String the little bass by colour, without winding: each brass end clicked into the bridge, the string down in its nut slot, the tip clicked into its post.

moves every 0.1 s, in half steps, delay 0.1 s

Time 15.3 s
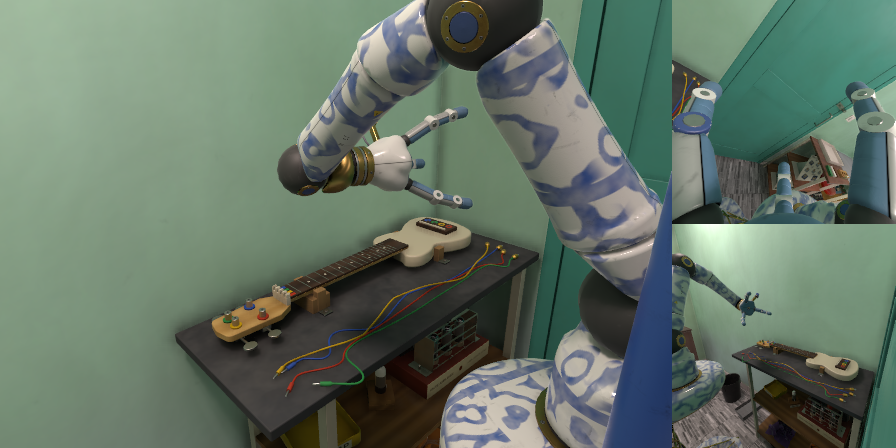C522 R546545431592506540540472412142t500418647i571541647m429541647e534494358

hold
B502497504
B508489513
B517477525
B526466538
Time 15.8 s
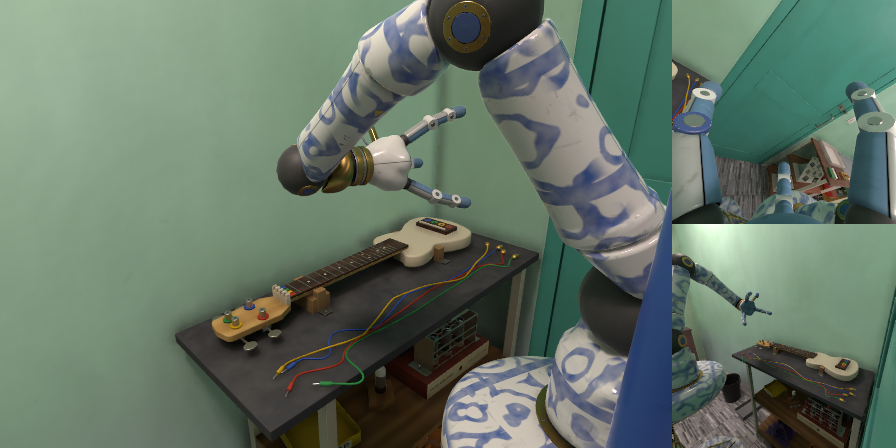C522 R545545433591506542542472413142t500418647i571541647m429541647e534494359

B532459547
B536454554
B539451557
B539451557
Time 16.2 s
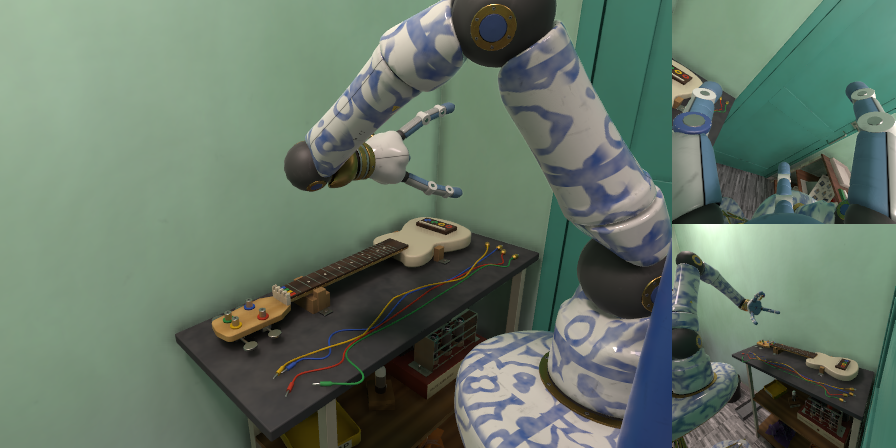C522 R543545447584506554554472420142t500418647i571541647m429541647e542494370

B537453554
B532459548
B525467538
B517477526
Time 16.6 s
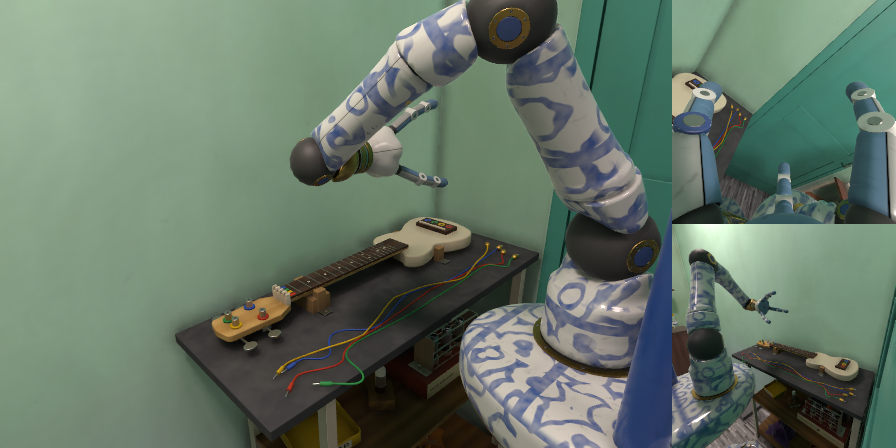C522 R538545460575506566565472429142t500418647i571541647m429541647e549494385

B508489513
hold
hold
hold
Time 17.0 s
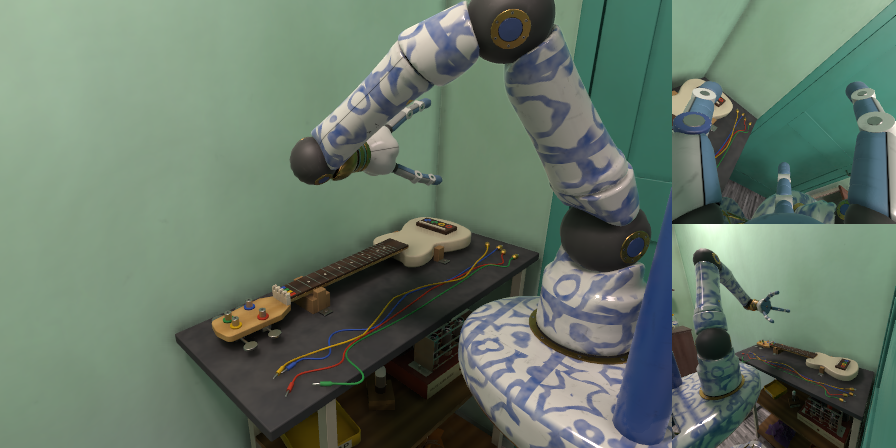C522 R536545463572506569567472431142t500418647i571541647m429541647e550494390

hold
hold
R504506507t500501500i499500500m501500500
R507510512t500507500i494497500m506497500
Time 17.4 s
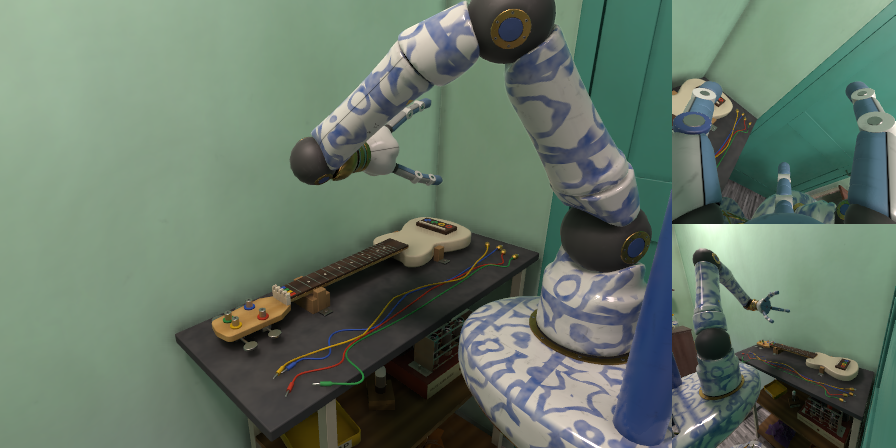C522 R537545463572506569567472431142t500418647i571541647m429541647e550494390

R506508510t500512500i490494500m510494500
Rt500511500i491494500m509494500
Rt500509499i491495499m509495499
Rt500506500i491495500m509495500
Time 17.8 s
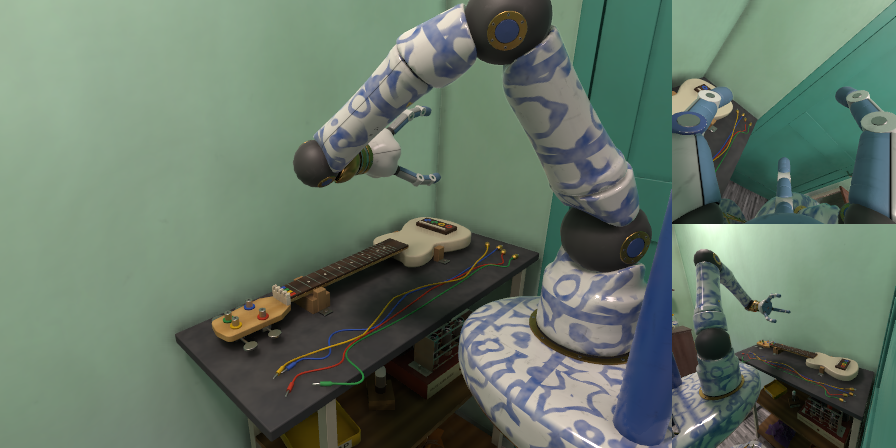C522 R538547465573506569567472431124t500430647i560535647m440535647e550495390

Rt500505500i491495500m510495500
Rt500505500i490494500m510494500
R500500504503500501500t500507500i490494500m510494500
R503498517508498502500t500508500i490494500m510494500
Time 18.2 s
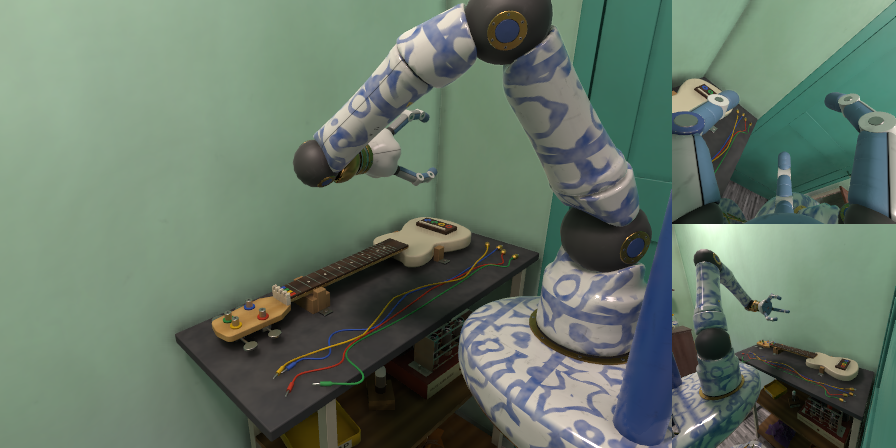C522 R538547465572506569567472431101t500438647i549528647m451528647e550495390

R507494535515494503500t500508500i490494500m510494500
R511492556523490503500t500508500i490494500m510494500
R514490573529488506500t500508500i490494500m510494500e489506520
R516490588534482506500t500508500i489494500m511494500e488506528
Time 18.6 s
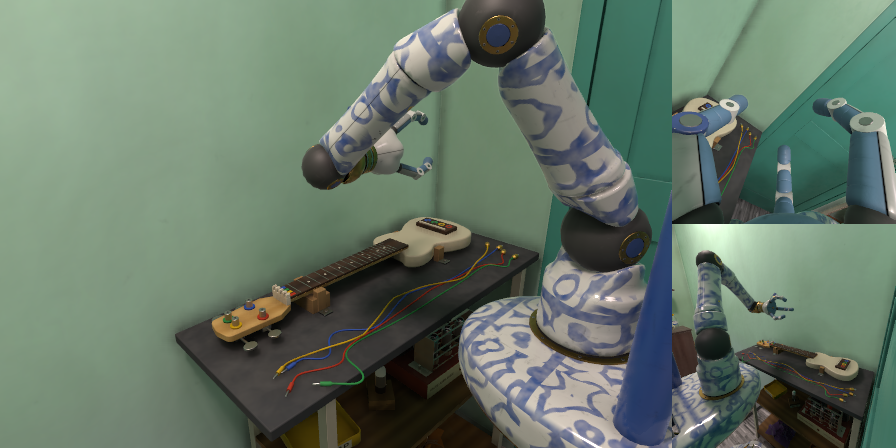C522 R539545474569499572571483432077t500447647i538522647m463522647e549495391

R519490602536476507500t500510500i489494500m511494500e486508531
R524494611536468507500t500512500i489494500m511494500e485510534
R530504617532464507500t500512500i489494500m511494500e485512538
R536518620523458508500t500512500i489493500m511493500
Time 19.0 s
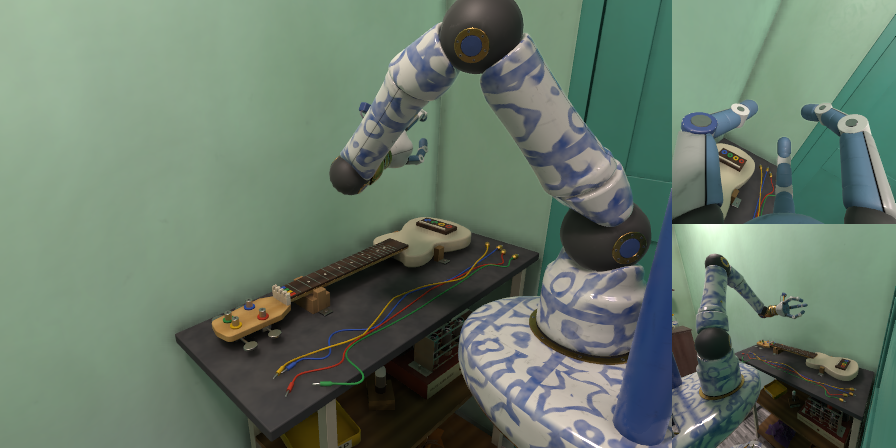C522 R543543495556482581583503444050t500460647i525515647m475515647e545497398

R543536616510456510500t500513500i490494500m510494500
R546558605497454511500t500513500i495497500m505497500
R536578587482454513500t500513499i496498499m503498499e492512546
R512594565470452515500t500503499i495497498m505497498e493512532
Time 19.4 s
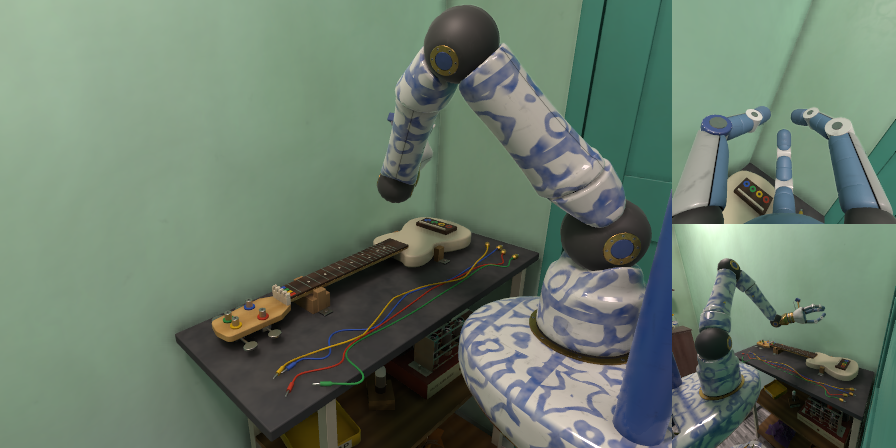C522 R551552519531481593595512471024t500476647i515509647m485509647e542501408

R481604539458450515500t500510495i483490491m517490491e497508518
R459610512449450511500t500503500i499500500m501500500e500502507
R452610493443456505500i504502502m496502502e502496499
R460604482441466497500e506494499
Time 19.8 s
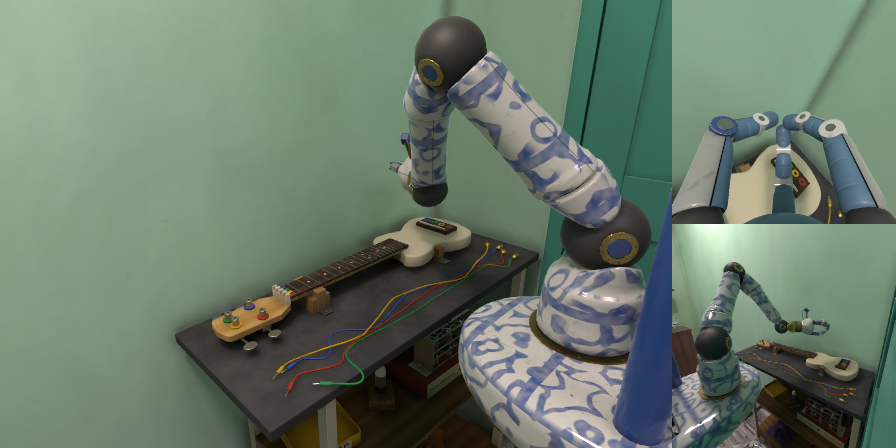C522 R546575526498512599599516500007t500484645i508504644m492504644e540504413

R476592479441474490500t500504498i495497497m505497497e513490502
R497572479447480484500t500501500i502501500m498501500e517486506
R517556481452486477500e521484509
R534544483460492470500t500499502e522484510
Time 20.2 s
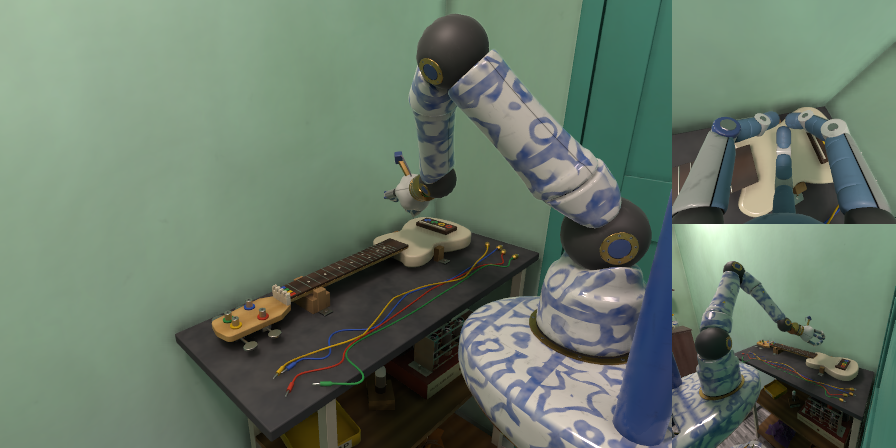C522 R542594521486550586599510510010t500485645i510506645m490506645e540503413

R549530488468496468500e519486510
R560518491474500467500e517488509
R565506497479504468500e516490507
R565496502487506469500e515492505
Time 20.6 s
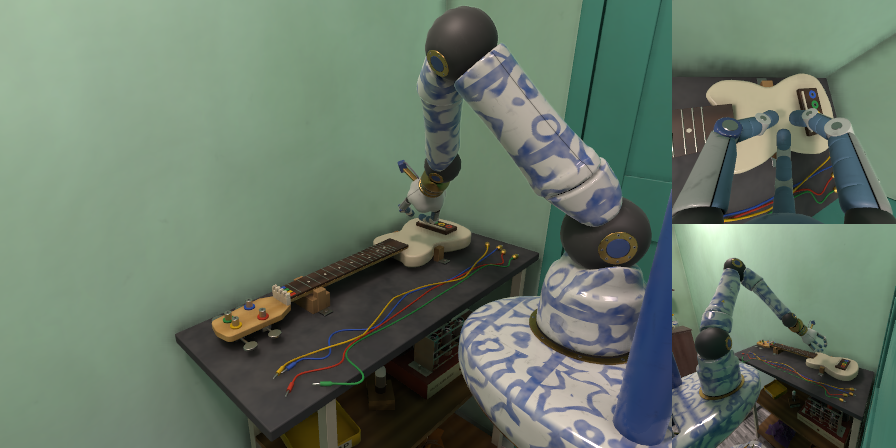C522 R553601518499569572599490511016t500484647i514508646m486508646e544501415

R563488505492506470500e512492505
R554484506494504473500e509494504
R545484506497504479500
R535486505499504482500
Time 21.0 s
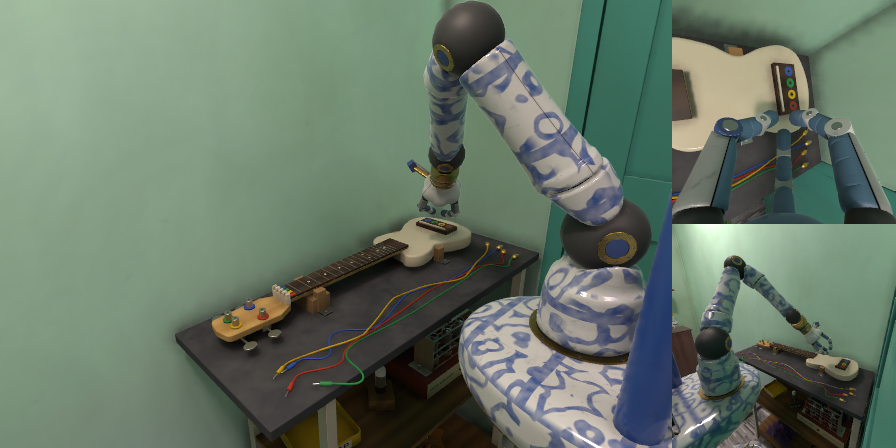C522 R566598519515572568595471509016t500484647i514508646m486508646e546499416

R524490505500504488500
R511494503
R503498501
hold
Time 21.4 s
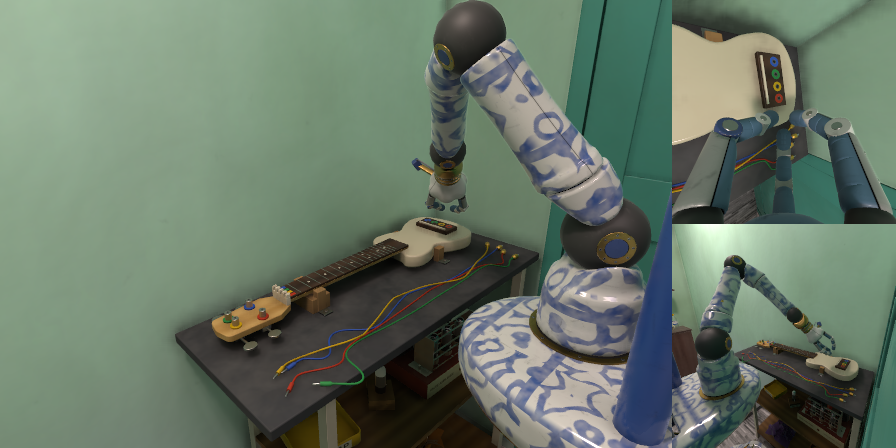C522 R571596520521571567593465507016t500484647i514508646m486508646e547499416

hold
R508504498499502498500
R519510494499504498500
R540518489500508500500
R556526484498514501500
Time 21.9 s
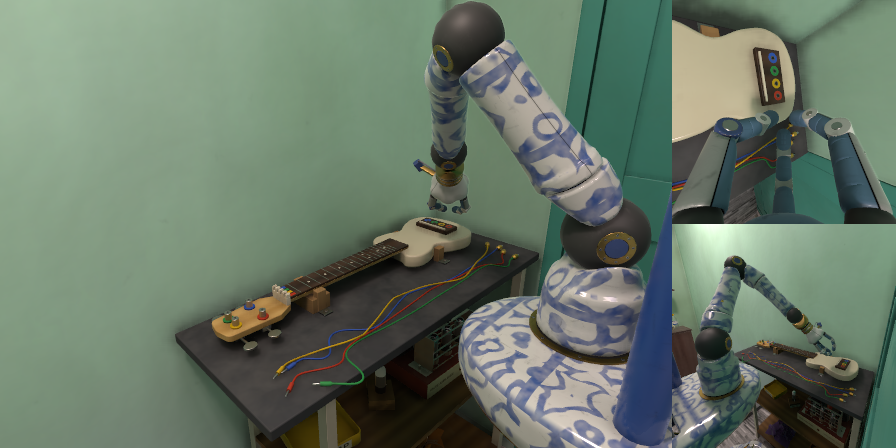C522 R573597519523571567593464506016t500484647i514508646m486508646e546500416

R571534480498518501500e481522523
R584540477498520501500e478528531
R587542475500522500500e478534538
R586542476498522501500e485534543
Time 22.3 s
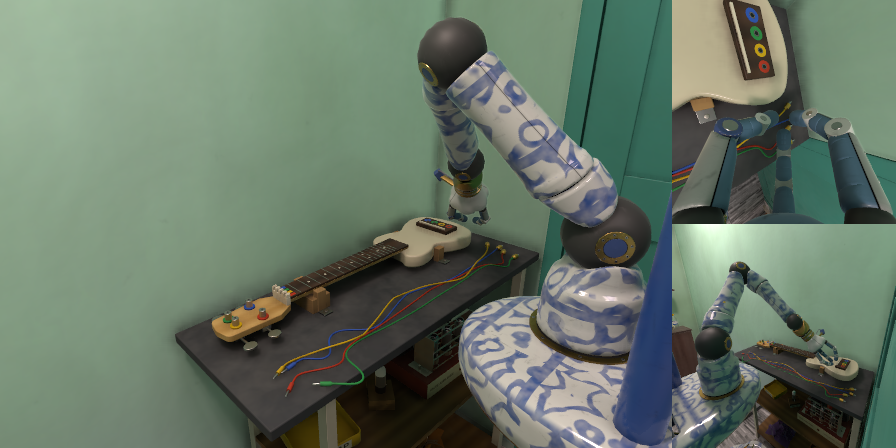C522 R587604515530571563594465495016t500484647i514508646m486508646e541505421

R578544479498522501500e492532546
R567544480498522501500e493534548
R551546485497522499500e492536546
R538546490498522501500e494534542
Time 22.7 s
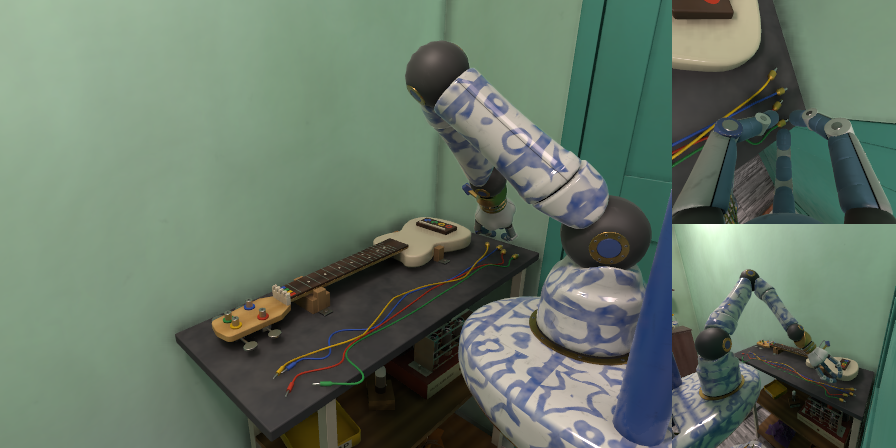C522 R604613510539572557592466480016t500484647i514508646m486508646e539512430

R527542494498520501500e498530536
R518534495498516501500
R511524496498510501500
R508516498500506500500
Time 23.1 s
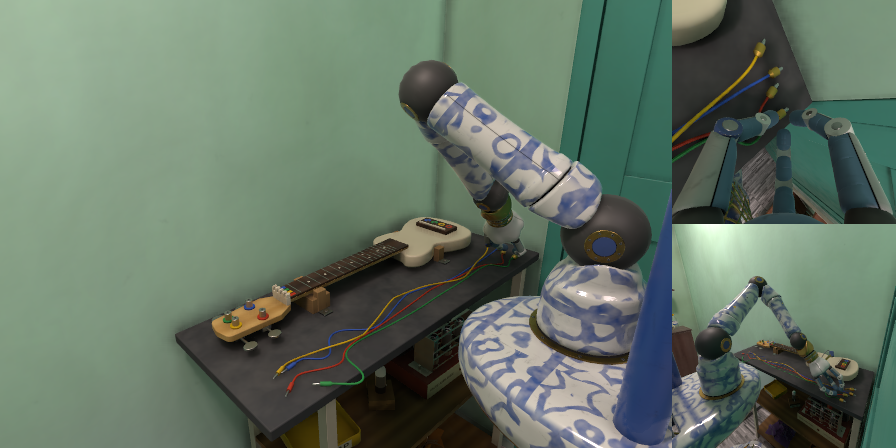C522 R610622508546573550588466468016t500484647i514508646m486508646e537519438

R503508498500504500500
hold
hold
hold
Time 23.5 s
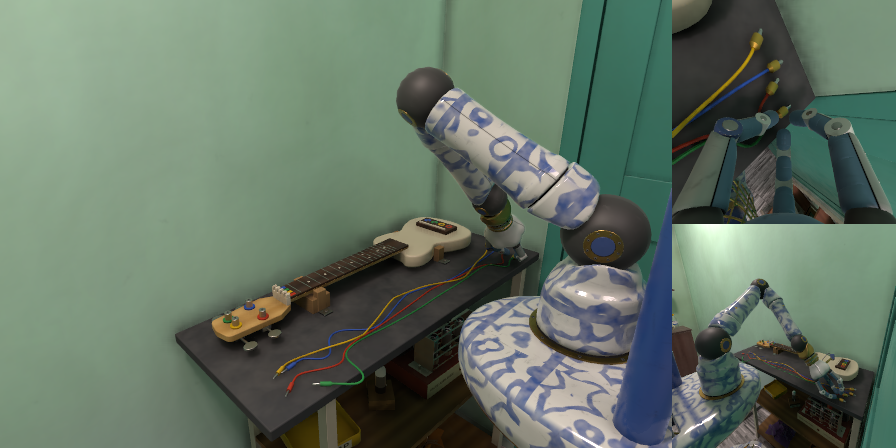C522 R611624508548573549587466465016t500484647i514508646m486508646e537521439

R501504502
R503510501
R503518501
R502520499
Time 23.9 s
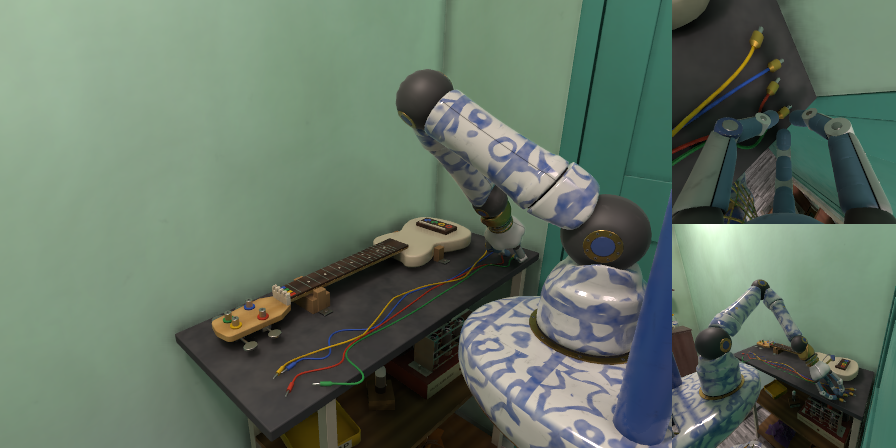C522 R612626508548573549587466465016t500484647i514508646m486508646e537522440

R500518500
R500510500
R500506500
Rt500498501m500500501
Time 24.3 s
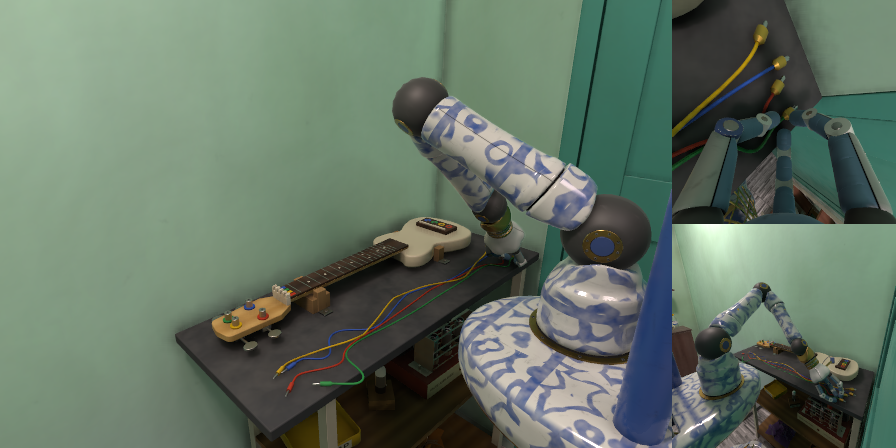C522 R611628508548573549587466465014t500486646i514508646m487508646e536525442

Rt500497501
Rt500496501
Rt500500502i499499501m501498501
Rt500502501i497498500m503497500
R501506502t500503501i496498500m503497500
R501506502t500504501i495498500m504497500
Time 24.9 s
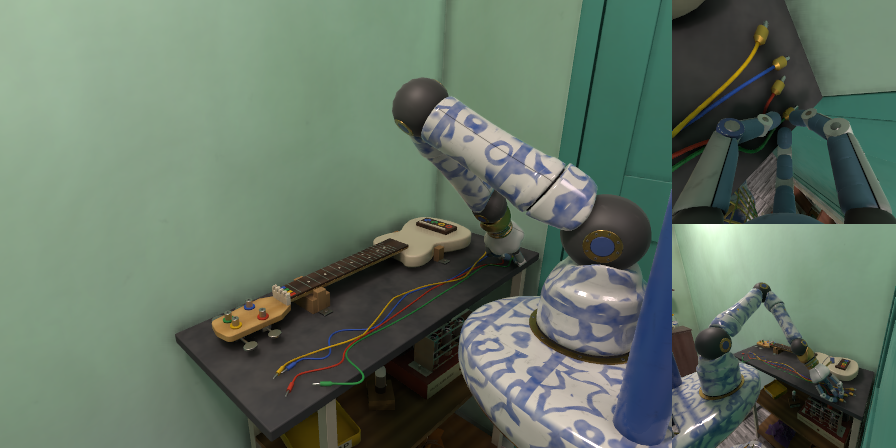C522 R611628508548573549587466465011t500488646i513507647m489507647e536525442

Ri496498500m503497500
R500506500t500503501i496498500m503497500
R503506501t500504501i500500499m504496500
Rt500504500i500500499m504496499
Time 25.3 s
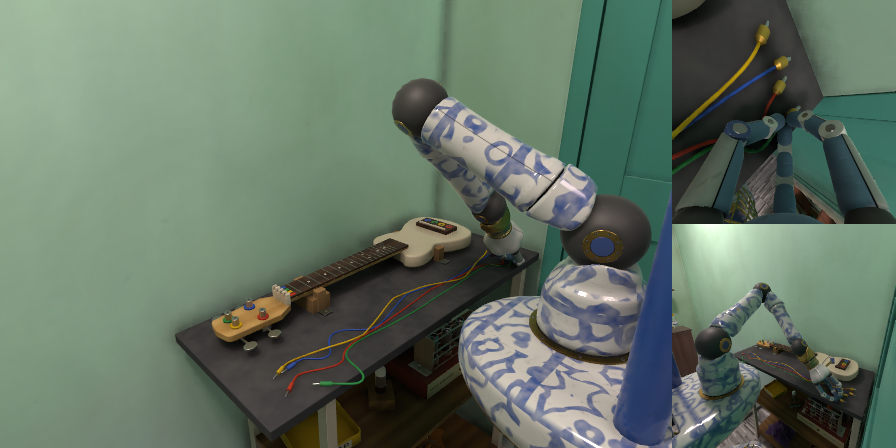C522 R611629508548573549587466465003t500493646i510506647m492506647e535525442

Rt500500499m505495499
R503500501t500506496i490494495m509492494
R503492501t500507496i489493495m510492493
R501476502t500509496i489493495m511492493
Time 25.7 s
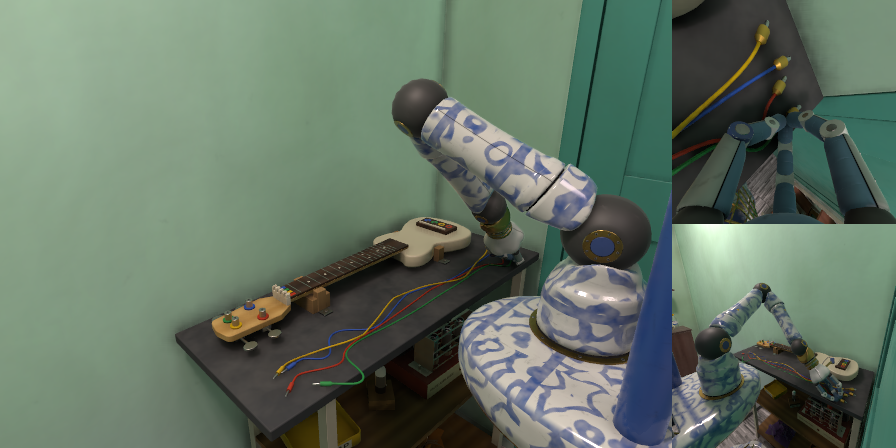C522 R611629508548573549587466465000t500494646i509505646m494505648e535525442

R500460500i490494495m512492492
R500454500t500510495i489494494m513491491
R500458500t500511494i488493492m514490490
R502468499t500512493i487492491m515489489
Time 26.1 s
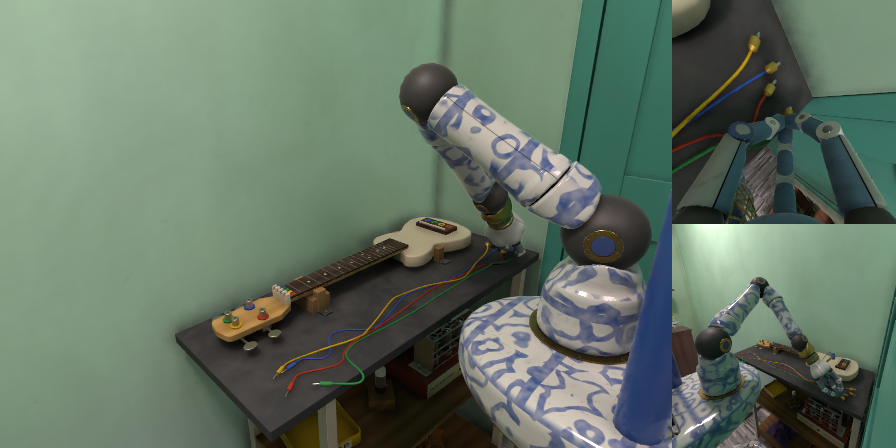C522 R611622508548573549587466465000t500495647i507504646m494505648e539518439

R502478499t500513493i486492491m516489488
Ri485491490m517488487
Rt500514492m517488487
Ri484490489m518487486
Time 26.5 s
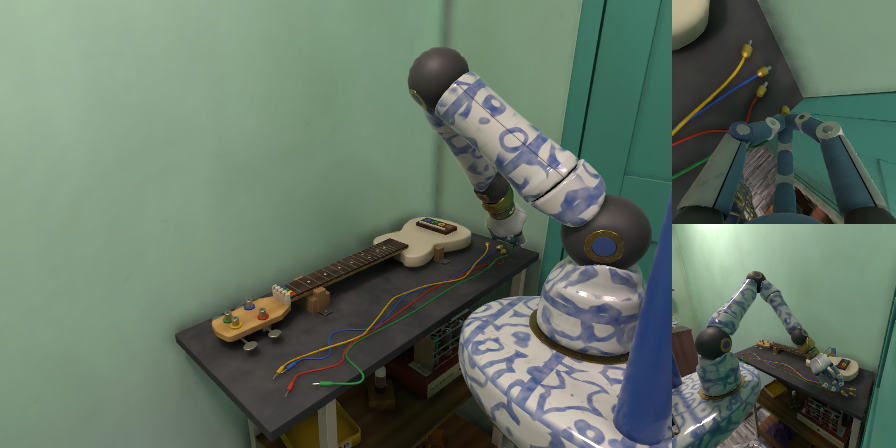C522 R612617508548573549587466465000t500495646i506504646m495505647e541513436

Rt500515491i483490488m519487485
hold
hold
hold
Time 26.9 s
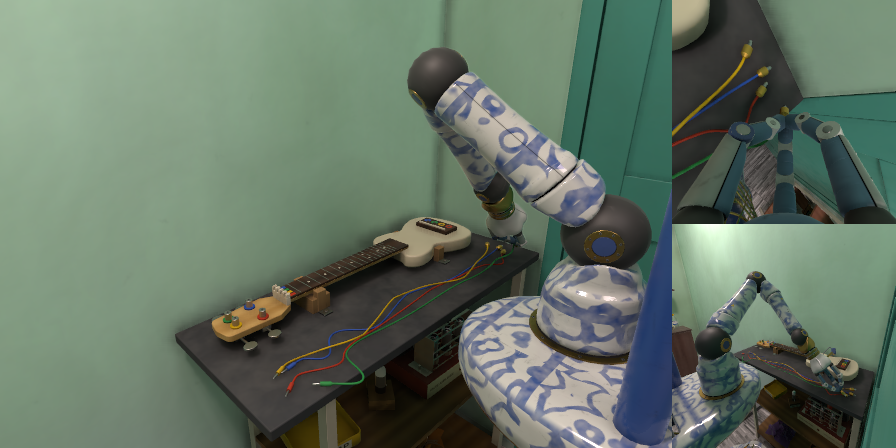C522 R612617508548573549587466465000t500495646i506504646m495505647e541513436

hold
hold
hold
hold
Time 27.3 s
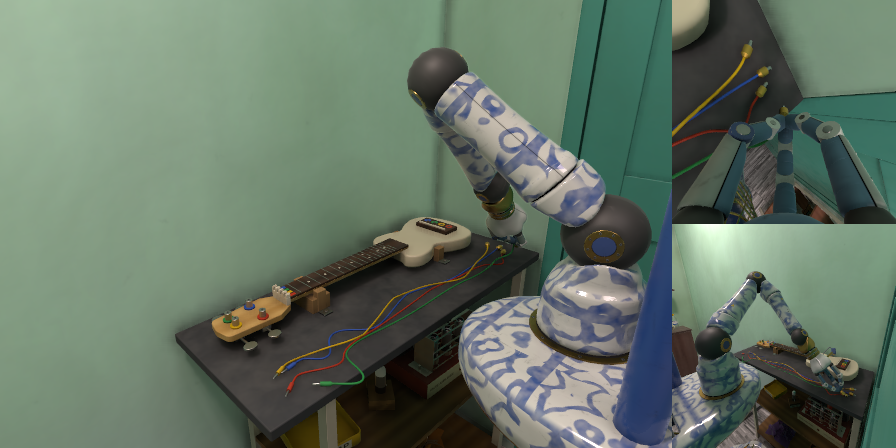C522 R612617508548573549587466465000t500495646i506504646m495505647e541513436

hold
hold
hold
hold
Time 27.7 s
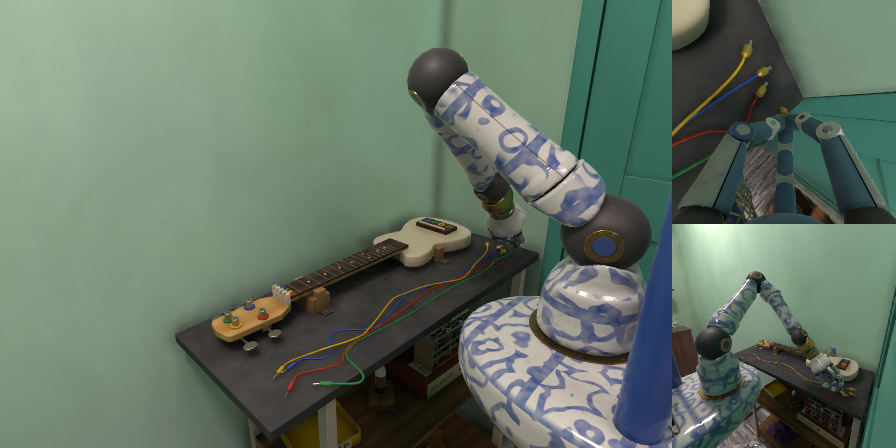C522 R612617508548573549587466465000t500495646i506504646m495505647e541513436

R496492505498496501500
R491482508495492503500
R485470513492484507500
R479460519489478509500
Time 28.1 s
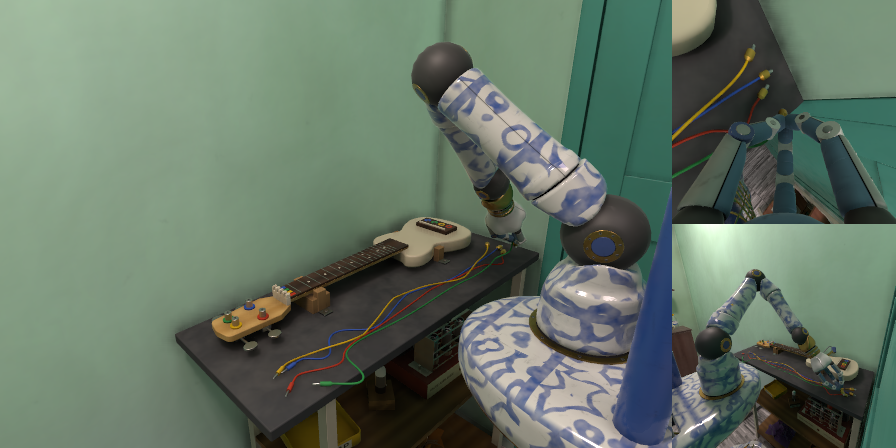C522 R610615509546574549589466468000t500495646i506504646m495505647e544510436

R469456530485472511500t500516490i481488486m521486483
R458456540484468512500
R450460549484468512500t500519488i478487483m524484480
R442464556483466510500t500522485i475485479m527482476
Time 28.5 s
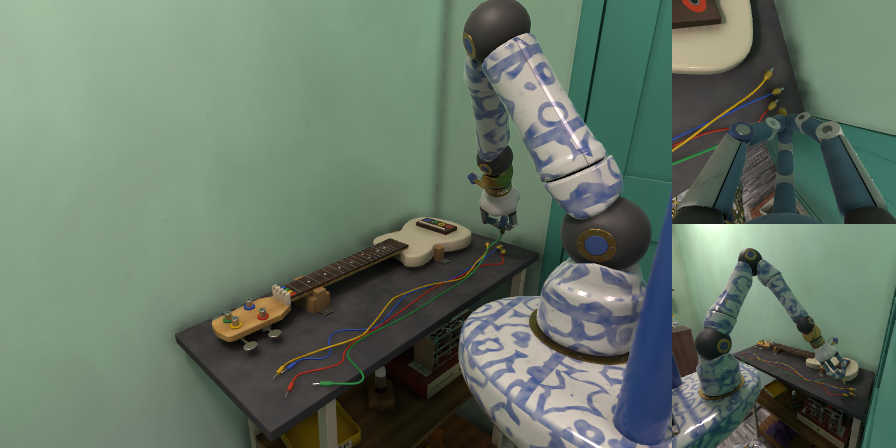C522 R603608514531582548595471489000t500495646i506504646m495505647e565495434

R438468556482466508500t500525482i472483474m530480471
R434472558480466509500t500527480i469481471m533479467
R433478557480466509500t500530477i467480467m535478462
R437482555477466508500
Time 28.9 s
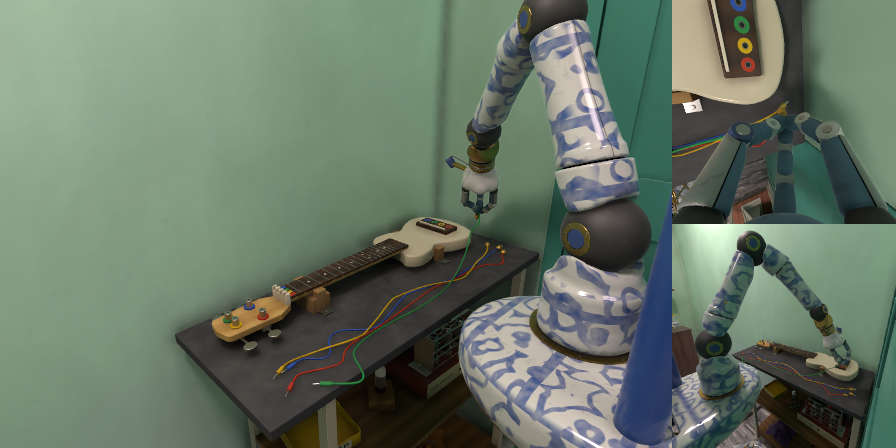C522 R591601526515589542596476515000t500496646i506504645m495505647e585492438

R441490550475468505500
R447496544476468502500
R453502539476470502500t500527479i469481470m533479466
R458504536475470501500t500522485i475485479m528482475
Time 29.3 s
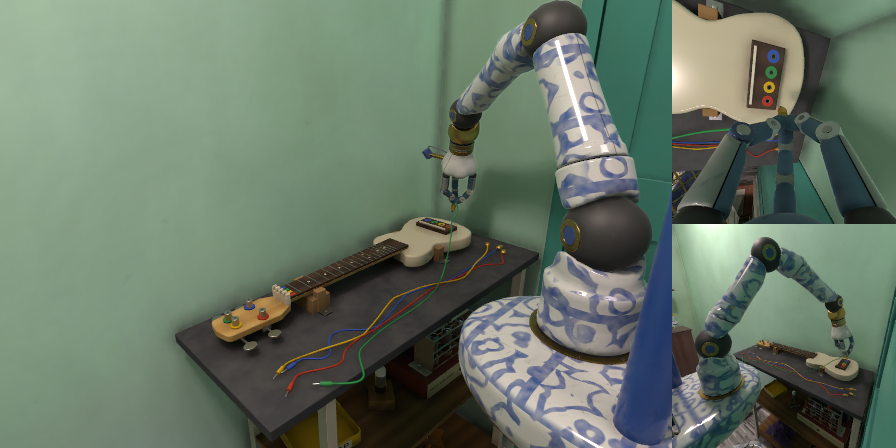C522 R578599536504596528590484541000t500496646i505504645m495505647e590499449

R465508532475470496500t500517490i481488486m521485483
R467510526476470495500t500514492i484490489m518487486
R474512519475470493500
R485514513477470492500
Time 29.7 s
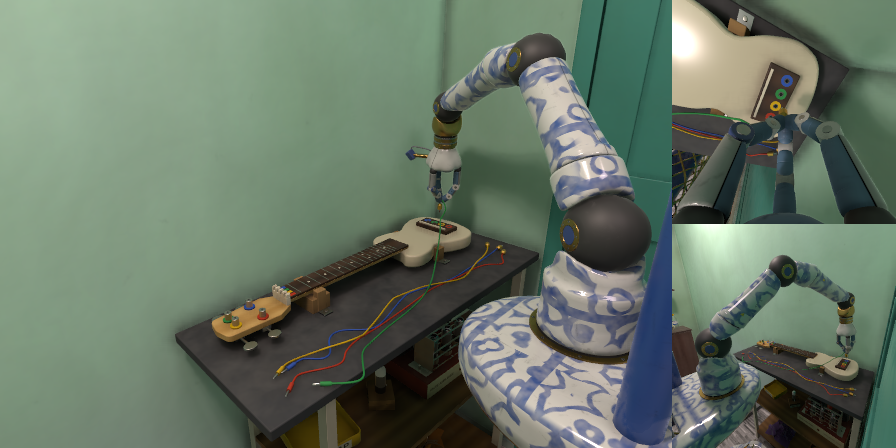C522 R570600543502599510579492561000t500495646i506504645m495505647e589511462

R493514508480474493500t500515491
R496512505483478494500
R499510503487484494500
R499508503493490495500
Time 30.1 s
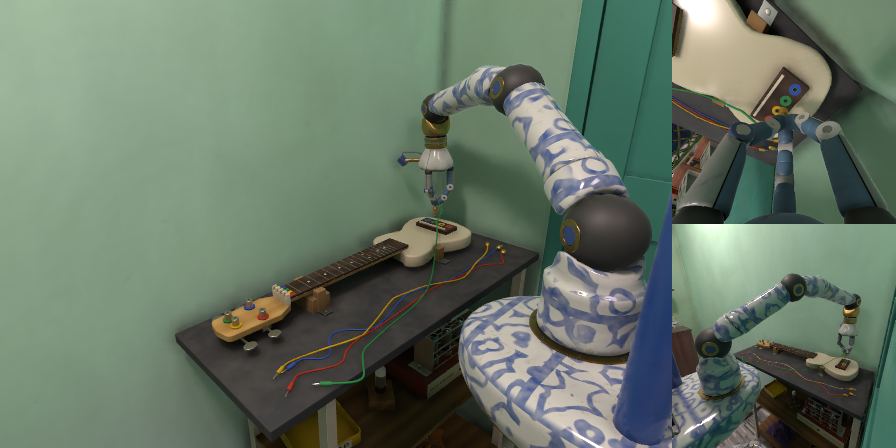C522 R568603544506600495565500576000t500495646i506504646m495505647e585524470

R500502500496496498500
hold
hold
R497502502
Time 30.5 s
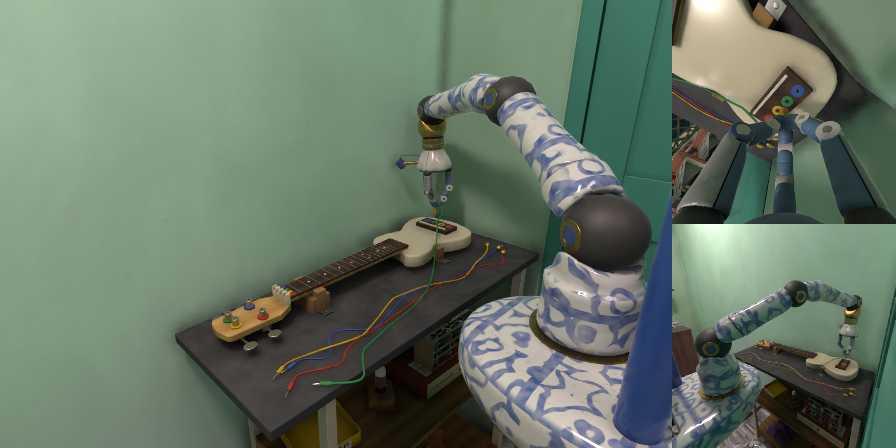C522 R568604544509599491561501579000t500495646i506504646m495505647e584528472

R494502506
R492502507
R492502507
hold
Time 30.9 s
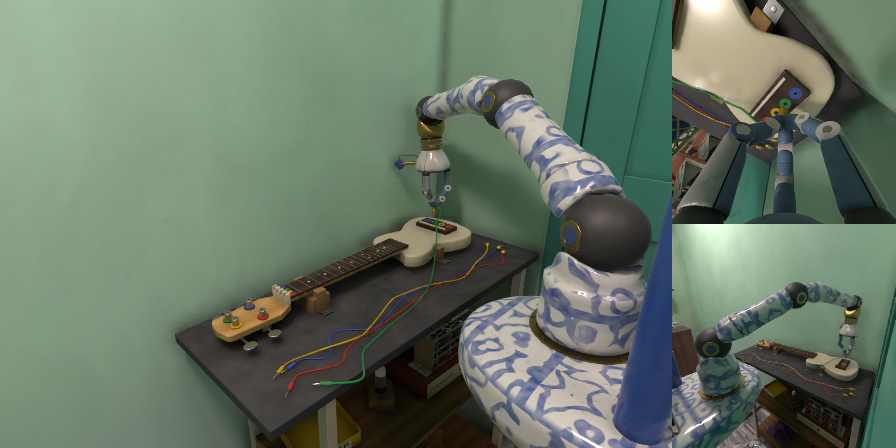C522 R567604545509599492561501579000t500495646i506504646m495505647e583529473

R499500503
hold
hold
R503502501
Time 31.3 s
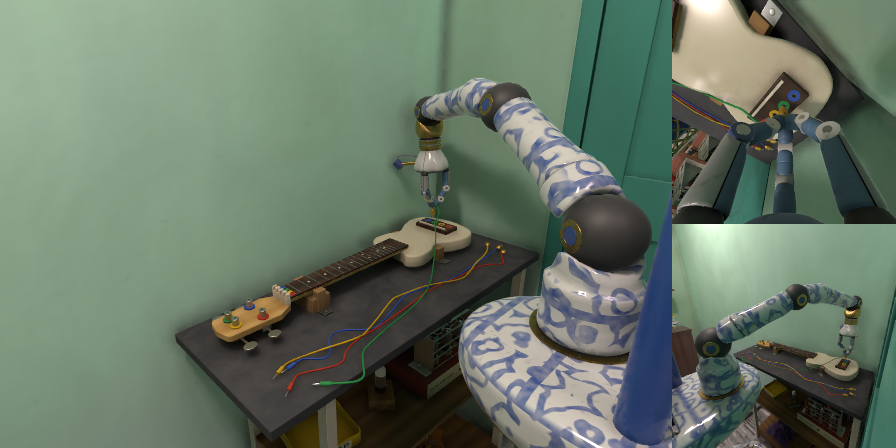C522 R566604546509599492561501579000t500495646i506504646m495505647e582531474

R504502500
R504506500
R503506498
R505508497
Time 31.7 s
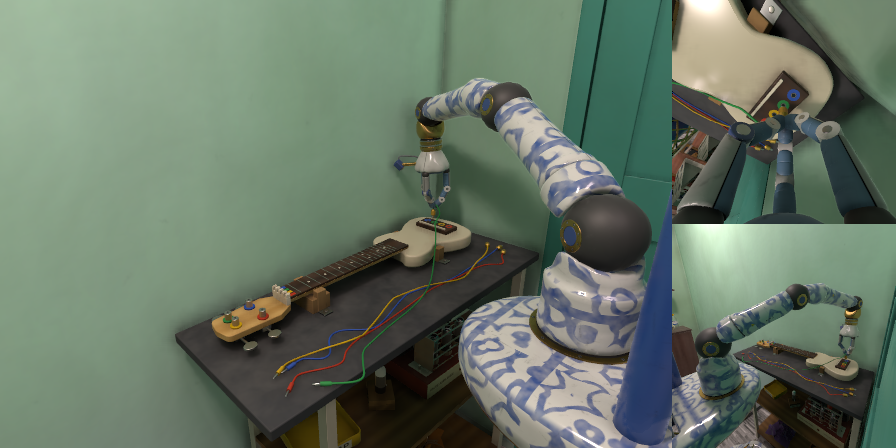C522 R567605546509599492561501579000t500495646i506504646m495505647e583530474

R506508499
R504508500
R502510499
R501510497
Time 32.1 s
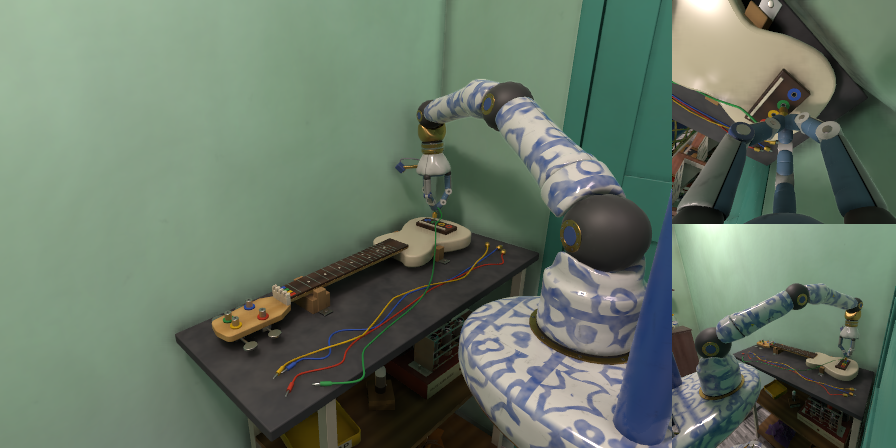C522 R568607546509599492561501579000t500495646i506504646m495505647e583530474

R500510496
R500512496
R498512497t500516490i481489486m520486484
Rt500519488i478487483m524484480
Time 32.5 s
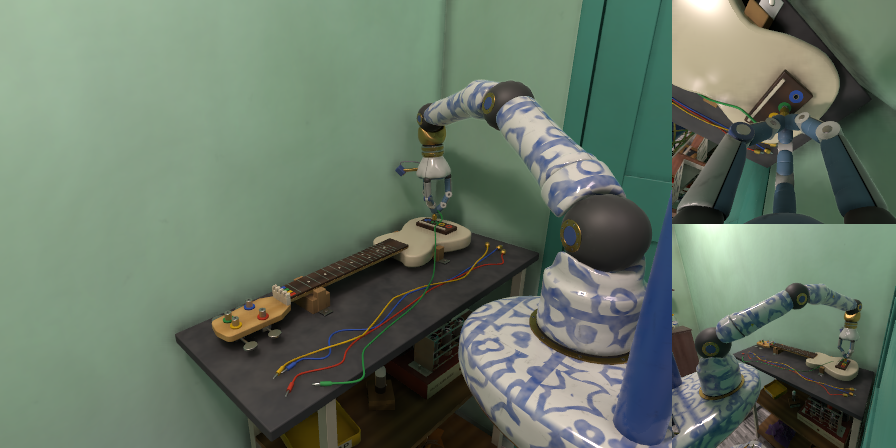C522 R568609545509599492561501579000t500495646i506504646m495505647e584530473

R500506500t500522485i475485479m527482476
Rt500525482i472483474m530480471
Rt500527480i469481471m533479467
Rt500529477i467480466m535477462
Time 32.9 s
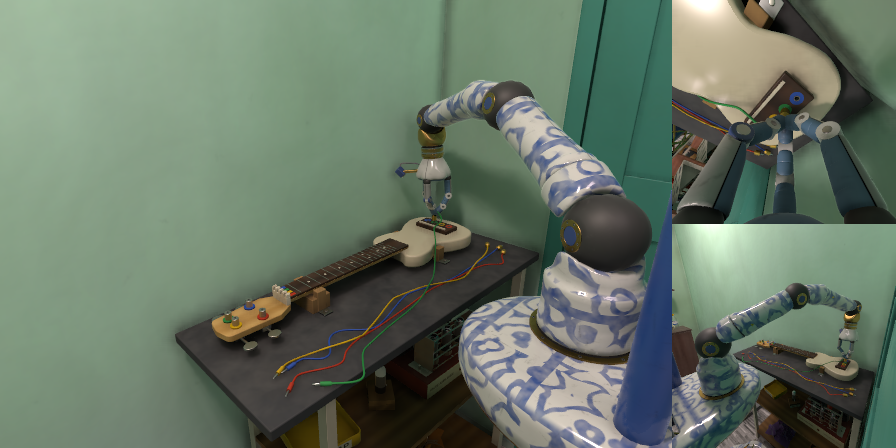C522 R568610545509599492561501579000t500496646i506504645m495505647e584530473

R503506498i467480467
R505510497
R505518497
R503526498
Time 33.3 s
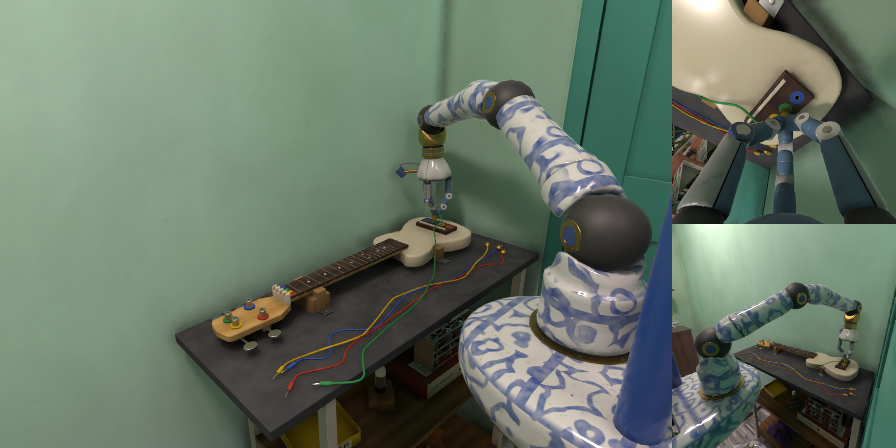C522 R568610545509599492561501579000t500496646i505504645m495505647e584529473

R502530499
R502528499t500528479i469481469m534478465
R502530499t500524483i472483475m530480471
Rt500521486i476485480m527482476
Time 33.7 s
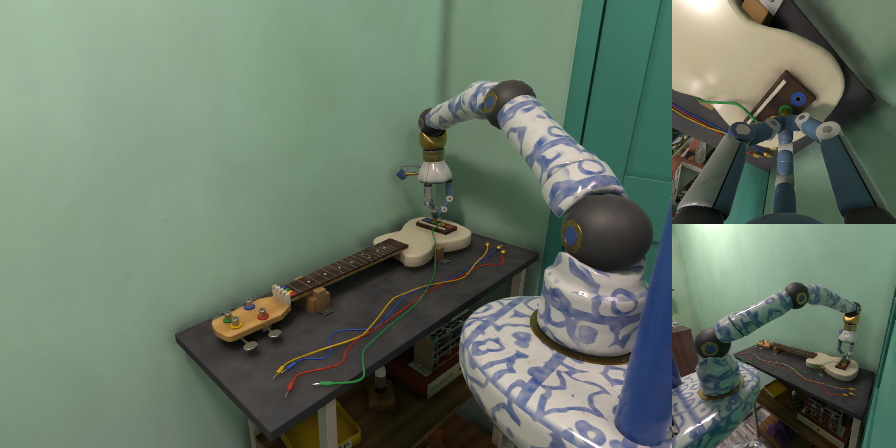C522 R569612544508599493561501579000t500496645i505504644m495505647e584529473

Rt500517490i481487486m522485482
Rt500513492i485490490m518487486
Rt500509495i490493494m513490491
R502532499t500505498i495496498m507493495
R502534499i496496499
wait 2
R502524499t500503499i497497500m506494496
R502512499t500497500i501499501m500498498
R500504500t500491501i506502502m494501499
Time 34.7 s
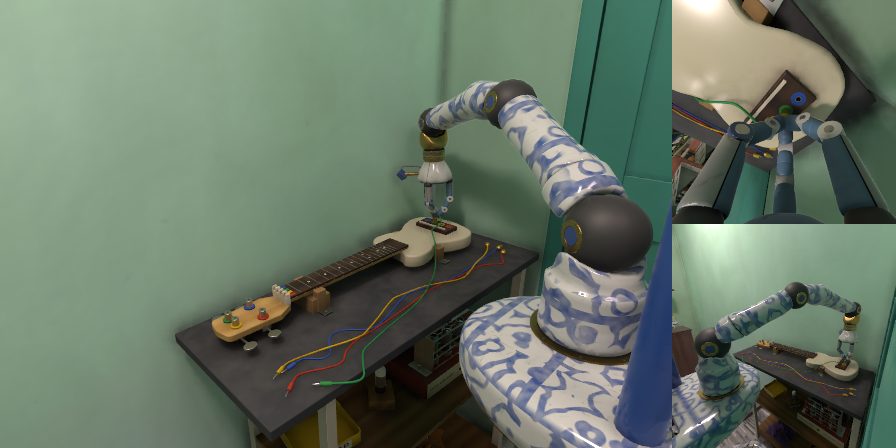C522 R569612544508599493561501579000t500496645i506505644m495506647e584529473

R500500500t500489501i508503502m492502500
R500498500t500489502i509504503m492502500
R502498499i505503501m493502500
Rt500498500m498501500
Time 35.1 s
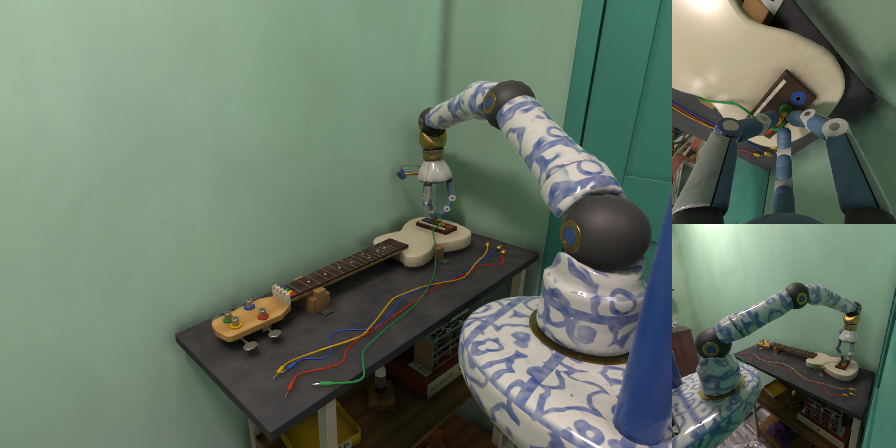C522 R569611544509599492561501579015t500484647i514507647m487507646e584529473

Rt500501500
R500498500
R499494498t500501500i499500500
R499486498
R499470491
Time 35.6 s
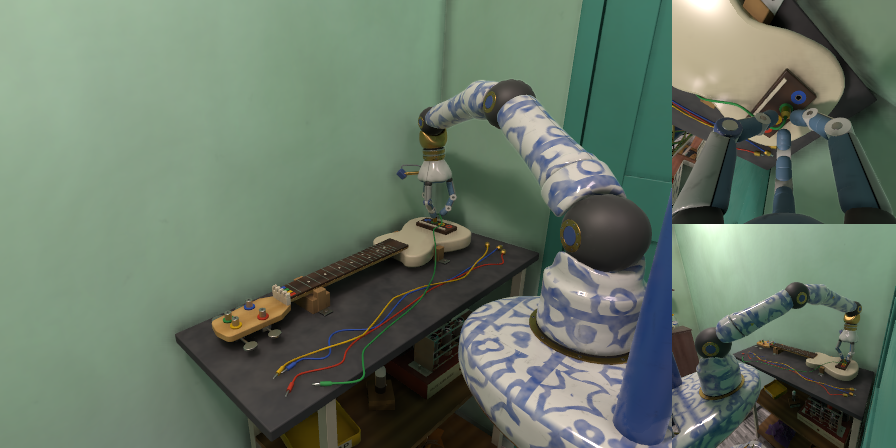C522 R569611544509599492561501579017t500484647i514508646m486508646e584529473

R500454484
R498444473503496501500
R492442466506494503500
R481454455510490506500e519424448
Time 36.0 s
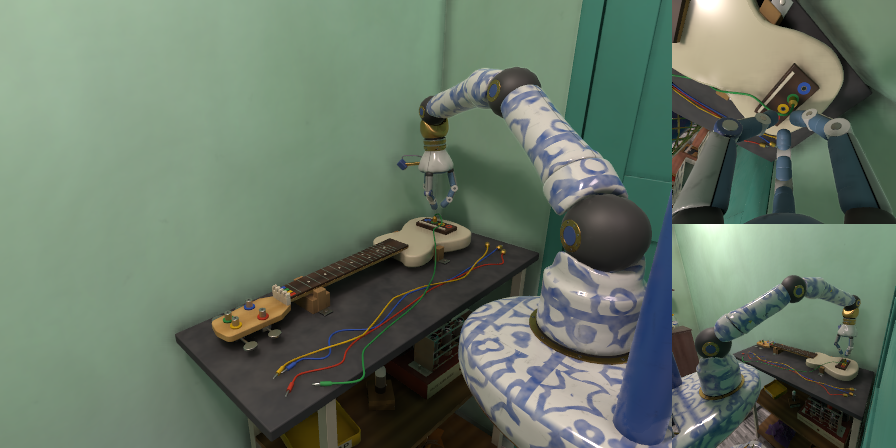C522 R569602541509599493561501580016t500484647i514508646m486508646e585522469

R469472446514484508500e521424440
R462488441520478511500
R456498440522476515500
R454502436523474517500
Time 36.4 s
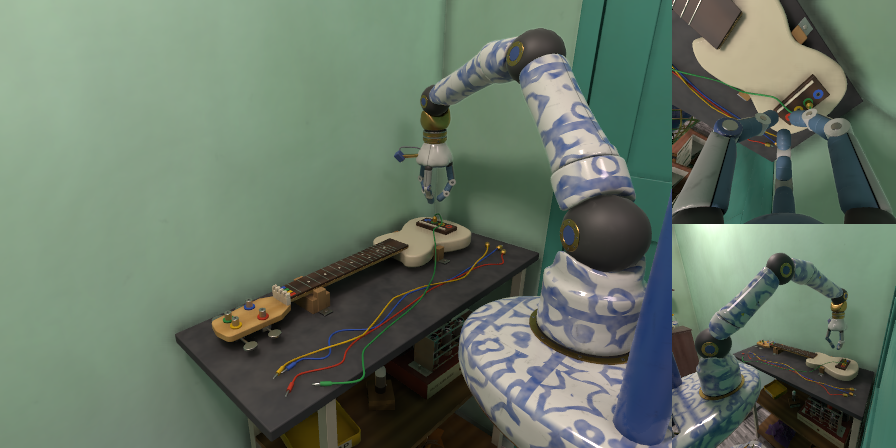C522 R563596531503600504551495586016t500484647i514508646m486508646e588505456

R452504437523474517500
R455504438522474518500
R456506440521474520500
R456506440519474521500
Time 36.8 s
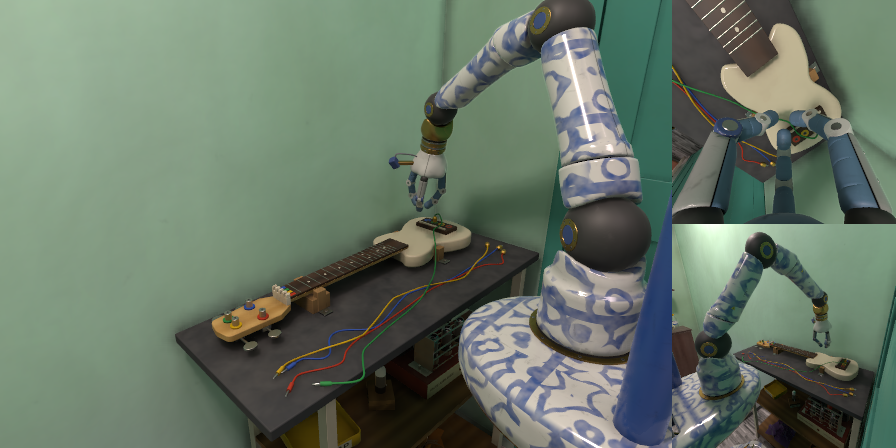C522 R552596518489597521536485592016t500484647i514508646m486508646e591494443

R453504439518474524500
R454506441518474524500
R457506442517474525500
R455508443514472524500
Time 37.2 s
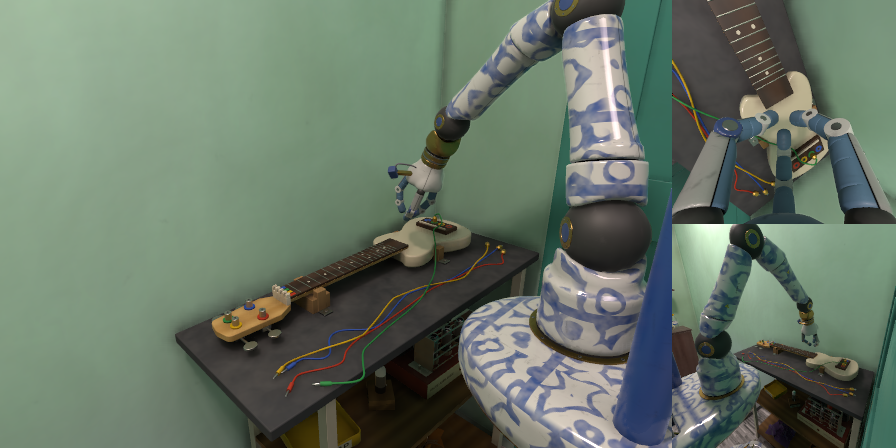C522 R542597506468590531521475595016t500484647i514508646m486508646e596489434

R455508443514472524500
R455506443513474527500
R455504443511474528500
R454504444510472529500
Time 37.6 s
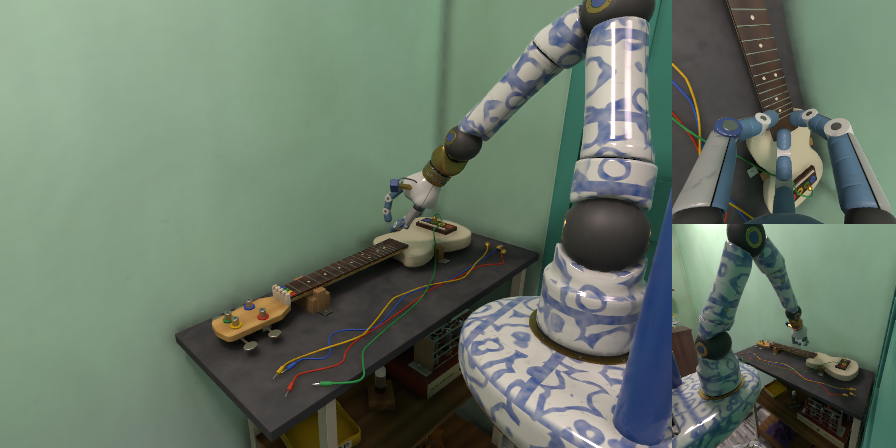C522 R532599493448579532508467594016t500484647i514508646m486508646e609492436

R453506439507472528500
R457504433504474523500
R461504423502474515500
R467506415499474503500
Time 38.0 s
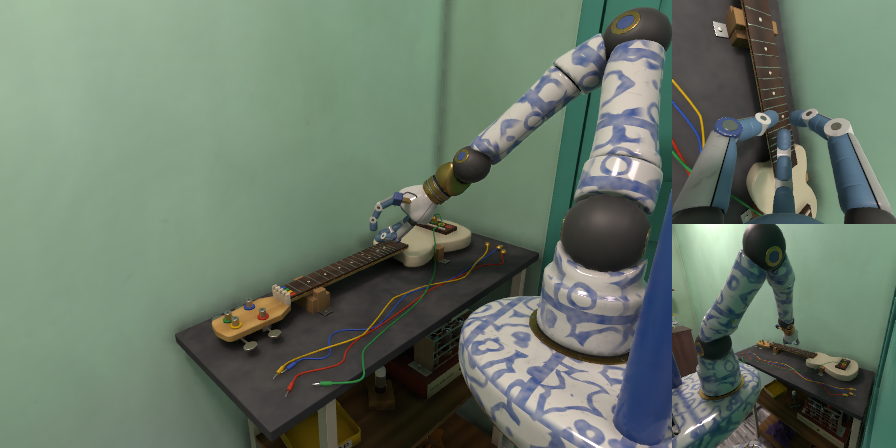C522 R522599480429566524496462593016t500484647i514508646m486508646e623502446

R470506407498474492500
R471504401496476481500
R471504401497476474500
R472504399497476471500
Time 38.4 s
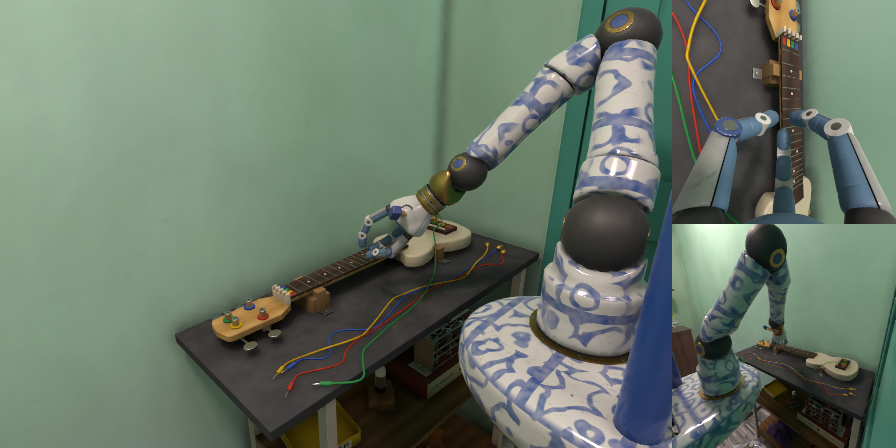C522 R515600461429569511479464591016t500484647i514508646m486508646e617499445

R471502397497474474500
R472504394499474478500
R471504392499474482500
R471504392499474487500
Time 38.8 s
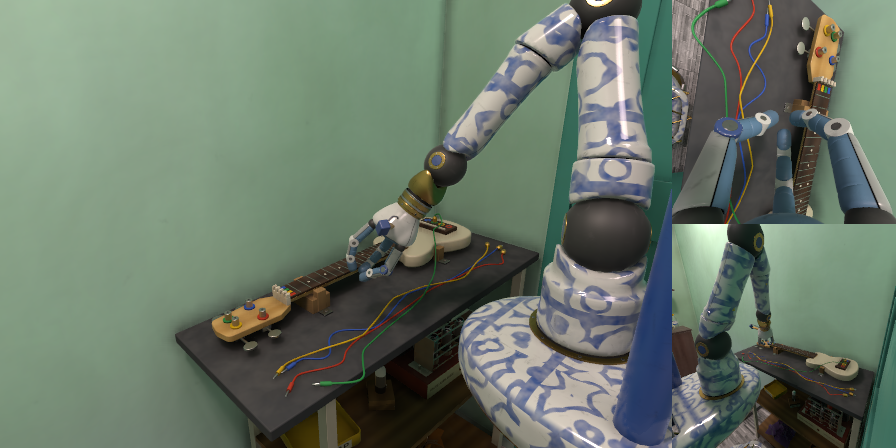C522 R510602439442582499457471585016t500484647i514508646m486508646e599489433

R471504392499474491500
R473506393500474496500
R473506396499474498500
R476512406497474502500
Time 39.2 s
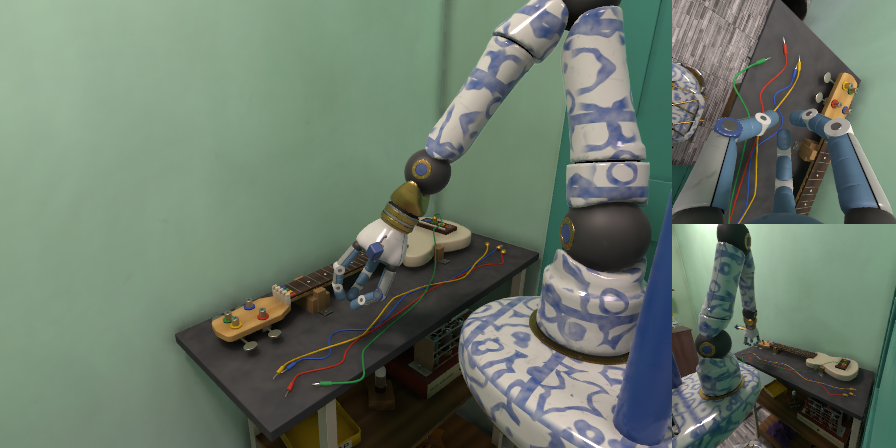C522 R504603416450586490440474575016t500484647i514508646m486508646e587486424

R480520424496474505500
R487534450497474506500
R490544471497474506500
R496552489494476510500
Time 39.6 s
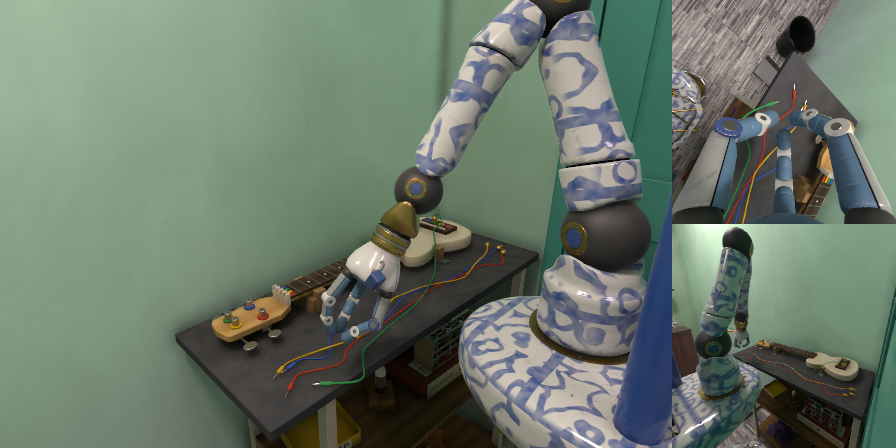C522 R500607400451585479427473563016t500484647i514508646m486508646e577489427

R500556500492476514500
R502552503490478515500
R500544504490484515500e490578591
R501528502492490514500e500560564
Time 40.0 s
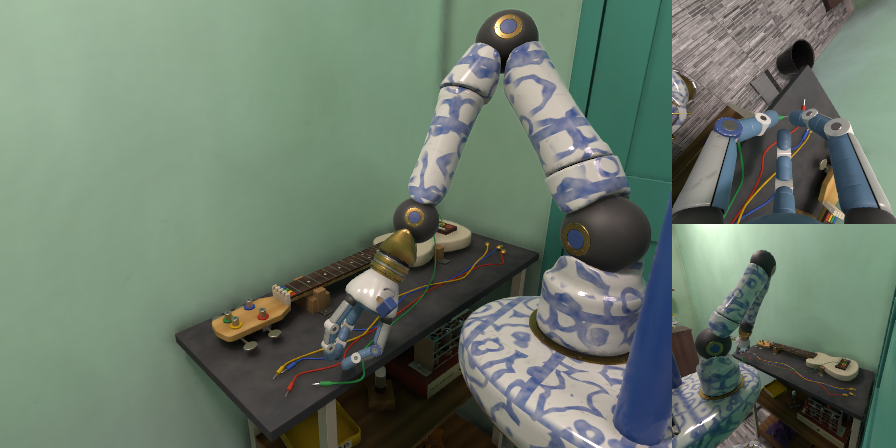C522 R499618398449579466420470551016t500484647i514508646m486508646e569503448

R501516502494494510500
R501506502
hold
hold
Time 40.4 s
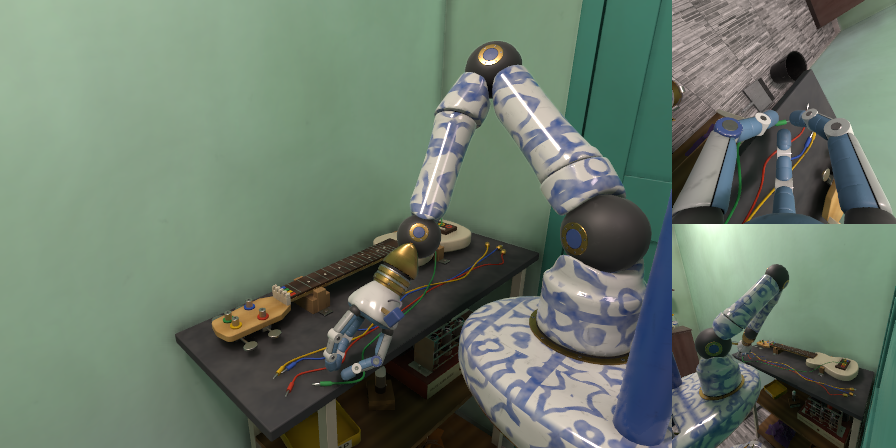C522 R499622398445573460419466548016t500484647i514508646m486508646e570512458

R500504500
R499510503500498500500
R496516505
R497520506
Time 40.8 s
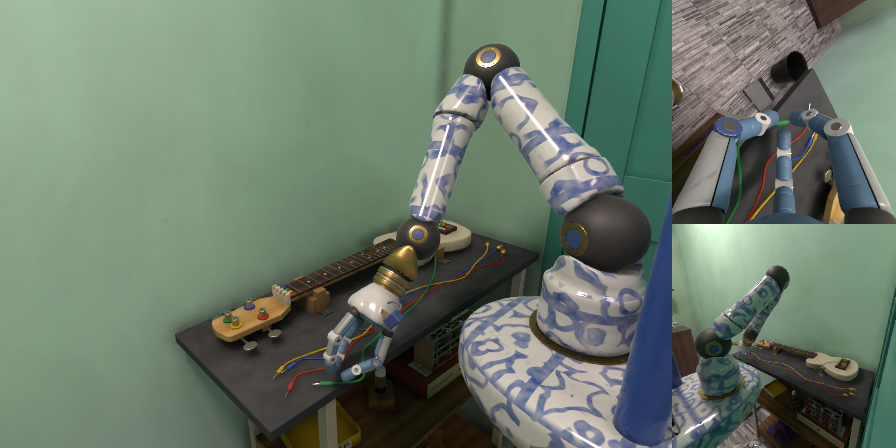C522 R499624398445573459419466548016t500484647i514508646m486508646e569513458

R498522504
R499520503
R500514500
R500506500
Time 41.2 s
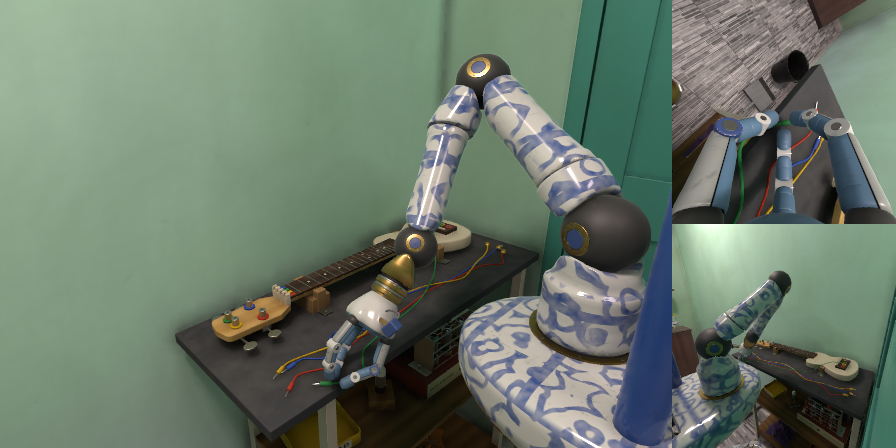C522 R499628399445573459419466547016t500484647i514508646m486508646e566517460

R500502500
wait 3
R500502500
R500504500
R500504500
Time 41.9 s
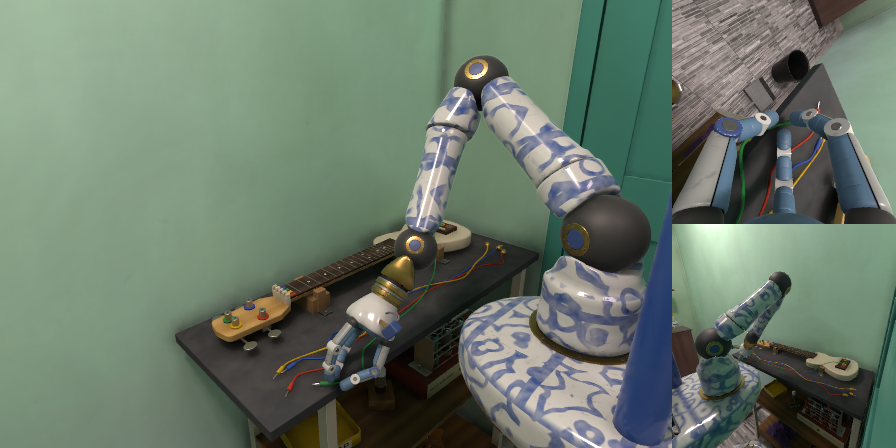C522 R499629399445573459419466547016t500484647i514508646m486508646e566518461

hold
hold
R500504500
R500506500
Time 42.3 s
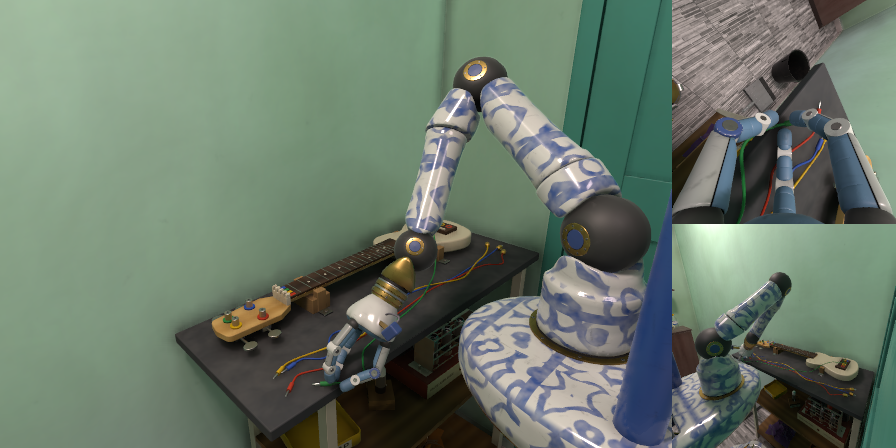C522 R499629399445573459419466547016t500484647i514508646m487508646e565518461

Rm498499501
Rm496499502
hold
Rm495498502
R499502498t500503500i498498500m498498502
R495502499t500505500i496497500m501497501
R490504499t500505500m501497501
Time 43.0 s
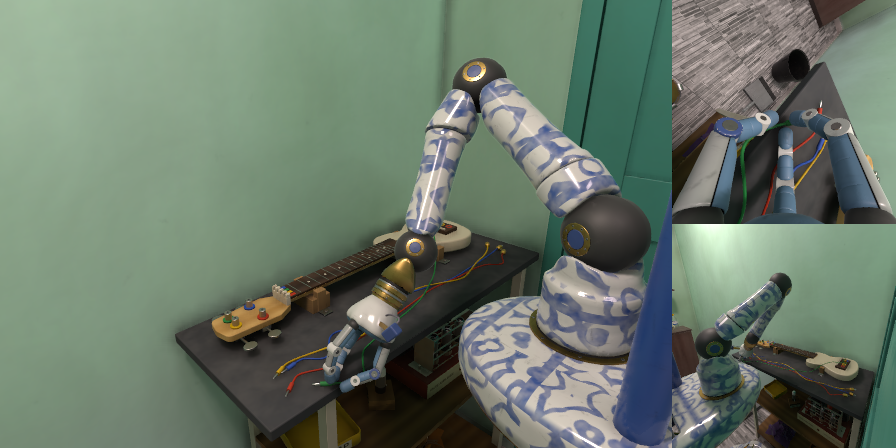C522 R499630399445573459419466548014t500485647i513508646m489508646e565519461

Rt500505500i496498500m502497501
Rt500505500i496498500m501497501
Rt500506500i496498500m501497501
Rt500506499i495497500m502496501
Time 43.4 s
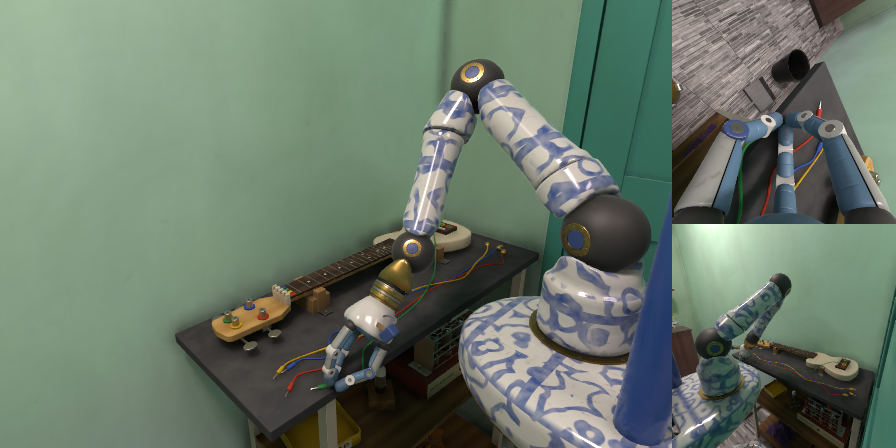C522 R498630399445573459419466547004t500490647i509505647m494506646e564519461

Rt500507499i495497500
Rt500508499i494497499m503495500
R496498500i492496498m504495499
R494492501502502499500t500505497i495497497m502496498
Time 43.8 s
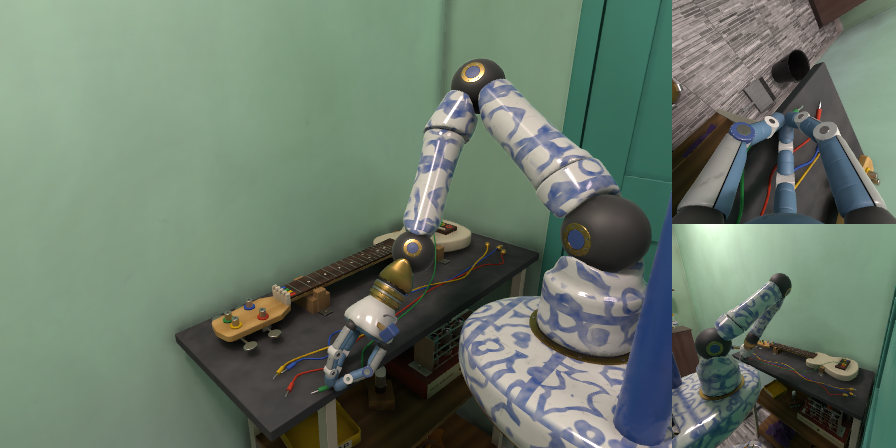C522 R498630399445573459419466547000t500493649i508504649m495506648e564519461

R490482503t500518489i479488486m518487487
R488472507t500531479i466481470m531479472
R485464511t500533476i462479464m535478466
R482462513498498501500t500528482i468483474m529481475
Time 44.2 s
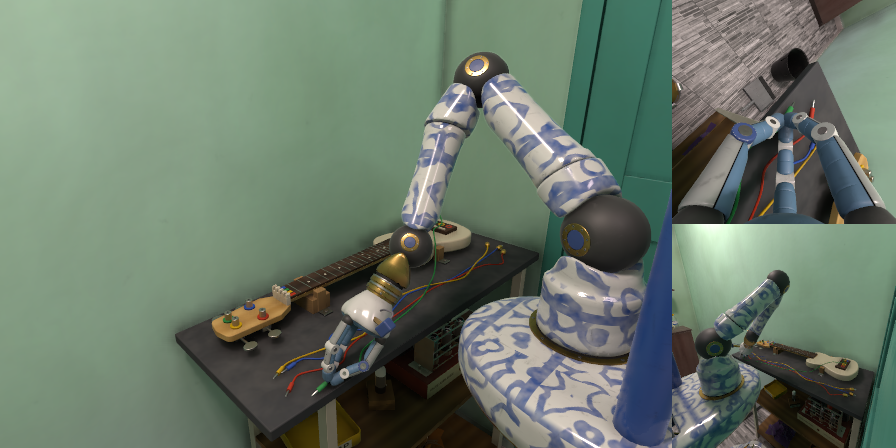C522 R496627400446574460419466548000t500494648i506503648m496505648e566515459

R479464512t500522487i475487482m522485483
R482470513t500521488i477487483m521486484
R486480508
R491488505
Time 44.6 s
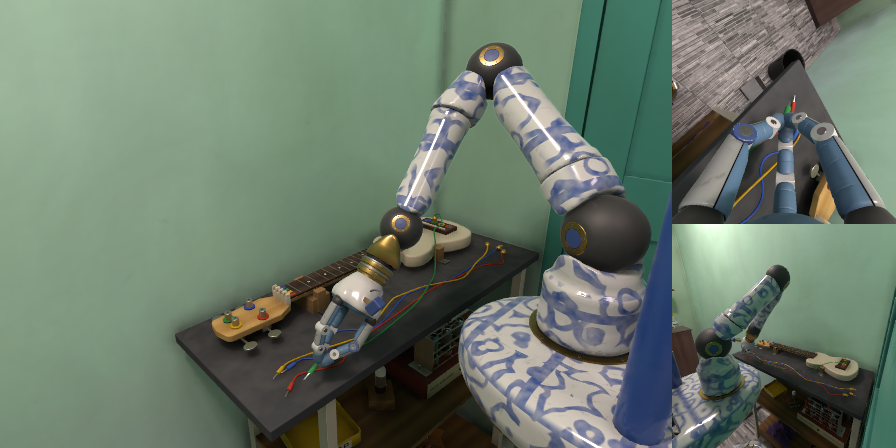C522 R492619402446574459419466547000t500494649i506503648m496505648e571512458

hold
hold
hold
hold
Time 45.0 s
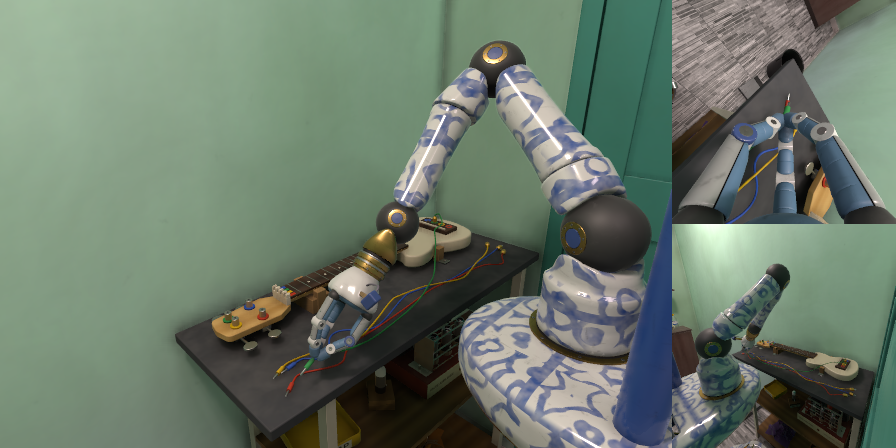C522 R491618403446573459419466547000t500494649i506503648m496505648e571512458

hold
hold
hold
hold
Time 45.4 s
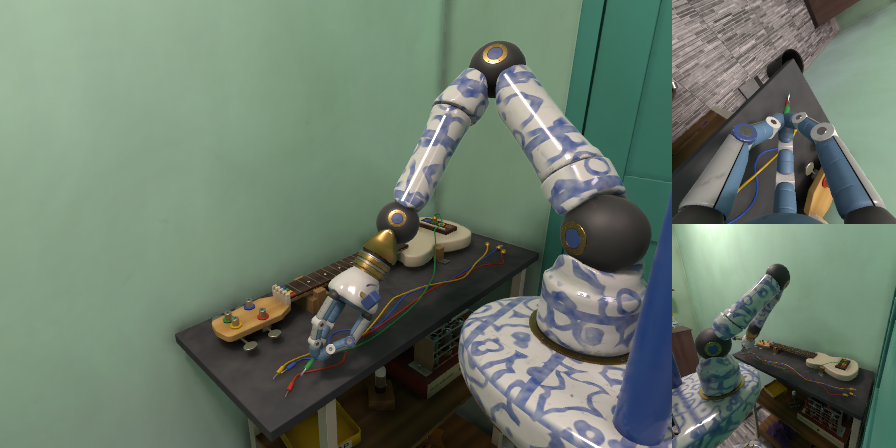C522 R491618403446573459419466547000t500494649i506503648m496505648e571512458

hold
R498486501500502500500
R494470501
R479456503500504500500
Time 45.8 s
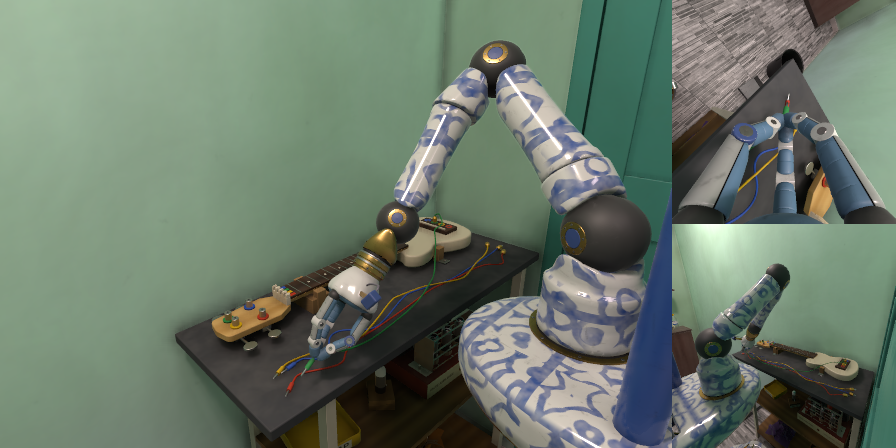C522 R491617403445573460419466548000t500494649i506503648m496505648e572511458

R458448508500506500500
R432446514502506499500
R411450519502506499500
R404454521499508498500
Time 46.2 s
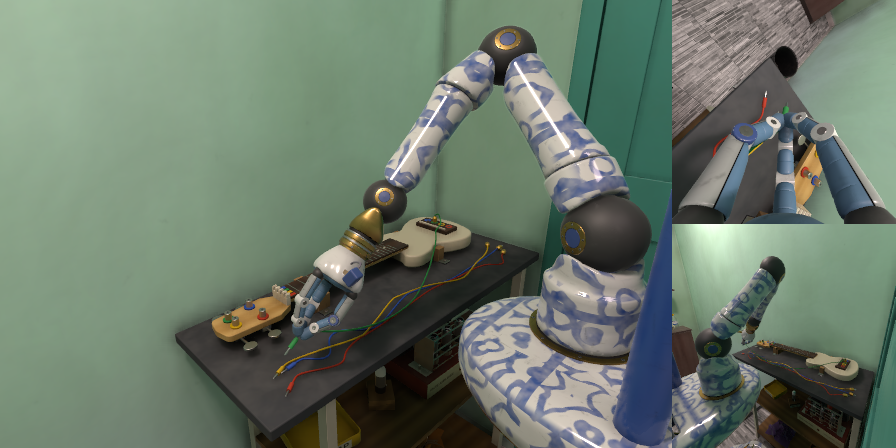C522 R483607405444574462421466550000t500494649i506503648m496505648e572506452

R402456522500508500500
R403458524500508500500t500524485i473485479m525483480
R407464526500508500500t500522486i474486481m523484482
R415474533502508499500t500525484i471484477m526482478
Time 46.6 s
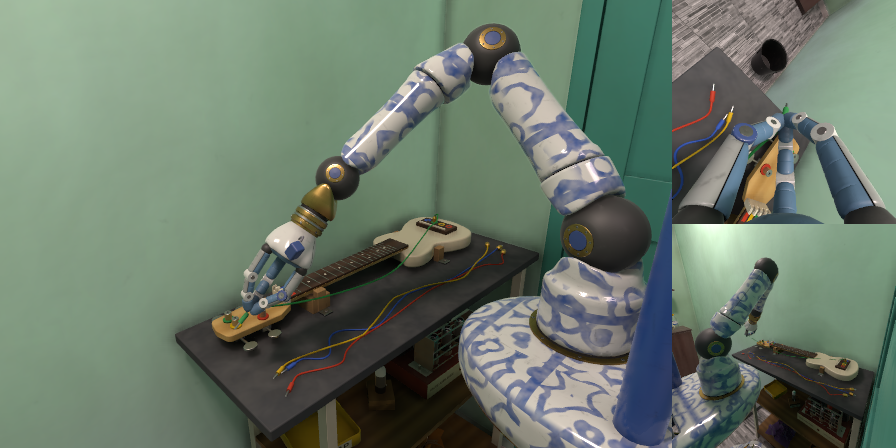C522 R462598410444575465423467554000t500494649i506502648m496505648e563505447

R426486540502508499500t500522487i475486481m523484482
R437498543500508500500t500525484i471484477m526482478
R444506544501508502500t500525485i472485478m525483479
R456514537503508501500t500525484i471484477m526482478
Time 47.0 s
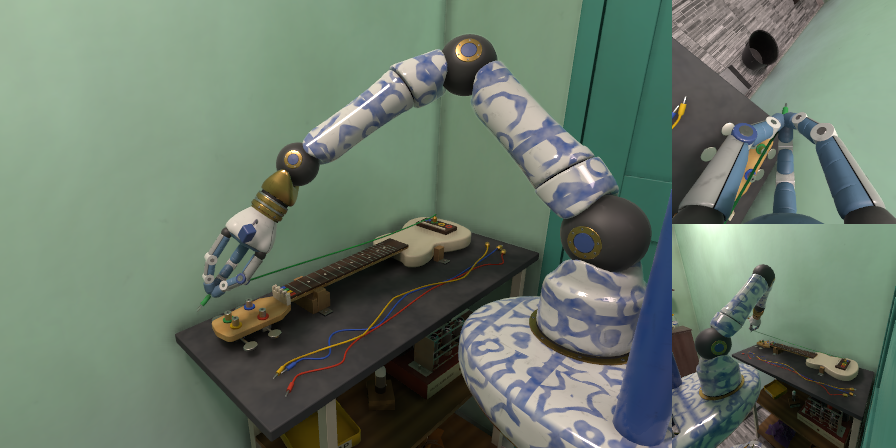C522 R446595418443576468425468558000t500494649i506502648m496505648e553510445

R468522528502508499500t500528481i468482472m530480473
R479530516502508499500t500531478i465481468m533479469
R486538508503506498500t500526483i470484476m527482477
R492544502503504494500t500522487i475486481m523484482
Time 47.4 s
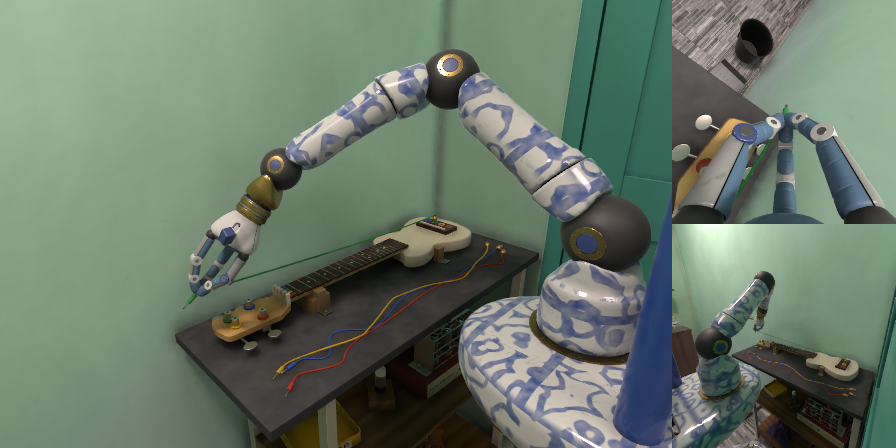C522 R438600424442576472428468562000t500494649i506502648m496505647e547515445

R496548500505504488500t500521488i477487483m521485484
R501540502508502486500
R507526505509502483500t500522486i474486481m523484482
R513510511510502481500t500522487i475487482m522485483
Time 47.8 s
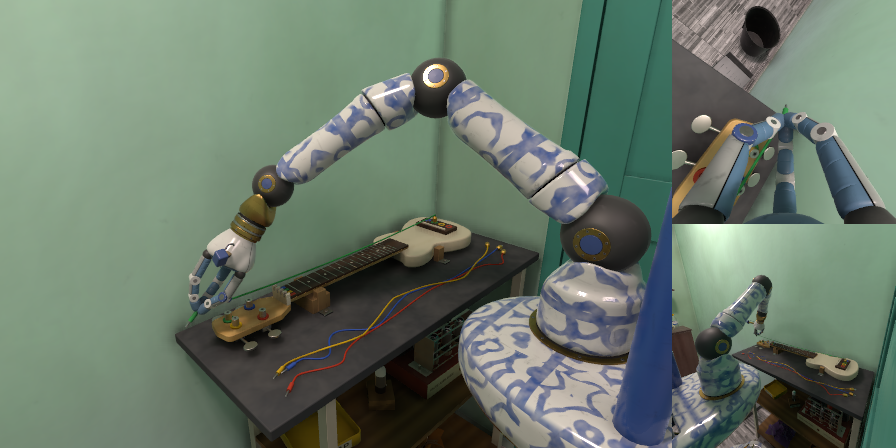C522 R438609425447581476427471562000t500494649i506503648m496505648e542517442

R515498514509502479500t500521488i476487483m521485484
R513486515511504475500
R512478516514508471500
R510472513516510468500t500522486i474486481m523484482
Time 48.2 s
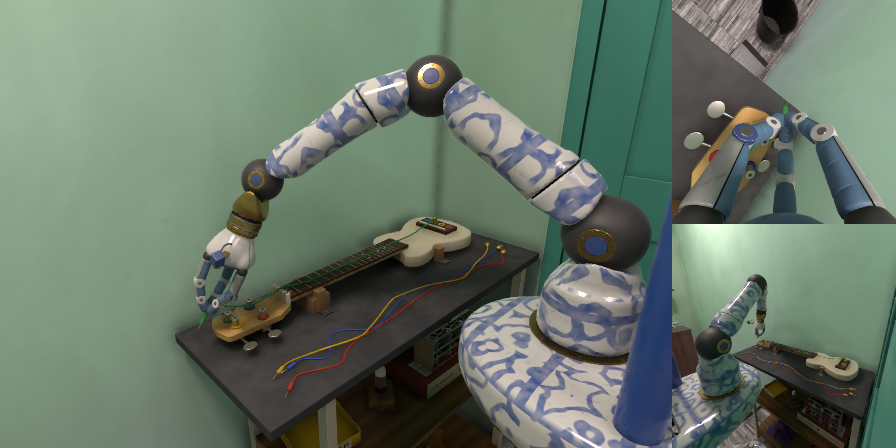C522 R441610428460590483425478562000t500494649i506503648m496505648e538516435

R510470513515512466500t500525484i471484477m526482478
R511476515514512464500t500528481i468482472m530480473
R510484513514512464500t500531478i465480467m533478469
R509494511512512465500t500534475i462479463m535477464
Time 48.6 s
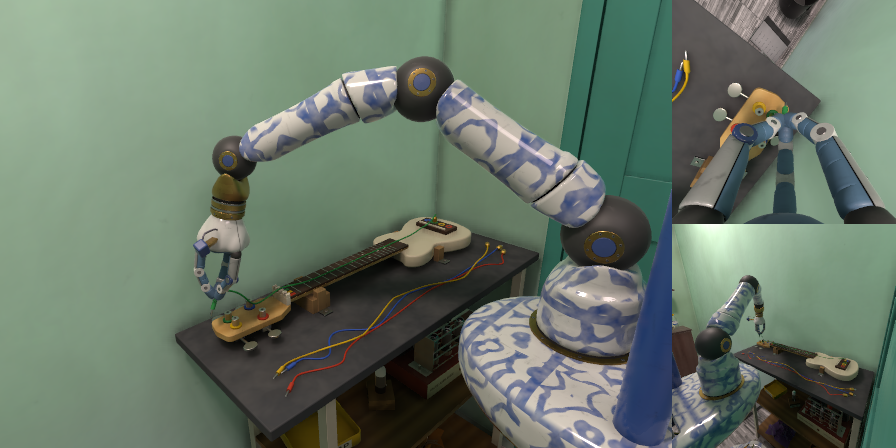C522 R444604432482598495426489566000t500494649i506503648m496505648e532517426

R509500511512510468500t500536472i460478458m537476459
R507504508508508474500
R505504504506506483500
Rt500534474i462479461m536477463
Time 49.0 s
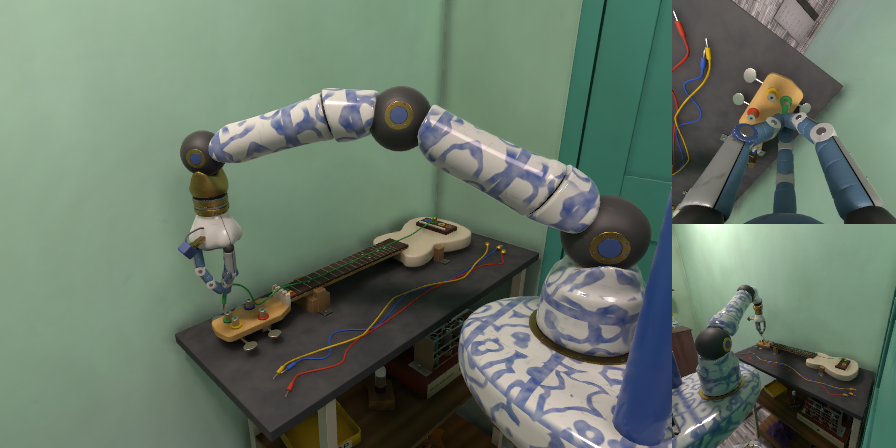C522 R446603434504600503430500571000t500495649i506502648m496505648e523528421

R503500501501500497500t500529480i467482471m530480472
Rt500523486i474486480m524483481
Rt500520488i477487483m521485484
hold
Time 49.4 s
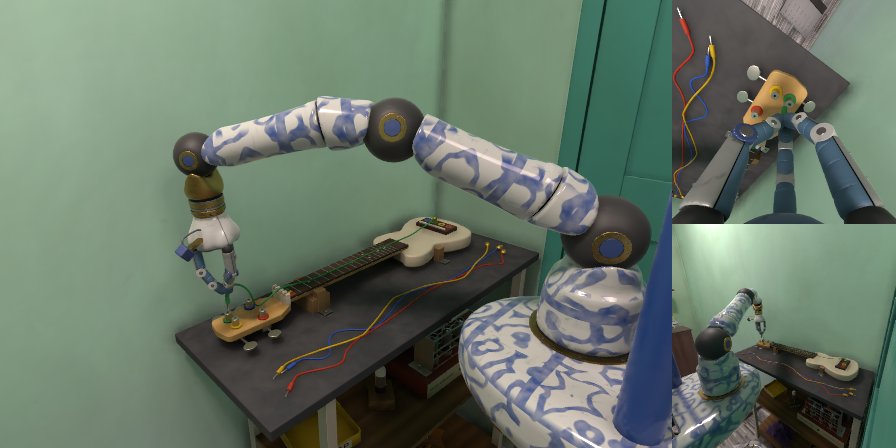C522 R446603434507600504431502572000t500494649i506502648m496505648e522530420

R500500500
hold
R500498500
R500490500499498505500
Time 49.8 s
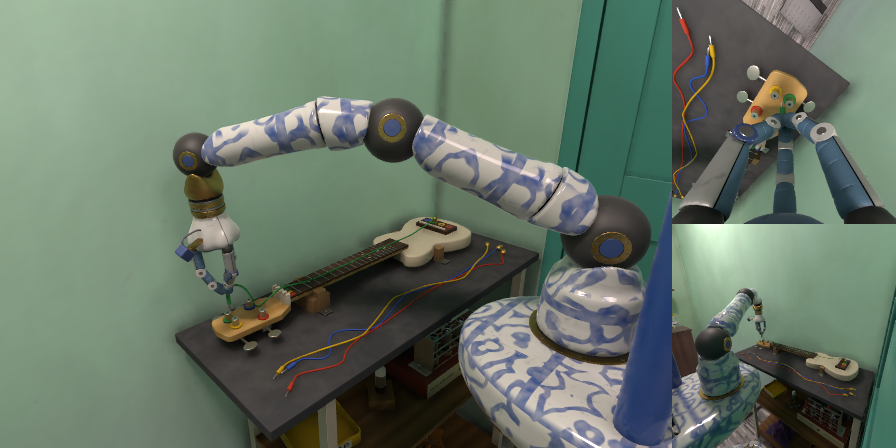C522 R446603434507600504431502572000t500494649i506502648m496505648e522530420

R500480500497498511500
R500466500493496520500
R495454496491492528500
R483458487489492534500t500522487i474486481m523484482
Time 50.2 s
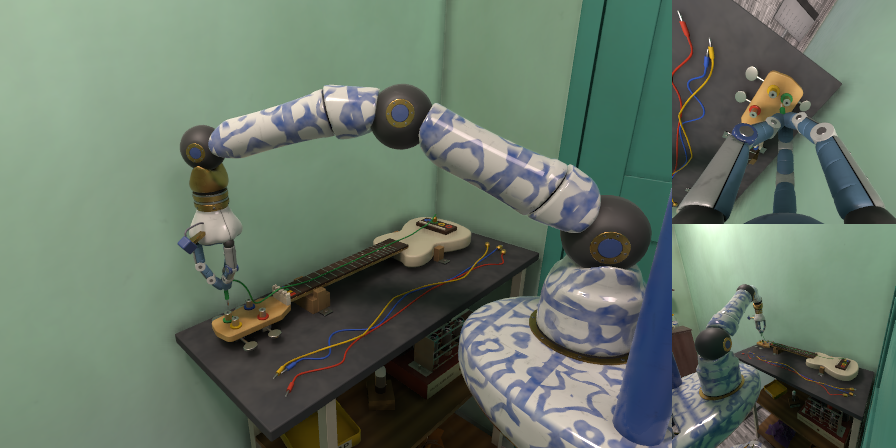C522 R446600434499600502429498571000t500494649i506502648m496505648e526524422

R472472475489492536500e541458523
R467494471487492537500
R471508473486492536500t500525484i471484477m526482478
R480520481486490536500t500528481i468482472m530480473
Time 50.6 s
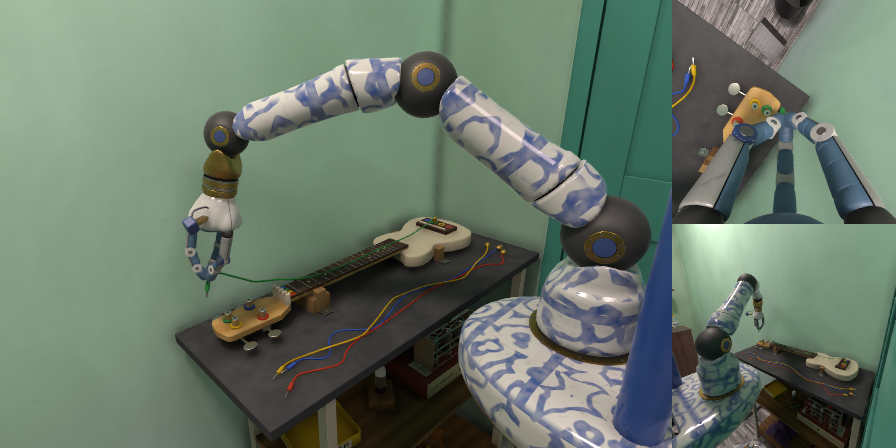C522 R440594430475596493427485567000t500494649i506502649m496505648e535514426

R491526492484490537500t500531478i465481467m533479469
R500530500483492535500t500534475i462479463m535477464
R502534503486492531500t500536472i460478458m537476459
R501542502491494521500
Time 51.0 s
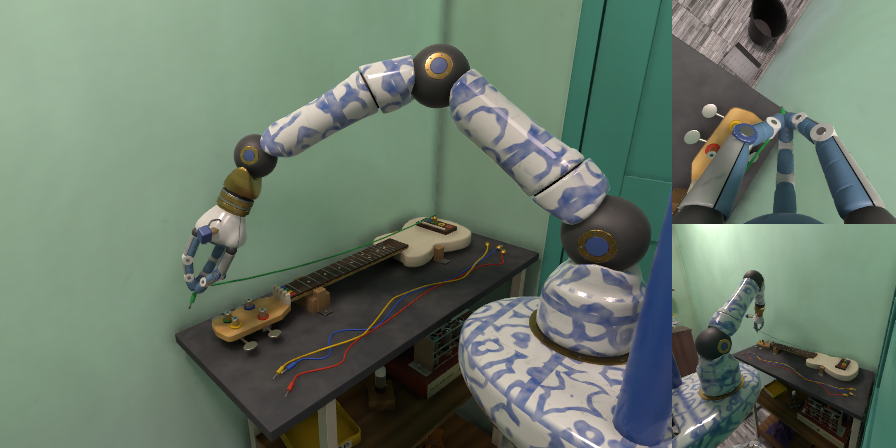C522 R437599427452586481428474564000t500495649i506502648m496505648e541512435

R498544501496496509500t500534474i461479461m536476462
R501540502500498496500t500529480i466482470m531479472
R505532504504500486500t500523485i473485479m524483480
R509516508508500482500t500520488i477487483m521485484
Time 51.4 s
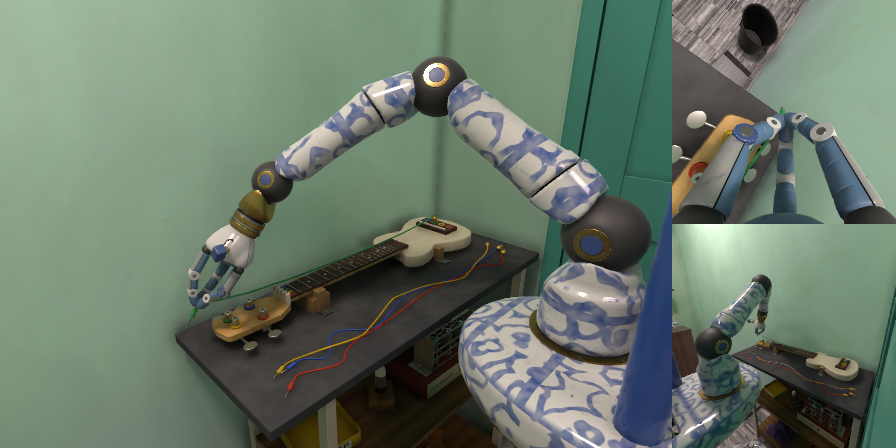C522 R437608427446581476428471563000t500495649i506502648m496505648e542517442

R514500513511502480500
R515486514515504478500
R512480514516508475500t500522487i474486481m523484482
R510474513519512473500t500525484i471484477m526482478
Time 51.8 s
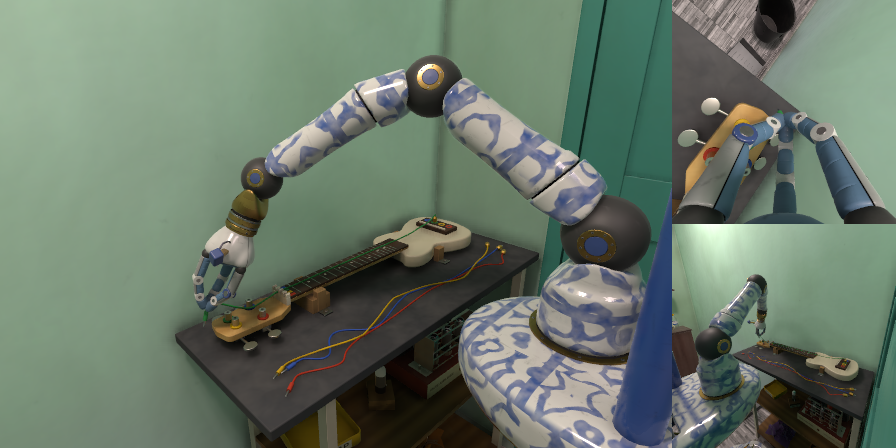C522 R440609429458589483425477562000t500494649i506502648m496505648e538516435

R509472511520514470500t500528481i467482472m530480473
R508476509521514467500t500531478i464481467m532478469
R509484511521514467500t500533475i462479462m535477464
R508494509519514468500t500536472i460478457m537476459
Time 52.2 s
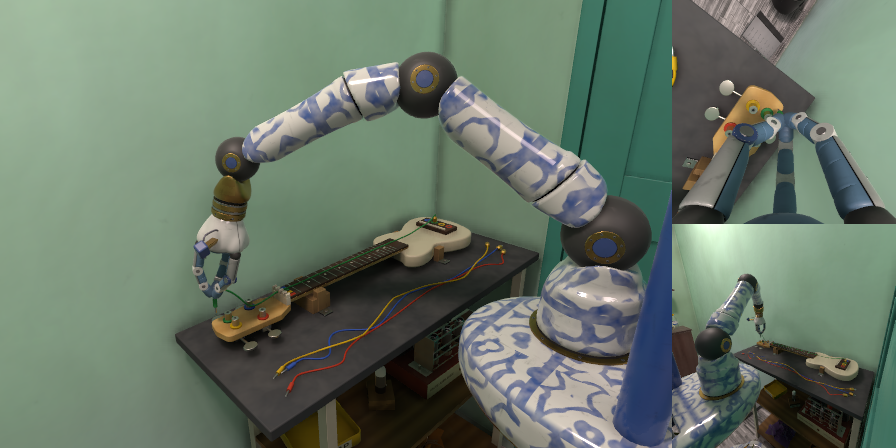C522 R442604433477597499427483566000t500495649i506502648m496505648e533515425

R508500509515512470500
R506504506512510477500
R504504502507506484500
R504502502504504491500t500534474i461479460m535476462
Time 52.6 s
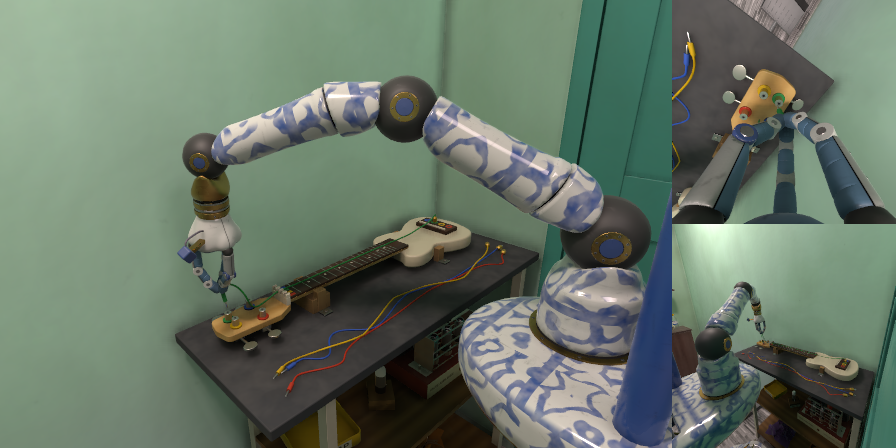C522 R444603435497599511430490571000t500495648i506502648m497505647e525523418

Rt500529480i466482470m530479472
Rt500523485i472485478m524483480
Rt500520488i476487483m520485484
hold
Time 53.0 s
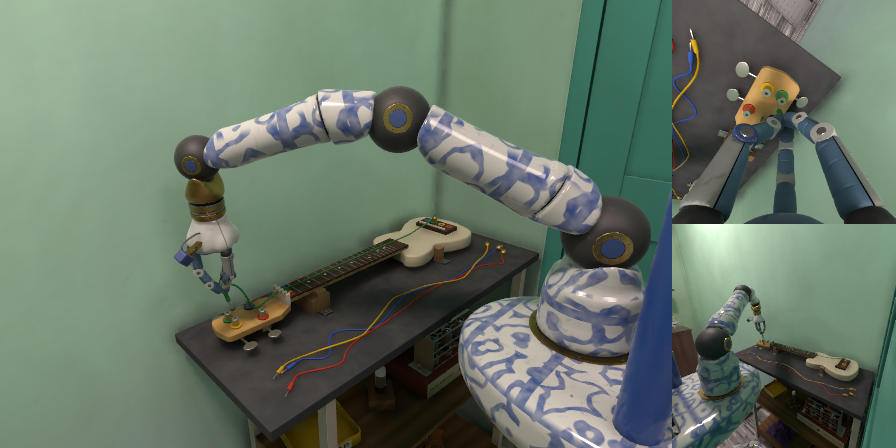C522 R445603435502599512431492572000t500495648i506502648m497505647e523526417

hold
hold
R500500500500498507500
R500500500497498515500
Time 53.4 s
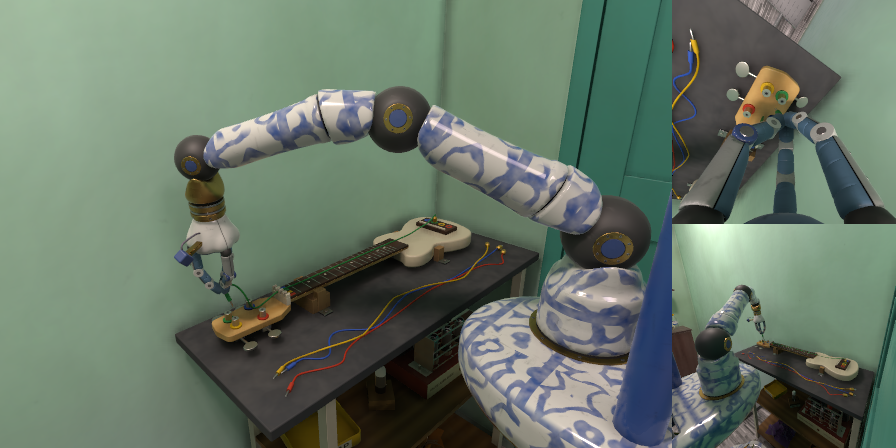C522 R445603435502599513431492572000t500495648i507502649m497505648e523526417

R503498498495498524500
R503500498495498528500t500522487i474486480m522484482
R503500498496498525500
R502500499497500518500t500525484i470484476m526482478
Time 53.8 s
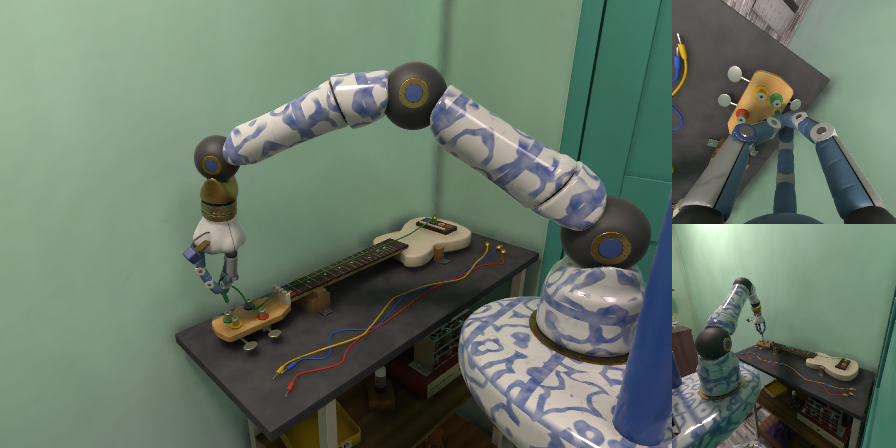C522 R444604435486599510432483571000t500495648i507502649m497505648e530517419

Rt500524485i471485477m525482479
R502500499498500504500t500520488i476487482m520485484
hold
R501498502
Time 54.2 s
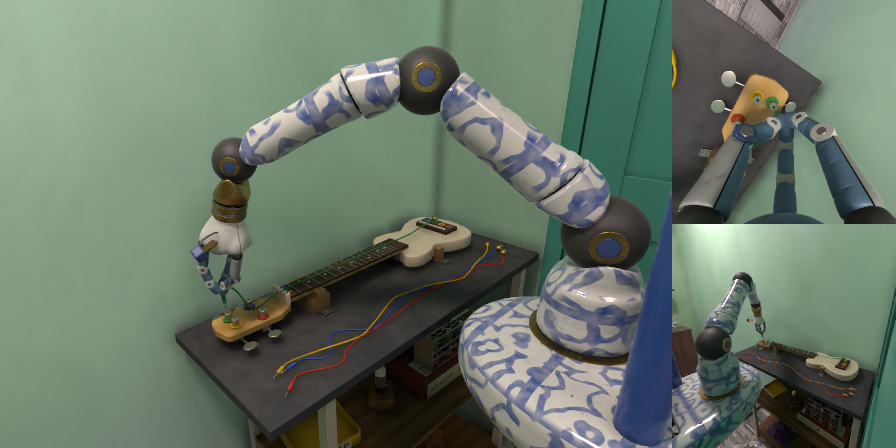C522 R444604435478597508433479571000t500495648i507502649m497505648e533513420

hold
hold
hold
R499500498
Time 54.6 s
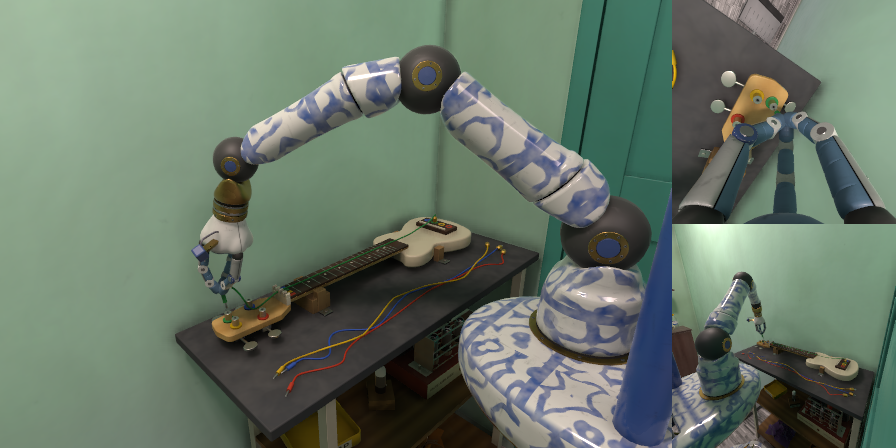C522 R445604435478597508433479572000t500495648i507502649m497505648e534513420

R499502498
R500504500
R501504502
R501504502
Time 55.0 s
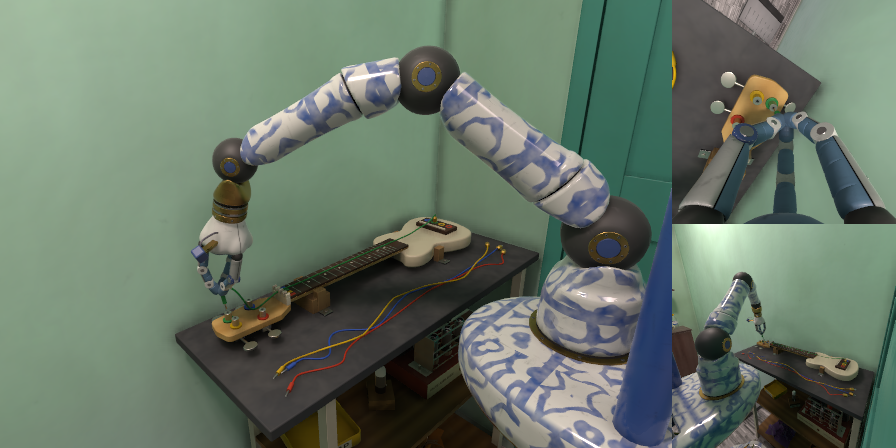C522 R444604435478597508433479571000t500495648i507502649m497505648e533513420

R501504502
R501502502
hold
hold
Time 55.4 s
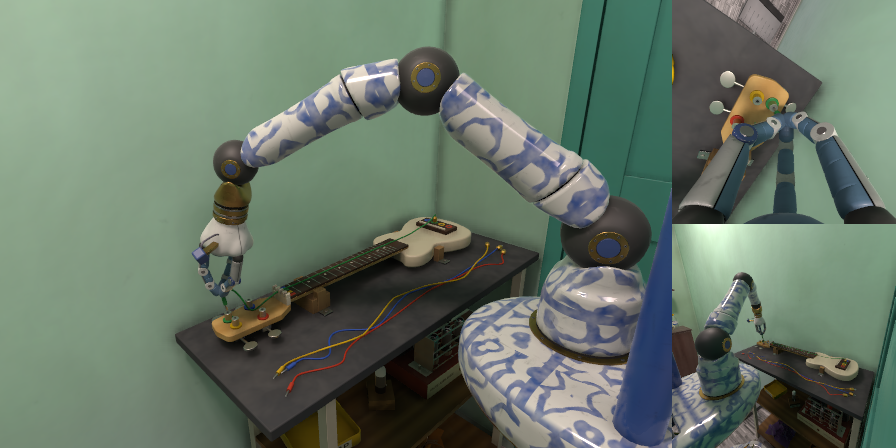C522 R444605435478597508433479571000t500495648i507502649m497505648e533513421

R500500500
R499502503
R499504503
R500506504
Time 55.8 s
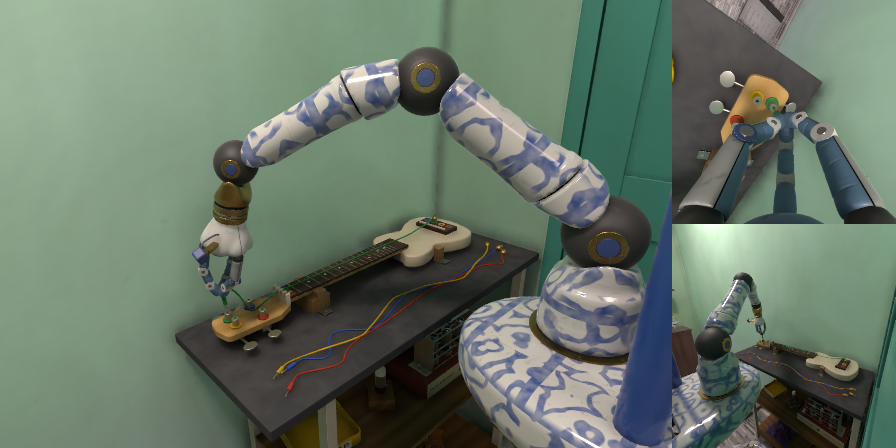C522 R444605435478597508433479571000t500495648i507502649m497505648e533513421

R501508502
R501510502
hold
hold
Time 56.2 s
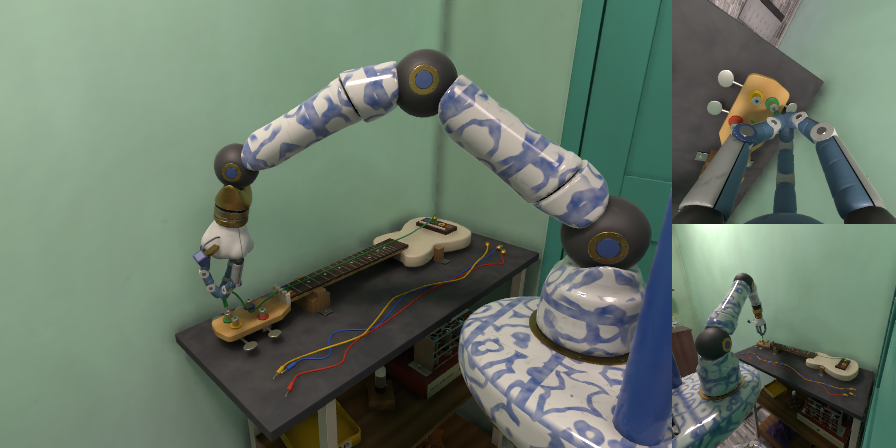C522 R444607436478597508433479571000t500495648i507502649m497505648e533514421

hold
hold
R502502499
R504504500
R508506498
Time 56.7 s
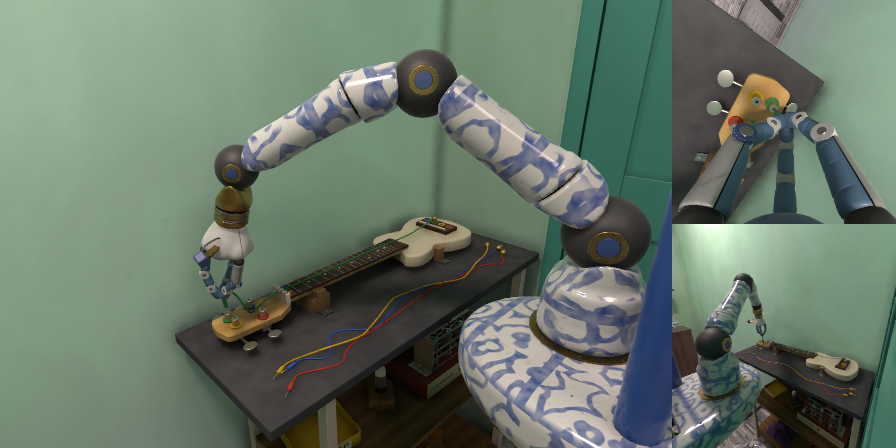C522 R445607436478597508433479571000t500495648i507502649m497505648e533514421

R509508499t500523485i472485478m524483480
R506514499t500526483i468483474m527481476
R504520500t500529480i465481469m530479471
R502526499t500531477i463480465m533477467
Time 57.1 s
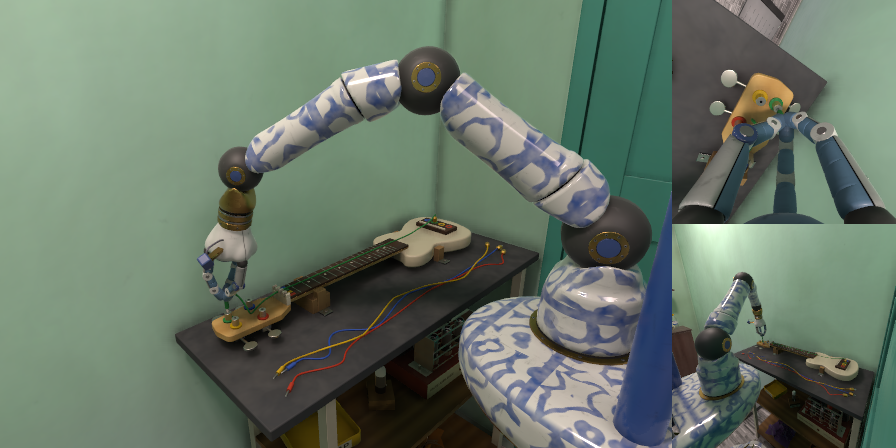C522 R446608436478597508433479571000t500495648i507502649m497506647e533513421

R502528499t500534474i460478459m535476462
R502532499t500535472i459478457m536475460
R501534502m535475461
R500528500t500535473
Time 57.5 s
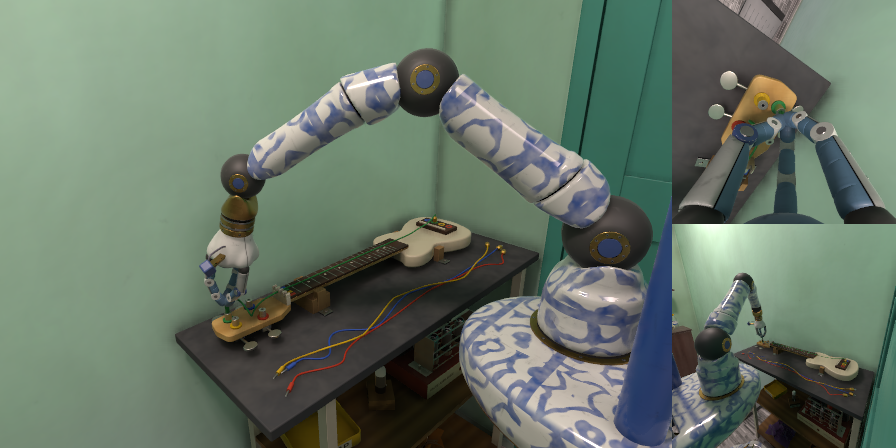C522 R446611435477597508433478571000t500495648i507502649m499506646e533514421

Rm534475462
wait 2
R500530500
R500534500
hold
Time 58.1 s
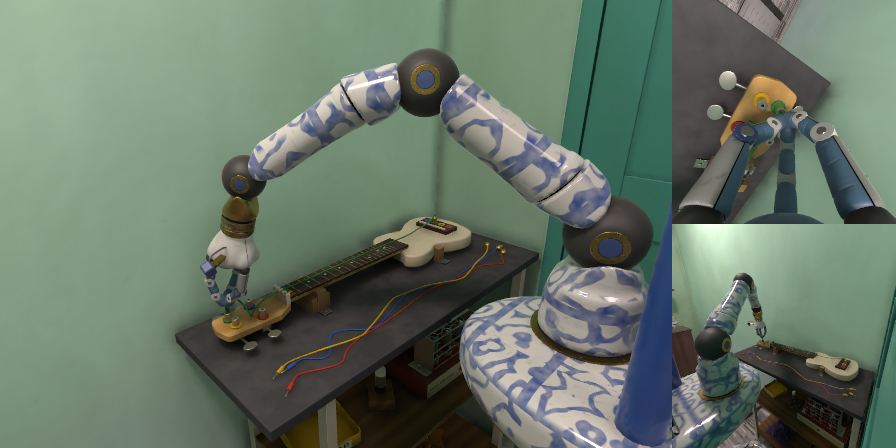C522 R446611435476597509434477571000t500496648i508502649m500506645e533514421

hold
R498522501t500530477i461480462m530478468
R500512500t500514488i476489480m516487485
R500504500t500495497i498501495m495499498
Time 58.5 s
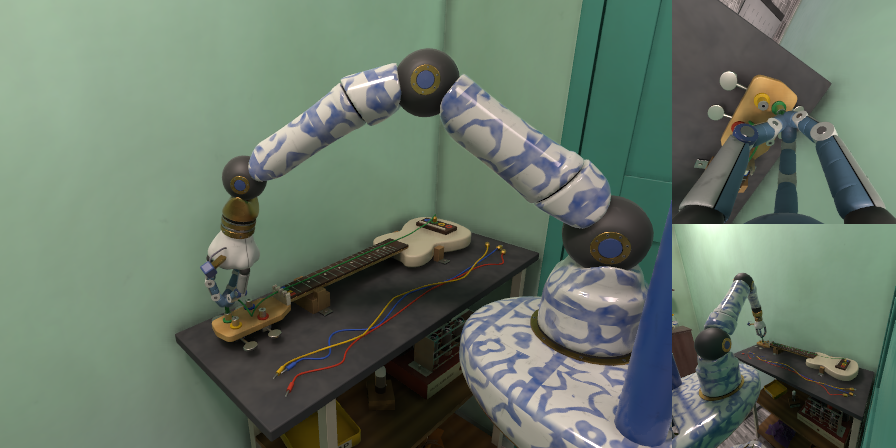C522 R446611435477597508433478571000t500497647i508502649m500507645e533514421

R500496500t500488499i506506498m487503501
Rt500487501i506507499m485504503
Rt500487502m487503503
Rt500496501i503502501m493500502
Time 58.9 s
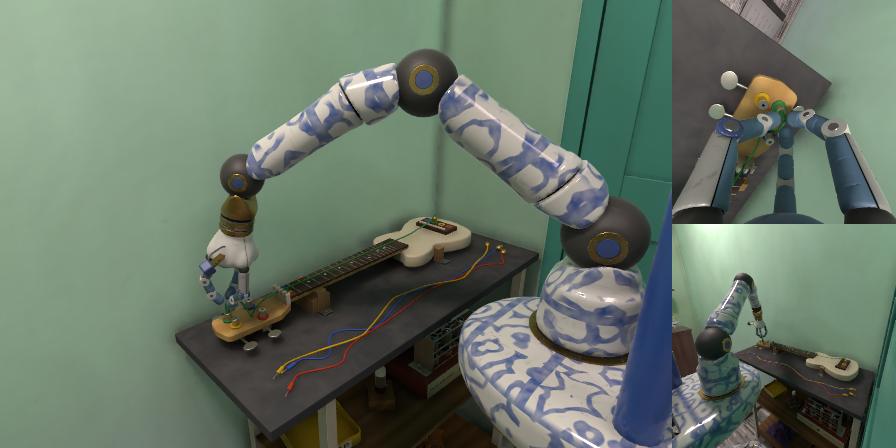C522 R446611435478597508433479571014t500485646i513507646m489509646e533514421

Ri501500500m499498500
R500498500t500502500
R500494500i499500500
R504486500500502500500t500501500
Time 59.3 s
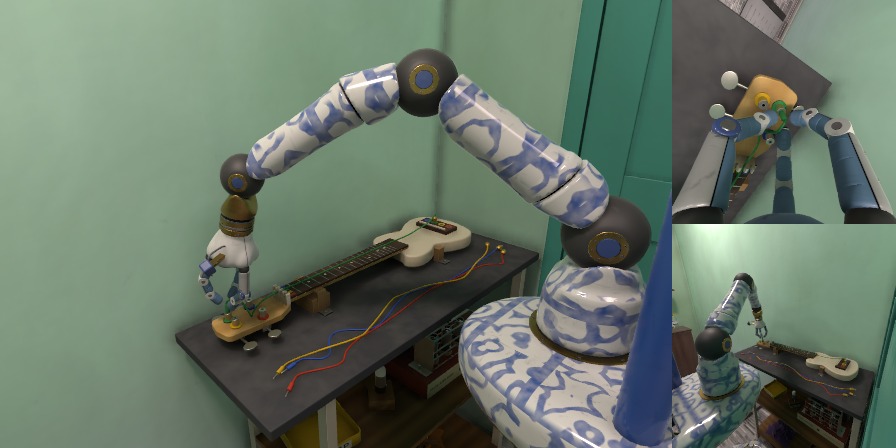C522 R446611435478597508433479571017t500483647i514508646m485508647e533514421

R514476501499508505500e521476504
R526466506498514508500
R544462516496520514500
R558462529495526519500
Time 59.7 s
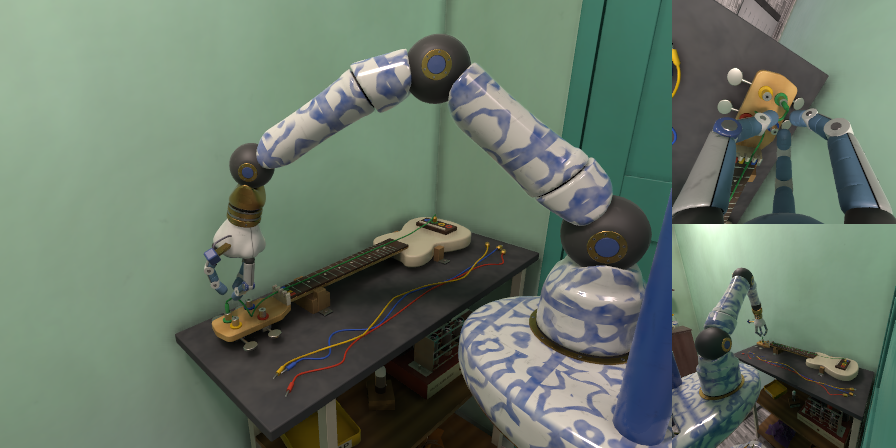C522 R450605436474596509440477576016t500484647i514508647m486508646e537509421

R568468546496530521500
R572476560496532521500
R573482567496532521500
R576482567499532522500
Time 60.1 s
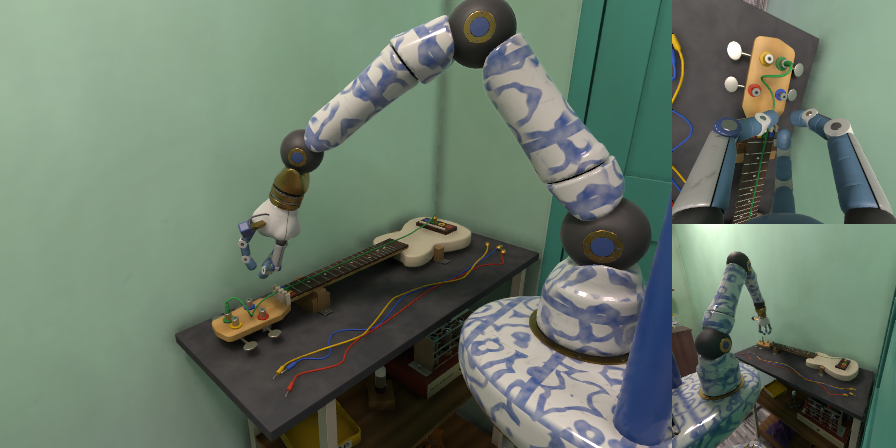C522 R464599446462591513462471588016t500484647i514508647m486508646e552497421

R576482567501532522500
R576484567501534522500
R576484567503534521500
R574484568505532520500
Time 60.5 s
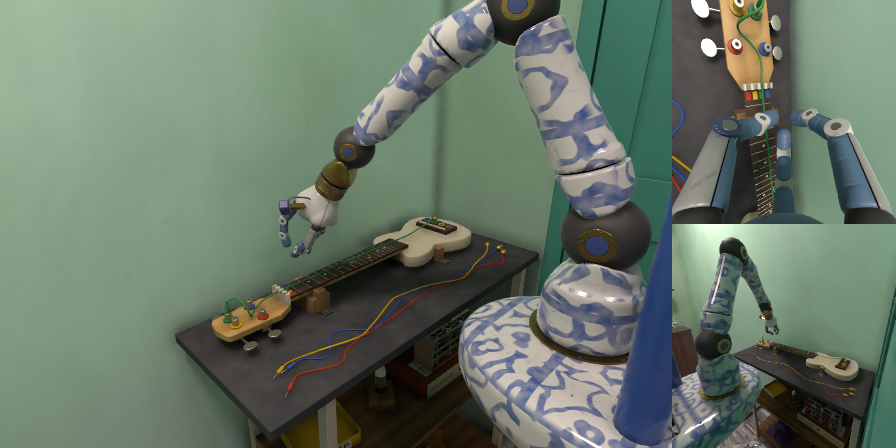C522 R480595461451584524489467594016t500484647i514508647m486508646e565490419

R574484568506532522500
R576484567507532521500
R576482567509534520500
R574482568509534520500
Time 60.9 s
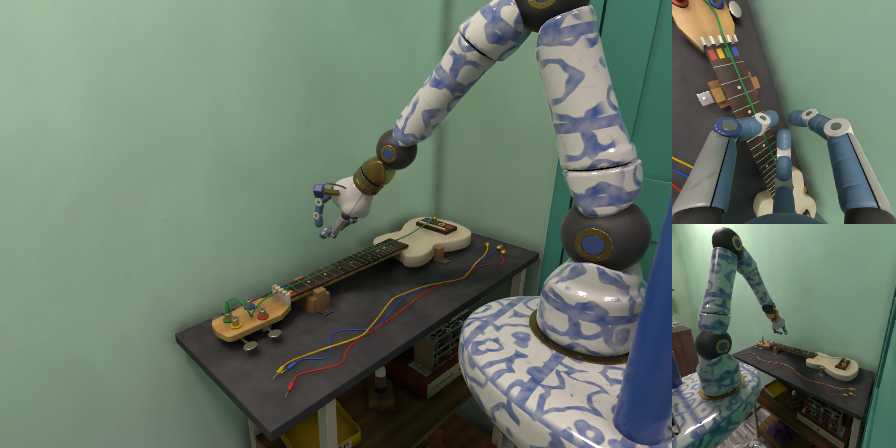C522 R495591475446574540517463591016t500484647i514508647m486508646e573486416

R576486567510532517500
R581492564509532516500
R584502558506532510500
R588510553503530505500
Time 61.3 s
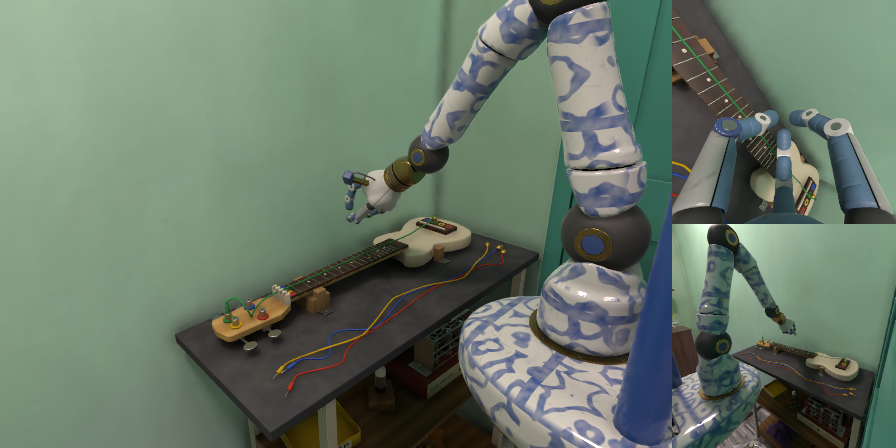C522 R512589489448564556542462582016t500484647i514508647m486508646e578485415

R594520547499530498500
R598526543496530498500
R600530542495528496500
R598530543495528496500
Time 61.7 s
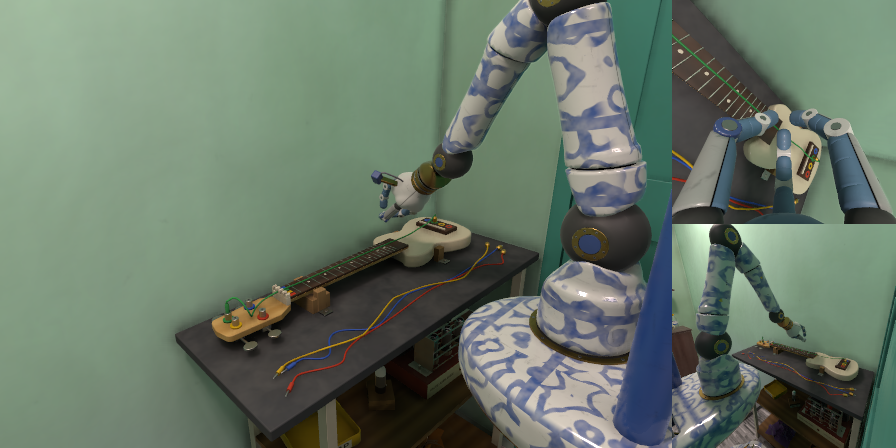C522 R532593498461565565559463572016t500484647i514508647m486508646e579485417

R597532541493528495500
R600532542494528497500
R600530542494528497500e495510531
R600530542494528497500
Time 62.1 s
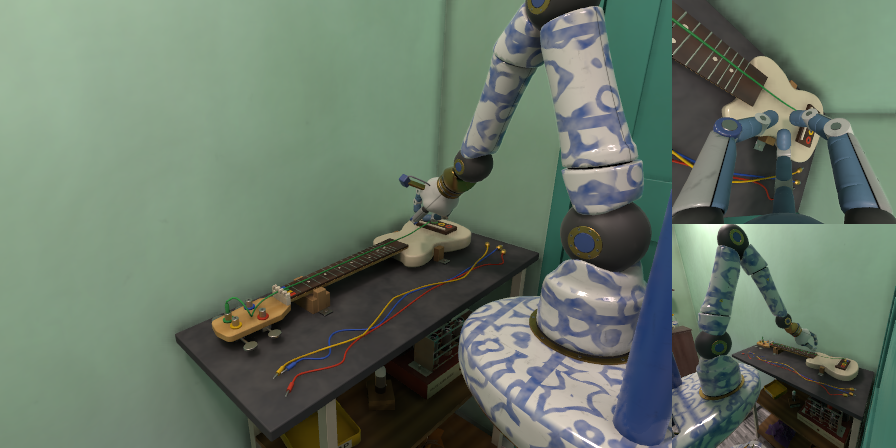C522 R553600507476569569571464561016t500484647i514508647m486508646e580486423

R597528541494528497500
R601528543494528497500
R600530542495528499500
R598530543495528499500
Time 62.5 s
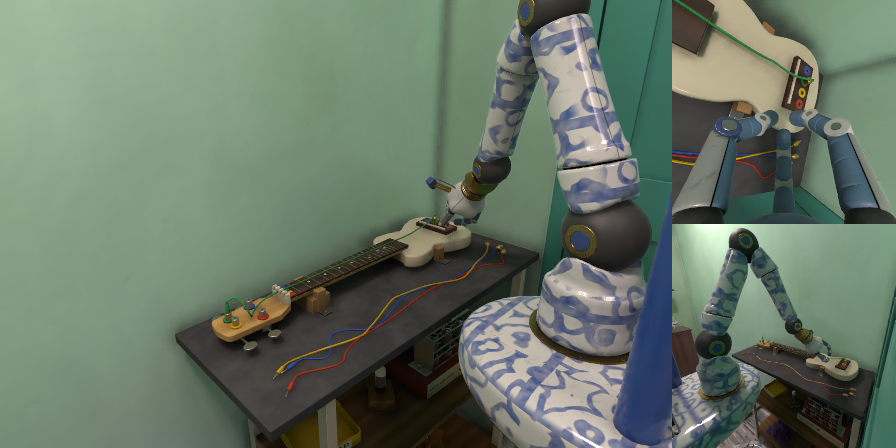C522 R575606516491572568581466547016t500484647i514508647m486508646e581489431

R592532540493528500500
R584534535493528500500
R569540527493528500500
R552544523493528500500
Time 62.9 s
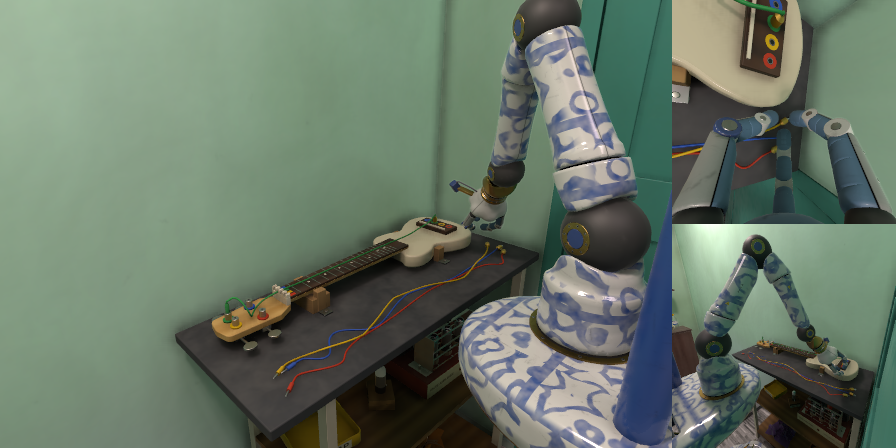C522 R594613523504576565589468532016t500484647i514508647m486508646e583494441

R535544517496526500500
R522540510496522500500
R513530506496516500500
R508520502497510499500
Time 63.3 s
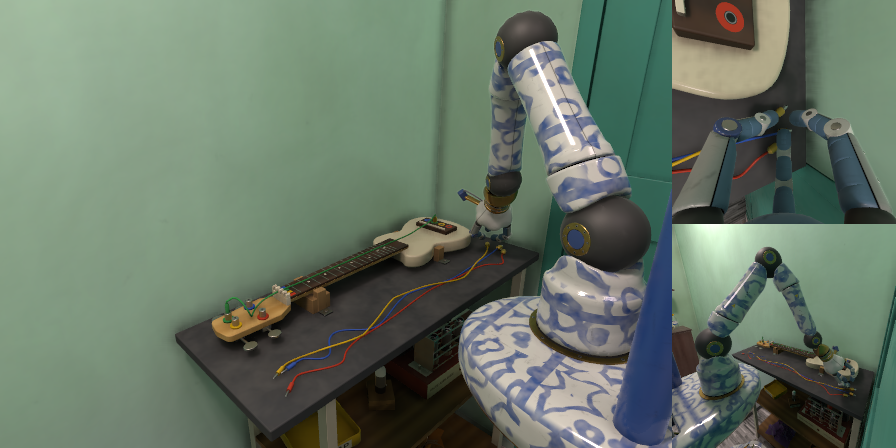C522 R601622526515579560594469517016t500484647i514508647m486508646e579501450

R503508501500506500500
R500502500
hold
hold
R497504499
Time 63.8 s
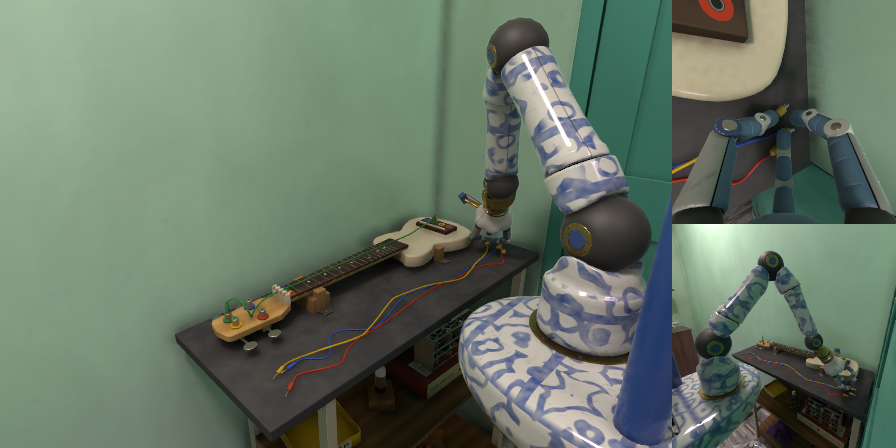C522 R602624526517579559594469513016t500484647i514508647m486508646e577503452

R495510499
R493518500
R493520500
R497516499
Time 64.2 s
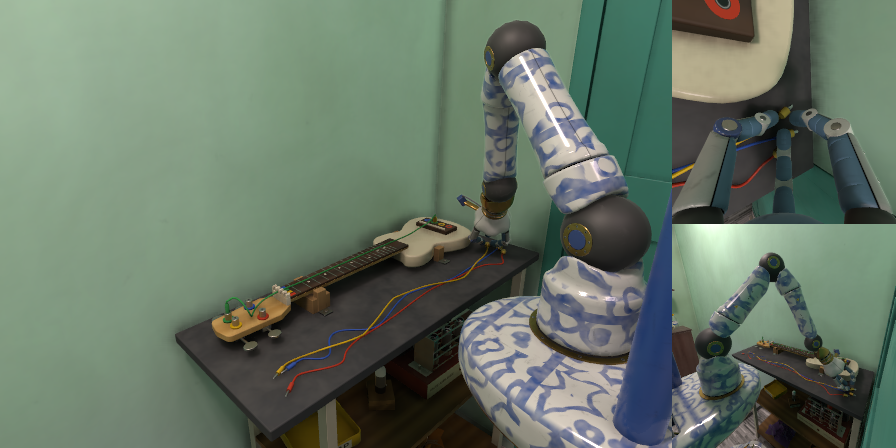C522 R601626526517579559594469514016t500484647i514508647m486508646e576505453

R499512498
hold
hold
hold
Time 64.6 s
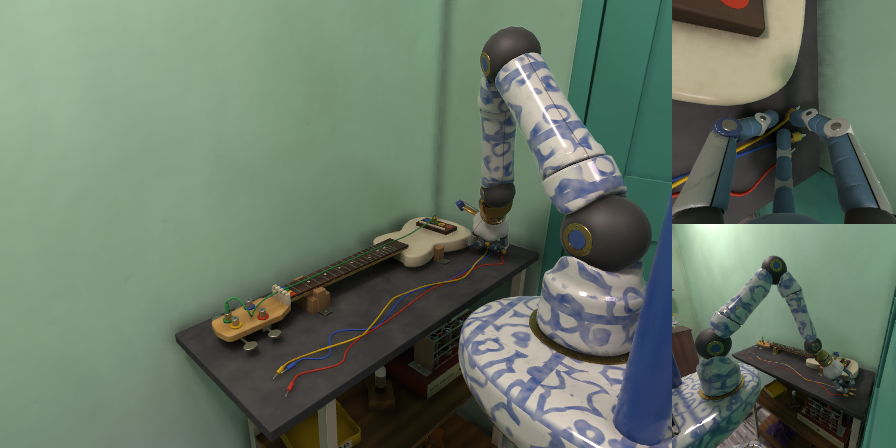C522 R601628526517579559594469514016t500484647i514508647m486508646e575506455

hold
R500502500
R500506500
hold
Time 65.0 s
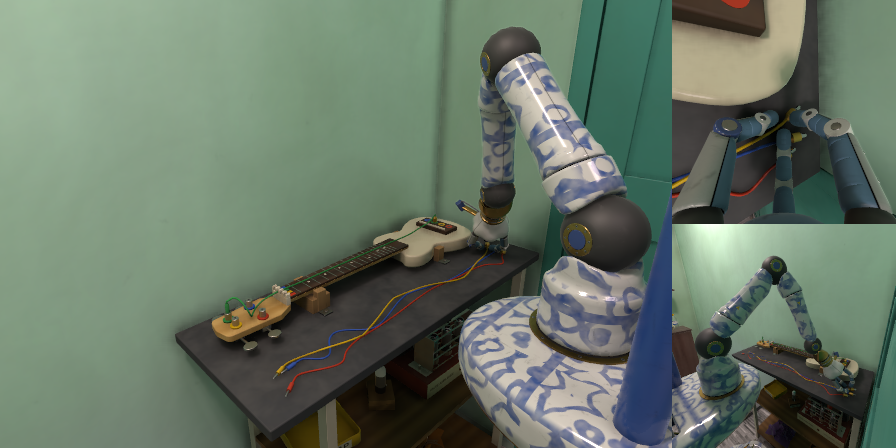C522 R601629526517579559594469514016t500484646i514508647m486508646e575506455

hold
hold
R503504501t500504500i496497500m504498500
R505504501
R504506502i496497500m504498500
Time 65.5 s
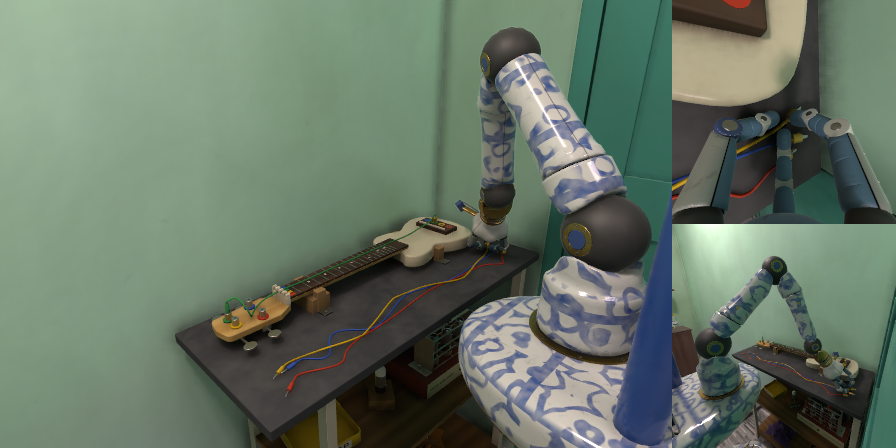C522 R600629526517579559594469514014t500486646i513508647m487508646e575507455

R501506502t500503501i495497500m504498500
R500506500t500503501i499500500m503498500
Rt500504500m504497500
R501508502t500505500i500500499m504497500
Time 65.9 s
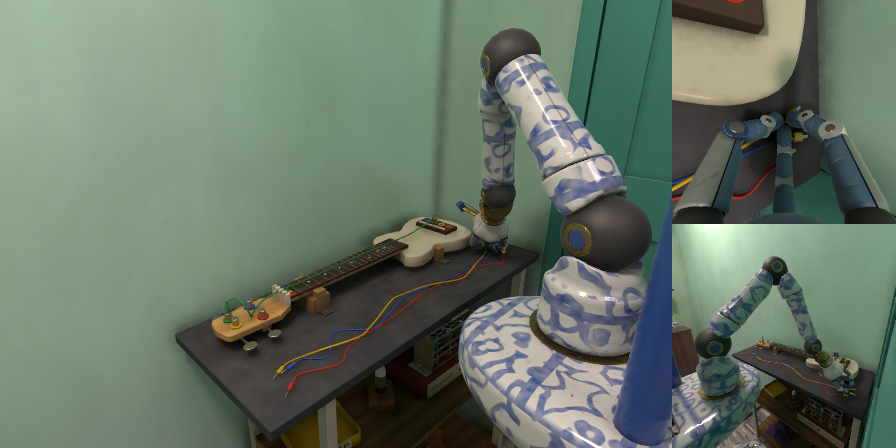C522 R601629526517578560594469513005t500491647i510506647m491506647e576507455

R501506502t500505500m505497500
R501500502t500505500m505496500
R503492501t500506500m501498499
R501476502t500508495i491495495m510493493
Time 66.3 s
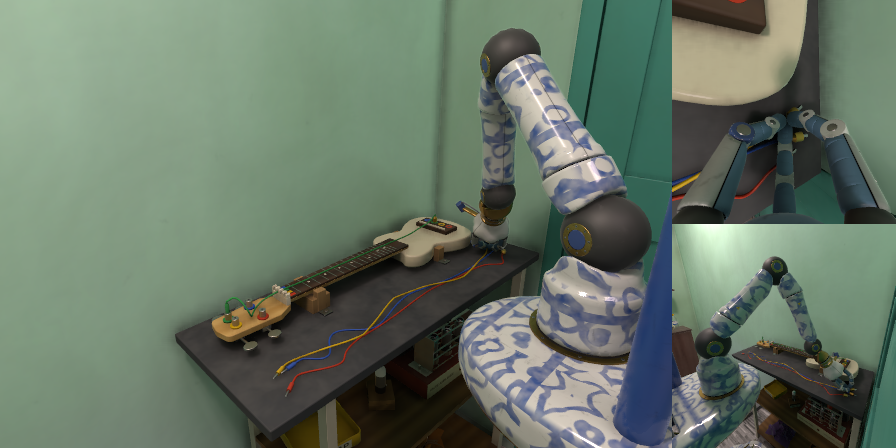C522 R601629526517579559594469514002t500494648i511506647m494505648e576507455

R500462500t500510494i489494495m512491492
R500454500t500509494i489493495m513489492
R500458500t500511495i490494495m514490492
R500468500t500512494i489494494m515490491
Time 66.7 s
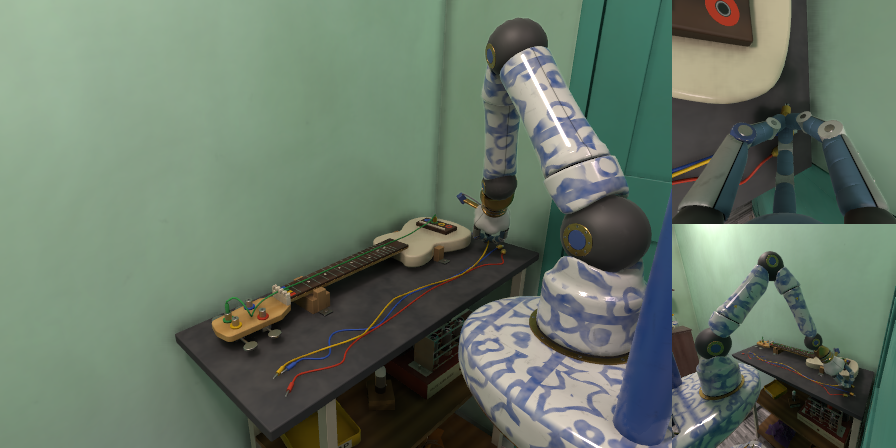C522 R601623526517579559594469514000t500495647i508504646m495505648e577502451

R500480500t500513493i488493493m516489490
R501490502t500514492i487493492m517488488
R501496502i486492491m518488487
Rt500515491i485492490m519487486
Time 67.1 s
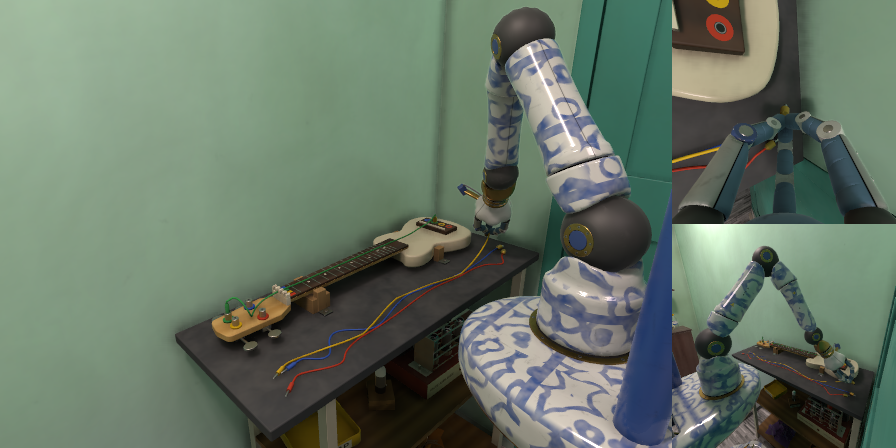C522 R601618526517579559594469514000t500495648i507504646m495505648e577500447

Rt500516490i484491489m520487485
Rt500517490i483490489m521486485
Rt500517489i483490488m521486484
hold
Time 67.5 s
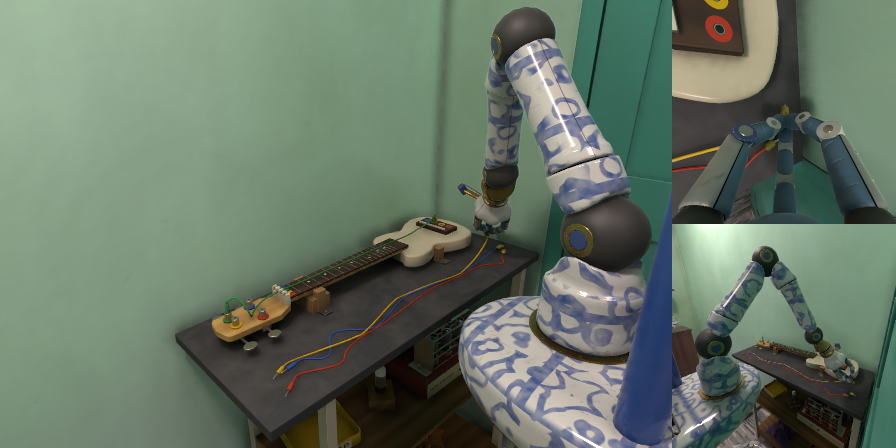C522 R601618527517579559594469514000t500496647i507504645m495505648e577500447

hold
hold
Rt500517490
hold
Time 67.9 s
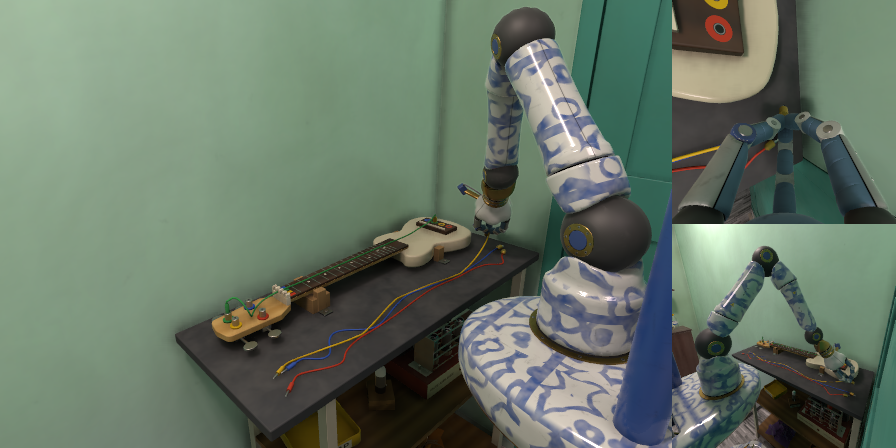C522 R601618527517579559594469514000t500495647i507504645m495505648e577500447

hold
hold
hold
R497490502496498500500
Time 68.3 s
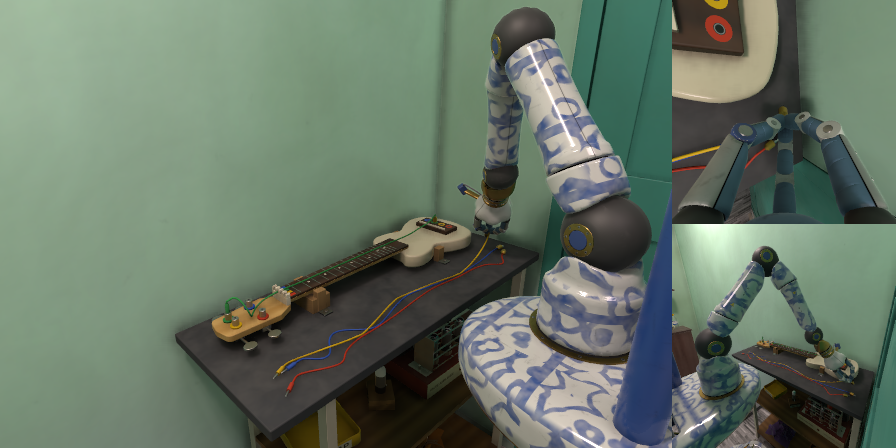C522 R601618527517579559594469514000t500495647i507504645m495505648e577500447

R491478505490498503500
R480458509481496506500
R467444514473494506500
R452436521467492507500t500519488i481489486m523485482
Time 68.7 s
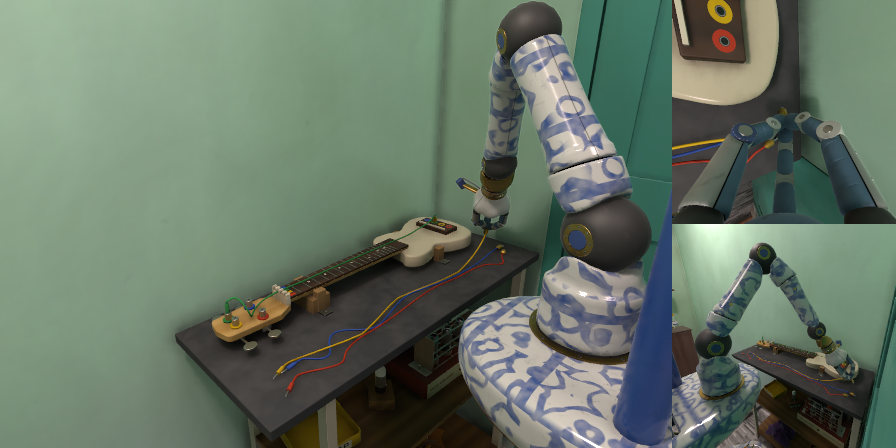C522 R599613527515583554595472517000t500495647i507504645m495505648e579497445

R436438525463492508500t500522486i478487483m526483478e514500504
R425452534460492507500t500525483i475485479m530481473e503520529
R421470539459494505500t500527480i472484475m533479469
R424492541459494505500t500530477i469482471m535478464
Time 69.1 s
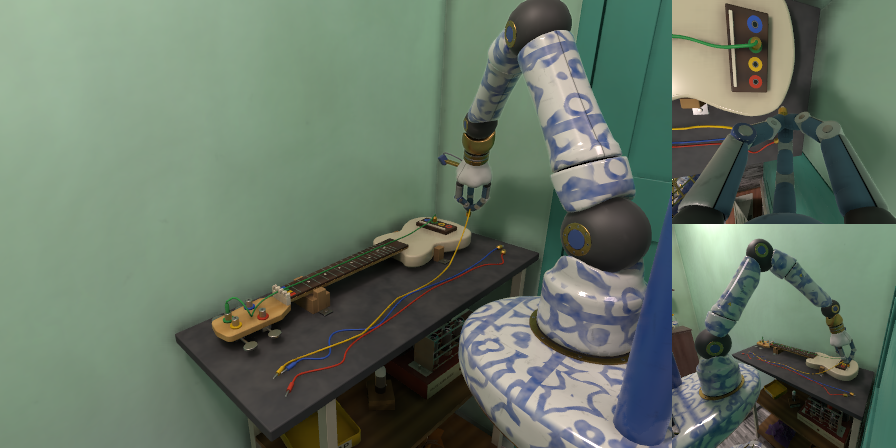C522 R587601532508595531594483528000t500496647i506504645m495505648e581497445

R437506539460494502500i469482470m536477463
R457516529464494502500t500531476i468482469m536477462
R472520519469496502500m537476461
R489516509478496501500t500532475i467481468m537476460
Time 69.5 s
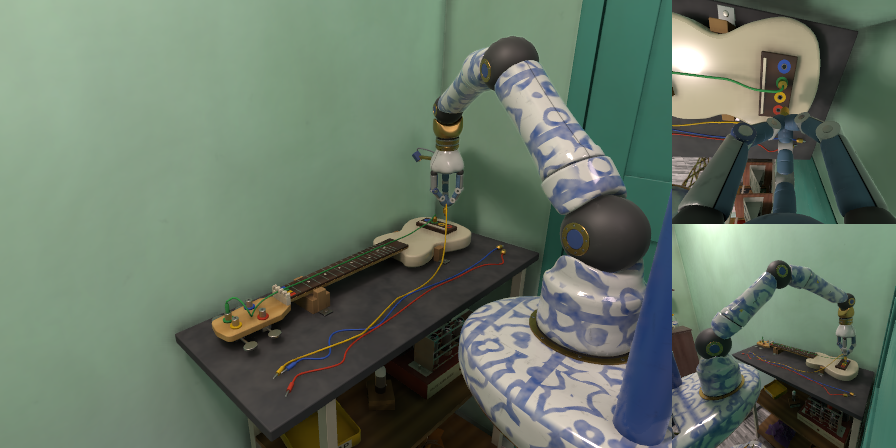C522 R573602539506600503593493535000t500496647i506503645m496505647e577512460

R496510505487498501500t500530478i470482472m535477465
Rt500529479i471483473m534478466
R500502500498500501500t500524484i476486481m528481475
Rt500518489i483490488m522485483
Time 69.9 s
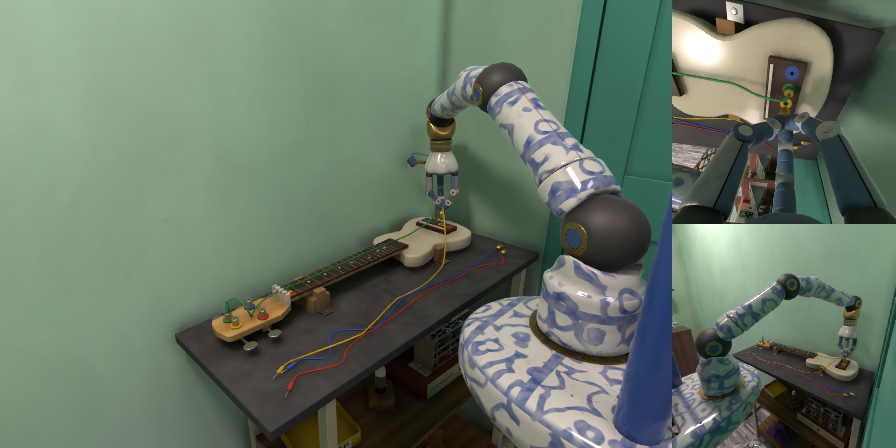C522 R572604540505600492593498537000t500496647i506503645m496505648e577521467

Rt500517490i484491489m521486484
hold
hold
R498500501
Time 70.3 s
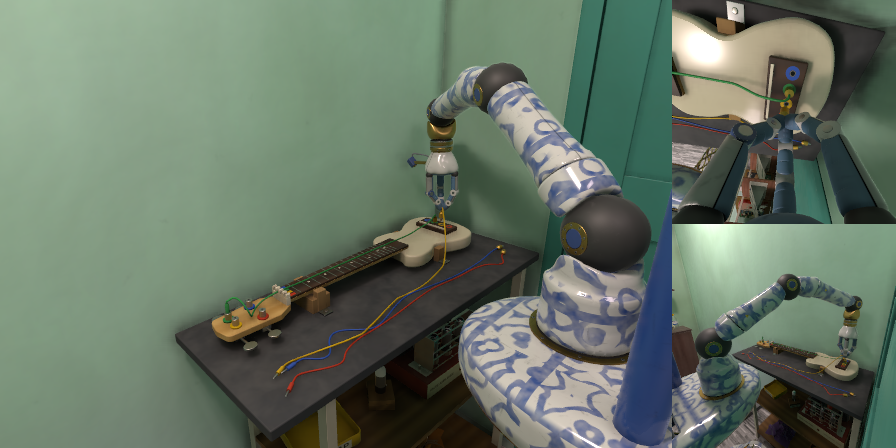C522 R572604540505600492593498537000t500496647i506504645m495505648e577521467

R498502504
R498506501
R502508499
R503508498
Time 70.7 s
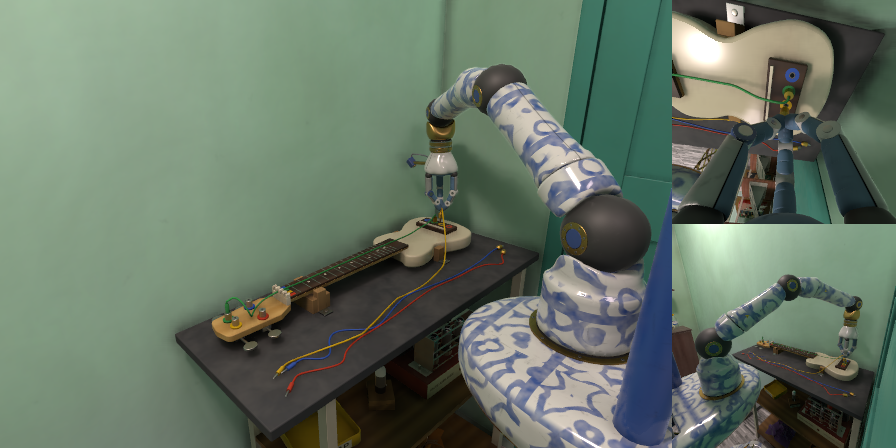C522 R571605541505600492593498537000t500496647i506504645m495505648e577522467

R505510497
R502510496
R502510496
R502510499
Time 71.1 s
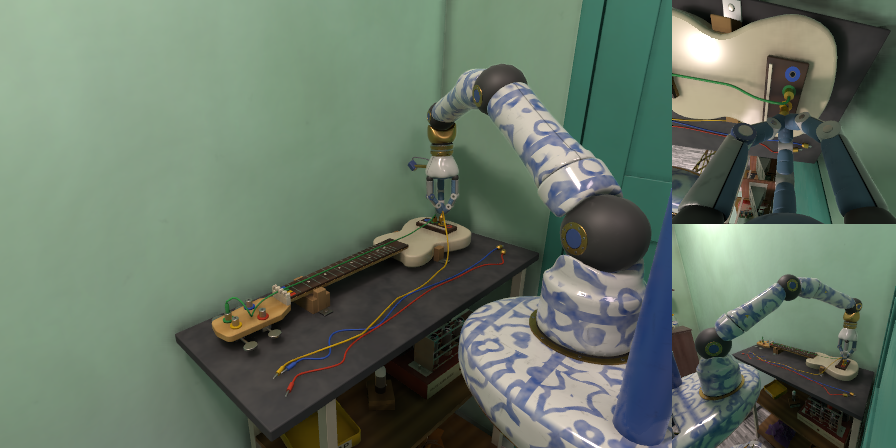C522 R572607540505600492593498537000t500496647i506504645m495505648e577522467

R501512502
R499512503t500520487i480488485m524484480
R501512502t500523485i476486481m528482476
R501510502t500526482i473484478m530480472
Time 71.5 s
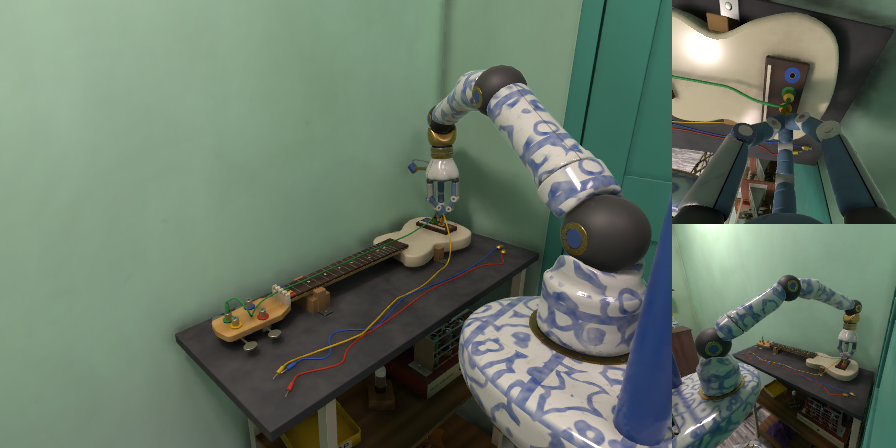C522 R572609540505600492593498537000t500496647i506504645m496505648e577522468

Rt500528479i471483473m533478467
Rt500531476i468481469m535476462
Rt500532475i467481467m537476460
hold
R501508497
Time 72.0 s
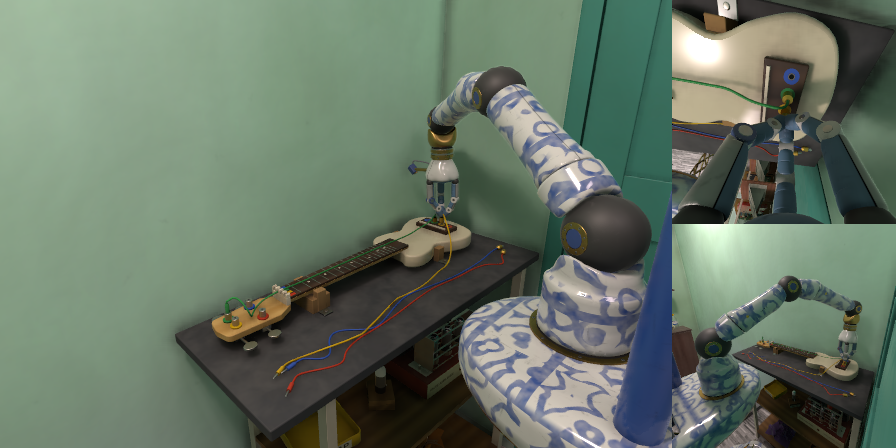C522 R572610540505600492593498537000t500496647i506504645m497506647e577523468

R501512495m536475460
R502518496
R501526497
R499530498
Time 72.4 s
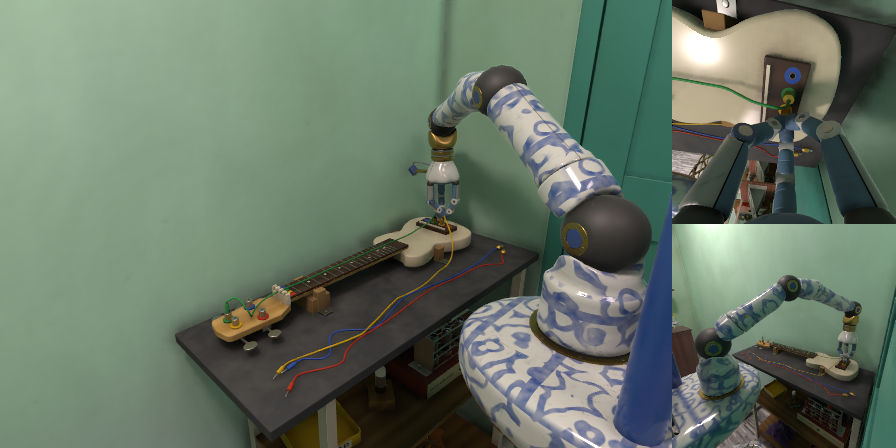C522 R572611540505600492593498537000t500496647i506504645m497506647e577522468

R499530498i467481468
R500530500
Rt500528479i470482473m533477466
Rt500525483i474485479m530479472
R502530499t500521486i478487483m526481477
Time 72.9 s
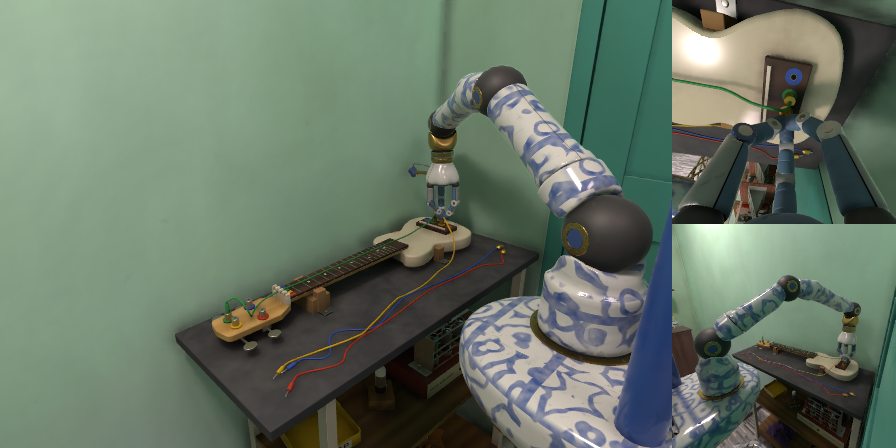C522 R572611540505600493593498537000t500497646i506504644m497506647e576523468

Rt500517490i482490489m521484483
Rt500513493i487492493m516486488
R503532501t500509495i492495496m511489492
R501534502t500506497i495497499m508491495
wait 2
R502522499t500505498i496498500m507492495
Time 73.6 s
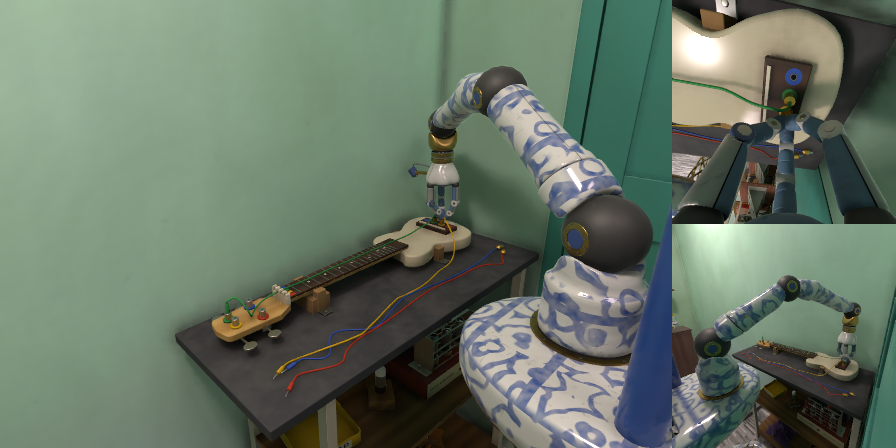C522 R572612540505600493593498537000t500496646i506504644m496506648e577523468

R502512499t500499499i500500501m501496497
R500504500t500491500i505503502m493500498
R500498500499500498500t500488500i507504502m490502499
R500498500t500489500i507505502m491502499
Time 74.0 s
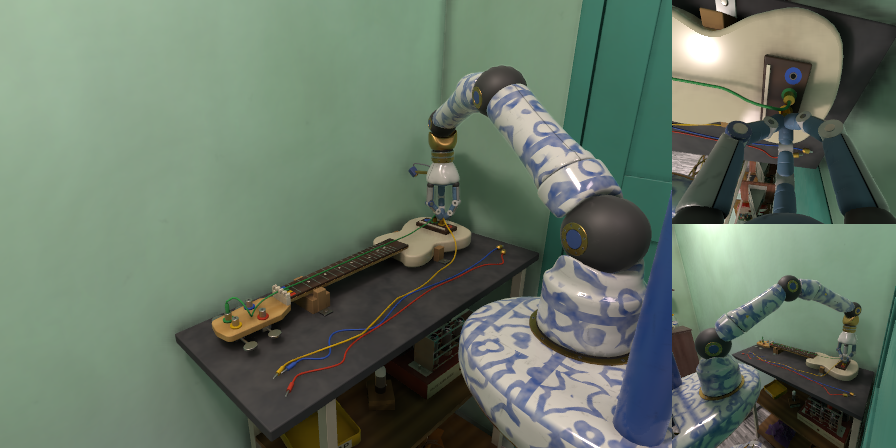C522 R572611540505600492593498537002t500492646i509505645m493506646e577522468

Rt500493501m492502501
R500498500t500498501i502501501m497501501
Rt500501500
Rt500498500i502501500m498501500
R499494498
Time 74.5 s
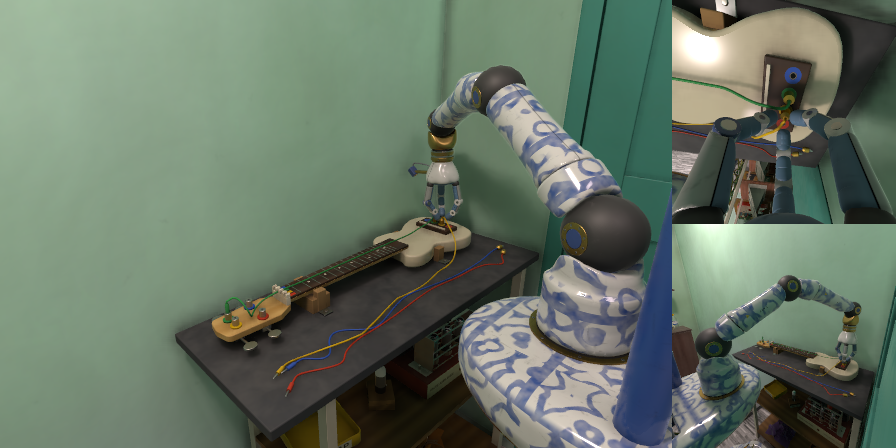C522 R572611540506600492593498537018t500483647i514508647m485508647e576522468

R498488497500498500500
R493476492504492500500i501501500
R486468487509486499500
R474462475516480500500
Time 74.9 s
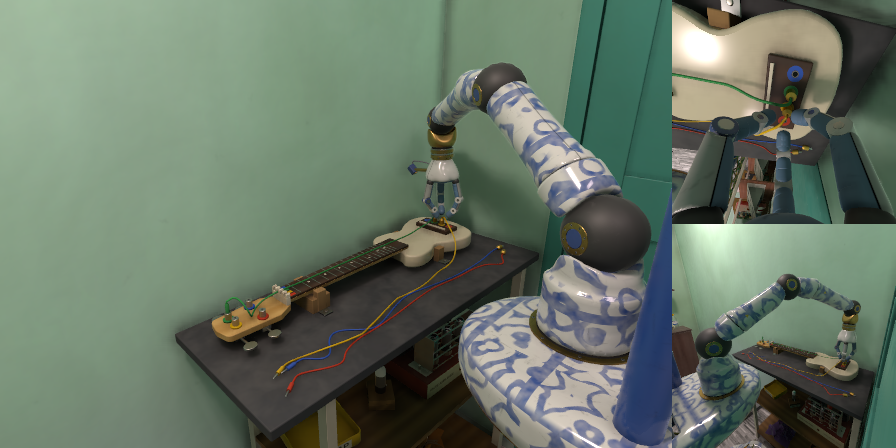C522 R572608539506600493592497539022t500481647i516509646m483509647e576520466

R462464466519474501500
R452470456522470501500
R444478451522468501500
R441480449523468503500
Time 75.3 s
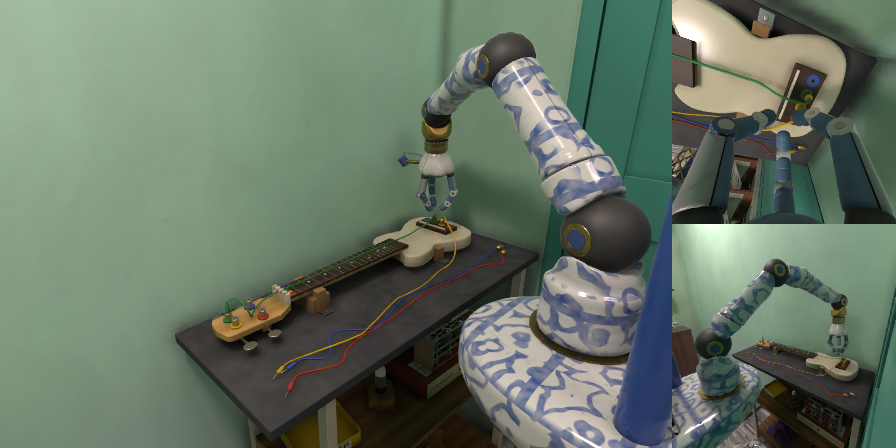C522 R564601533505600507584492554022t500481647i516510647m483509647e574507454

R440482447522468506500
R440484447520468507500
R440484447521468509500
R440484447519468510500
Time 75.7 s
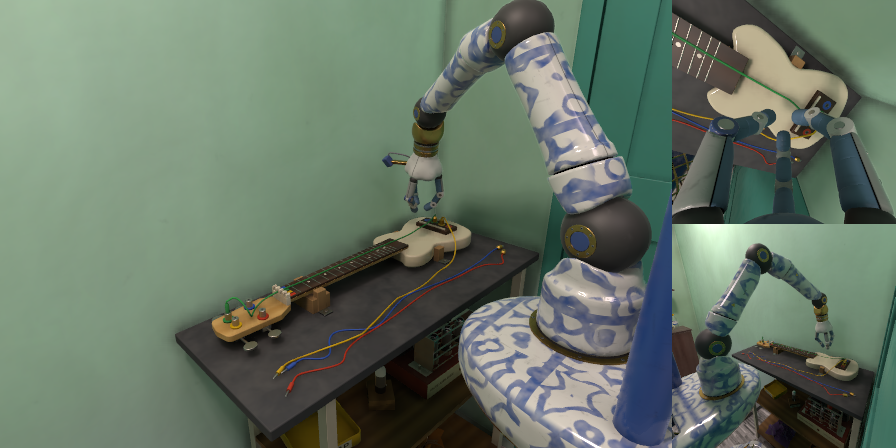C522 R552598523498597524569484571022t500481647i516510647m483509647e574496440

R441482446519468510500
R442484448519468512500
R442484448517468513500
R443484450517468513500
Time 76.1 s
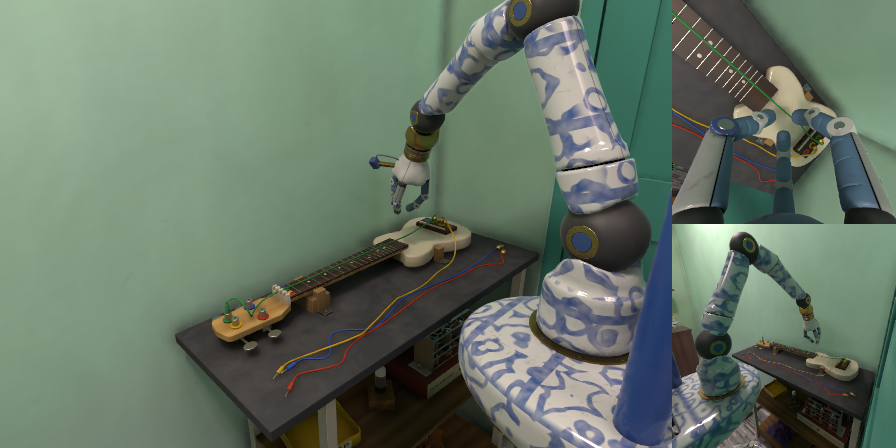C522 R538594512484592536552477582022t500481647i516510647m483509647e577489429

R442484451516468516500
R442484451514468517500
R443486450513466518500
R442488448512466516500
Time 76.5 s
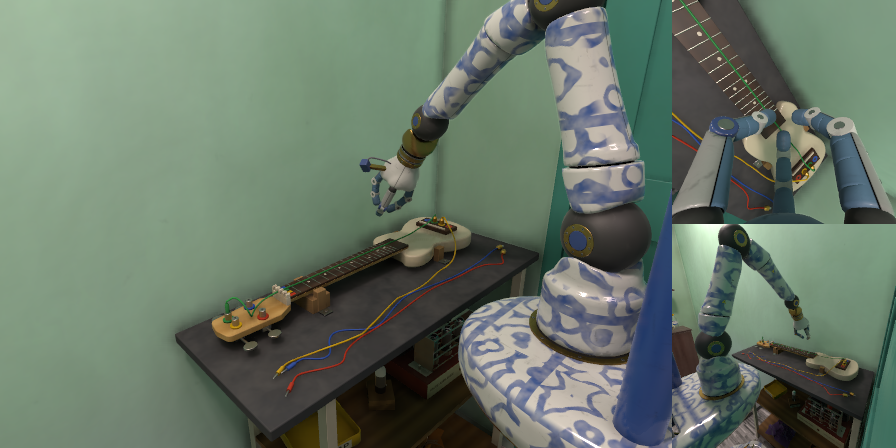C522 R526591501465585541535471589022t500481647i516510647m483509647e583486423

R444490447509468516500
R444498438503468510500
R448504429499466503500
R448514417494464494500
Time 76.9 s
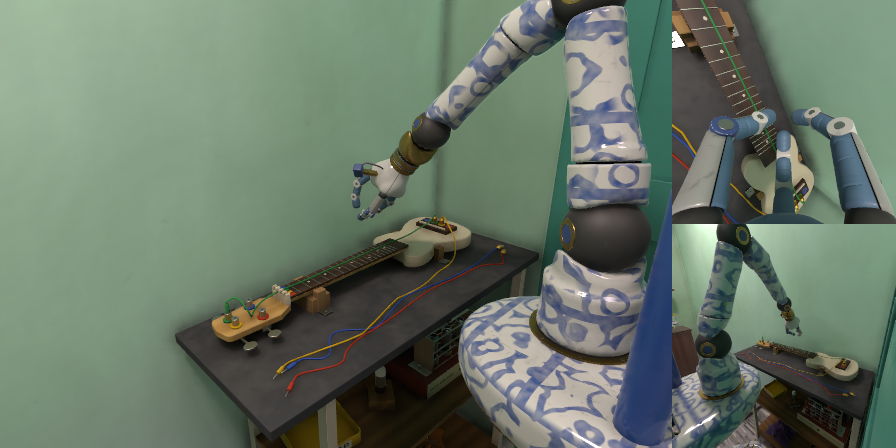C522 R513589489448578536516468593022t500481647i516510647m483509647e591486426

R450524409492464486500
R452526408492466482500
R452526405492466482500
R452526405494466481500e458506499
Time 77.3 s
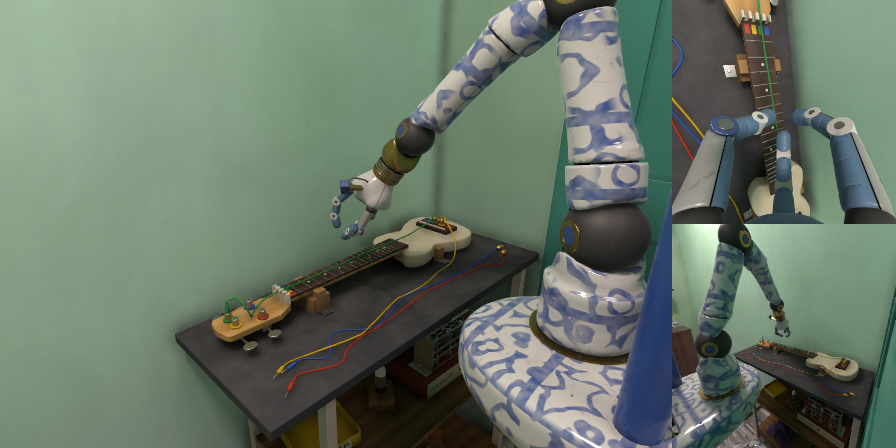C522 R503593471448583519489471595022t500481647i516510647m483509647e585486425

R452528405495466480500
R453528402495466480500
R453526402497466479500
R454526404500466479500
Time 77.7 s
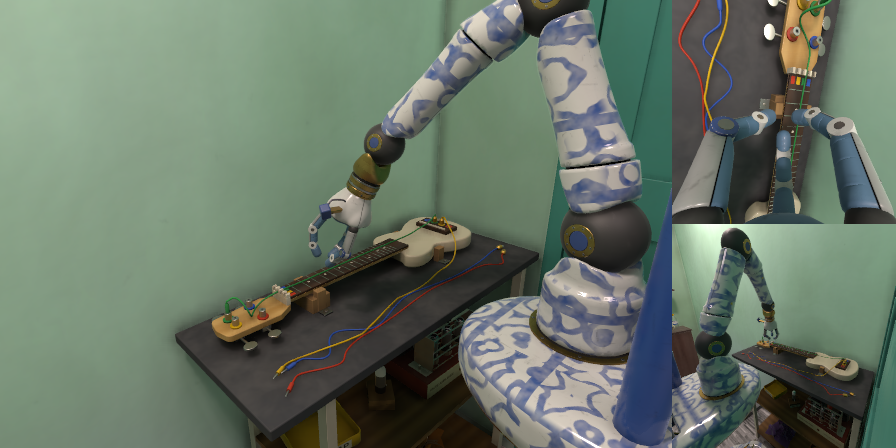C522 R493599450458591504463478590022t500481647i516510647m483509647e576488424

R452526405500468479500
R453526402501466481500
R453526402502466480500
R454528409505466481500
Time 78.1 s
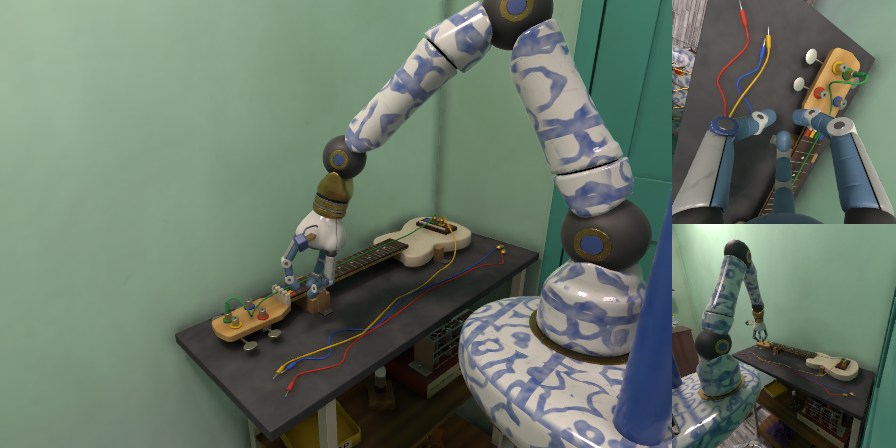C522 R484605430473596496439486578022t500481647i516510647m483509647e562492422

R460532419505466481500
R468538433506466483500
R476544449508468482500
R482544464509470483500
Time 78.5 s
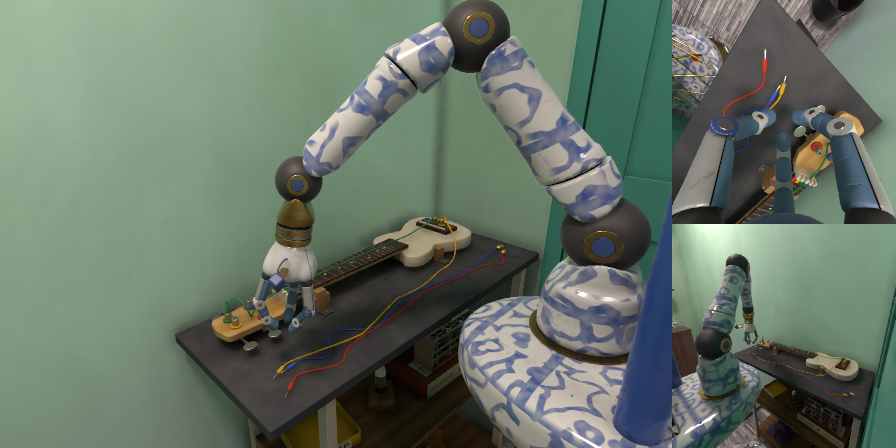C522 R476612413488599495420493560022t500481647i516510647m483509647e547499419

R489540476508474486500
R494530485507480492500
R495518491504488495500
R498508497
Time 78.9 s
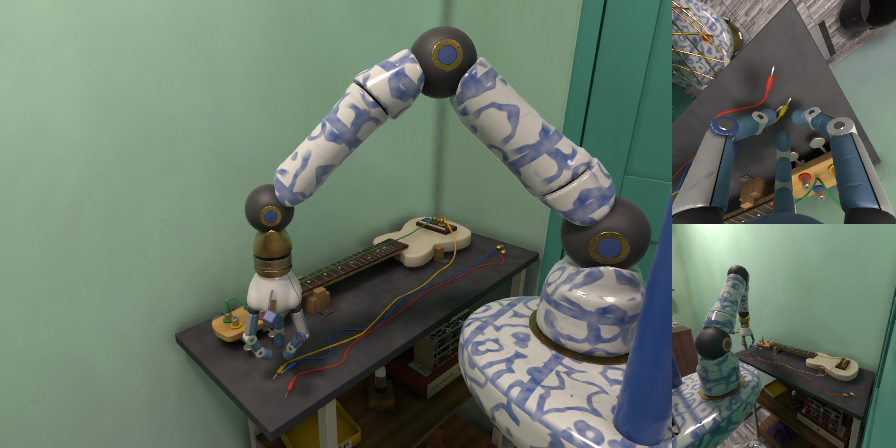C522 R473620407499600500410499543022t500481647i516510647m483509647e537507416

hold
hold
R500498500
hold
hold
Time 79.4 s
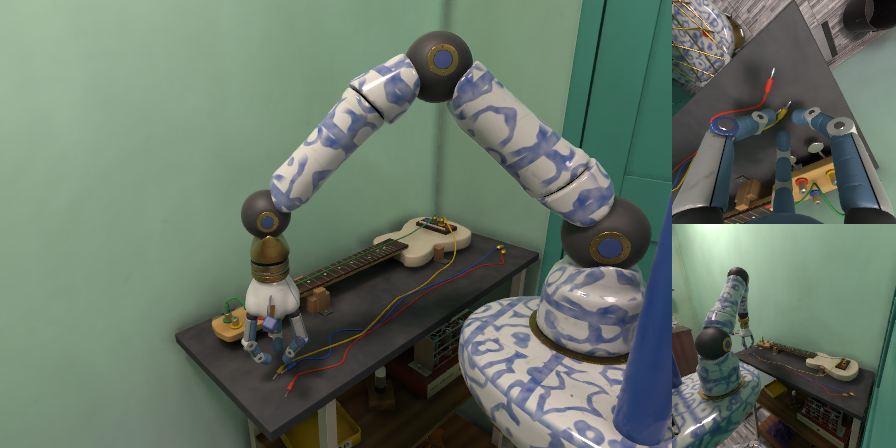C522 R473621407500600500409500541022t500481647i516510647m483509647e536508416

R498504501
R497512502
R495520503
R495528503
R495530503
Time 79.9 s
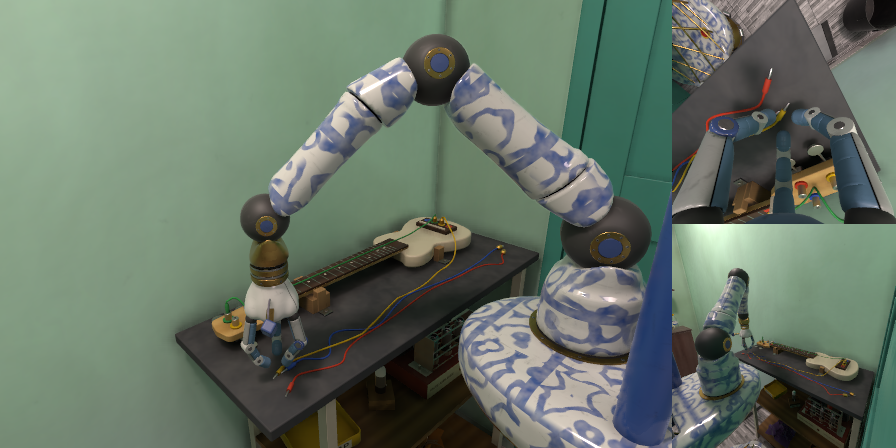C522 R472623407500600500409500541022t500481647i516510647m483509647e535509416

R496528500
R497522499
R500514500
hold
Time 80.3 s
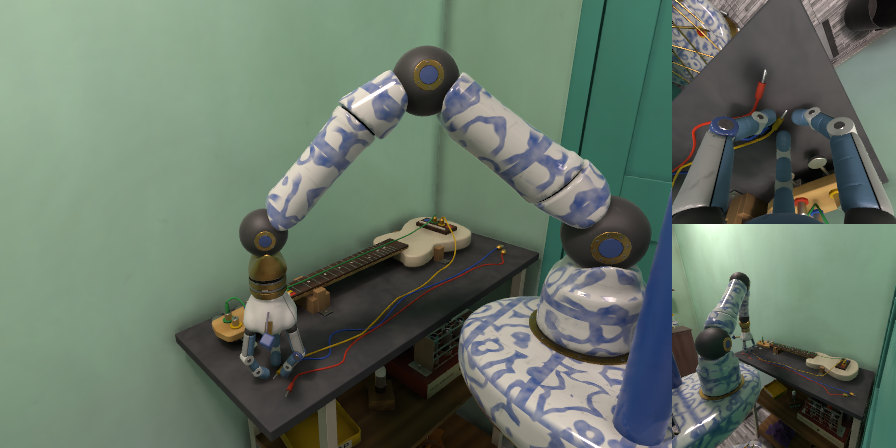C522 R471629408500600500409500541022t500481647i516510647m483509647e532513416

hold
hold
Rt500505500i496497500m505498500
hold
Rt500505500i496497500m505498500
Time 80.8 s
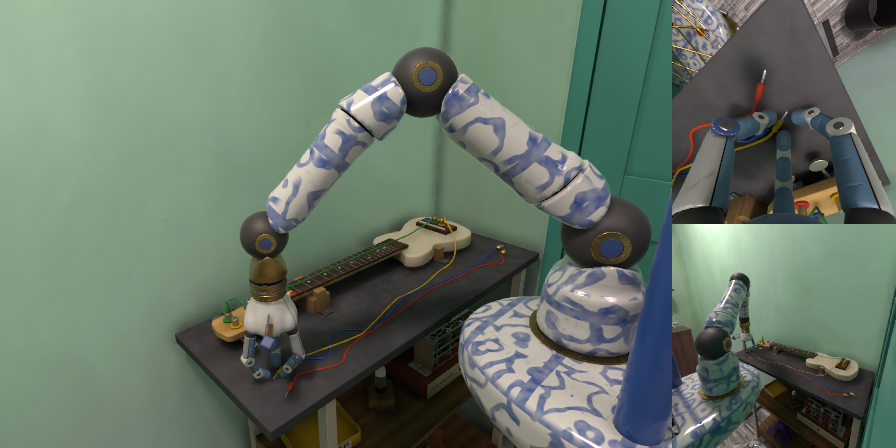C522 R471630408500600500409500541018t500483647i515509647m485508647e532513416

Rt500505500i495498500m505497500
Rt500505500i495498500m505497500
Rt500501500i495498500m505497500
Rt500499500i495497500m506497500
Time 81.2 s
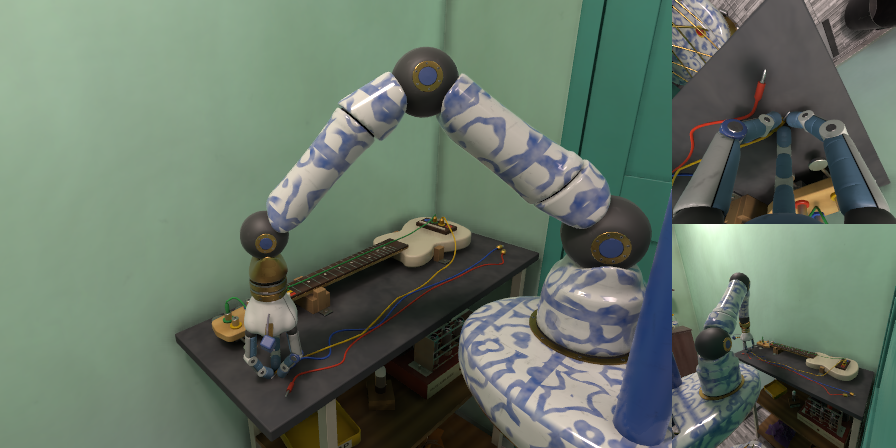C522 R471630408500600500409500541008t500488647i510506647m489506647e532513416

Ri495497500m506496499
Rt500502499i499499499m503498498
Rt500506497i495497496m506496495
Rt500508497i494496495m508496495
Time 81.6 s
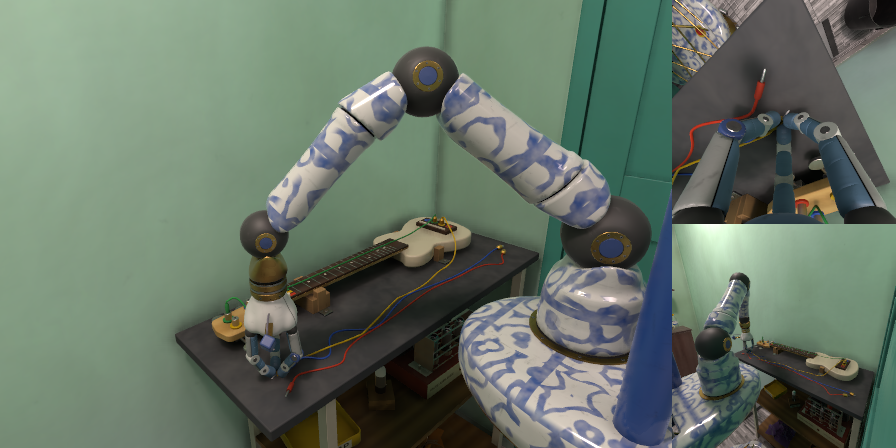C522 R471630408500600501409500541004t500487647i507504647m492505648e532513416

hold
hold
hold
R496502498
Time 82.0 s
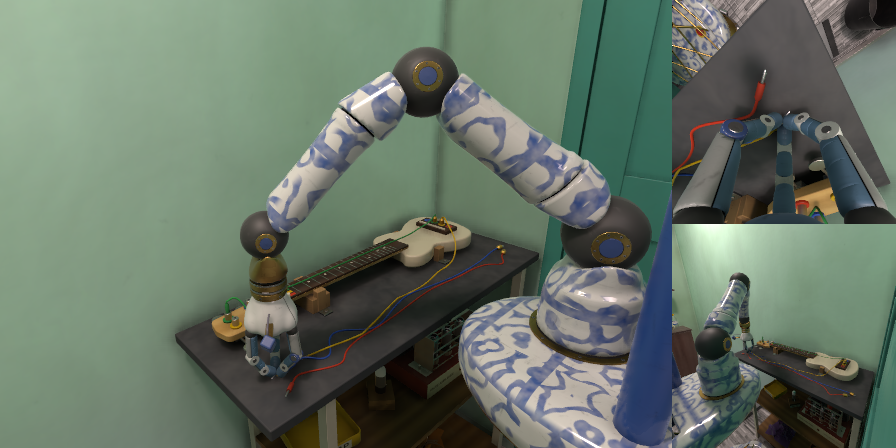C522 R471630408500600500409500541001t500489647i506504646m493505646e532513416

R493500495500504500500
R481498488500510500500
R472498479500516500500
R465498476497520499500
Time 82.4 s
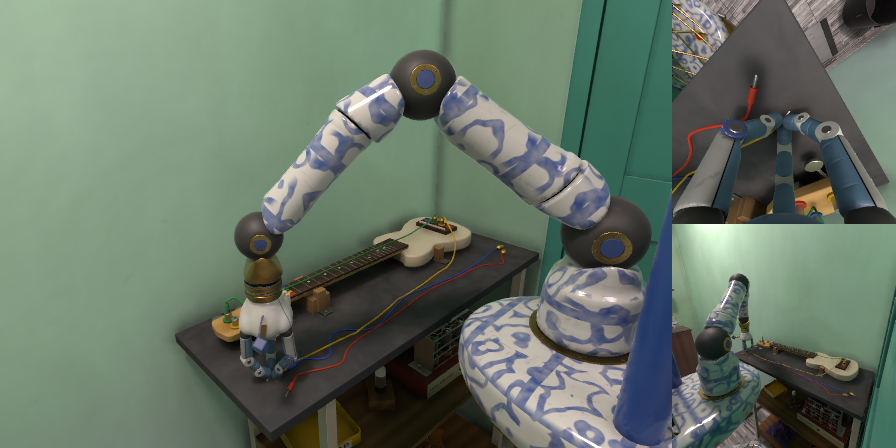C522 R469630406500600501411500546001t500489647i506504646m493504646e531514415

R464500474498522501500
R472502479500518500500
R480502486500512500500
R490502494500506500500
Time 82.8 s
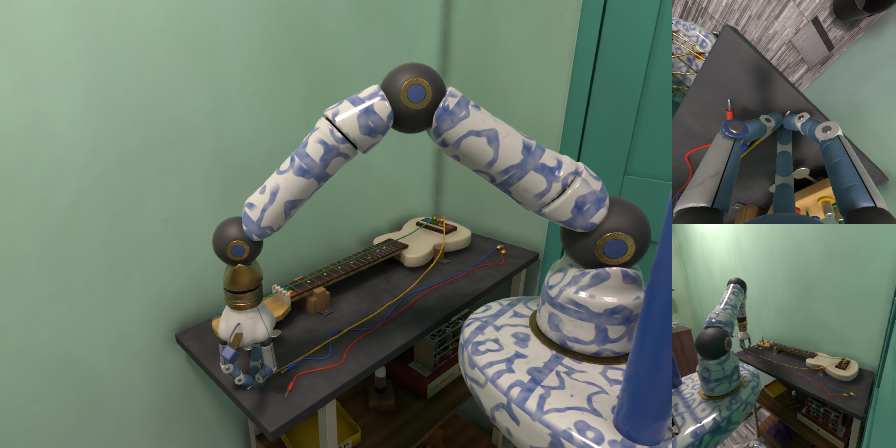C522 R462630401501600500418500557001t500489646i506504646m493505646e527518411

R496502498
Rm507496496
hold
hold
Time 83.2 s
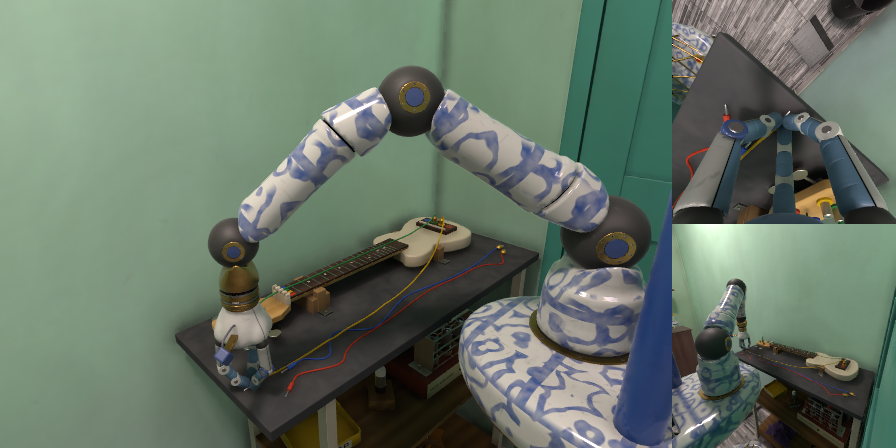C522 R461630401500600500419500559001t500489647i506504646m493504646e526519411

hold
Rt500503499i497498498m504497498
Rt500501500i499500500m501500500
Rt500499500i501500500m499500500
Rt500498500i502501500m498501500
Rt500498500i502501500
Rt500497500i503502500m497502500
Rt500493499i508504500m492504500
Rt500492499i508504500m490505500
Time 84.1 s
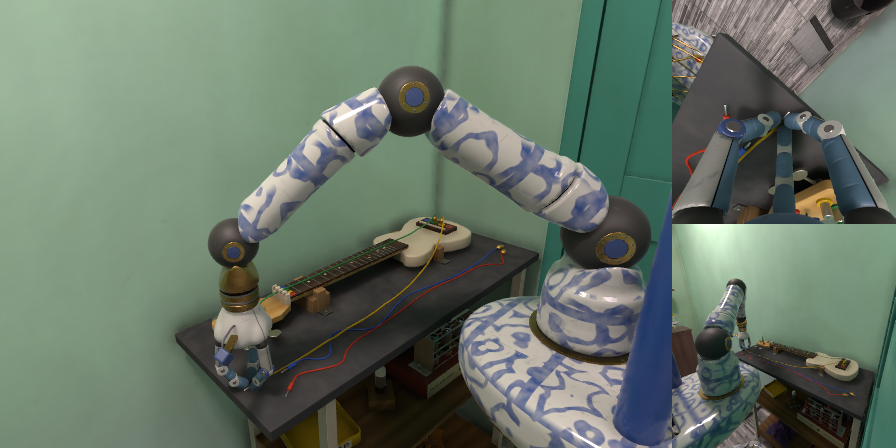C522 R461630401500600500419500559006t500487647i508505646m492506646e526519410

Rt500493500i506503501m493503501
Rt500498501m497501501
Rt500502501m500500501
Rt500502499i497499499m502499499
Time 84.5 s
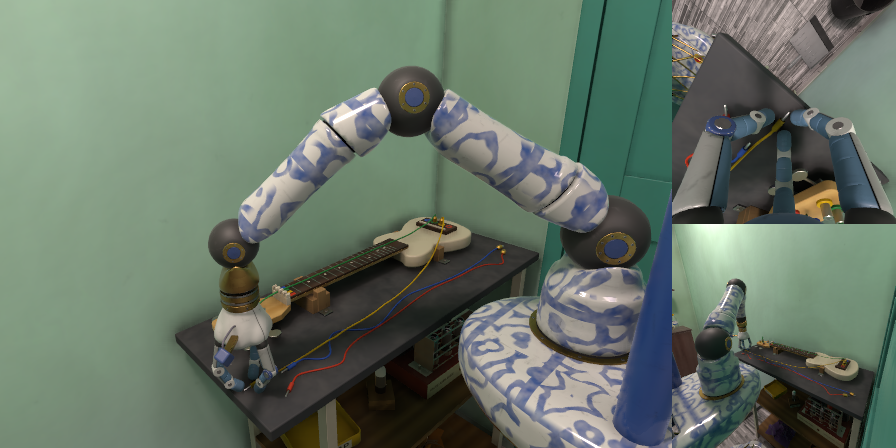C522 R461630401500600500419500559022t500479646i515509646m484509646e526519411

Rt500506498i493496497m507496497
Rt500508497i490494495m510494495
Rt500500501i503501501m498501501
R500498500i504502502m496502502
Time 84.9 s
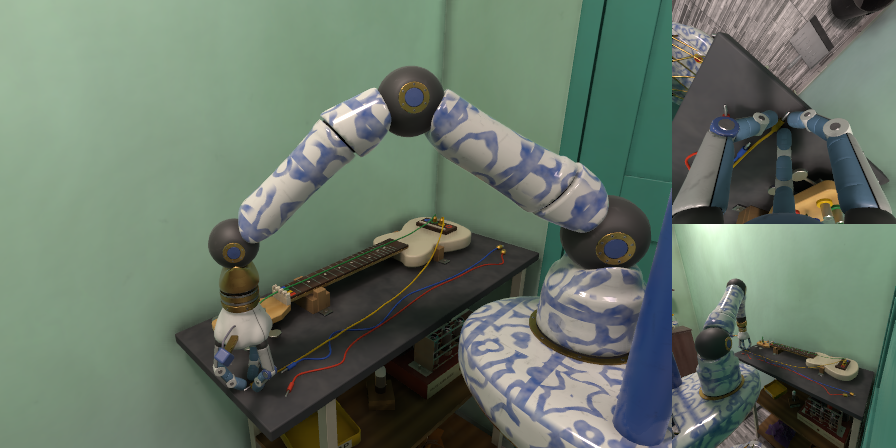C522 R461630401500600500419500559010t500485645i510506644m490506644e526519411

R501494502t500499500i501500501m499500501
R501488502498500504500t500500501i502501501m499501501
R504484502496498509500t500502499i498499499m502499499
R508484507493494516500t500505498i495497497m505497497
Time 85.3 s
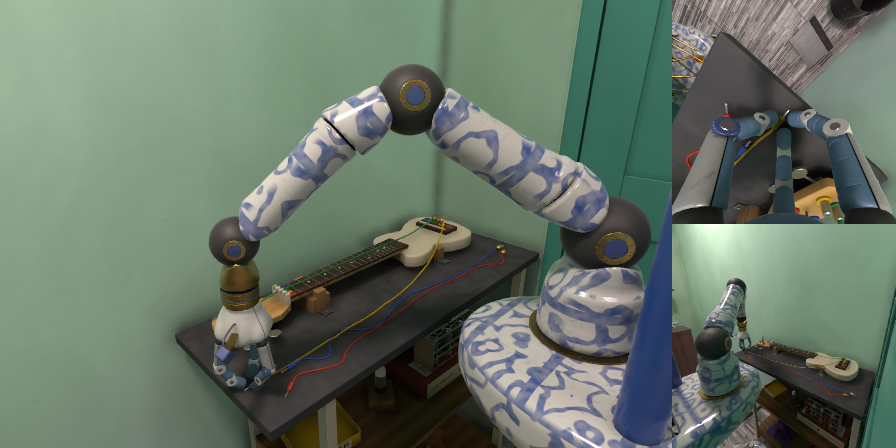C522 R461629401499600500419500559013t500484646i512506645m488507645e527518411

R510484510488490523500t500500501i501501501m498501501
R514484513486488529500t500499501i503502502
R517486513485488530500
R518488515483488531500
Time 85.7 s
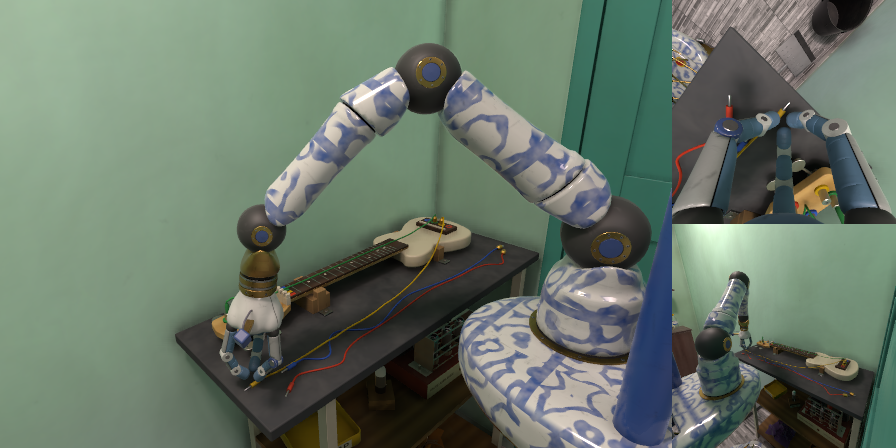C522 R463626402484598492416491554012t500485646i512507646m488507646e534511417

R517492518481488532500
R516494516480488530500
R515496514480486530500
R512502514477486529500
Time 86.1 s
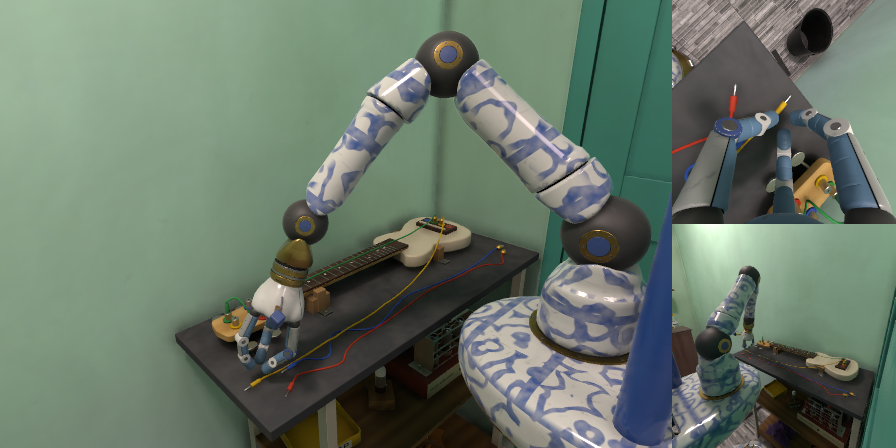C522 R466624405464591477415479548016t500484646i514508647m486508646e543508432

R510506513477486529500
R506508510477488529500
R504510507480490525500
R504508507483492519500
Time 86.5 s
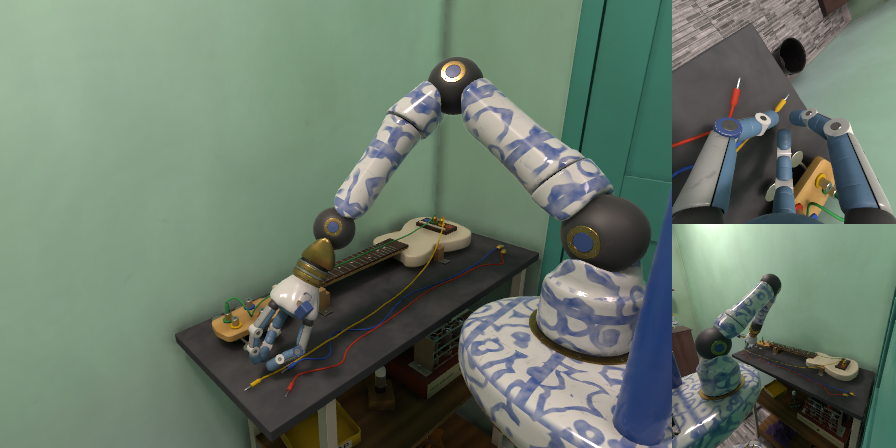C522 R468624406450577461416468544016t500484646i514508647m486508646e553520455

R502506503489494513500
R501504502493496508500
hold
hold
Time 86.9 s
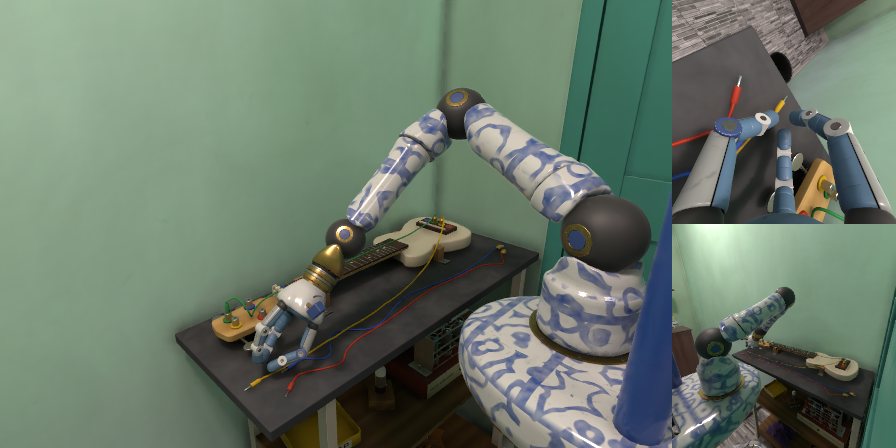C522 R468625406444567452418463543016t500484646i514508647m486508646e559532467

hold
R500502496
R498506492
R495510487
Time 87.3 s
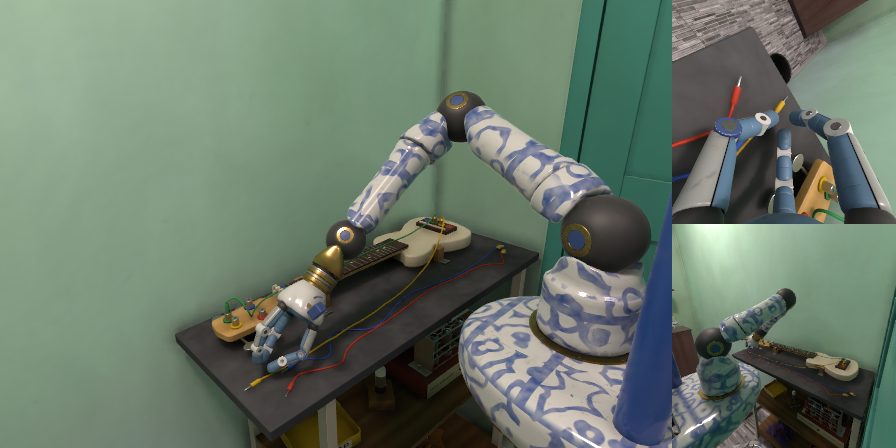C522 R468626406444567451418463543016t500484646i514508647m486508646e559533467

R494514485
R495516487
R496514493
R499512498
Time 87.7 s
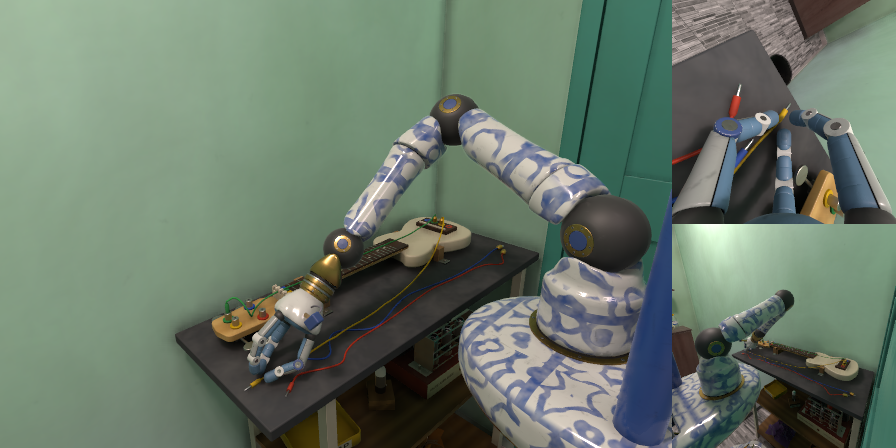C522 R467629403444567451418463543016t500484646i514508647m486508646e556534466

R500508500
hold
Rt500498501
hold
Rt500497502
Rt500500501i497499500m502498500
R501504502t500503501i496498500m504497500
R501506502t500503501i495497500
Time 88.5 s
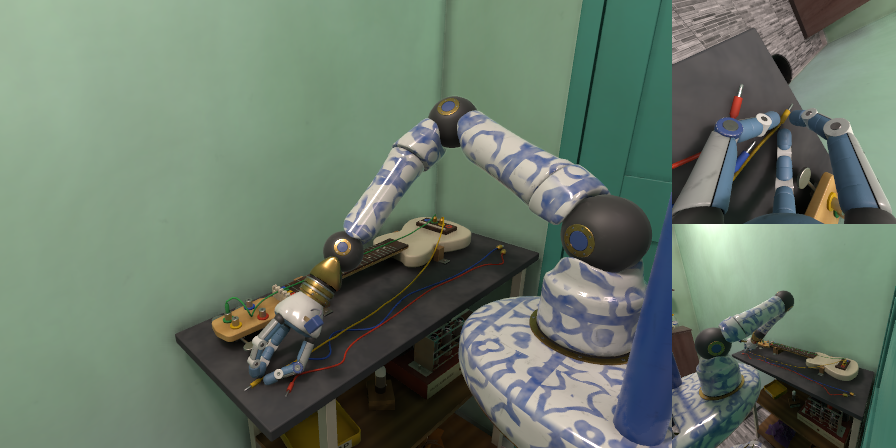C522 R467630403444567451418463543014t500486646i514508647m487508646e555535466

R501506502t500503501i495497500m504497500
R500506500t500503501i495497500m504497500
R498508501t500503501i495497500m504497500
Rt500503501i495497500m504497500
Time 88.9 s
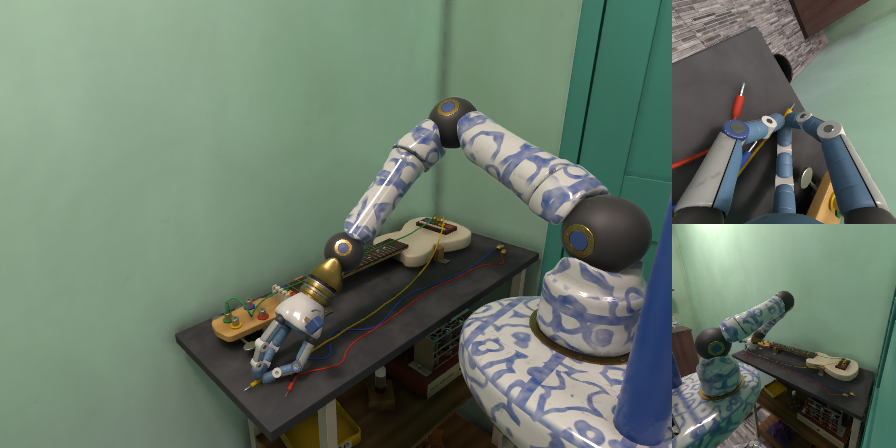C522 R467630403444567451418463543002t500492646i508505647m492505646e555536466

Rt500504501i494496499m504496500
Rt500505500i493495498m505496499
R497500499t500506500m506495499
R497492499t500513493i480488487m517488489
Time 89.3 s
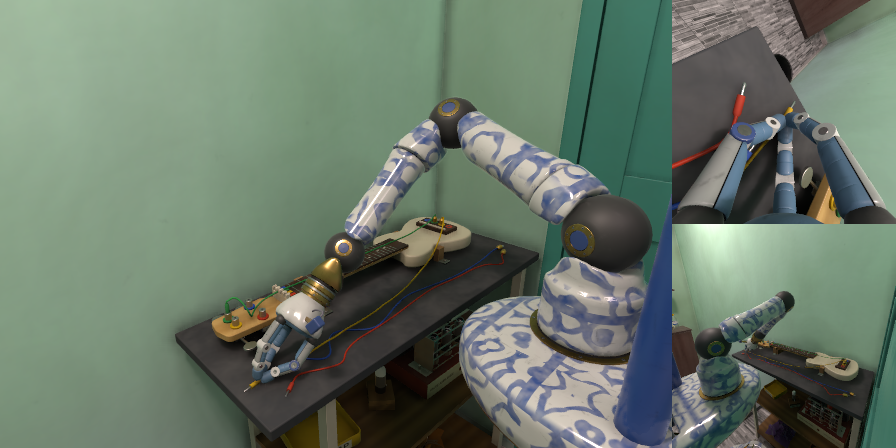C522 R467630403444567451418463543000t500495648i507505649m494506648e556536466

R497478499t500525483i466479471m531480473
R500462500t500531477i461476462m537477464
R502456499t500525482i467480471m531481473
R502456499t500519488i474484480m524485482
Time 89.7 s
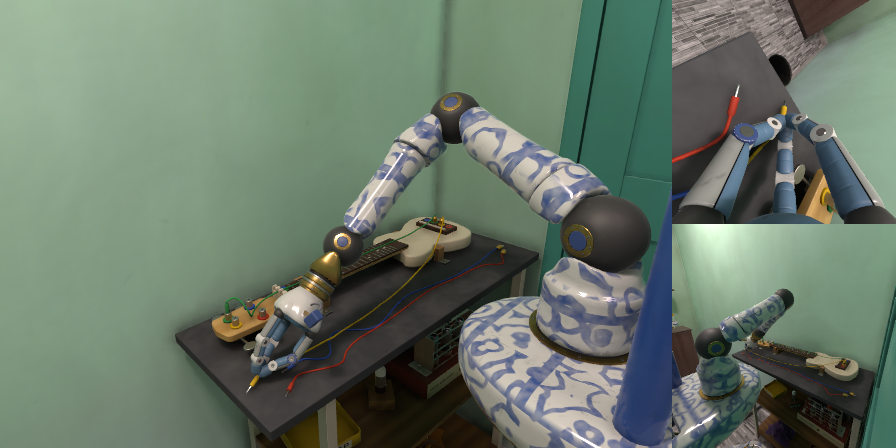C522 R467626403444567451418463543000t500496648i505504649m495505648e557533465

R500468500t500518489i475485482m522485483
R500480500
R500490500
hold
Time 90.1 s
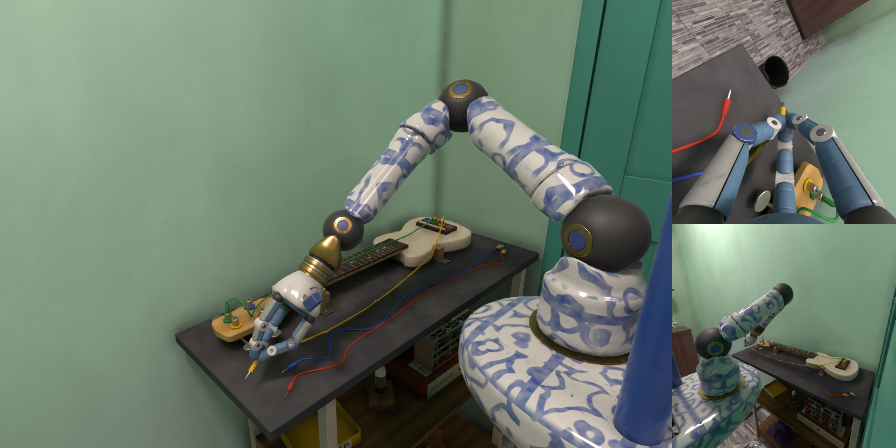C522 R467619403444567452418463543000t500496648i506504649m495505648e559528464

hold
hold
hold
hold
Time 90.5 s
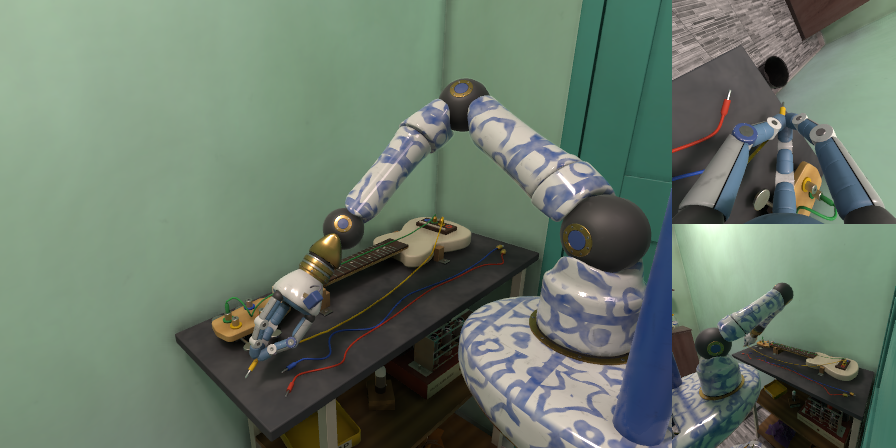C522 R467619403444567452418463543000t500496648i506504649m495505648e559527464

hold
hold
hold
hold
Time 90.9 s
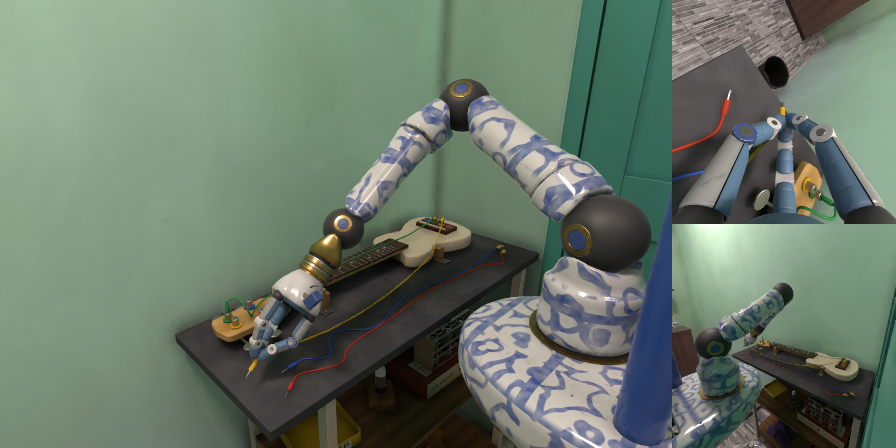C522 R467619403444567451418463543000t500496648i506504649m495505648e559528464

hold
hold
hold
hold
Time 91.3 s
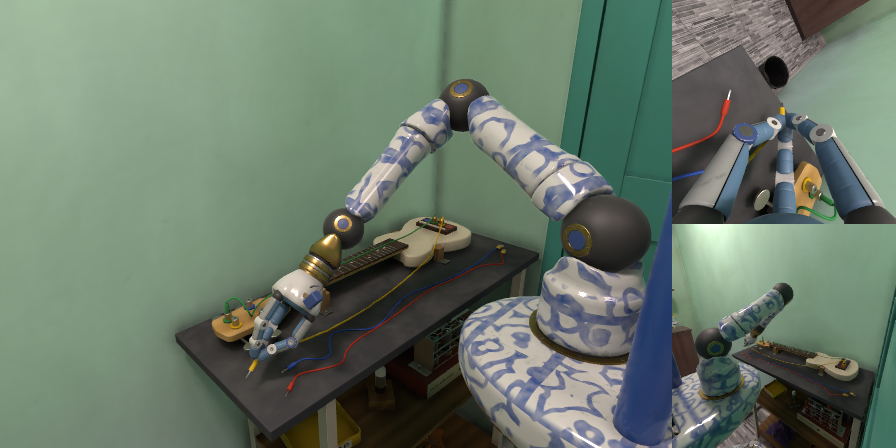C522 R467619403444567451418463543000t500496648i506504649m495505648e559528464

R498486501
R497468502501504497500
R486442508501508497500
R474422515502510496500
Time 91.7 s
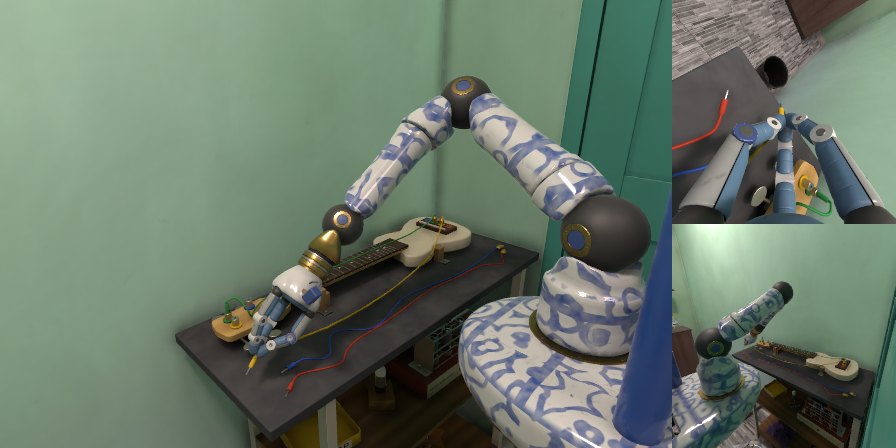C522 R466616404444567452418463544000t500496648i506504649m495505648e560525463

R458412527502510496500
R447412533502510496500e503464473
R441426541502510496500
R441446546502512496500
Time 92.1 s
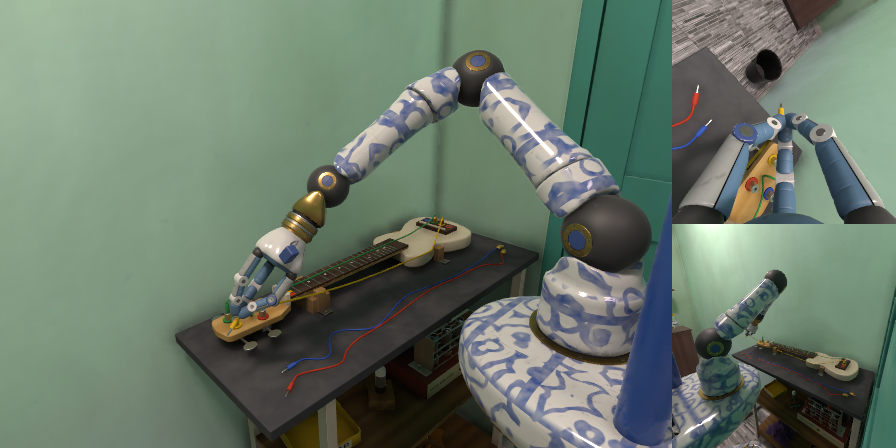C522 R458598409442570458421465549000t500496648i506504649m495505648e562515456

R439472547502512496500
R441492546502512496500
R449508541503512498500t500520488i473483479m525484481
R462518531503512498500
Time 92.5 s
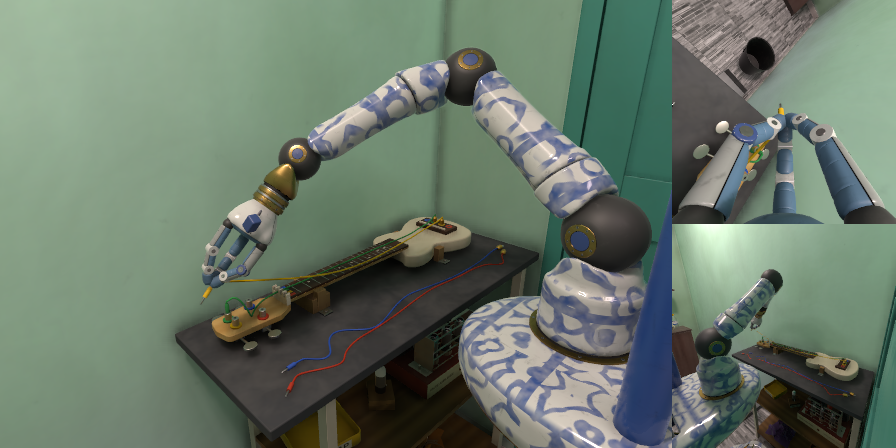C522 R446592419442573464424466555000t500496648i506504649m495505648e556515453

R474528519504512495500t500523485i469481475m528482477
R482536513504512495500t500526482i466480470m531480472
R489542504504512495500t500523485i470481475m528482477
R493548500503510494500t500522486i471482476m527483478
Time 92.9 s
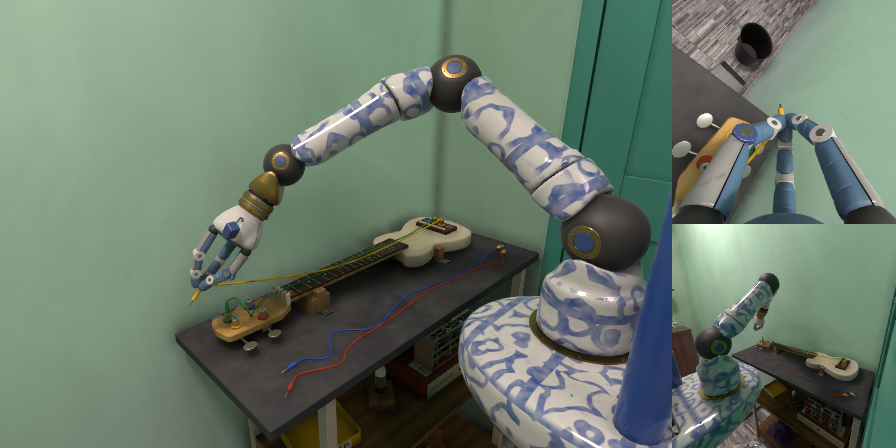C522 R439597424441575470427467560000t500496648i505504649m495505648e550517450

R496550498505506488500t500520488i473484479m524484481
R500548500507504484500t500519488i474484480m523485482
R507534505509502483500t500519489i475485481m523485483
R512516509510500481500
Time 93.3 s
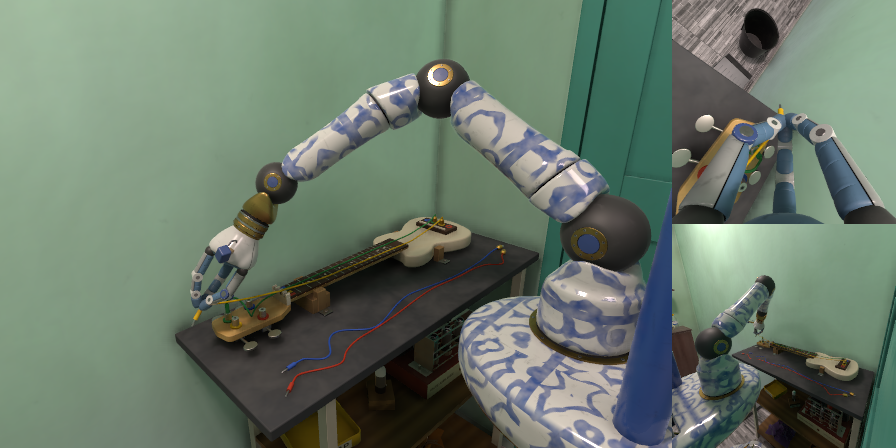C522 R438608425446581476428471563000t500496648i505504649m495505648e544518445

R515500510511502480500
R516490507515504478500
R515480503519508473500t500520488i473483479m525484481e482478448
R516476500523512471500
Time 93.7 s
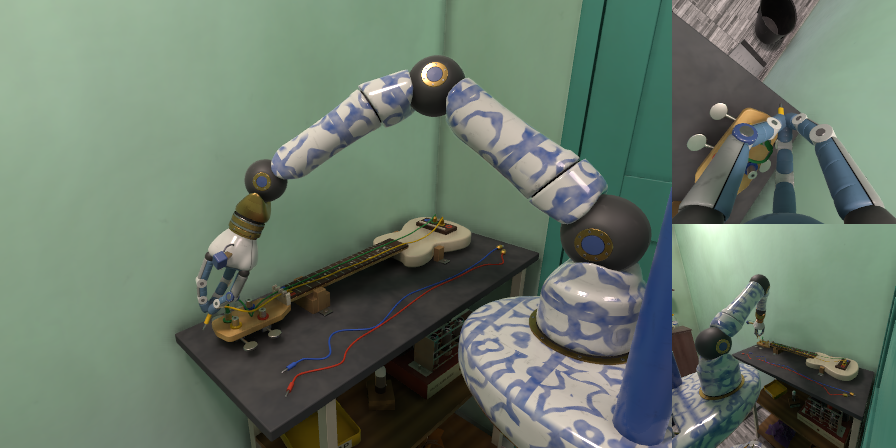C522 R442609427458589483425476562000t500495648i505504649m495505649e540516438

R513474499524514470500t500523485i470481475m528482477
R512476497523514468500t500526482i466480470m531480472
R511482498522512466500t500529479i463478465m534479467
R510490501521512465500t500531476i461477460m537477462
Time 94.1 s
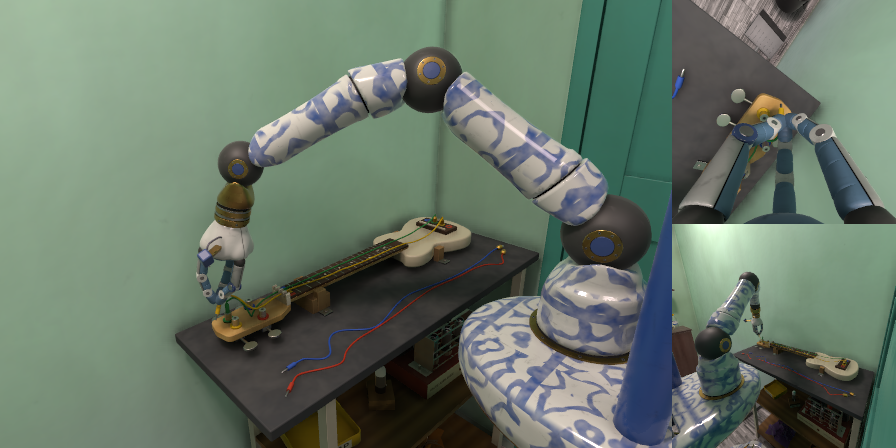C522 R445604427477597501426482565000t500496648i505504649m495504648e535513426

R507498505520514466500t500534473i459475455m539476457
R506504506516512468500
R506506506513508474500m539476458
R505504504509506483500
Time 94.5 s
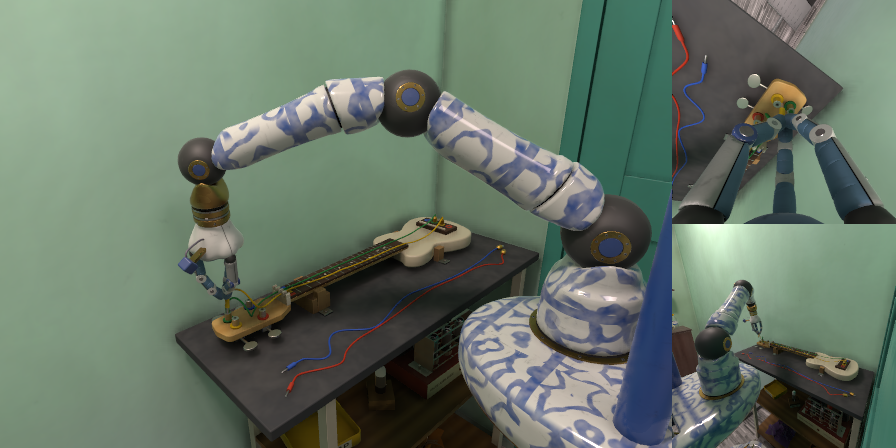C522 R447603429502599515429491570000t500496647i505504649m495505648e525522418

R504502500505504493500t500531476i461476459m537477462
Rt500526482i466479469m532480471
Rt500521487i472483478m525483480
Rt500518489i475485481m522485483
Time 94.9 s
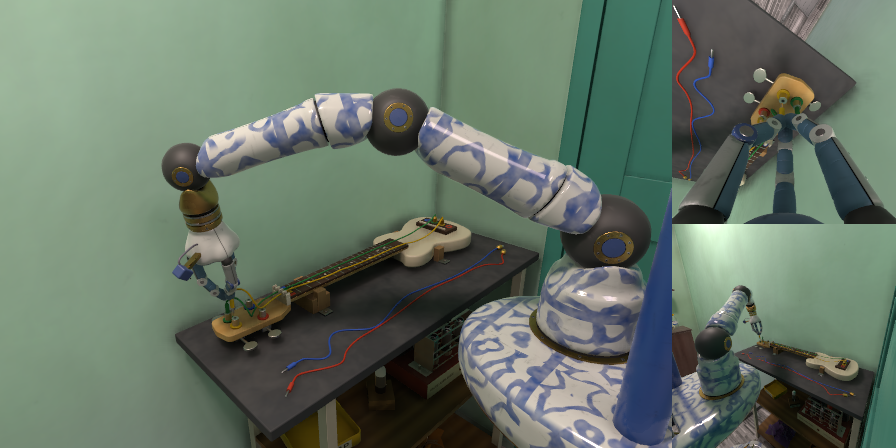C522 R448604429510598519431493572000t500496648i505504649m495505648e522527415

hold
hold
R498500501500494500500
R497500499500488500500
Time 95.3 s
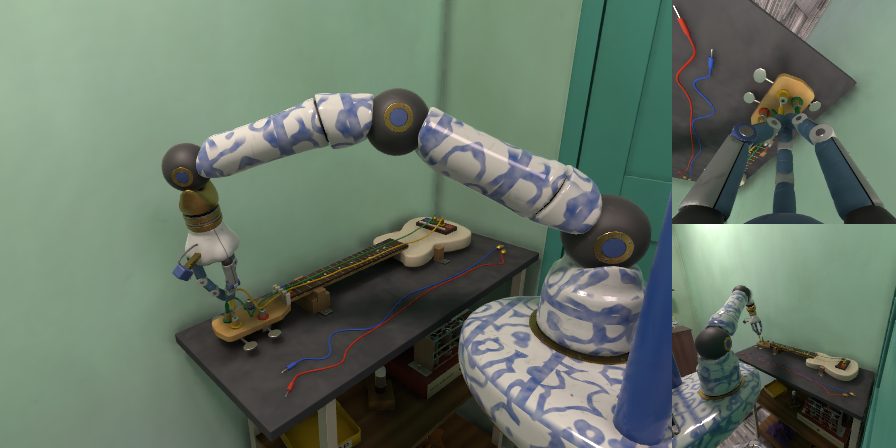C522 R448604429510598519431493572000t500495648i505504649m495505648e522527415

R496498498499480503500
R494498497499472503500
R494496497499466503500
R491498496498464504500
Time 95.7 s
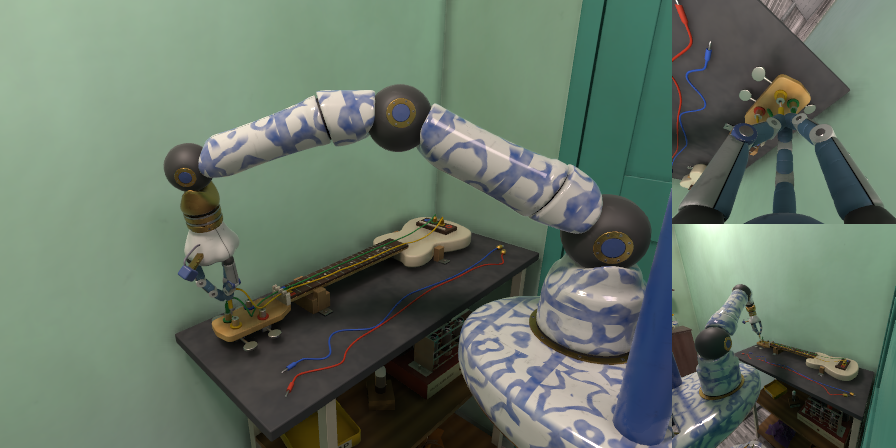C522 R447604429506598520421492561000t500495648i505504649m495505648e523525416

R494496497499464505500
R496498498498464504500
R502498499498466504500
R507500505499472503500
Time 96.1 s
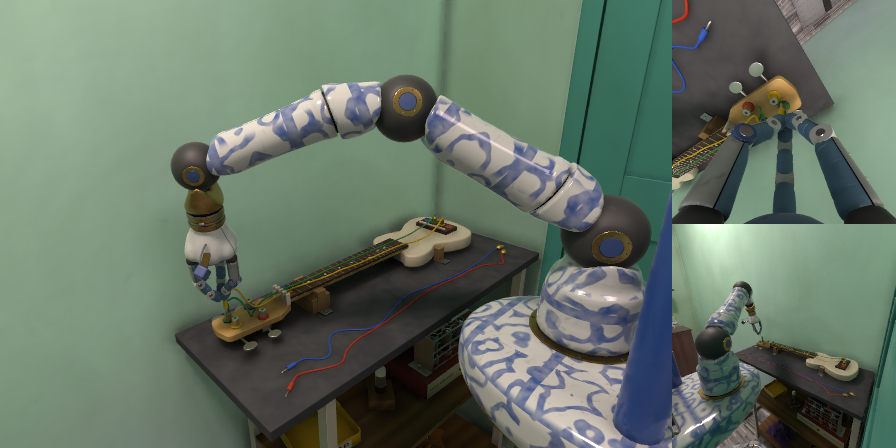C522 R446603428499598519408491539000t500495648i505504649m495505648e526522417

R515500505499476503500
R517500506498480501500
R514500504498486501500
R508500502498492501500
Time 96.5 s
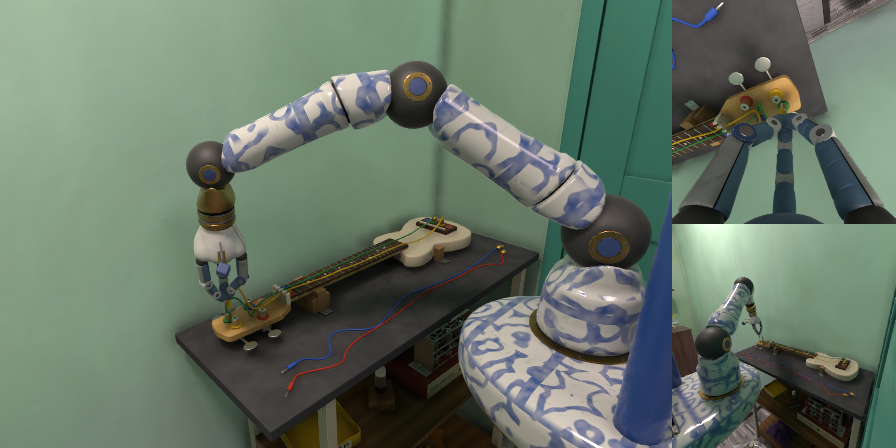C522 R448604429494598517403490521000t500495648i505504649m495505648e530517421

hold
R501500502500498500500
hold
hold
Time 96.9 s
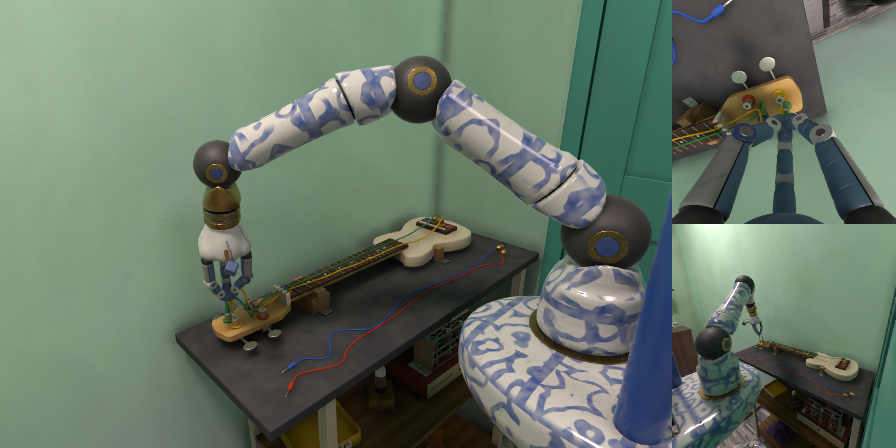C522 R449604429492598516402490517000t500495648i505504649m495505648e531516421

hold
R503502498
R508504498
hold
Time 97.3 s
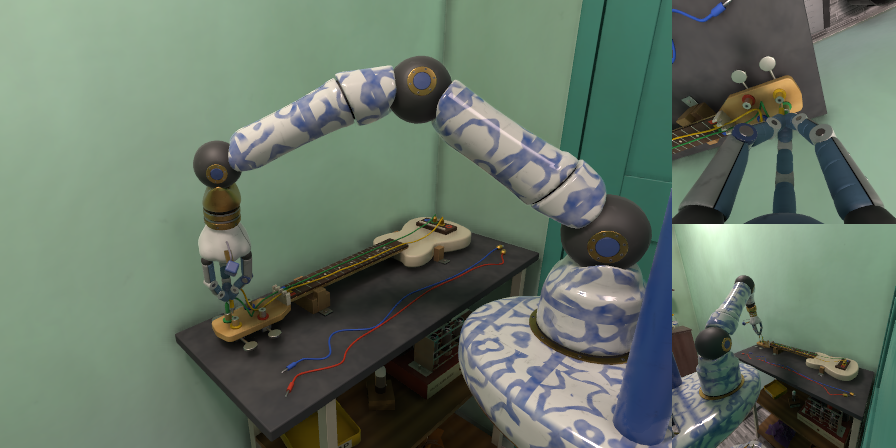C522 R449604429493598517402490517000t500495648i505504649m495505648e531516421

R501502502
R499504503
R499504503
hold
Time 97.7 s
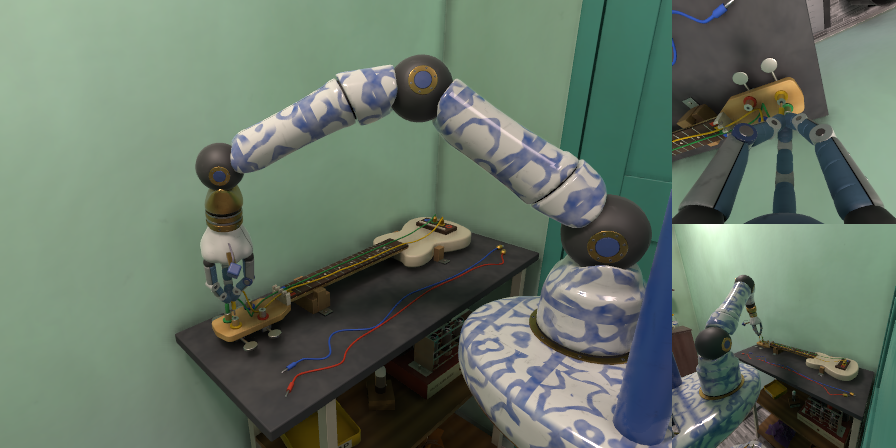C522 R450605429493598517402490517000t500495648i505504649m495505648e531516422

hold
hold
R500502500
R499504503
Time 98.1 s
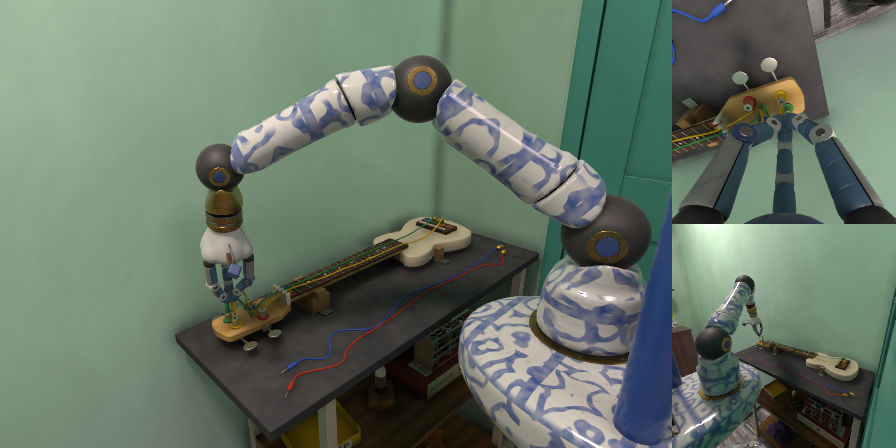C522 R450605429492598517402490517000t500495648i505504649m495505648e531516422

R499504503e498508508
R499504503
R499508503
R499508503
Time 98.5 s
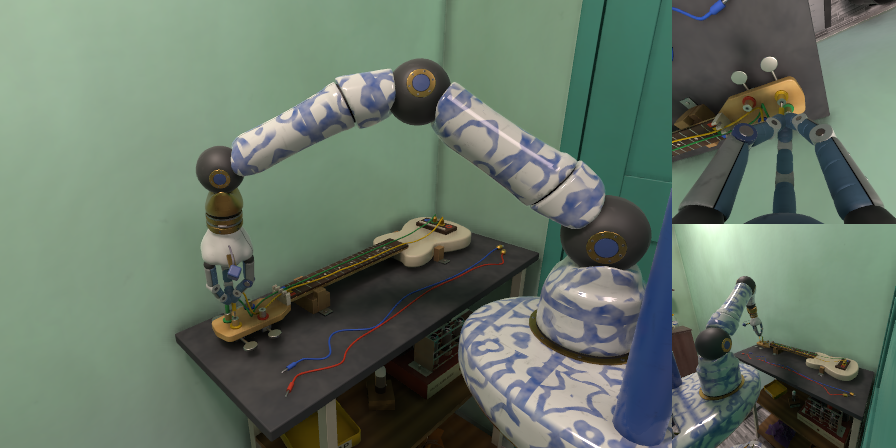C522 R450606430493598517402490517000t500495648i505504649m495505648e531517423

hold
R500502500
hold
hold
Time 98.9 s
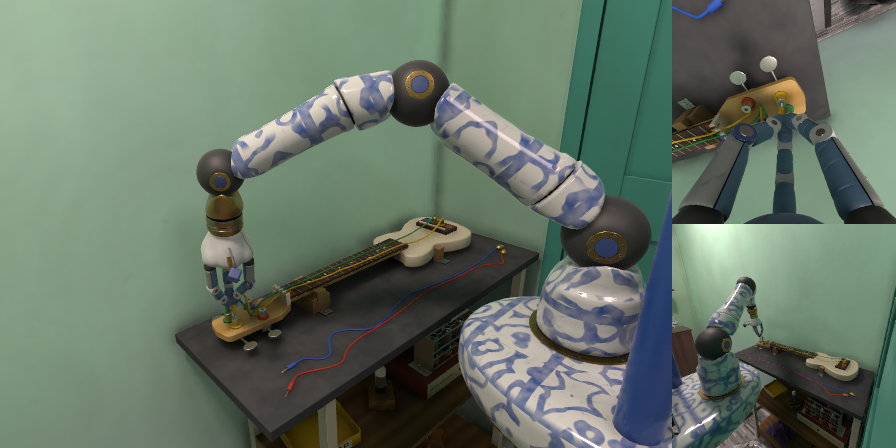C522 R449607430493598517402490517000t500495648i505504649m495505648e531517423

hold
R503502498
R506506499
R506510499
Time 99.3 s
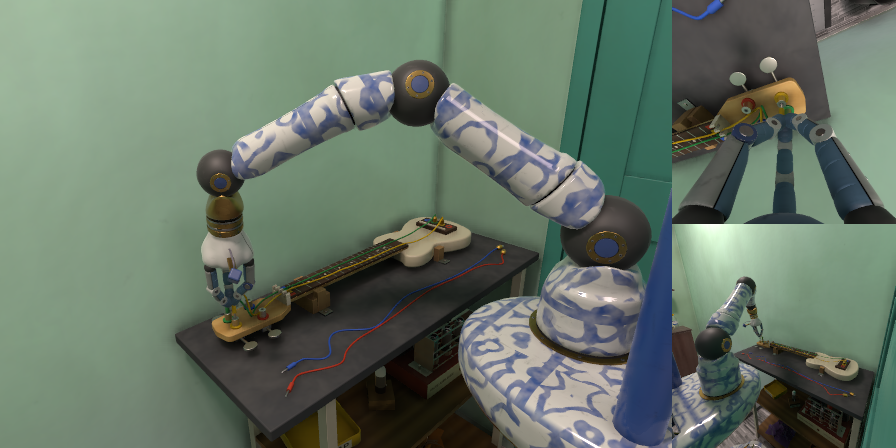C522 R450608430492598517402490517000t500496648i505504649m495505648e531517423

R503516498
R502524499t500522487i471482477m526483479
R502530499t500525484i468480473m530481475
R502532499t500527481i465479468m533479470
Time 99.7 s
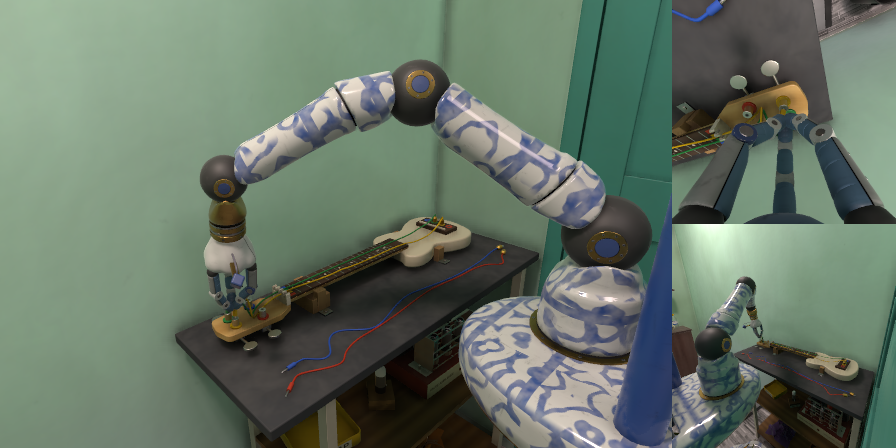C522 R450610430492598517402489517000t500496647i505504649m495505648e531517423

R500536500t500529478i462477462m535477465
R500536500t500531476i460475457m538475460
Rt500532475i458474455m539474458
hold
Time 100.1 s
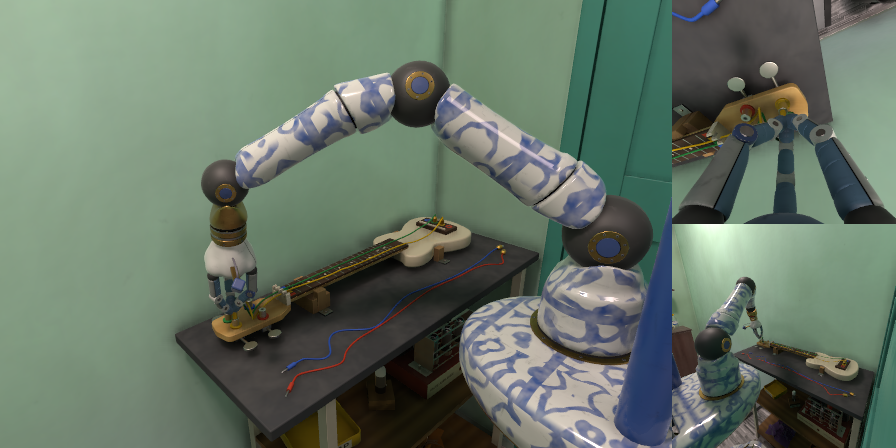C522 R450611430491598517402488517000t500498646i505505649m495506648e530518423

hold
R503532501
R503534501
R501536502
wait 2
R503524501t500528478i462476460m536476463
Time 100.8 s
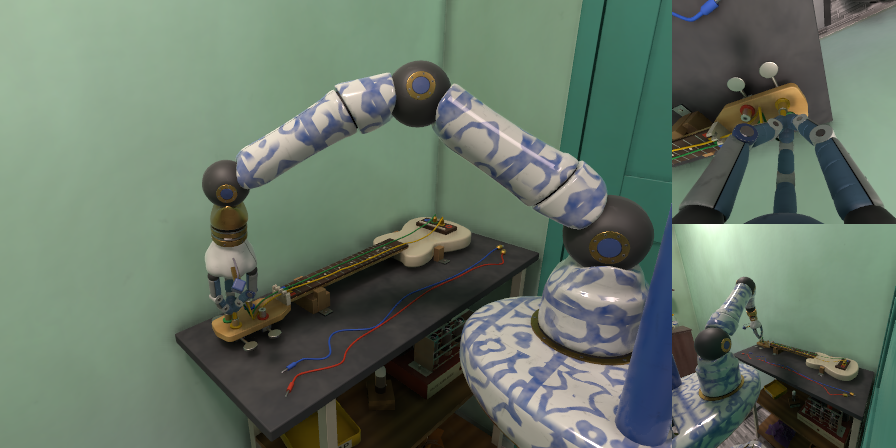C522 R450611430491598518402488517000t500498646i505505649m495507648e530518423

R503512501t500513489i478485479m520484481
R503504501t500494498i500498494m499497495
R503498501t500487501i508503498m491502499
R503494501t500485502i508503499m490502500
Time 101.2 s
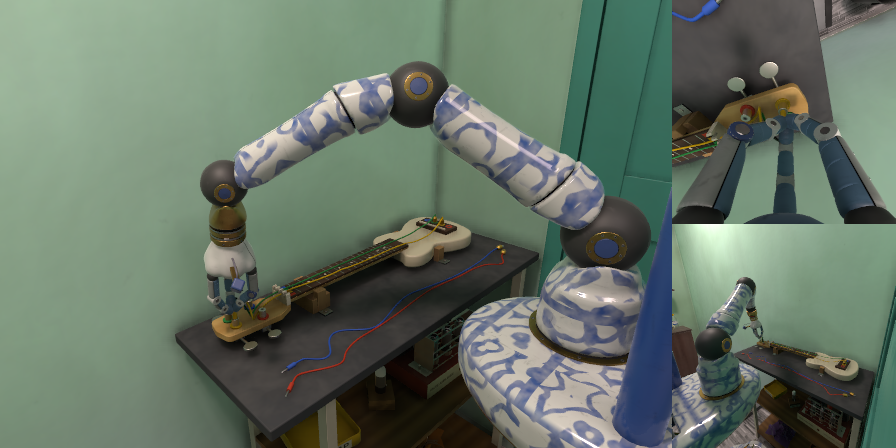C522 R450611430492598517402489517000t500495644i507505647m494506646e530518423

Rt500487502m490502500
Rt500496500m493501500
Rt500501500m499500500
hold
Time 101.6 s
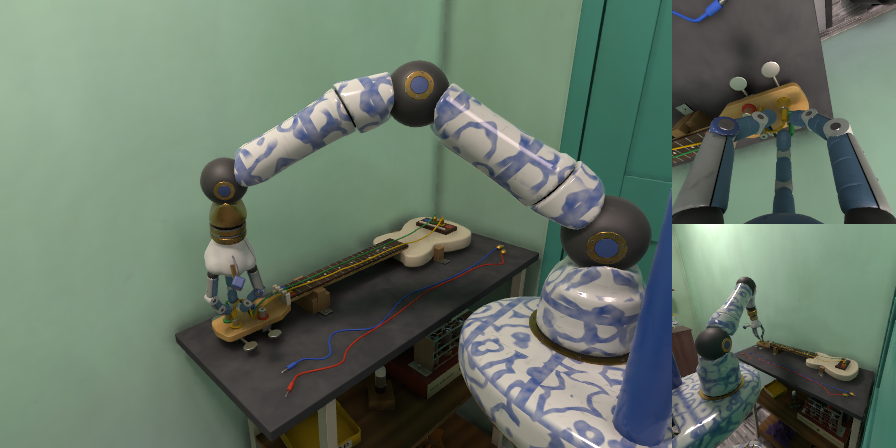C522 R451611430492598517402490517019t500482647i514508647m484509646e531518423

R500496500
R503488501498502501500t500501500
R505478504497508502500m501500500
R510470510493516504500
R517468518491524508500
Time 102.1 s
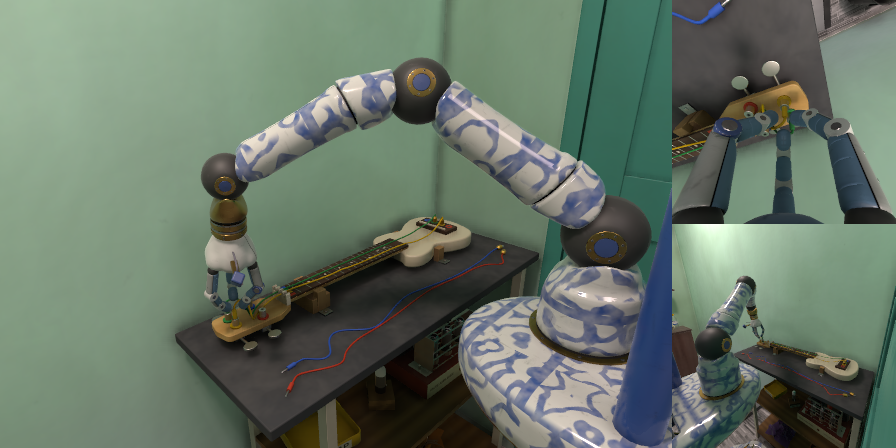C522 R451608430492598516403489519017t500484647i514508647m485508646e532516423

R527470526488530511500
R533478534487532514500
R538486538487534514500
R541494543487536514500
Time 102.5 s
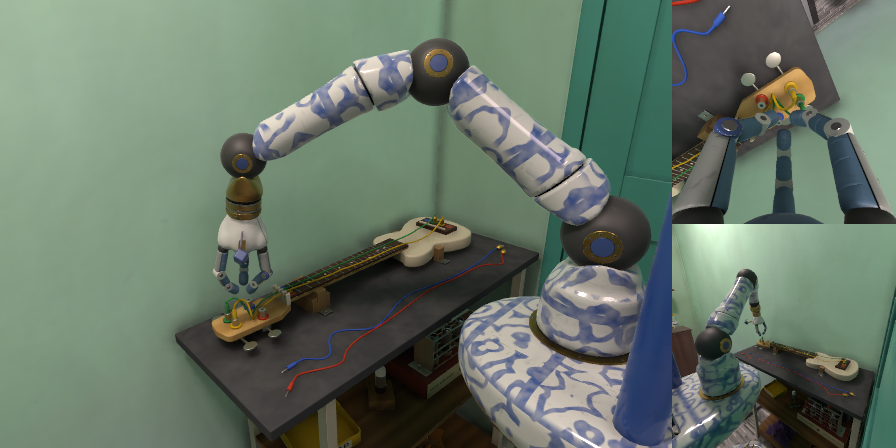C522 R456602435487599510410484539016t500484647i514508647m486508646e539509426

R545496546488536516500
R545498546489536518500
R546498545491534517500
R545498543491534517500
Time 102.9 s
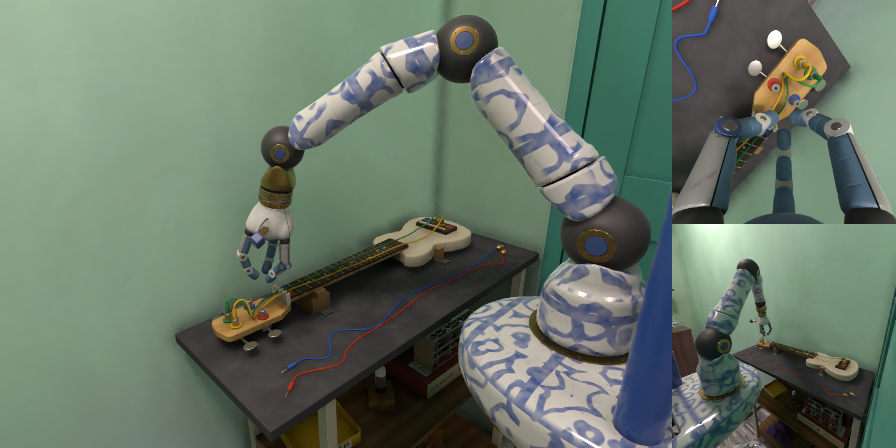C522 R465601444477597507425478563016t500484647i514508647m486508646e550502429

R546498545494536517500
R545498543495536519500
R545498543495534519500
R545500543497534518500
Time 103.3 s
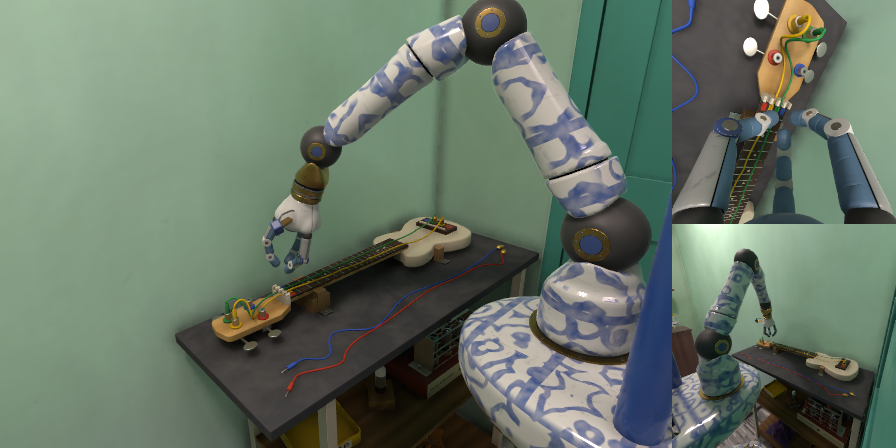C522 R474601453466594509448473581016t500484647i514508647m486508646e560496429

R544500544499536519500
R544500544499536519500
R545498543499534519500
R544498541502534520500
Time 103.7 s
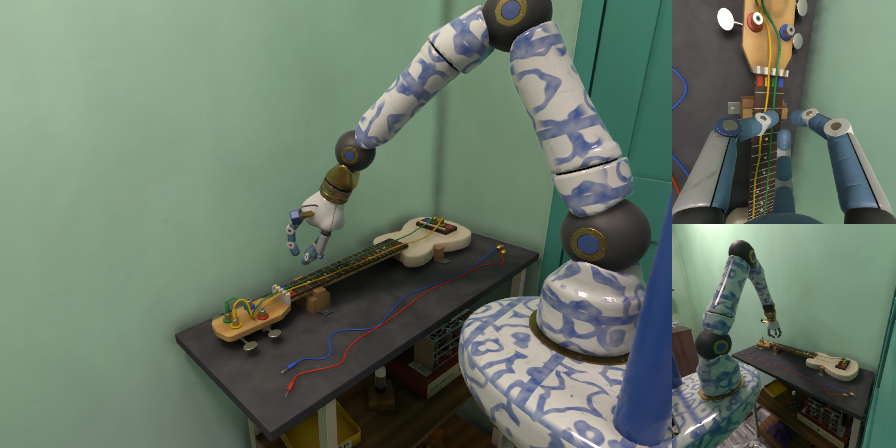C522 R483601462457588518474469592016t500484647i514508647m486508646e567492426

R543500540504534519500
R543500540505536518500
R544500541505536518500
R543498542505536518500
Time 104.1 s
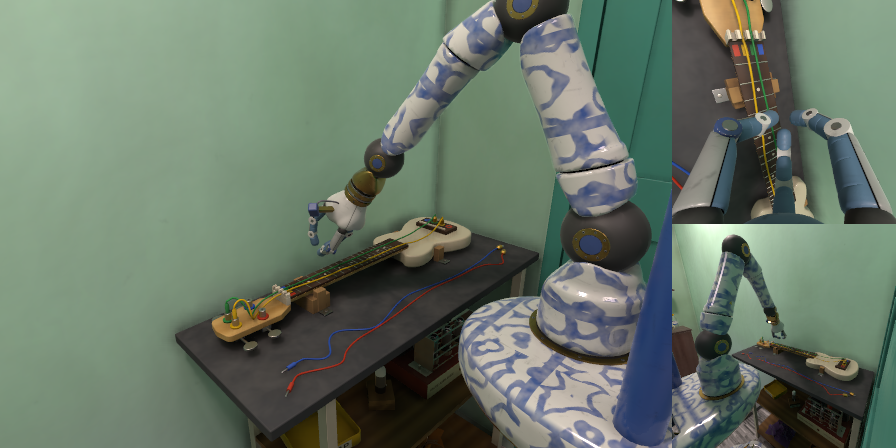C522 R493601471451581531503465594016t500484647i514508647m486508646e569489421

R544498544508536518500
R544500544510536517500
R544500541511536515500e473504476
R545502543511536515500e470506480
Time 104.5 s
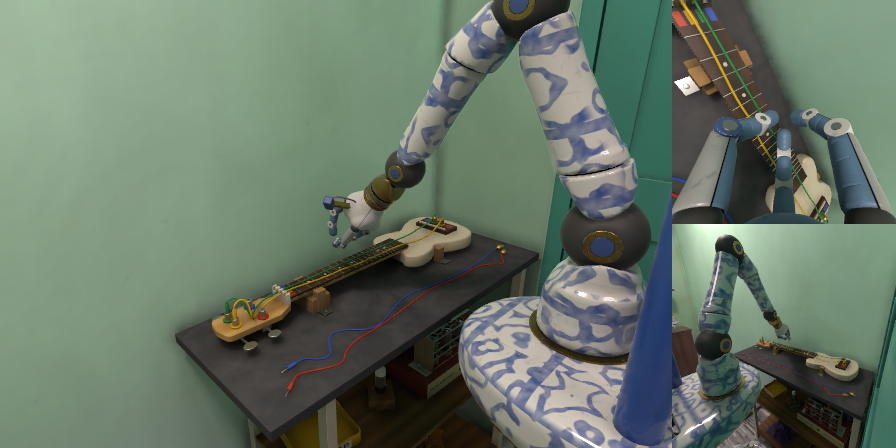C522 R502600480451573548531463588016t500484647i514508647m486508646e566488416

R549502541512536514500
R559506538510534510500
R573508534506534506500
R588512533500532500500
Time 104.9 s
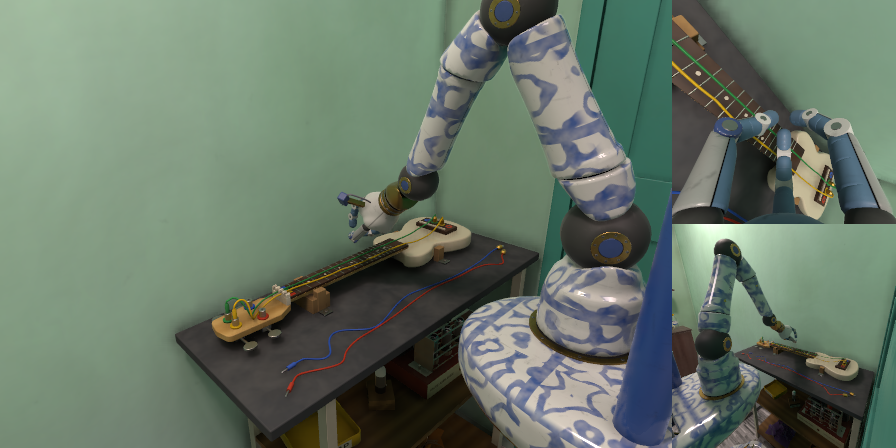C522 R513600489459564565555461574016t500484647i514508647m486508646e561490413

R599514531494530497500
R605516530488530495500
R608516528485530495500
R608516528485530495500
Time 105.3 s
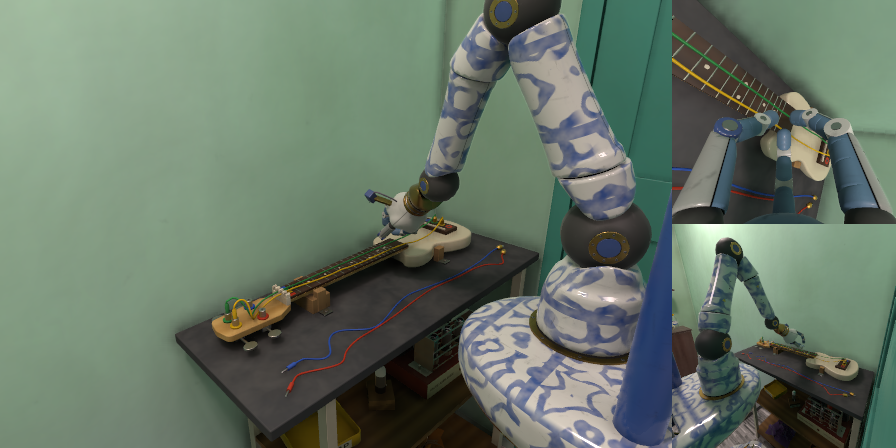C522 R533603496474567570570463561016t500484647i514508647m486508646e564489416

R609516530485530495500
R609516530486530496500
R609516530490530499500
R608516528495530499500
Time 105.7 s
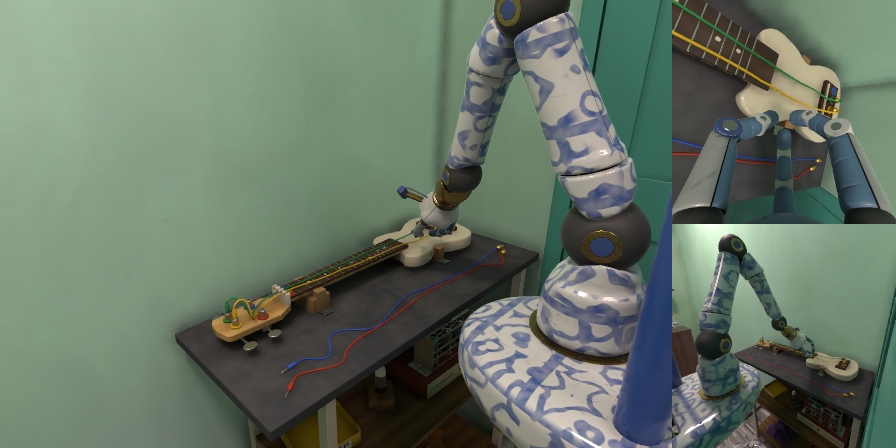C522 R556606501491574566581467548016t500484647i514508647m486508646e569489420

R608518528499532498500
R608516528503532498500
R608518528506530499500
R603520526511530498500e491526553
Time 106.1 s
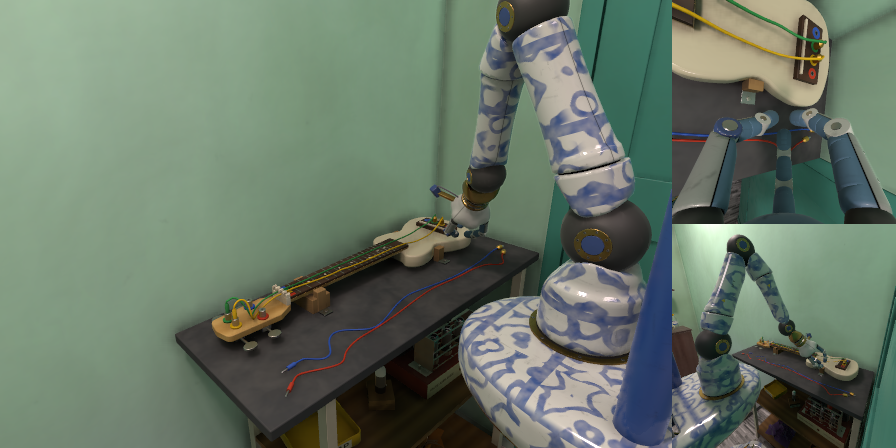C522 R580610507506575565590467530016t500484647i514508647m486508646e572490428

R595526524514530496500e477536557
R573534518513530495500e467546558
R556540514511530496500
R535544510507526496500
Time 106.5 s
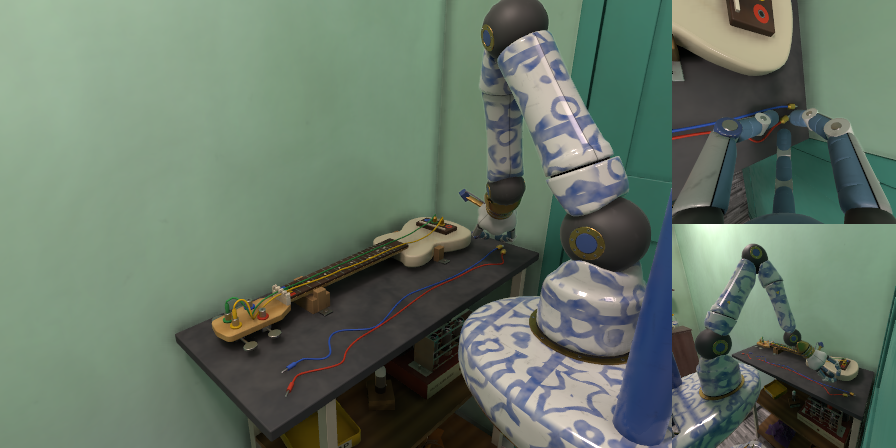C522 R600615512521570568593464507016t500484647i514508647m486508646e569497440

R522542506503522498500
R511530503502516499500
R507518500500510500500
R503508501500506500500
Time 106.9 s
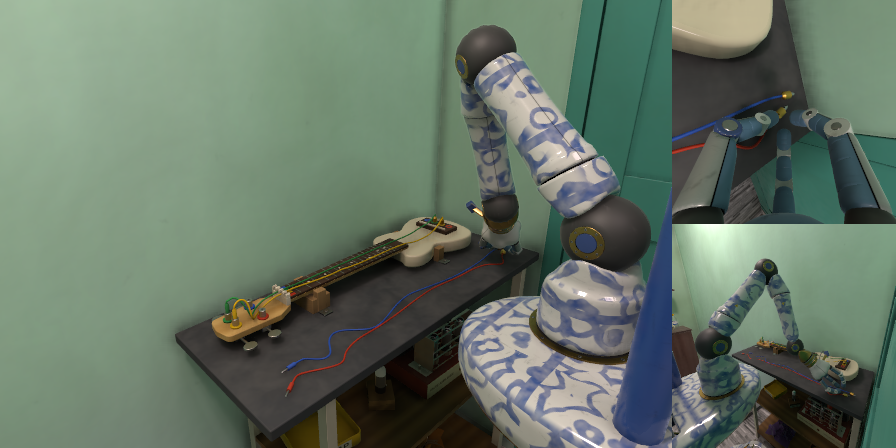C522 R606623513533567566592463491016t500484647i514508647m486508646e562506448

hold
R500500500
hold
hold
R501504502
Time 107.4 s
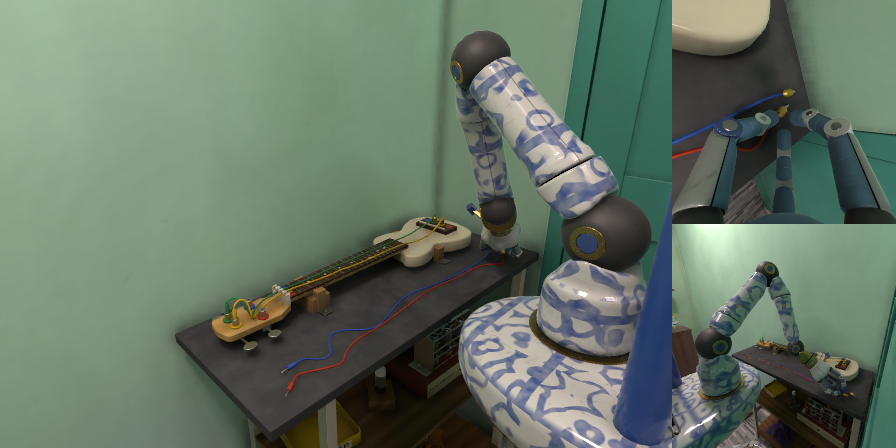C522 R606624513535567565592463488016t500484647i514508647m486508646e561508449

R504510502
R505518504
R504522502
R501518502
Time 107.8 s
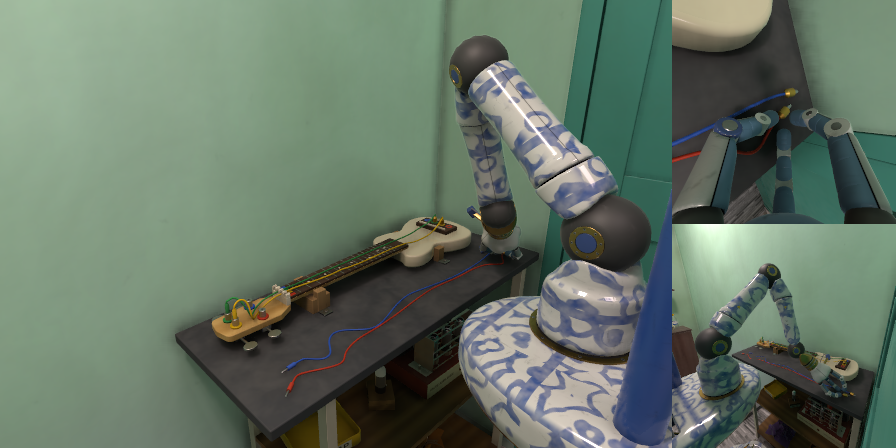C522 R607627514535567565592463488016t500484647i514508647m486508646e561509451

R500510500
R500504500
hold
Rt500498501
Rm500500501
Rt500501501i497498500m501499501
R500504500t500504501i496497500m503498501
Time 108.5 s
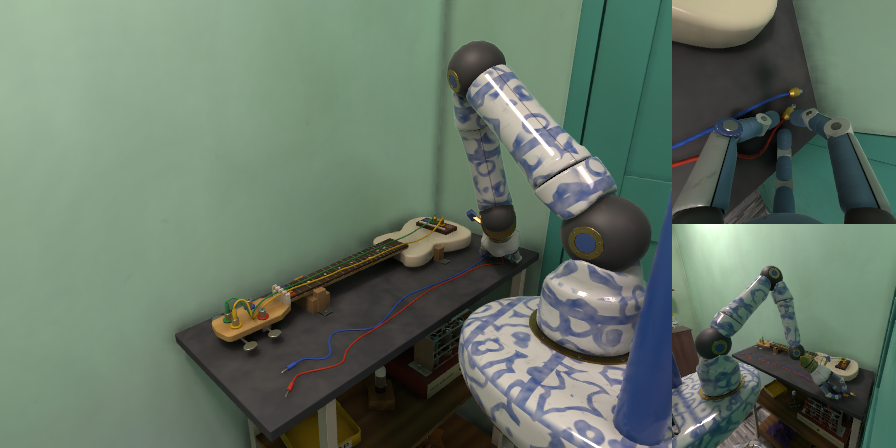C522 R607629514535567566592463488015t500485646i514508647m487508646e561512453

Ri495497500m504497500
R500506500t500504500i495497500m504496500
Rt500505500i495497500m505496500
R502506499i495497500
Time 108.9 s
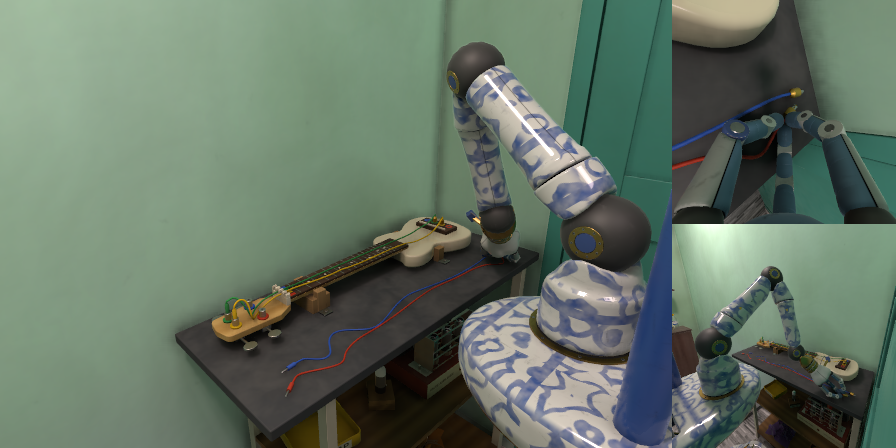C522 R607629514535567566592463488004t500491646i509505647m491506647e560512453

Rt500504501i495497500m505496500
Rt500505500i494496499m505495499
Rt500506500i493496499m506495499
R503500501t500508496i489493493m510492494
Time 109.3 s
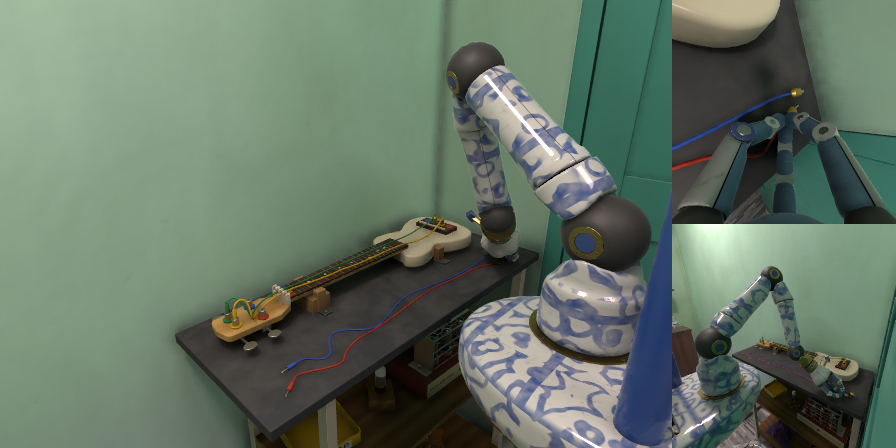C522 R607629514535567566592463488000t500494648i507504649m493506649e560512453

R504492502t500521487i473484479m526483480
R504478502t500532476i461477462m538477463
R500462500t500533476i461477461m538477461
R499456498t500527481i467480470m532480471
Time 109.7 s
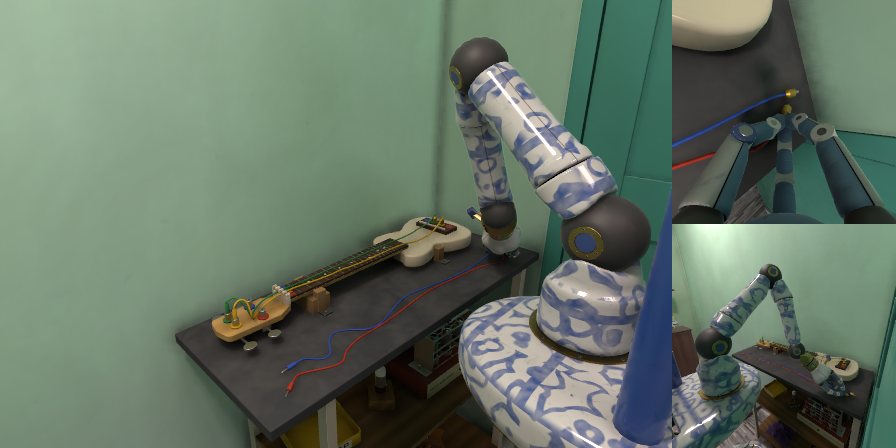C522 R607626514535567566592463488000t500495648i505504648m495504648e561510451

R500456500t500521487i473484479m525484480
R500468500t500518489i476486483m522486483
R500480500
R500490500
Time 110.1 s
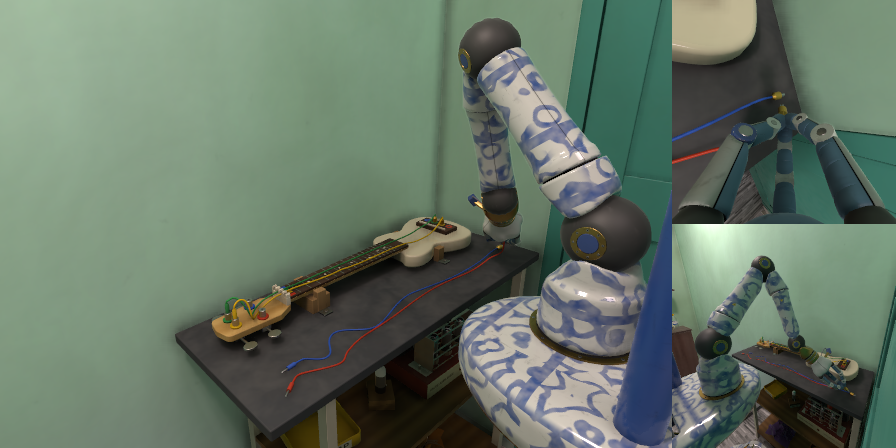C522 R607618514535567565592463488000t500495648i506504649m495504648e563503445

hold
hold
hold
hold
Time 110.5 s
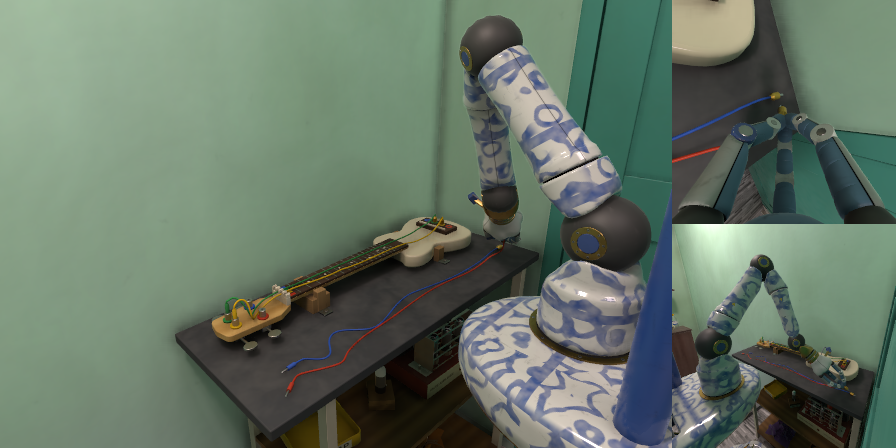C522 R607618514535567565592463488000t500495648i505504649m495504648e563502444

hold
hold
hold
hold
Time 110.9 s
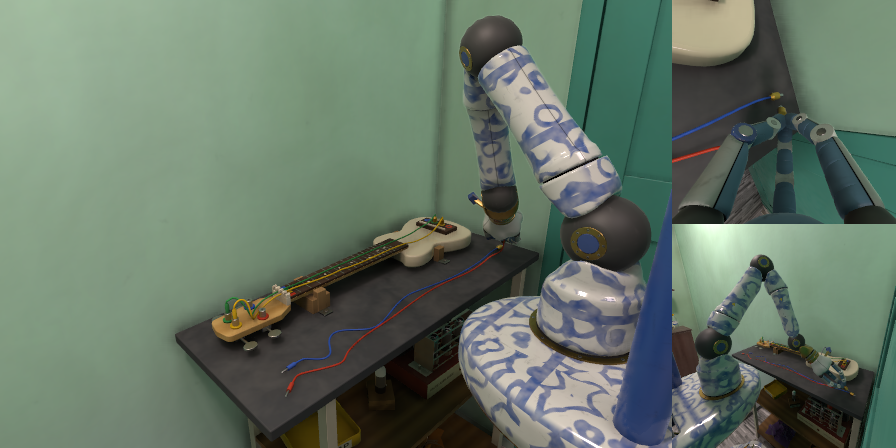C522 R607618514535567565592463488000t500495648i505504649m495504648e563502444

hold
hold
hold
hold
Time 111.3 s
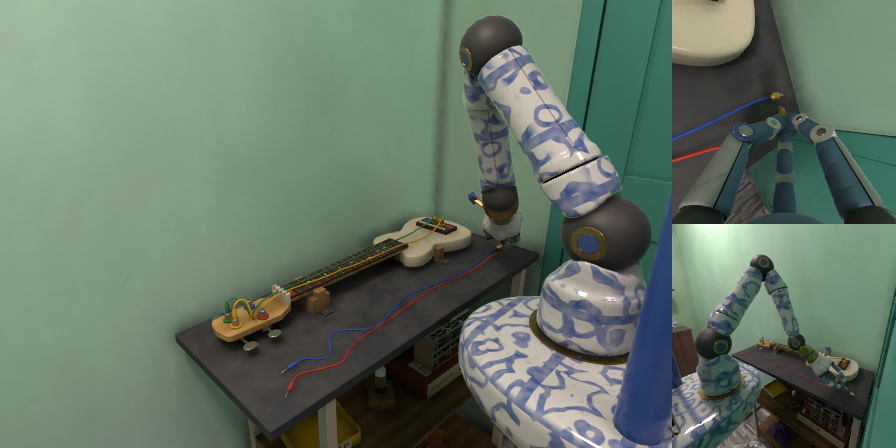C522 R607618514535567565592463488000t500495648i505504649m495504648e563502444

hold
R498492501498496501500
R496484505495492503500
R491472508490486503500
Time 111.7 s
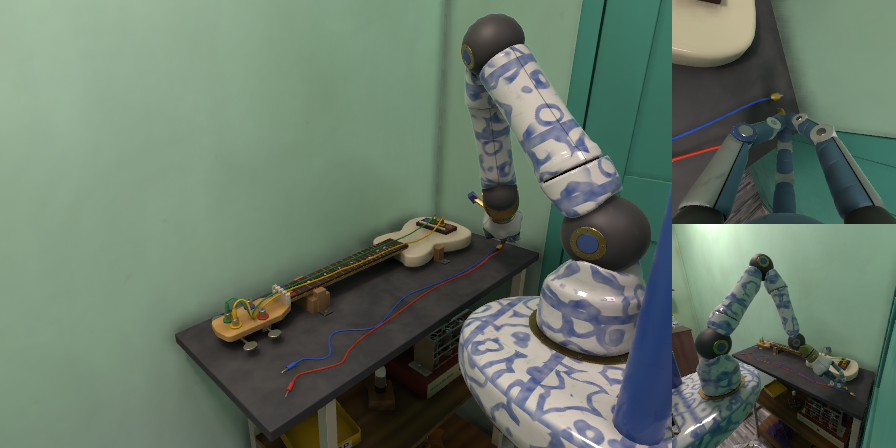C522 R607617514534568565593463490000t500495648i505504649m495504648e564502443

R485462513487480505500
R474454519483474507500
R467450526479472507500t500520488i474484480m525484481
R456452532478470506500t500523485i471482476m528482477
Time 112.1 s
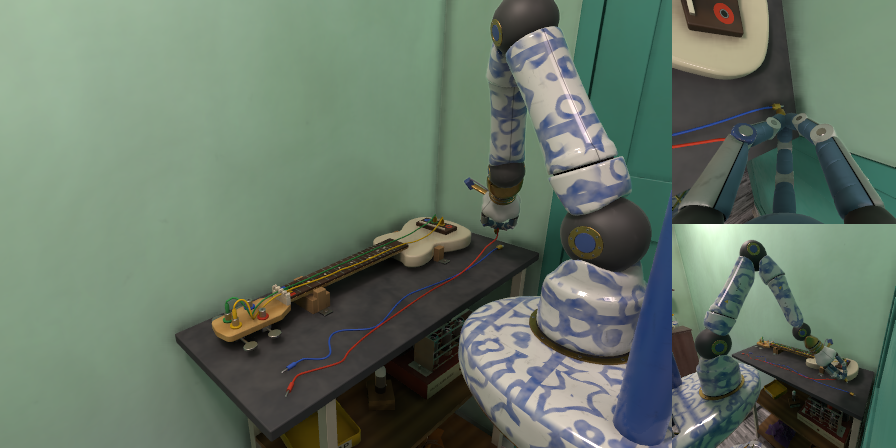C522 R602609517521576562594467508000t500495648i505504649m495504648e573494437

R449456536478470506500t500520488i474484480m525484481
R447464540477472504500t500523485i471482476m528482477
R445470541474476503500t500526482i468480471m531481472
R442482540470486501500t500525483i468481472m530481473
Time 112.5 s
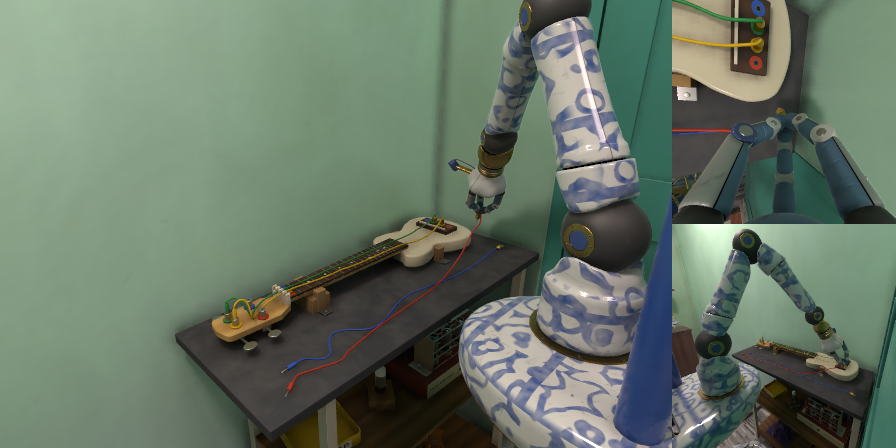C522 R591601525507586551591473532000t500495648i505504649m495504648e582490434

R445490541468494500500t500519488i475485481m524485482
R447500540467500498500t500518489i476486482m523486483
R455508538465506499500
R463514528462510499500
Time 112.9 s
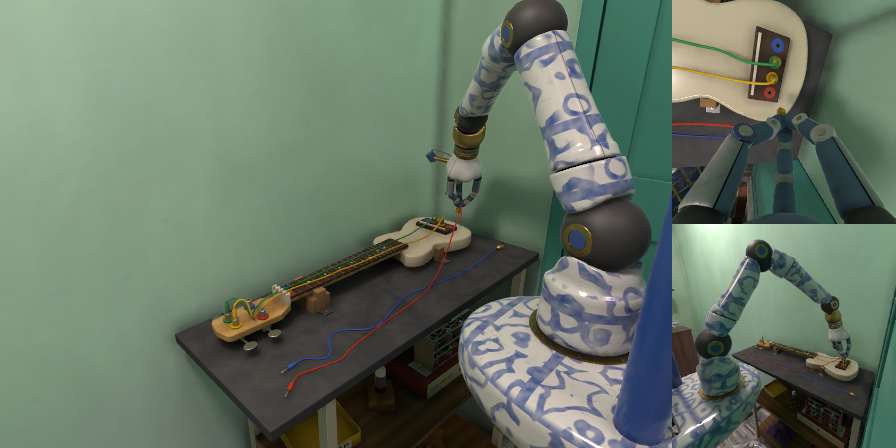C522 R580600533506595530590482540000t500495648i505504649m495504648e579496443

R475514521464508498500
R486514512469506499500
R494514506473506502500
R498512504480506502500
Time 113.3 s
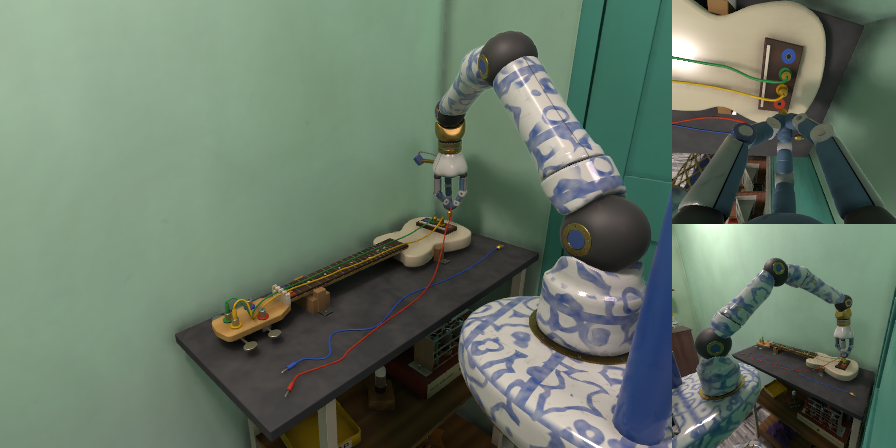C522 R576603536508600505592490538000t500495648i505504649m495504648e575508456

R501508502488504500500
R500502500
hold
hold
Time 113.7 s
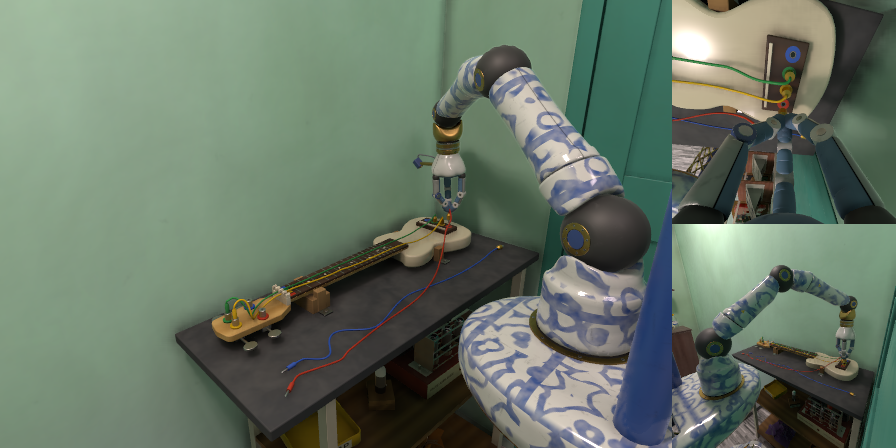C522 R576604536508600497593493537000t500495648i505504649m495504648e575514461

hold
hold
R499502503
R497502506
R497502506
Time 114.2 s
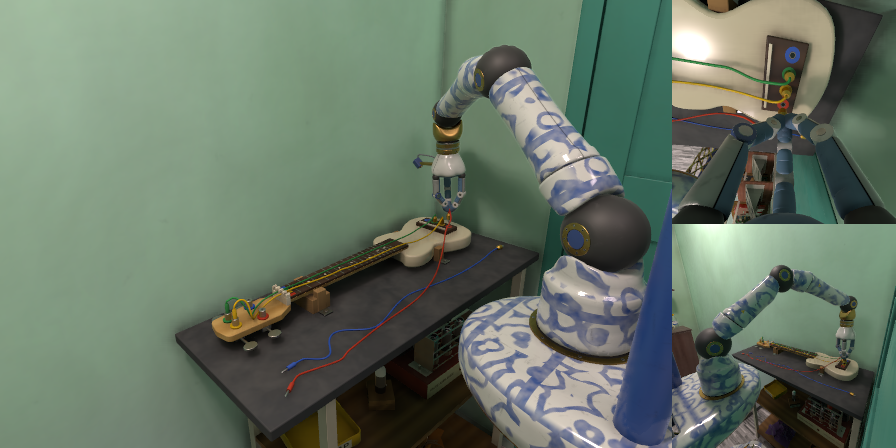C522 R575604536508600498593493537000t500495648i505504649m495504648e575514461

R498502504
R500504500
R503508498
R504510495
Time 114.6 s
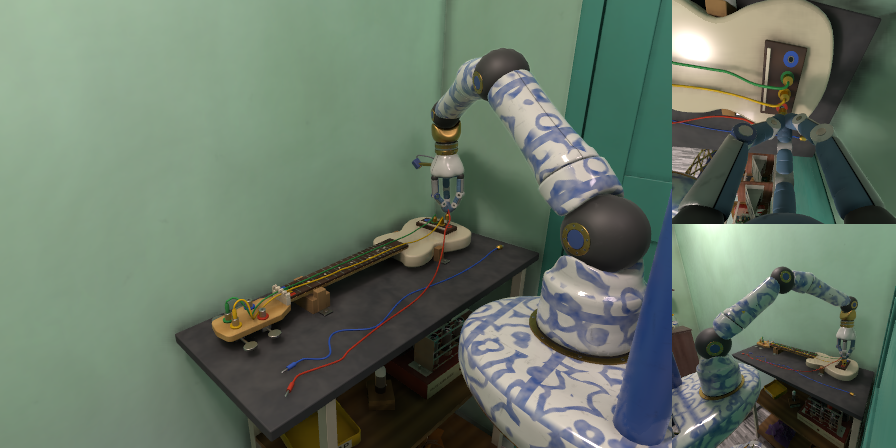C522 R575605537508600497593493537000t500495648i505504649m495504648e575515462

R504510495
R503508498
R502508499
R501510497
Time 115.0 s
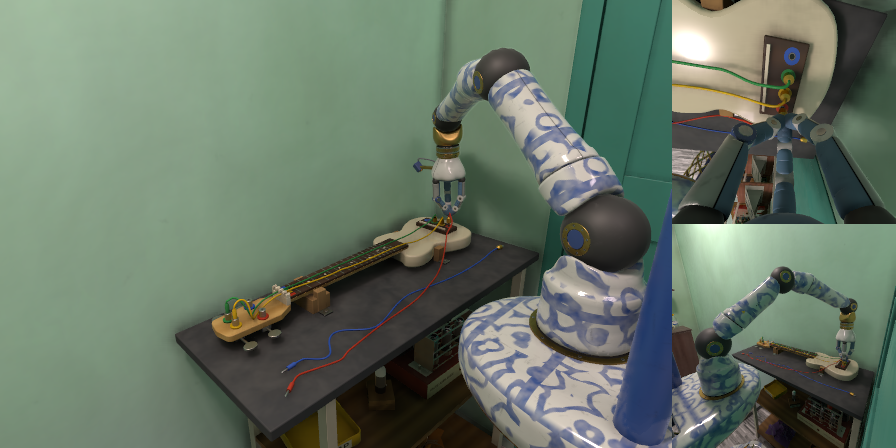C522 R576607537508600498593493537000t500495648i505504649m495504648e575515462

R501514497
R501514497t500520488i474484480m525484481
R501514497t500523485i471482476m528482477
R501510497t500526482i468480471m531480472
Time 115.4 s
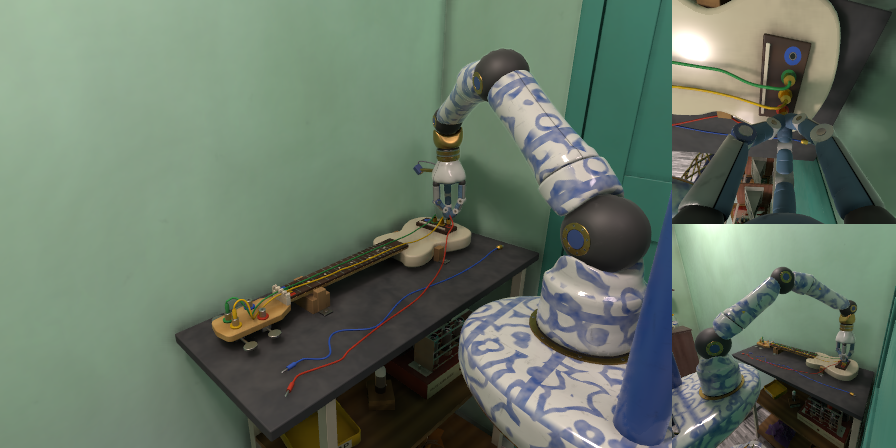C522 R576609536508600498593493537000t500495648i505504649m495504648e575515462

Rt500528481i465479468m533479469
Rt500524484i469481474m529482475
Rt500520488i474484480m525484481
Rt500516491i479487485m520487486
R501508497t500512494i484490490m515490491
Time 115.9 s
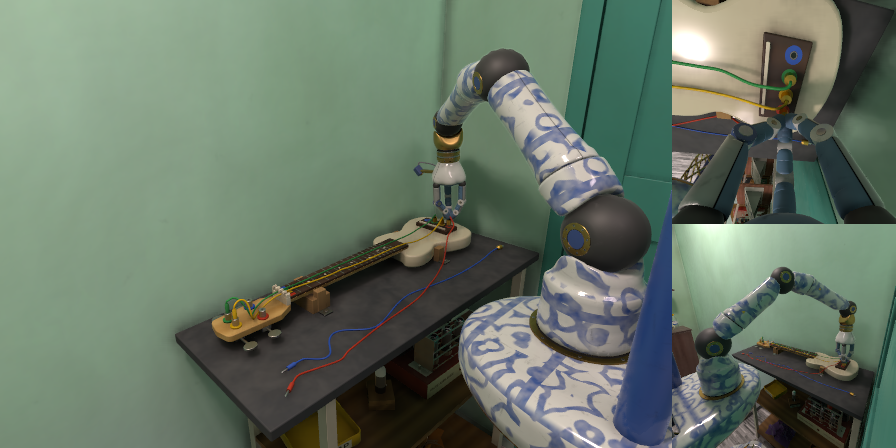C522 R576609536508600498593493537000t500495648i505504649m495504648e575515462

R501512495t500509496i488492493m511492494
R503520494
R501528495
R501528497
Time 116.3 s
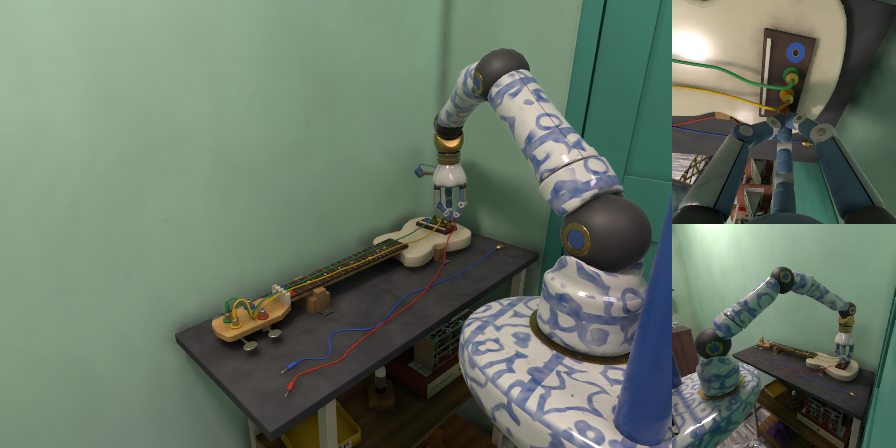C522 R577611535508600498593493537000t500495648i506504649m494504649e575515462

R500534496
R500536496
Rm511492493
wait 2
R500524496t500507496i490493494m510493493
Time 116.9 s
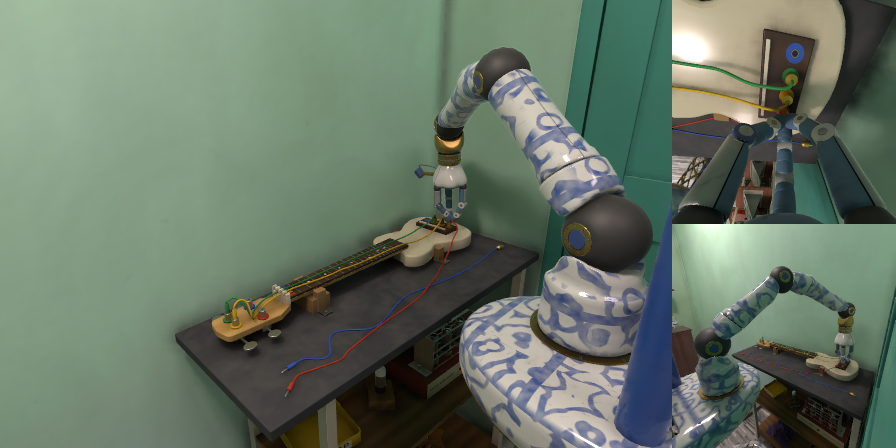C522 R576611535508600500593493537000t500495648i505504648m494505649e575515462

R500512496t500500498i497497497m502497496e507504505
R501504497t500492498i505502498m495502497
R501498497t500489499i508503498m492503498
R499496498t500489500i509504499m491503499
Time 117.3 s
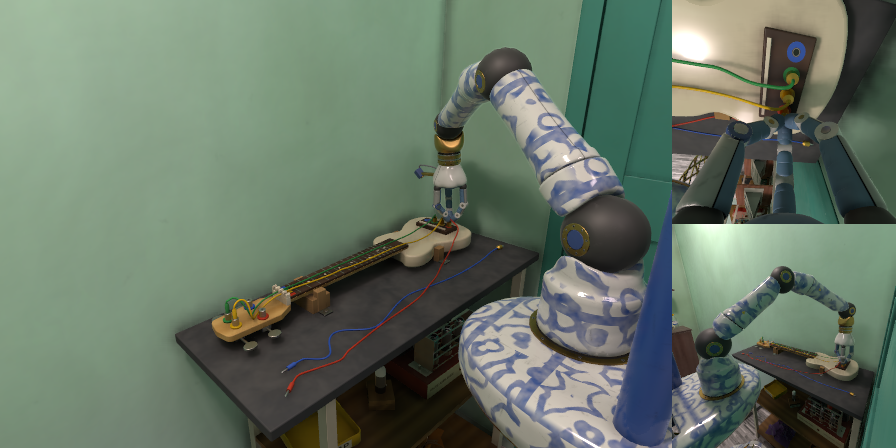C522 R577611535508600498593493537002t500492646i507505646m492506647e576515462

Rm494502500
Rt500498500i503502500m498501500
Rt500501500
R502498499i499500500
R500494500
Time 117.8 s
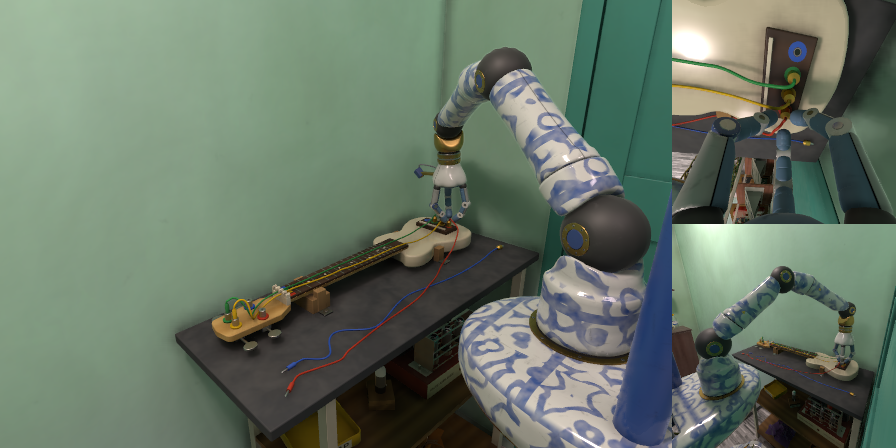C522 R576611535508600498593493537018t500483646i515508646m486508646e576515462

R499488498500498500500
R492476493504492500500
R484466488509486499500
R471462477514478501500
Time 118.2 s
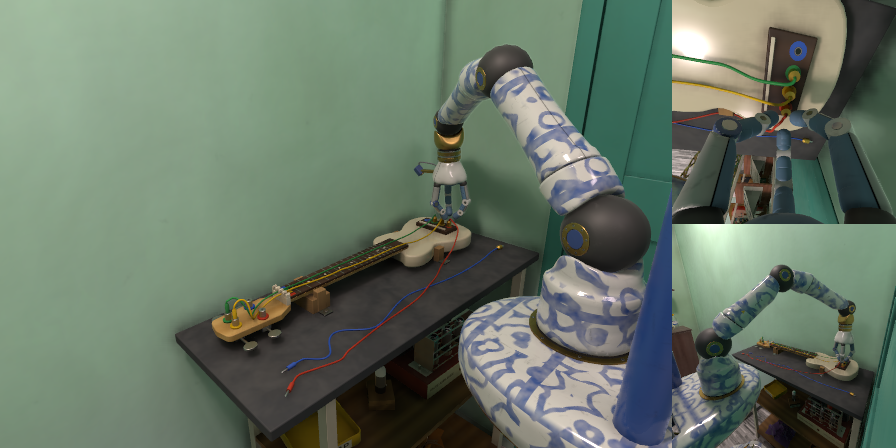C522 R576608534508600499592493539016t500484646i514508646m486508646e576512460

R460464470517472502500
R449470460519468501500
R442478455520466502500
R436482453521466504500
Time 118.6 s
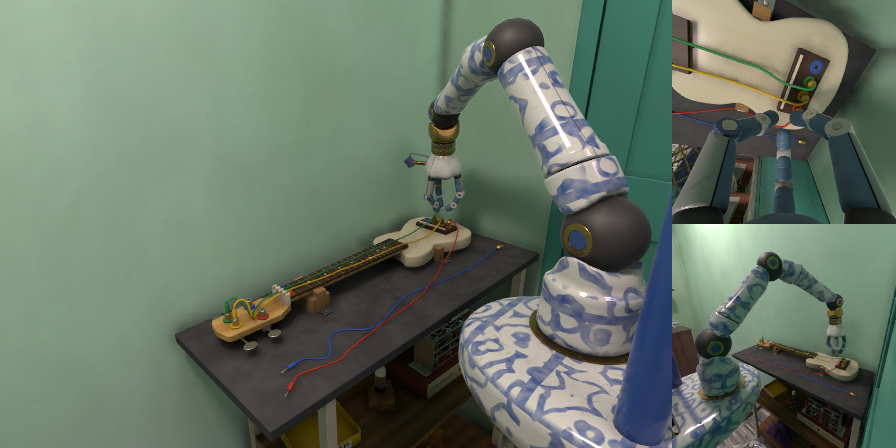C522 R568601529506599512583488555016t500484646i514508646m486508646e575502449

R435484452520466507500
R435484452518466508500
R438484452518466508500
R438484452518466508500
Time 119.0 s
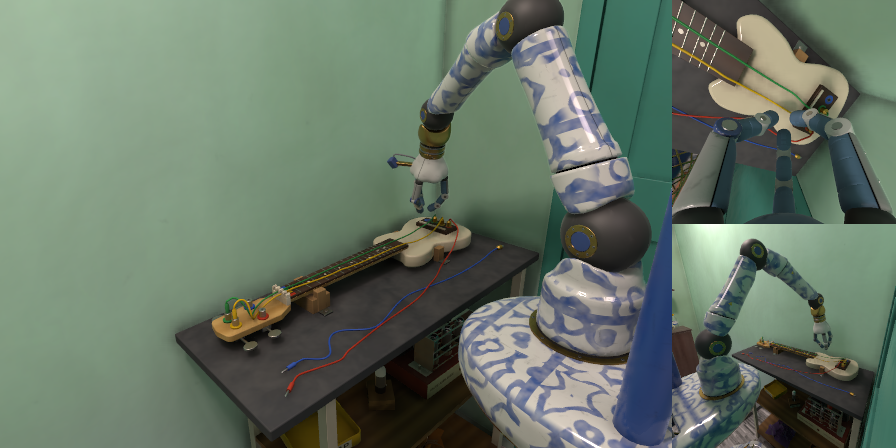C522 R554597520497596527568482571016t500484646i514508646m486508646e575493436

R438484452518466511500
R436484453517466513500
R439484454515466514500
R439484454515466514500
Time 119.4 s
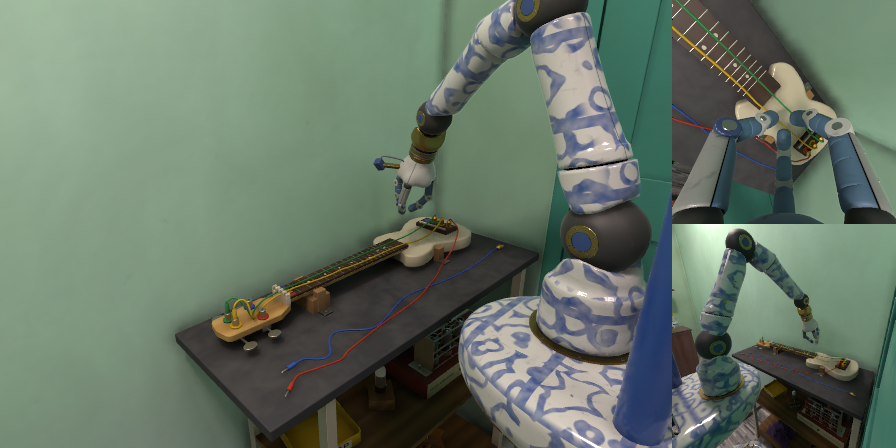C522 R540594510482591537550475583016t500484646i514508646m486508646e579488427

R437486455513466515500
R437486455512466516500
R439486454510466517500
R440488451510466517500
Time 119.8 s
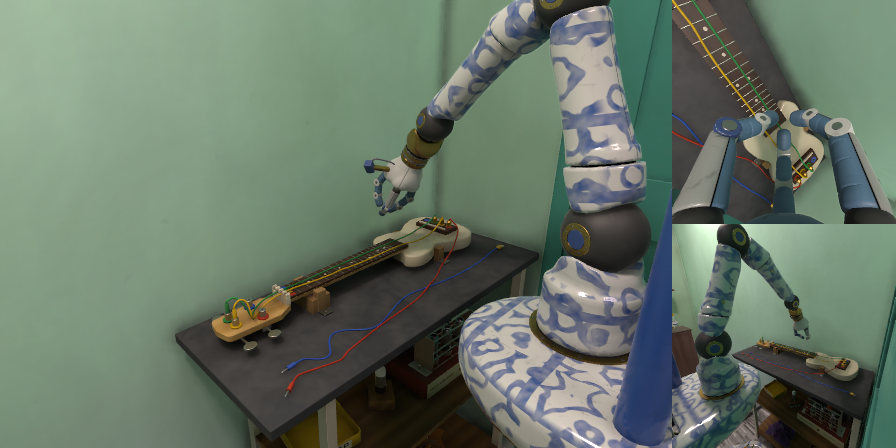C522 R527591501463584540531471590016t500484646i514508646m486508646e585486423

R442492451509466516500
R444498442505464513500
R449506430502464511500
R455516417500464507500
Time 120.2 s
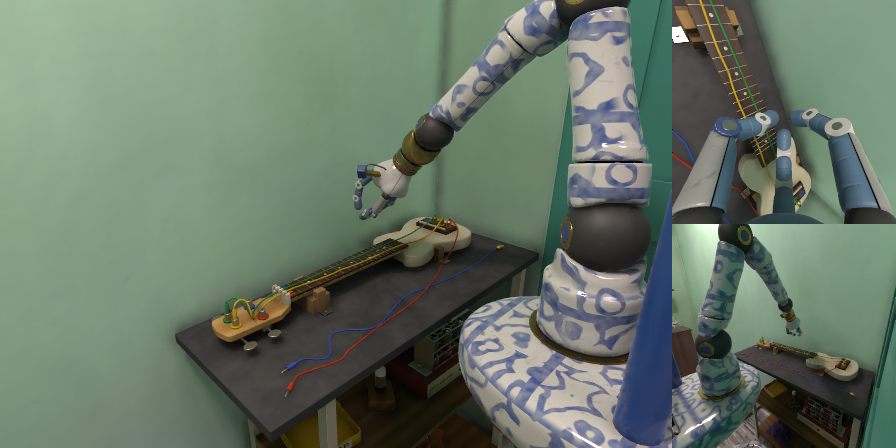C522 R514589489446577534511467594016t500484646i514508646m486508646e594487428

R459526408498462501500
R462532402497462499500
R463534399496462498500
R464532401498464497500
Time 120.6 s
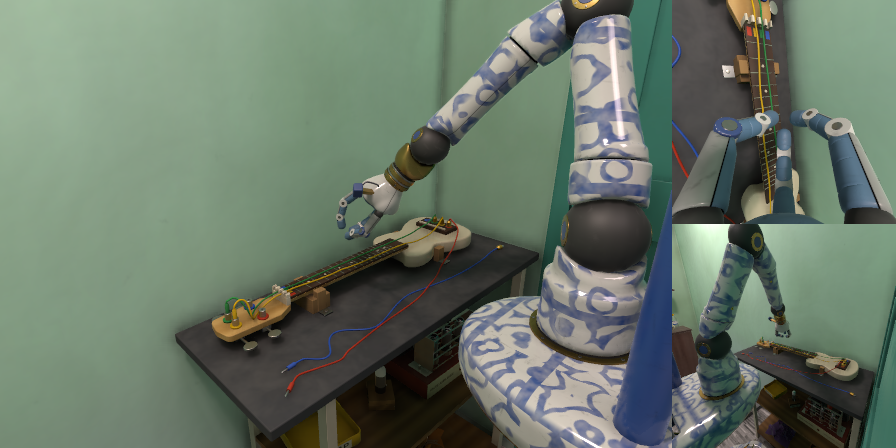C522 R505594470438576518486467593016t500484646i514508646m486508646e598490435

R462532397498462497500
R463532399500462496500
R463534399500464496500
R463534399500464496500
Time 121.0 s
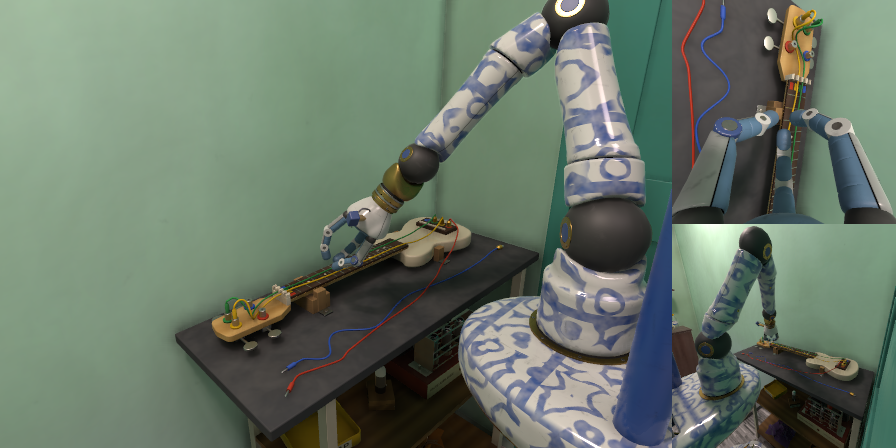C522 R497601448437578501461468587016t500484646i514508646m486508646e592493441

R463532399498464497500
R464530401500464496500
R462532402500464496500
R464534405500464496500
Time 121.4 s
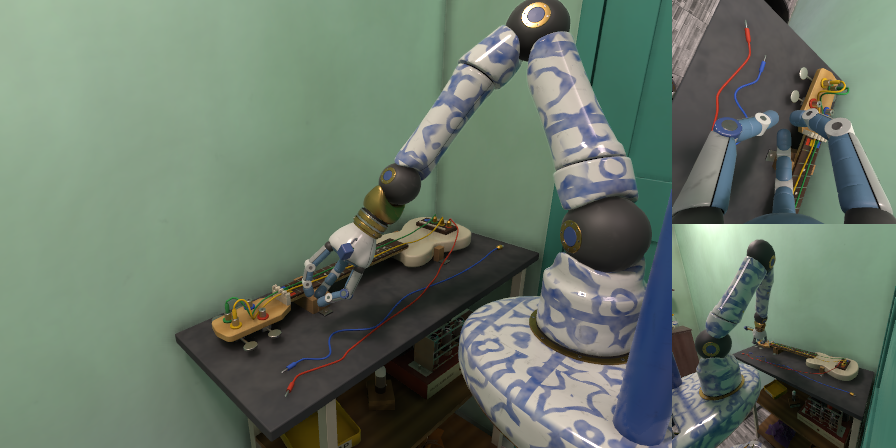C522 R489608427442580485439470573016t500484646i514508646m486508646e579497443

R467536415501462497500
R475540432502462496500
R481544451502464496500
R487544466501468497500
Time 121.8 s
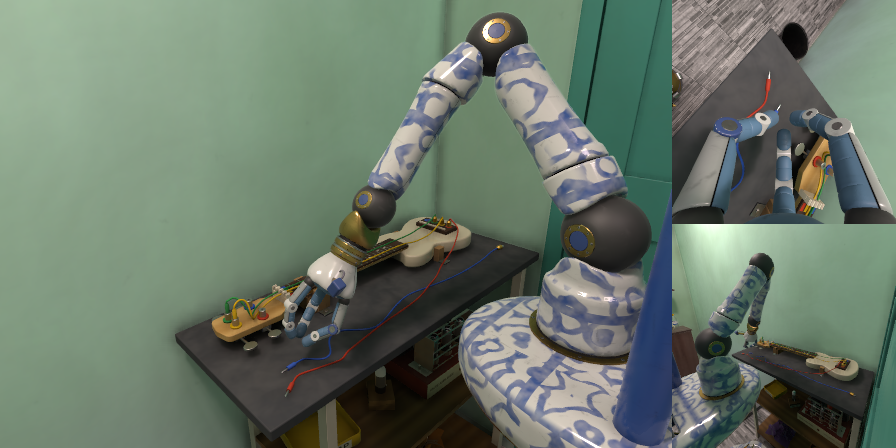C522 R483616409450582471421471554016t500484646i514508646m486508646e563502444

R492540477501474497500
R495528487502482499500
R496516493502488499500
R498506497
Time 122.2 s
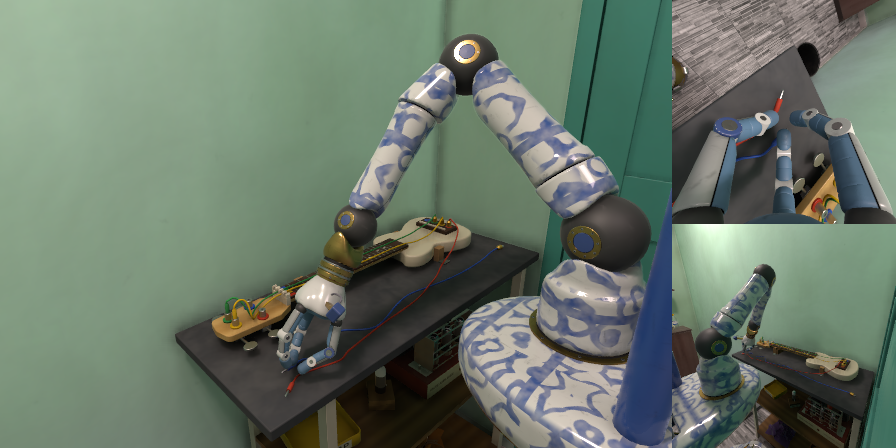C522 R481624403458583463411472537016t500484646i514508646m486508646e555509446

R499502498500498500500
hold
hold
R499504498
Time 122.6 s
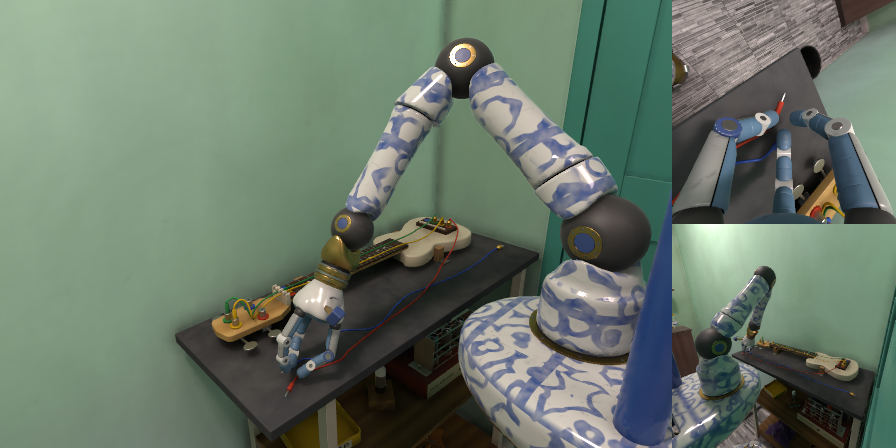C522 R480625402459583462410472535016t500484646i514508646m486508646e554510446

R500510496
R497518495
R498520497
R498518497
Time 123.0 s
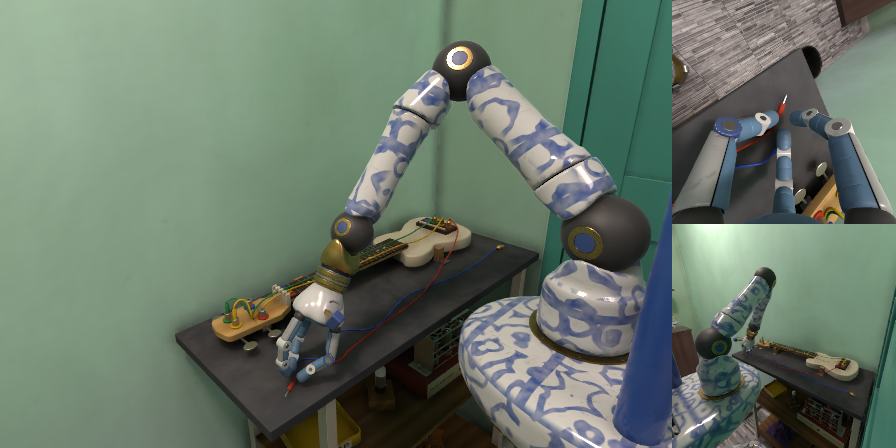C522 R480627402459583462410472535016t500484646i514508646m486508646e552512447

R501510497
R500506500i500500501
Rm500500501
Rt500497502
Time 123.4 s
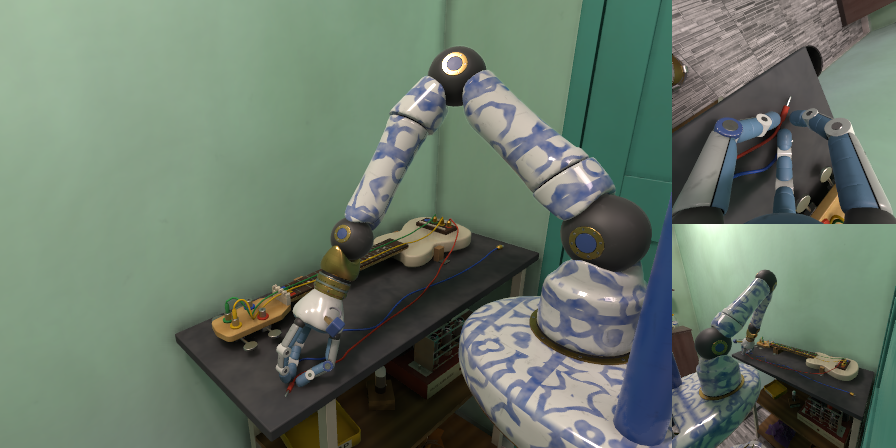C522 R480629401459583462410472535014t500486645i514508647m487508646e551513447

Rt500496502
Rt500499502i497498500m501498501
Rt500502501i495497499m503497500
R500506500t500503501i495497500m504497500
R500508500t500503501i495497500m504497500
Rt500503501i496497500m504497500
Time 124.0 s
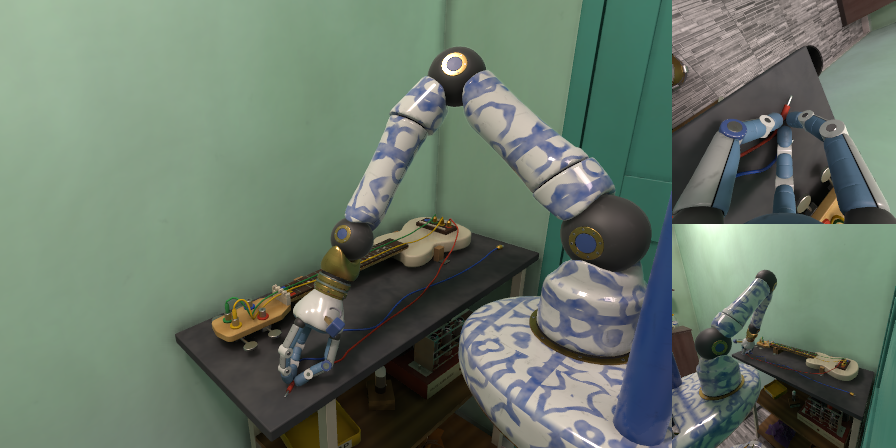C522 R480630401459583462410472535005t500490645i510506647m491506646e551514447

R498506501t500502501i495497499m503497500
Rt500503501i495497499m504497500
R497508499t500503501i499499499m504496500
R497506499t500504501m505496500
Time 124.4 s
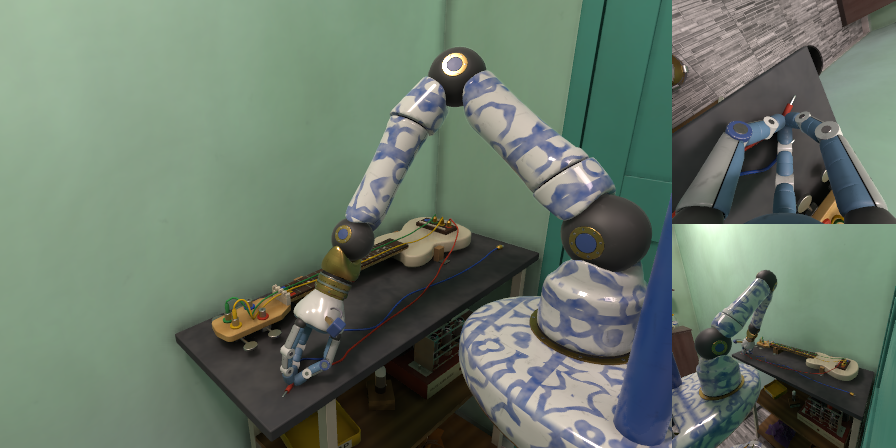C522 R480630401459583462410472535000t500494646i508505648m494505647e551514448

R497502499t500505500m503496499
R497494499t500501499i496497498m503496498
R497478499t500514492i480488488m518487487
R499462498t500524482i468481474m531480472
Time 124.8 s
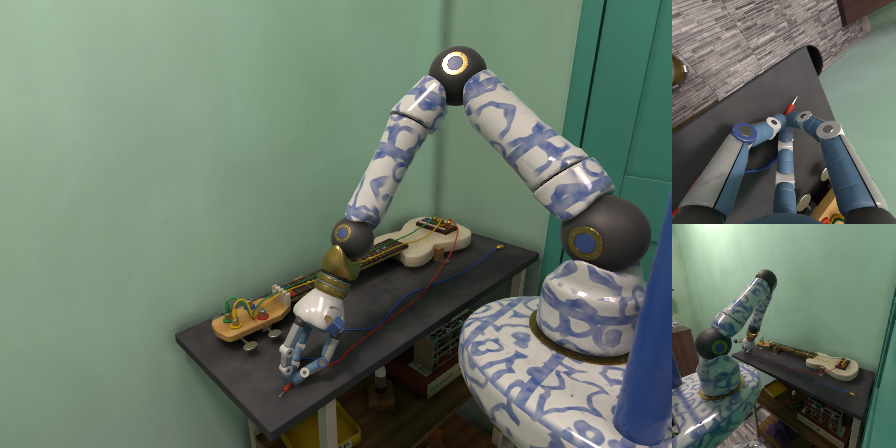C522 R480629402459583462410472535000t500495648i508505648m495505648e551513447

R502454499t500522485i472484478m528482476
R500458500t500517490i479488486m522486484
R500468500
R500480500t500519488i476485481m525483479
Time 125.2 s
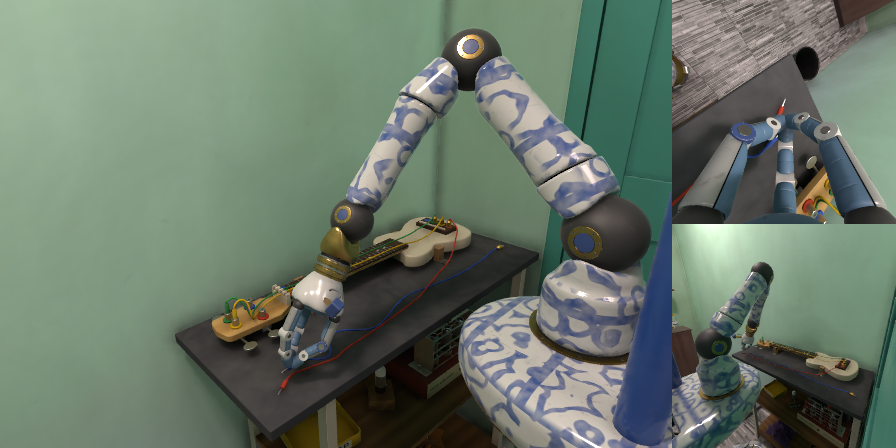C522 R480620401459583462411472535000t500496647i506504647m495505648e555507444

R500490500t500522485i472483477m529481475
Rt500516490i479488485m520486484
Rt500518488i477486482m523484480
Rt500521486i474484479m526483477
Rt500523484i470483475m529481473
Rt500520486i473485478m526483477
Rt500515489i479489484m520487483
Rt500510493i485492489m515490488
Rt500506496i490495494m510494493
R499500498502500499500t500504496i492497495m507496494
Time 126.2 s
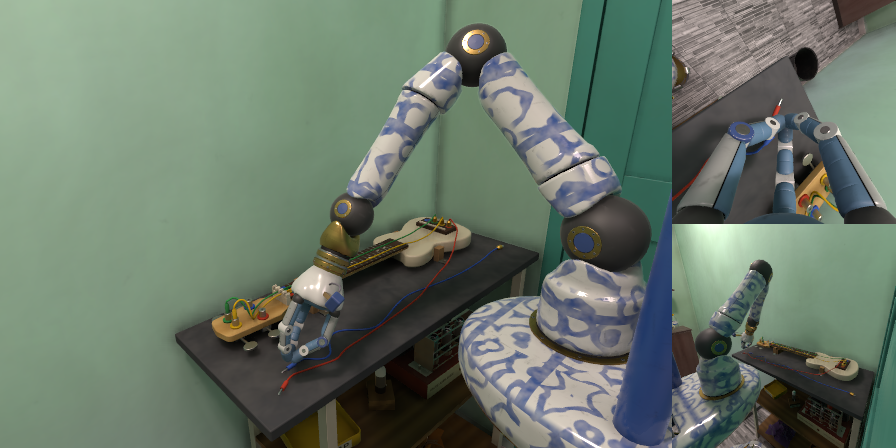C522 R480618401459583462410472535000t500495646i506504647m495504647e557505443

R497502499504500495500t500497498i499501497m500500497
R494506497508500491500t500488500i508506500m491505500
R492508493513502483500t500485501i512508501m487508501
R488512491521502476500m489506501
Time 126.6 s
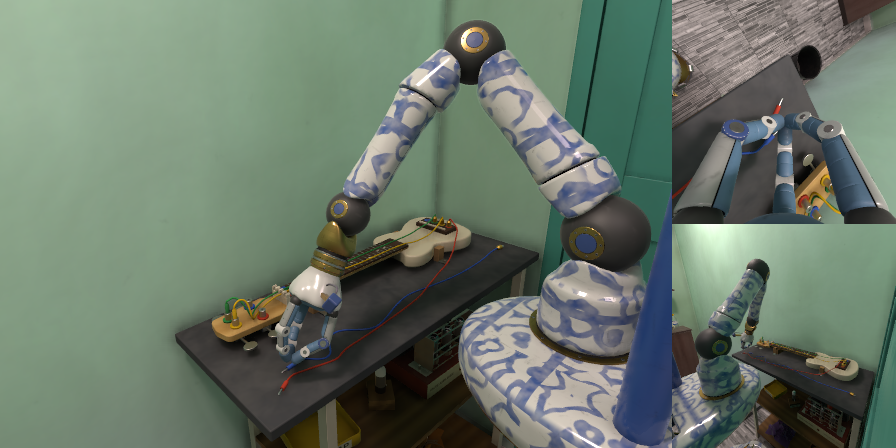C522 R480619401462585464410474534003t500490645i508505645m493506646e554504438

R485512490526502473500t500495501i506503501
R485512490528502472500m498500500
R485512490527502471500t500501500i500499500
R488512491527502471500
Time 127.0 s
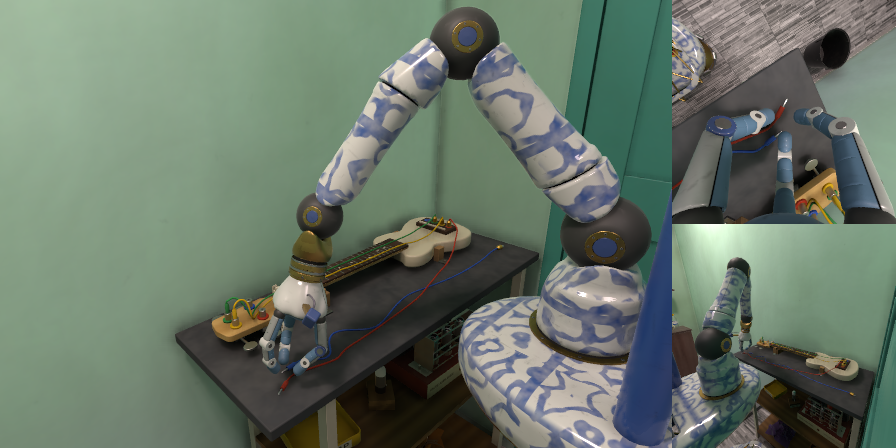C522 R477622400478595479406486532026t500479647i518511647m482511647e545501417

R490510494525502474500t500501500i499499500m501499500
R495508496520502479500
R497506499515502487500
R499504498509500492500t500501500
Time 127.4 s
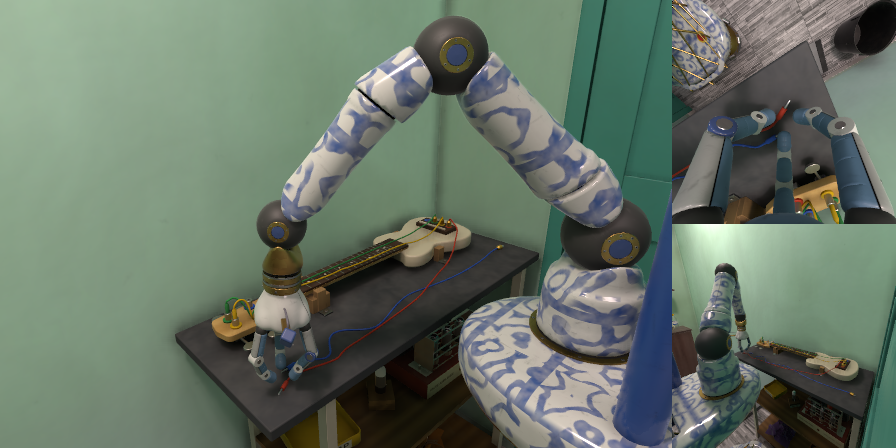C522 R476624400496600496405498532024t500480646i517510647m483510647e537505403

Ri499499500
hold
hold
R497506499
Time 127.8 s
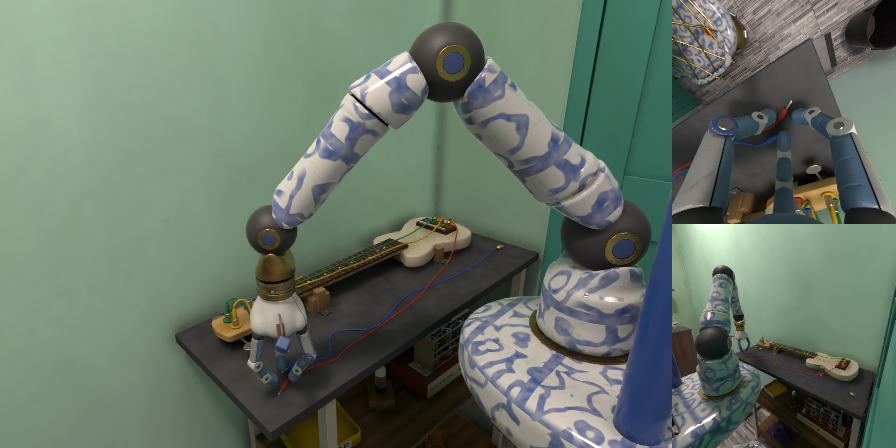C522 R476625400500600500405500532023t500481646i516510647m483510647e535506400

R496512498
R495520496
R498522497
R499520498
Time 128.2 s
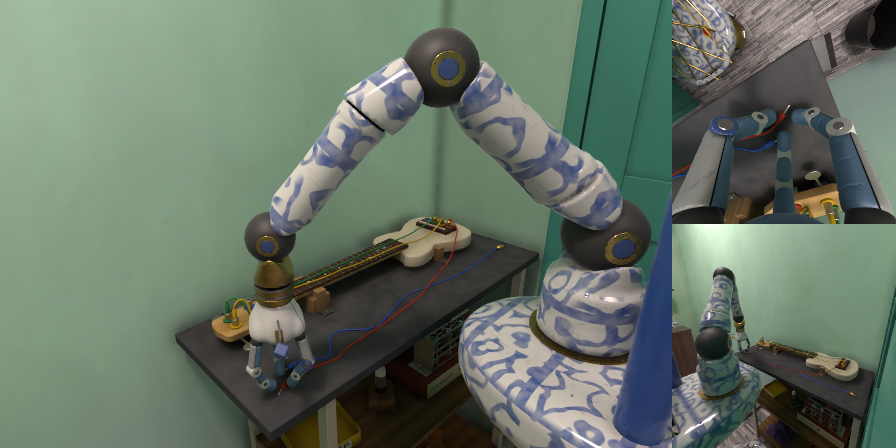C522 R475628399500600500405500532022t500481646i516509647m483510647e534508400

R500514500
hold
hold
Rt500502500i497498500m503498500
Rt500505500i495497500m504497500
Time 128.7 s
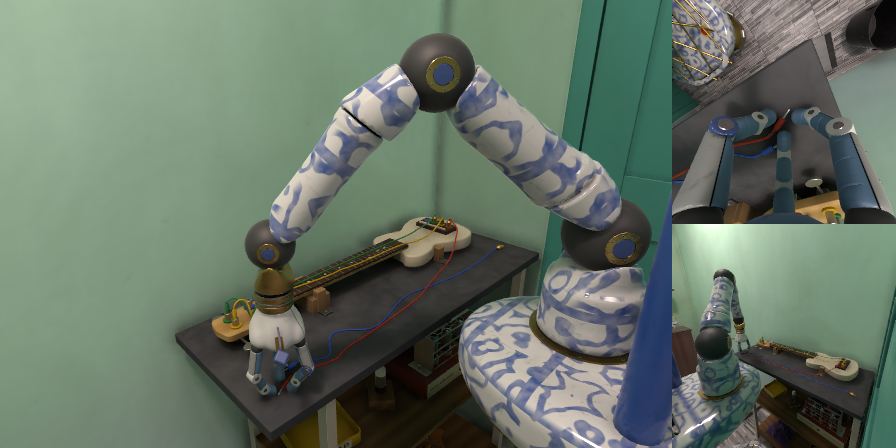C522 R475630399500600500405500532022t500481646i516509647m483510647e532509400

Rm505497500
Rt500505500i495497500m505497500
Rt500505500i495497500m505497500
Rt500505500i495497500m505497500
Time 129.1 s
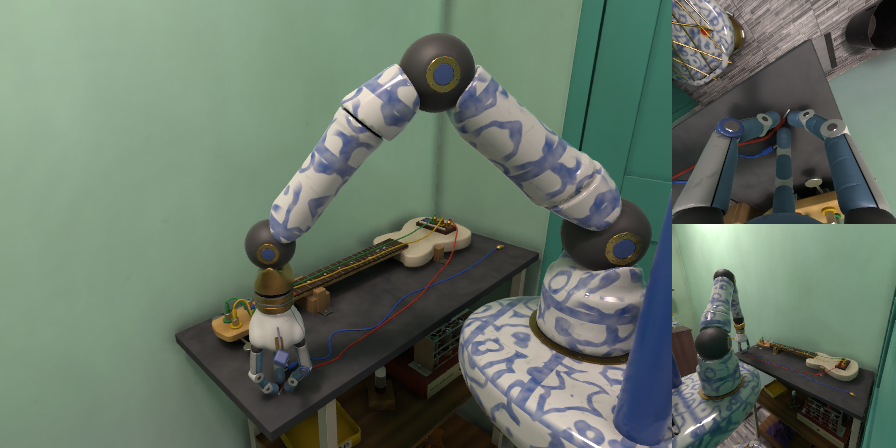C522 R475630399499600500405499531011t500487647i511506647m488507647e532509400

Rt500500499i494497500m505497500
Rt500499499i496498499m506497499
Ri499499499m506496499
Rt500504499i495497497m504498498
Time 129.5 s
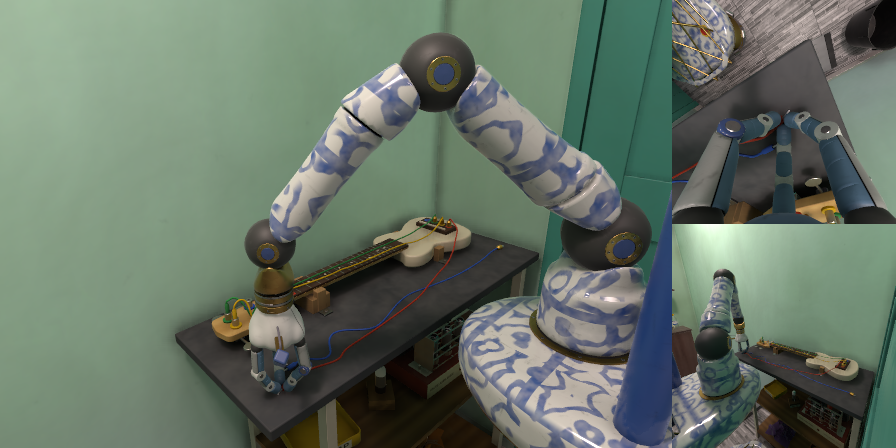C522 R475630399499600500405499531005t500487646i508504648m492505647e532509400

Rt500508497i492495495m506496496
Ri491495495m505496496
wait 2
Ri493495496
R499502498499504498500
R498500492499510498500
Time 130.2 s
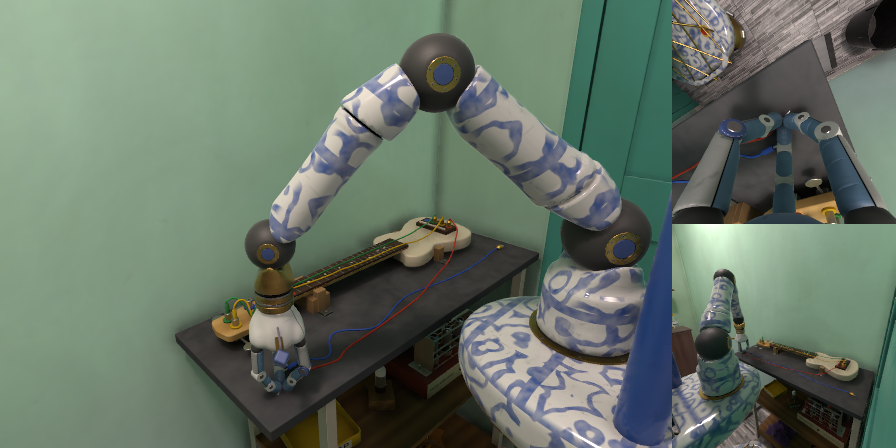C522 R475630399500600500405500532002t500489646i507504647m493504647e532509400

R494498485500516500500
R491496480500524500500
R488498475500530500500t500504498i493496496m506497496
R485500474500534500500
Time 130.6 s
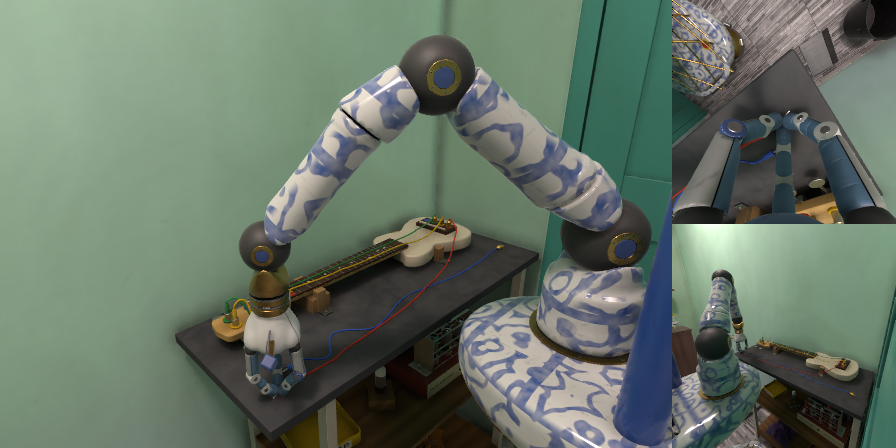C522 R473629396500600500411500545001t500490646i506503646m493504646e532510397

R486502476500530500500
R489502481498526501500
R495504487498518501500
R497504495500510500500
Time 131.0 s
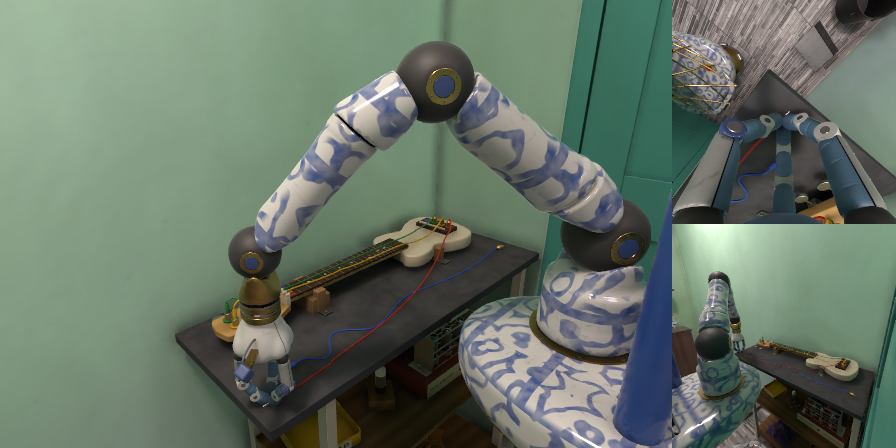C522 R470629391500600500422500562000t500490645i505503646m493504646e531511393

R499504498500504500500
R500504500500502500500
hold
hold
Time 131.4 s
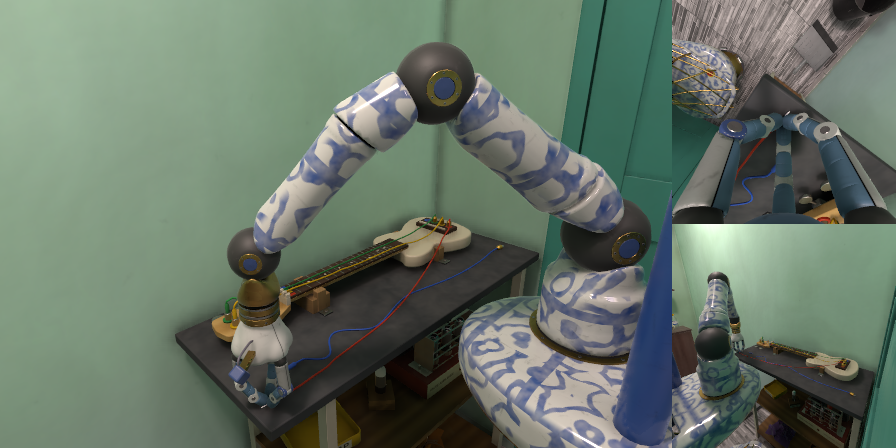C522 R470630391500600500424500565000t500490645i505503646m493504646e530512392

hold
Rt500502499i497498498m504498498
Rt500501500i499500500m501500500
Rt500499500i501500500m499500500
Rt500498500i502501500m498501500
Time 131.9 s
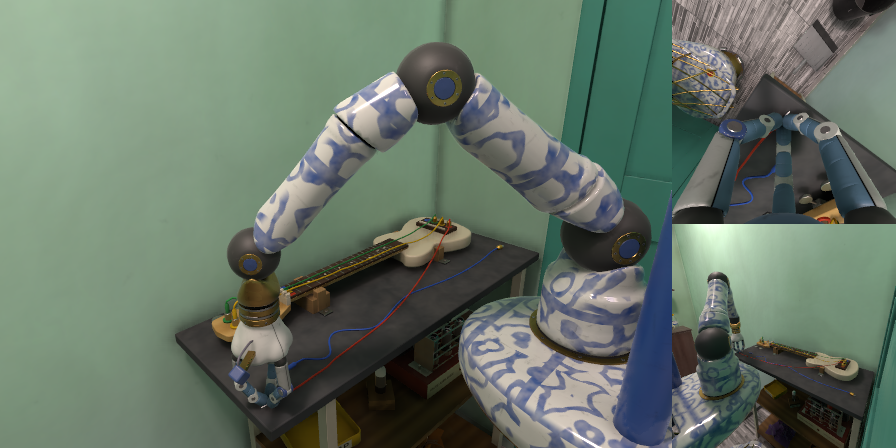C522 R470630391500600500424500565001t500489646i505503646m493504646e530512392

Rt500497500i502501500m498501500
Rt500497500i503502500m497502500
Rt500492500i509505500m493504500
Rt500491501i510506500m493505500
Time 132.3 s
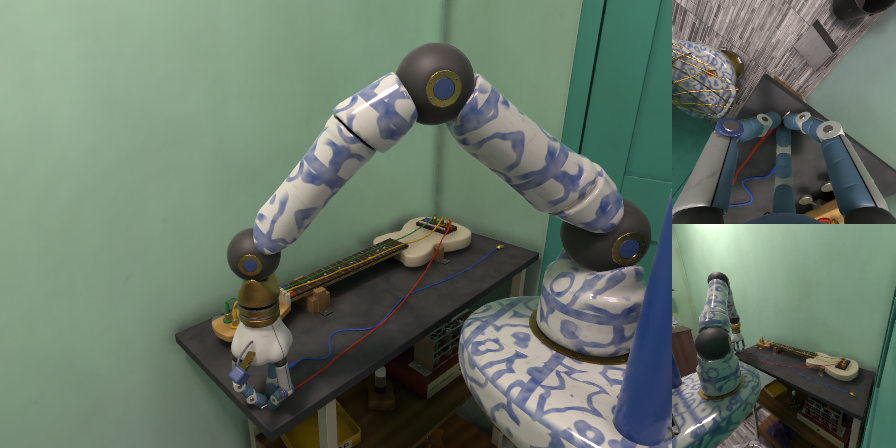C522 R470630391500600500424500565007t500486645i508505646m490505646e530512392

Ri507504501m495503501
Rt500498501m496503501
Rm498501501
Rt500503499i496497498m503498498
Rt500506498i492495496m508495496
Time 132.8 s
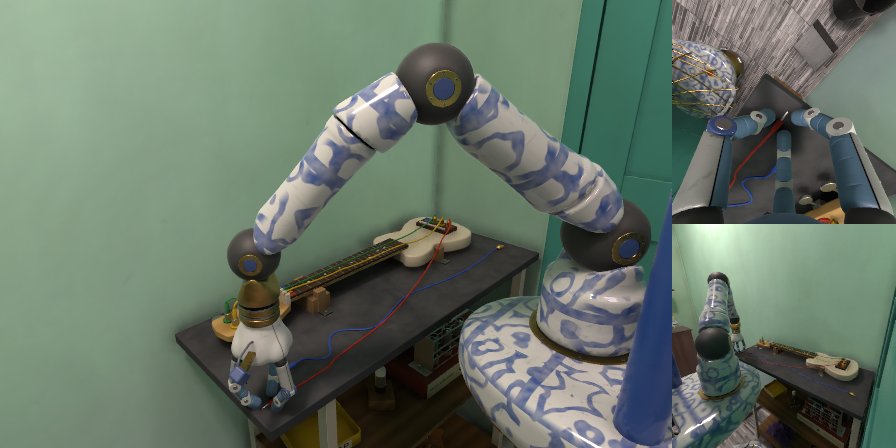C522 R470630391500600500424500565022t500480646i515509647m485509646e530512392

Rt500508497i489494495m511494495
hold
R500498500t500497502i505503503m495503503
R500494500i505503503m494503503
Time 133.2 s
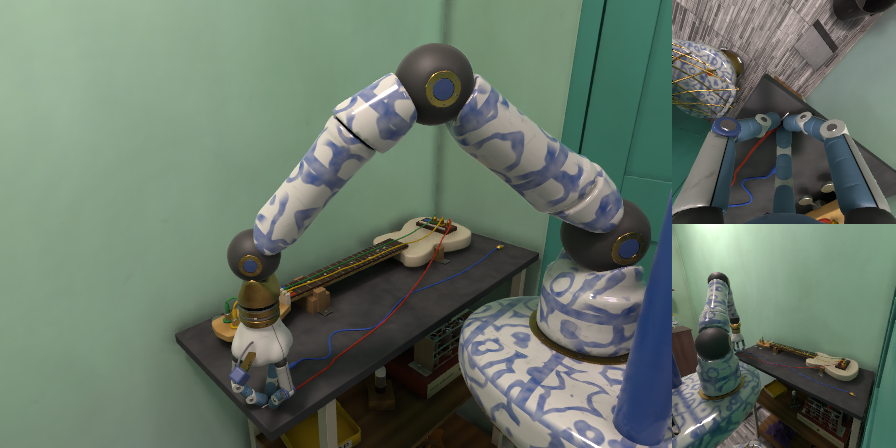C522 R470630391500600500424500565004t500487644i507504643m493504642e530512392

R501488502499498503500t500500501i501500501m499500501
R504484502498494508500t500504498i495497497m505497498
R506484503495490515500t500500501i503502502m498502502
R508484507490488519500t500499501i505503502
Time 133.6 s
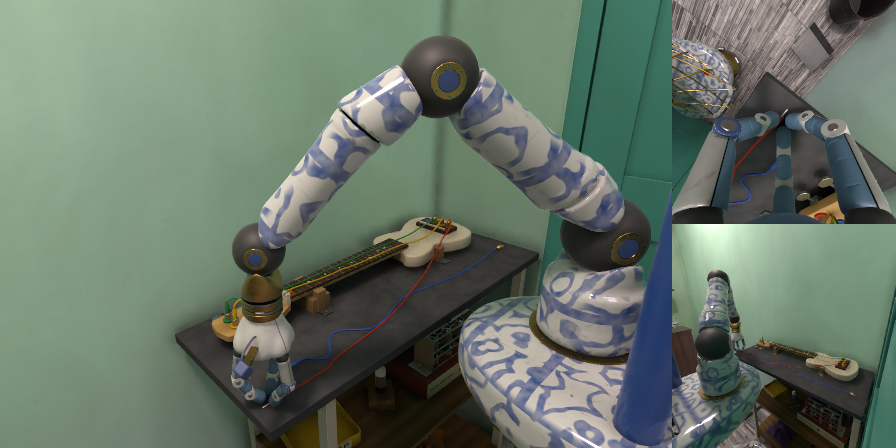C522 R470628391496600499422498563006t500486645i508505644m491505644e532510393

R510486510488484523500
R513488511487482526500
R513490511486480529500
R514492513484480528500m499500500
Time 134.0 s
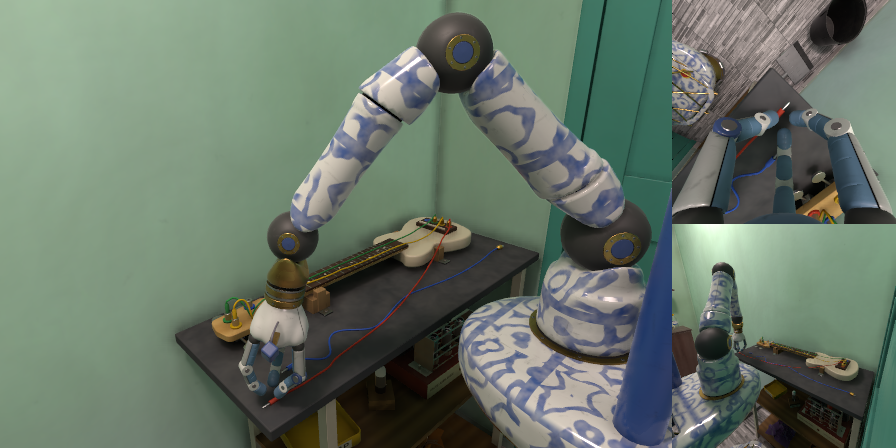C522 R472625392480597489416489554016t500484646i514508646m487508647e538503401

R513494515483480526500
R513494515483480526500
R511496512482480524500
R509500511480480525500
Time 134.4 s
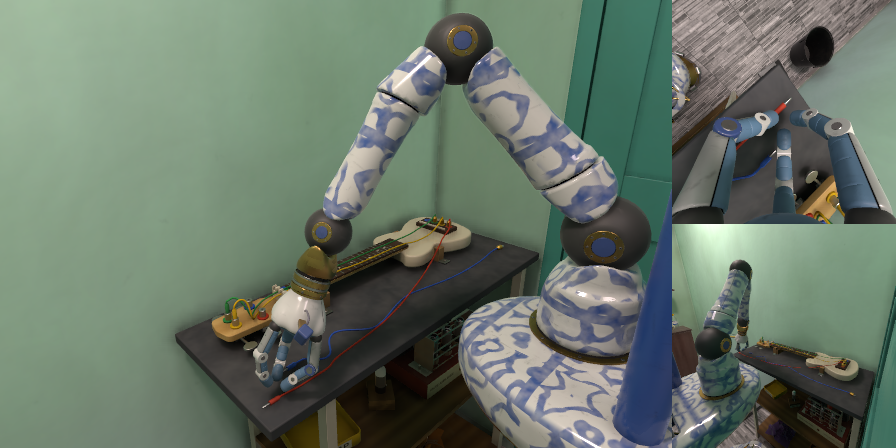C522 R475624394464590474413478543016t500484646i514508646m486508647e544502421

R506504510477480525500
R506506510476482523500
R504506507478482522500
R503508505479484519500
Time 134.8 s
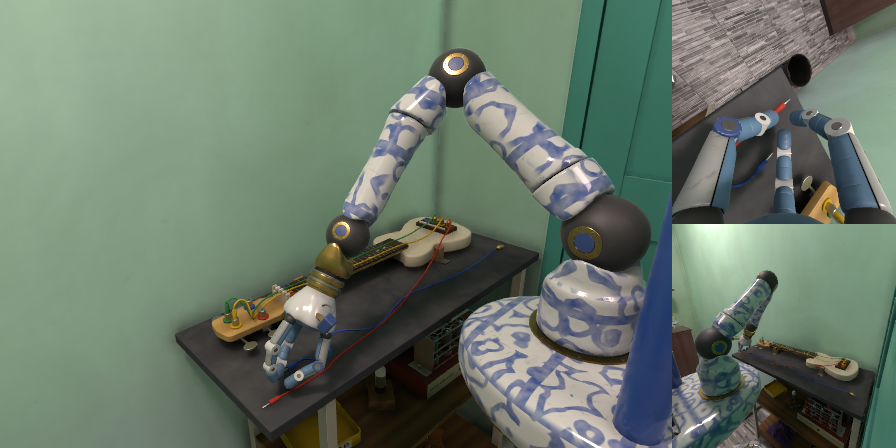C522 R476624395455577456412468535016t500484646i514508646m486508647e551514448

R501506506483486514500
R500504504490492510500
R501504502494496506500
R502502499
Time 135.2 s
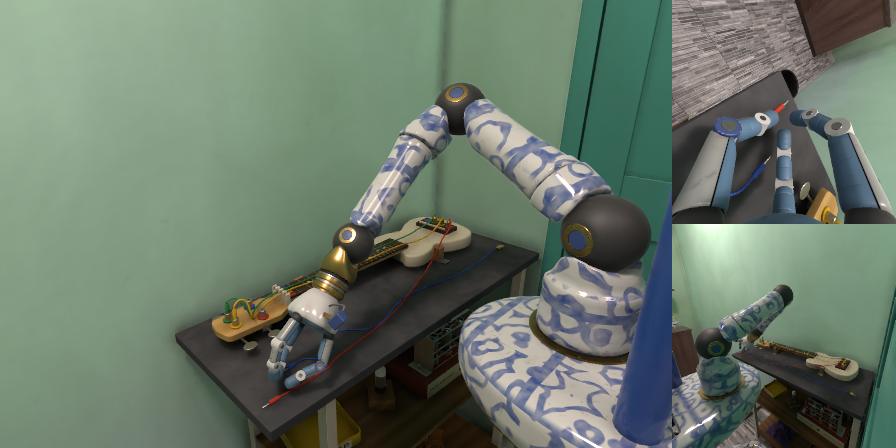C522 R476625396452568445413463531016t500484646i514508646m486508647e558529464

hold
hold
R500506496500492500500
R497510490500484500500
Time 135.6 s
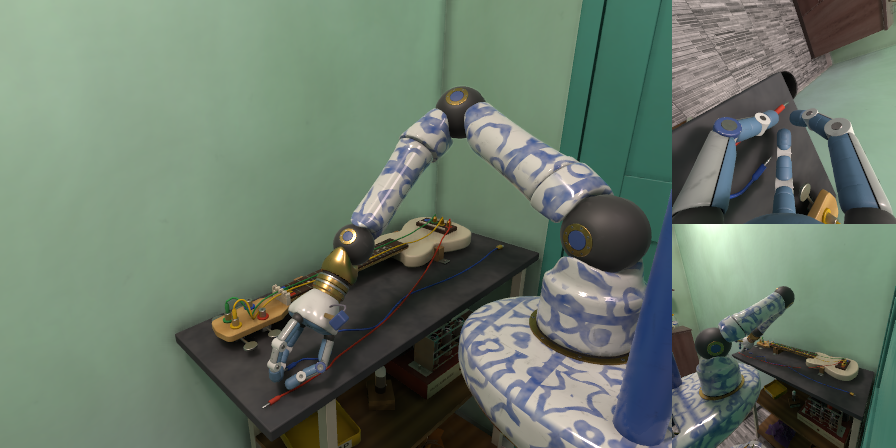C522 R476625395452567443412463530016t500484646i514508646m486508647e559531465

R496516489500474500500
R497520490500468500500
R498518497500472500500
R497512499500480500500
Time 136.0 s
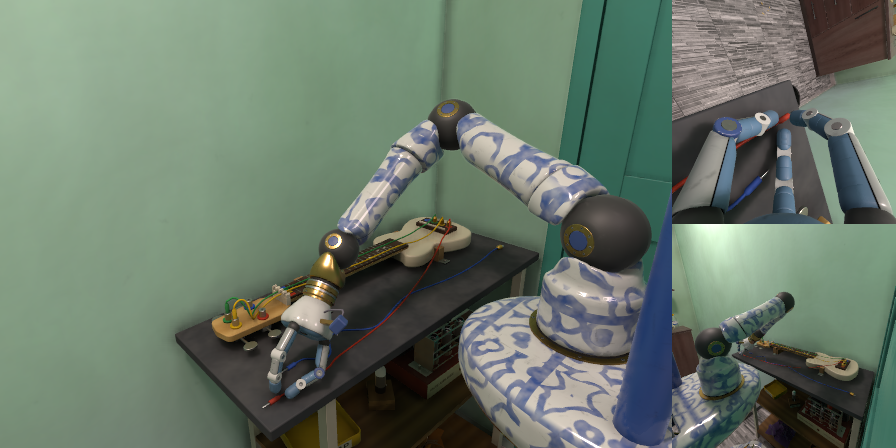C522 R476629393464567435408463513016t500484646i514508646m486508647e555537466

R500506500
Rt500498501
hold
Rt500497502
R498504501t500499502i498499500m501498500
Rt500502501i496498500m503497500
R497506499t500503501
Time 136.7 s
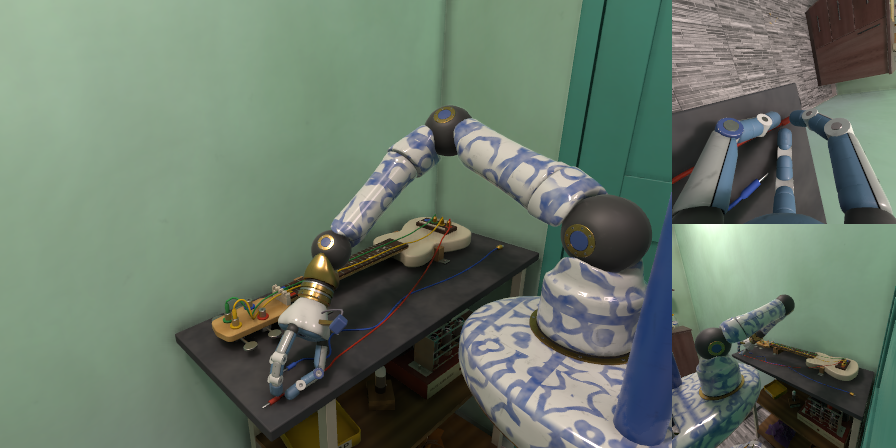C522 R476629393468567433407463507013t500487646i513508646m487508646e554540467

R497508499t500503501i496498500m504497500
Rt500502501i496497500m503497500
R498508501t500502501i496497500m503497500
Rt500502501i496497500m503497500
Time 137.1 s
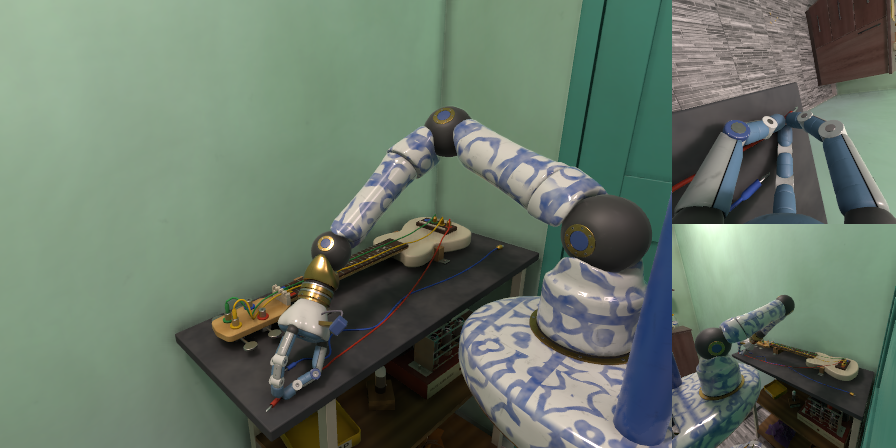C522 R476630393468567433407463507002t500493645i509505647m492506646e554540467

Rt500502501i495497500m503496500
Rt500503501i495497499m504496500
R497500499t500504501i493496499m504495500
R496492498t500504500i492495498m505495499
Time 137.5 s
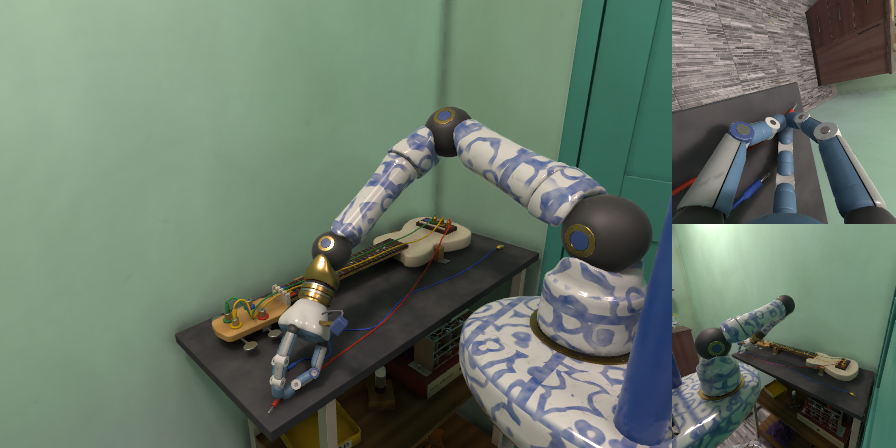C522 R476630393468567433407463507000t500495647i508505649m494506648e554540467

R496478498t500507496i488493493m510492493
R499462498t500521487i473484479m526483480
R502456499t500523485i470482476m528482477
R502458499t500518489i476485482m523485483
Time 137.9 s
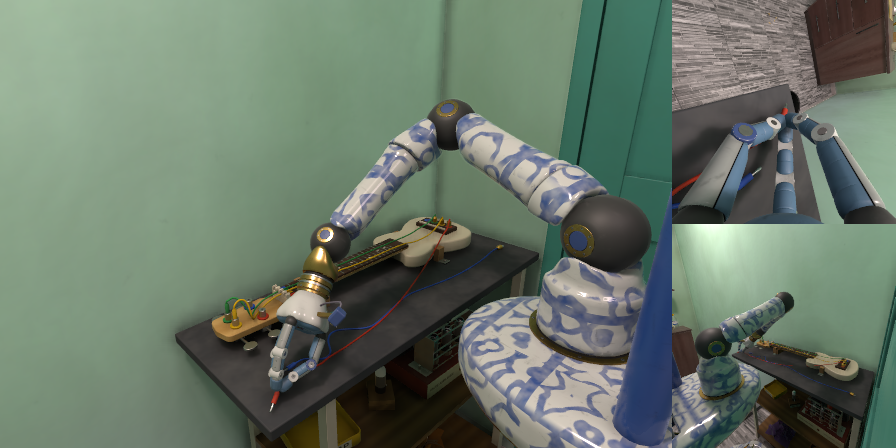C522 R476625393468567433407463508000t500496647i506504649m495505648e555537466

R500468500
R500478500
R500488500
R500496500500498500500
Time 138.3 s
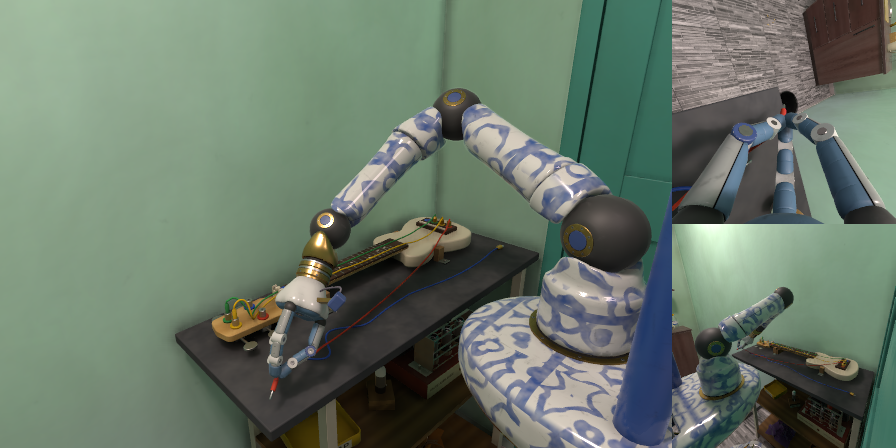C522 R476619393468567433407463508000t500496647i506504649m495505648e557532465

hold
hold
hold
hold
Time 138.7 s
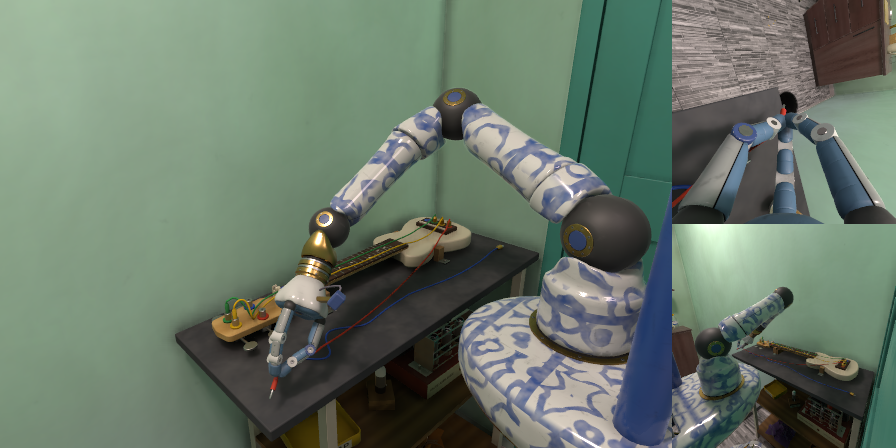C522 R476619393468567433407463507000t500496647i506504649m495505648e557532465

hold
hold
hold
hold
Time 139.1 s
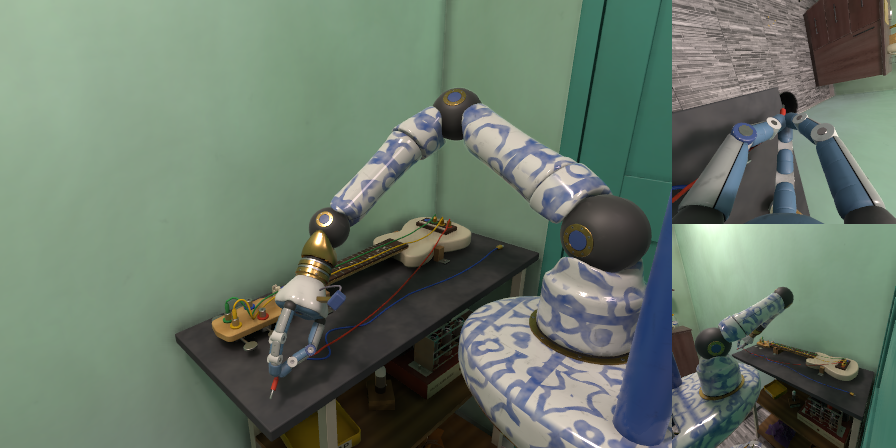C522 R476619393468567433407463507000t500496647i506504649m495505648e557532465

hold
hold
hold
hold
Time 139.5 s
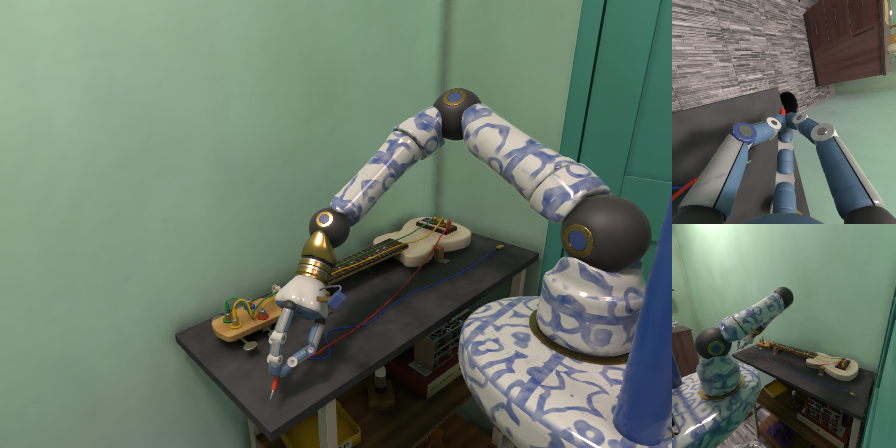C522 R476619393468567433407463507000t500496647i506504649m495505648e557532465

hold
hold
hold
hold
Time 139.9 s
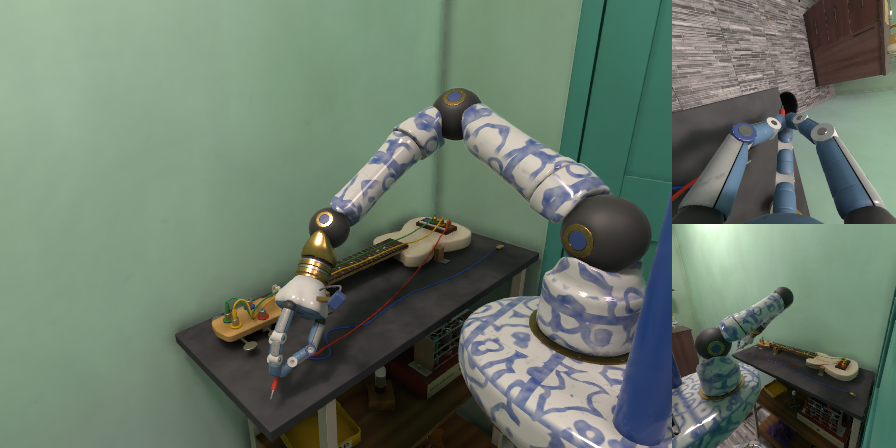C522 R476619393468567433407463507000t500496647i506504649m495505648e557532465

hold
hold
hold
hold
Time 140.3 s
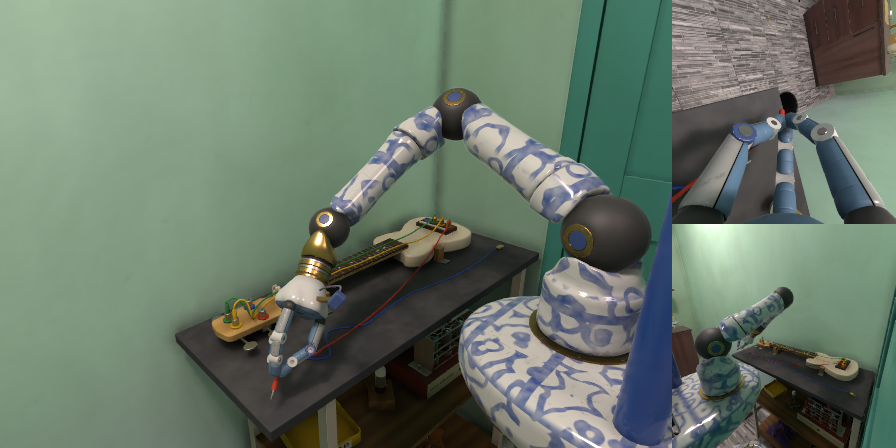C522 R476619393468567433407463507000t500496647i506504649m495505648e557532465

hold
hold
R500486500500504500500
R497470502502508499500
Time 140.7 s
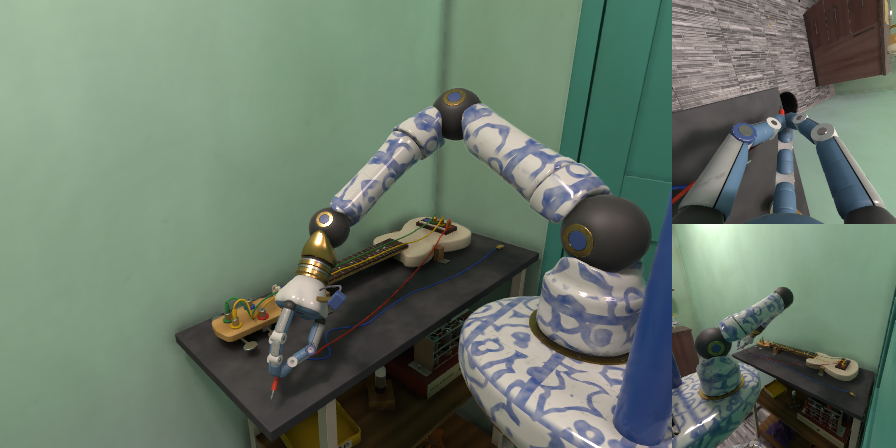C522 R476618393468567433407463507000t500496647i506504649m495505648e557532465

R486450512502512499500
R472434523502516499500
R455428538503520498500e514452476
R442428547503522498500e506458474
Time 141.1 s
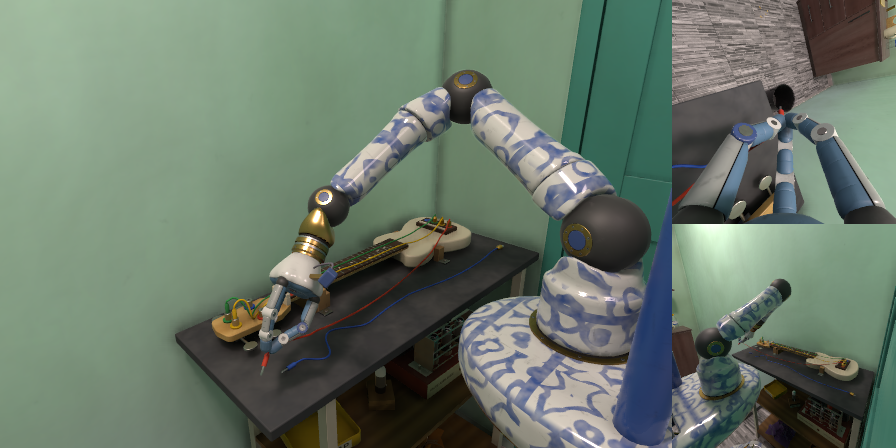C522 R471607397462568438408464516000t500496647i506504649m495505648e560524462

R435432551503522498500e497464471
R436438553503522498500t500520488i474485480m524484481
R438452552503522498500t500518489i476486482m522485483
R439468551503522498500t500520488i474485480m524484481
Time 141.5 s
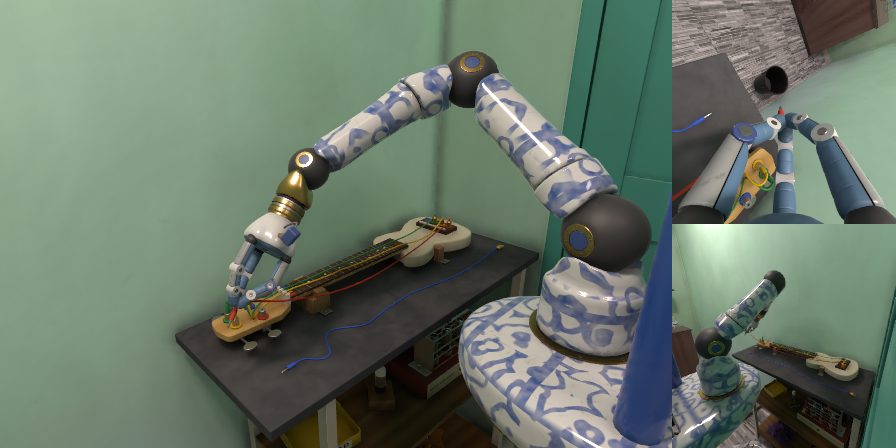C522 R458594408455571446411465529000t500496647i506504649m495505648e559516456

R438486549503522498500t500523486i471482476m528482477
R444500546502522496500t500520488i474485480m524484481
R452508541503522498500t500523486i471482476m528482477
R462512534503522498500t500525483i468481472m531480473
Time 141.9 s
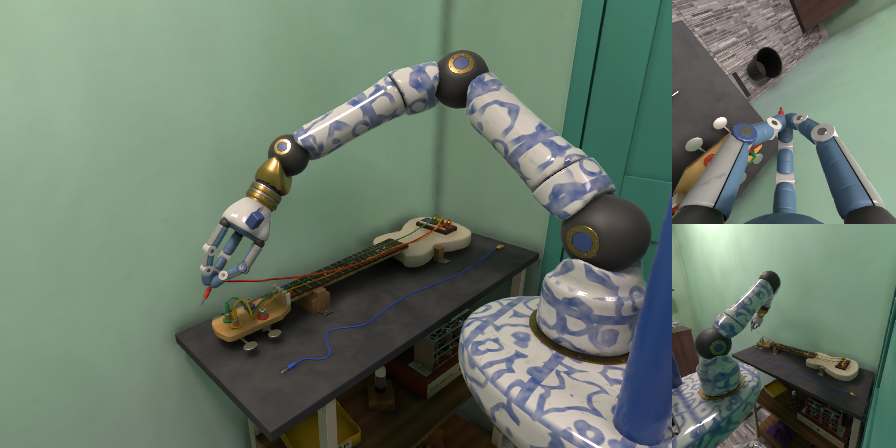C522 R445592419449573455416467542000t500496647i506504649m495505648e554515451

R472514523503522498500t500528480i465479467m534478468
R483518514502522496500t500530477i462477462m536477463
R492520507504522495500t500530478i463478463m536477464
R498518504505518493500t500527481i466479468m533479469
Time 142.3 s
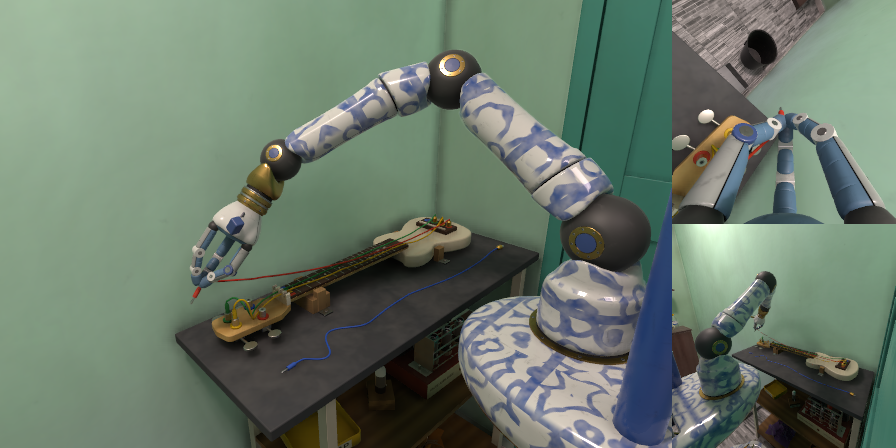C522 R440595424445576465422468554000t500496647i506504649m495505648e549515447

R506514503507512489500t500521486i472483477m526482478
R516506507509508483500t500517490i476486483m522485484
R520500511511502480500
R522496515514498476500t500521487i472483478m526483479
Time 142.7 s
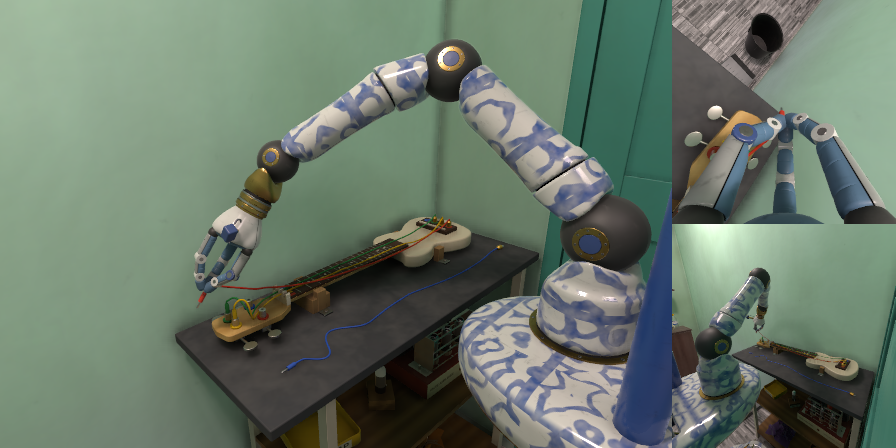C522 R442598425449582474424472559000t500496647i506504649m495505648e547511440

R524492521517490477500t500519488i474484480m524484481
R523486524518482478500
R524488526518478478500t500522486i471482476m528482477
R524494521520474479500t500519488i474484480m524484481
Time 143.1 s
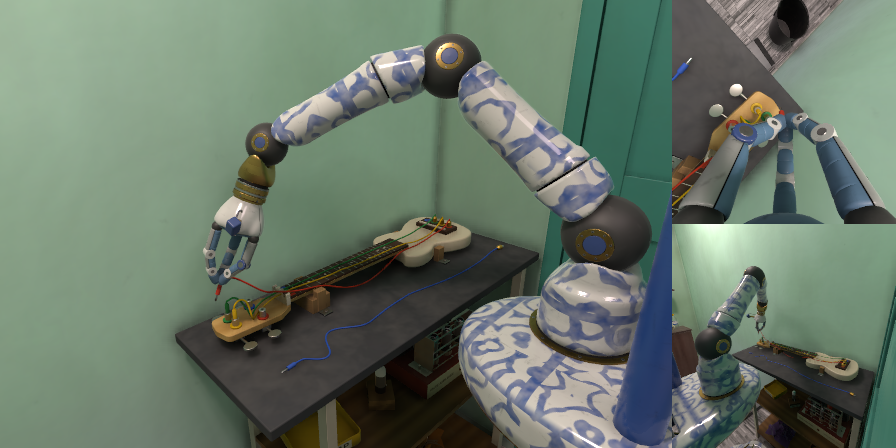C522 R447596430465592480415478548000t500496647i506504649m495505648e545509435

R526504517521472481500t500522486i471482476m527482477
R526514513521472481500t500525483i467481471m531480472
R528522512522472483500i468481473m530480474
R527522510523472484500i467481472m531480473
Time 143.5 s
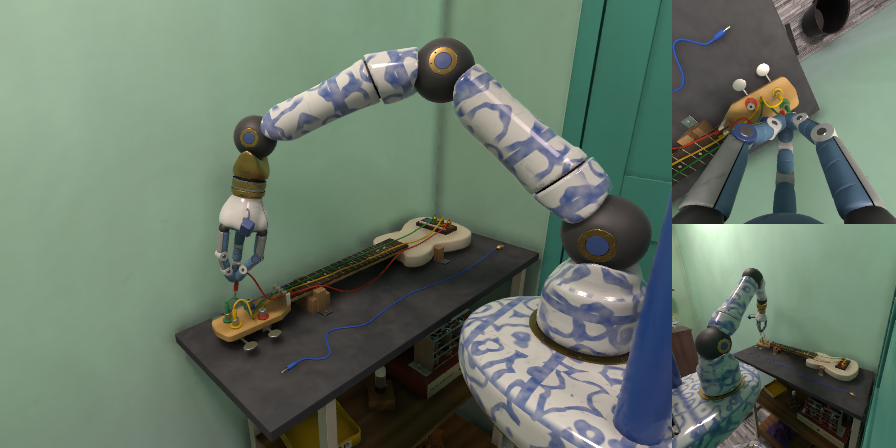C522 R453598434482598489405485528000t500496647i506504649m495505648e542510432

R528520509523472484500t500524484i468481473m530480474
R526518506524474486500t500521486i472483477m526482478
R523518503524474486500t500518489i476486482m522485483
R518514499524476489500t500519488i474485480m524484481
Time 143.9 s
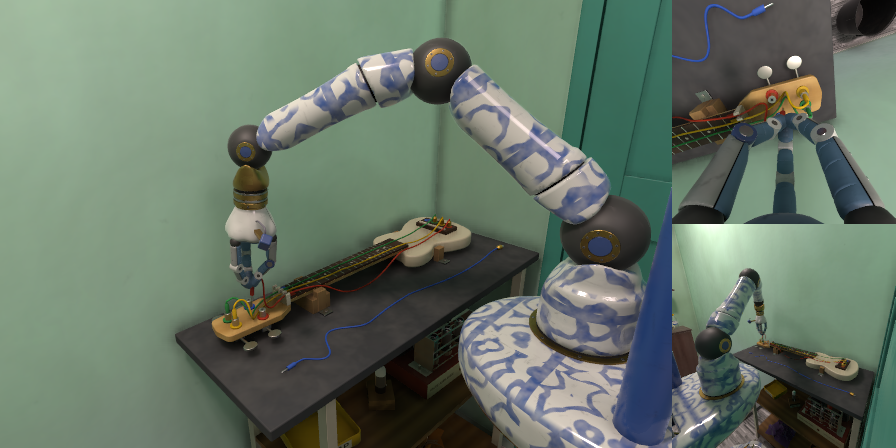C522 R459602436493600503400493506000t500496647i506504649m495505648e540510429

R512508497518482492500t500518489i476486482m522485483
R507504496511488496500
R503502498
hold
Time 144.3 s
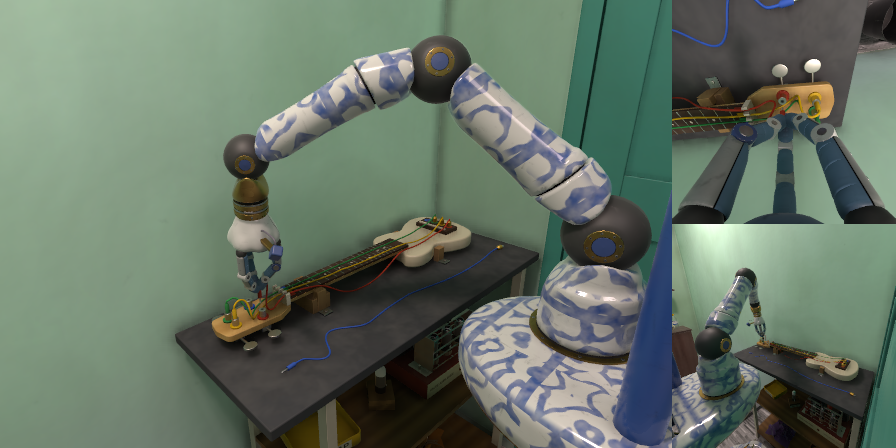C522 R462604436497599514400498493000t500496647i506504649m495505648e538509425

hold
hold
R502502496
R507504492
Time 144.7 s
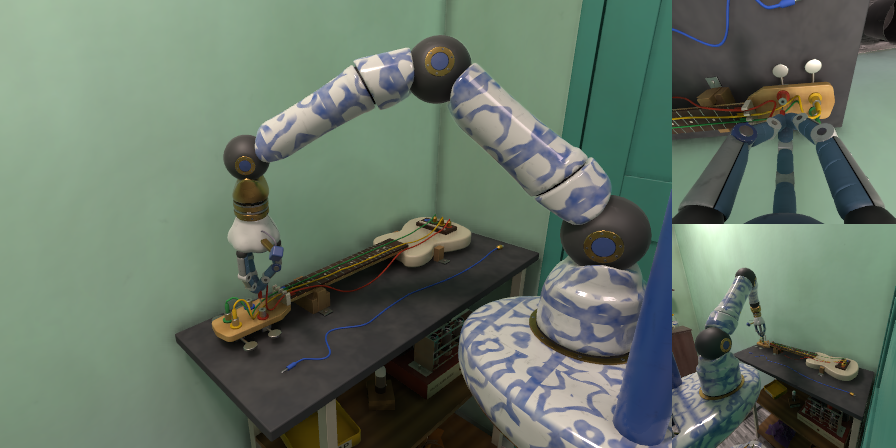C522 R462604436497599514400498494000t500496647i506504649m495505648e538509425

R507504492
R504502495
R502502499
R500502500
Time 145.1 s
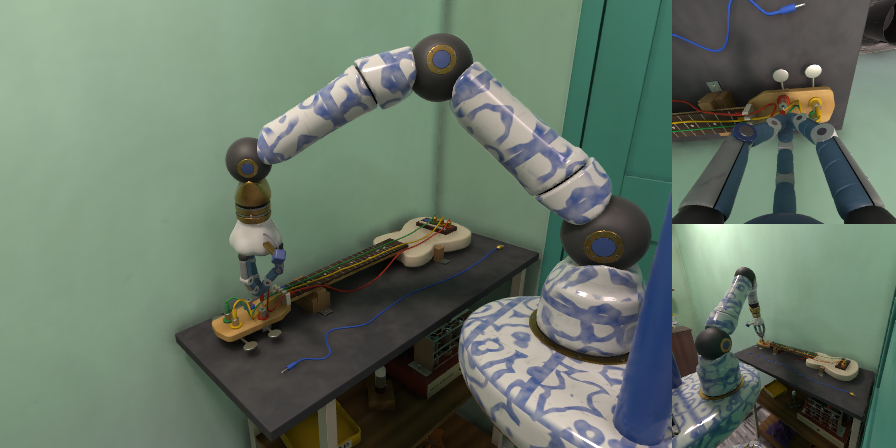C522 R463605435497599514400498494000t500496647i506504649m495505648e539509424

R499504503
R499504503
hold
hold
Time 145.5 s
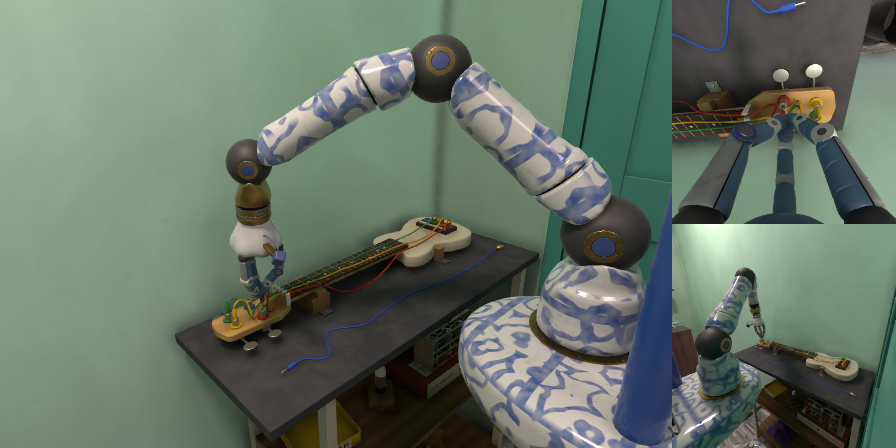C522 R463605435497599514400498494000t500496647i506504649m495505648e538509424

hold
R500502500
R498502501
R498504501
R499504503
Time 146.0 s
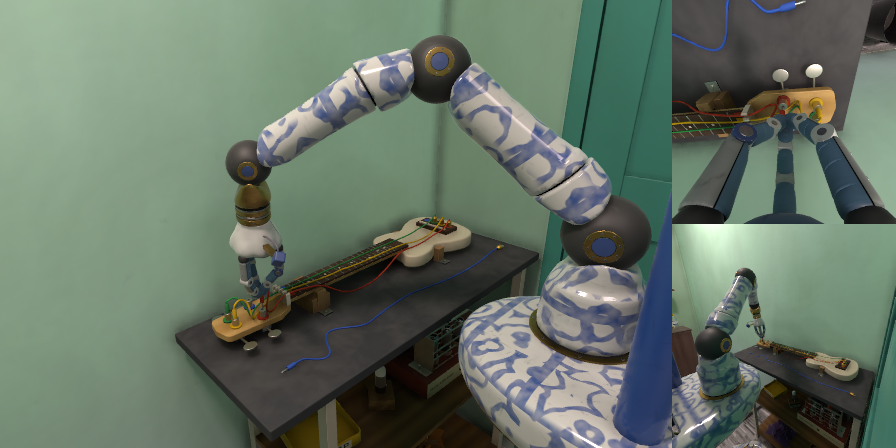C522 R462606435497599514400498494000t500496647i506504649m495505648e538509424

R499506503
R499508503
hold
hold
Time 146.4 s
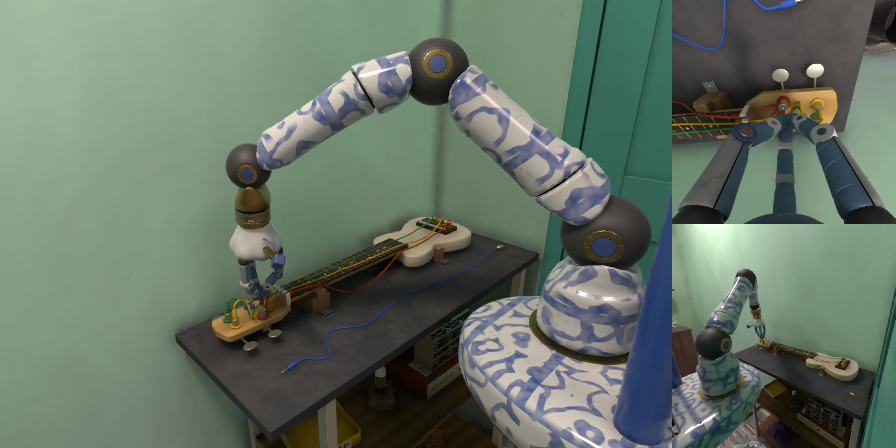C522 R462607436497599514400498494000t500496647i506504649m495505648e538510425

R500500500
hold
hold
R501502502
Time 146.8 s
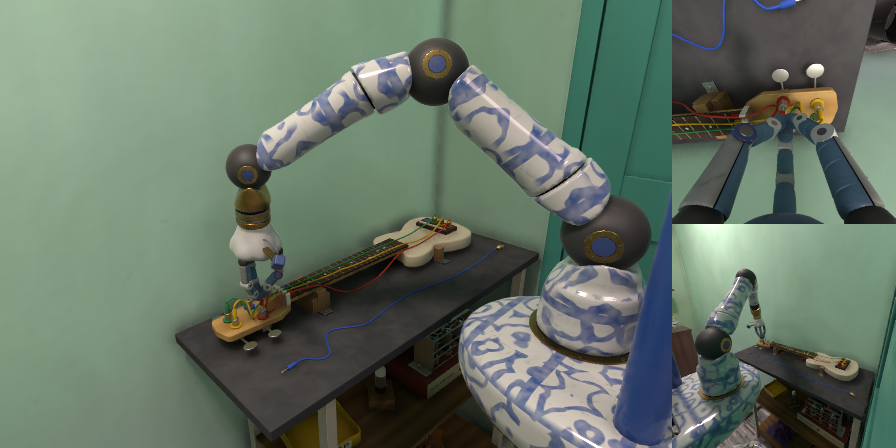C522 R462607436497599514400498494000t500496647i506504649m495505648e537510425

R500506504
R501512506
R503516505t500519488i474484480m524484481
R504522502t500522486i471482476m528482477
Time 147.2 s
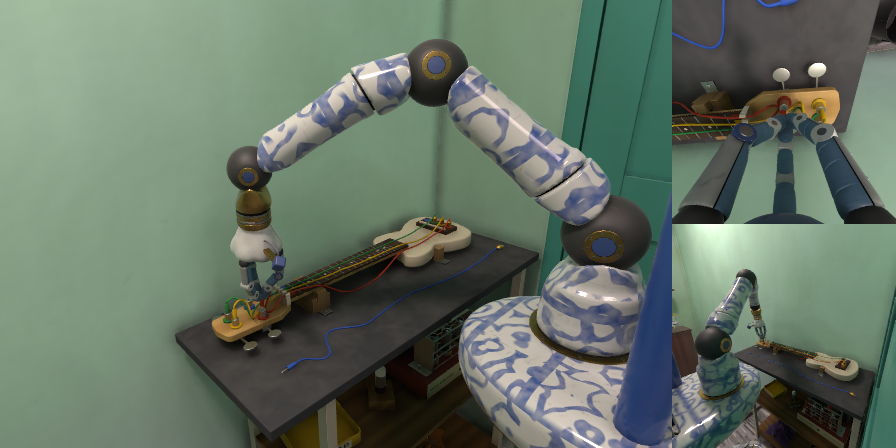C522 R462609437497599514400498494000t500496647i506504649m495505648e537510425

R503528501t500525483i467480471m531480472
R502532499t500528480i464479466m534478468
R502532499t500530477i462477461m536476463
R504530500t500533474i459476457m538475459
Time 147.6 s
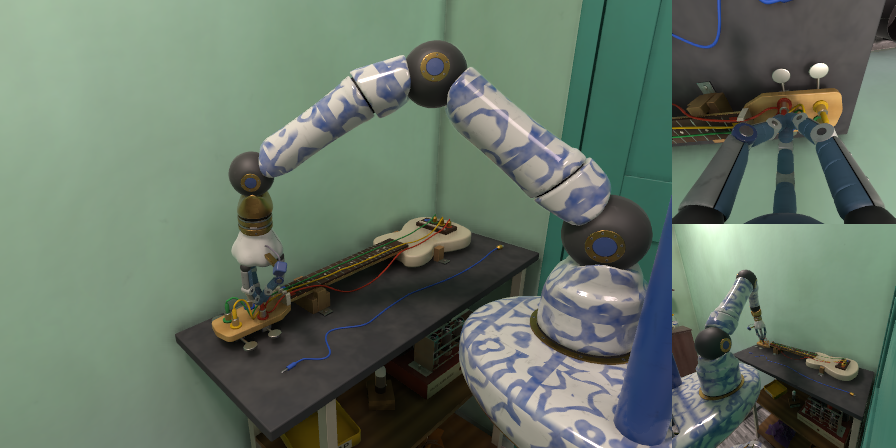C522 R462611437496599514400497493000t500496647i506504649m496505648e537511425

hold
R503530498
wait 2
R503532498
R503534498
R503536498t500532475i460476457m537475460
R503536498497500495500t500529479i463478464m534477467
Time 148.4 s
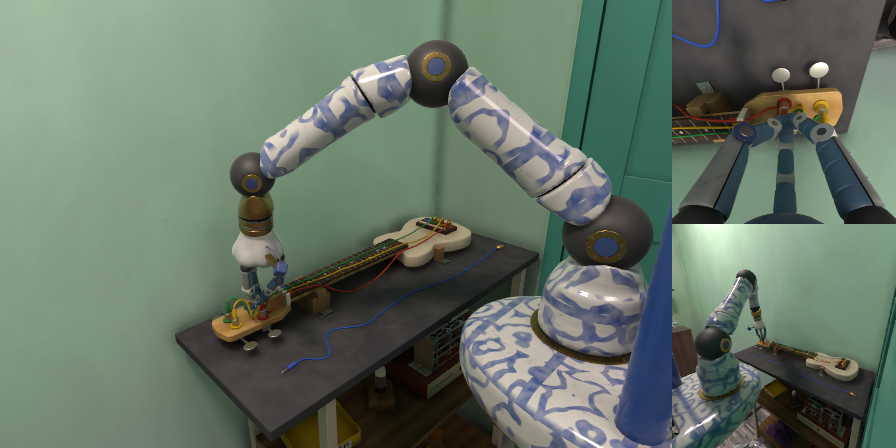C522 R462611437495599515400496493000t500497647i506504649m496505647e537511425

Rt500525483i467480470m530479473
Rt500522486i471483476m526482479
R504534500t500519488i473484479m524483482
R504524500t500512492i481488485m516487487
R504512500t500499497i496497494m502496496e498508513
R504504500t500489499i506503497m492502499
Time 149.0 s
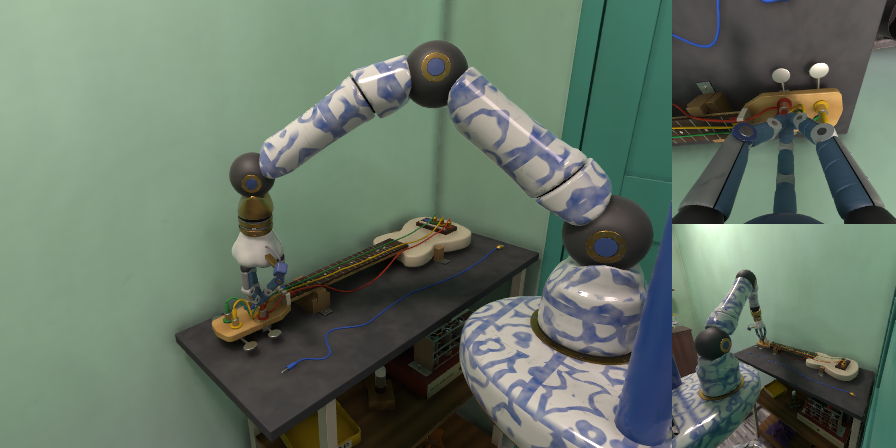C522 R462611437496599515400497493000t500496647i506504649m496506647e537511425

R503496501t500488500i507504498m490502500
R503494501t500487502m490503501
Rt500495501m491501501
Rt500499500m497501500
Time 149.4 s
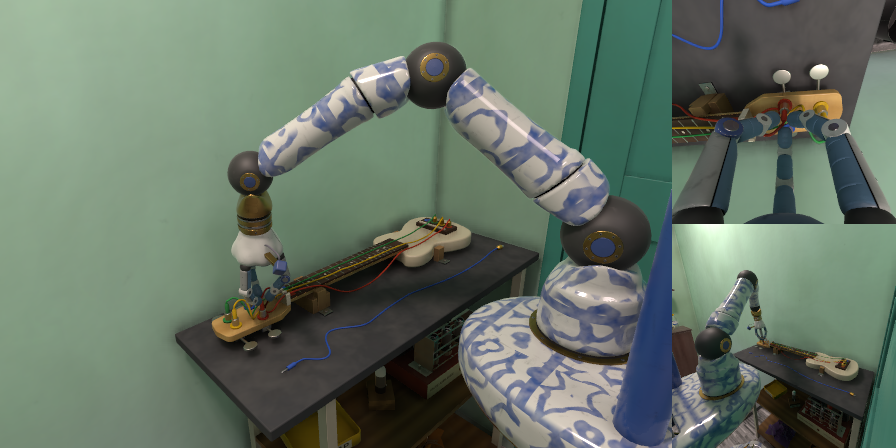C522 R463610437497599514400498493014t500484646i512507646m488508646e537511426

Rt500502500m501500500
hold
R501494502
R501488502500502500500
R504480502497508502500
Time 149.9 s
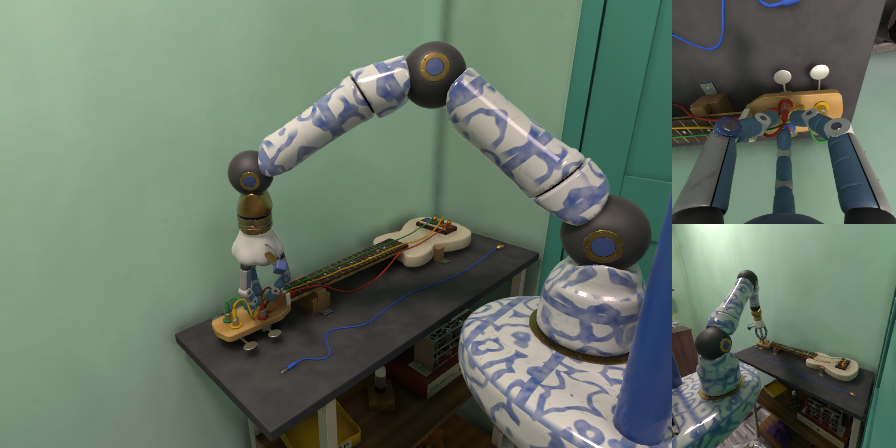C522 R463610437497599514400498493016t500484647i514508646m486508647e537511426

R506476506495514503500
R512470514491522505500
R515470519490530506500
R521474525488534507500
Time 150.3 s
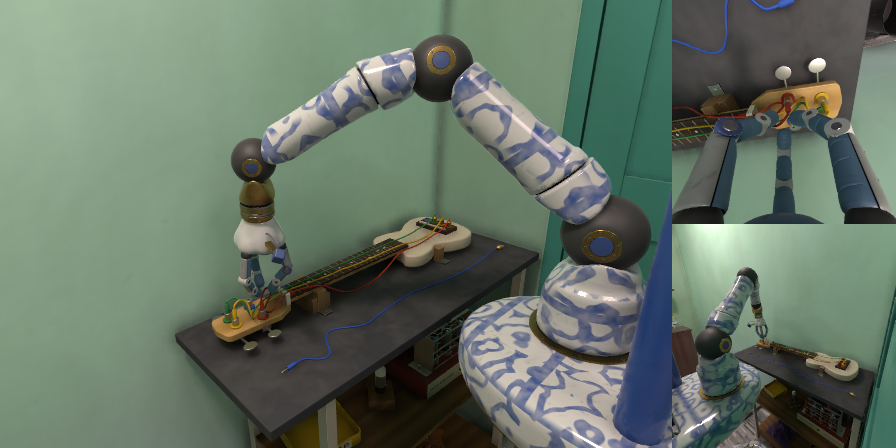C522 R464605438496599511400496503016t500484647i514508646m486508647e540508427

R526480529486536508500
R531484533487536510500
R533488537490536510500
R533490537490536510500
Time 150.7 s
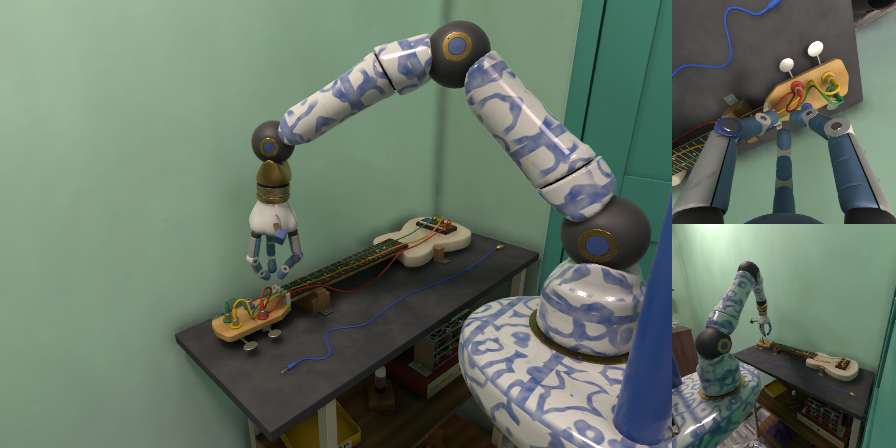C522 R469600444492600503405491530016t500484647i514508646m486508647e547504430

R533490537490536510500
R533490537491536512500
R534490536492536514500
R535490537494536513500
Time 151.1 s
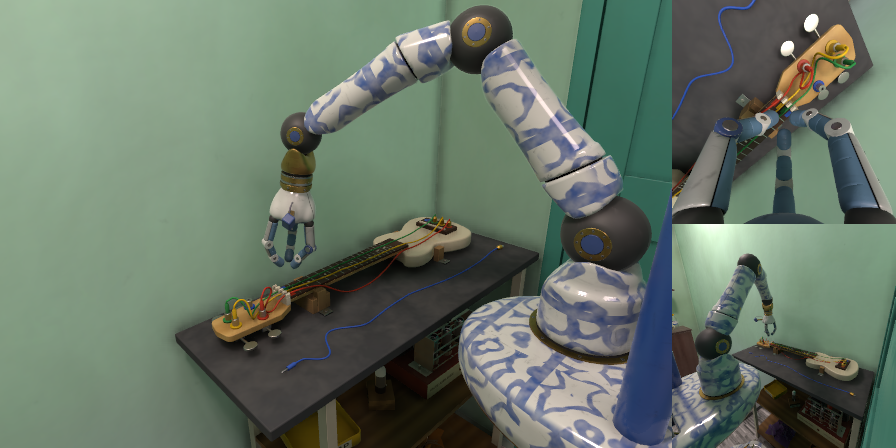C522 R476598451484599500417487554016t500484647i514508646m486508647e556499431

R534490536494534513500
R532490535494536513500
R534490536495536515500
R534490536497536515500
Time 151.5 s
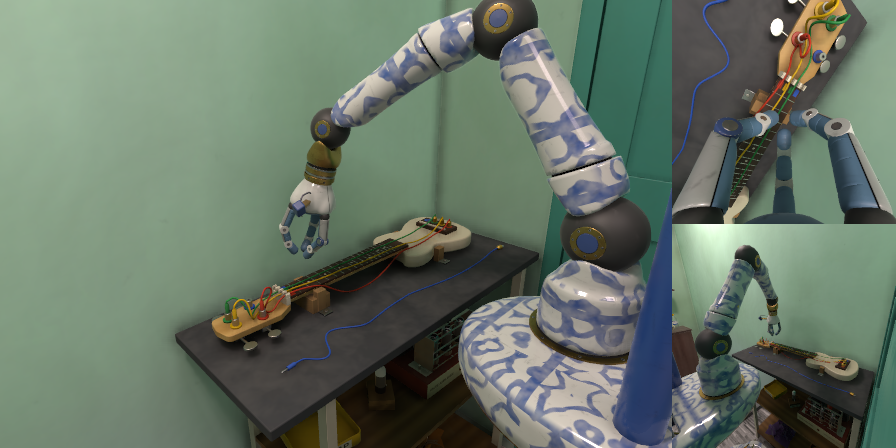C522 R483596458474597501436482575016t500484647i514508646m486508647e564494431

R534490536499536514500
R534490536499536514500
R534492536499536514500
R533492534499536514500
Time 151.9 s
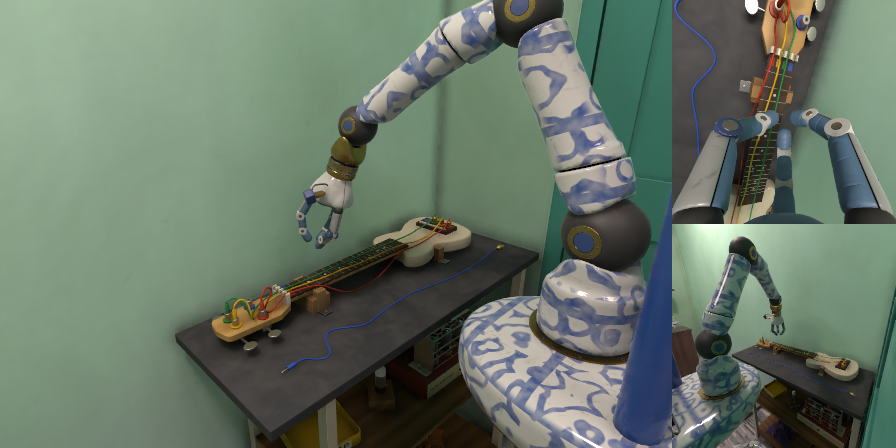C522 R489594466464593508460478589016t500484647i514508646m486508647e571490428

R532490532502536515500
R533490534504536514500
R533490534504536514500
R533490534504536514500
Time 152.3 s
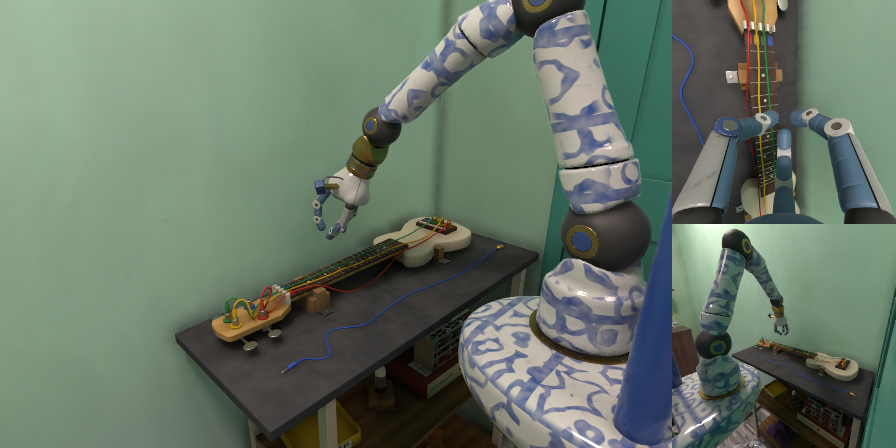C522 R496592473458589519487474596016t500484647i514508646m486508647e576487424

R533490534506536515500
R532490532506536515500
R531492533507536512500
R532492532507536512500
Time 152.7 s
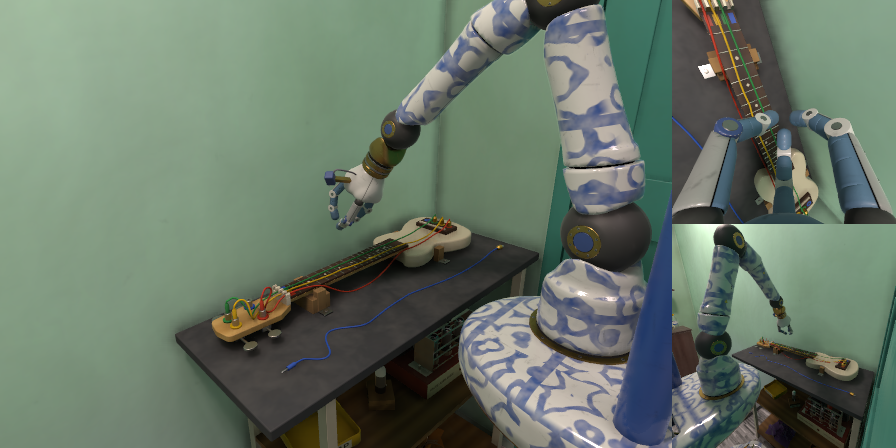C522 R503590481455583533516471594016t500484647i514508646m486508647e578485419

R532494532509536511500
R541496534509536511500
R549500534509536508500
R567510536507536505500
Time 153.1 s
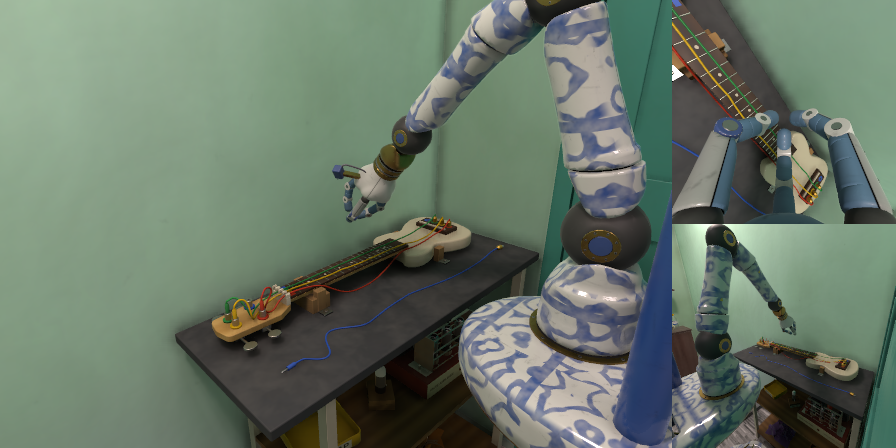C522 R510588488459577549542468585016t500484647i514508646m486508647e575485412

R578518536506536503500
R591528538505536501500
R599532536504536500500
R601532535503536498500
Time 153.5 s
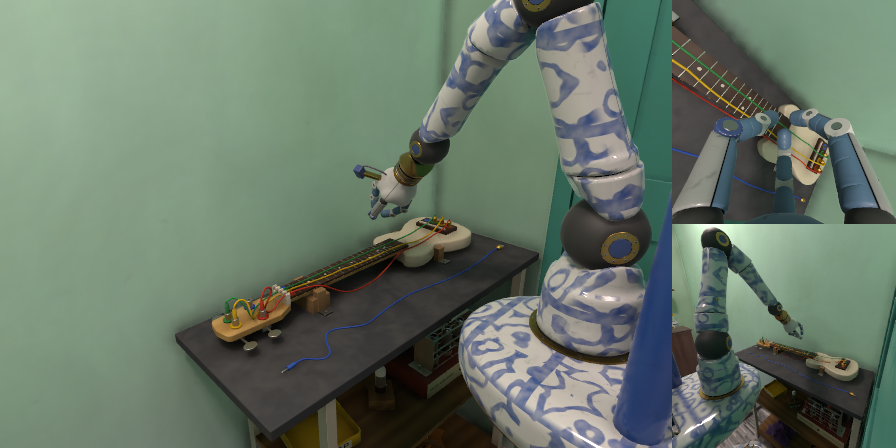C522 R527591495471573561563467570016t500484647i514508646m486508647e570485407

R602532536502536499500e464516514
R602534536502536499500e465518523
R602534536503536498500
R601532535503536498500
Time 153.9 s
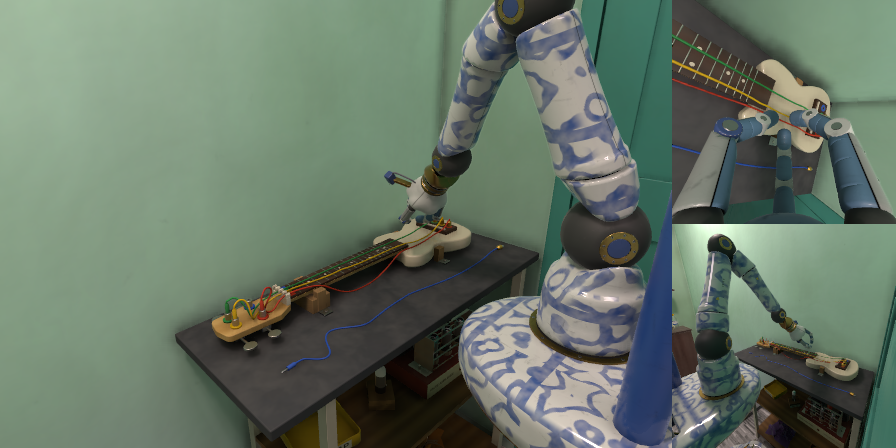C522 R548598502487572568579466551016t500484647i514508646m486508647e564488410

R601532535503536501500
R601532535503536501500
R601532535503536498500
R599530536503534498500
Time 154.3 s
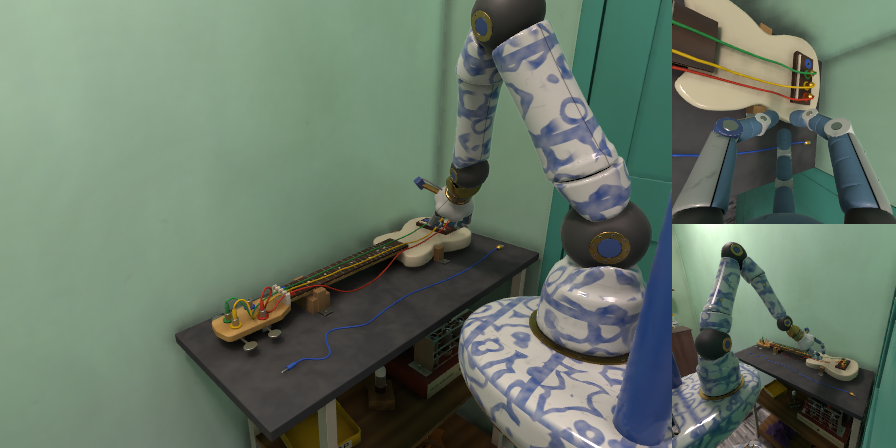C522 R570604510505571571589465528016t500484647i514508646m486508647e559492420

R598532534502534499500
R592534532502536499500
R580536528503536498500e462554554
R564542523503536498500e452562548
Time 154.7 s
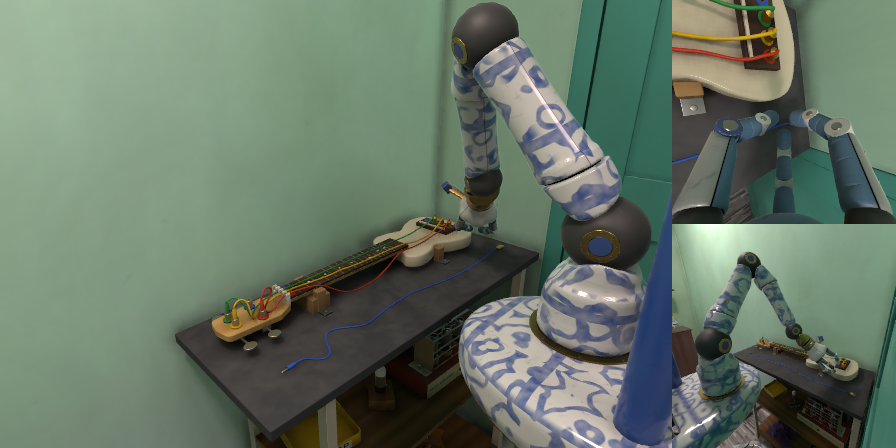C522 R591611516523569568593464504016t500484647i514508646m486508647e556500433

R548546519502534499500e447568540
R530544513502530499500e445570529
R518540508501526497500e448564518
R512530505501520497500e460550511
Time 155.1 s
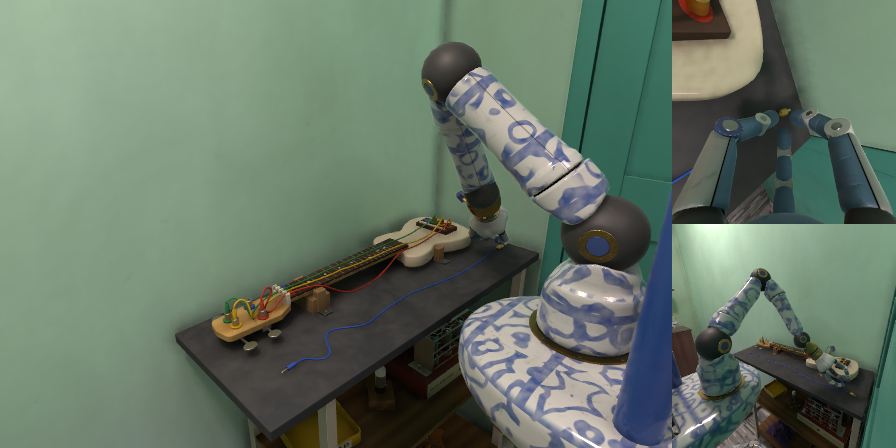C522 R602620520540568562591464481016t500484647i514508646m486508647e546513442

R507518500502512499500e475532505
R504508500
hold
hold
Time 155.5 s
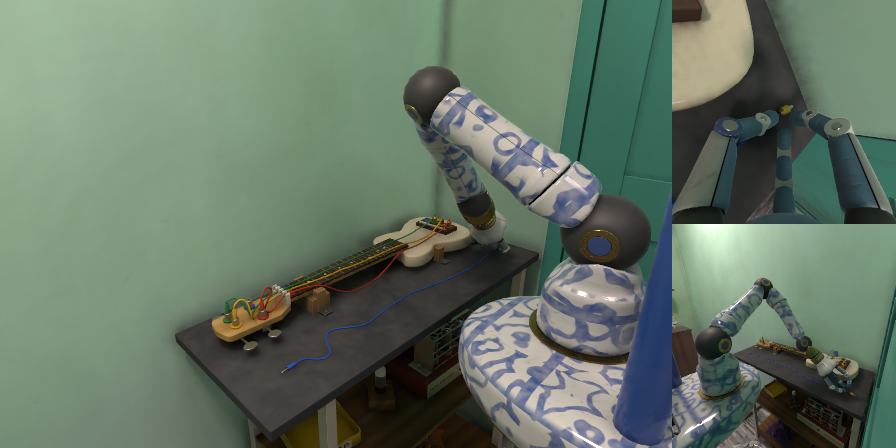C522 R604624521546567558589463472016t500484647i514508646m486508647e540521444

hold
R501502502
R503504505
R505510509
R506514510
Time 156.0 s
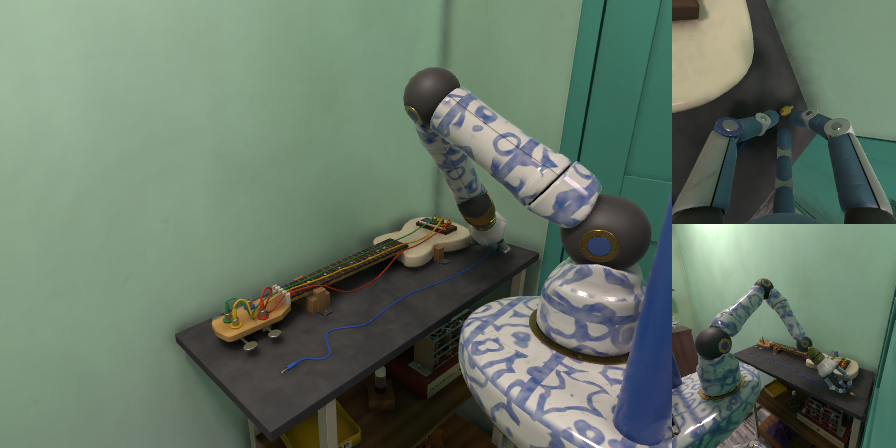C522 R605625521546567558589463472016t500484647i514508646m486508647e541521445

R505516509
R503516505
R501512502
R500506500
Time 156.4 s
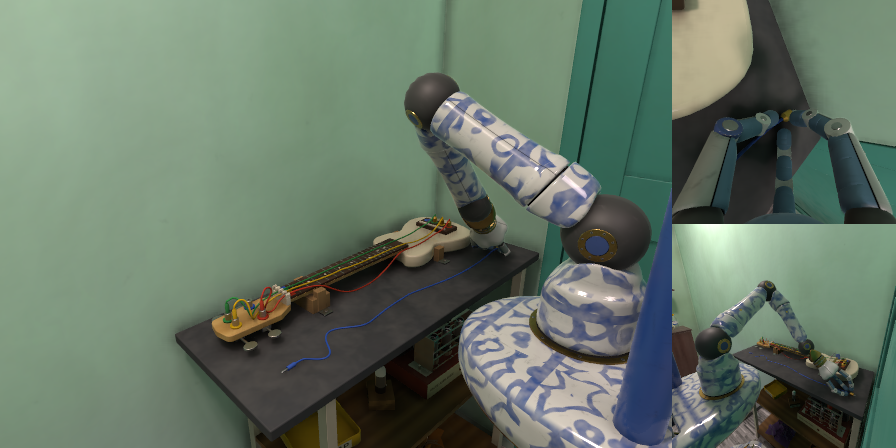C522 R606628523547567558588463472016t500485647i514508646m486508647e541524448

hold
Rt500498501m499499500
Rt500497501
hold
Rt500501501i498499500m501498500
R497506499t500503501i496498500m503497500
hold
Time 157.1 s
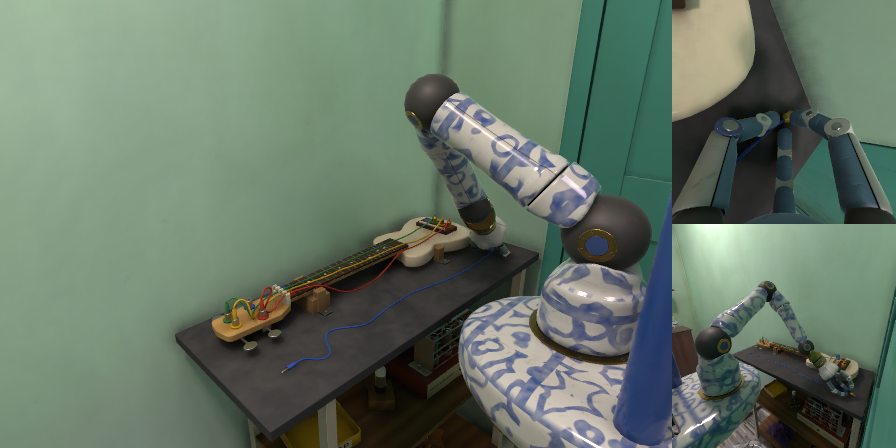C522 R606628523546566559589463472014t500486646i514508646m487508646e541524448

R497506499t500504500i496498500m503497500
Rt500503500i496497500m503497500
Rt500503501m503497500
R502504499t500503501i496497500m503497500
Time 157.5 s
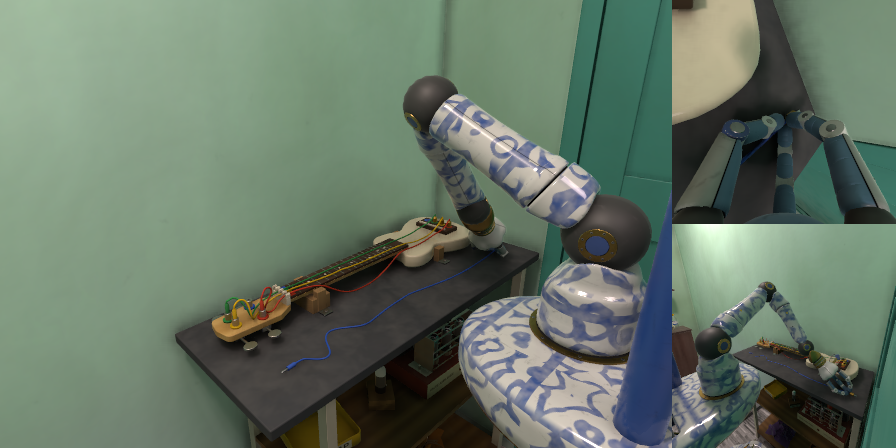C522 R605629523546567559589463472004t500492646i509506646m492506646e541525448

Rt500503501i496497500m503496500
R503504501t500505500i495497499m504496499
R503498501t500505500i494496499m505495499
R503490501t500501500i493496499m506495499
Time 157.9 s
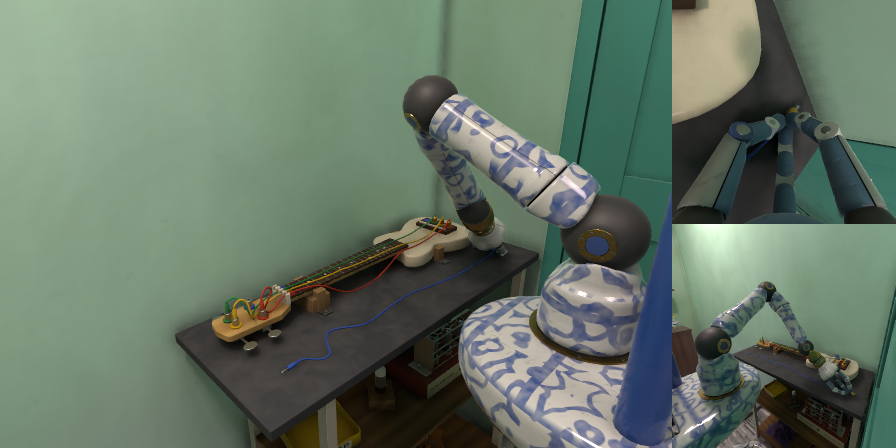C522 R605629523546567559589463472000t500494647i507505648m493506648e541524448

R501476502i493495498m507494498
R500462500t500510495i489493493m511492493
R500456500t500524486i474485479m525485480
R500456500t500534476i463479463m536479464
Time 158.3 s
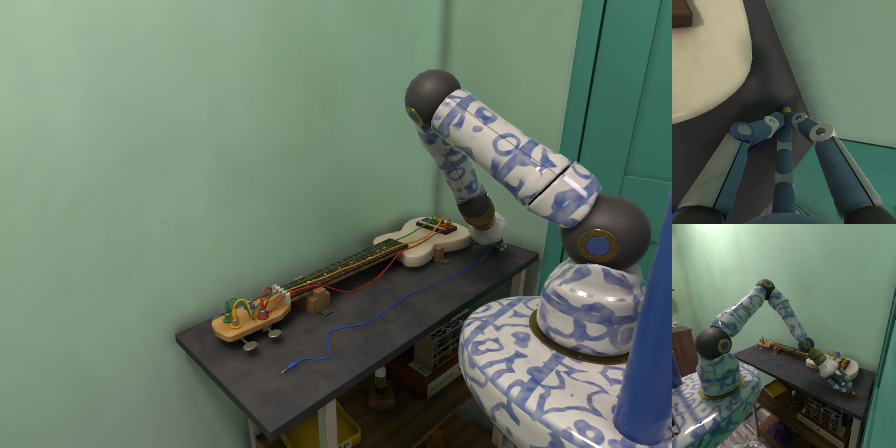C522 R605624523546567558589463472000t500493649i506503649m493504649e541521445

R500468500t500535472i461477457m539477458
R500480500t500534473
R500490500i461477458m537477460
hold
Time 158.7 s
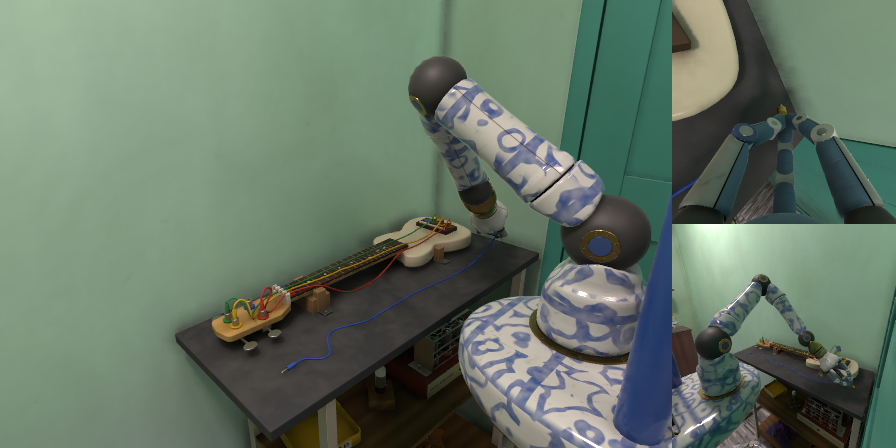C522 R605618523546567558589463472000t500496647i505504648m495505648e542517442

hold
hold
hold
hold
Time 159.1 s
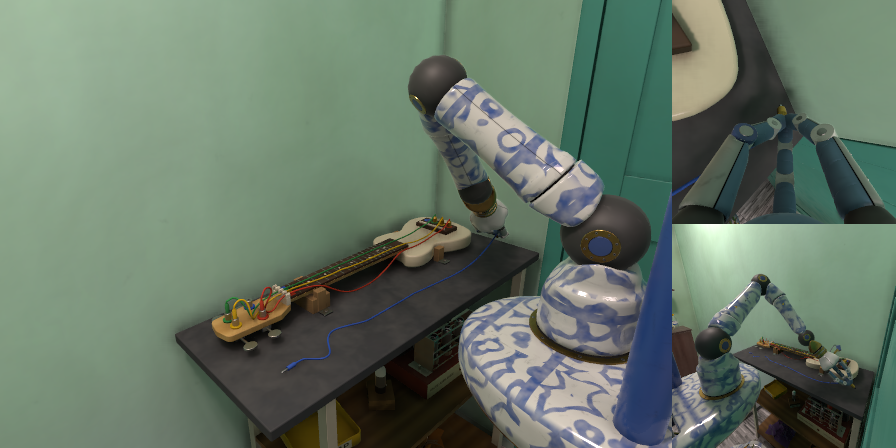C522 R605617523546567558589463472000t500496647i505504648m495505648e542516441

hold
hold
hold
hold
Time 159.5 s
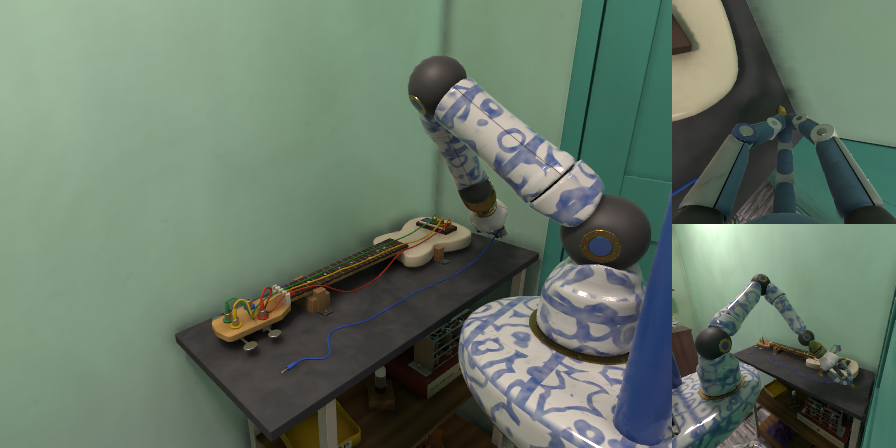C522 R605617523546567558589463472000t500496647i505504648m495505648e542516441

hold
hold
hold
hold
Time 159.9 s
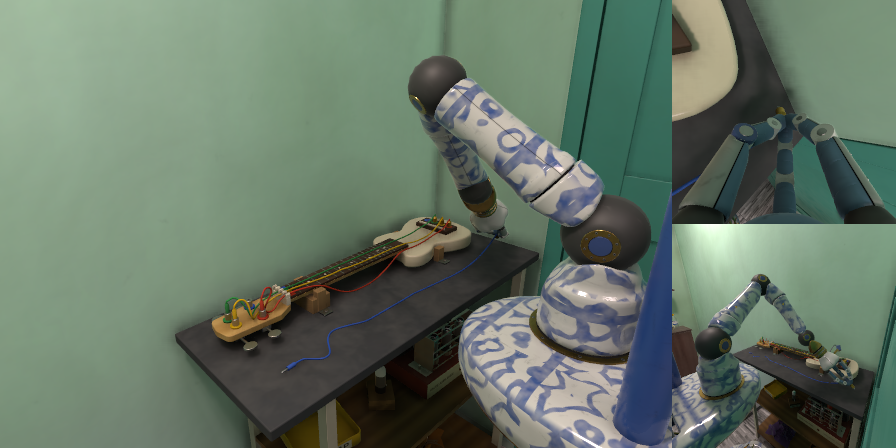C522 R605617523546567558589463472000t500496647i505504648m495505648e542516441

hold
hold
hold
hold
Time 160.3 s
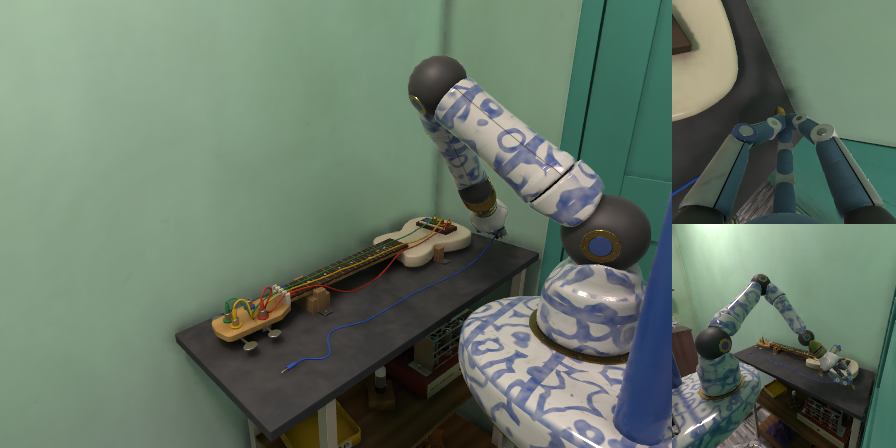C522 R605617523546567558589463472000t500496647i505504648m495505648e542516441

hold
hold
hold
R499492503497496502500
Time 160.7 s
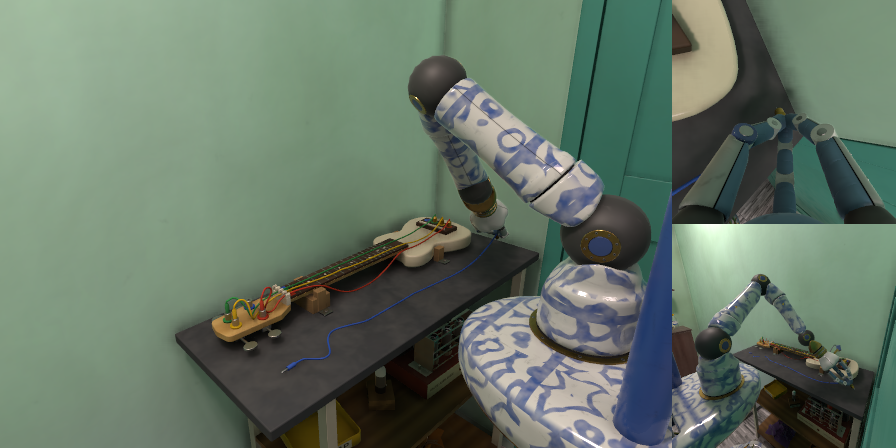C522 R605617523546567558589463472000t500496647i505504648m495505648e542516441

R496480505495492503500
R489462509491484505500
R481450511486478508500
R470444512483472510500
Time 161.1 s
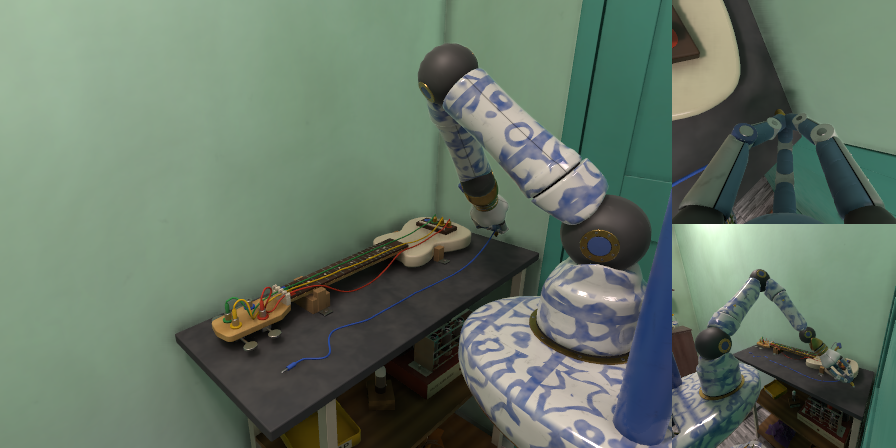C522 R604613524541570558591464479000t500496647i505504648m495505648e547510440

R460446514481468511500
R441452513481466511500
R428462511480466509500
R418470510479466507500
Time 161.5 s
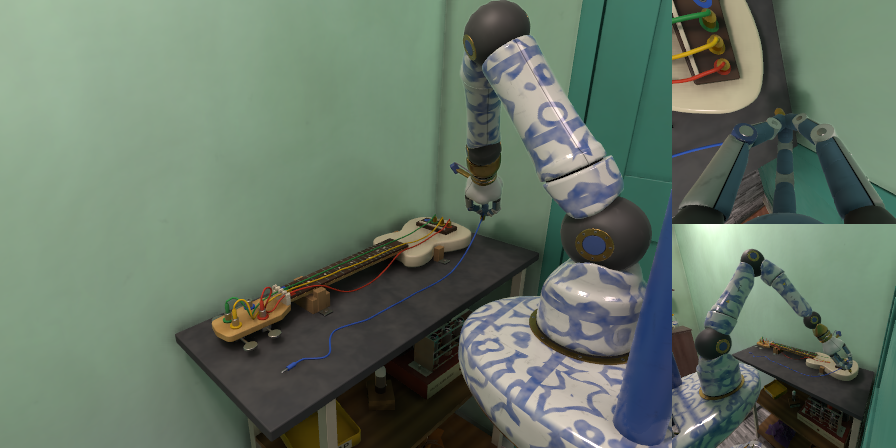C522 R595603527523580555595470504000t500496647i505504648m495505648e564497435

R414474510478468506500
R412478511478468506500
R411480514477466504500
R417488520478466501500
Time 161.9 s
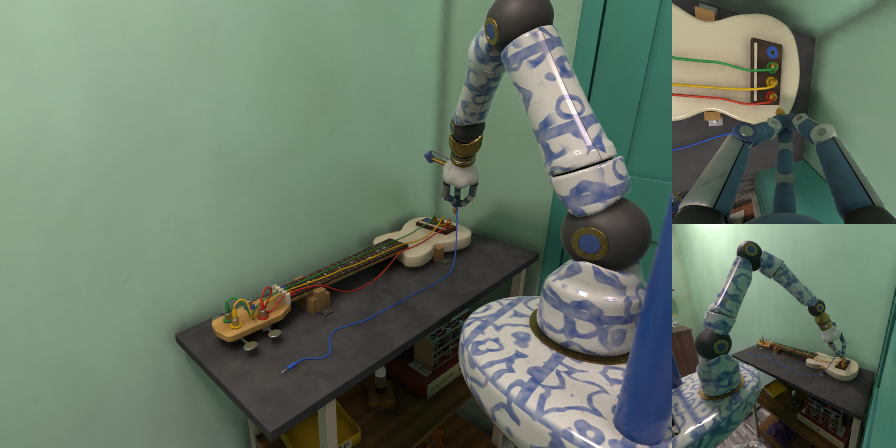C522 R577598529508589546592476530000t500496647i505504648m495505648e570494434

R425496527478466499500
R441506538479466496500
R462512547480468493500
R486516552479468491500
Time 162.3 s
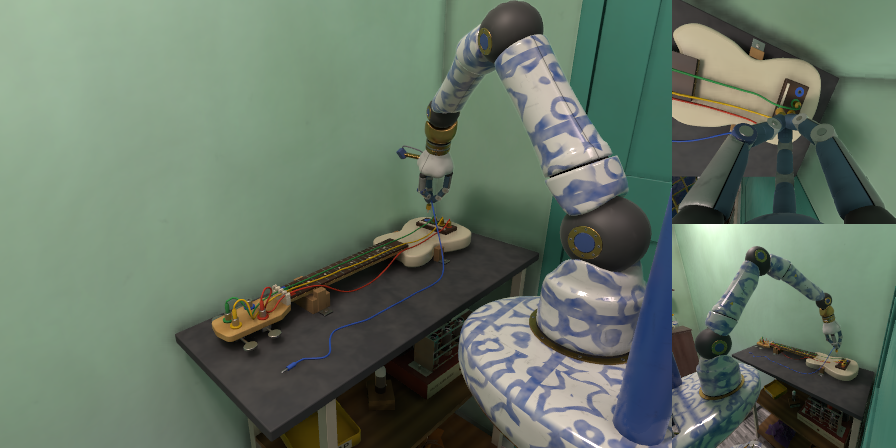C522 R561597534500595532581482555000t500496647i505504648m495505648e569499443

R504518551480468489500
R516518548481466488500
R519520542483468487500
R516518532486472487500
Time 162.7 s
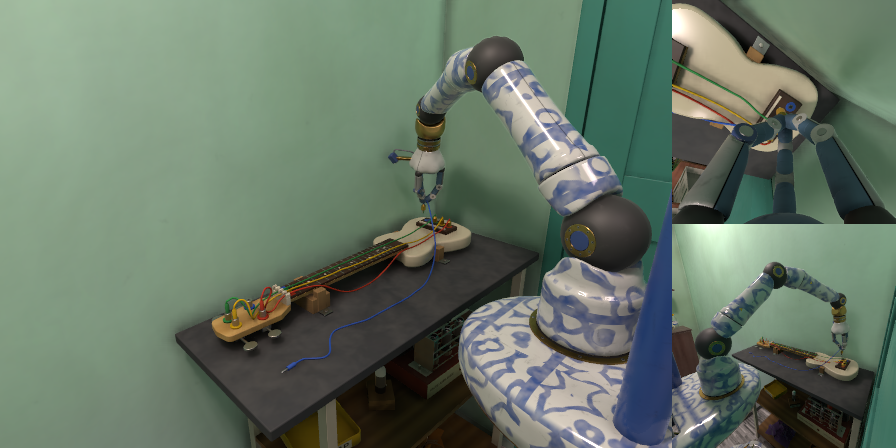C522 R560600544502599517564486575000t500496647i505504648m495505648e569512457

R510516522490476490500
R507512512493482492500
R505508504495488496500
hold
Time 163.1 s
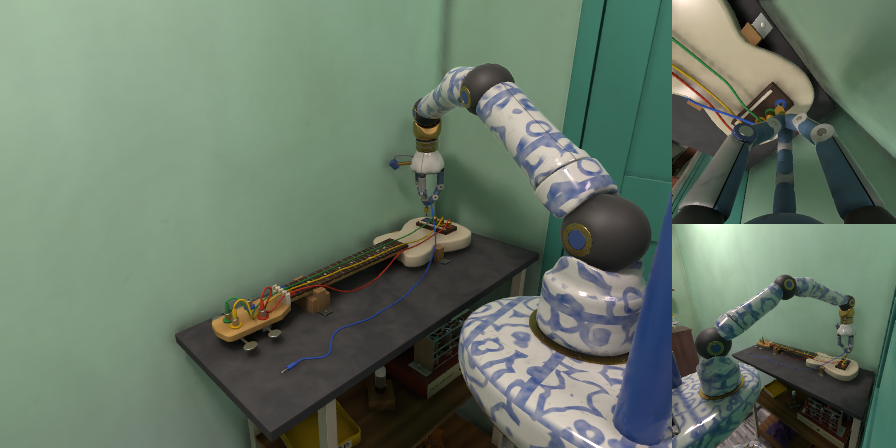C522 R563604549508599508549489587000t500496647i505504648m495505648e570522465

hold
R500500500
hold
hold
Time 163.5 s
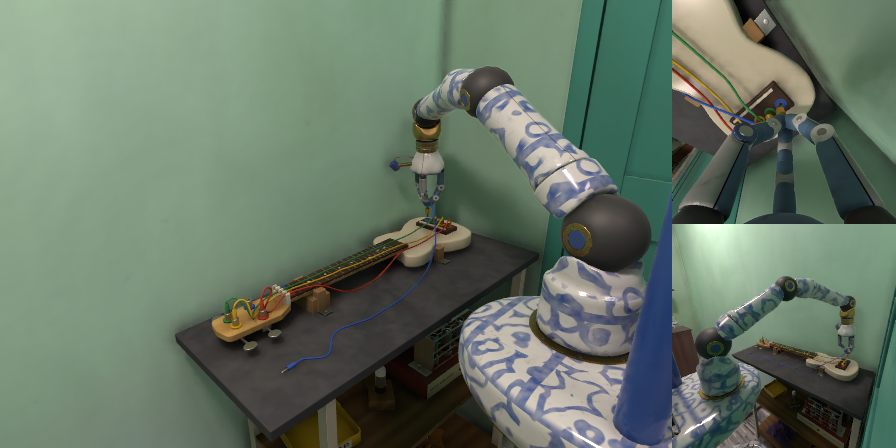C522 R564604549508599508547490588000t500496647i505504648m495505648e570522466

R498502504
R496504505
R500506504
R504508502
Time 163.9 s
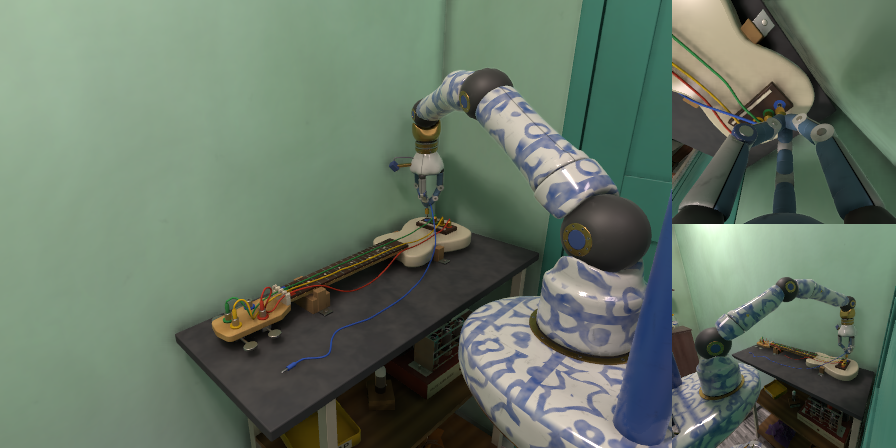C522 R563605550508599508547490588000t500496647i505504648m495505648e570523467

R505508501
R504510500
R504510500
R502510499
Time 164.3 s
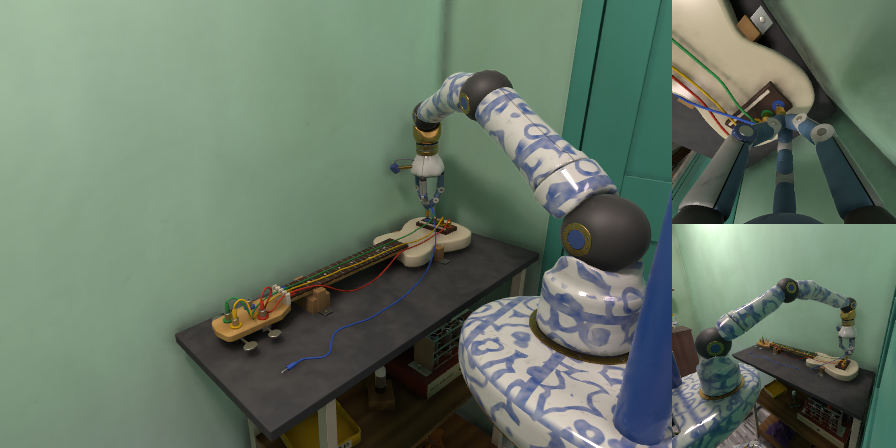C522 R564607550508599508547490588000t500496647i505504648m495505648e570524467

R501510497
R499512494
R498512492
R496512493
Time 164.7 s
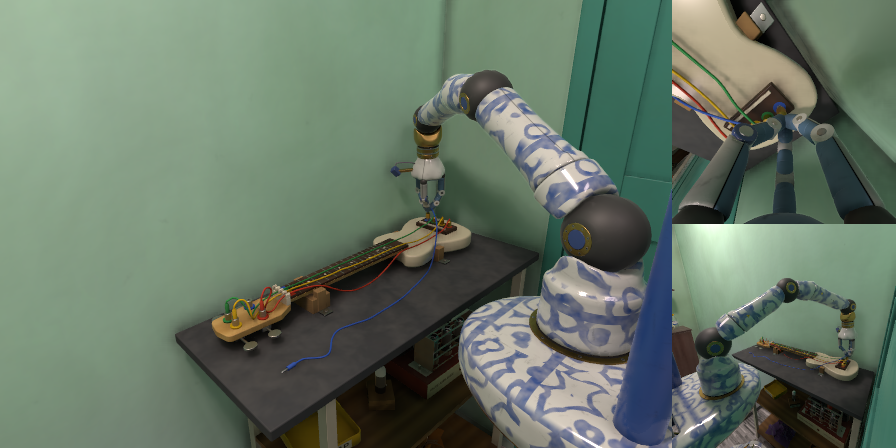C522 R564609550508599508547489588000t500496647i505504648m495505648e570524467

hold
R499506498499500498500
hold
hold
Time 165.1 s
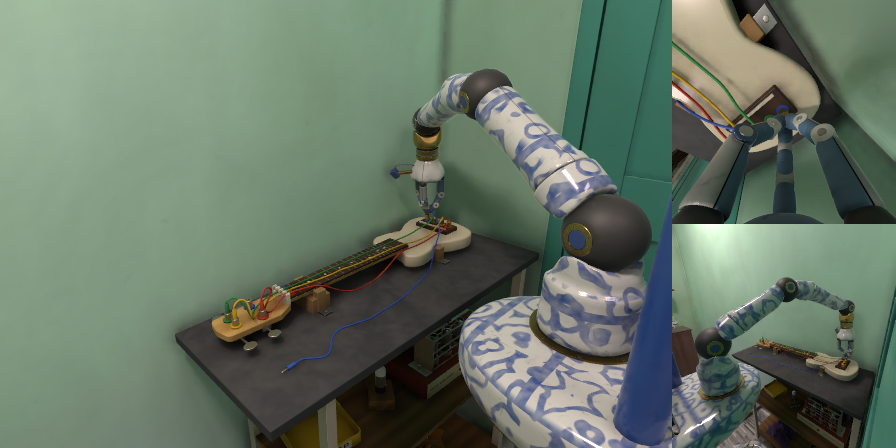C522 R564609549508599508547489588000t500496647i505504648m495505648e570524467

R503508498
R505512497
R505520497t500533474i462477459
R503524498t500534474i461477458
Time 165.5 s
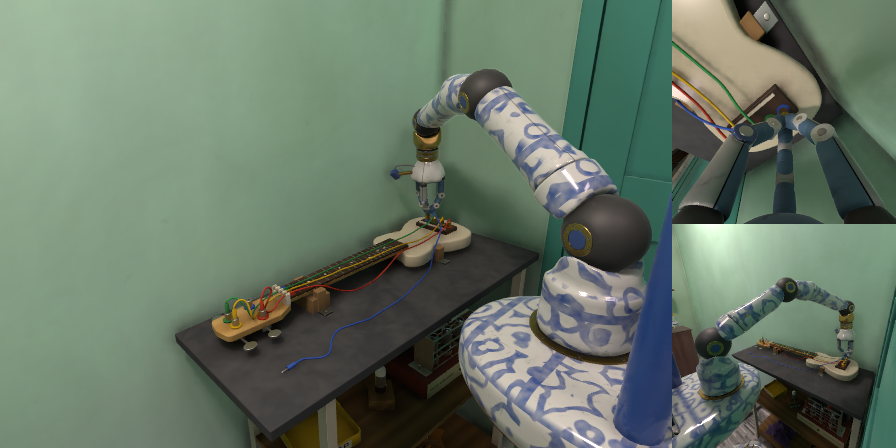C522 R564610548509599508547489588000t500496647i505504648m495505648e570524466

R501528497t500531477i464478463m535478465
R501534497t500528481i467480470m531480471
R502534496t500524484i471482475m527482476
Rt500520488i476484481m523485482
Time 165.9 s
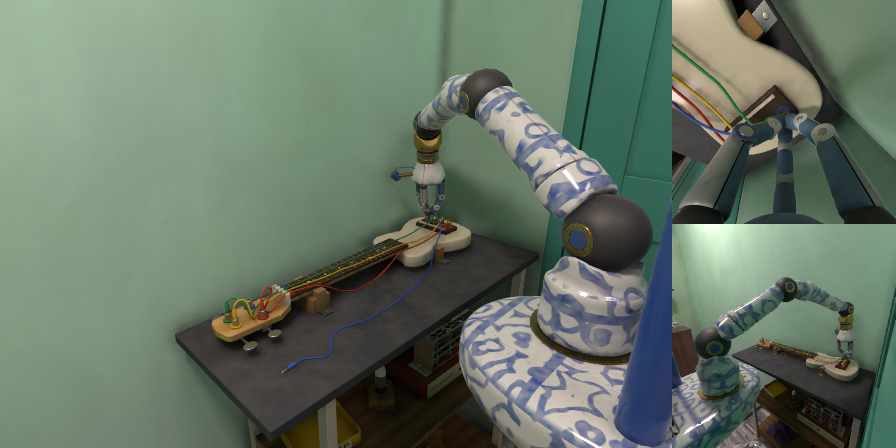C522 R564611548508599509547488588000t500496647i505504648m495505648e570524466

Rt500516491i481487486m518487487
Rt500511494i486490491m513490491
R503530498t500509496i489491494m510492494
R503522498t500504497i493494495m506494495
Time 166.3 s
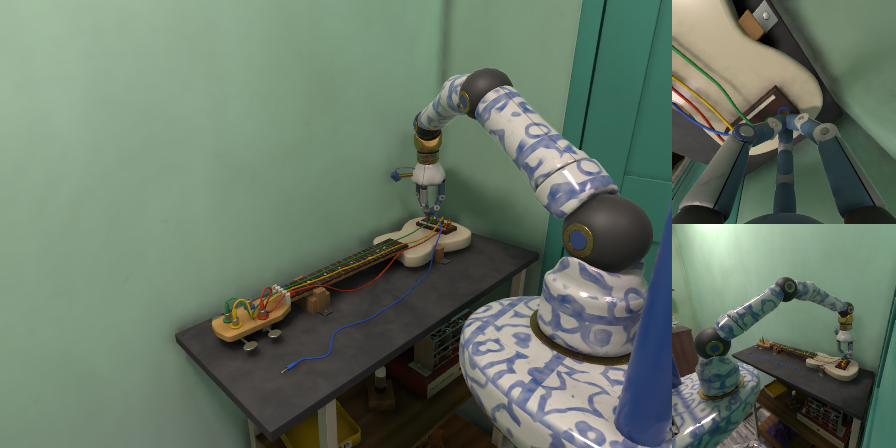C522 R564611548508599509547488588000t500497647i506506648m494506648e570523466

R502512499t500494499i502498498m498499498
R502504499t500488500i507502499m493502499
R502496499t500487500i508502499m492502499
R502494499t500488501i509503500m492502500
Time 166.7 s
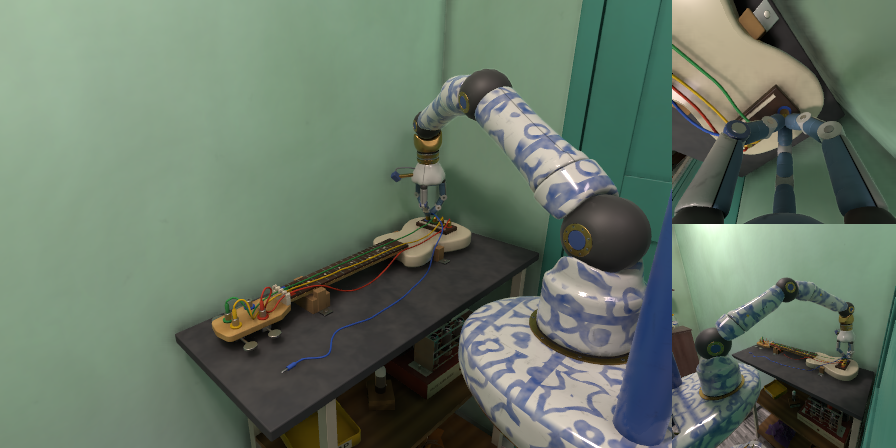C522 R565611548508599508547489588005t500490646i509506646m491507647e570524466

Rt500495500i505502500m495502500
Rt500499500i501501500m499501500
Rt500502500
hold
R501494497
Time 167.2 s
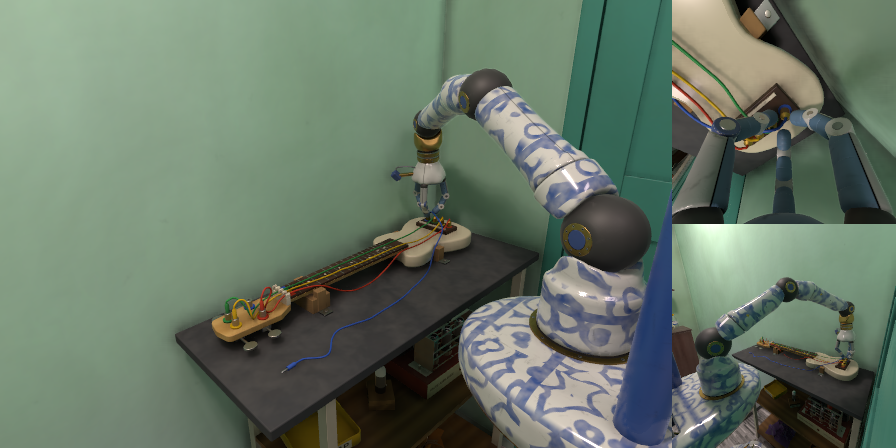C522 R565611548509599507547489588017t500483646i514508646m486508646e570523466

R501488495501498502500
R504478486505494504500
R507472475508490507500
R506466458513482511500
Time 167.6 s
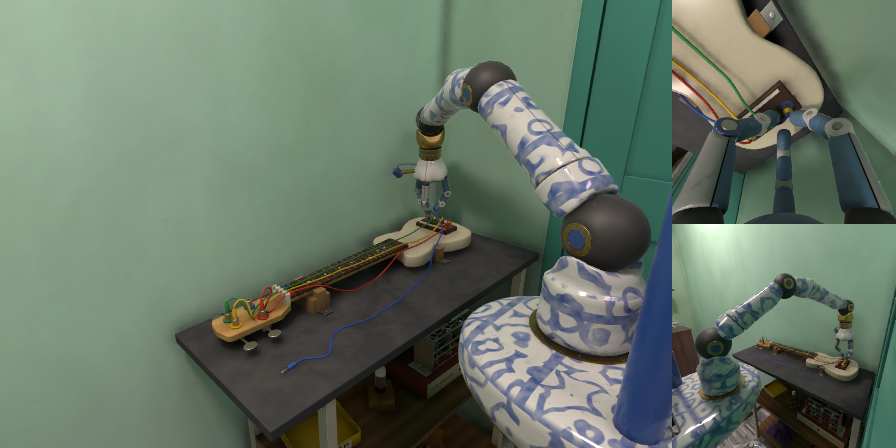C522 R565608546506599510545488589017t500484646i514508646m486508646e571520464

R499464443518476515500
R484468433519474517500
R468474428517474518500
R456480428516472521500
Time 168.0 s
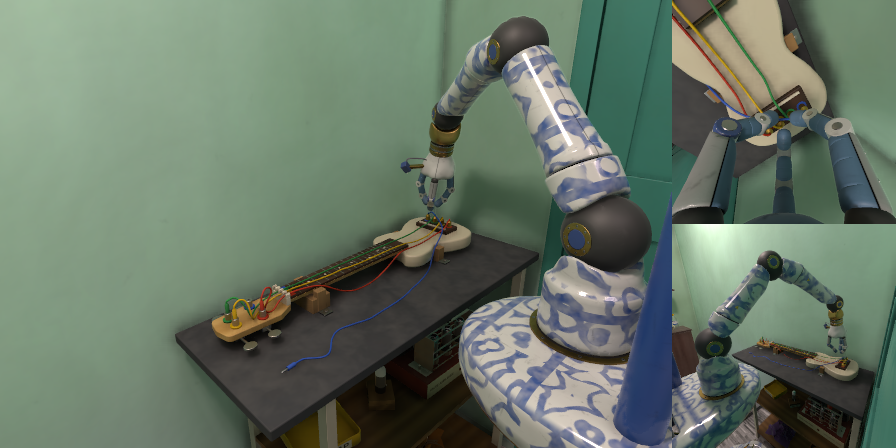C522 R563601535493597523531481593017t500484646i514508646m486508646e577503451

R451480427515472522500
R448480426513472523500
R446482425513472523500
R445484428511472524500
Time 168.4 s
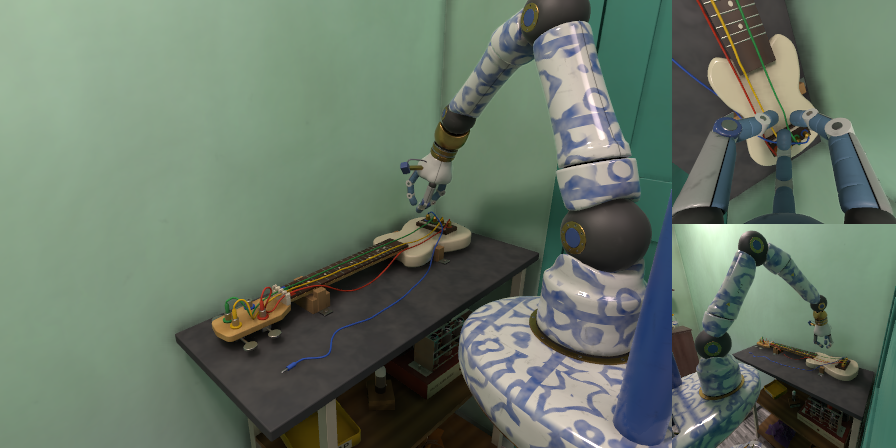C522 R551597519473591530515473595016t500484646i514508646m486508646e585492438

R445484428509472525500
R446484430509472527500
R448484429507470528500
R446484430504470528500e544498493
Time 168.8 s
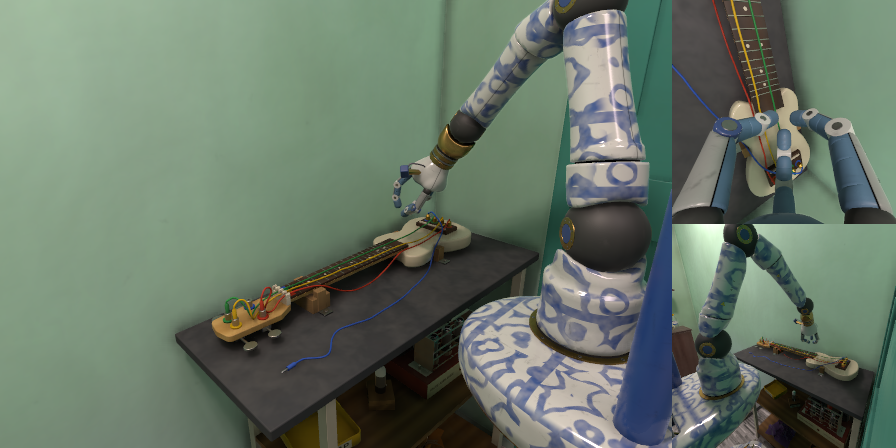C522 R539593504451582530501467594016t500484646i514508646m486508646e594488430

R444482431504470528500
R444484431503470529500
R443486429502470527500
R443494429500470523500
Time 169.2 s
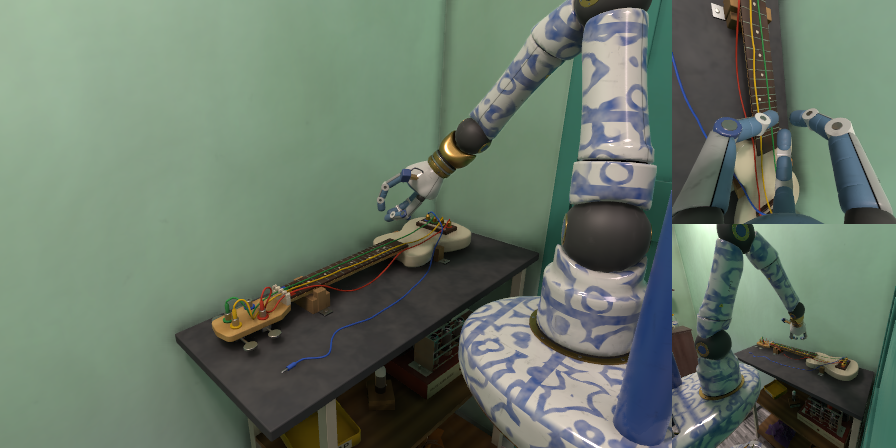C522 R527590489432570520488462592016t500484646i514508646m486508646e601487429

R443504424499470519500
R445518421498468513500
R448530417499468505500
R446536414498468501500
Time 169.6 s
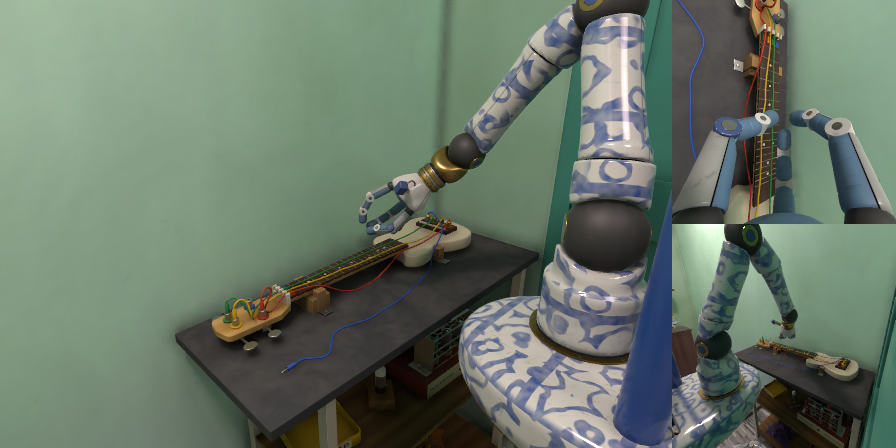C522 R515592472422563504472460588016t500484646i514508646m486508646e603489433

R447538413499468498500e489528553
R447538413499468498500e483532556
R449538412499468498500e472536555
R447538413501468497500e462538554
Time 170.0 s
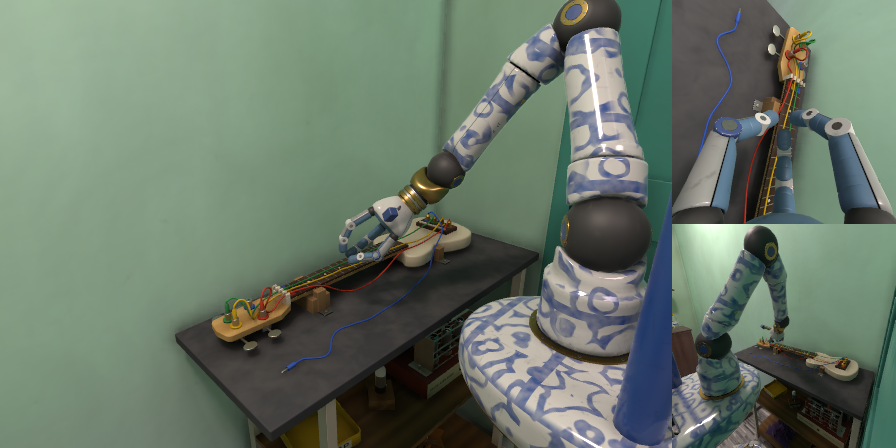C522 R504600453424563486453461579016t500484646i514508646m486508646e600495444

R447538413501468497500
R447540413501468497500
R450540413501470497500
R451540419501470497500
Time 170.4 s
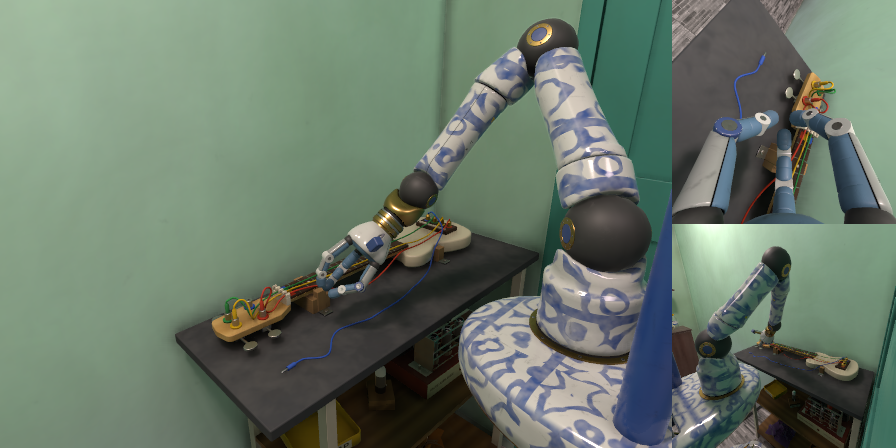C522 R493608434430565469435461566016t500484646i514508646m486508646e591504455

R456540428501468497500
R463544443501468497500
R472546456501470497500
R480544470502474499500
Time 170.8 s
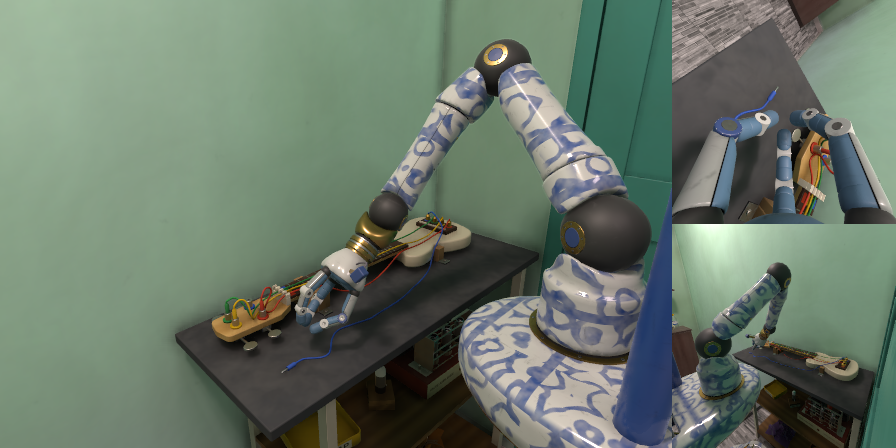C522 R485617420440566455421463549016t500484646i514508646m486508646e574511459

R486538480502476499500
R493528488502482499500
R496516493502490499500
R499508498500496500500
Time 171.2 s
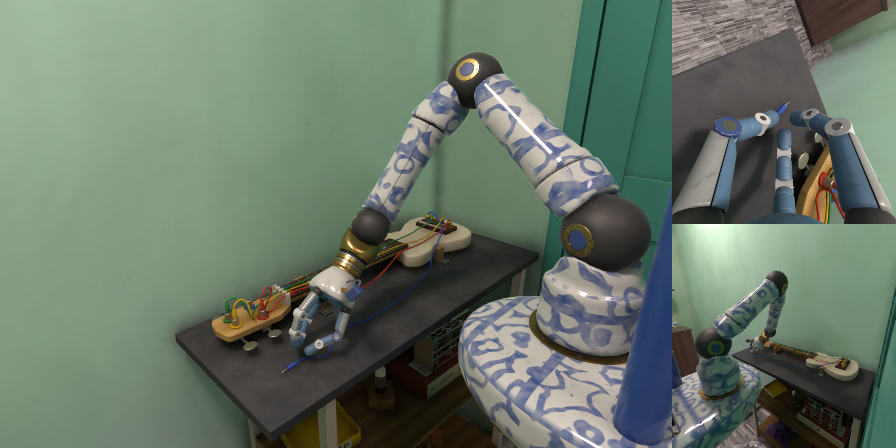C522 R483625416448567446414463536016t500484646i514508646m486508646e562516458

hold
hold
hold
hold
R496500498
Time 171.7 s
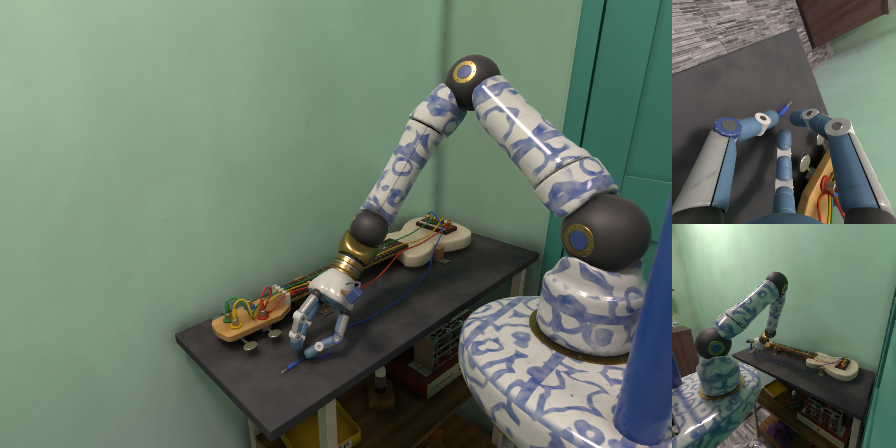C522 R483625416449567446414463535016t500484646i514508646m486508646e561517458

R493504495
R489510493
R486514492
R489516493
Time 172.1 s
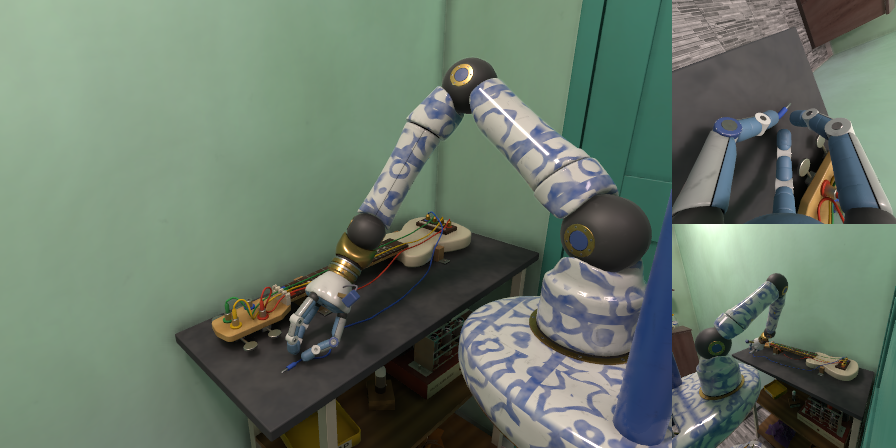C522 R481627415449567446414463535016t500484646i514508646m486508646e560518458

R495514496
R500512500
R500508500
hold
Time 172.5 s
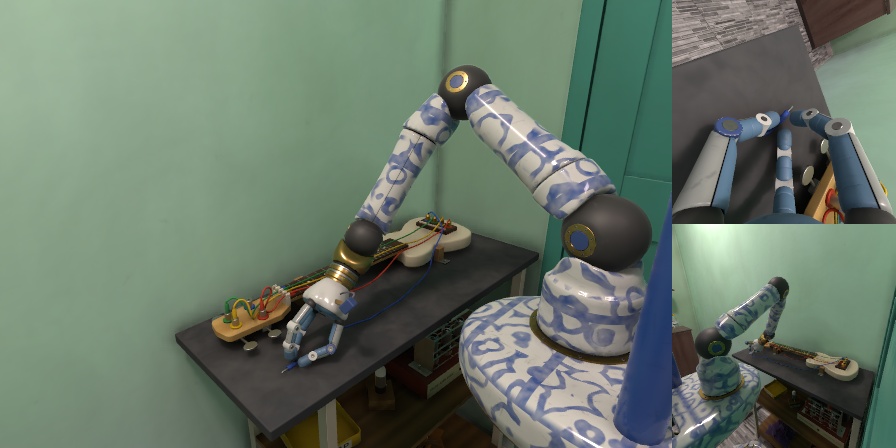C522 R480629413449567446414463535015t500486645i514508646m486509646e558521460

R498506504t500497502i500500501
Rm499499501
Rt500496502
Rt500499502i498498500m501498501
R501506502t500502501i495497500m504497500
R504508502t500503501
Rt500503501i495497500m504496500
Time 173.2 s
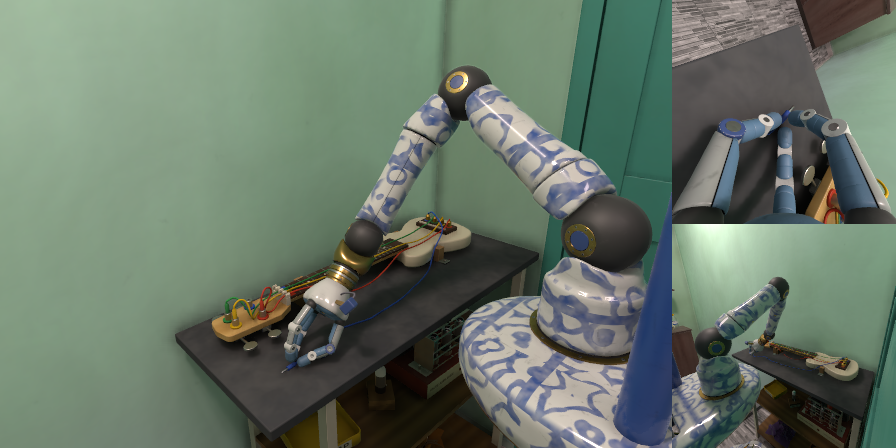C522 R480629414449567446414463535009t500489646i512507647m490507647e558522460

Rt500502501i495497499m504496500
Rt500502501i495497499
Rt500503501i495497500m500498500
Rt500503501i495497500
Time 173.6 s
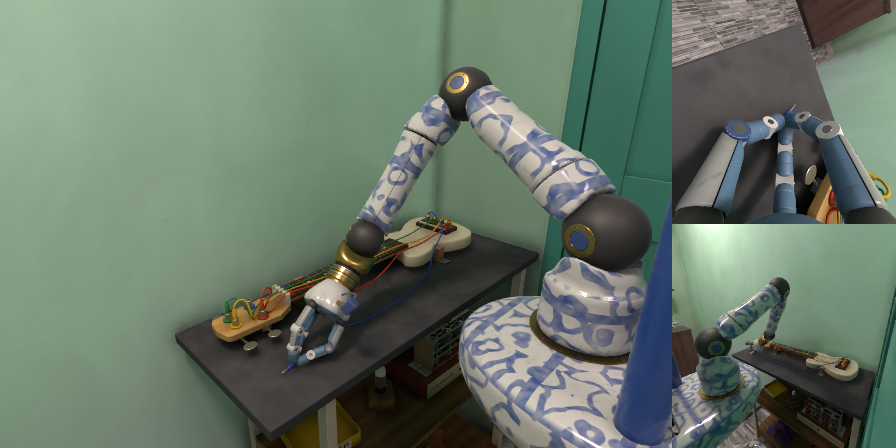C522 R481630414449567446414463535001t500493646i508504647m493506647e559522460

Rt500504500i494496499
R498498501t500505500i493495498
R498490501t500506497i488492493m509493495
R499476498t500519488i473484479m524484482
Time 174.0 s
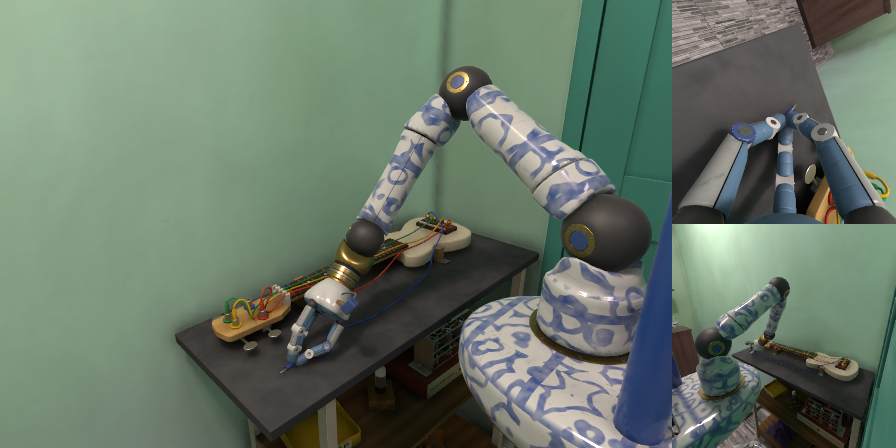C522 R480629414449567446414463535000t500495648i506505650m492506648e559522460

R502462499t500525482i467480470m531481474
R502456499t500519488i473484479m523486483
R500458500t500517490i477485482m519487486
R500468500
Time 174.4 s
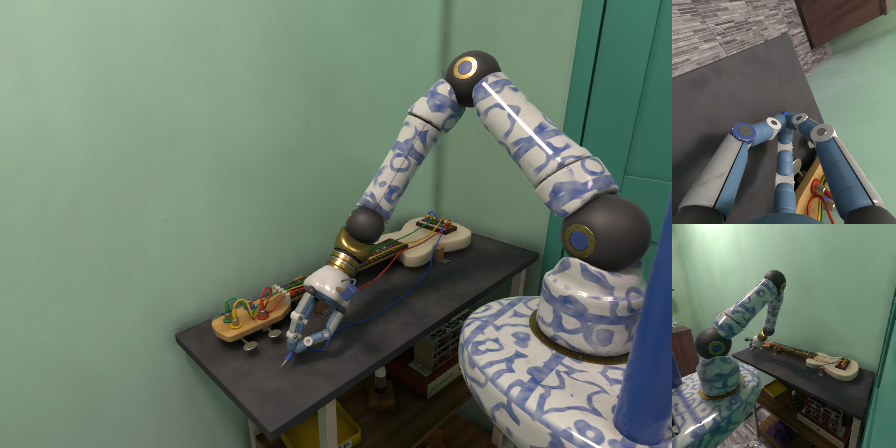C522 R481622414449567446414463535000t500496647i505504649m495505647e560515456

R500478500
Rt500517490
hold
R500500500
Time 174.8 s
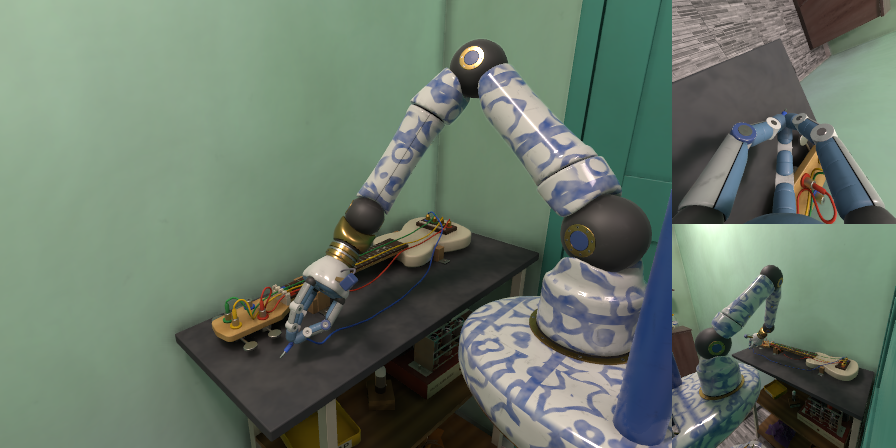C522 R480618414449567446414463535000t500495647i505504649m495504647e561511453

hold
hold
R500486500
R496470500502502499500
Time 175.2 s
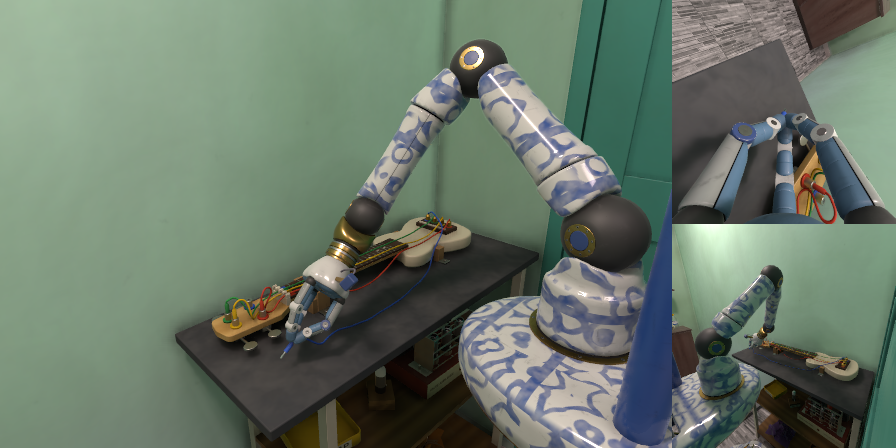C522 R480618414449567446414463535000t500495647i505504649m495504647e561511453

R478450499
R458438499503504498500
R436432500502504496500
R419432500502504496500
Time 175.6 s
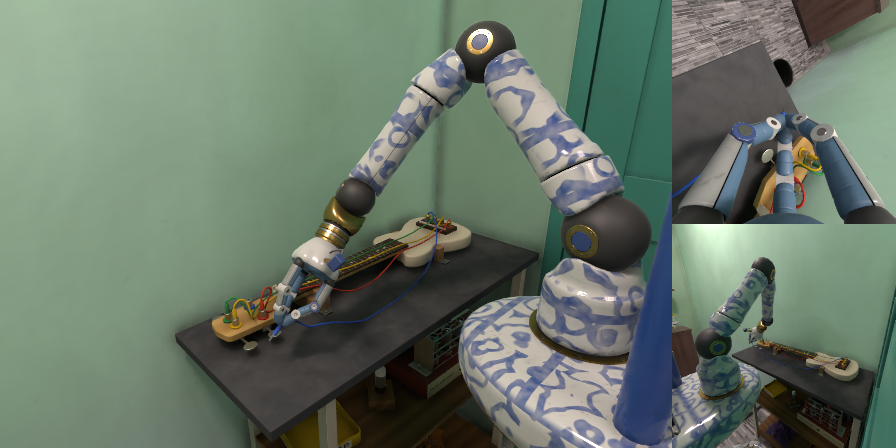C522 R474607414449569449414463536000t500495647i505504649m495504647e561504445

R410436501503504498500
R410440503503504498500t500518488i475484480m521486484
R414450510503504498500t500522486i471482476m525484480
R420466521502506499500t500521487i472483477m524485481
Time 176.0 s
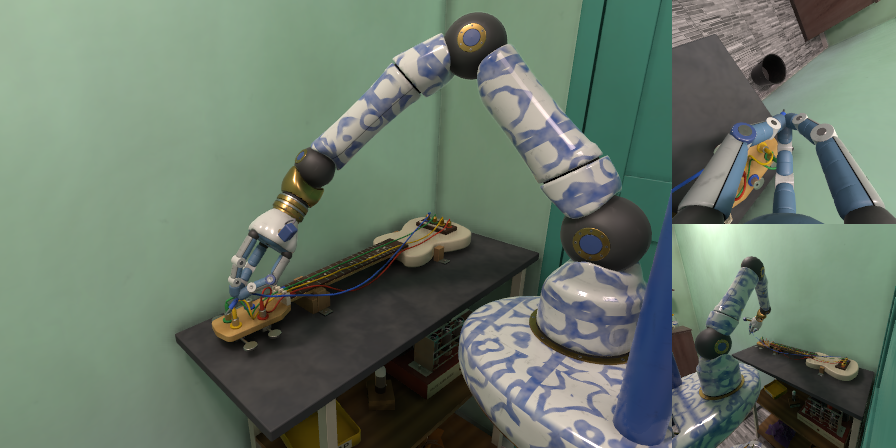C522 R456594415450571451414465537000t500495647i505504649m495504647e554502434

R430484535502506499500t500521486i471483476m525484480
R440498544503504498500t500524484i468481472m528482476
R448508542503504498500t500527481i465479467m531481472
R457514534503506498500t500526481i466479468m530481473
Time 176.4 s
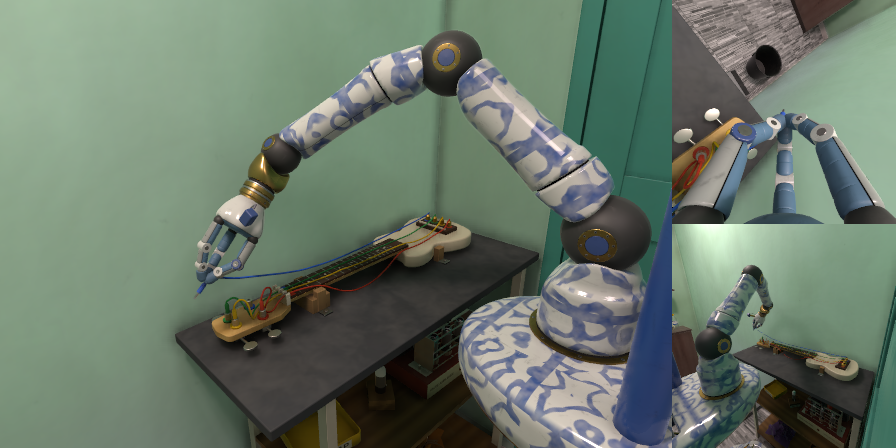C522 R442592423450574454414466539000t500495647i505504649m495504647e545508433

R474518522503506498500t500523484i469481473m527483477
R485522511502504496500t500518489i476485481m520487485
R495520507506504494500t500517490i477486483m519487486
R500516507509504492500
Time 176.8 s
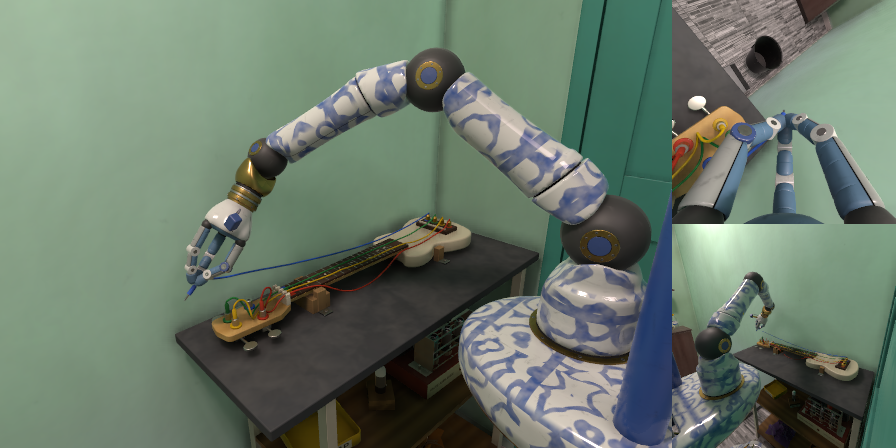C522 R437596427451576457415468541000t500495647i505504649m495504647e539514433

R508508509512502489500
R513504515515502482500
R519498521516504479500
R522492522517508477500t500519489i475484480m521486484
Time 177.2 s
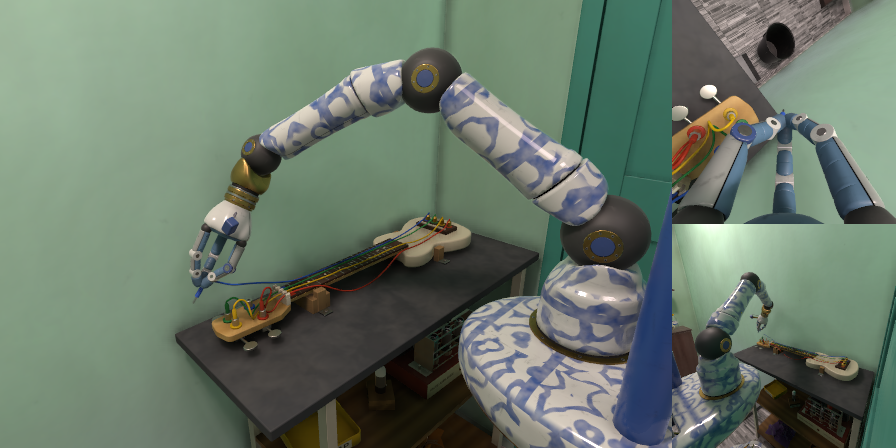C522 R439598430459584466412473540000t500495647i505504649m495504647e536513429

R525488520517514477500t500518489i476485481m520487485
R529486518516520475500t500520487i473483478m523485482
R529494518516524475500t500523485i469482474m527483478
R525504520515526473500t500526482i466480469m530482474
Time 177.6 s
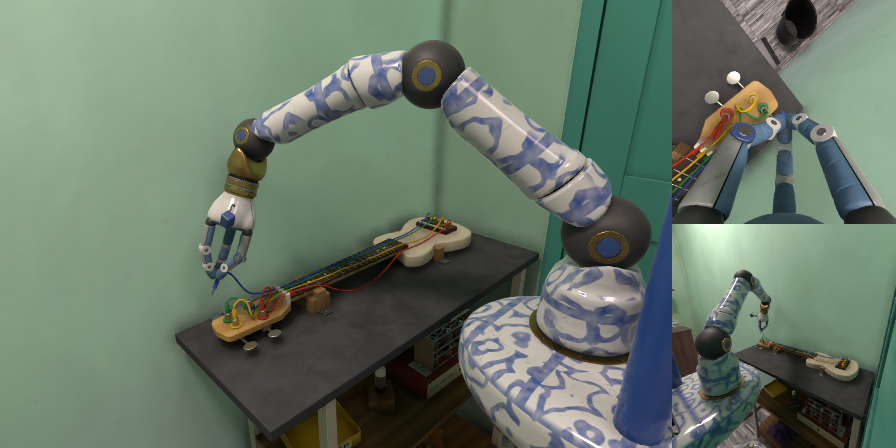C522 R445596435471593480414483548000t500495647i505504649m495504647e536511422

R523516519514526471500t500528479i464478464m532480469
R521524520512524472500t500531476i461477459m535479464
R519526521509524472500t500530477i462477461m534479466
R516524523509526472500t500525483i467480470m529482475
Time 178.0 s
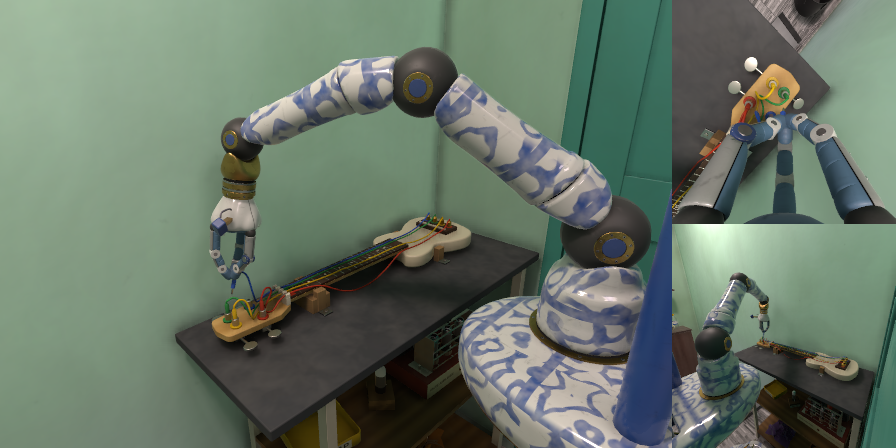C522 R450599440487599492422494562000t500496647i505504649m495505646e532513416

R508522523507526473500t500519488i474484479m522486483
R504516519506522474500t500517490i477486482m519487486
R499510514504516479500
R498506508504510486500t500518489i475484480m521486484
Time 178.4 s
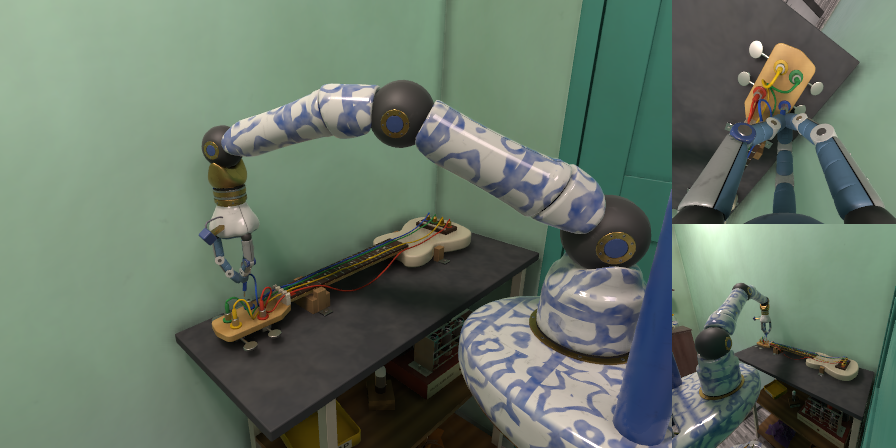C522 R452603444506600498434506575000t500495647i505504649m495504647e524524416

R499504503501506495500t500517490i477485482m519487486
hold
hold
hold
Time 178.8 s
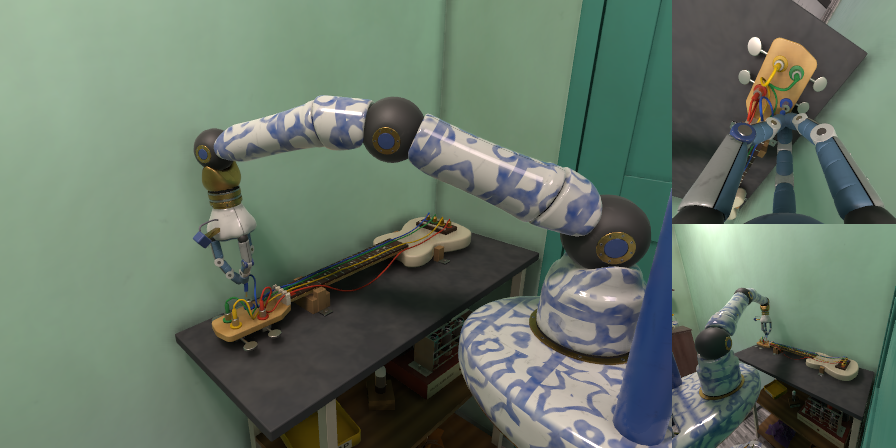C522 R452604445510600499437507577000t500495647i505504649m495504647e521530417

hold
hold
R500500504
R501502509
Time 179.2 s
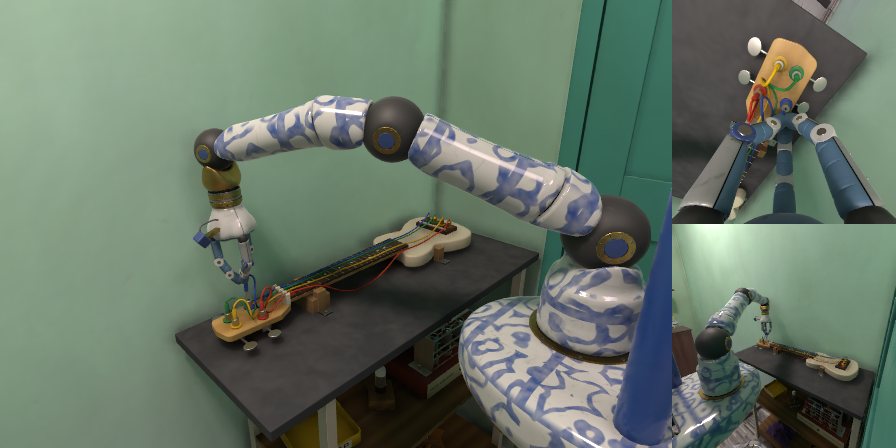C522 R452604445510600499437507577000t500495647i505504649m495504647e521529417

R501502509
R500502507
R500502504
R501504502
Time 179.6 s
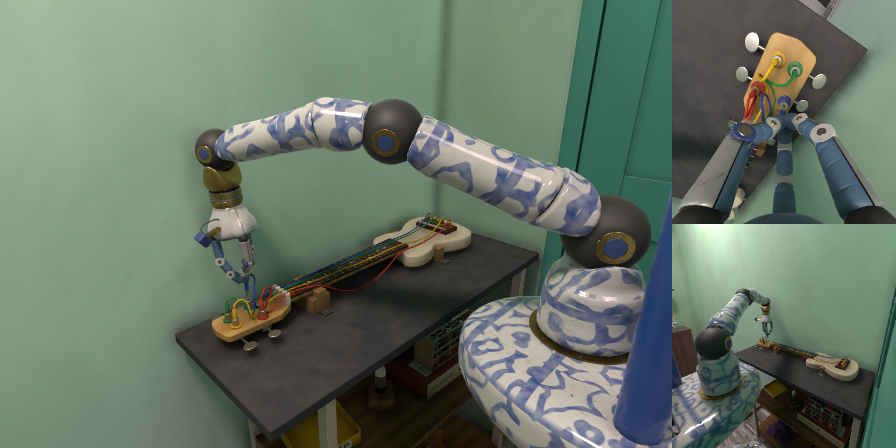C522 R452605447510600499437507577000t500495647i505504649m495504647e521530418

R501504502
R501504502
hold
hold
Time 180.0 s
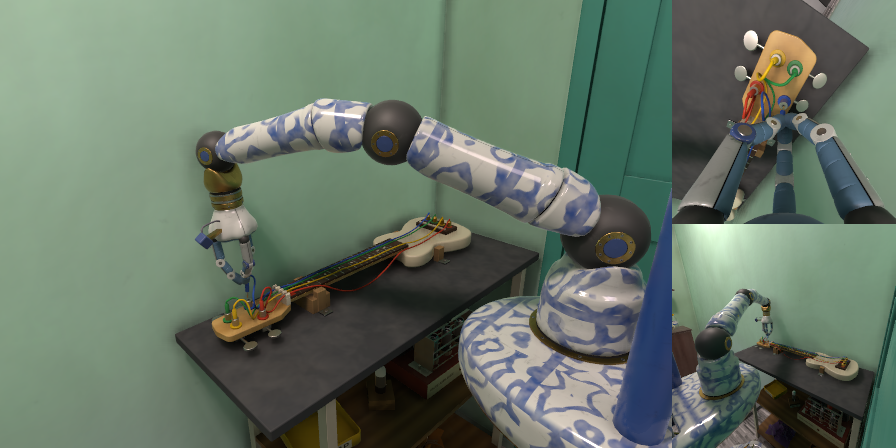C522 R452606447510600499437507577000t500495647i505504649m495504647e521531418

hold
hold
R502500499
R503502501
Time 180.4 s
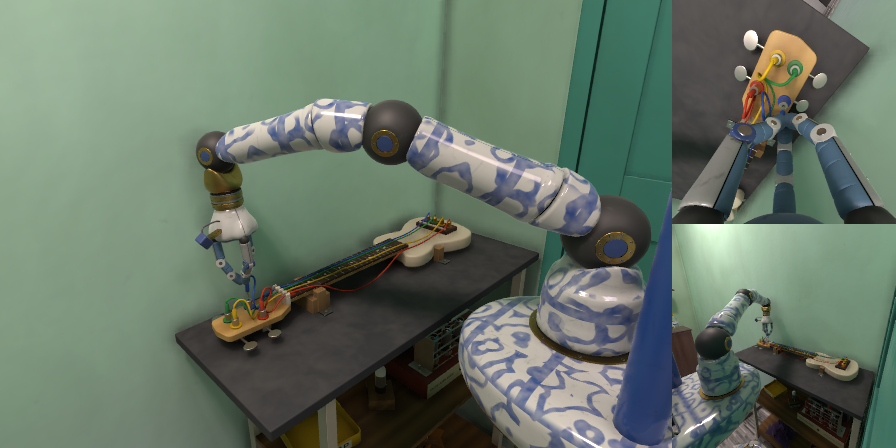C522 R452606447510600499437507577000t500495647i505504649m495504647e521531418

hold
R502504503
R501508502
R501508502
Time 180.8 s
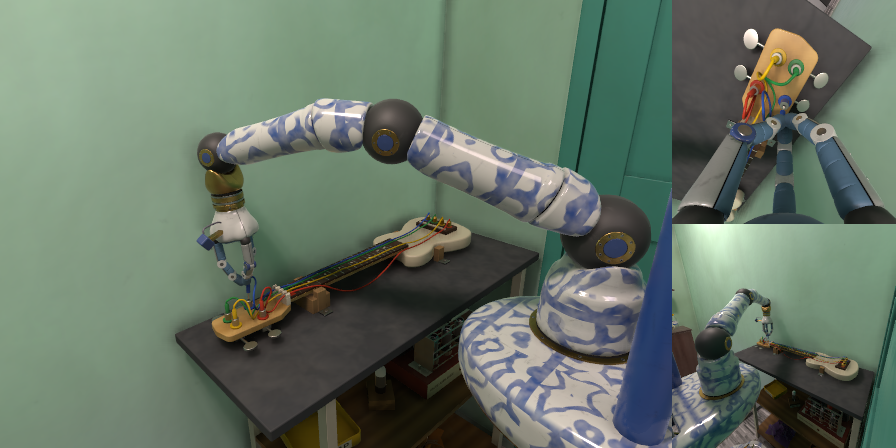C522 R453606448510600499437507577000t500495647i505504649m495504647e521530418

R501506502
hold
hold
hold
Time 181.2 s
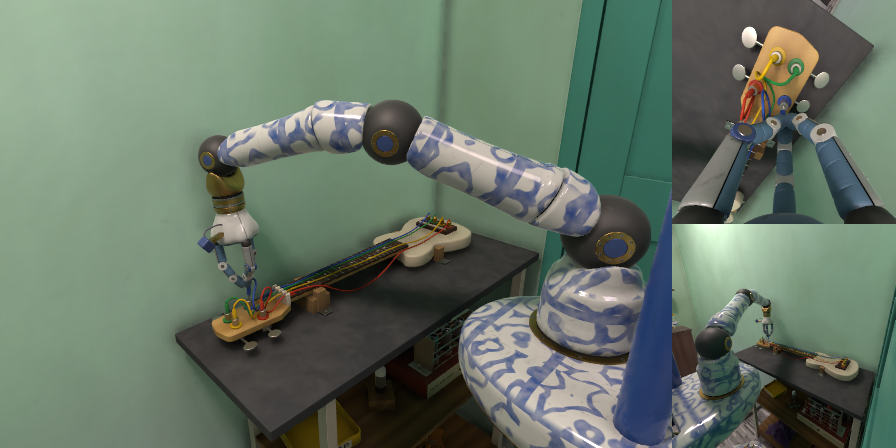C522 R453607448510600499437507577000t500495647i505504649m495504647e521531418

R502502496
R503506494
R501510495
R500516496t500519489i475485480m521486484
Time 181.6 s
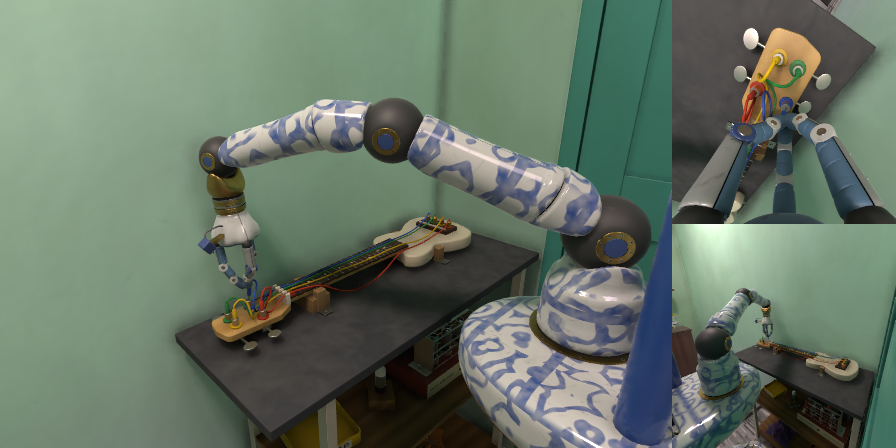C522 R453608447510600499436507577000t500495647i506504649m495504647e521530417

R501524497t500522486i471483476m525484480
R501532497t500525483i468481471m528483476
R502534499t500527481i465479467m530481473
R502538499t500530478i462478462m532479469
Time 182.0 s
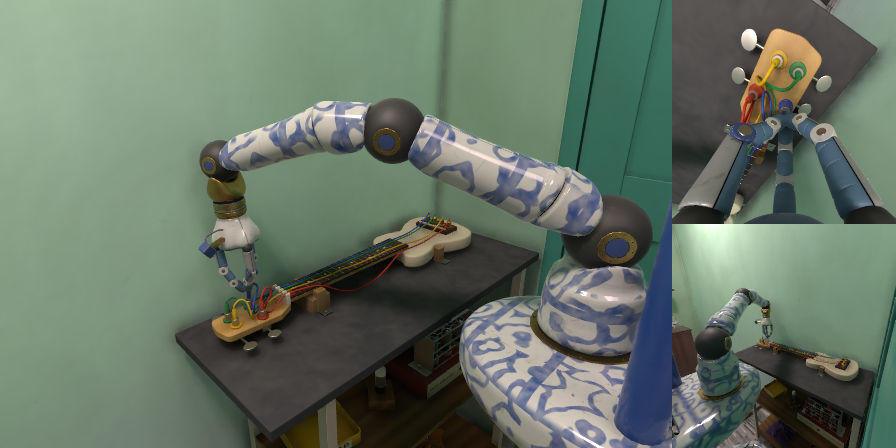C522 R453610447509600499436506577000t500495647i506504649m496504645e521530417

Rt500532475i459476457m534478465
R504528500t500530478i462478462m531479470
Rt500526482i465480468m528481476
Rt500522485i469482474m524483481
Rt500519488i473485479m519486486
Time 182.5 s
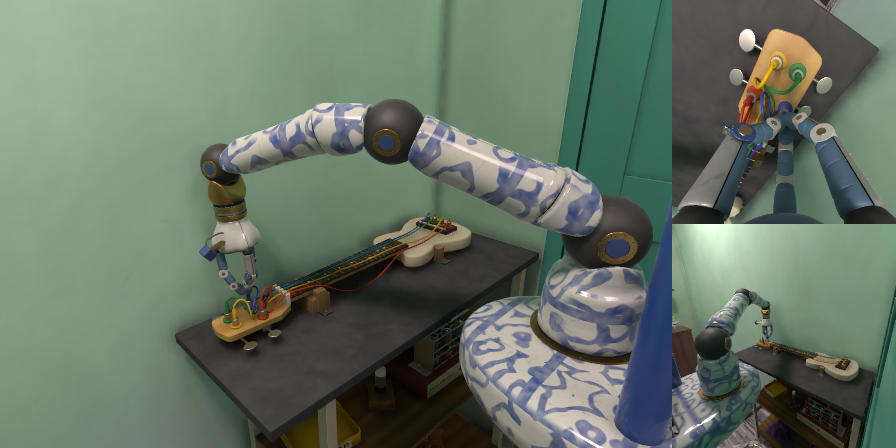C522 R453611447508600499436506577000t500496647i506503649m497505645e521531417

R502532499t500515492i478487485m515489491
R503534501t500511495i483490490m509492495
Rt500508496i487492492m507493497
Rt500509496i485491491
R504534500t500510495i484491490m509492496
Ri483490489m510492495
Rt500511494i482489488m511491494
Rm509492495
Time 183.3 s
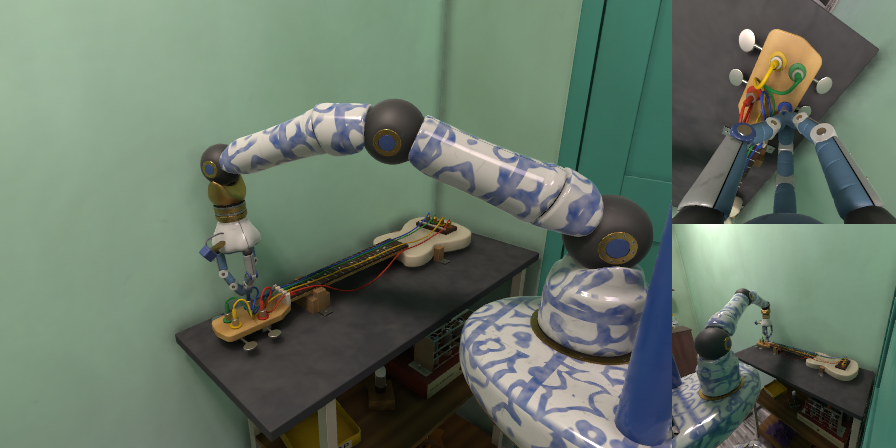C522 R453611447508600499436506577000t500495647i507504649m497505644e521530417

R503532501t500508496i486492491m507493497
R503522501t500504497i491495493m503495499
R503512501t500495499i500500496m495500502
R503504501t500490500i506504498m490503503
R504496500t500490500i506504498m489503503
Rm487504504
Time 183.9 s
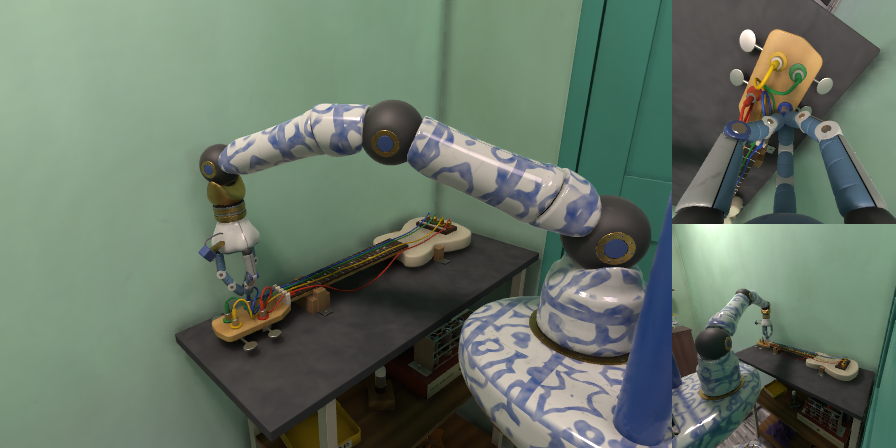C522 R453611446509600499436507577002t500490646i510505647m497505643e521531417

Rm486503504
Rm491502502
Rm499500500
R500498500t500497500i503502500m500501499
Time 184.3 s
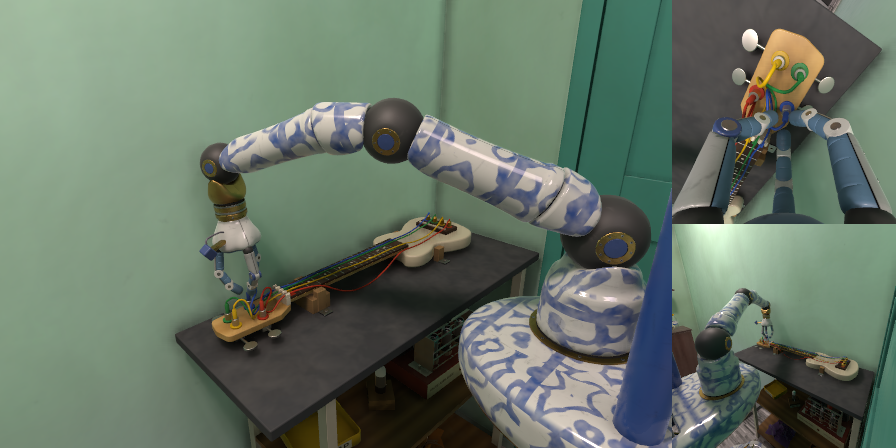C522 R453611446510600499436507577018t500484646i514508646m483509647e521530417

R500494500t500492500i508505500m496503499
R503486498t500489500i510506500m493505500
R508472491
R518458483m496503500
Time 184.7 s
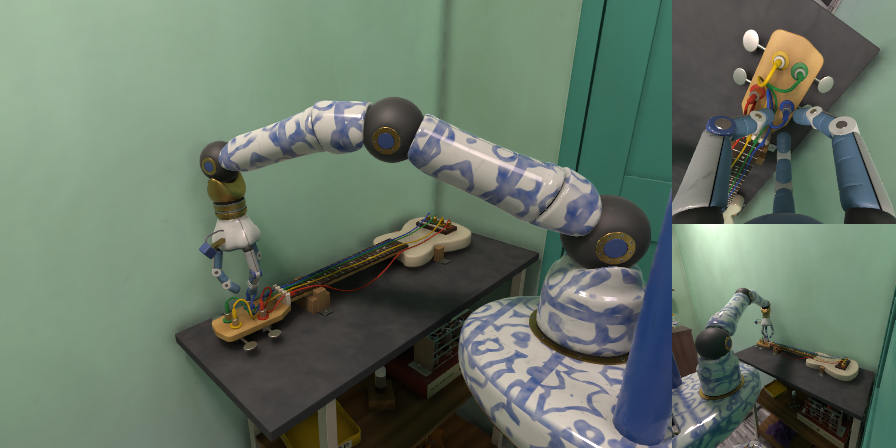C522 R454609446510600499437507577030t500477647i520511646m480511646e521529417

R530446471
R541440463500500504500
R550440455498498513500e565404460
R560446452497498518500
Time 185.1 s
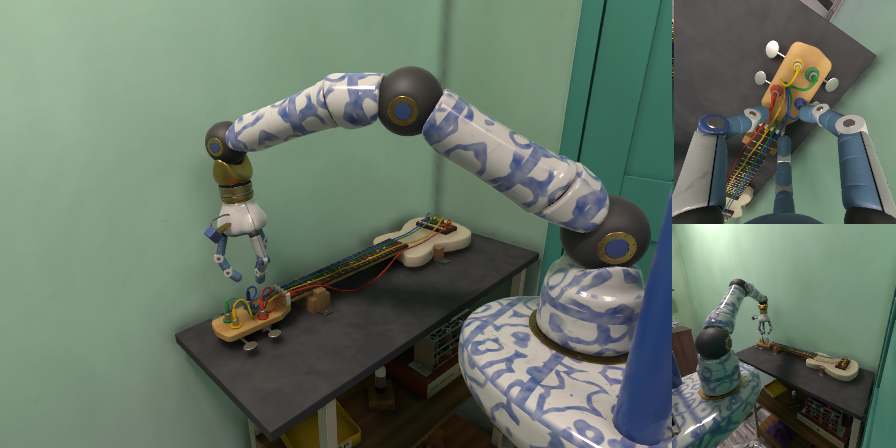C522 R459599441508600499436506577040t500472646i524514646m476514647e528516412

R568454450496498525500
R574460448494500534500
R575472450494498538500
R570482453493498536500
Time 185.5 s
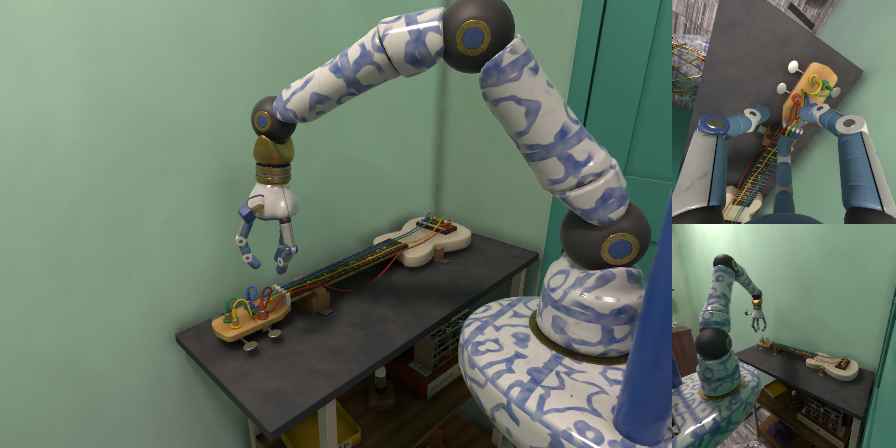C522 R472589430488599496435495576040t500472646i524514646m476514647e549495405

R555500464494498534500
R537516476495498528500
R521524488498500520500
R510522497498500513500
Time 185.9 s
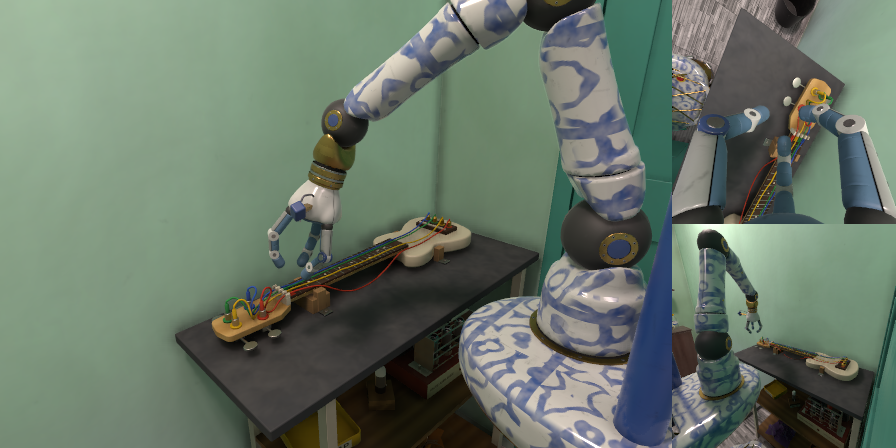C522 R483588422464593492437482576040t500472646i524514646m476514647e570485404

R503514501
hold
hold
hold
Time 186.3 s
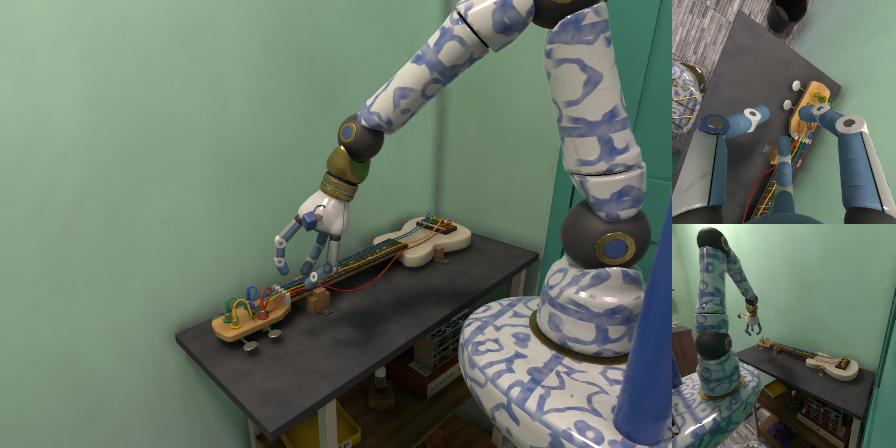C522 R484591422458591492438479576040t500472646i524514646m476514647e571485404

hold
hold
hold
hold
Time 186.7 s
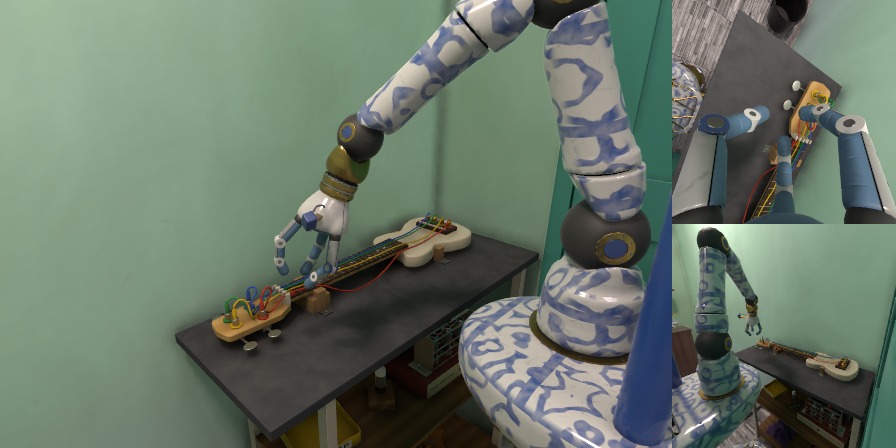C522 R484591422459591491438479576040t500472646i524514646m476514647e571485404

hold
hold
hold
hold
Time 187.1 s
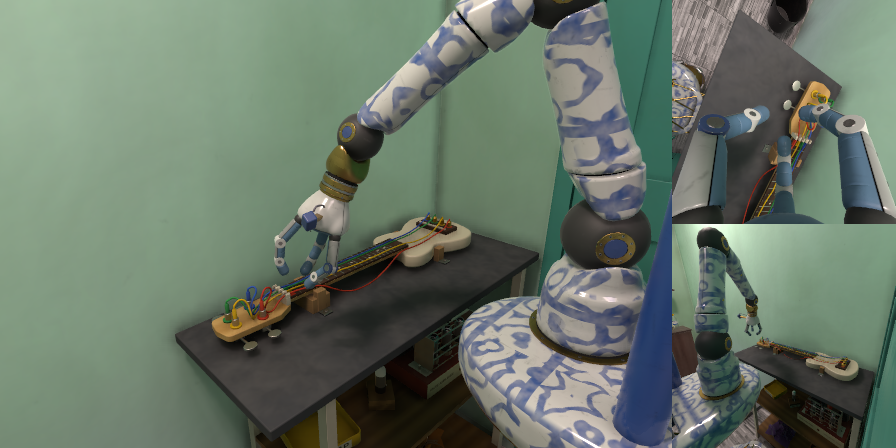C522 R484591422459591491438479576040t500472646i524514646m476514647e571485404

done
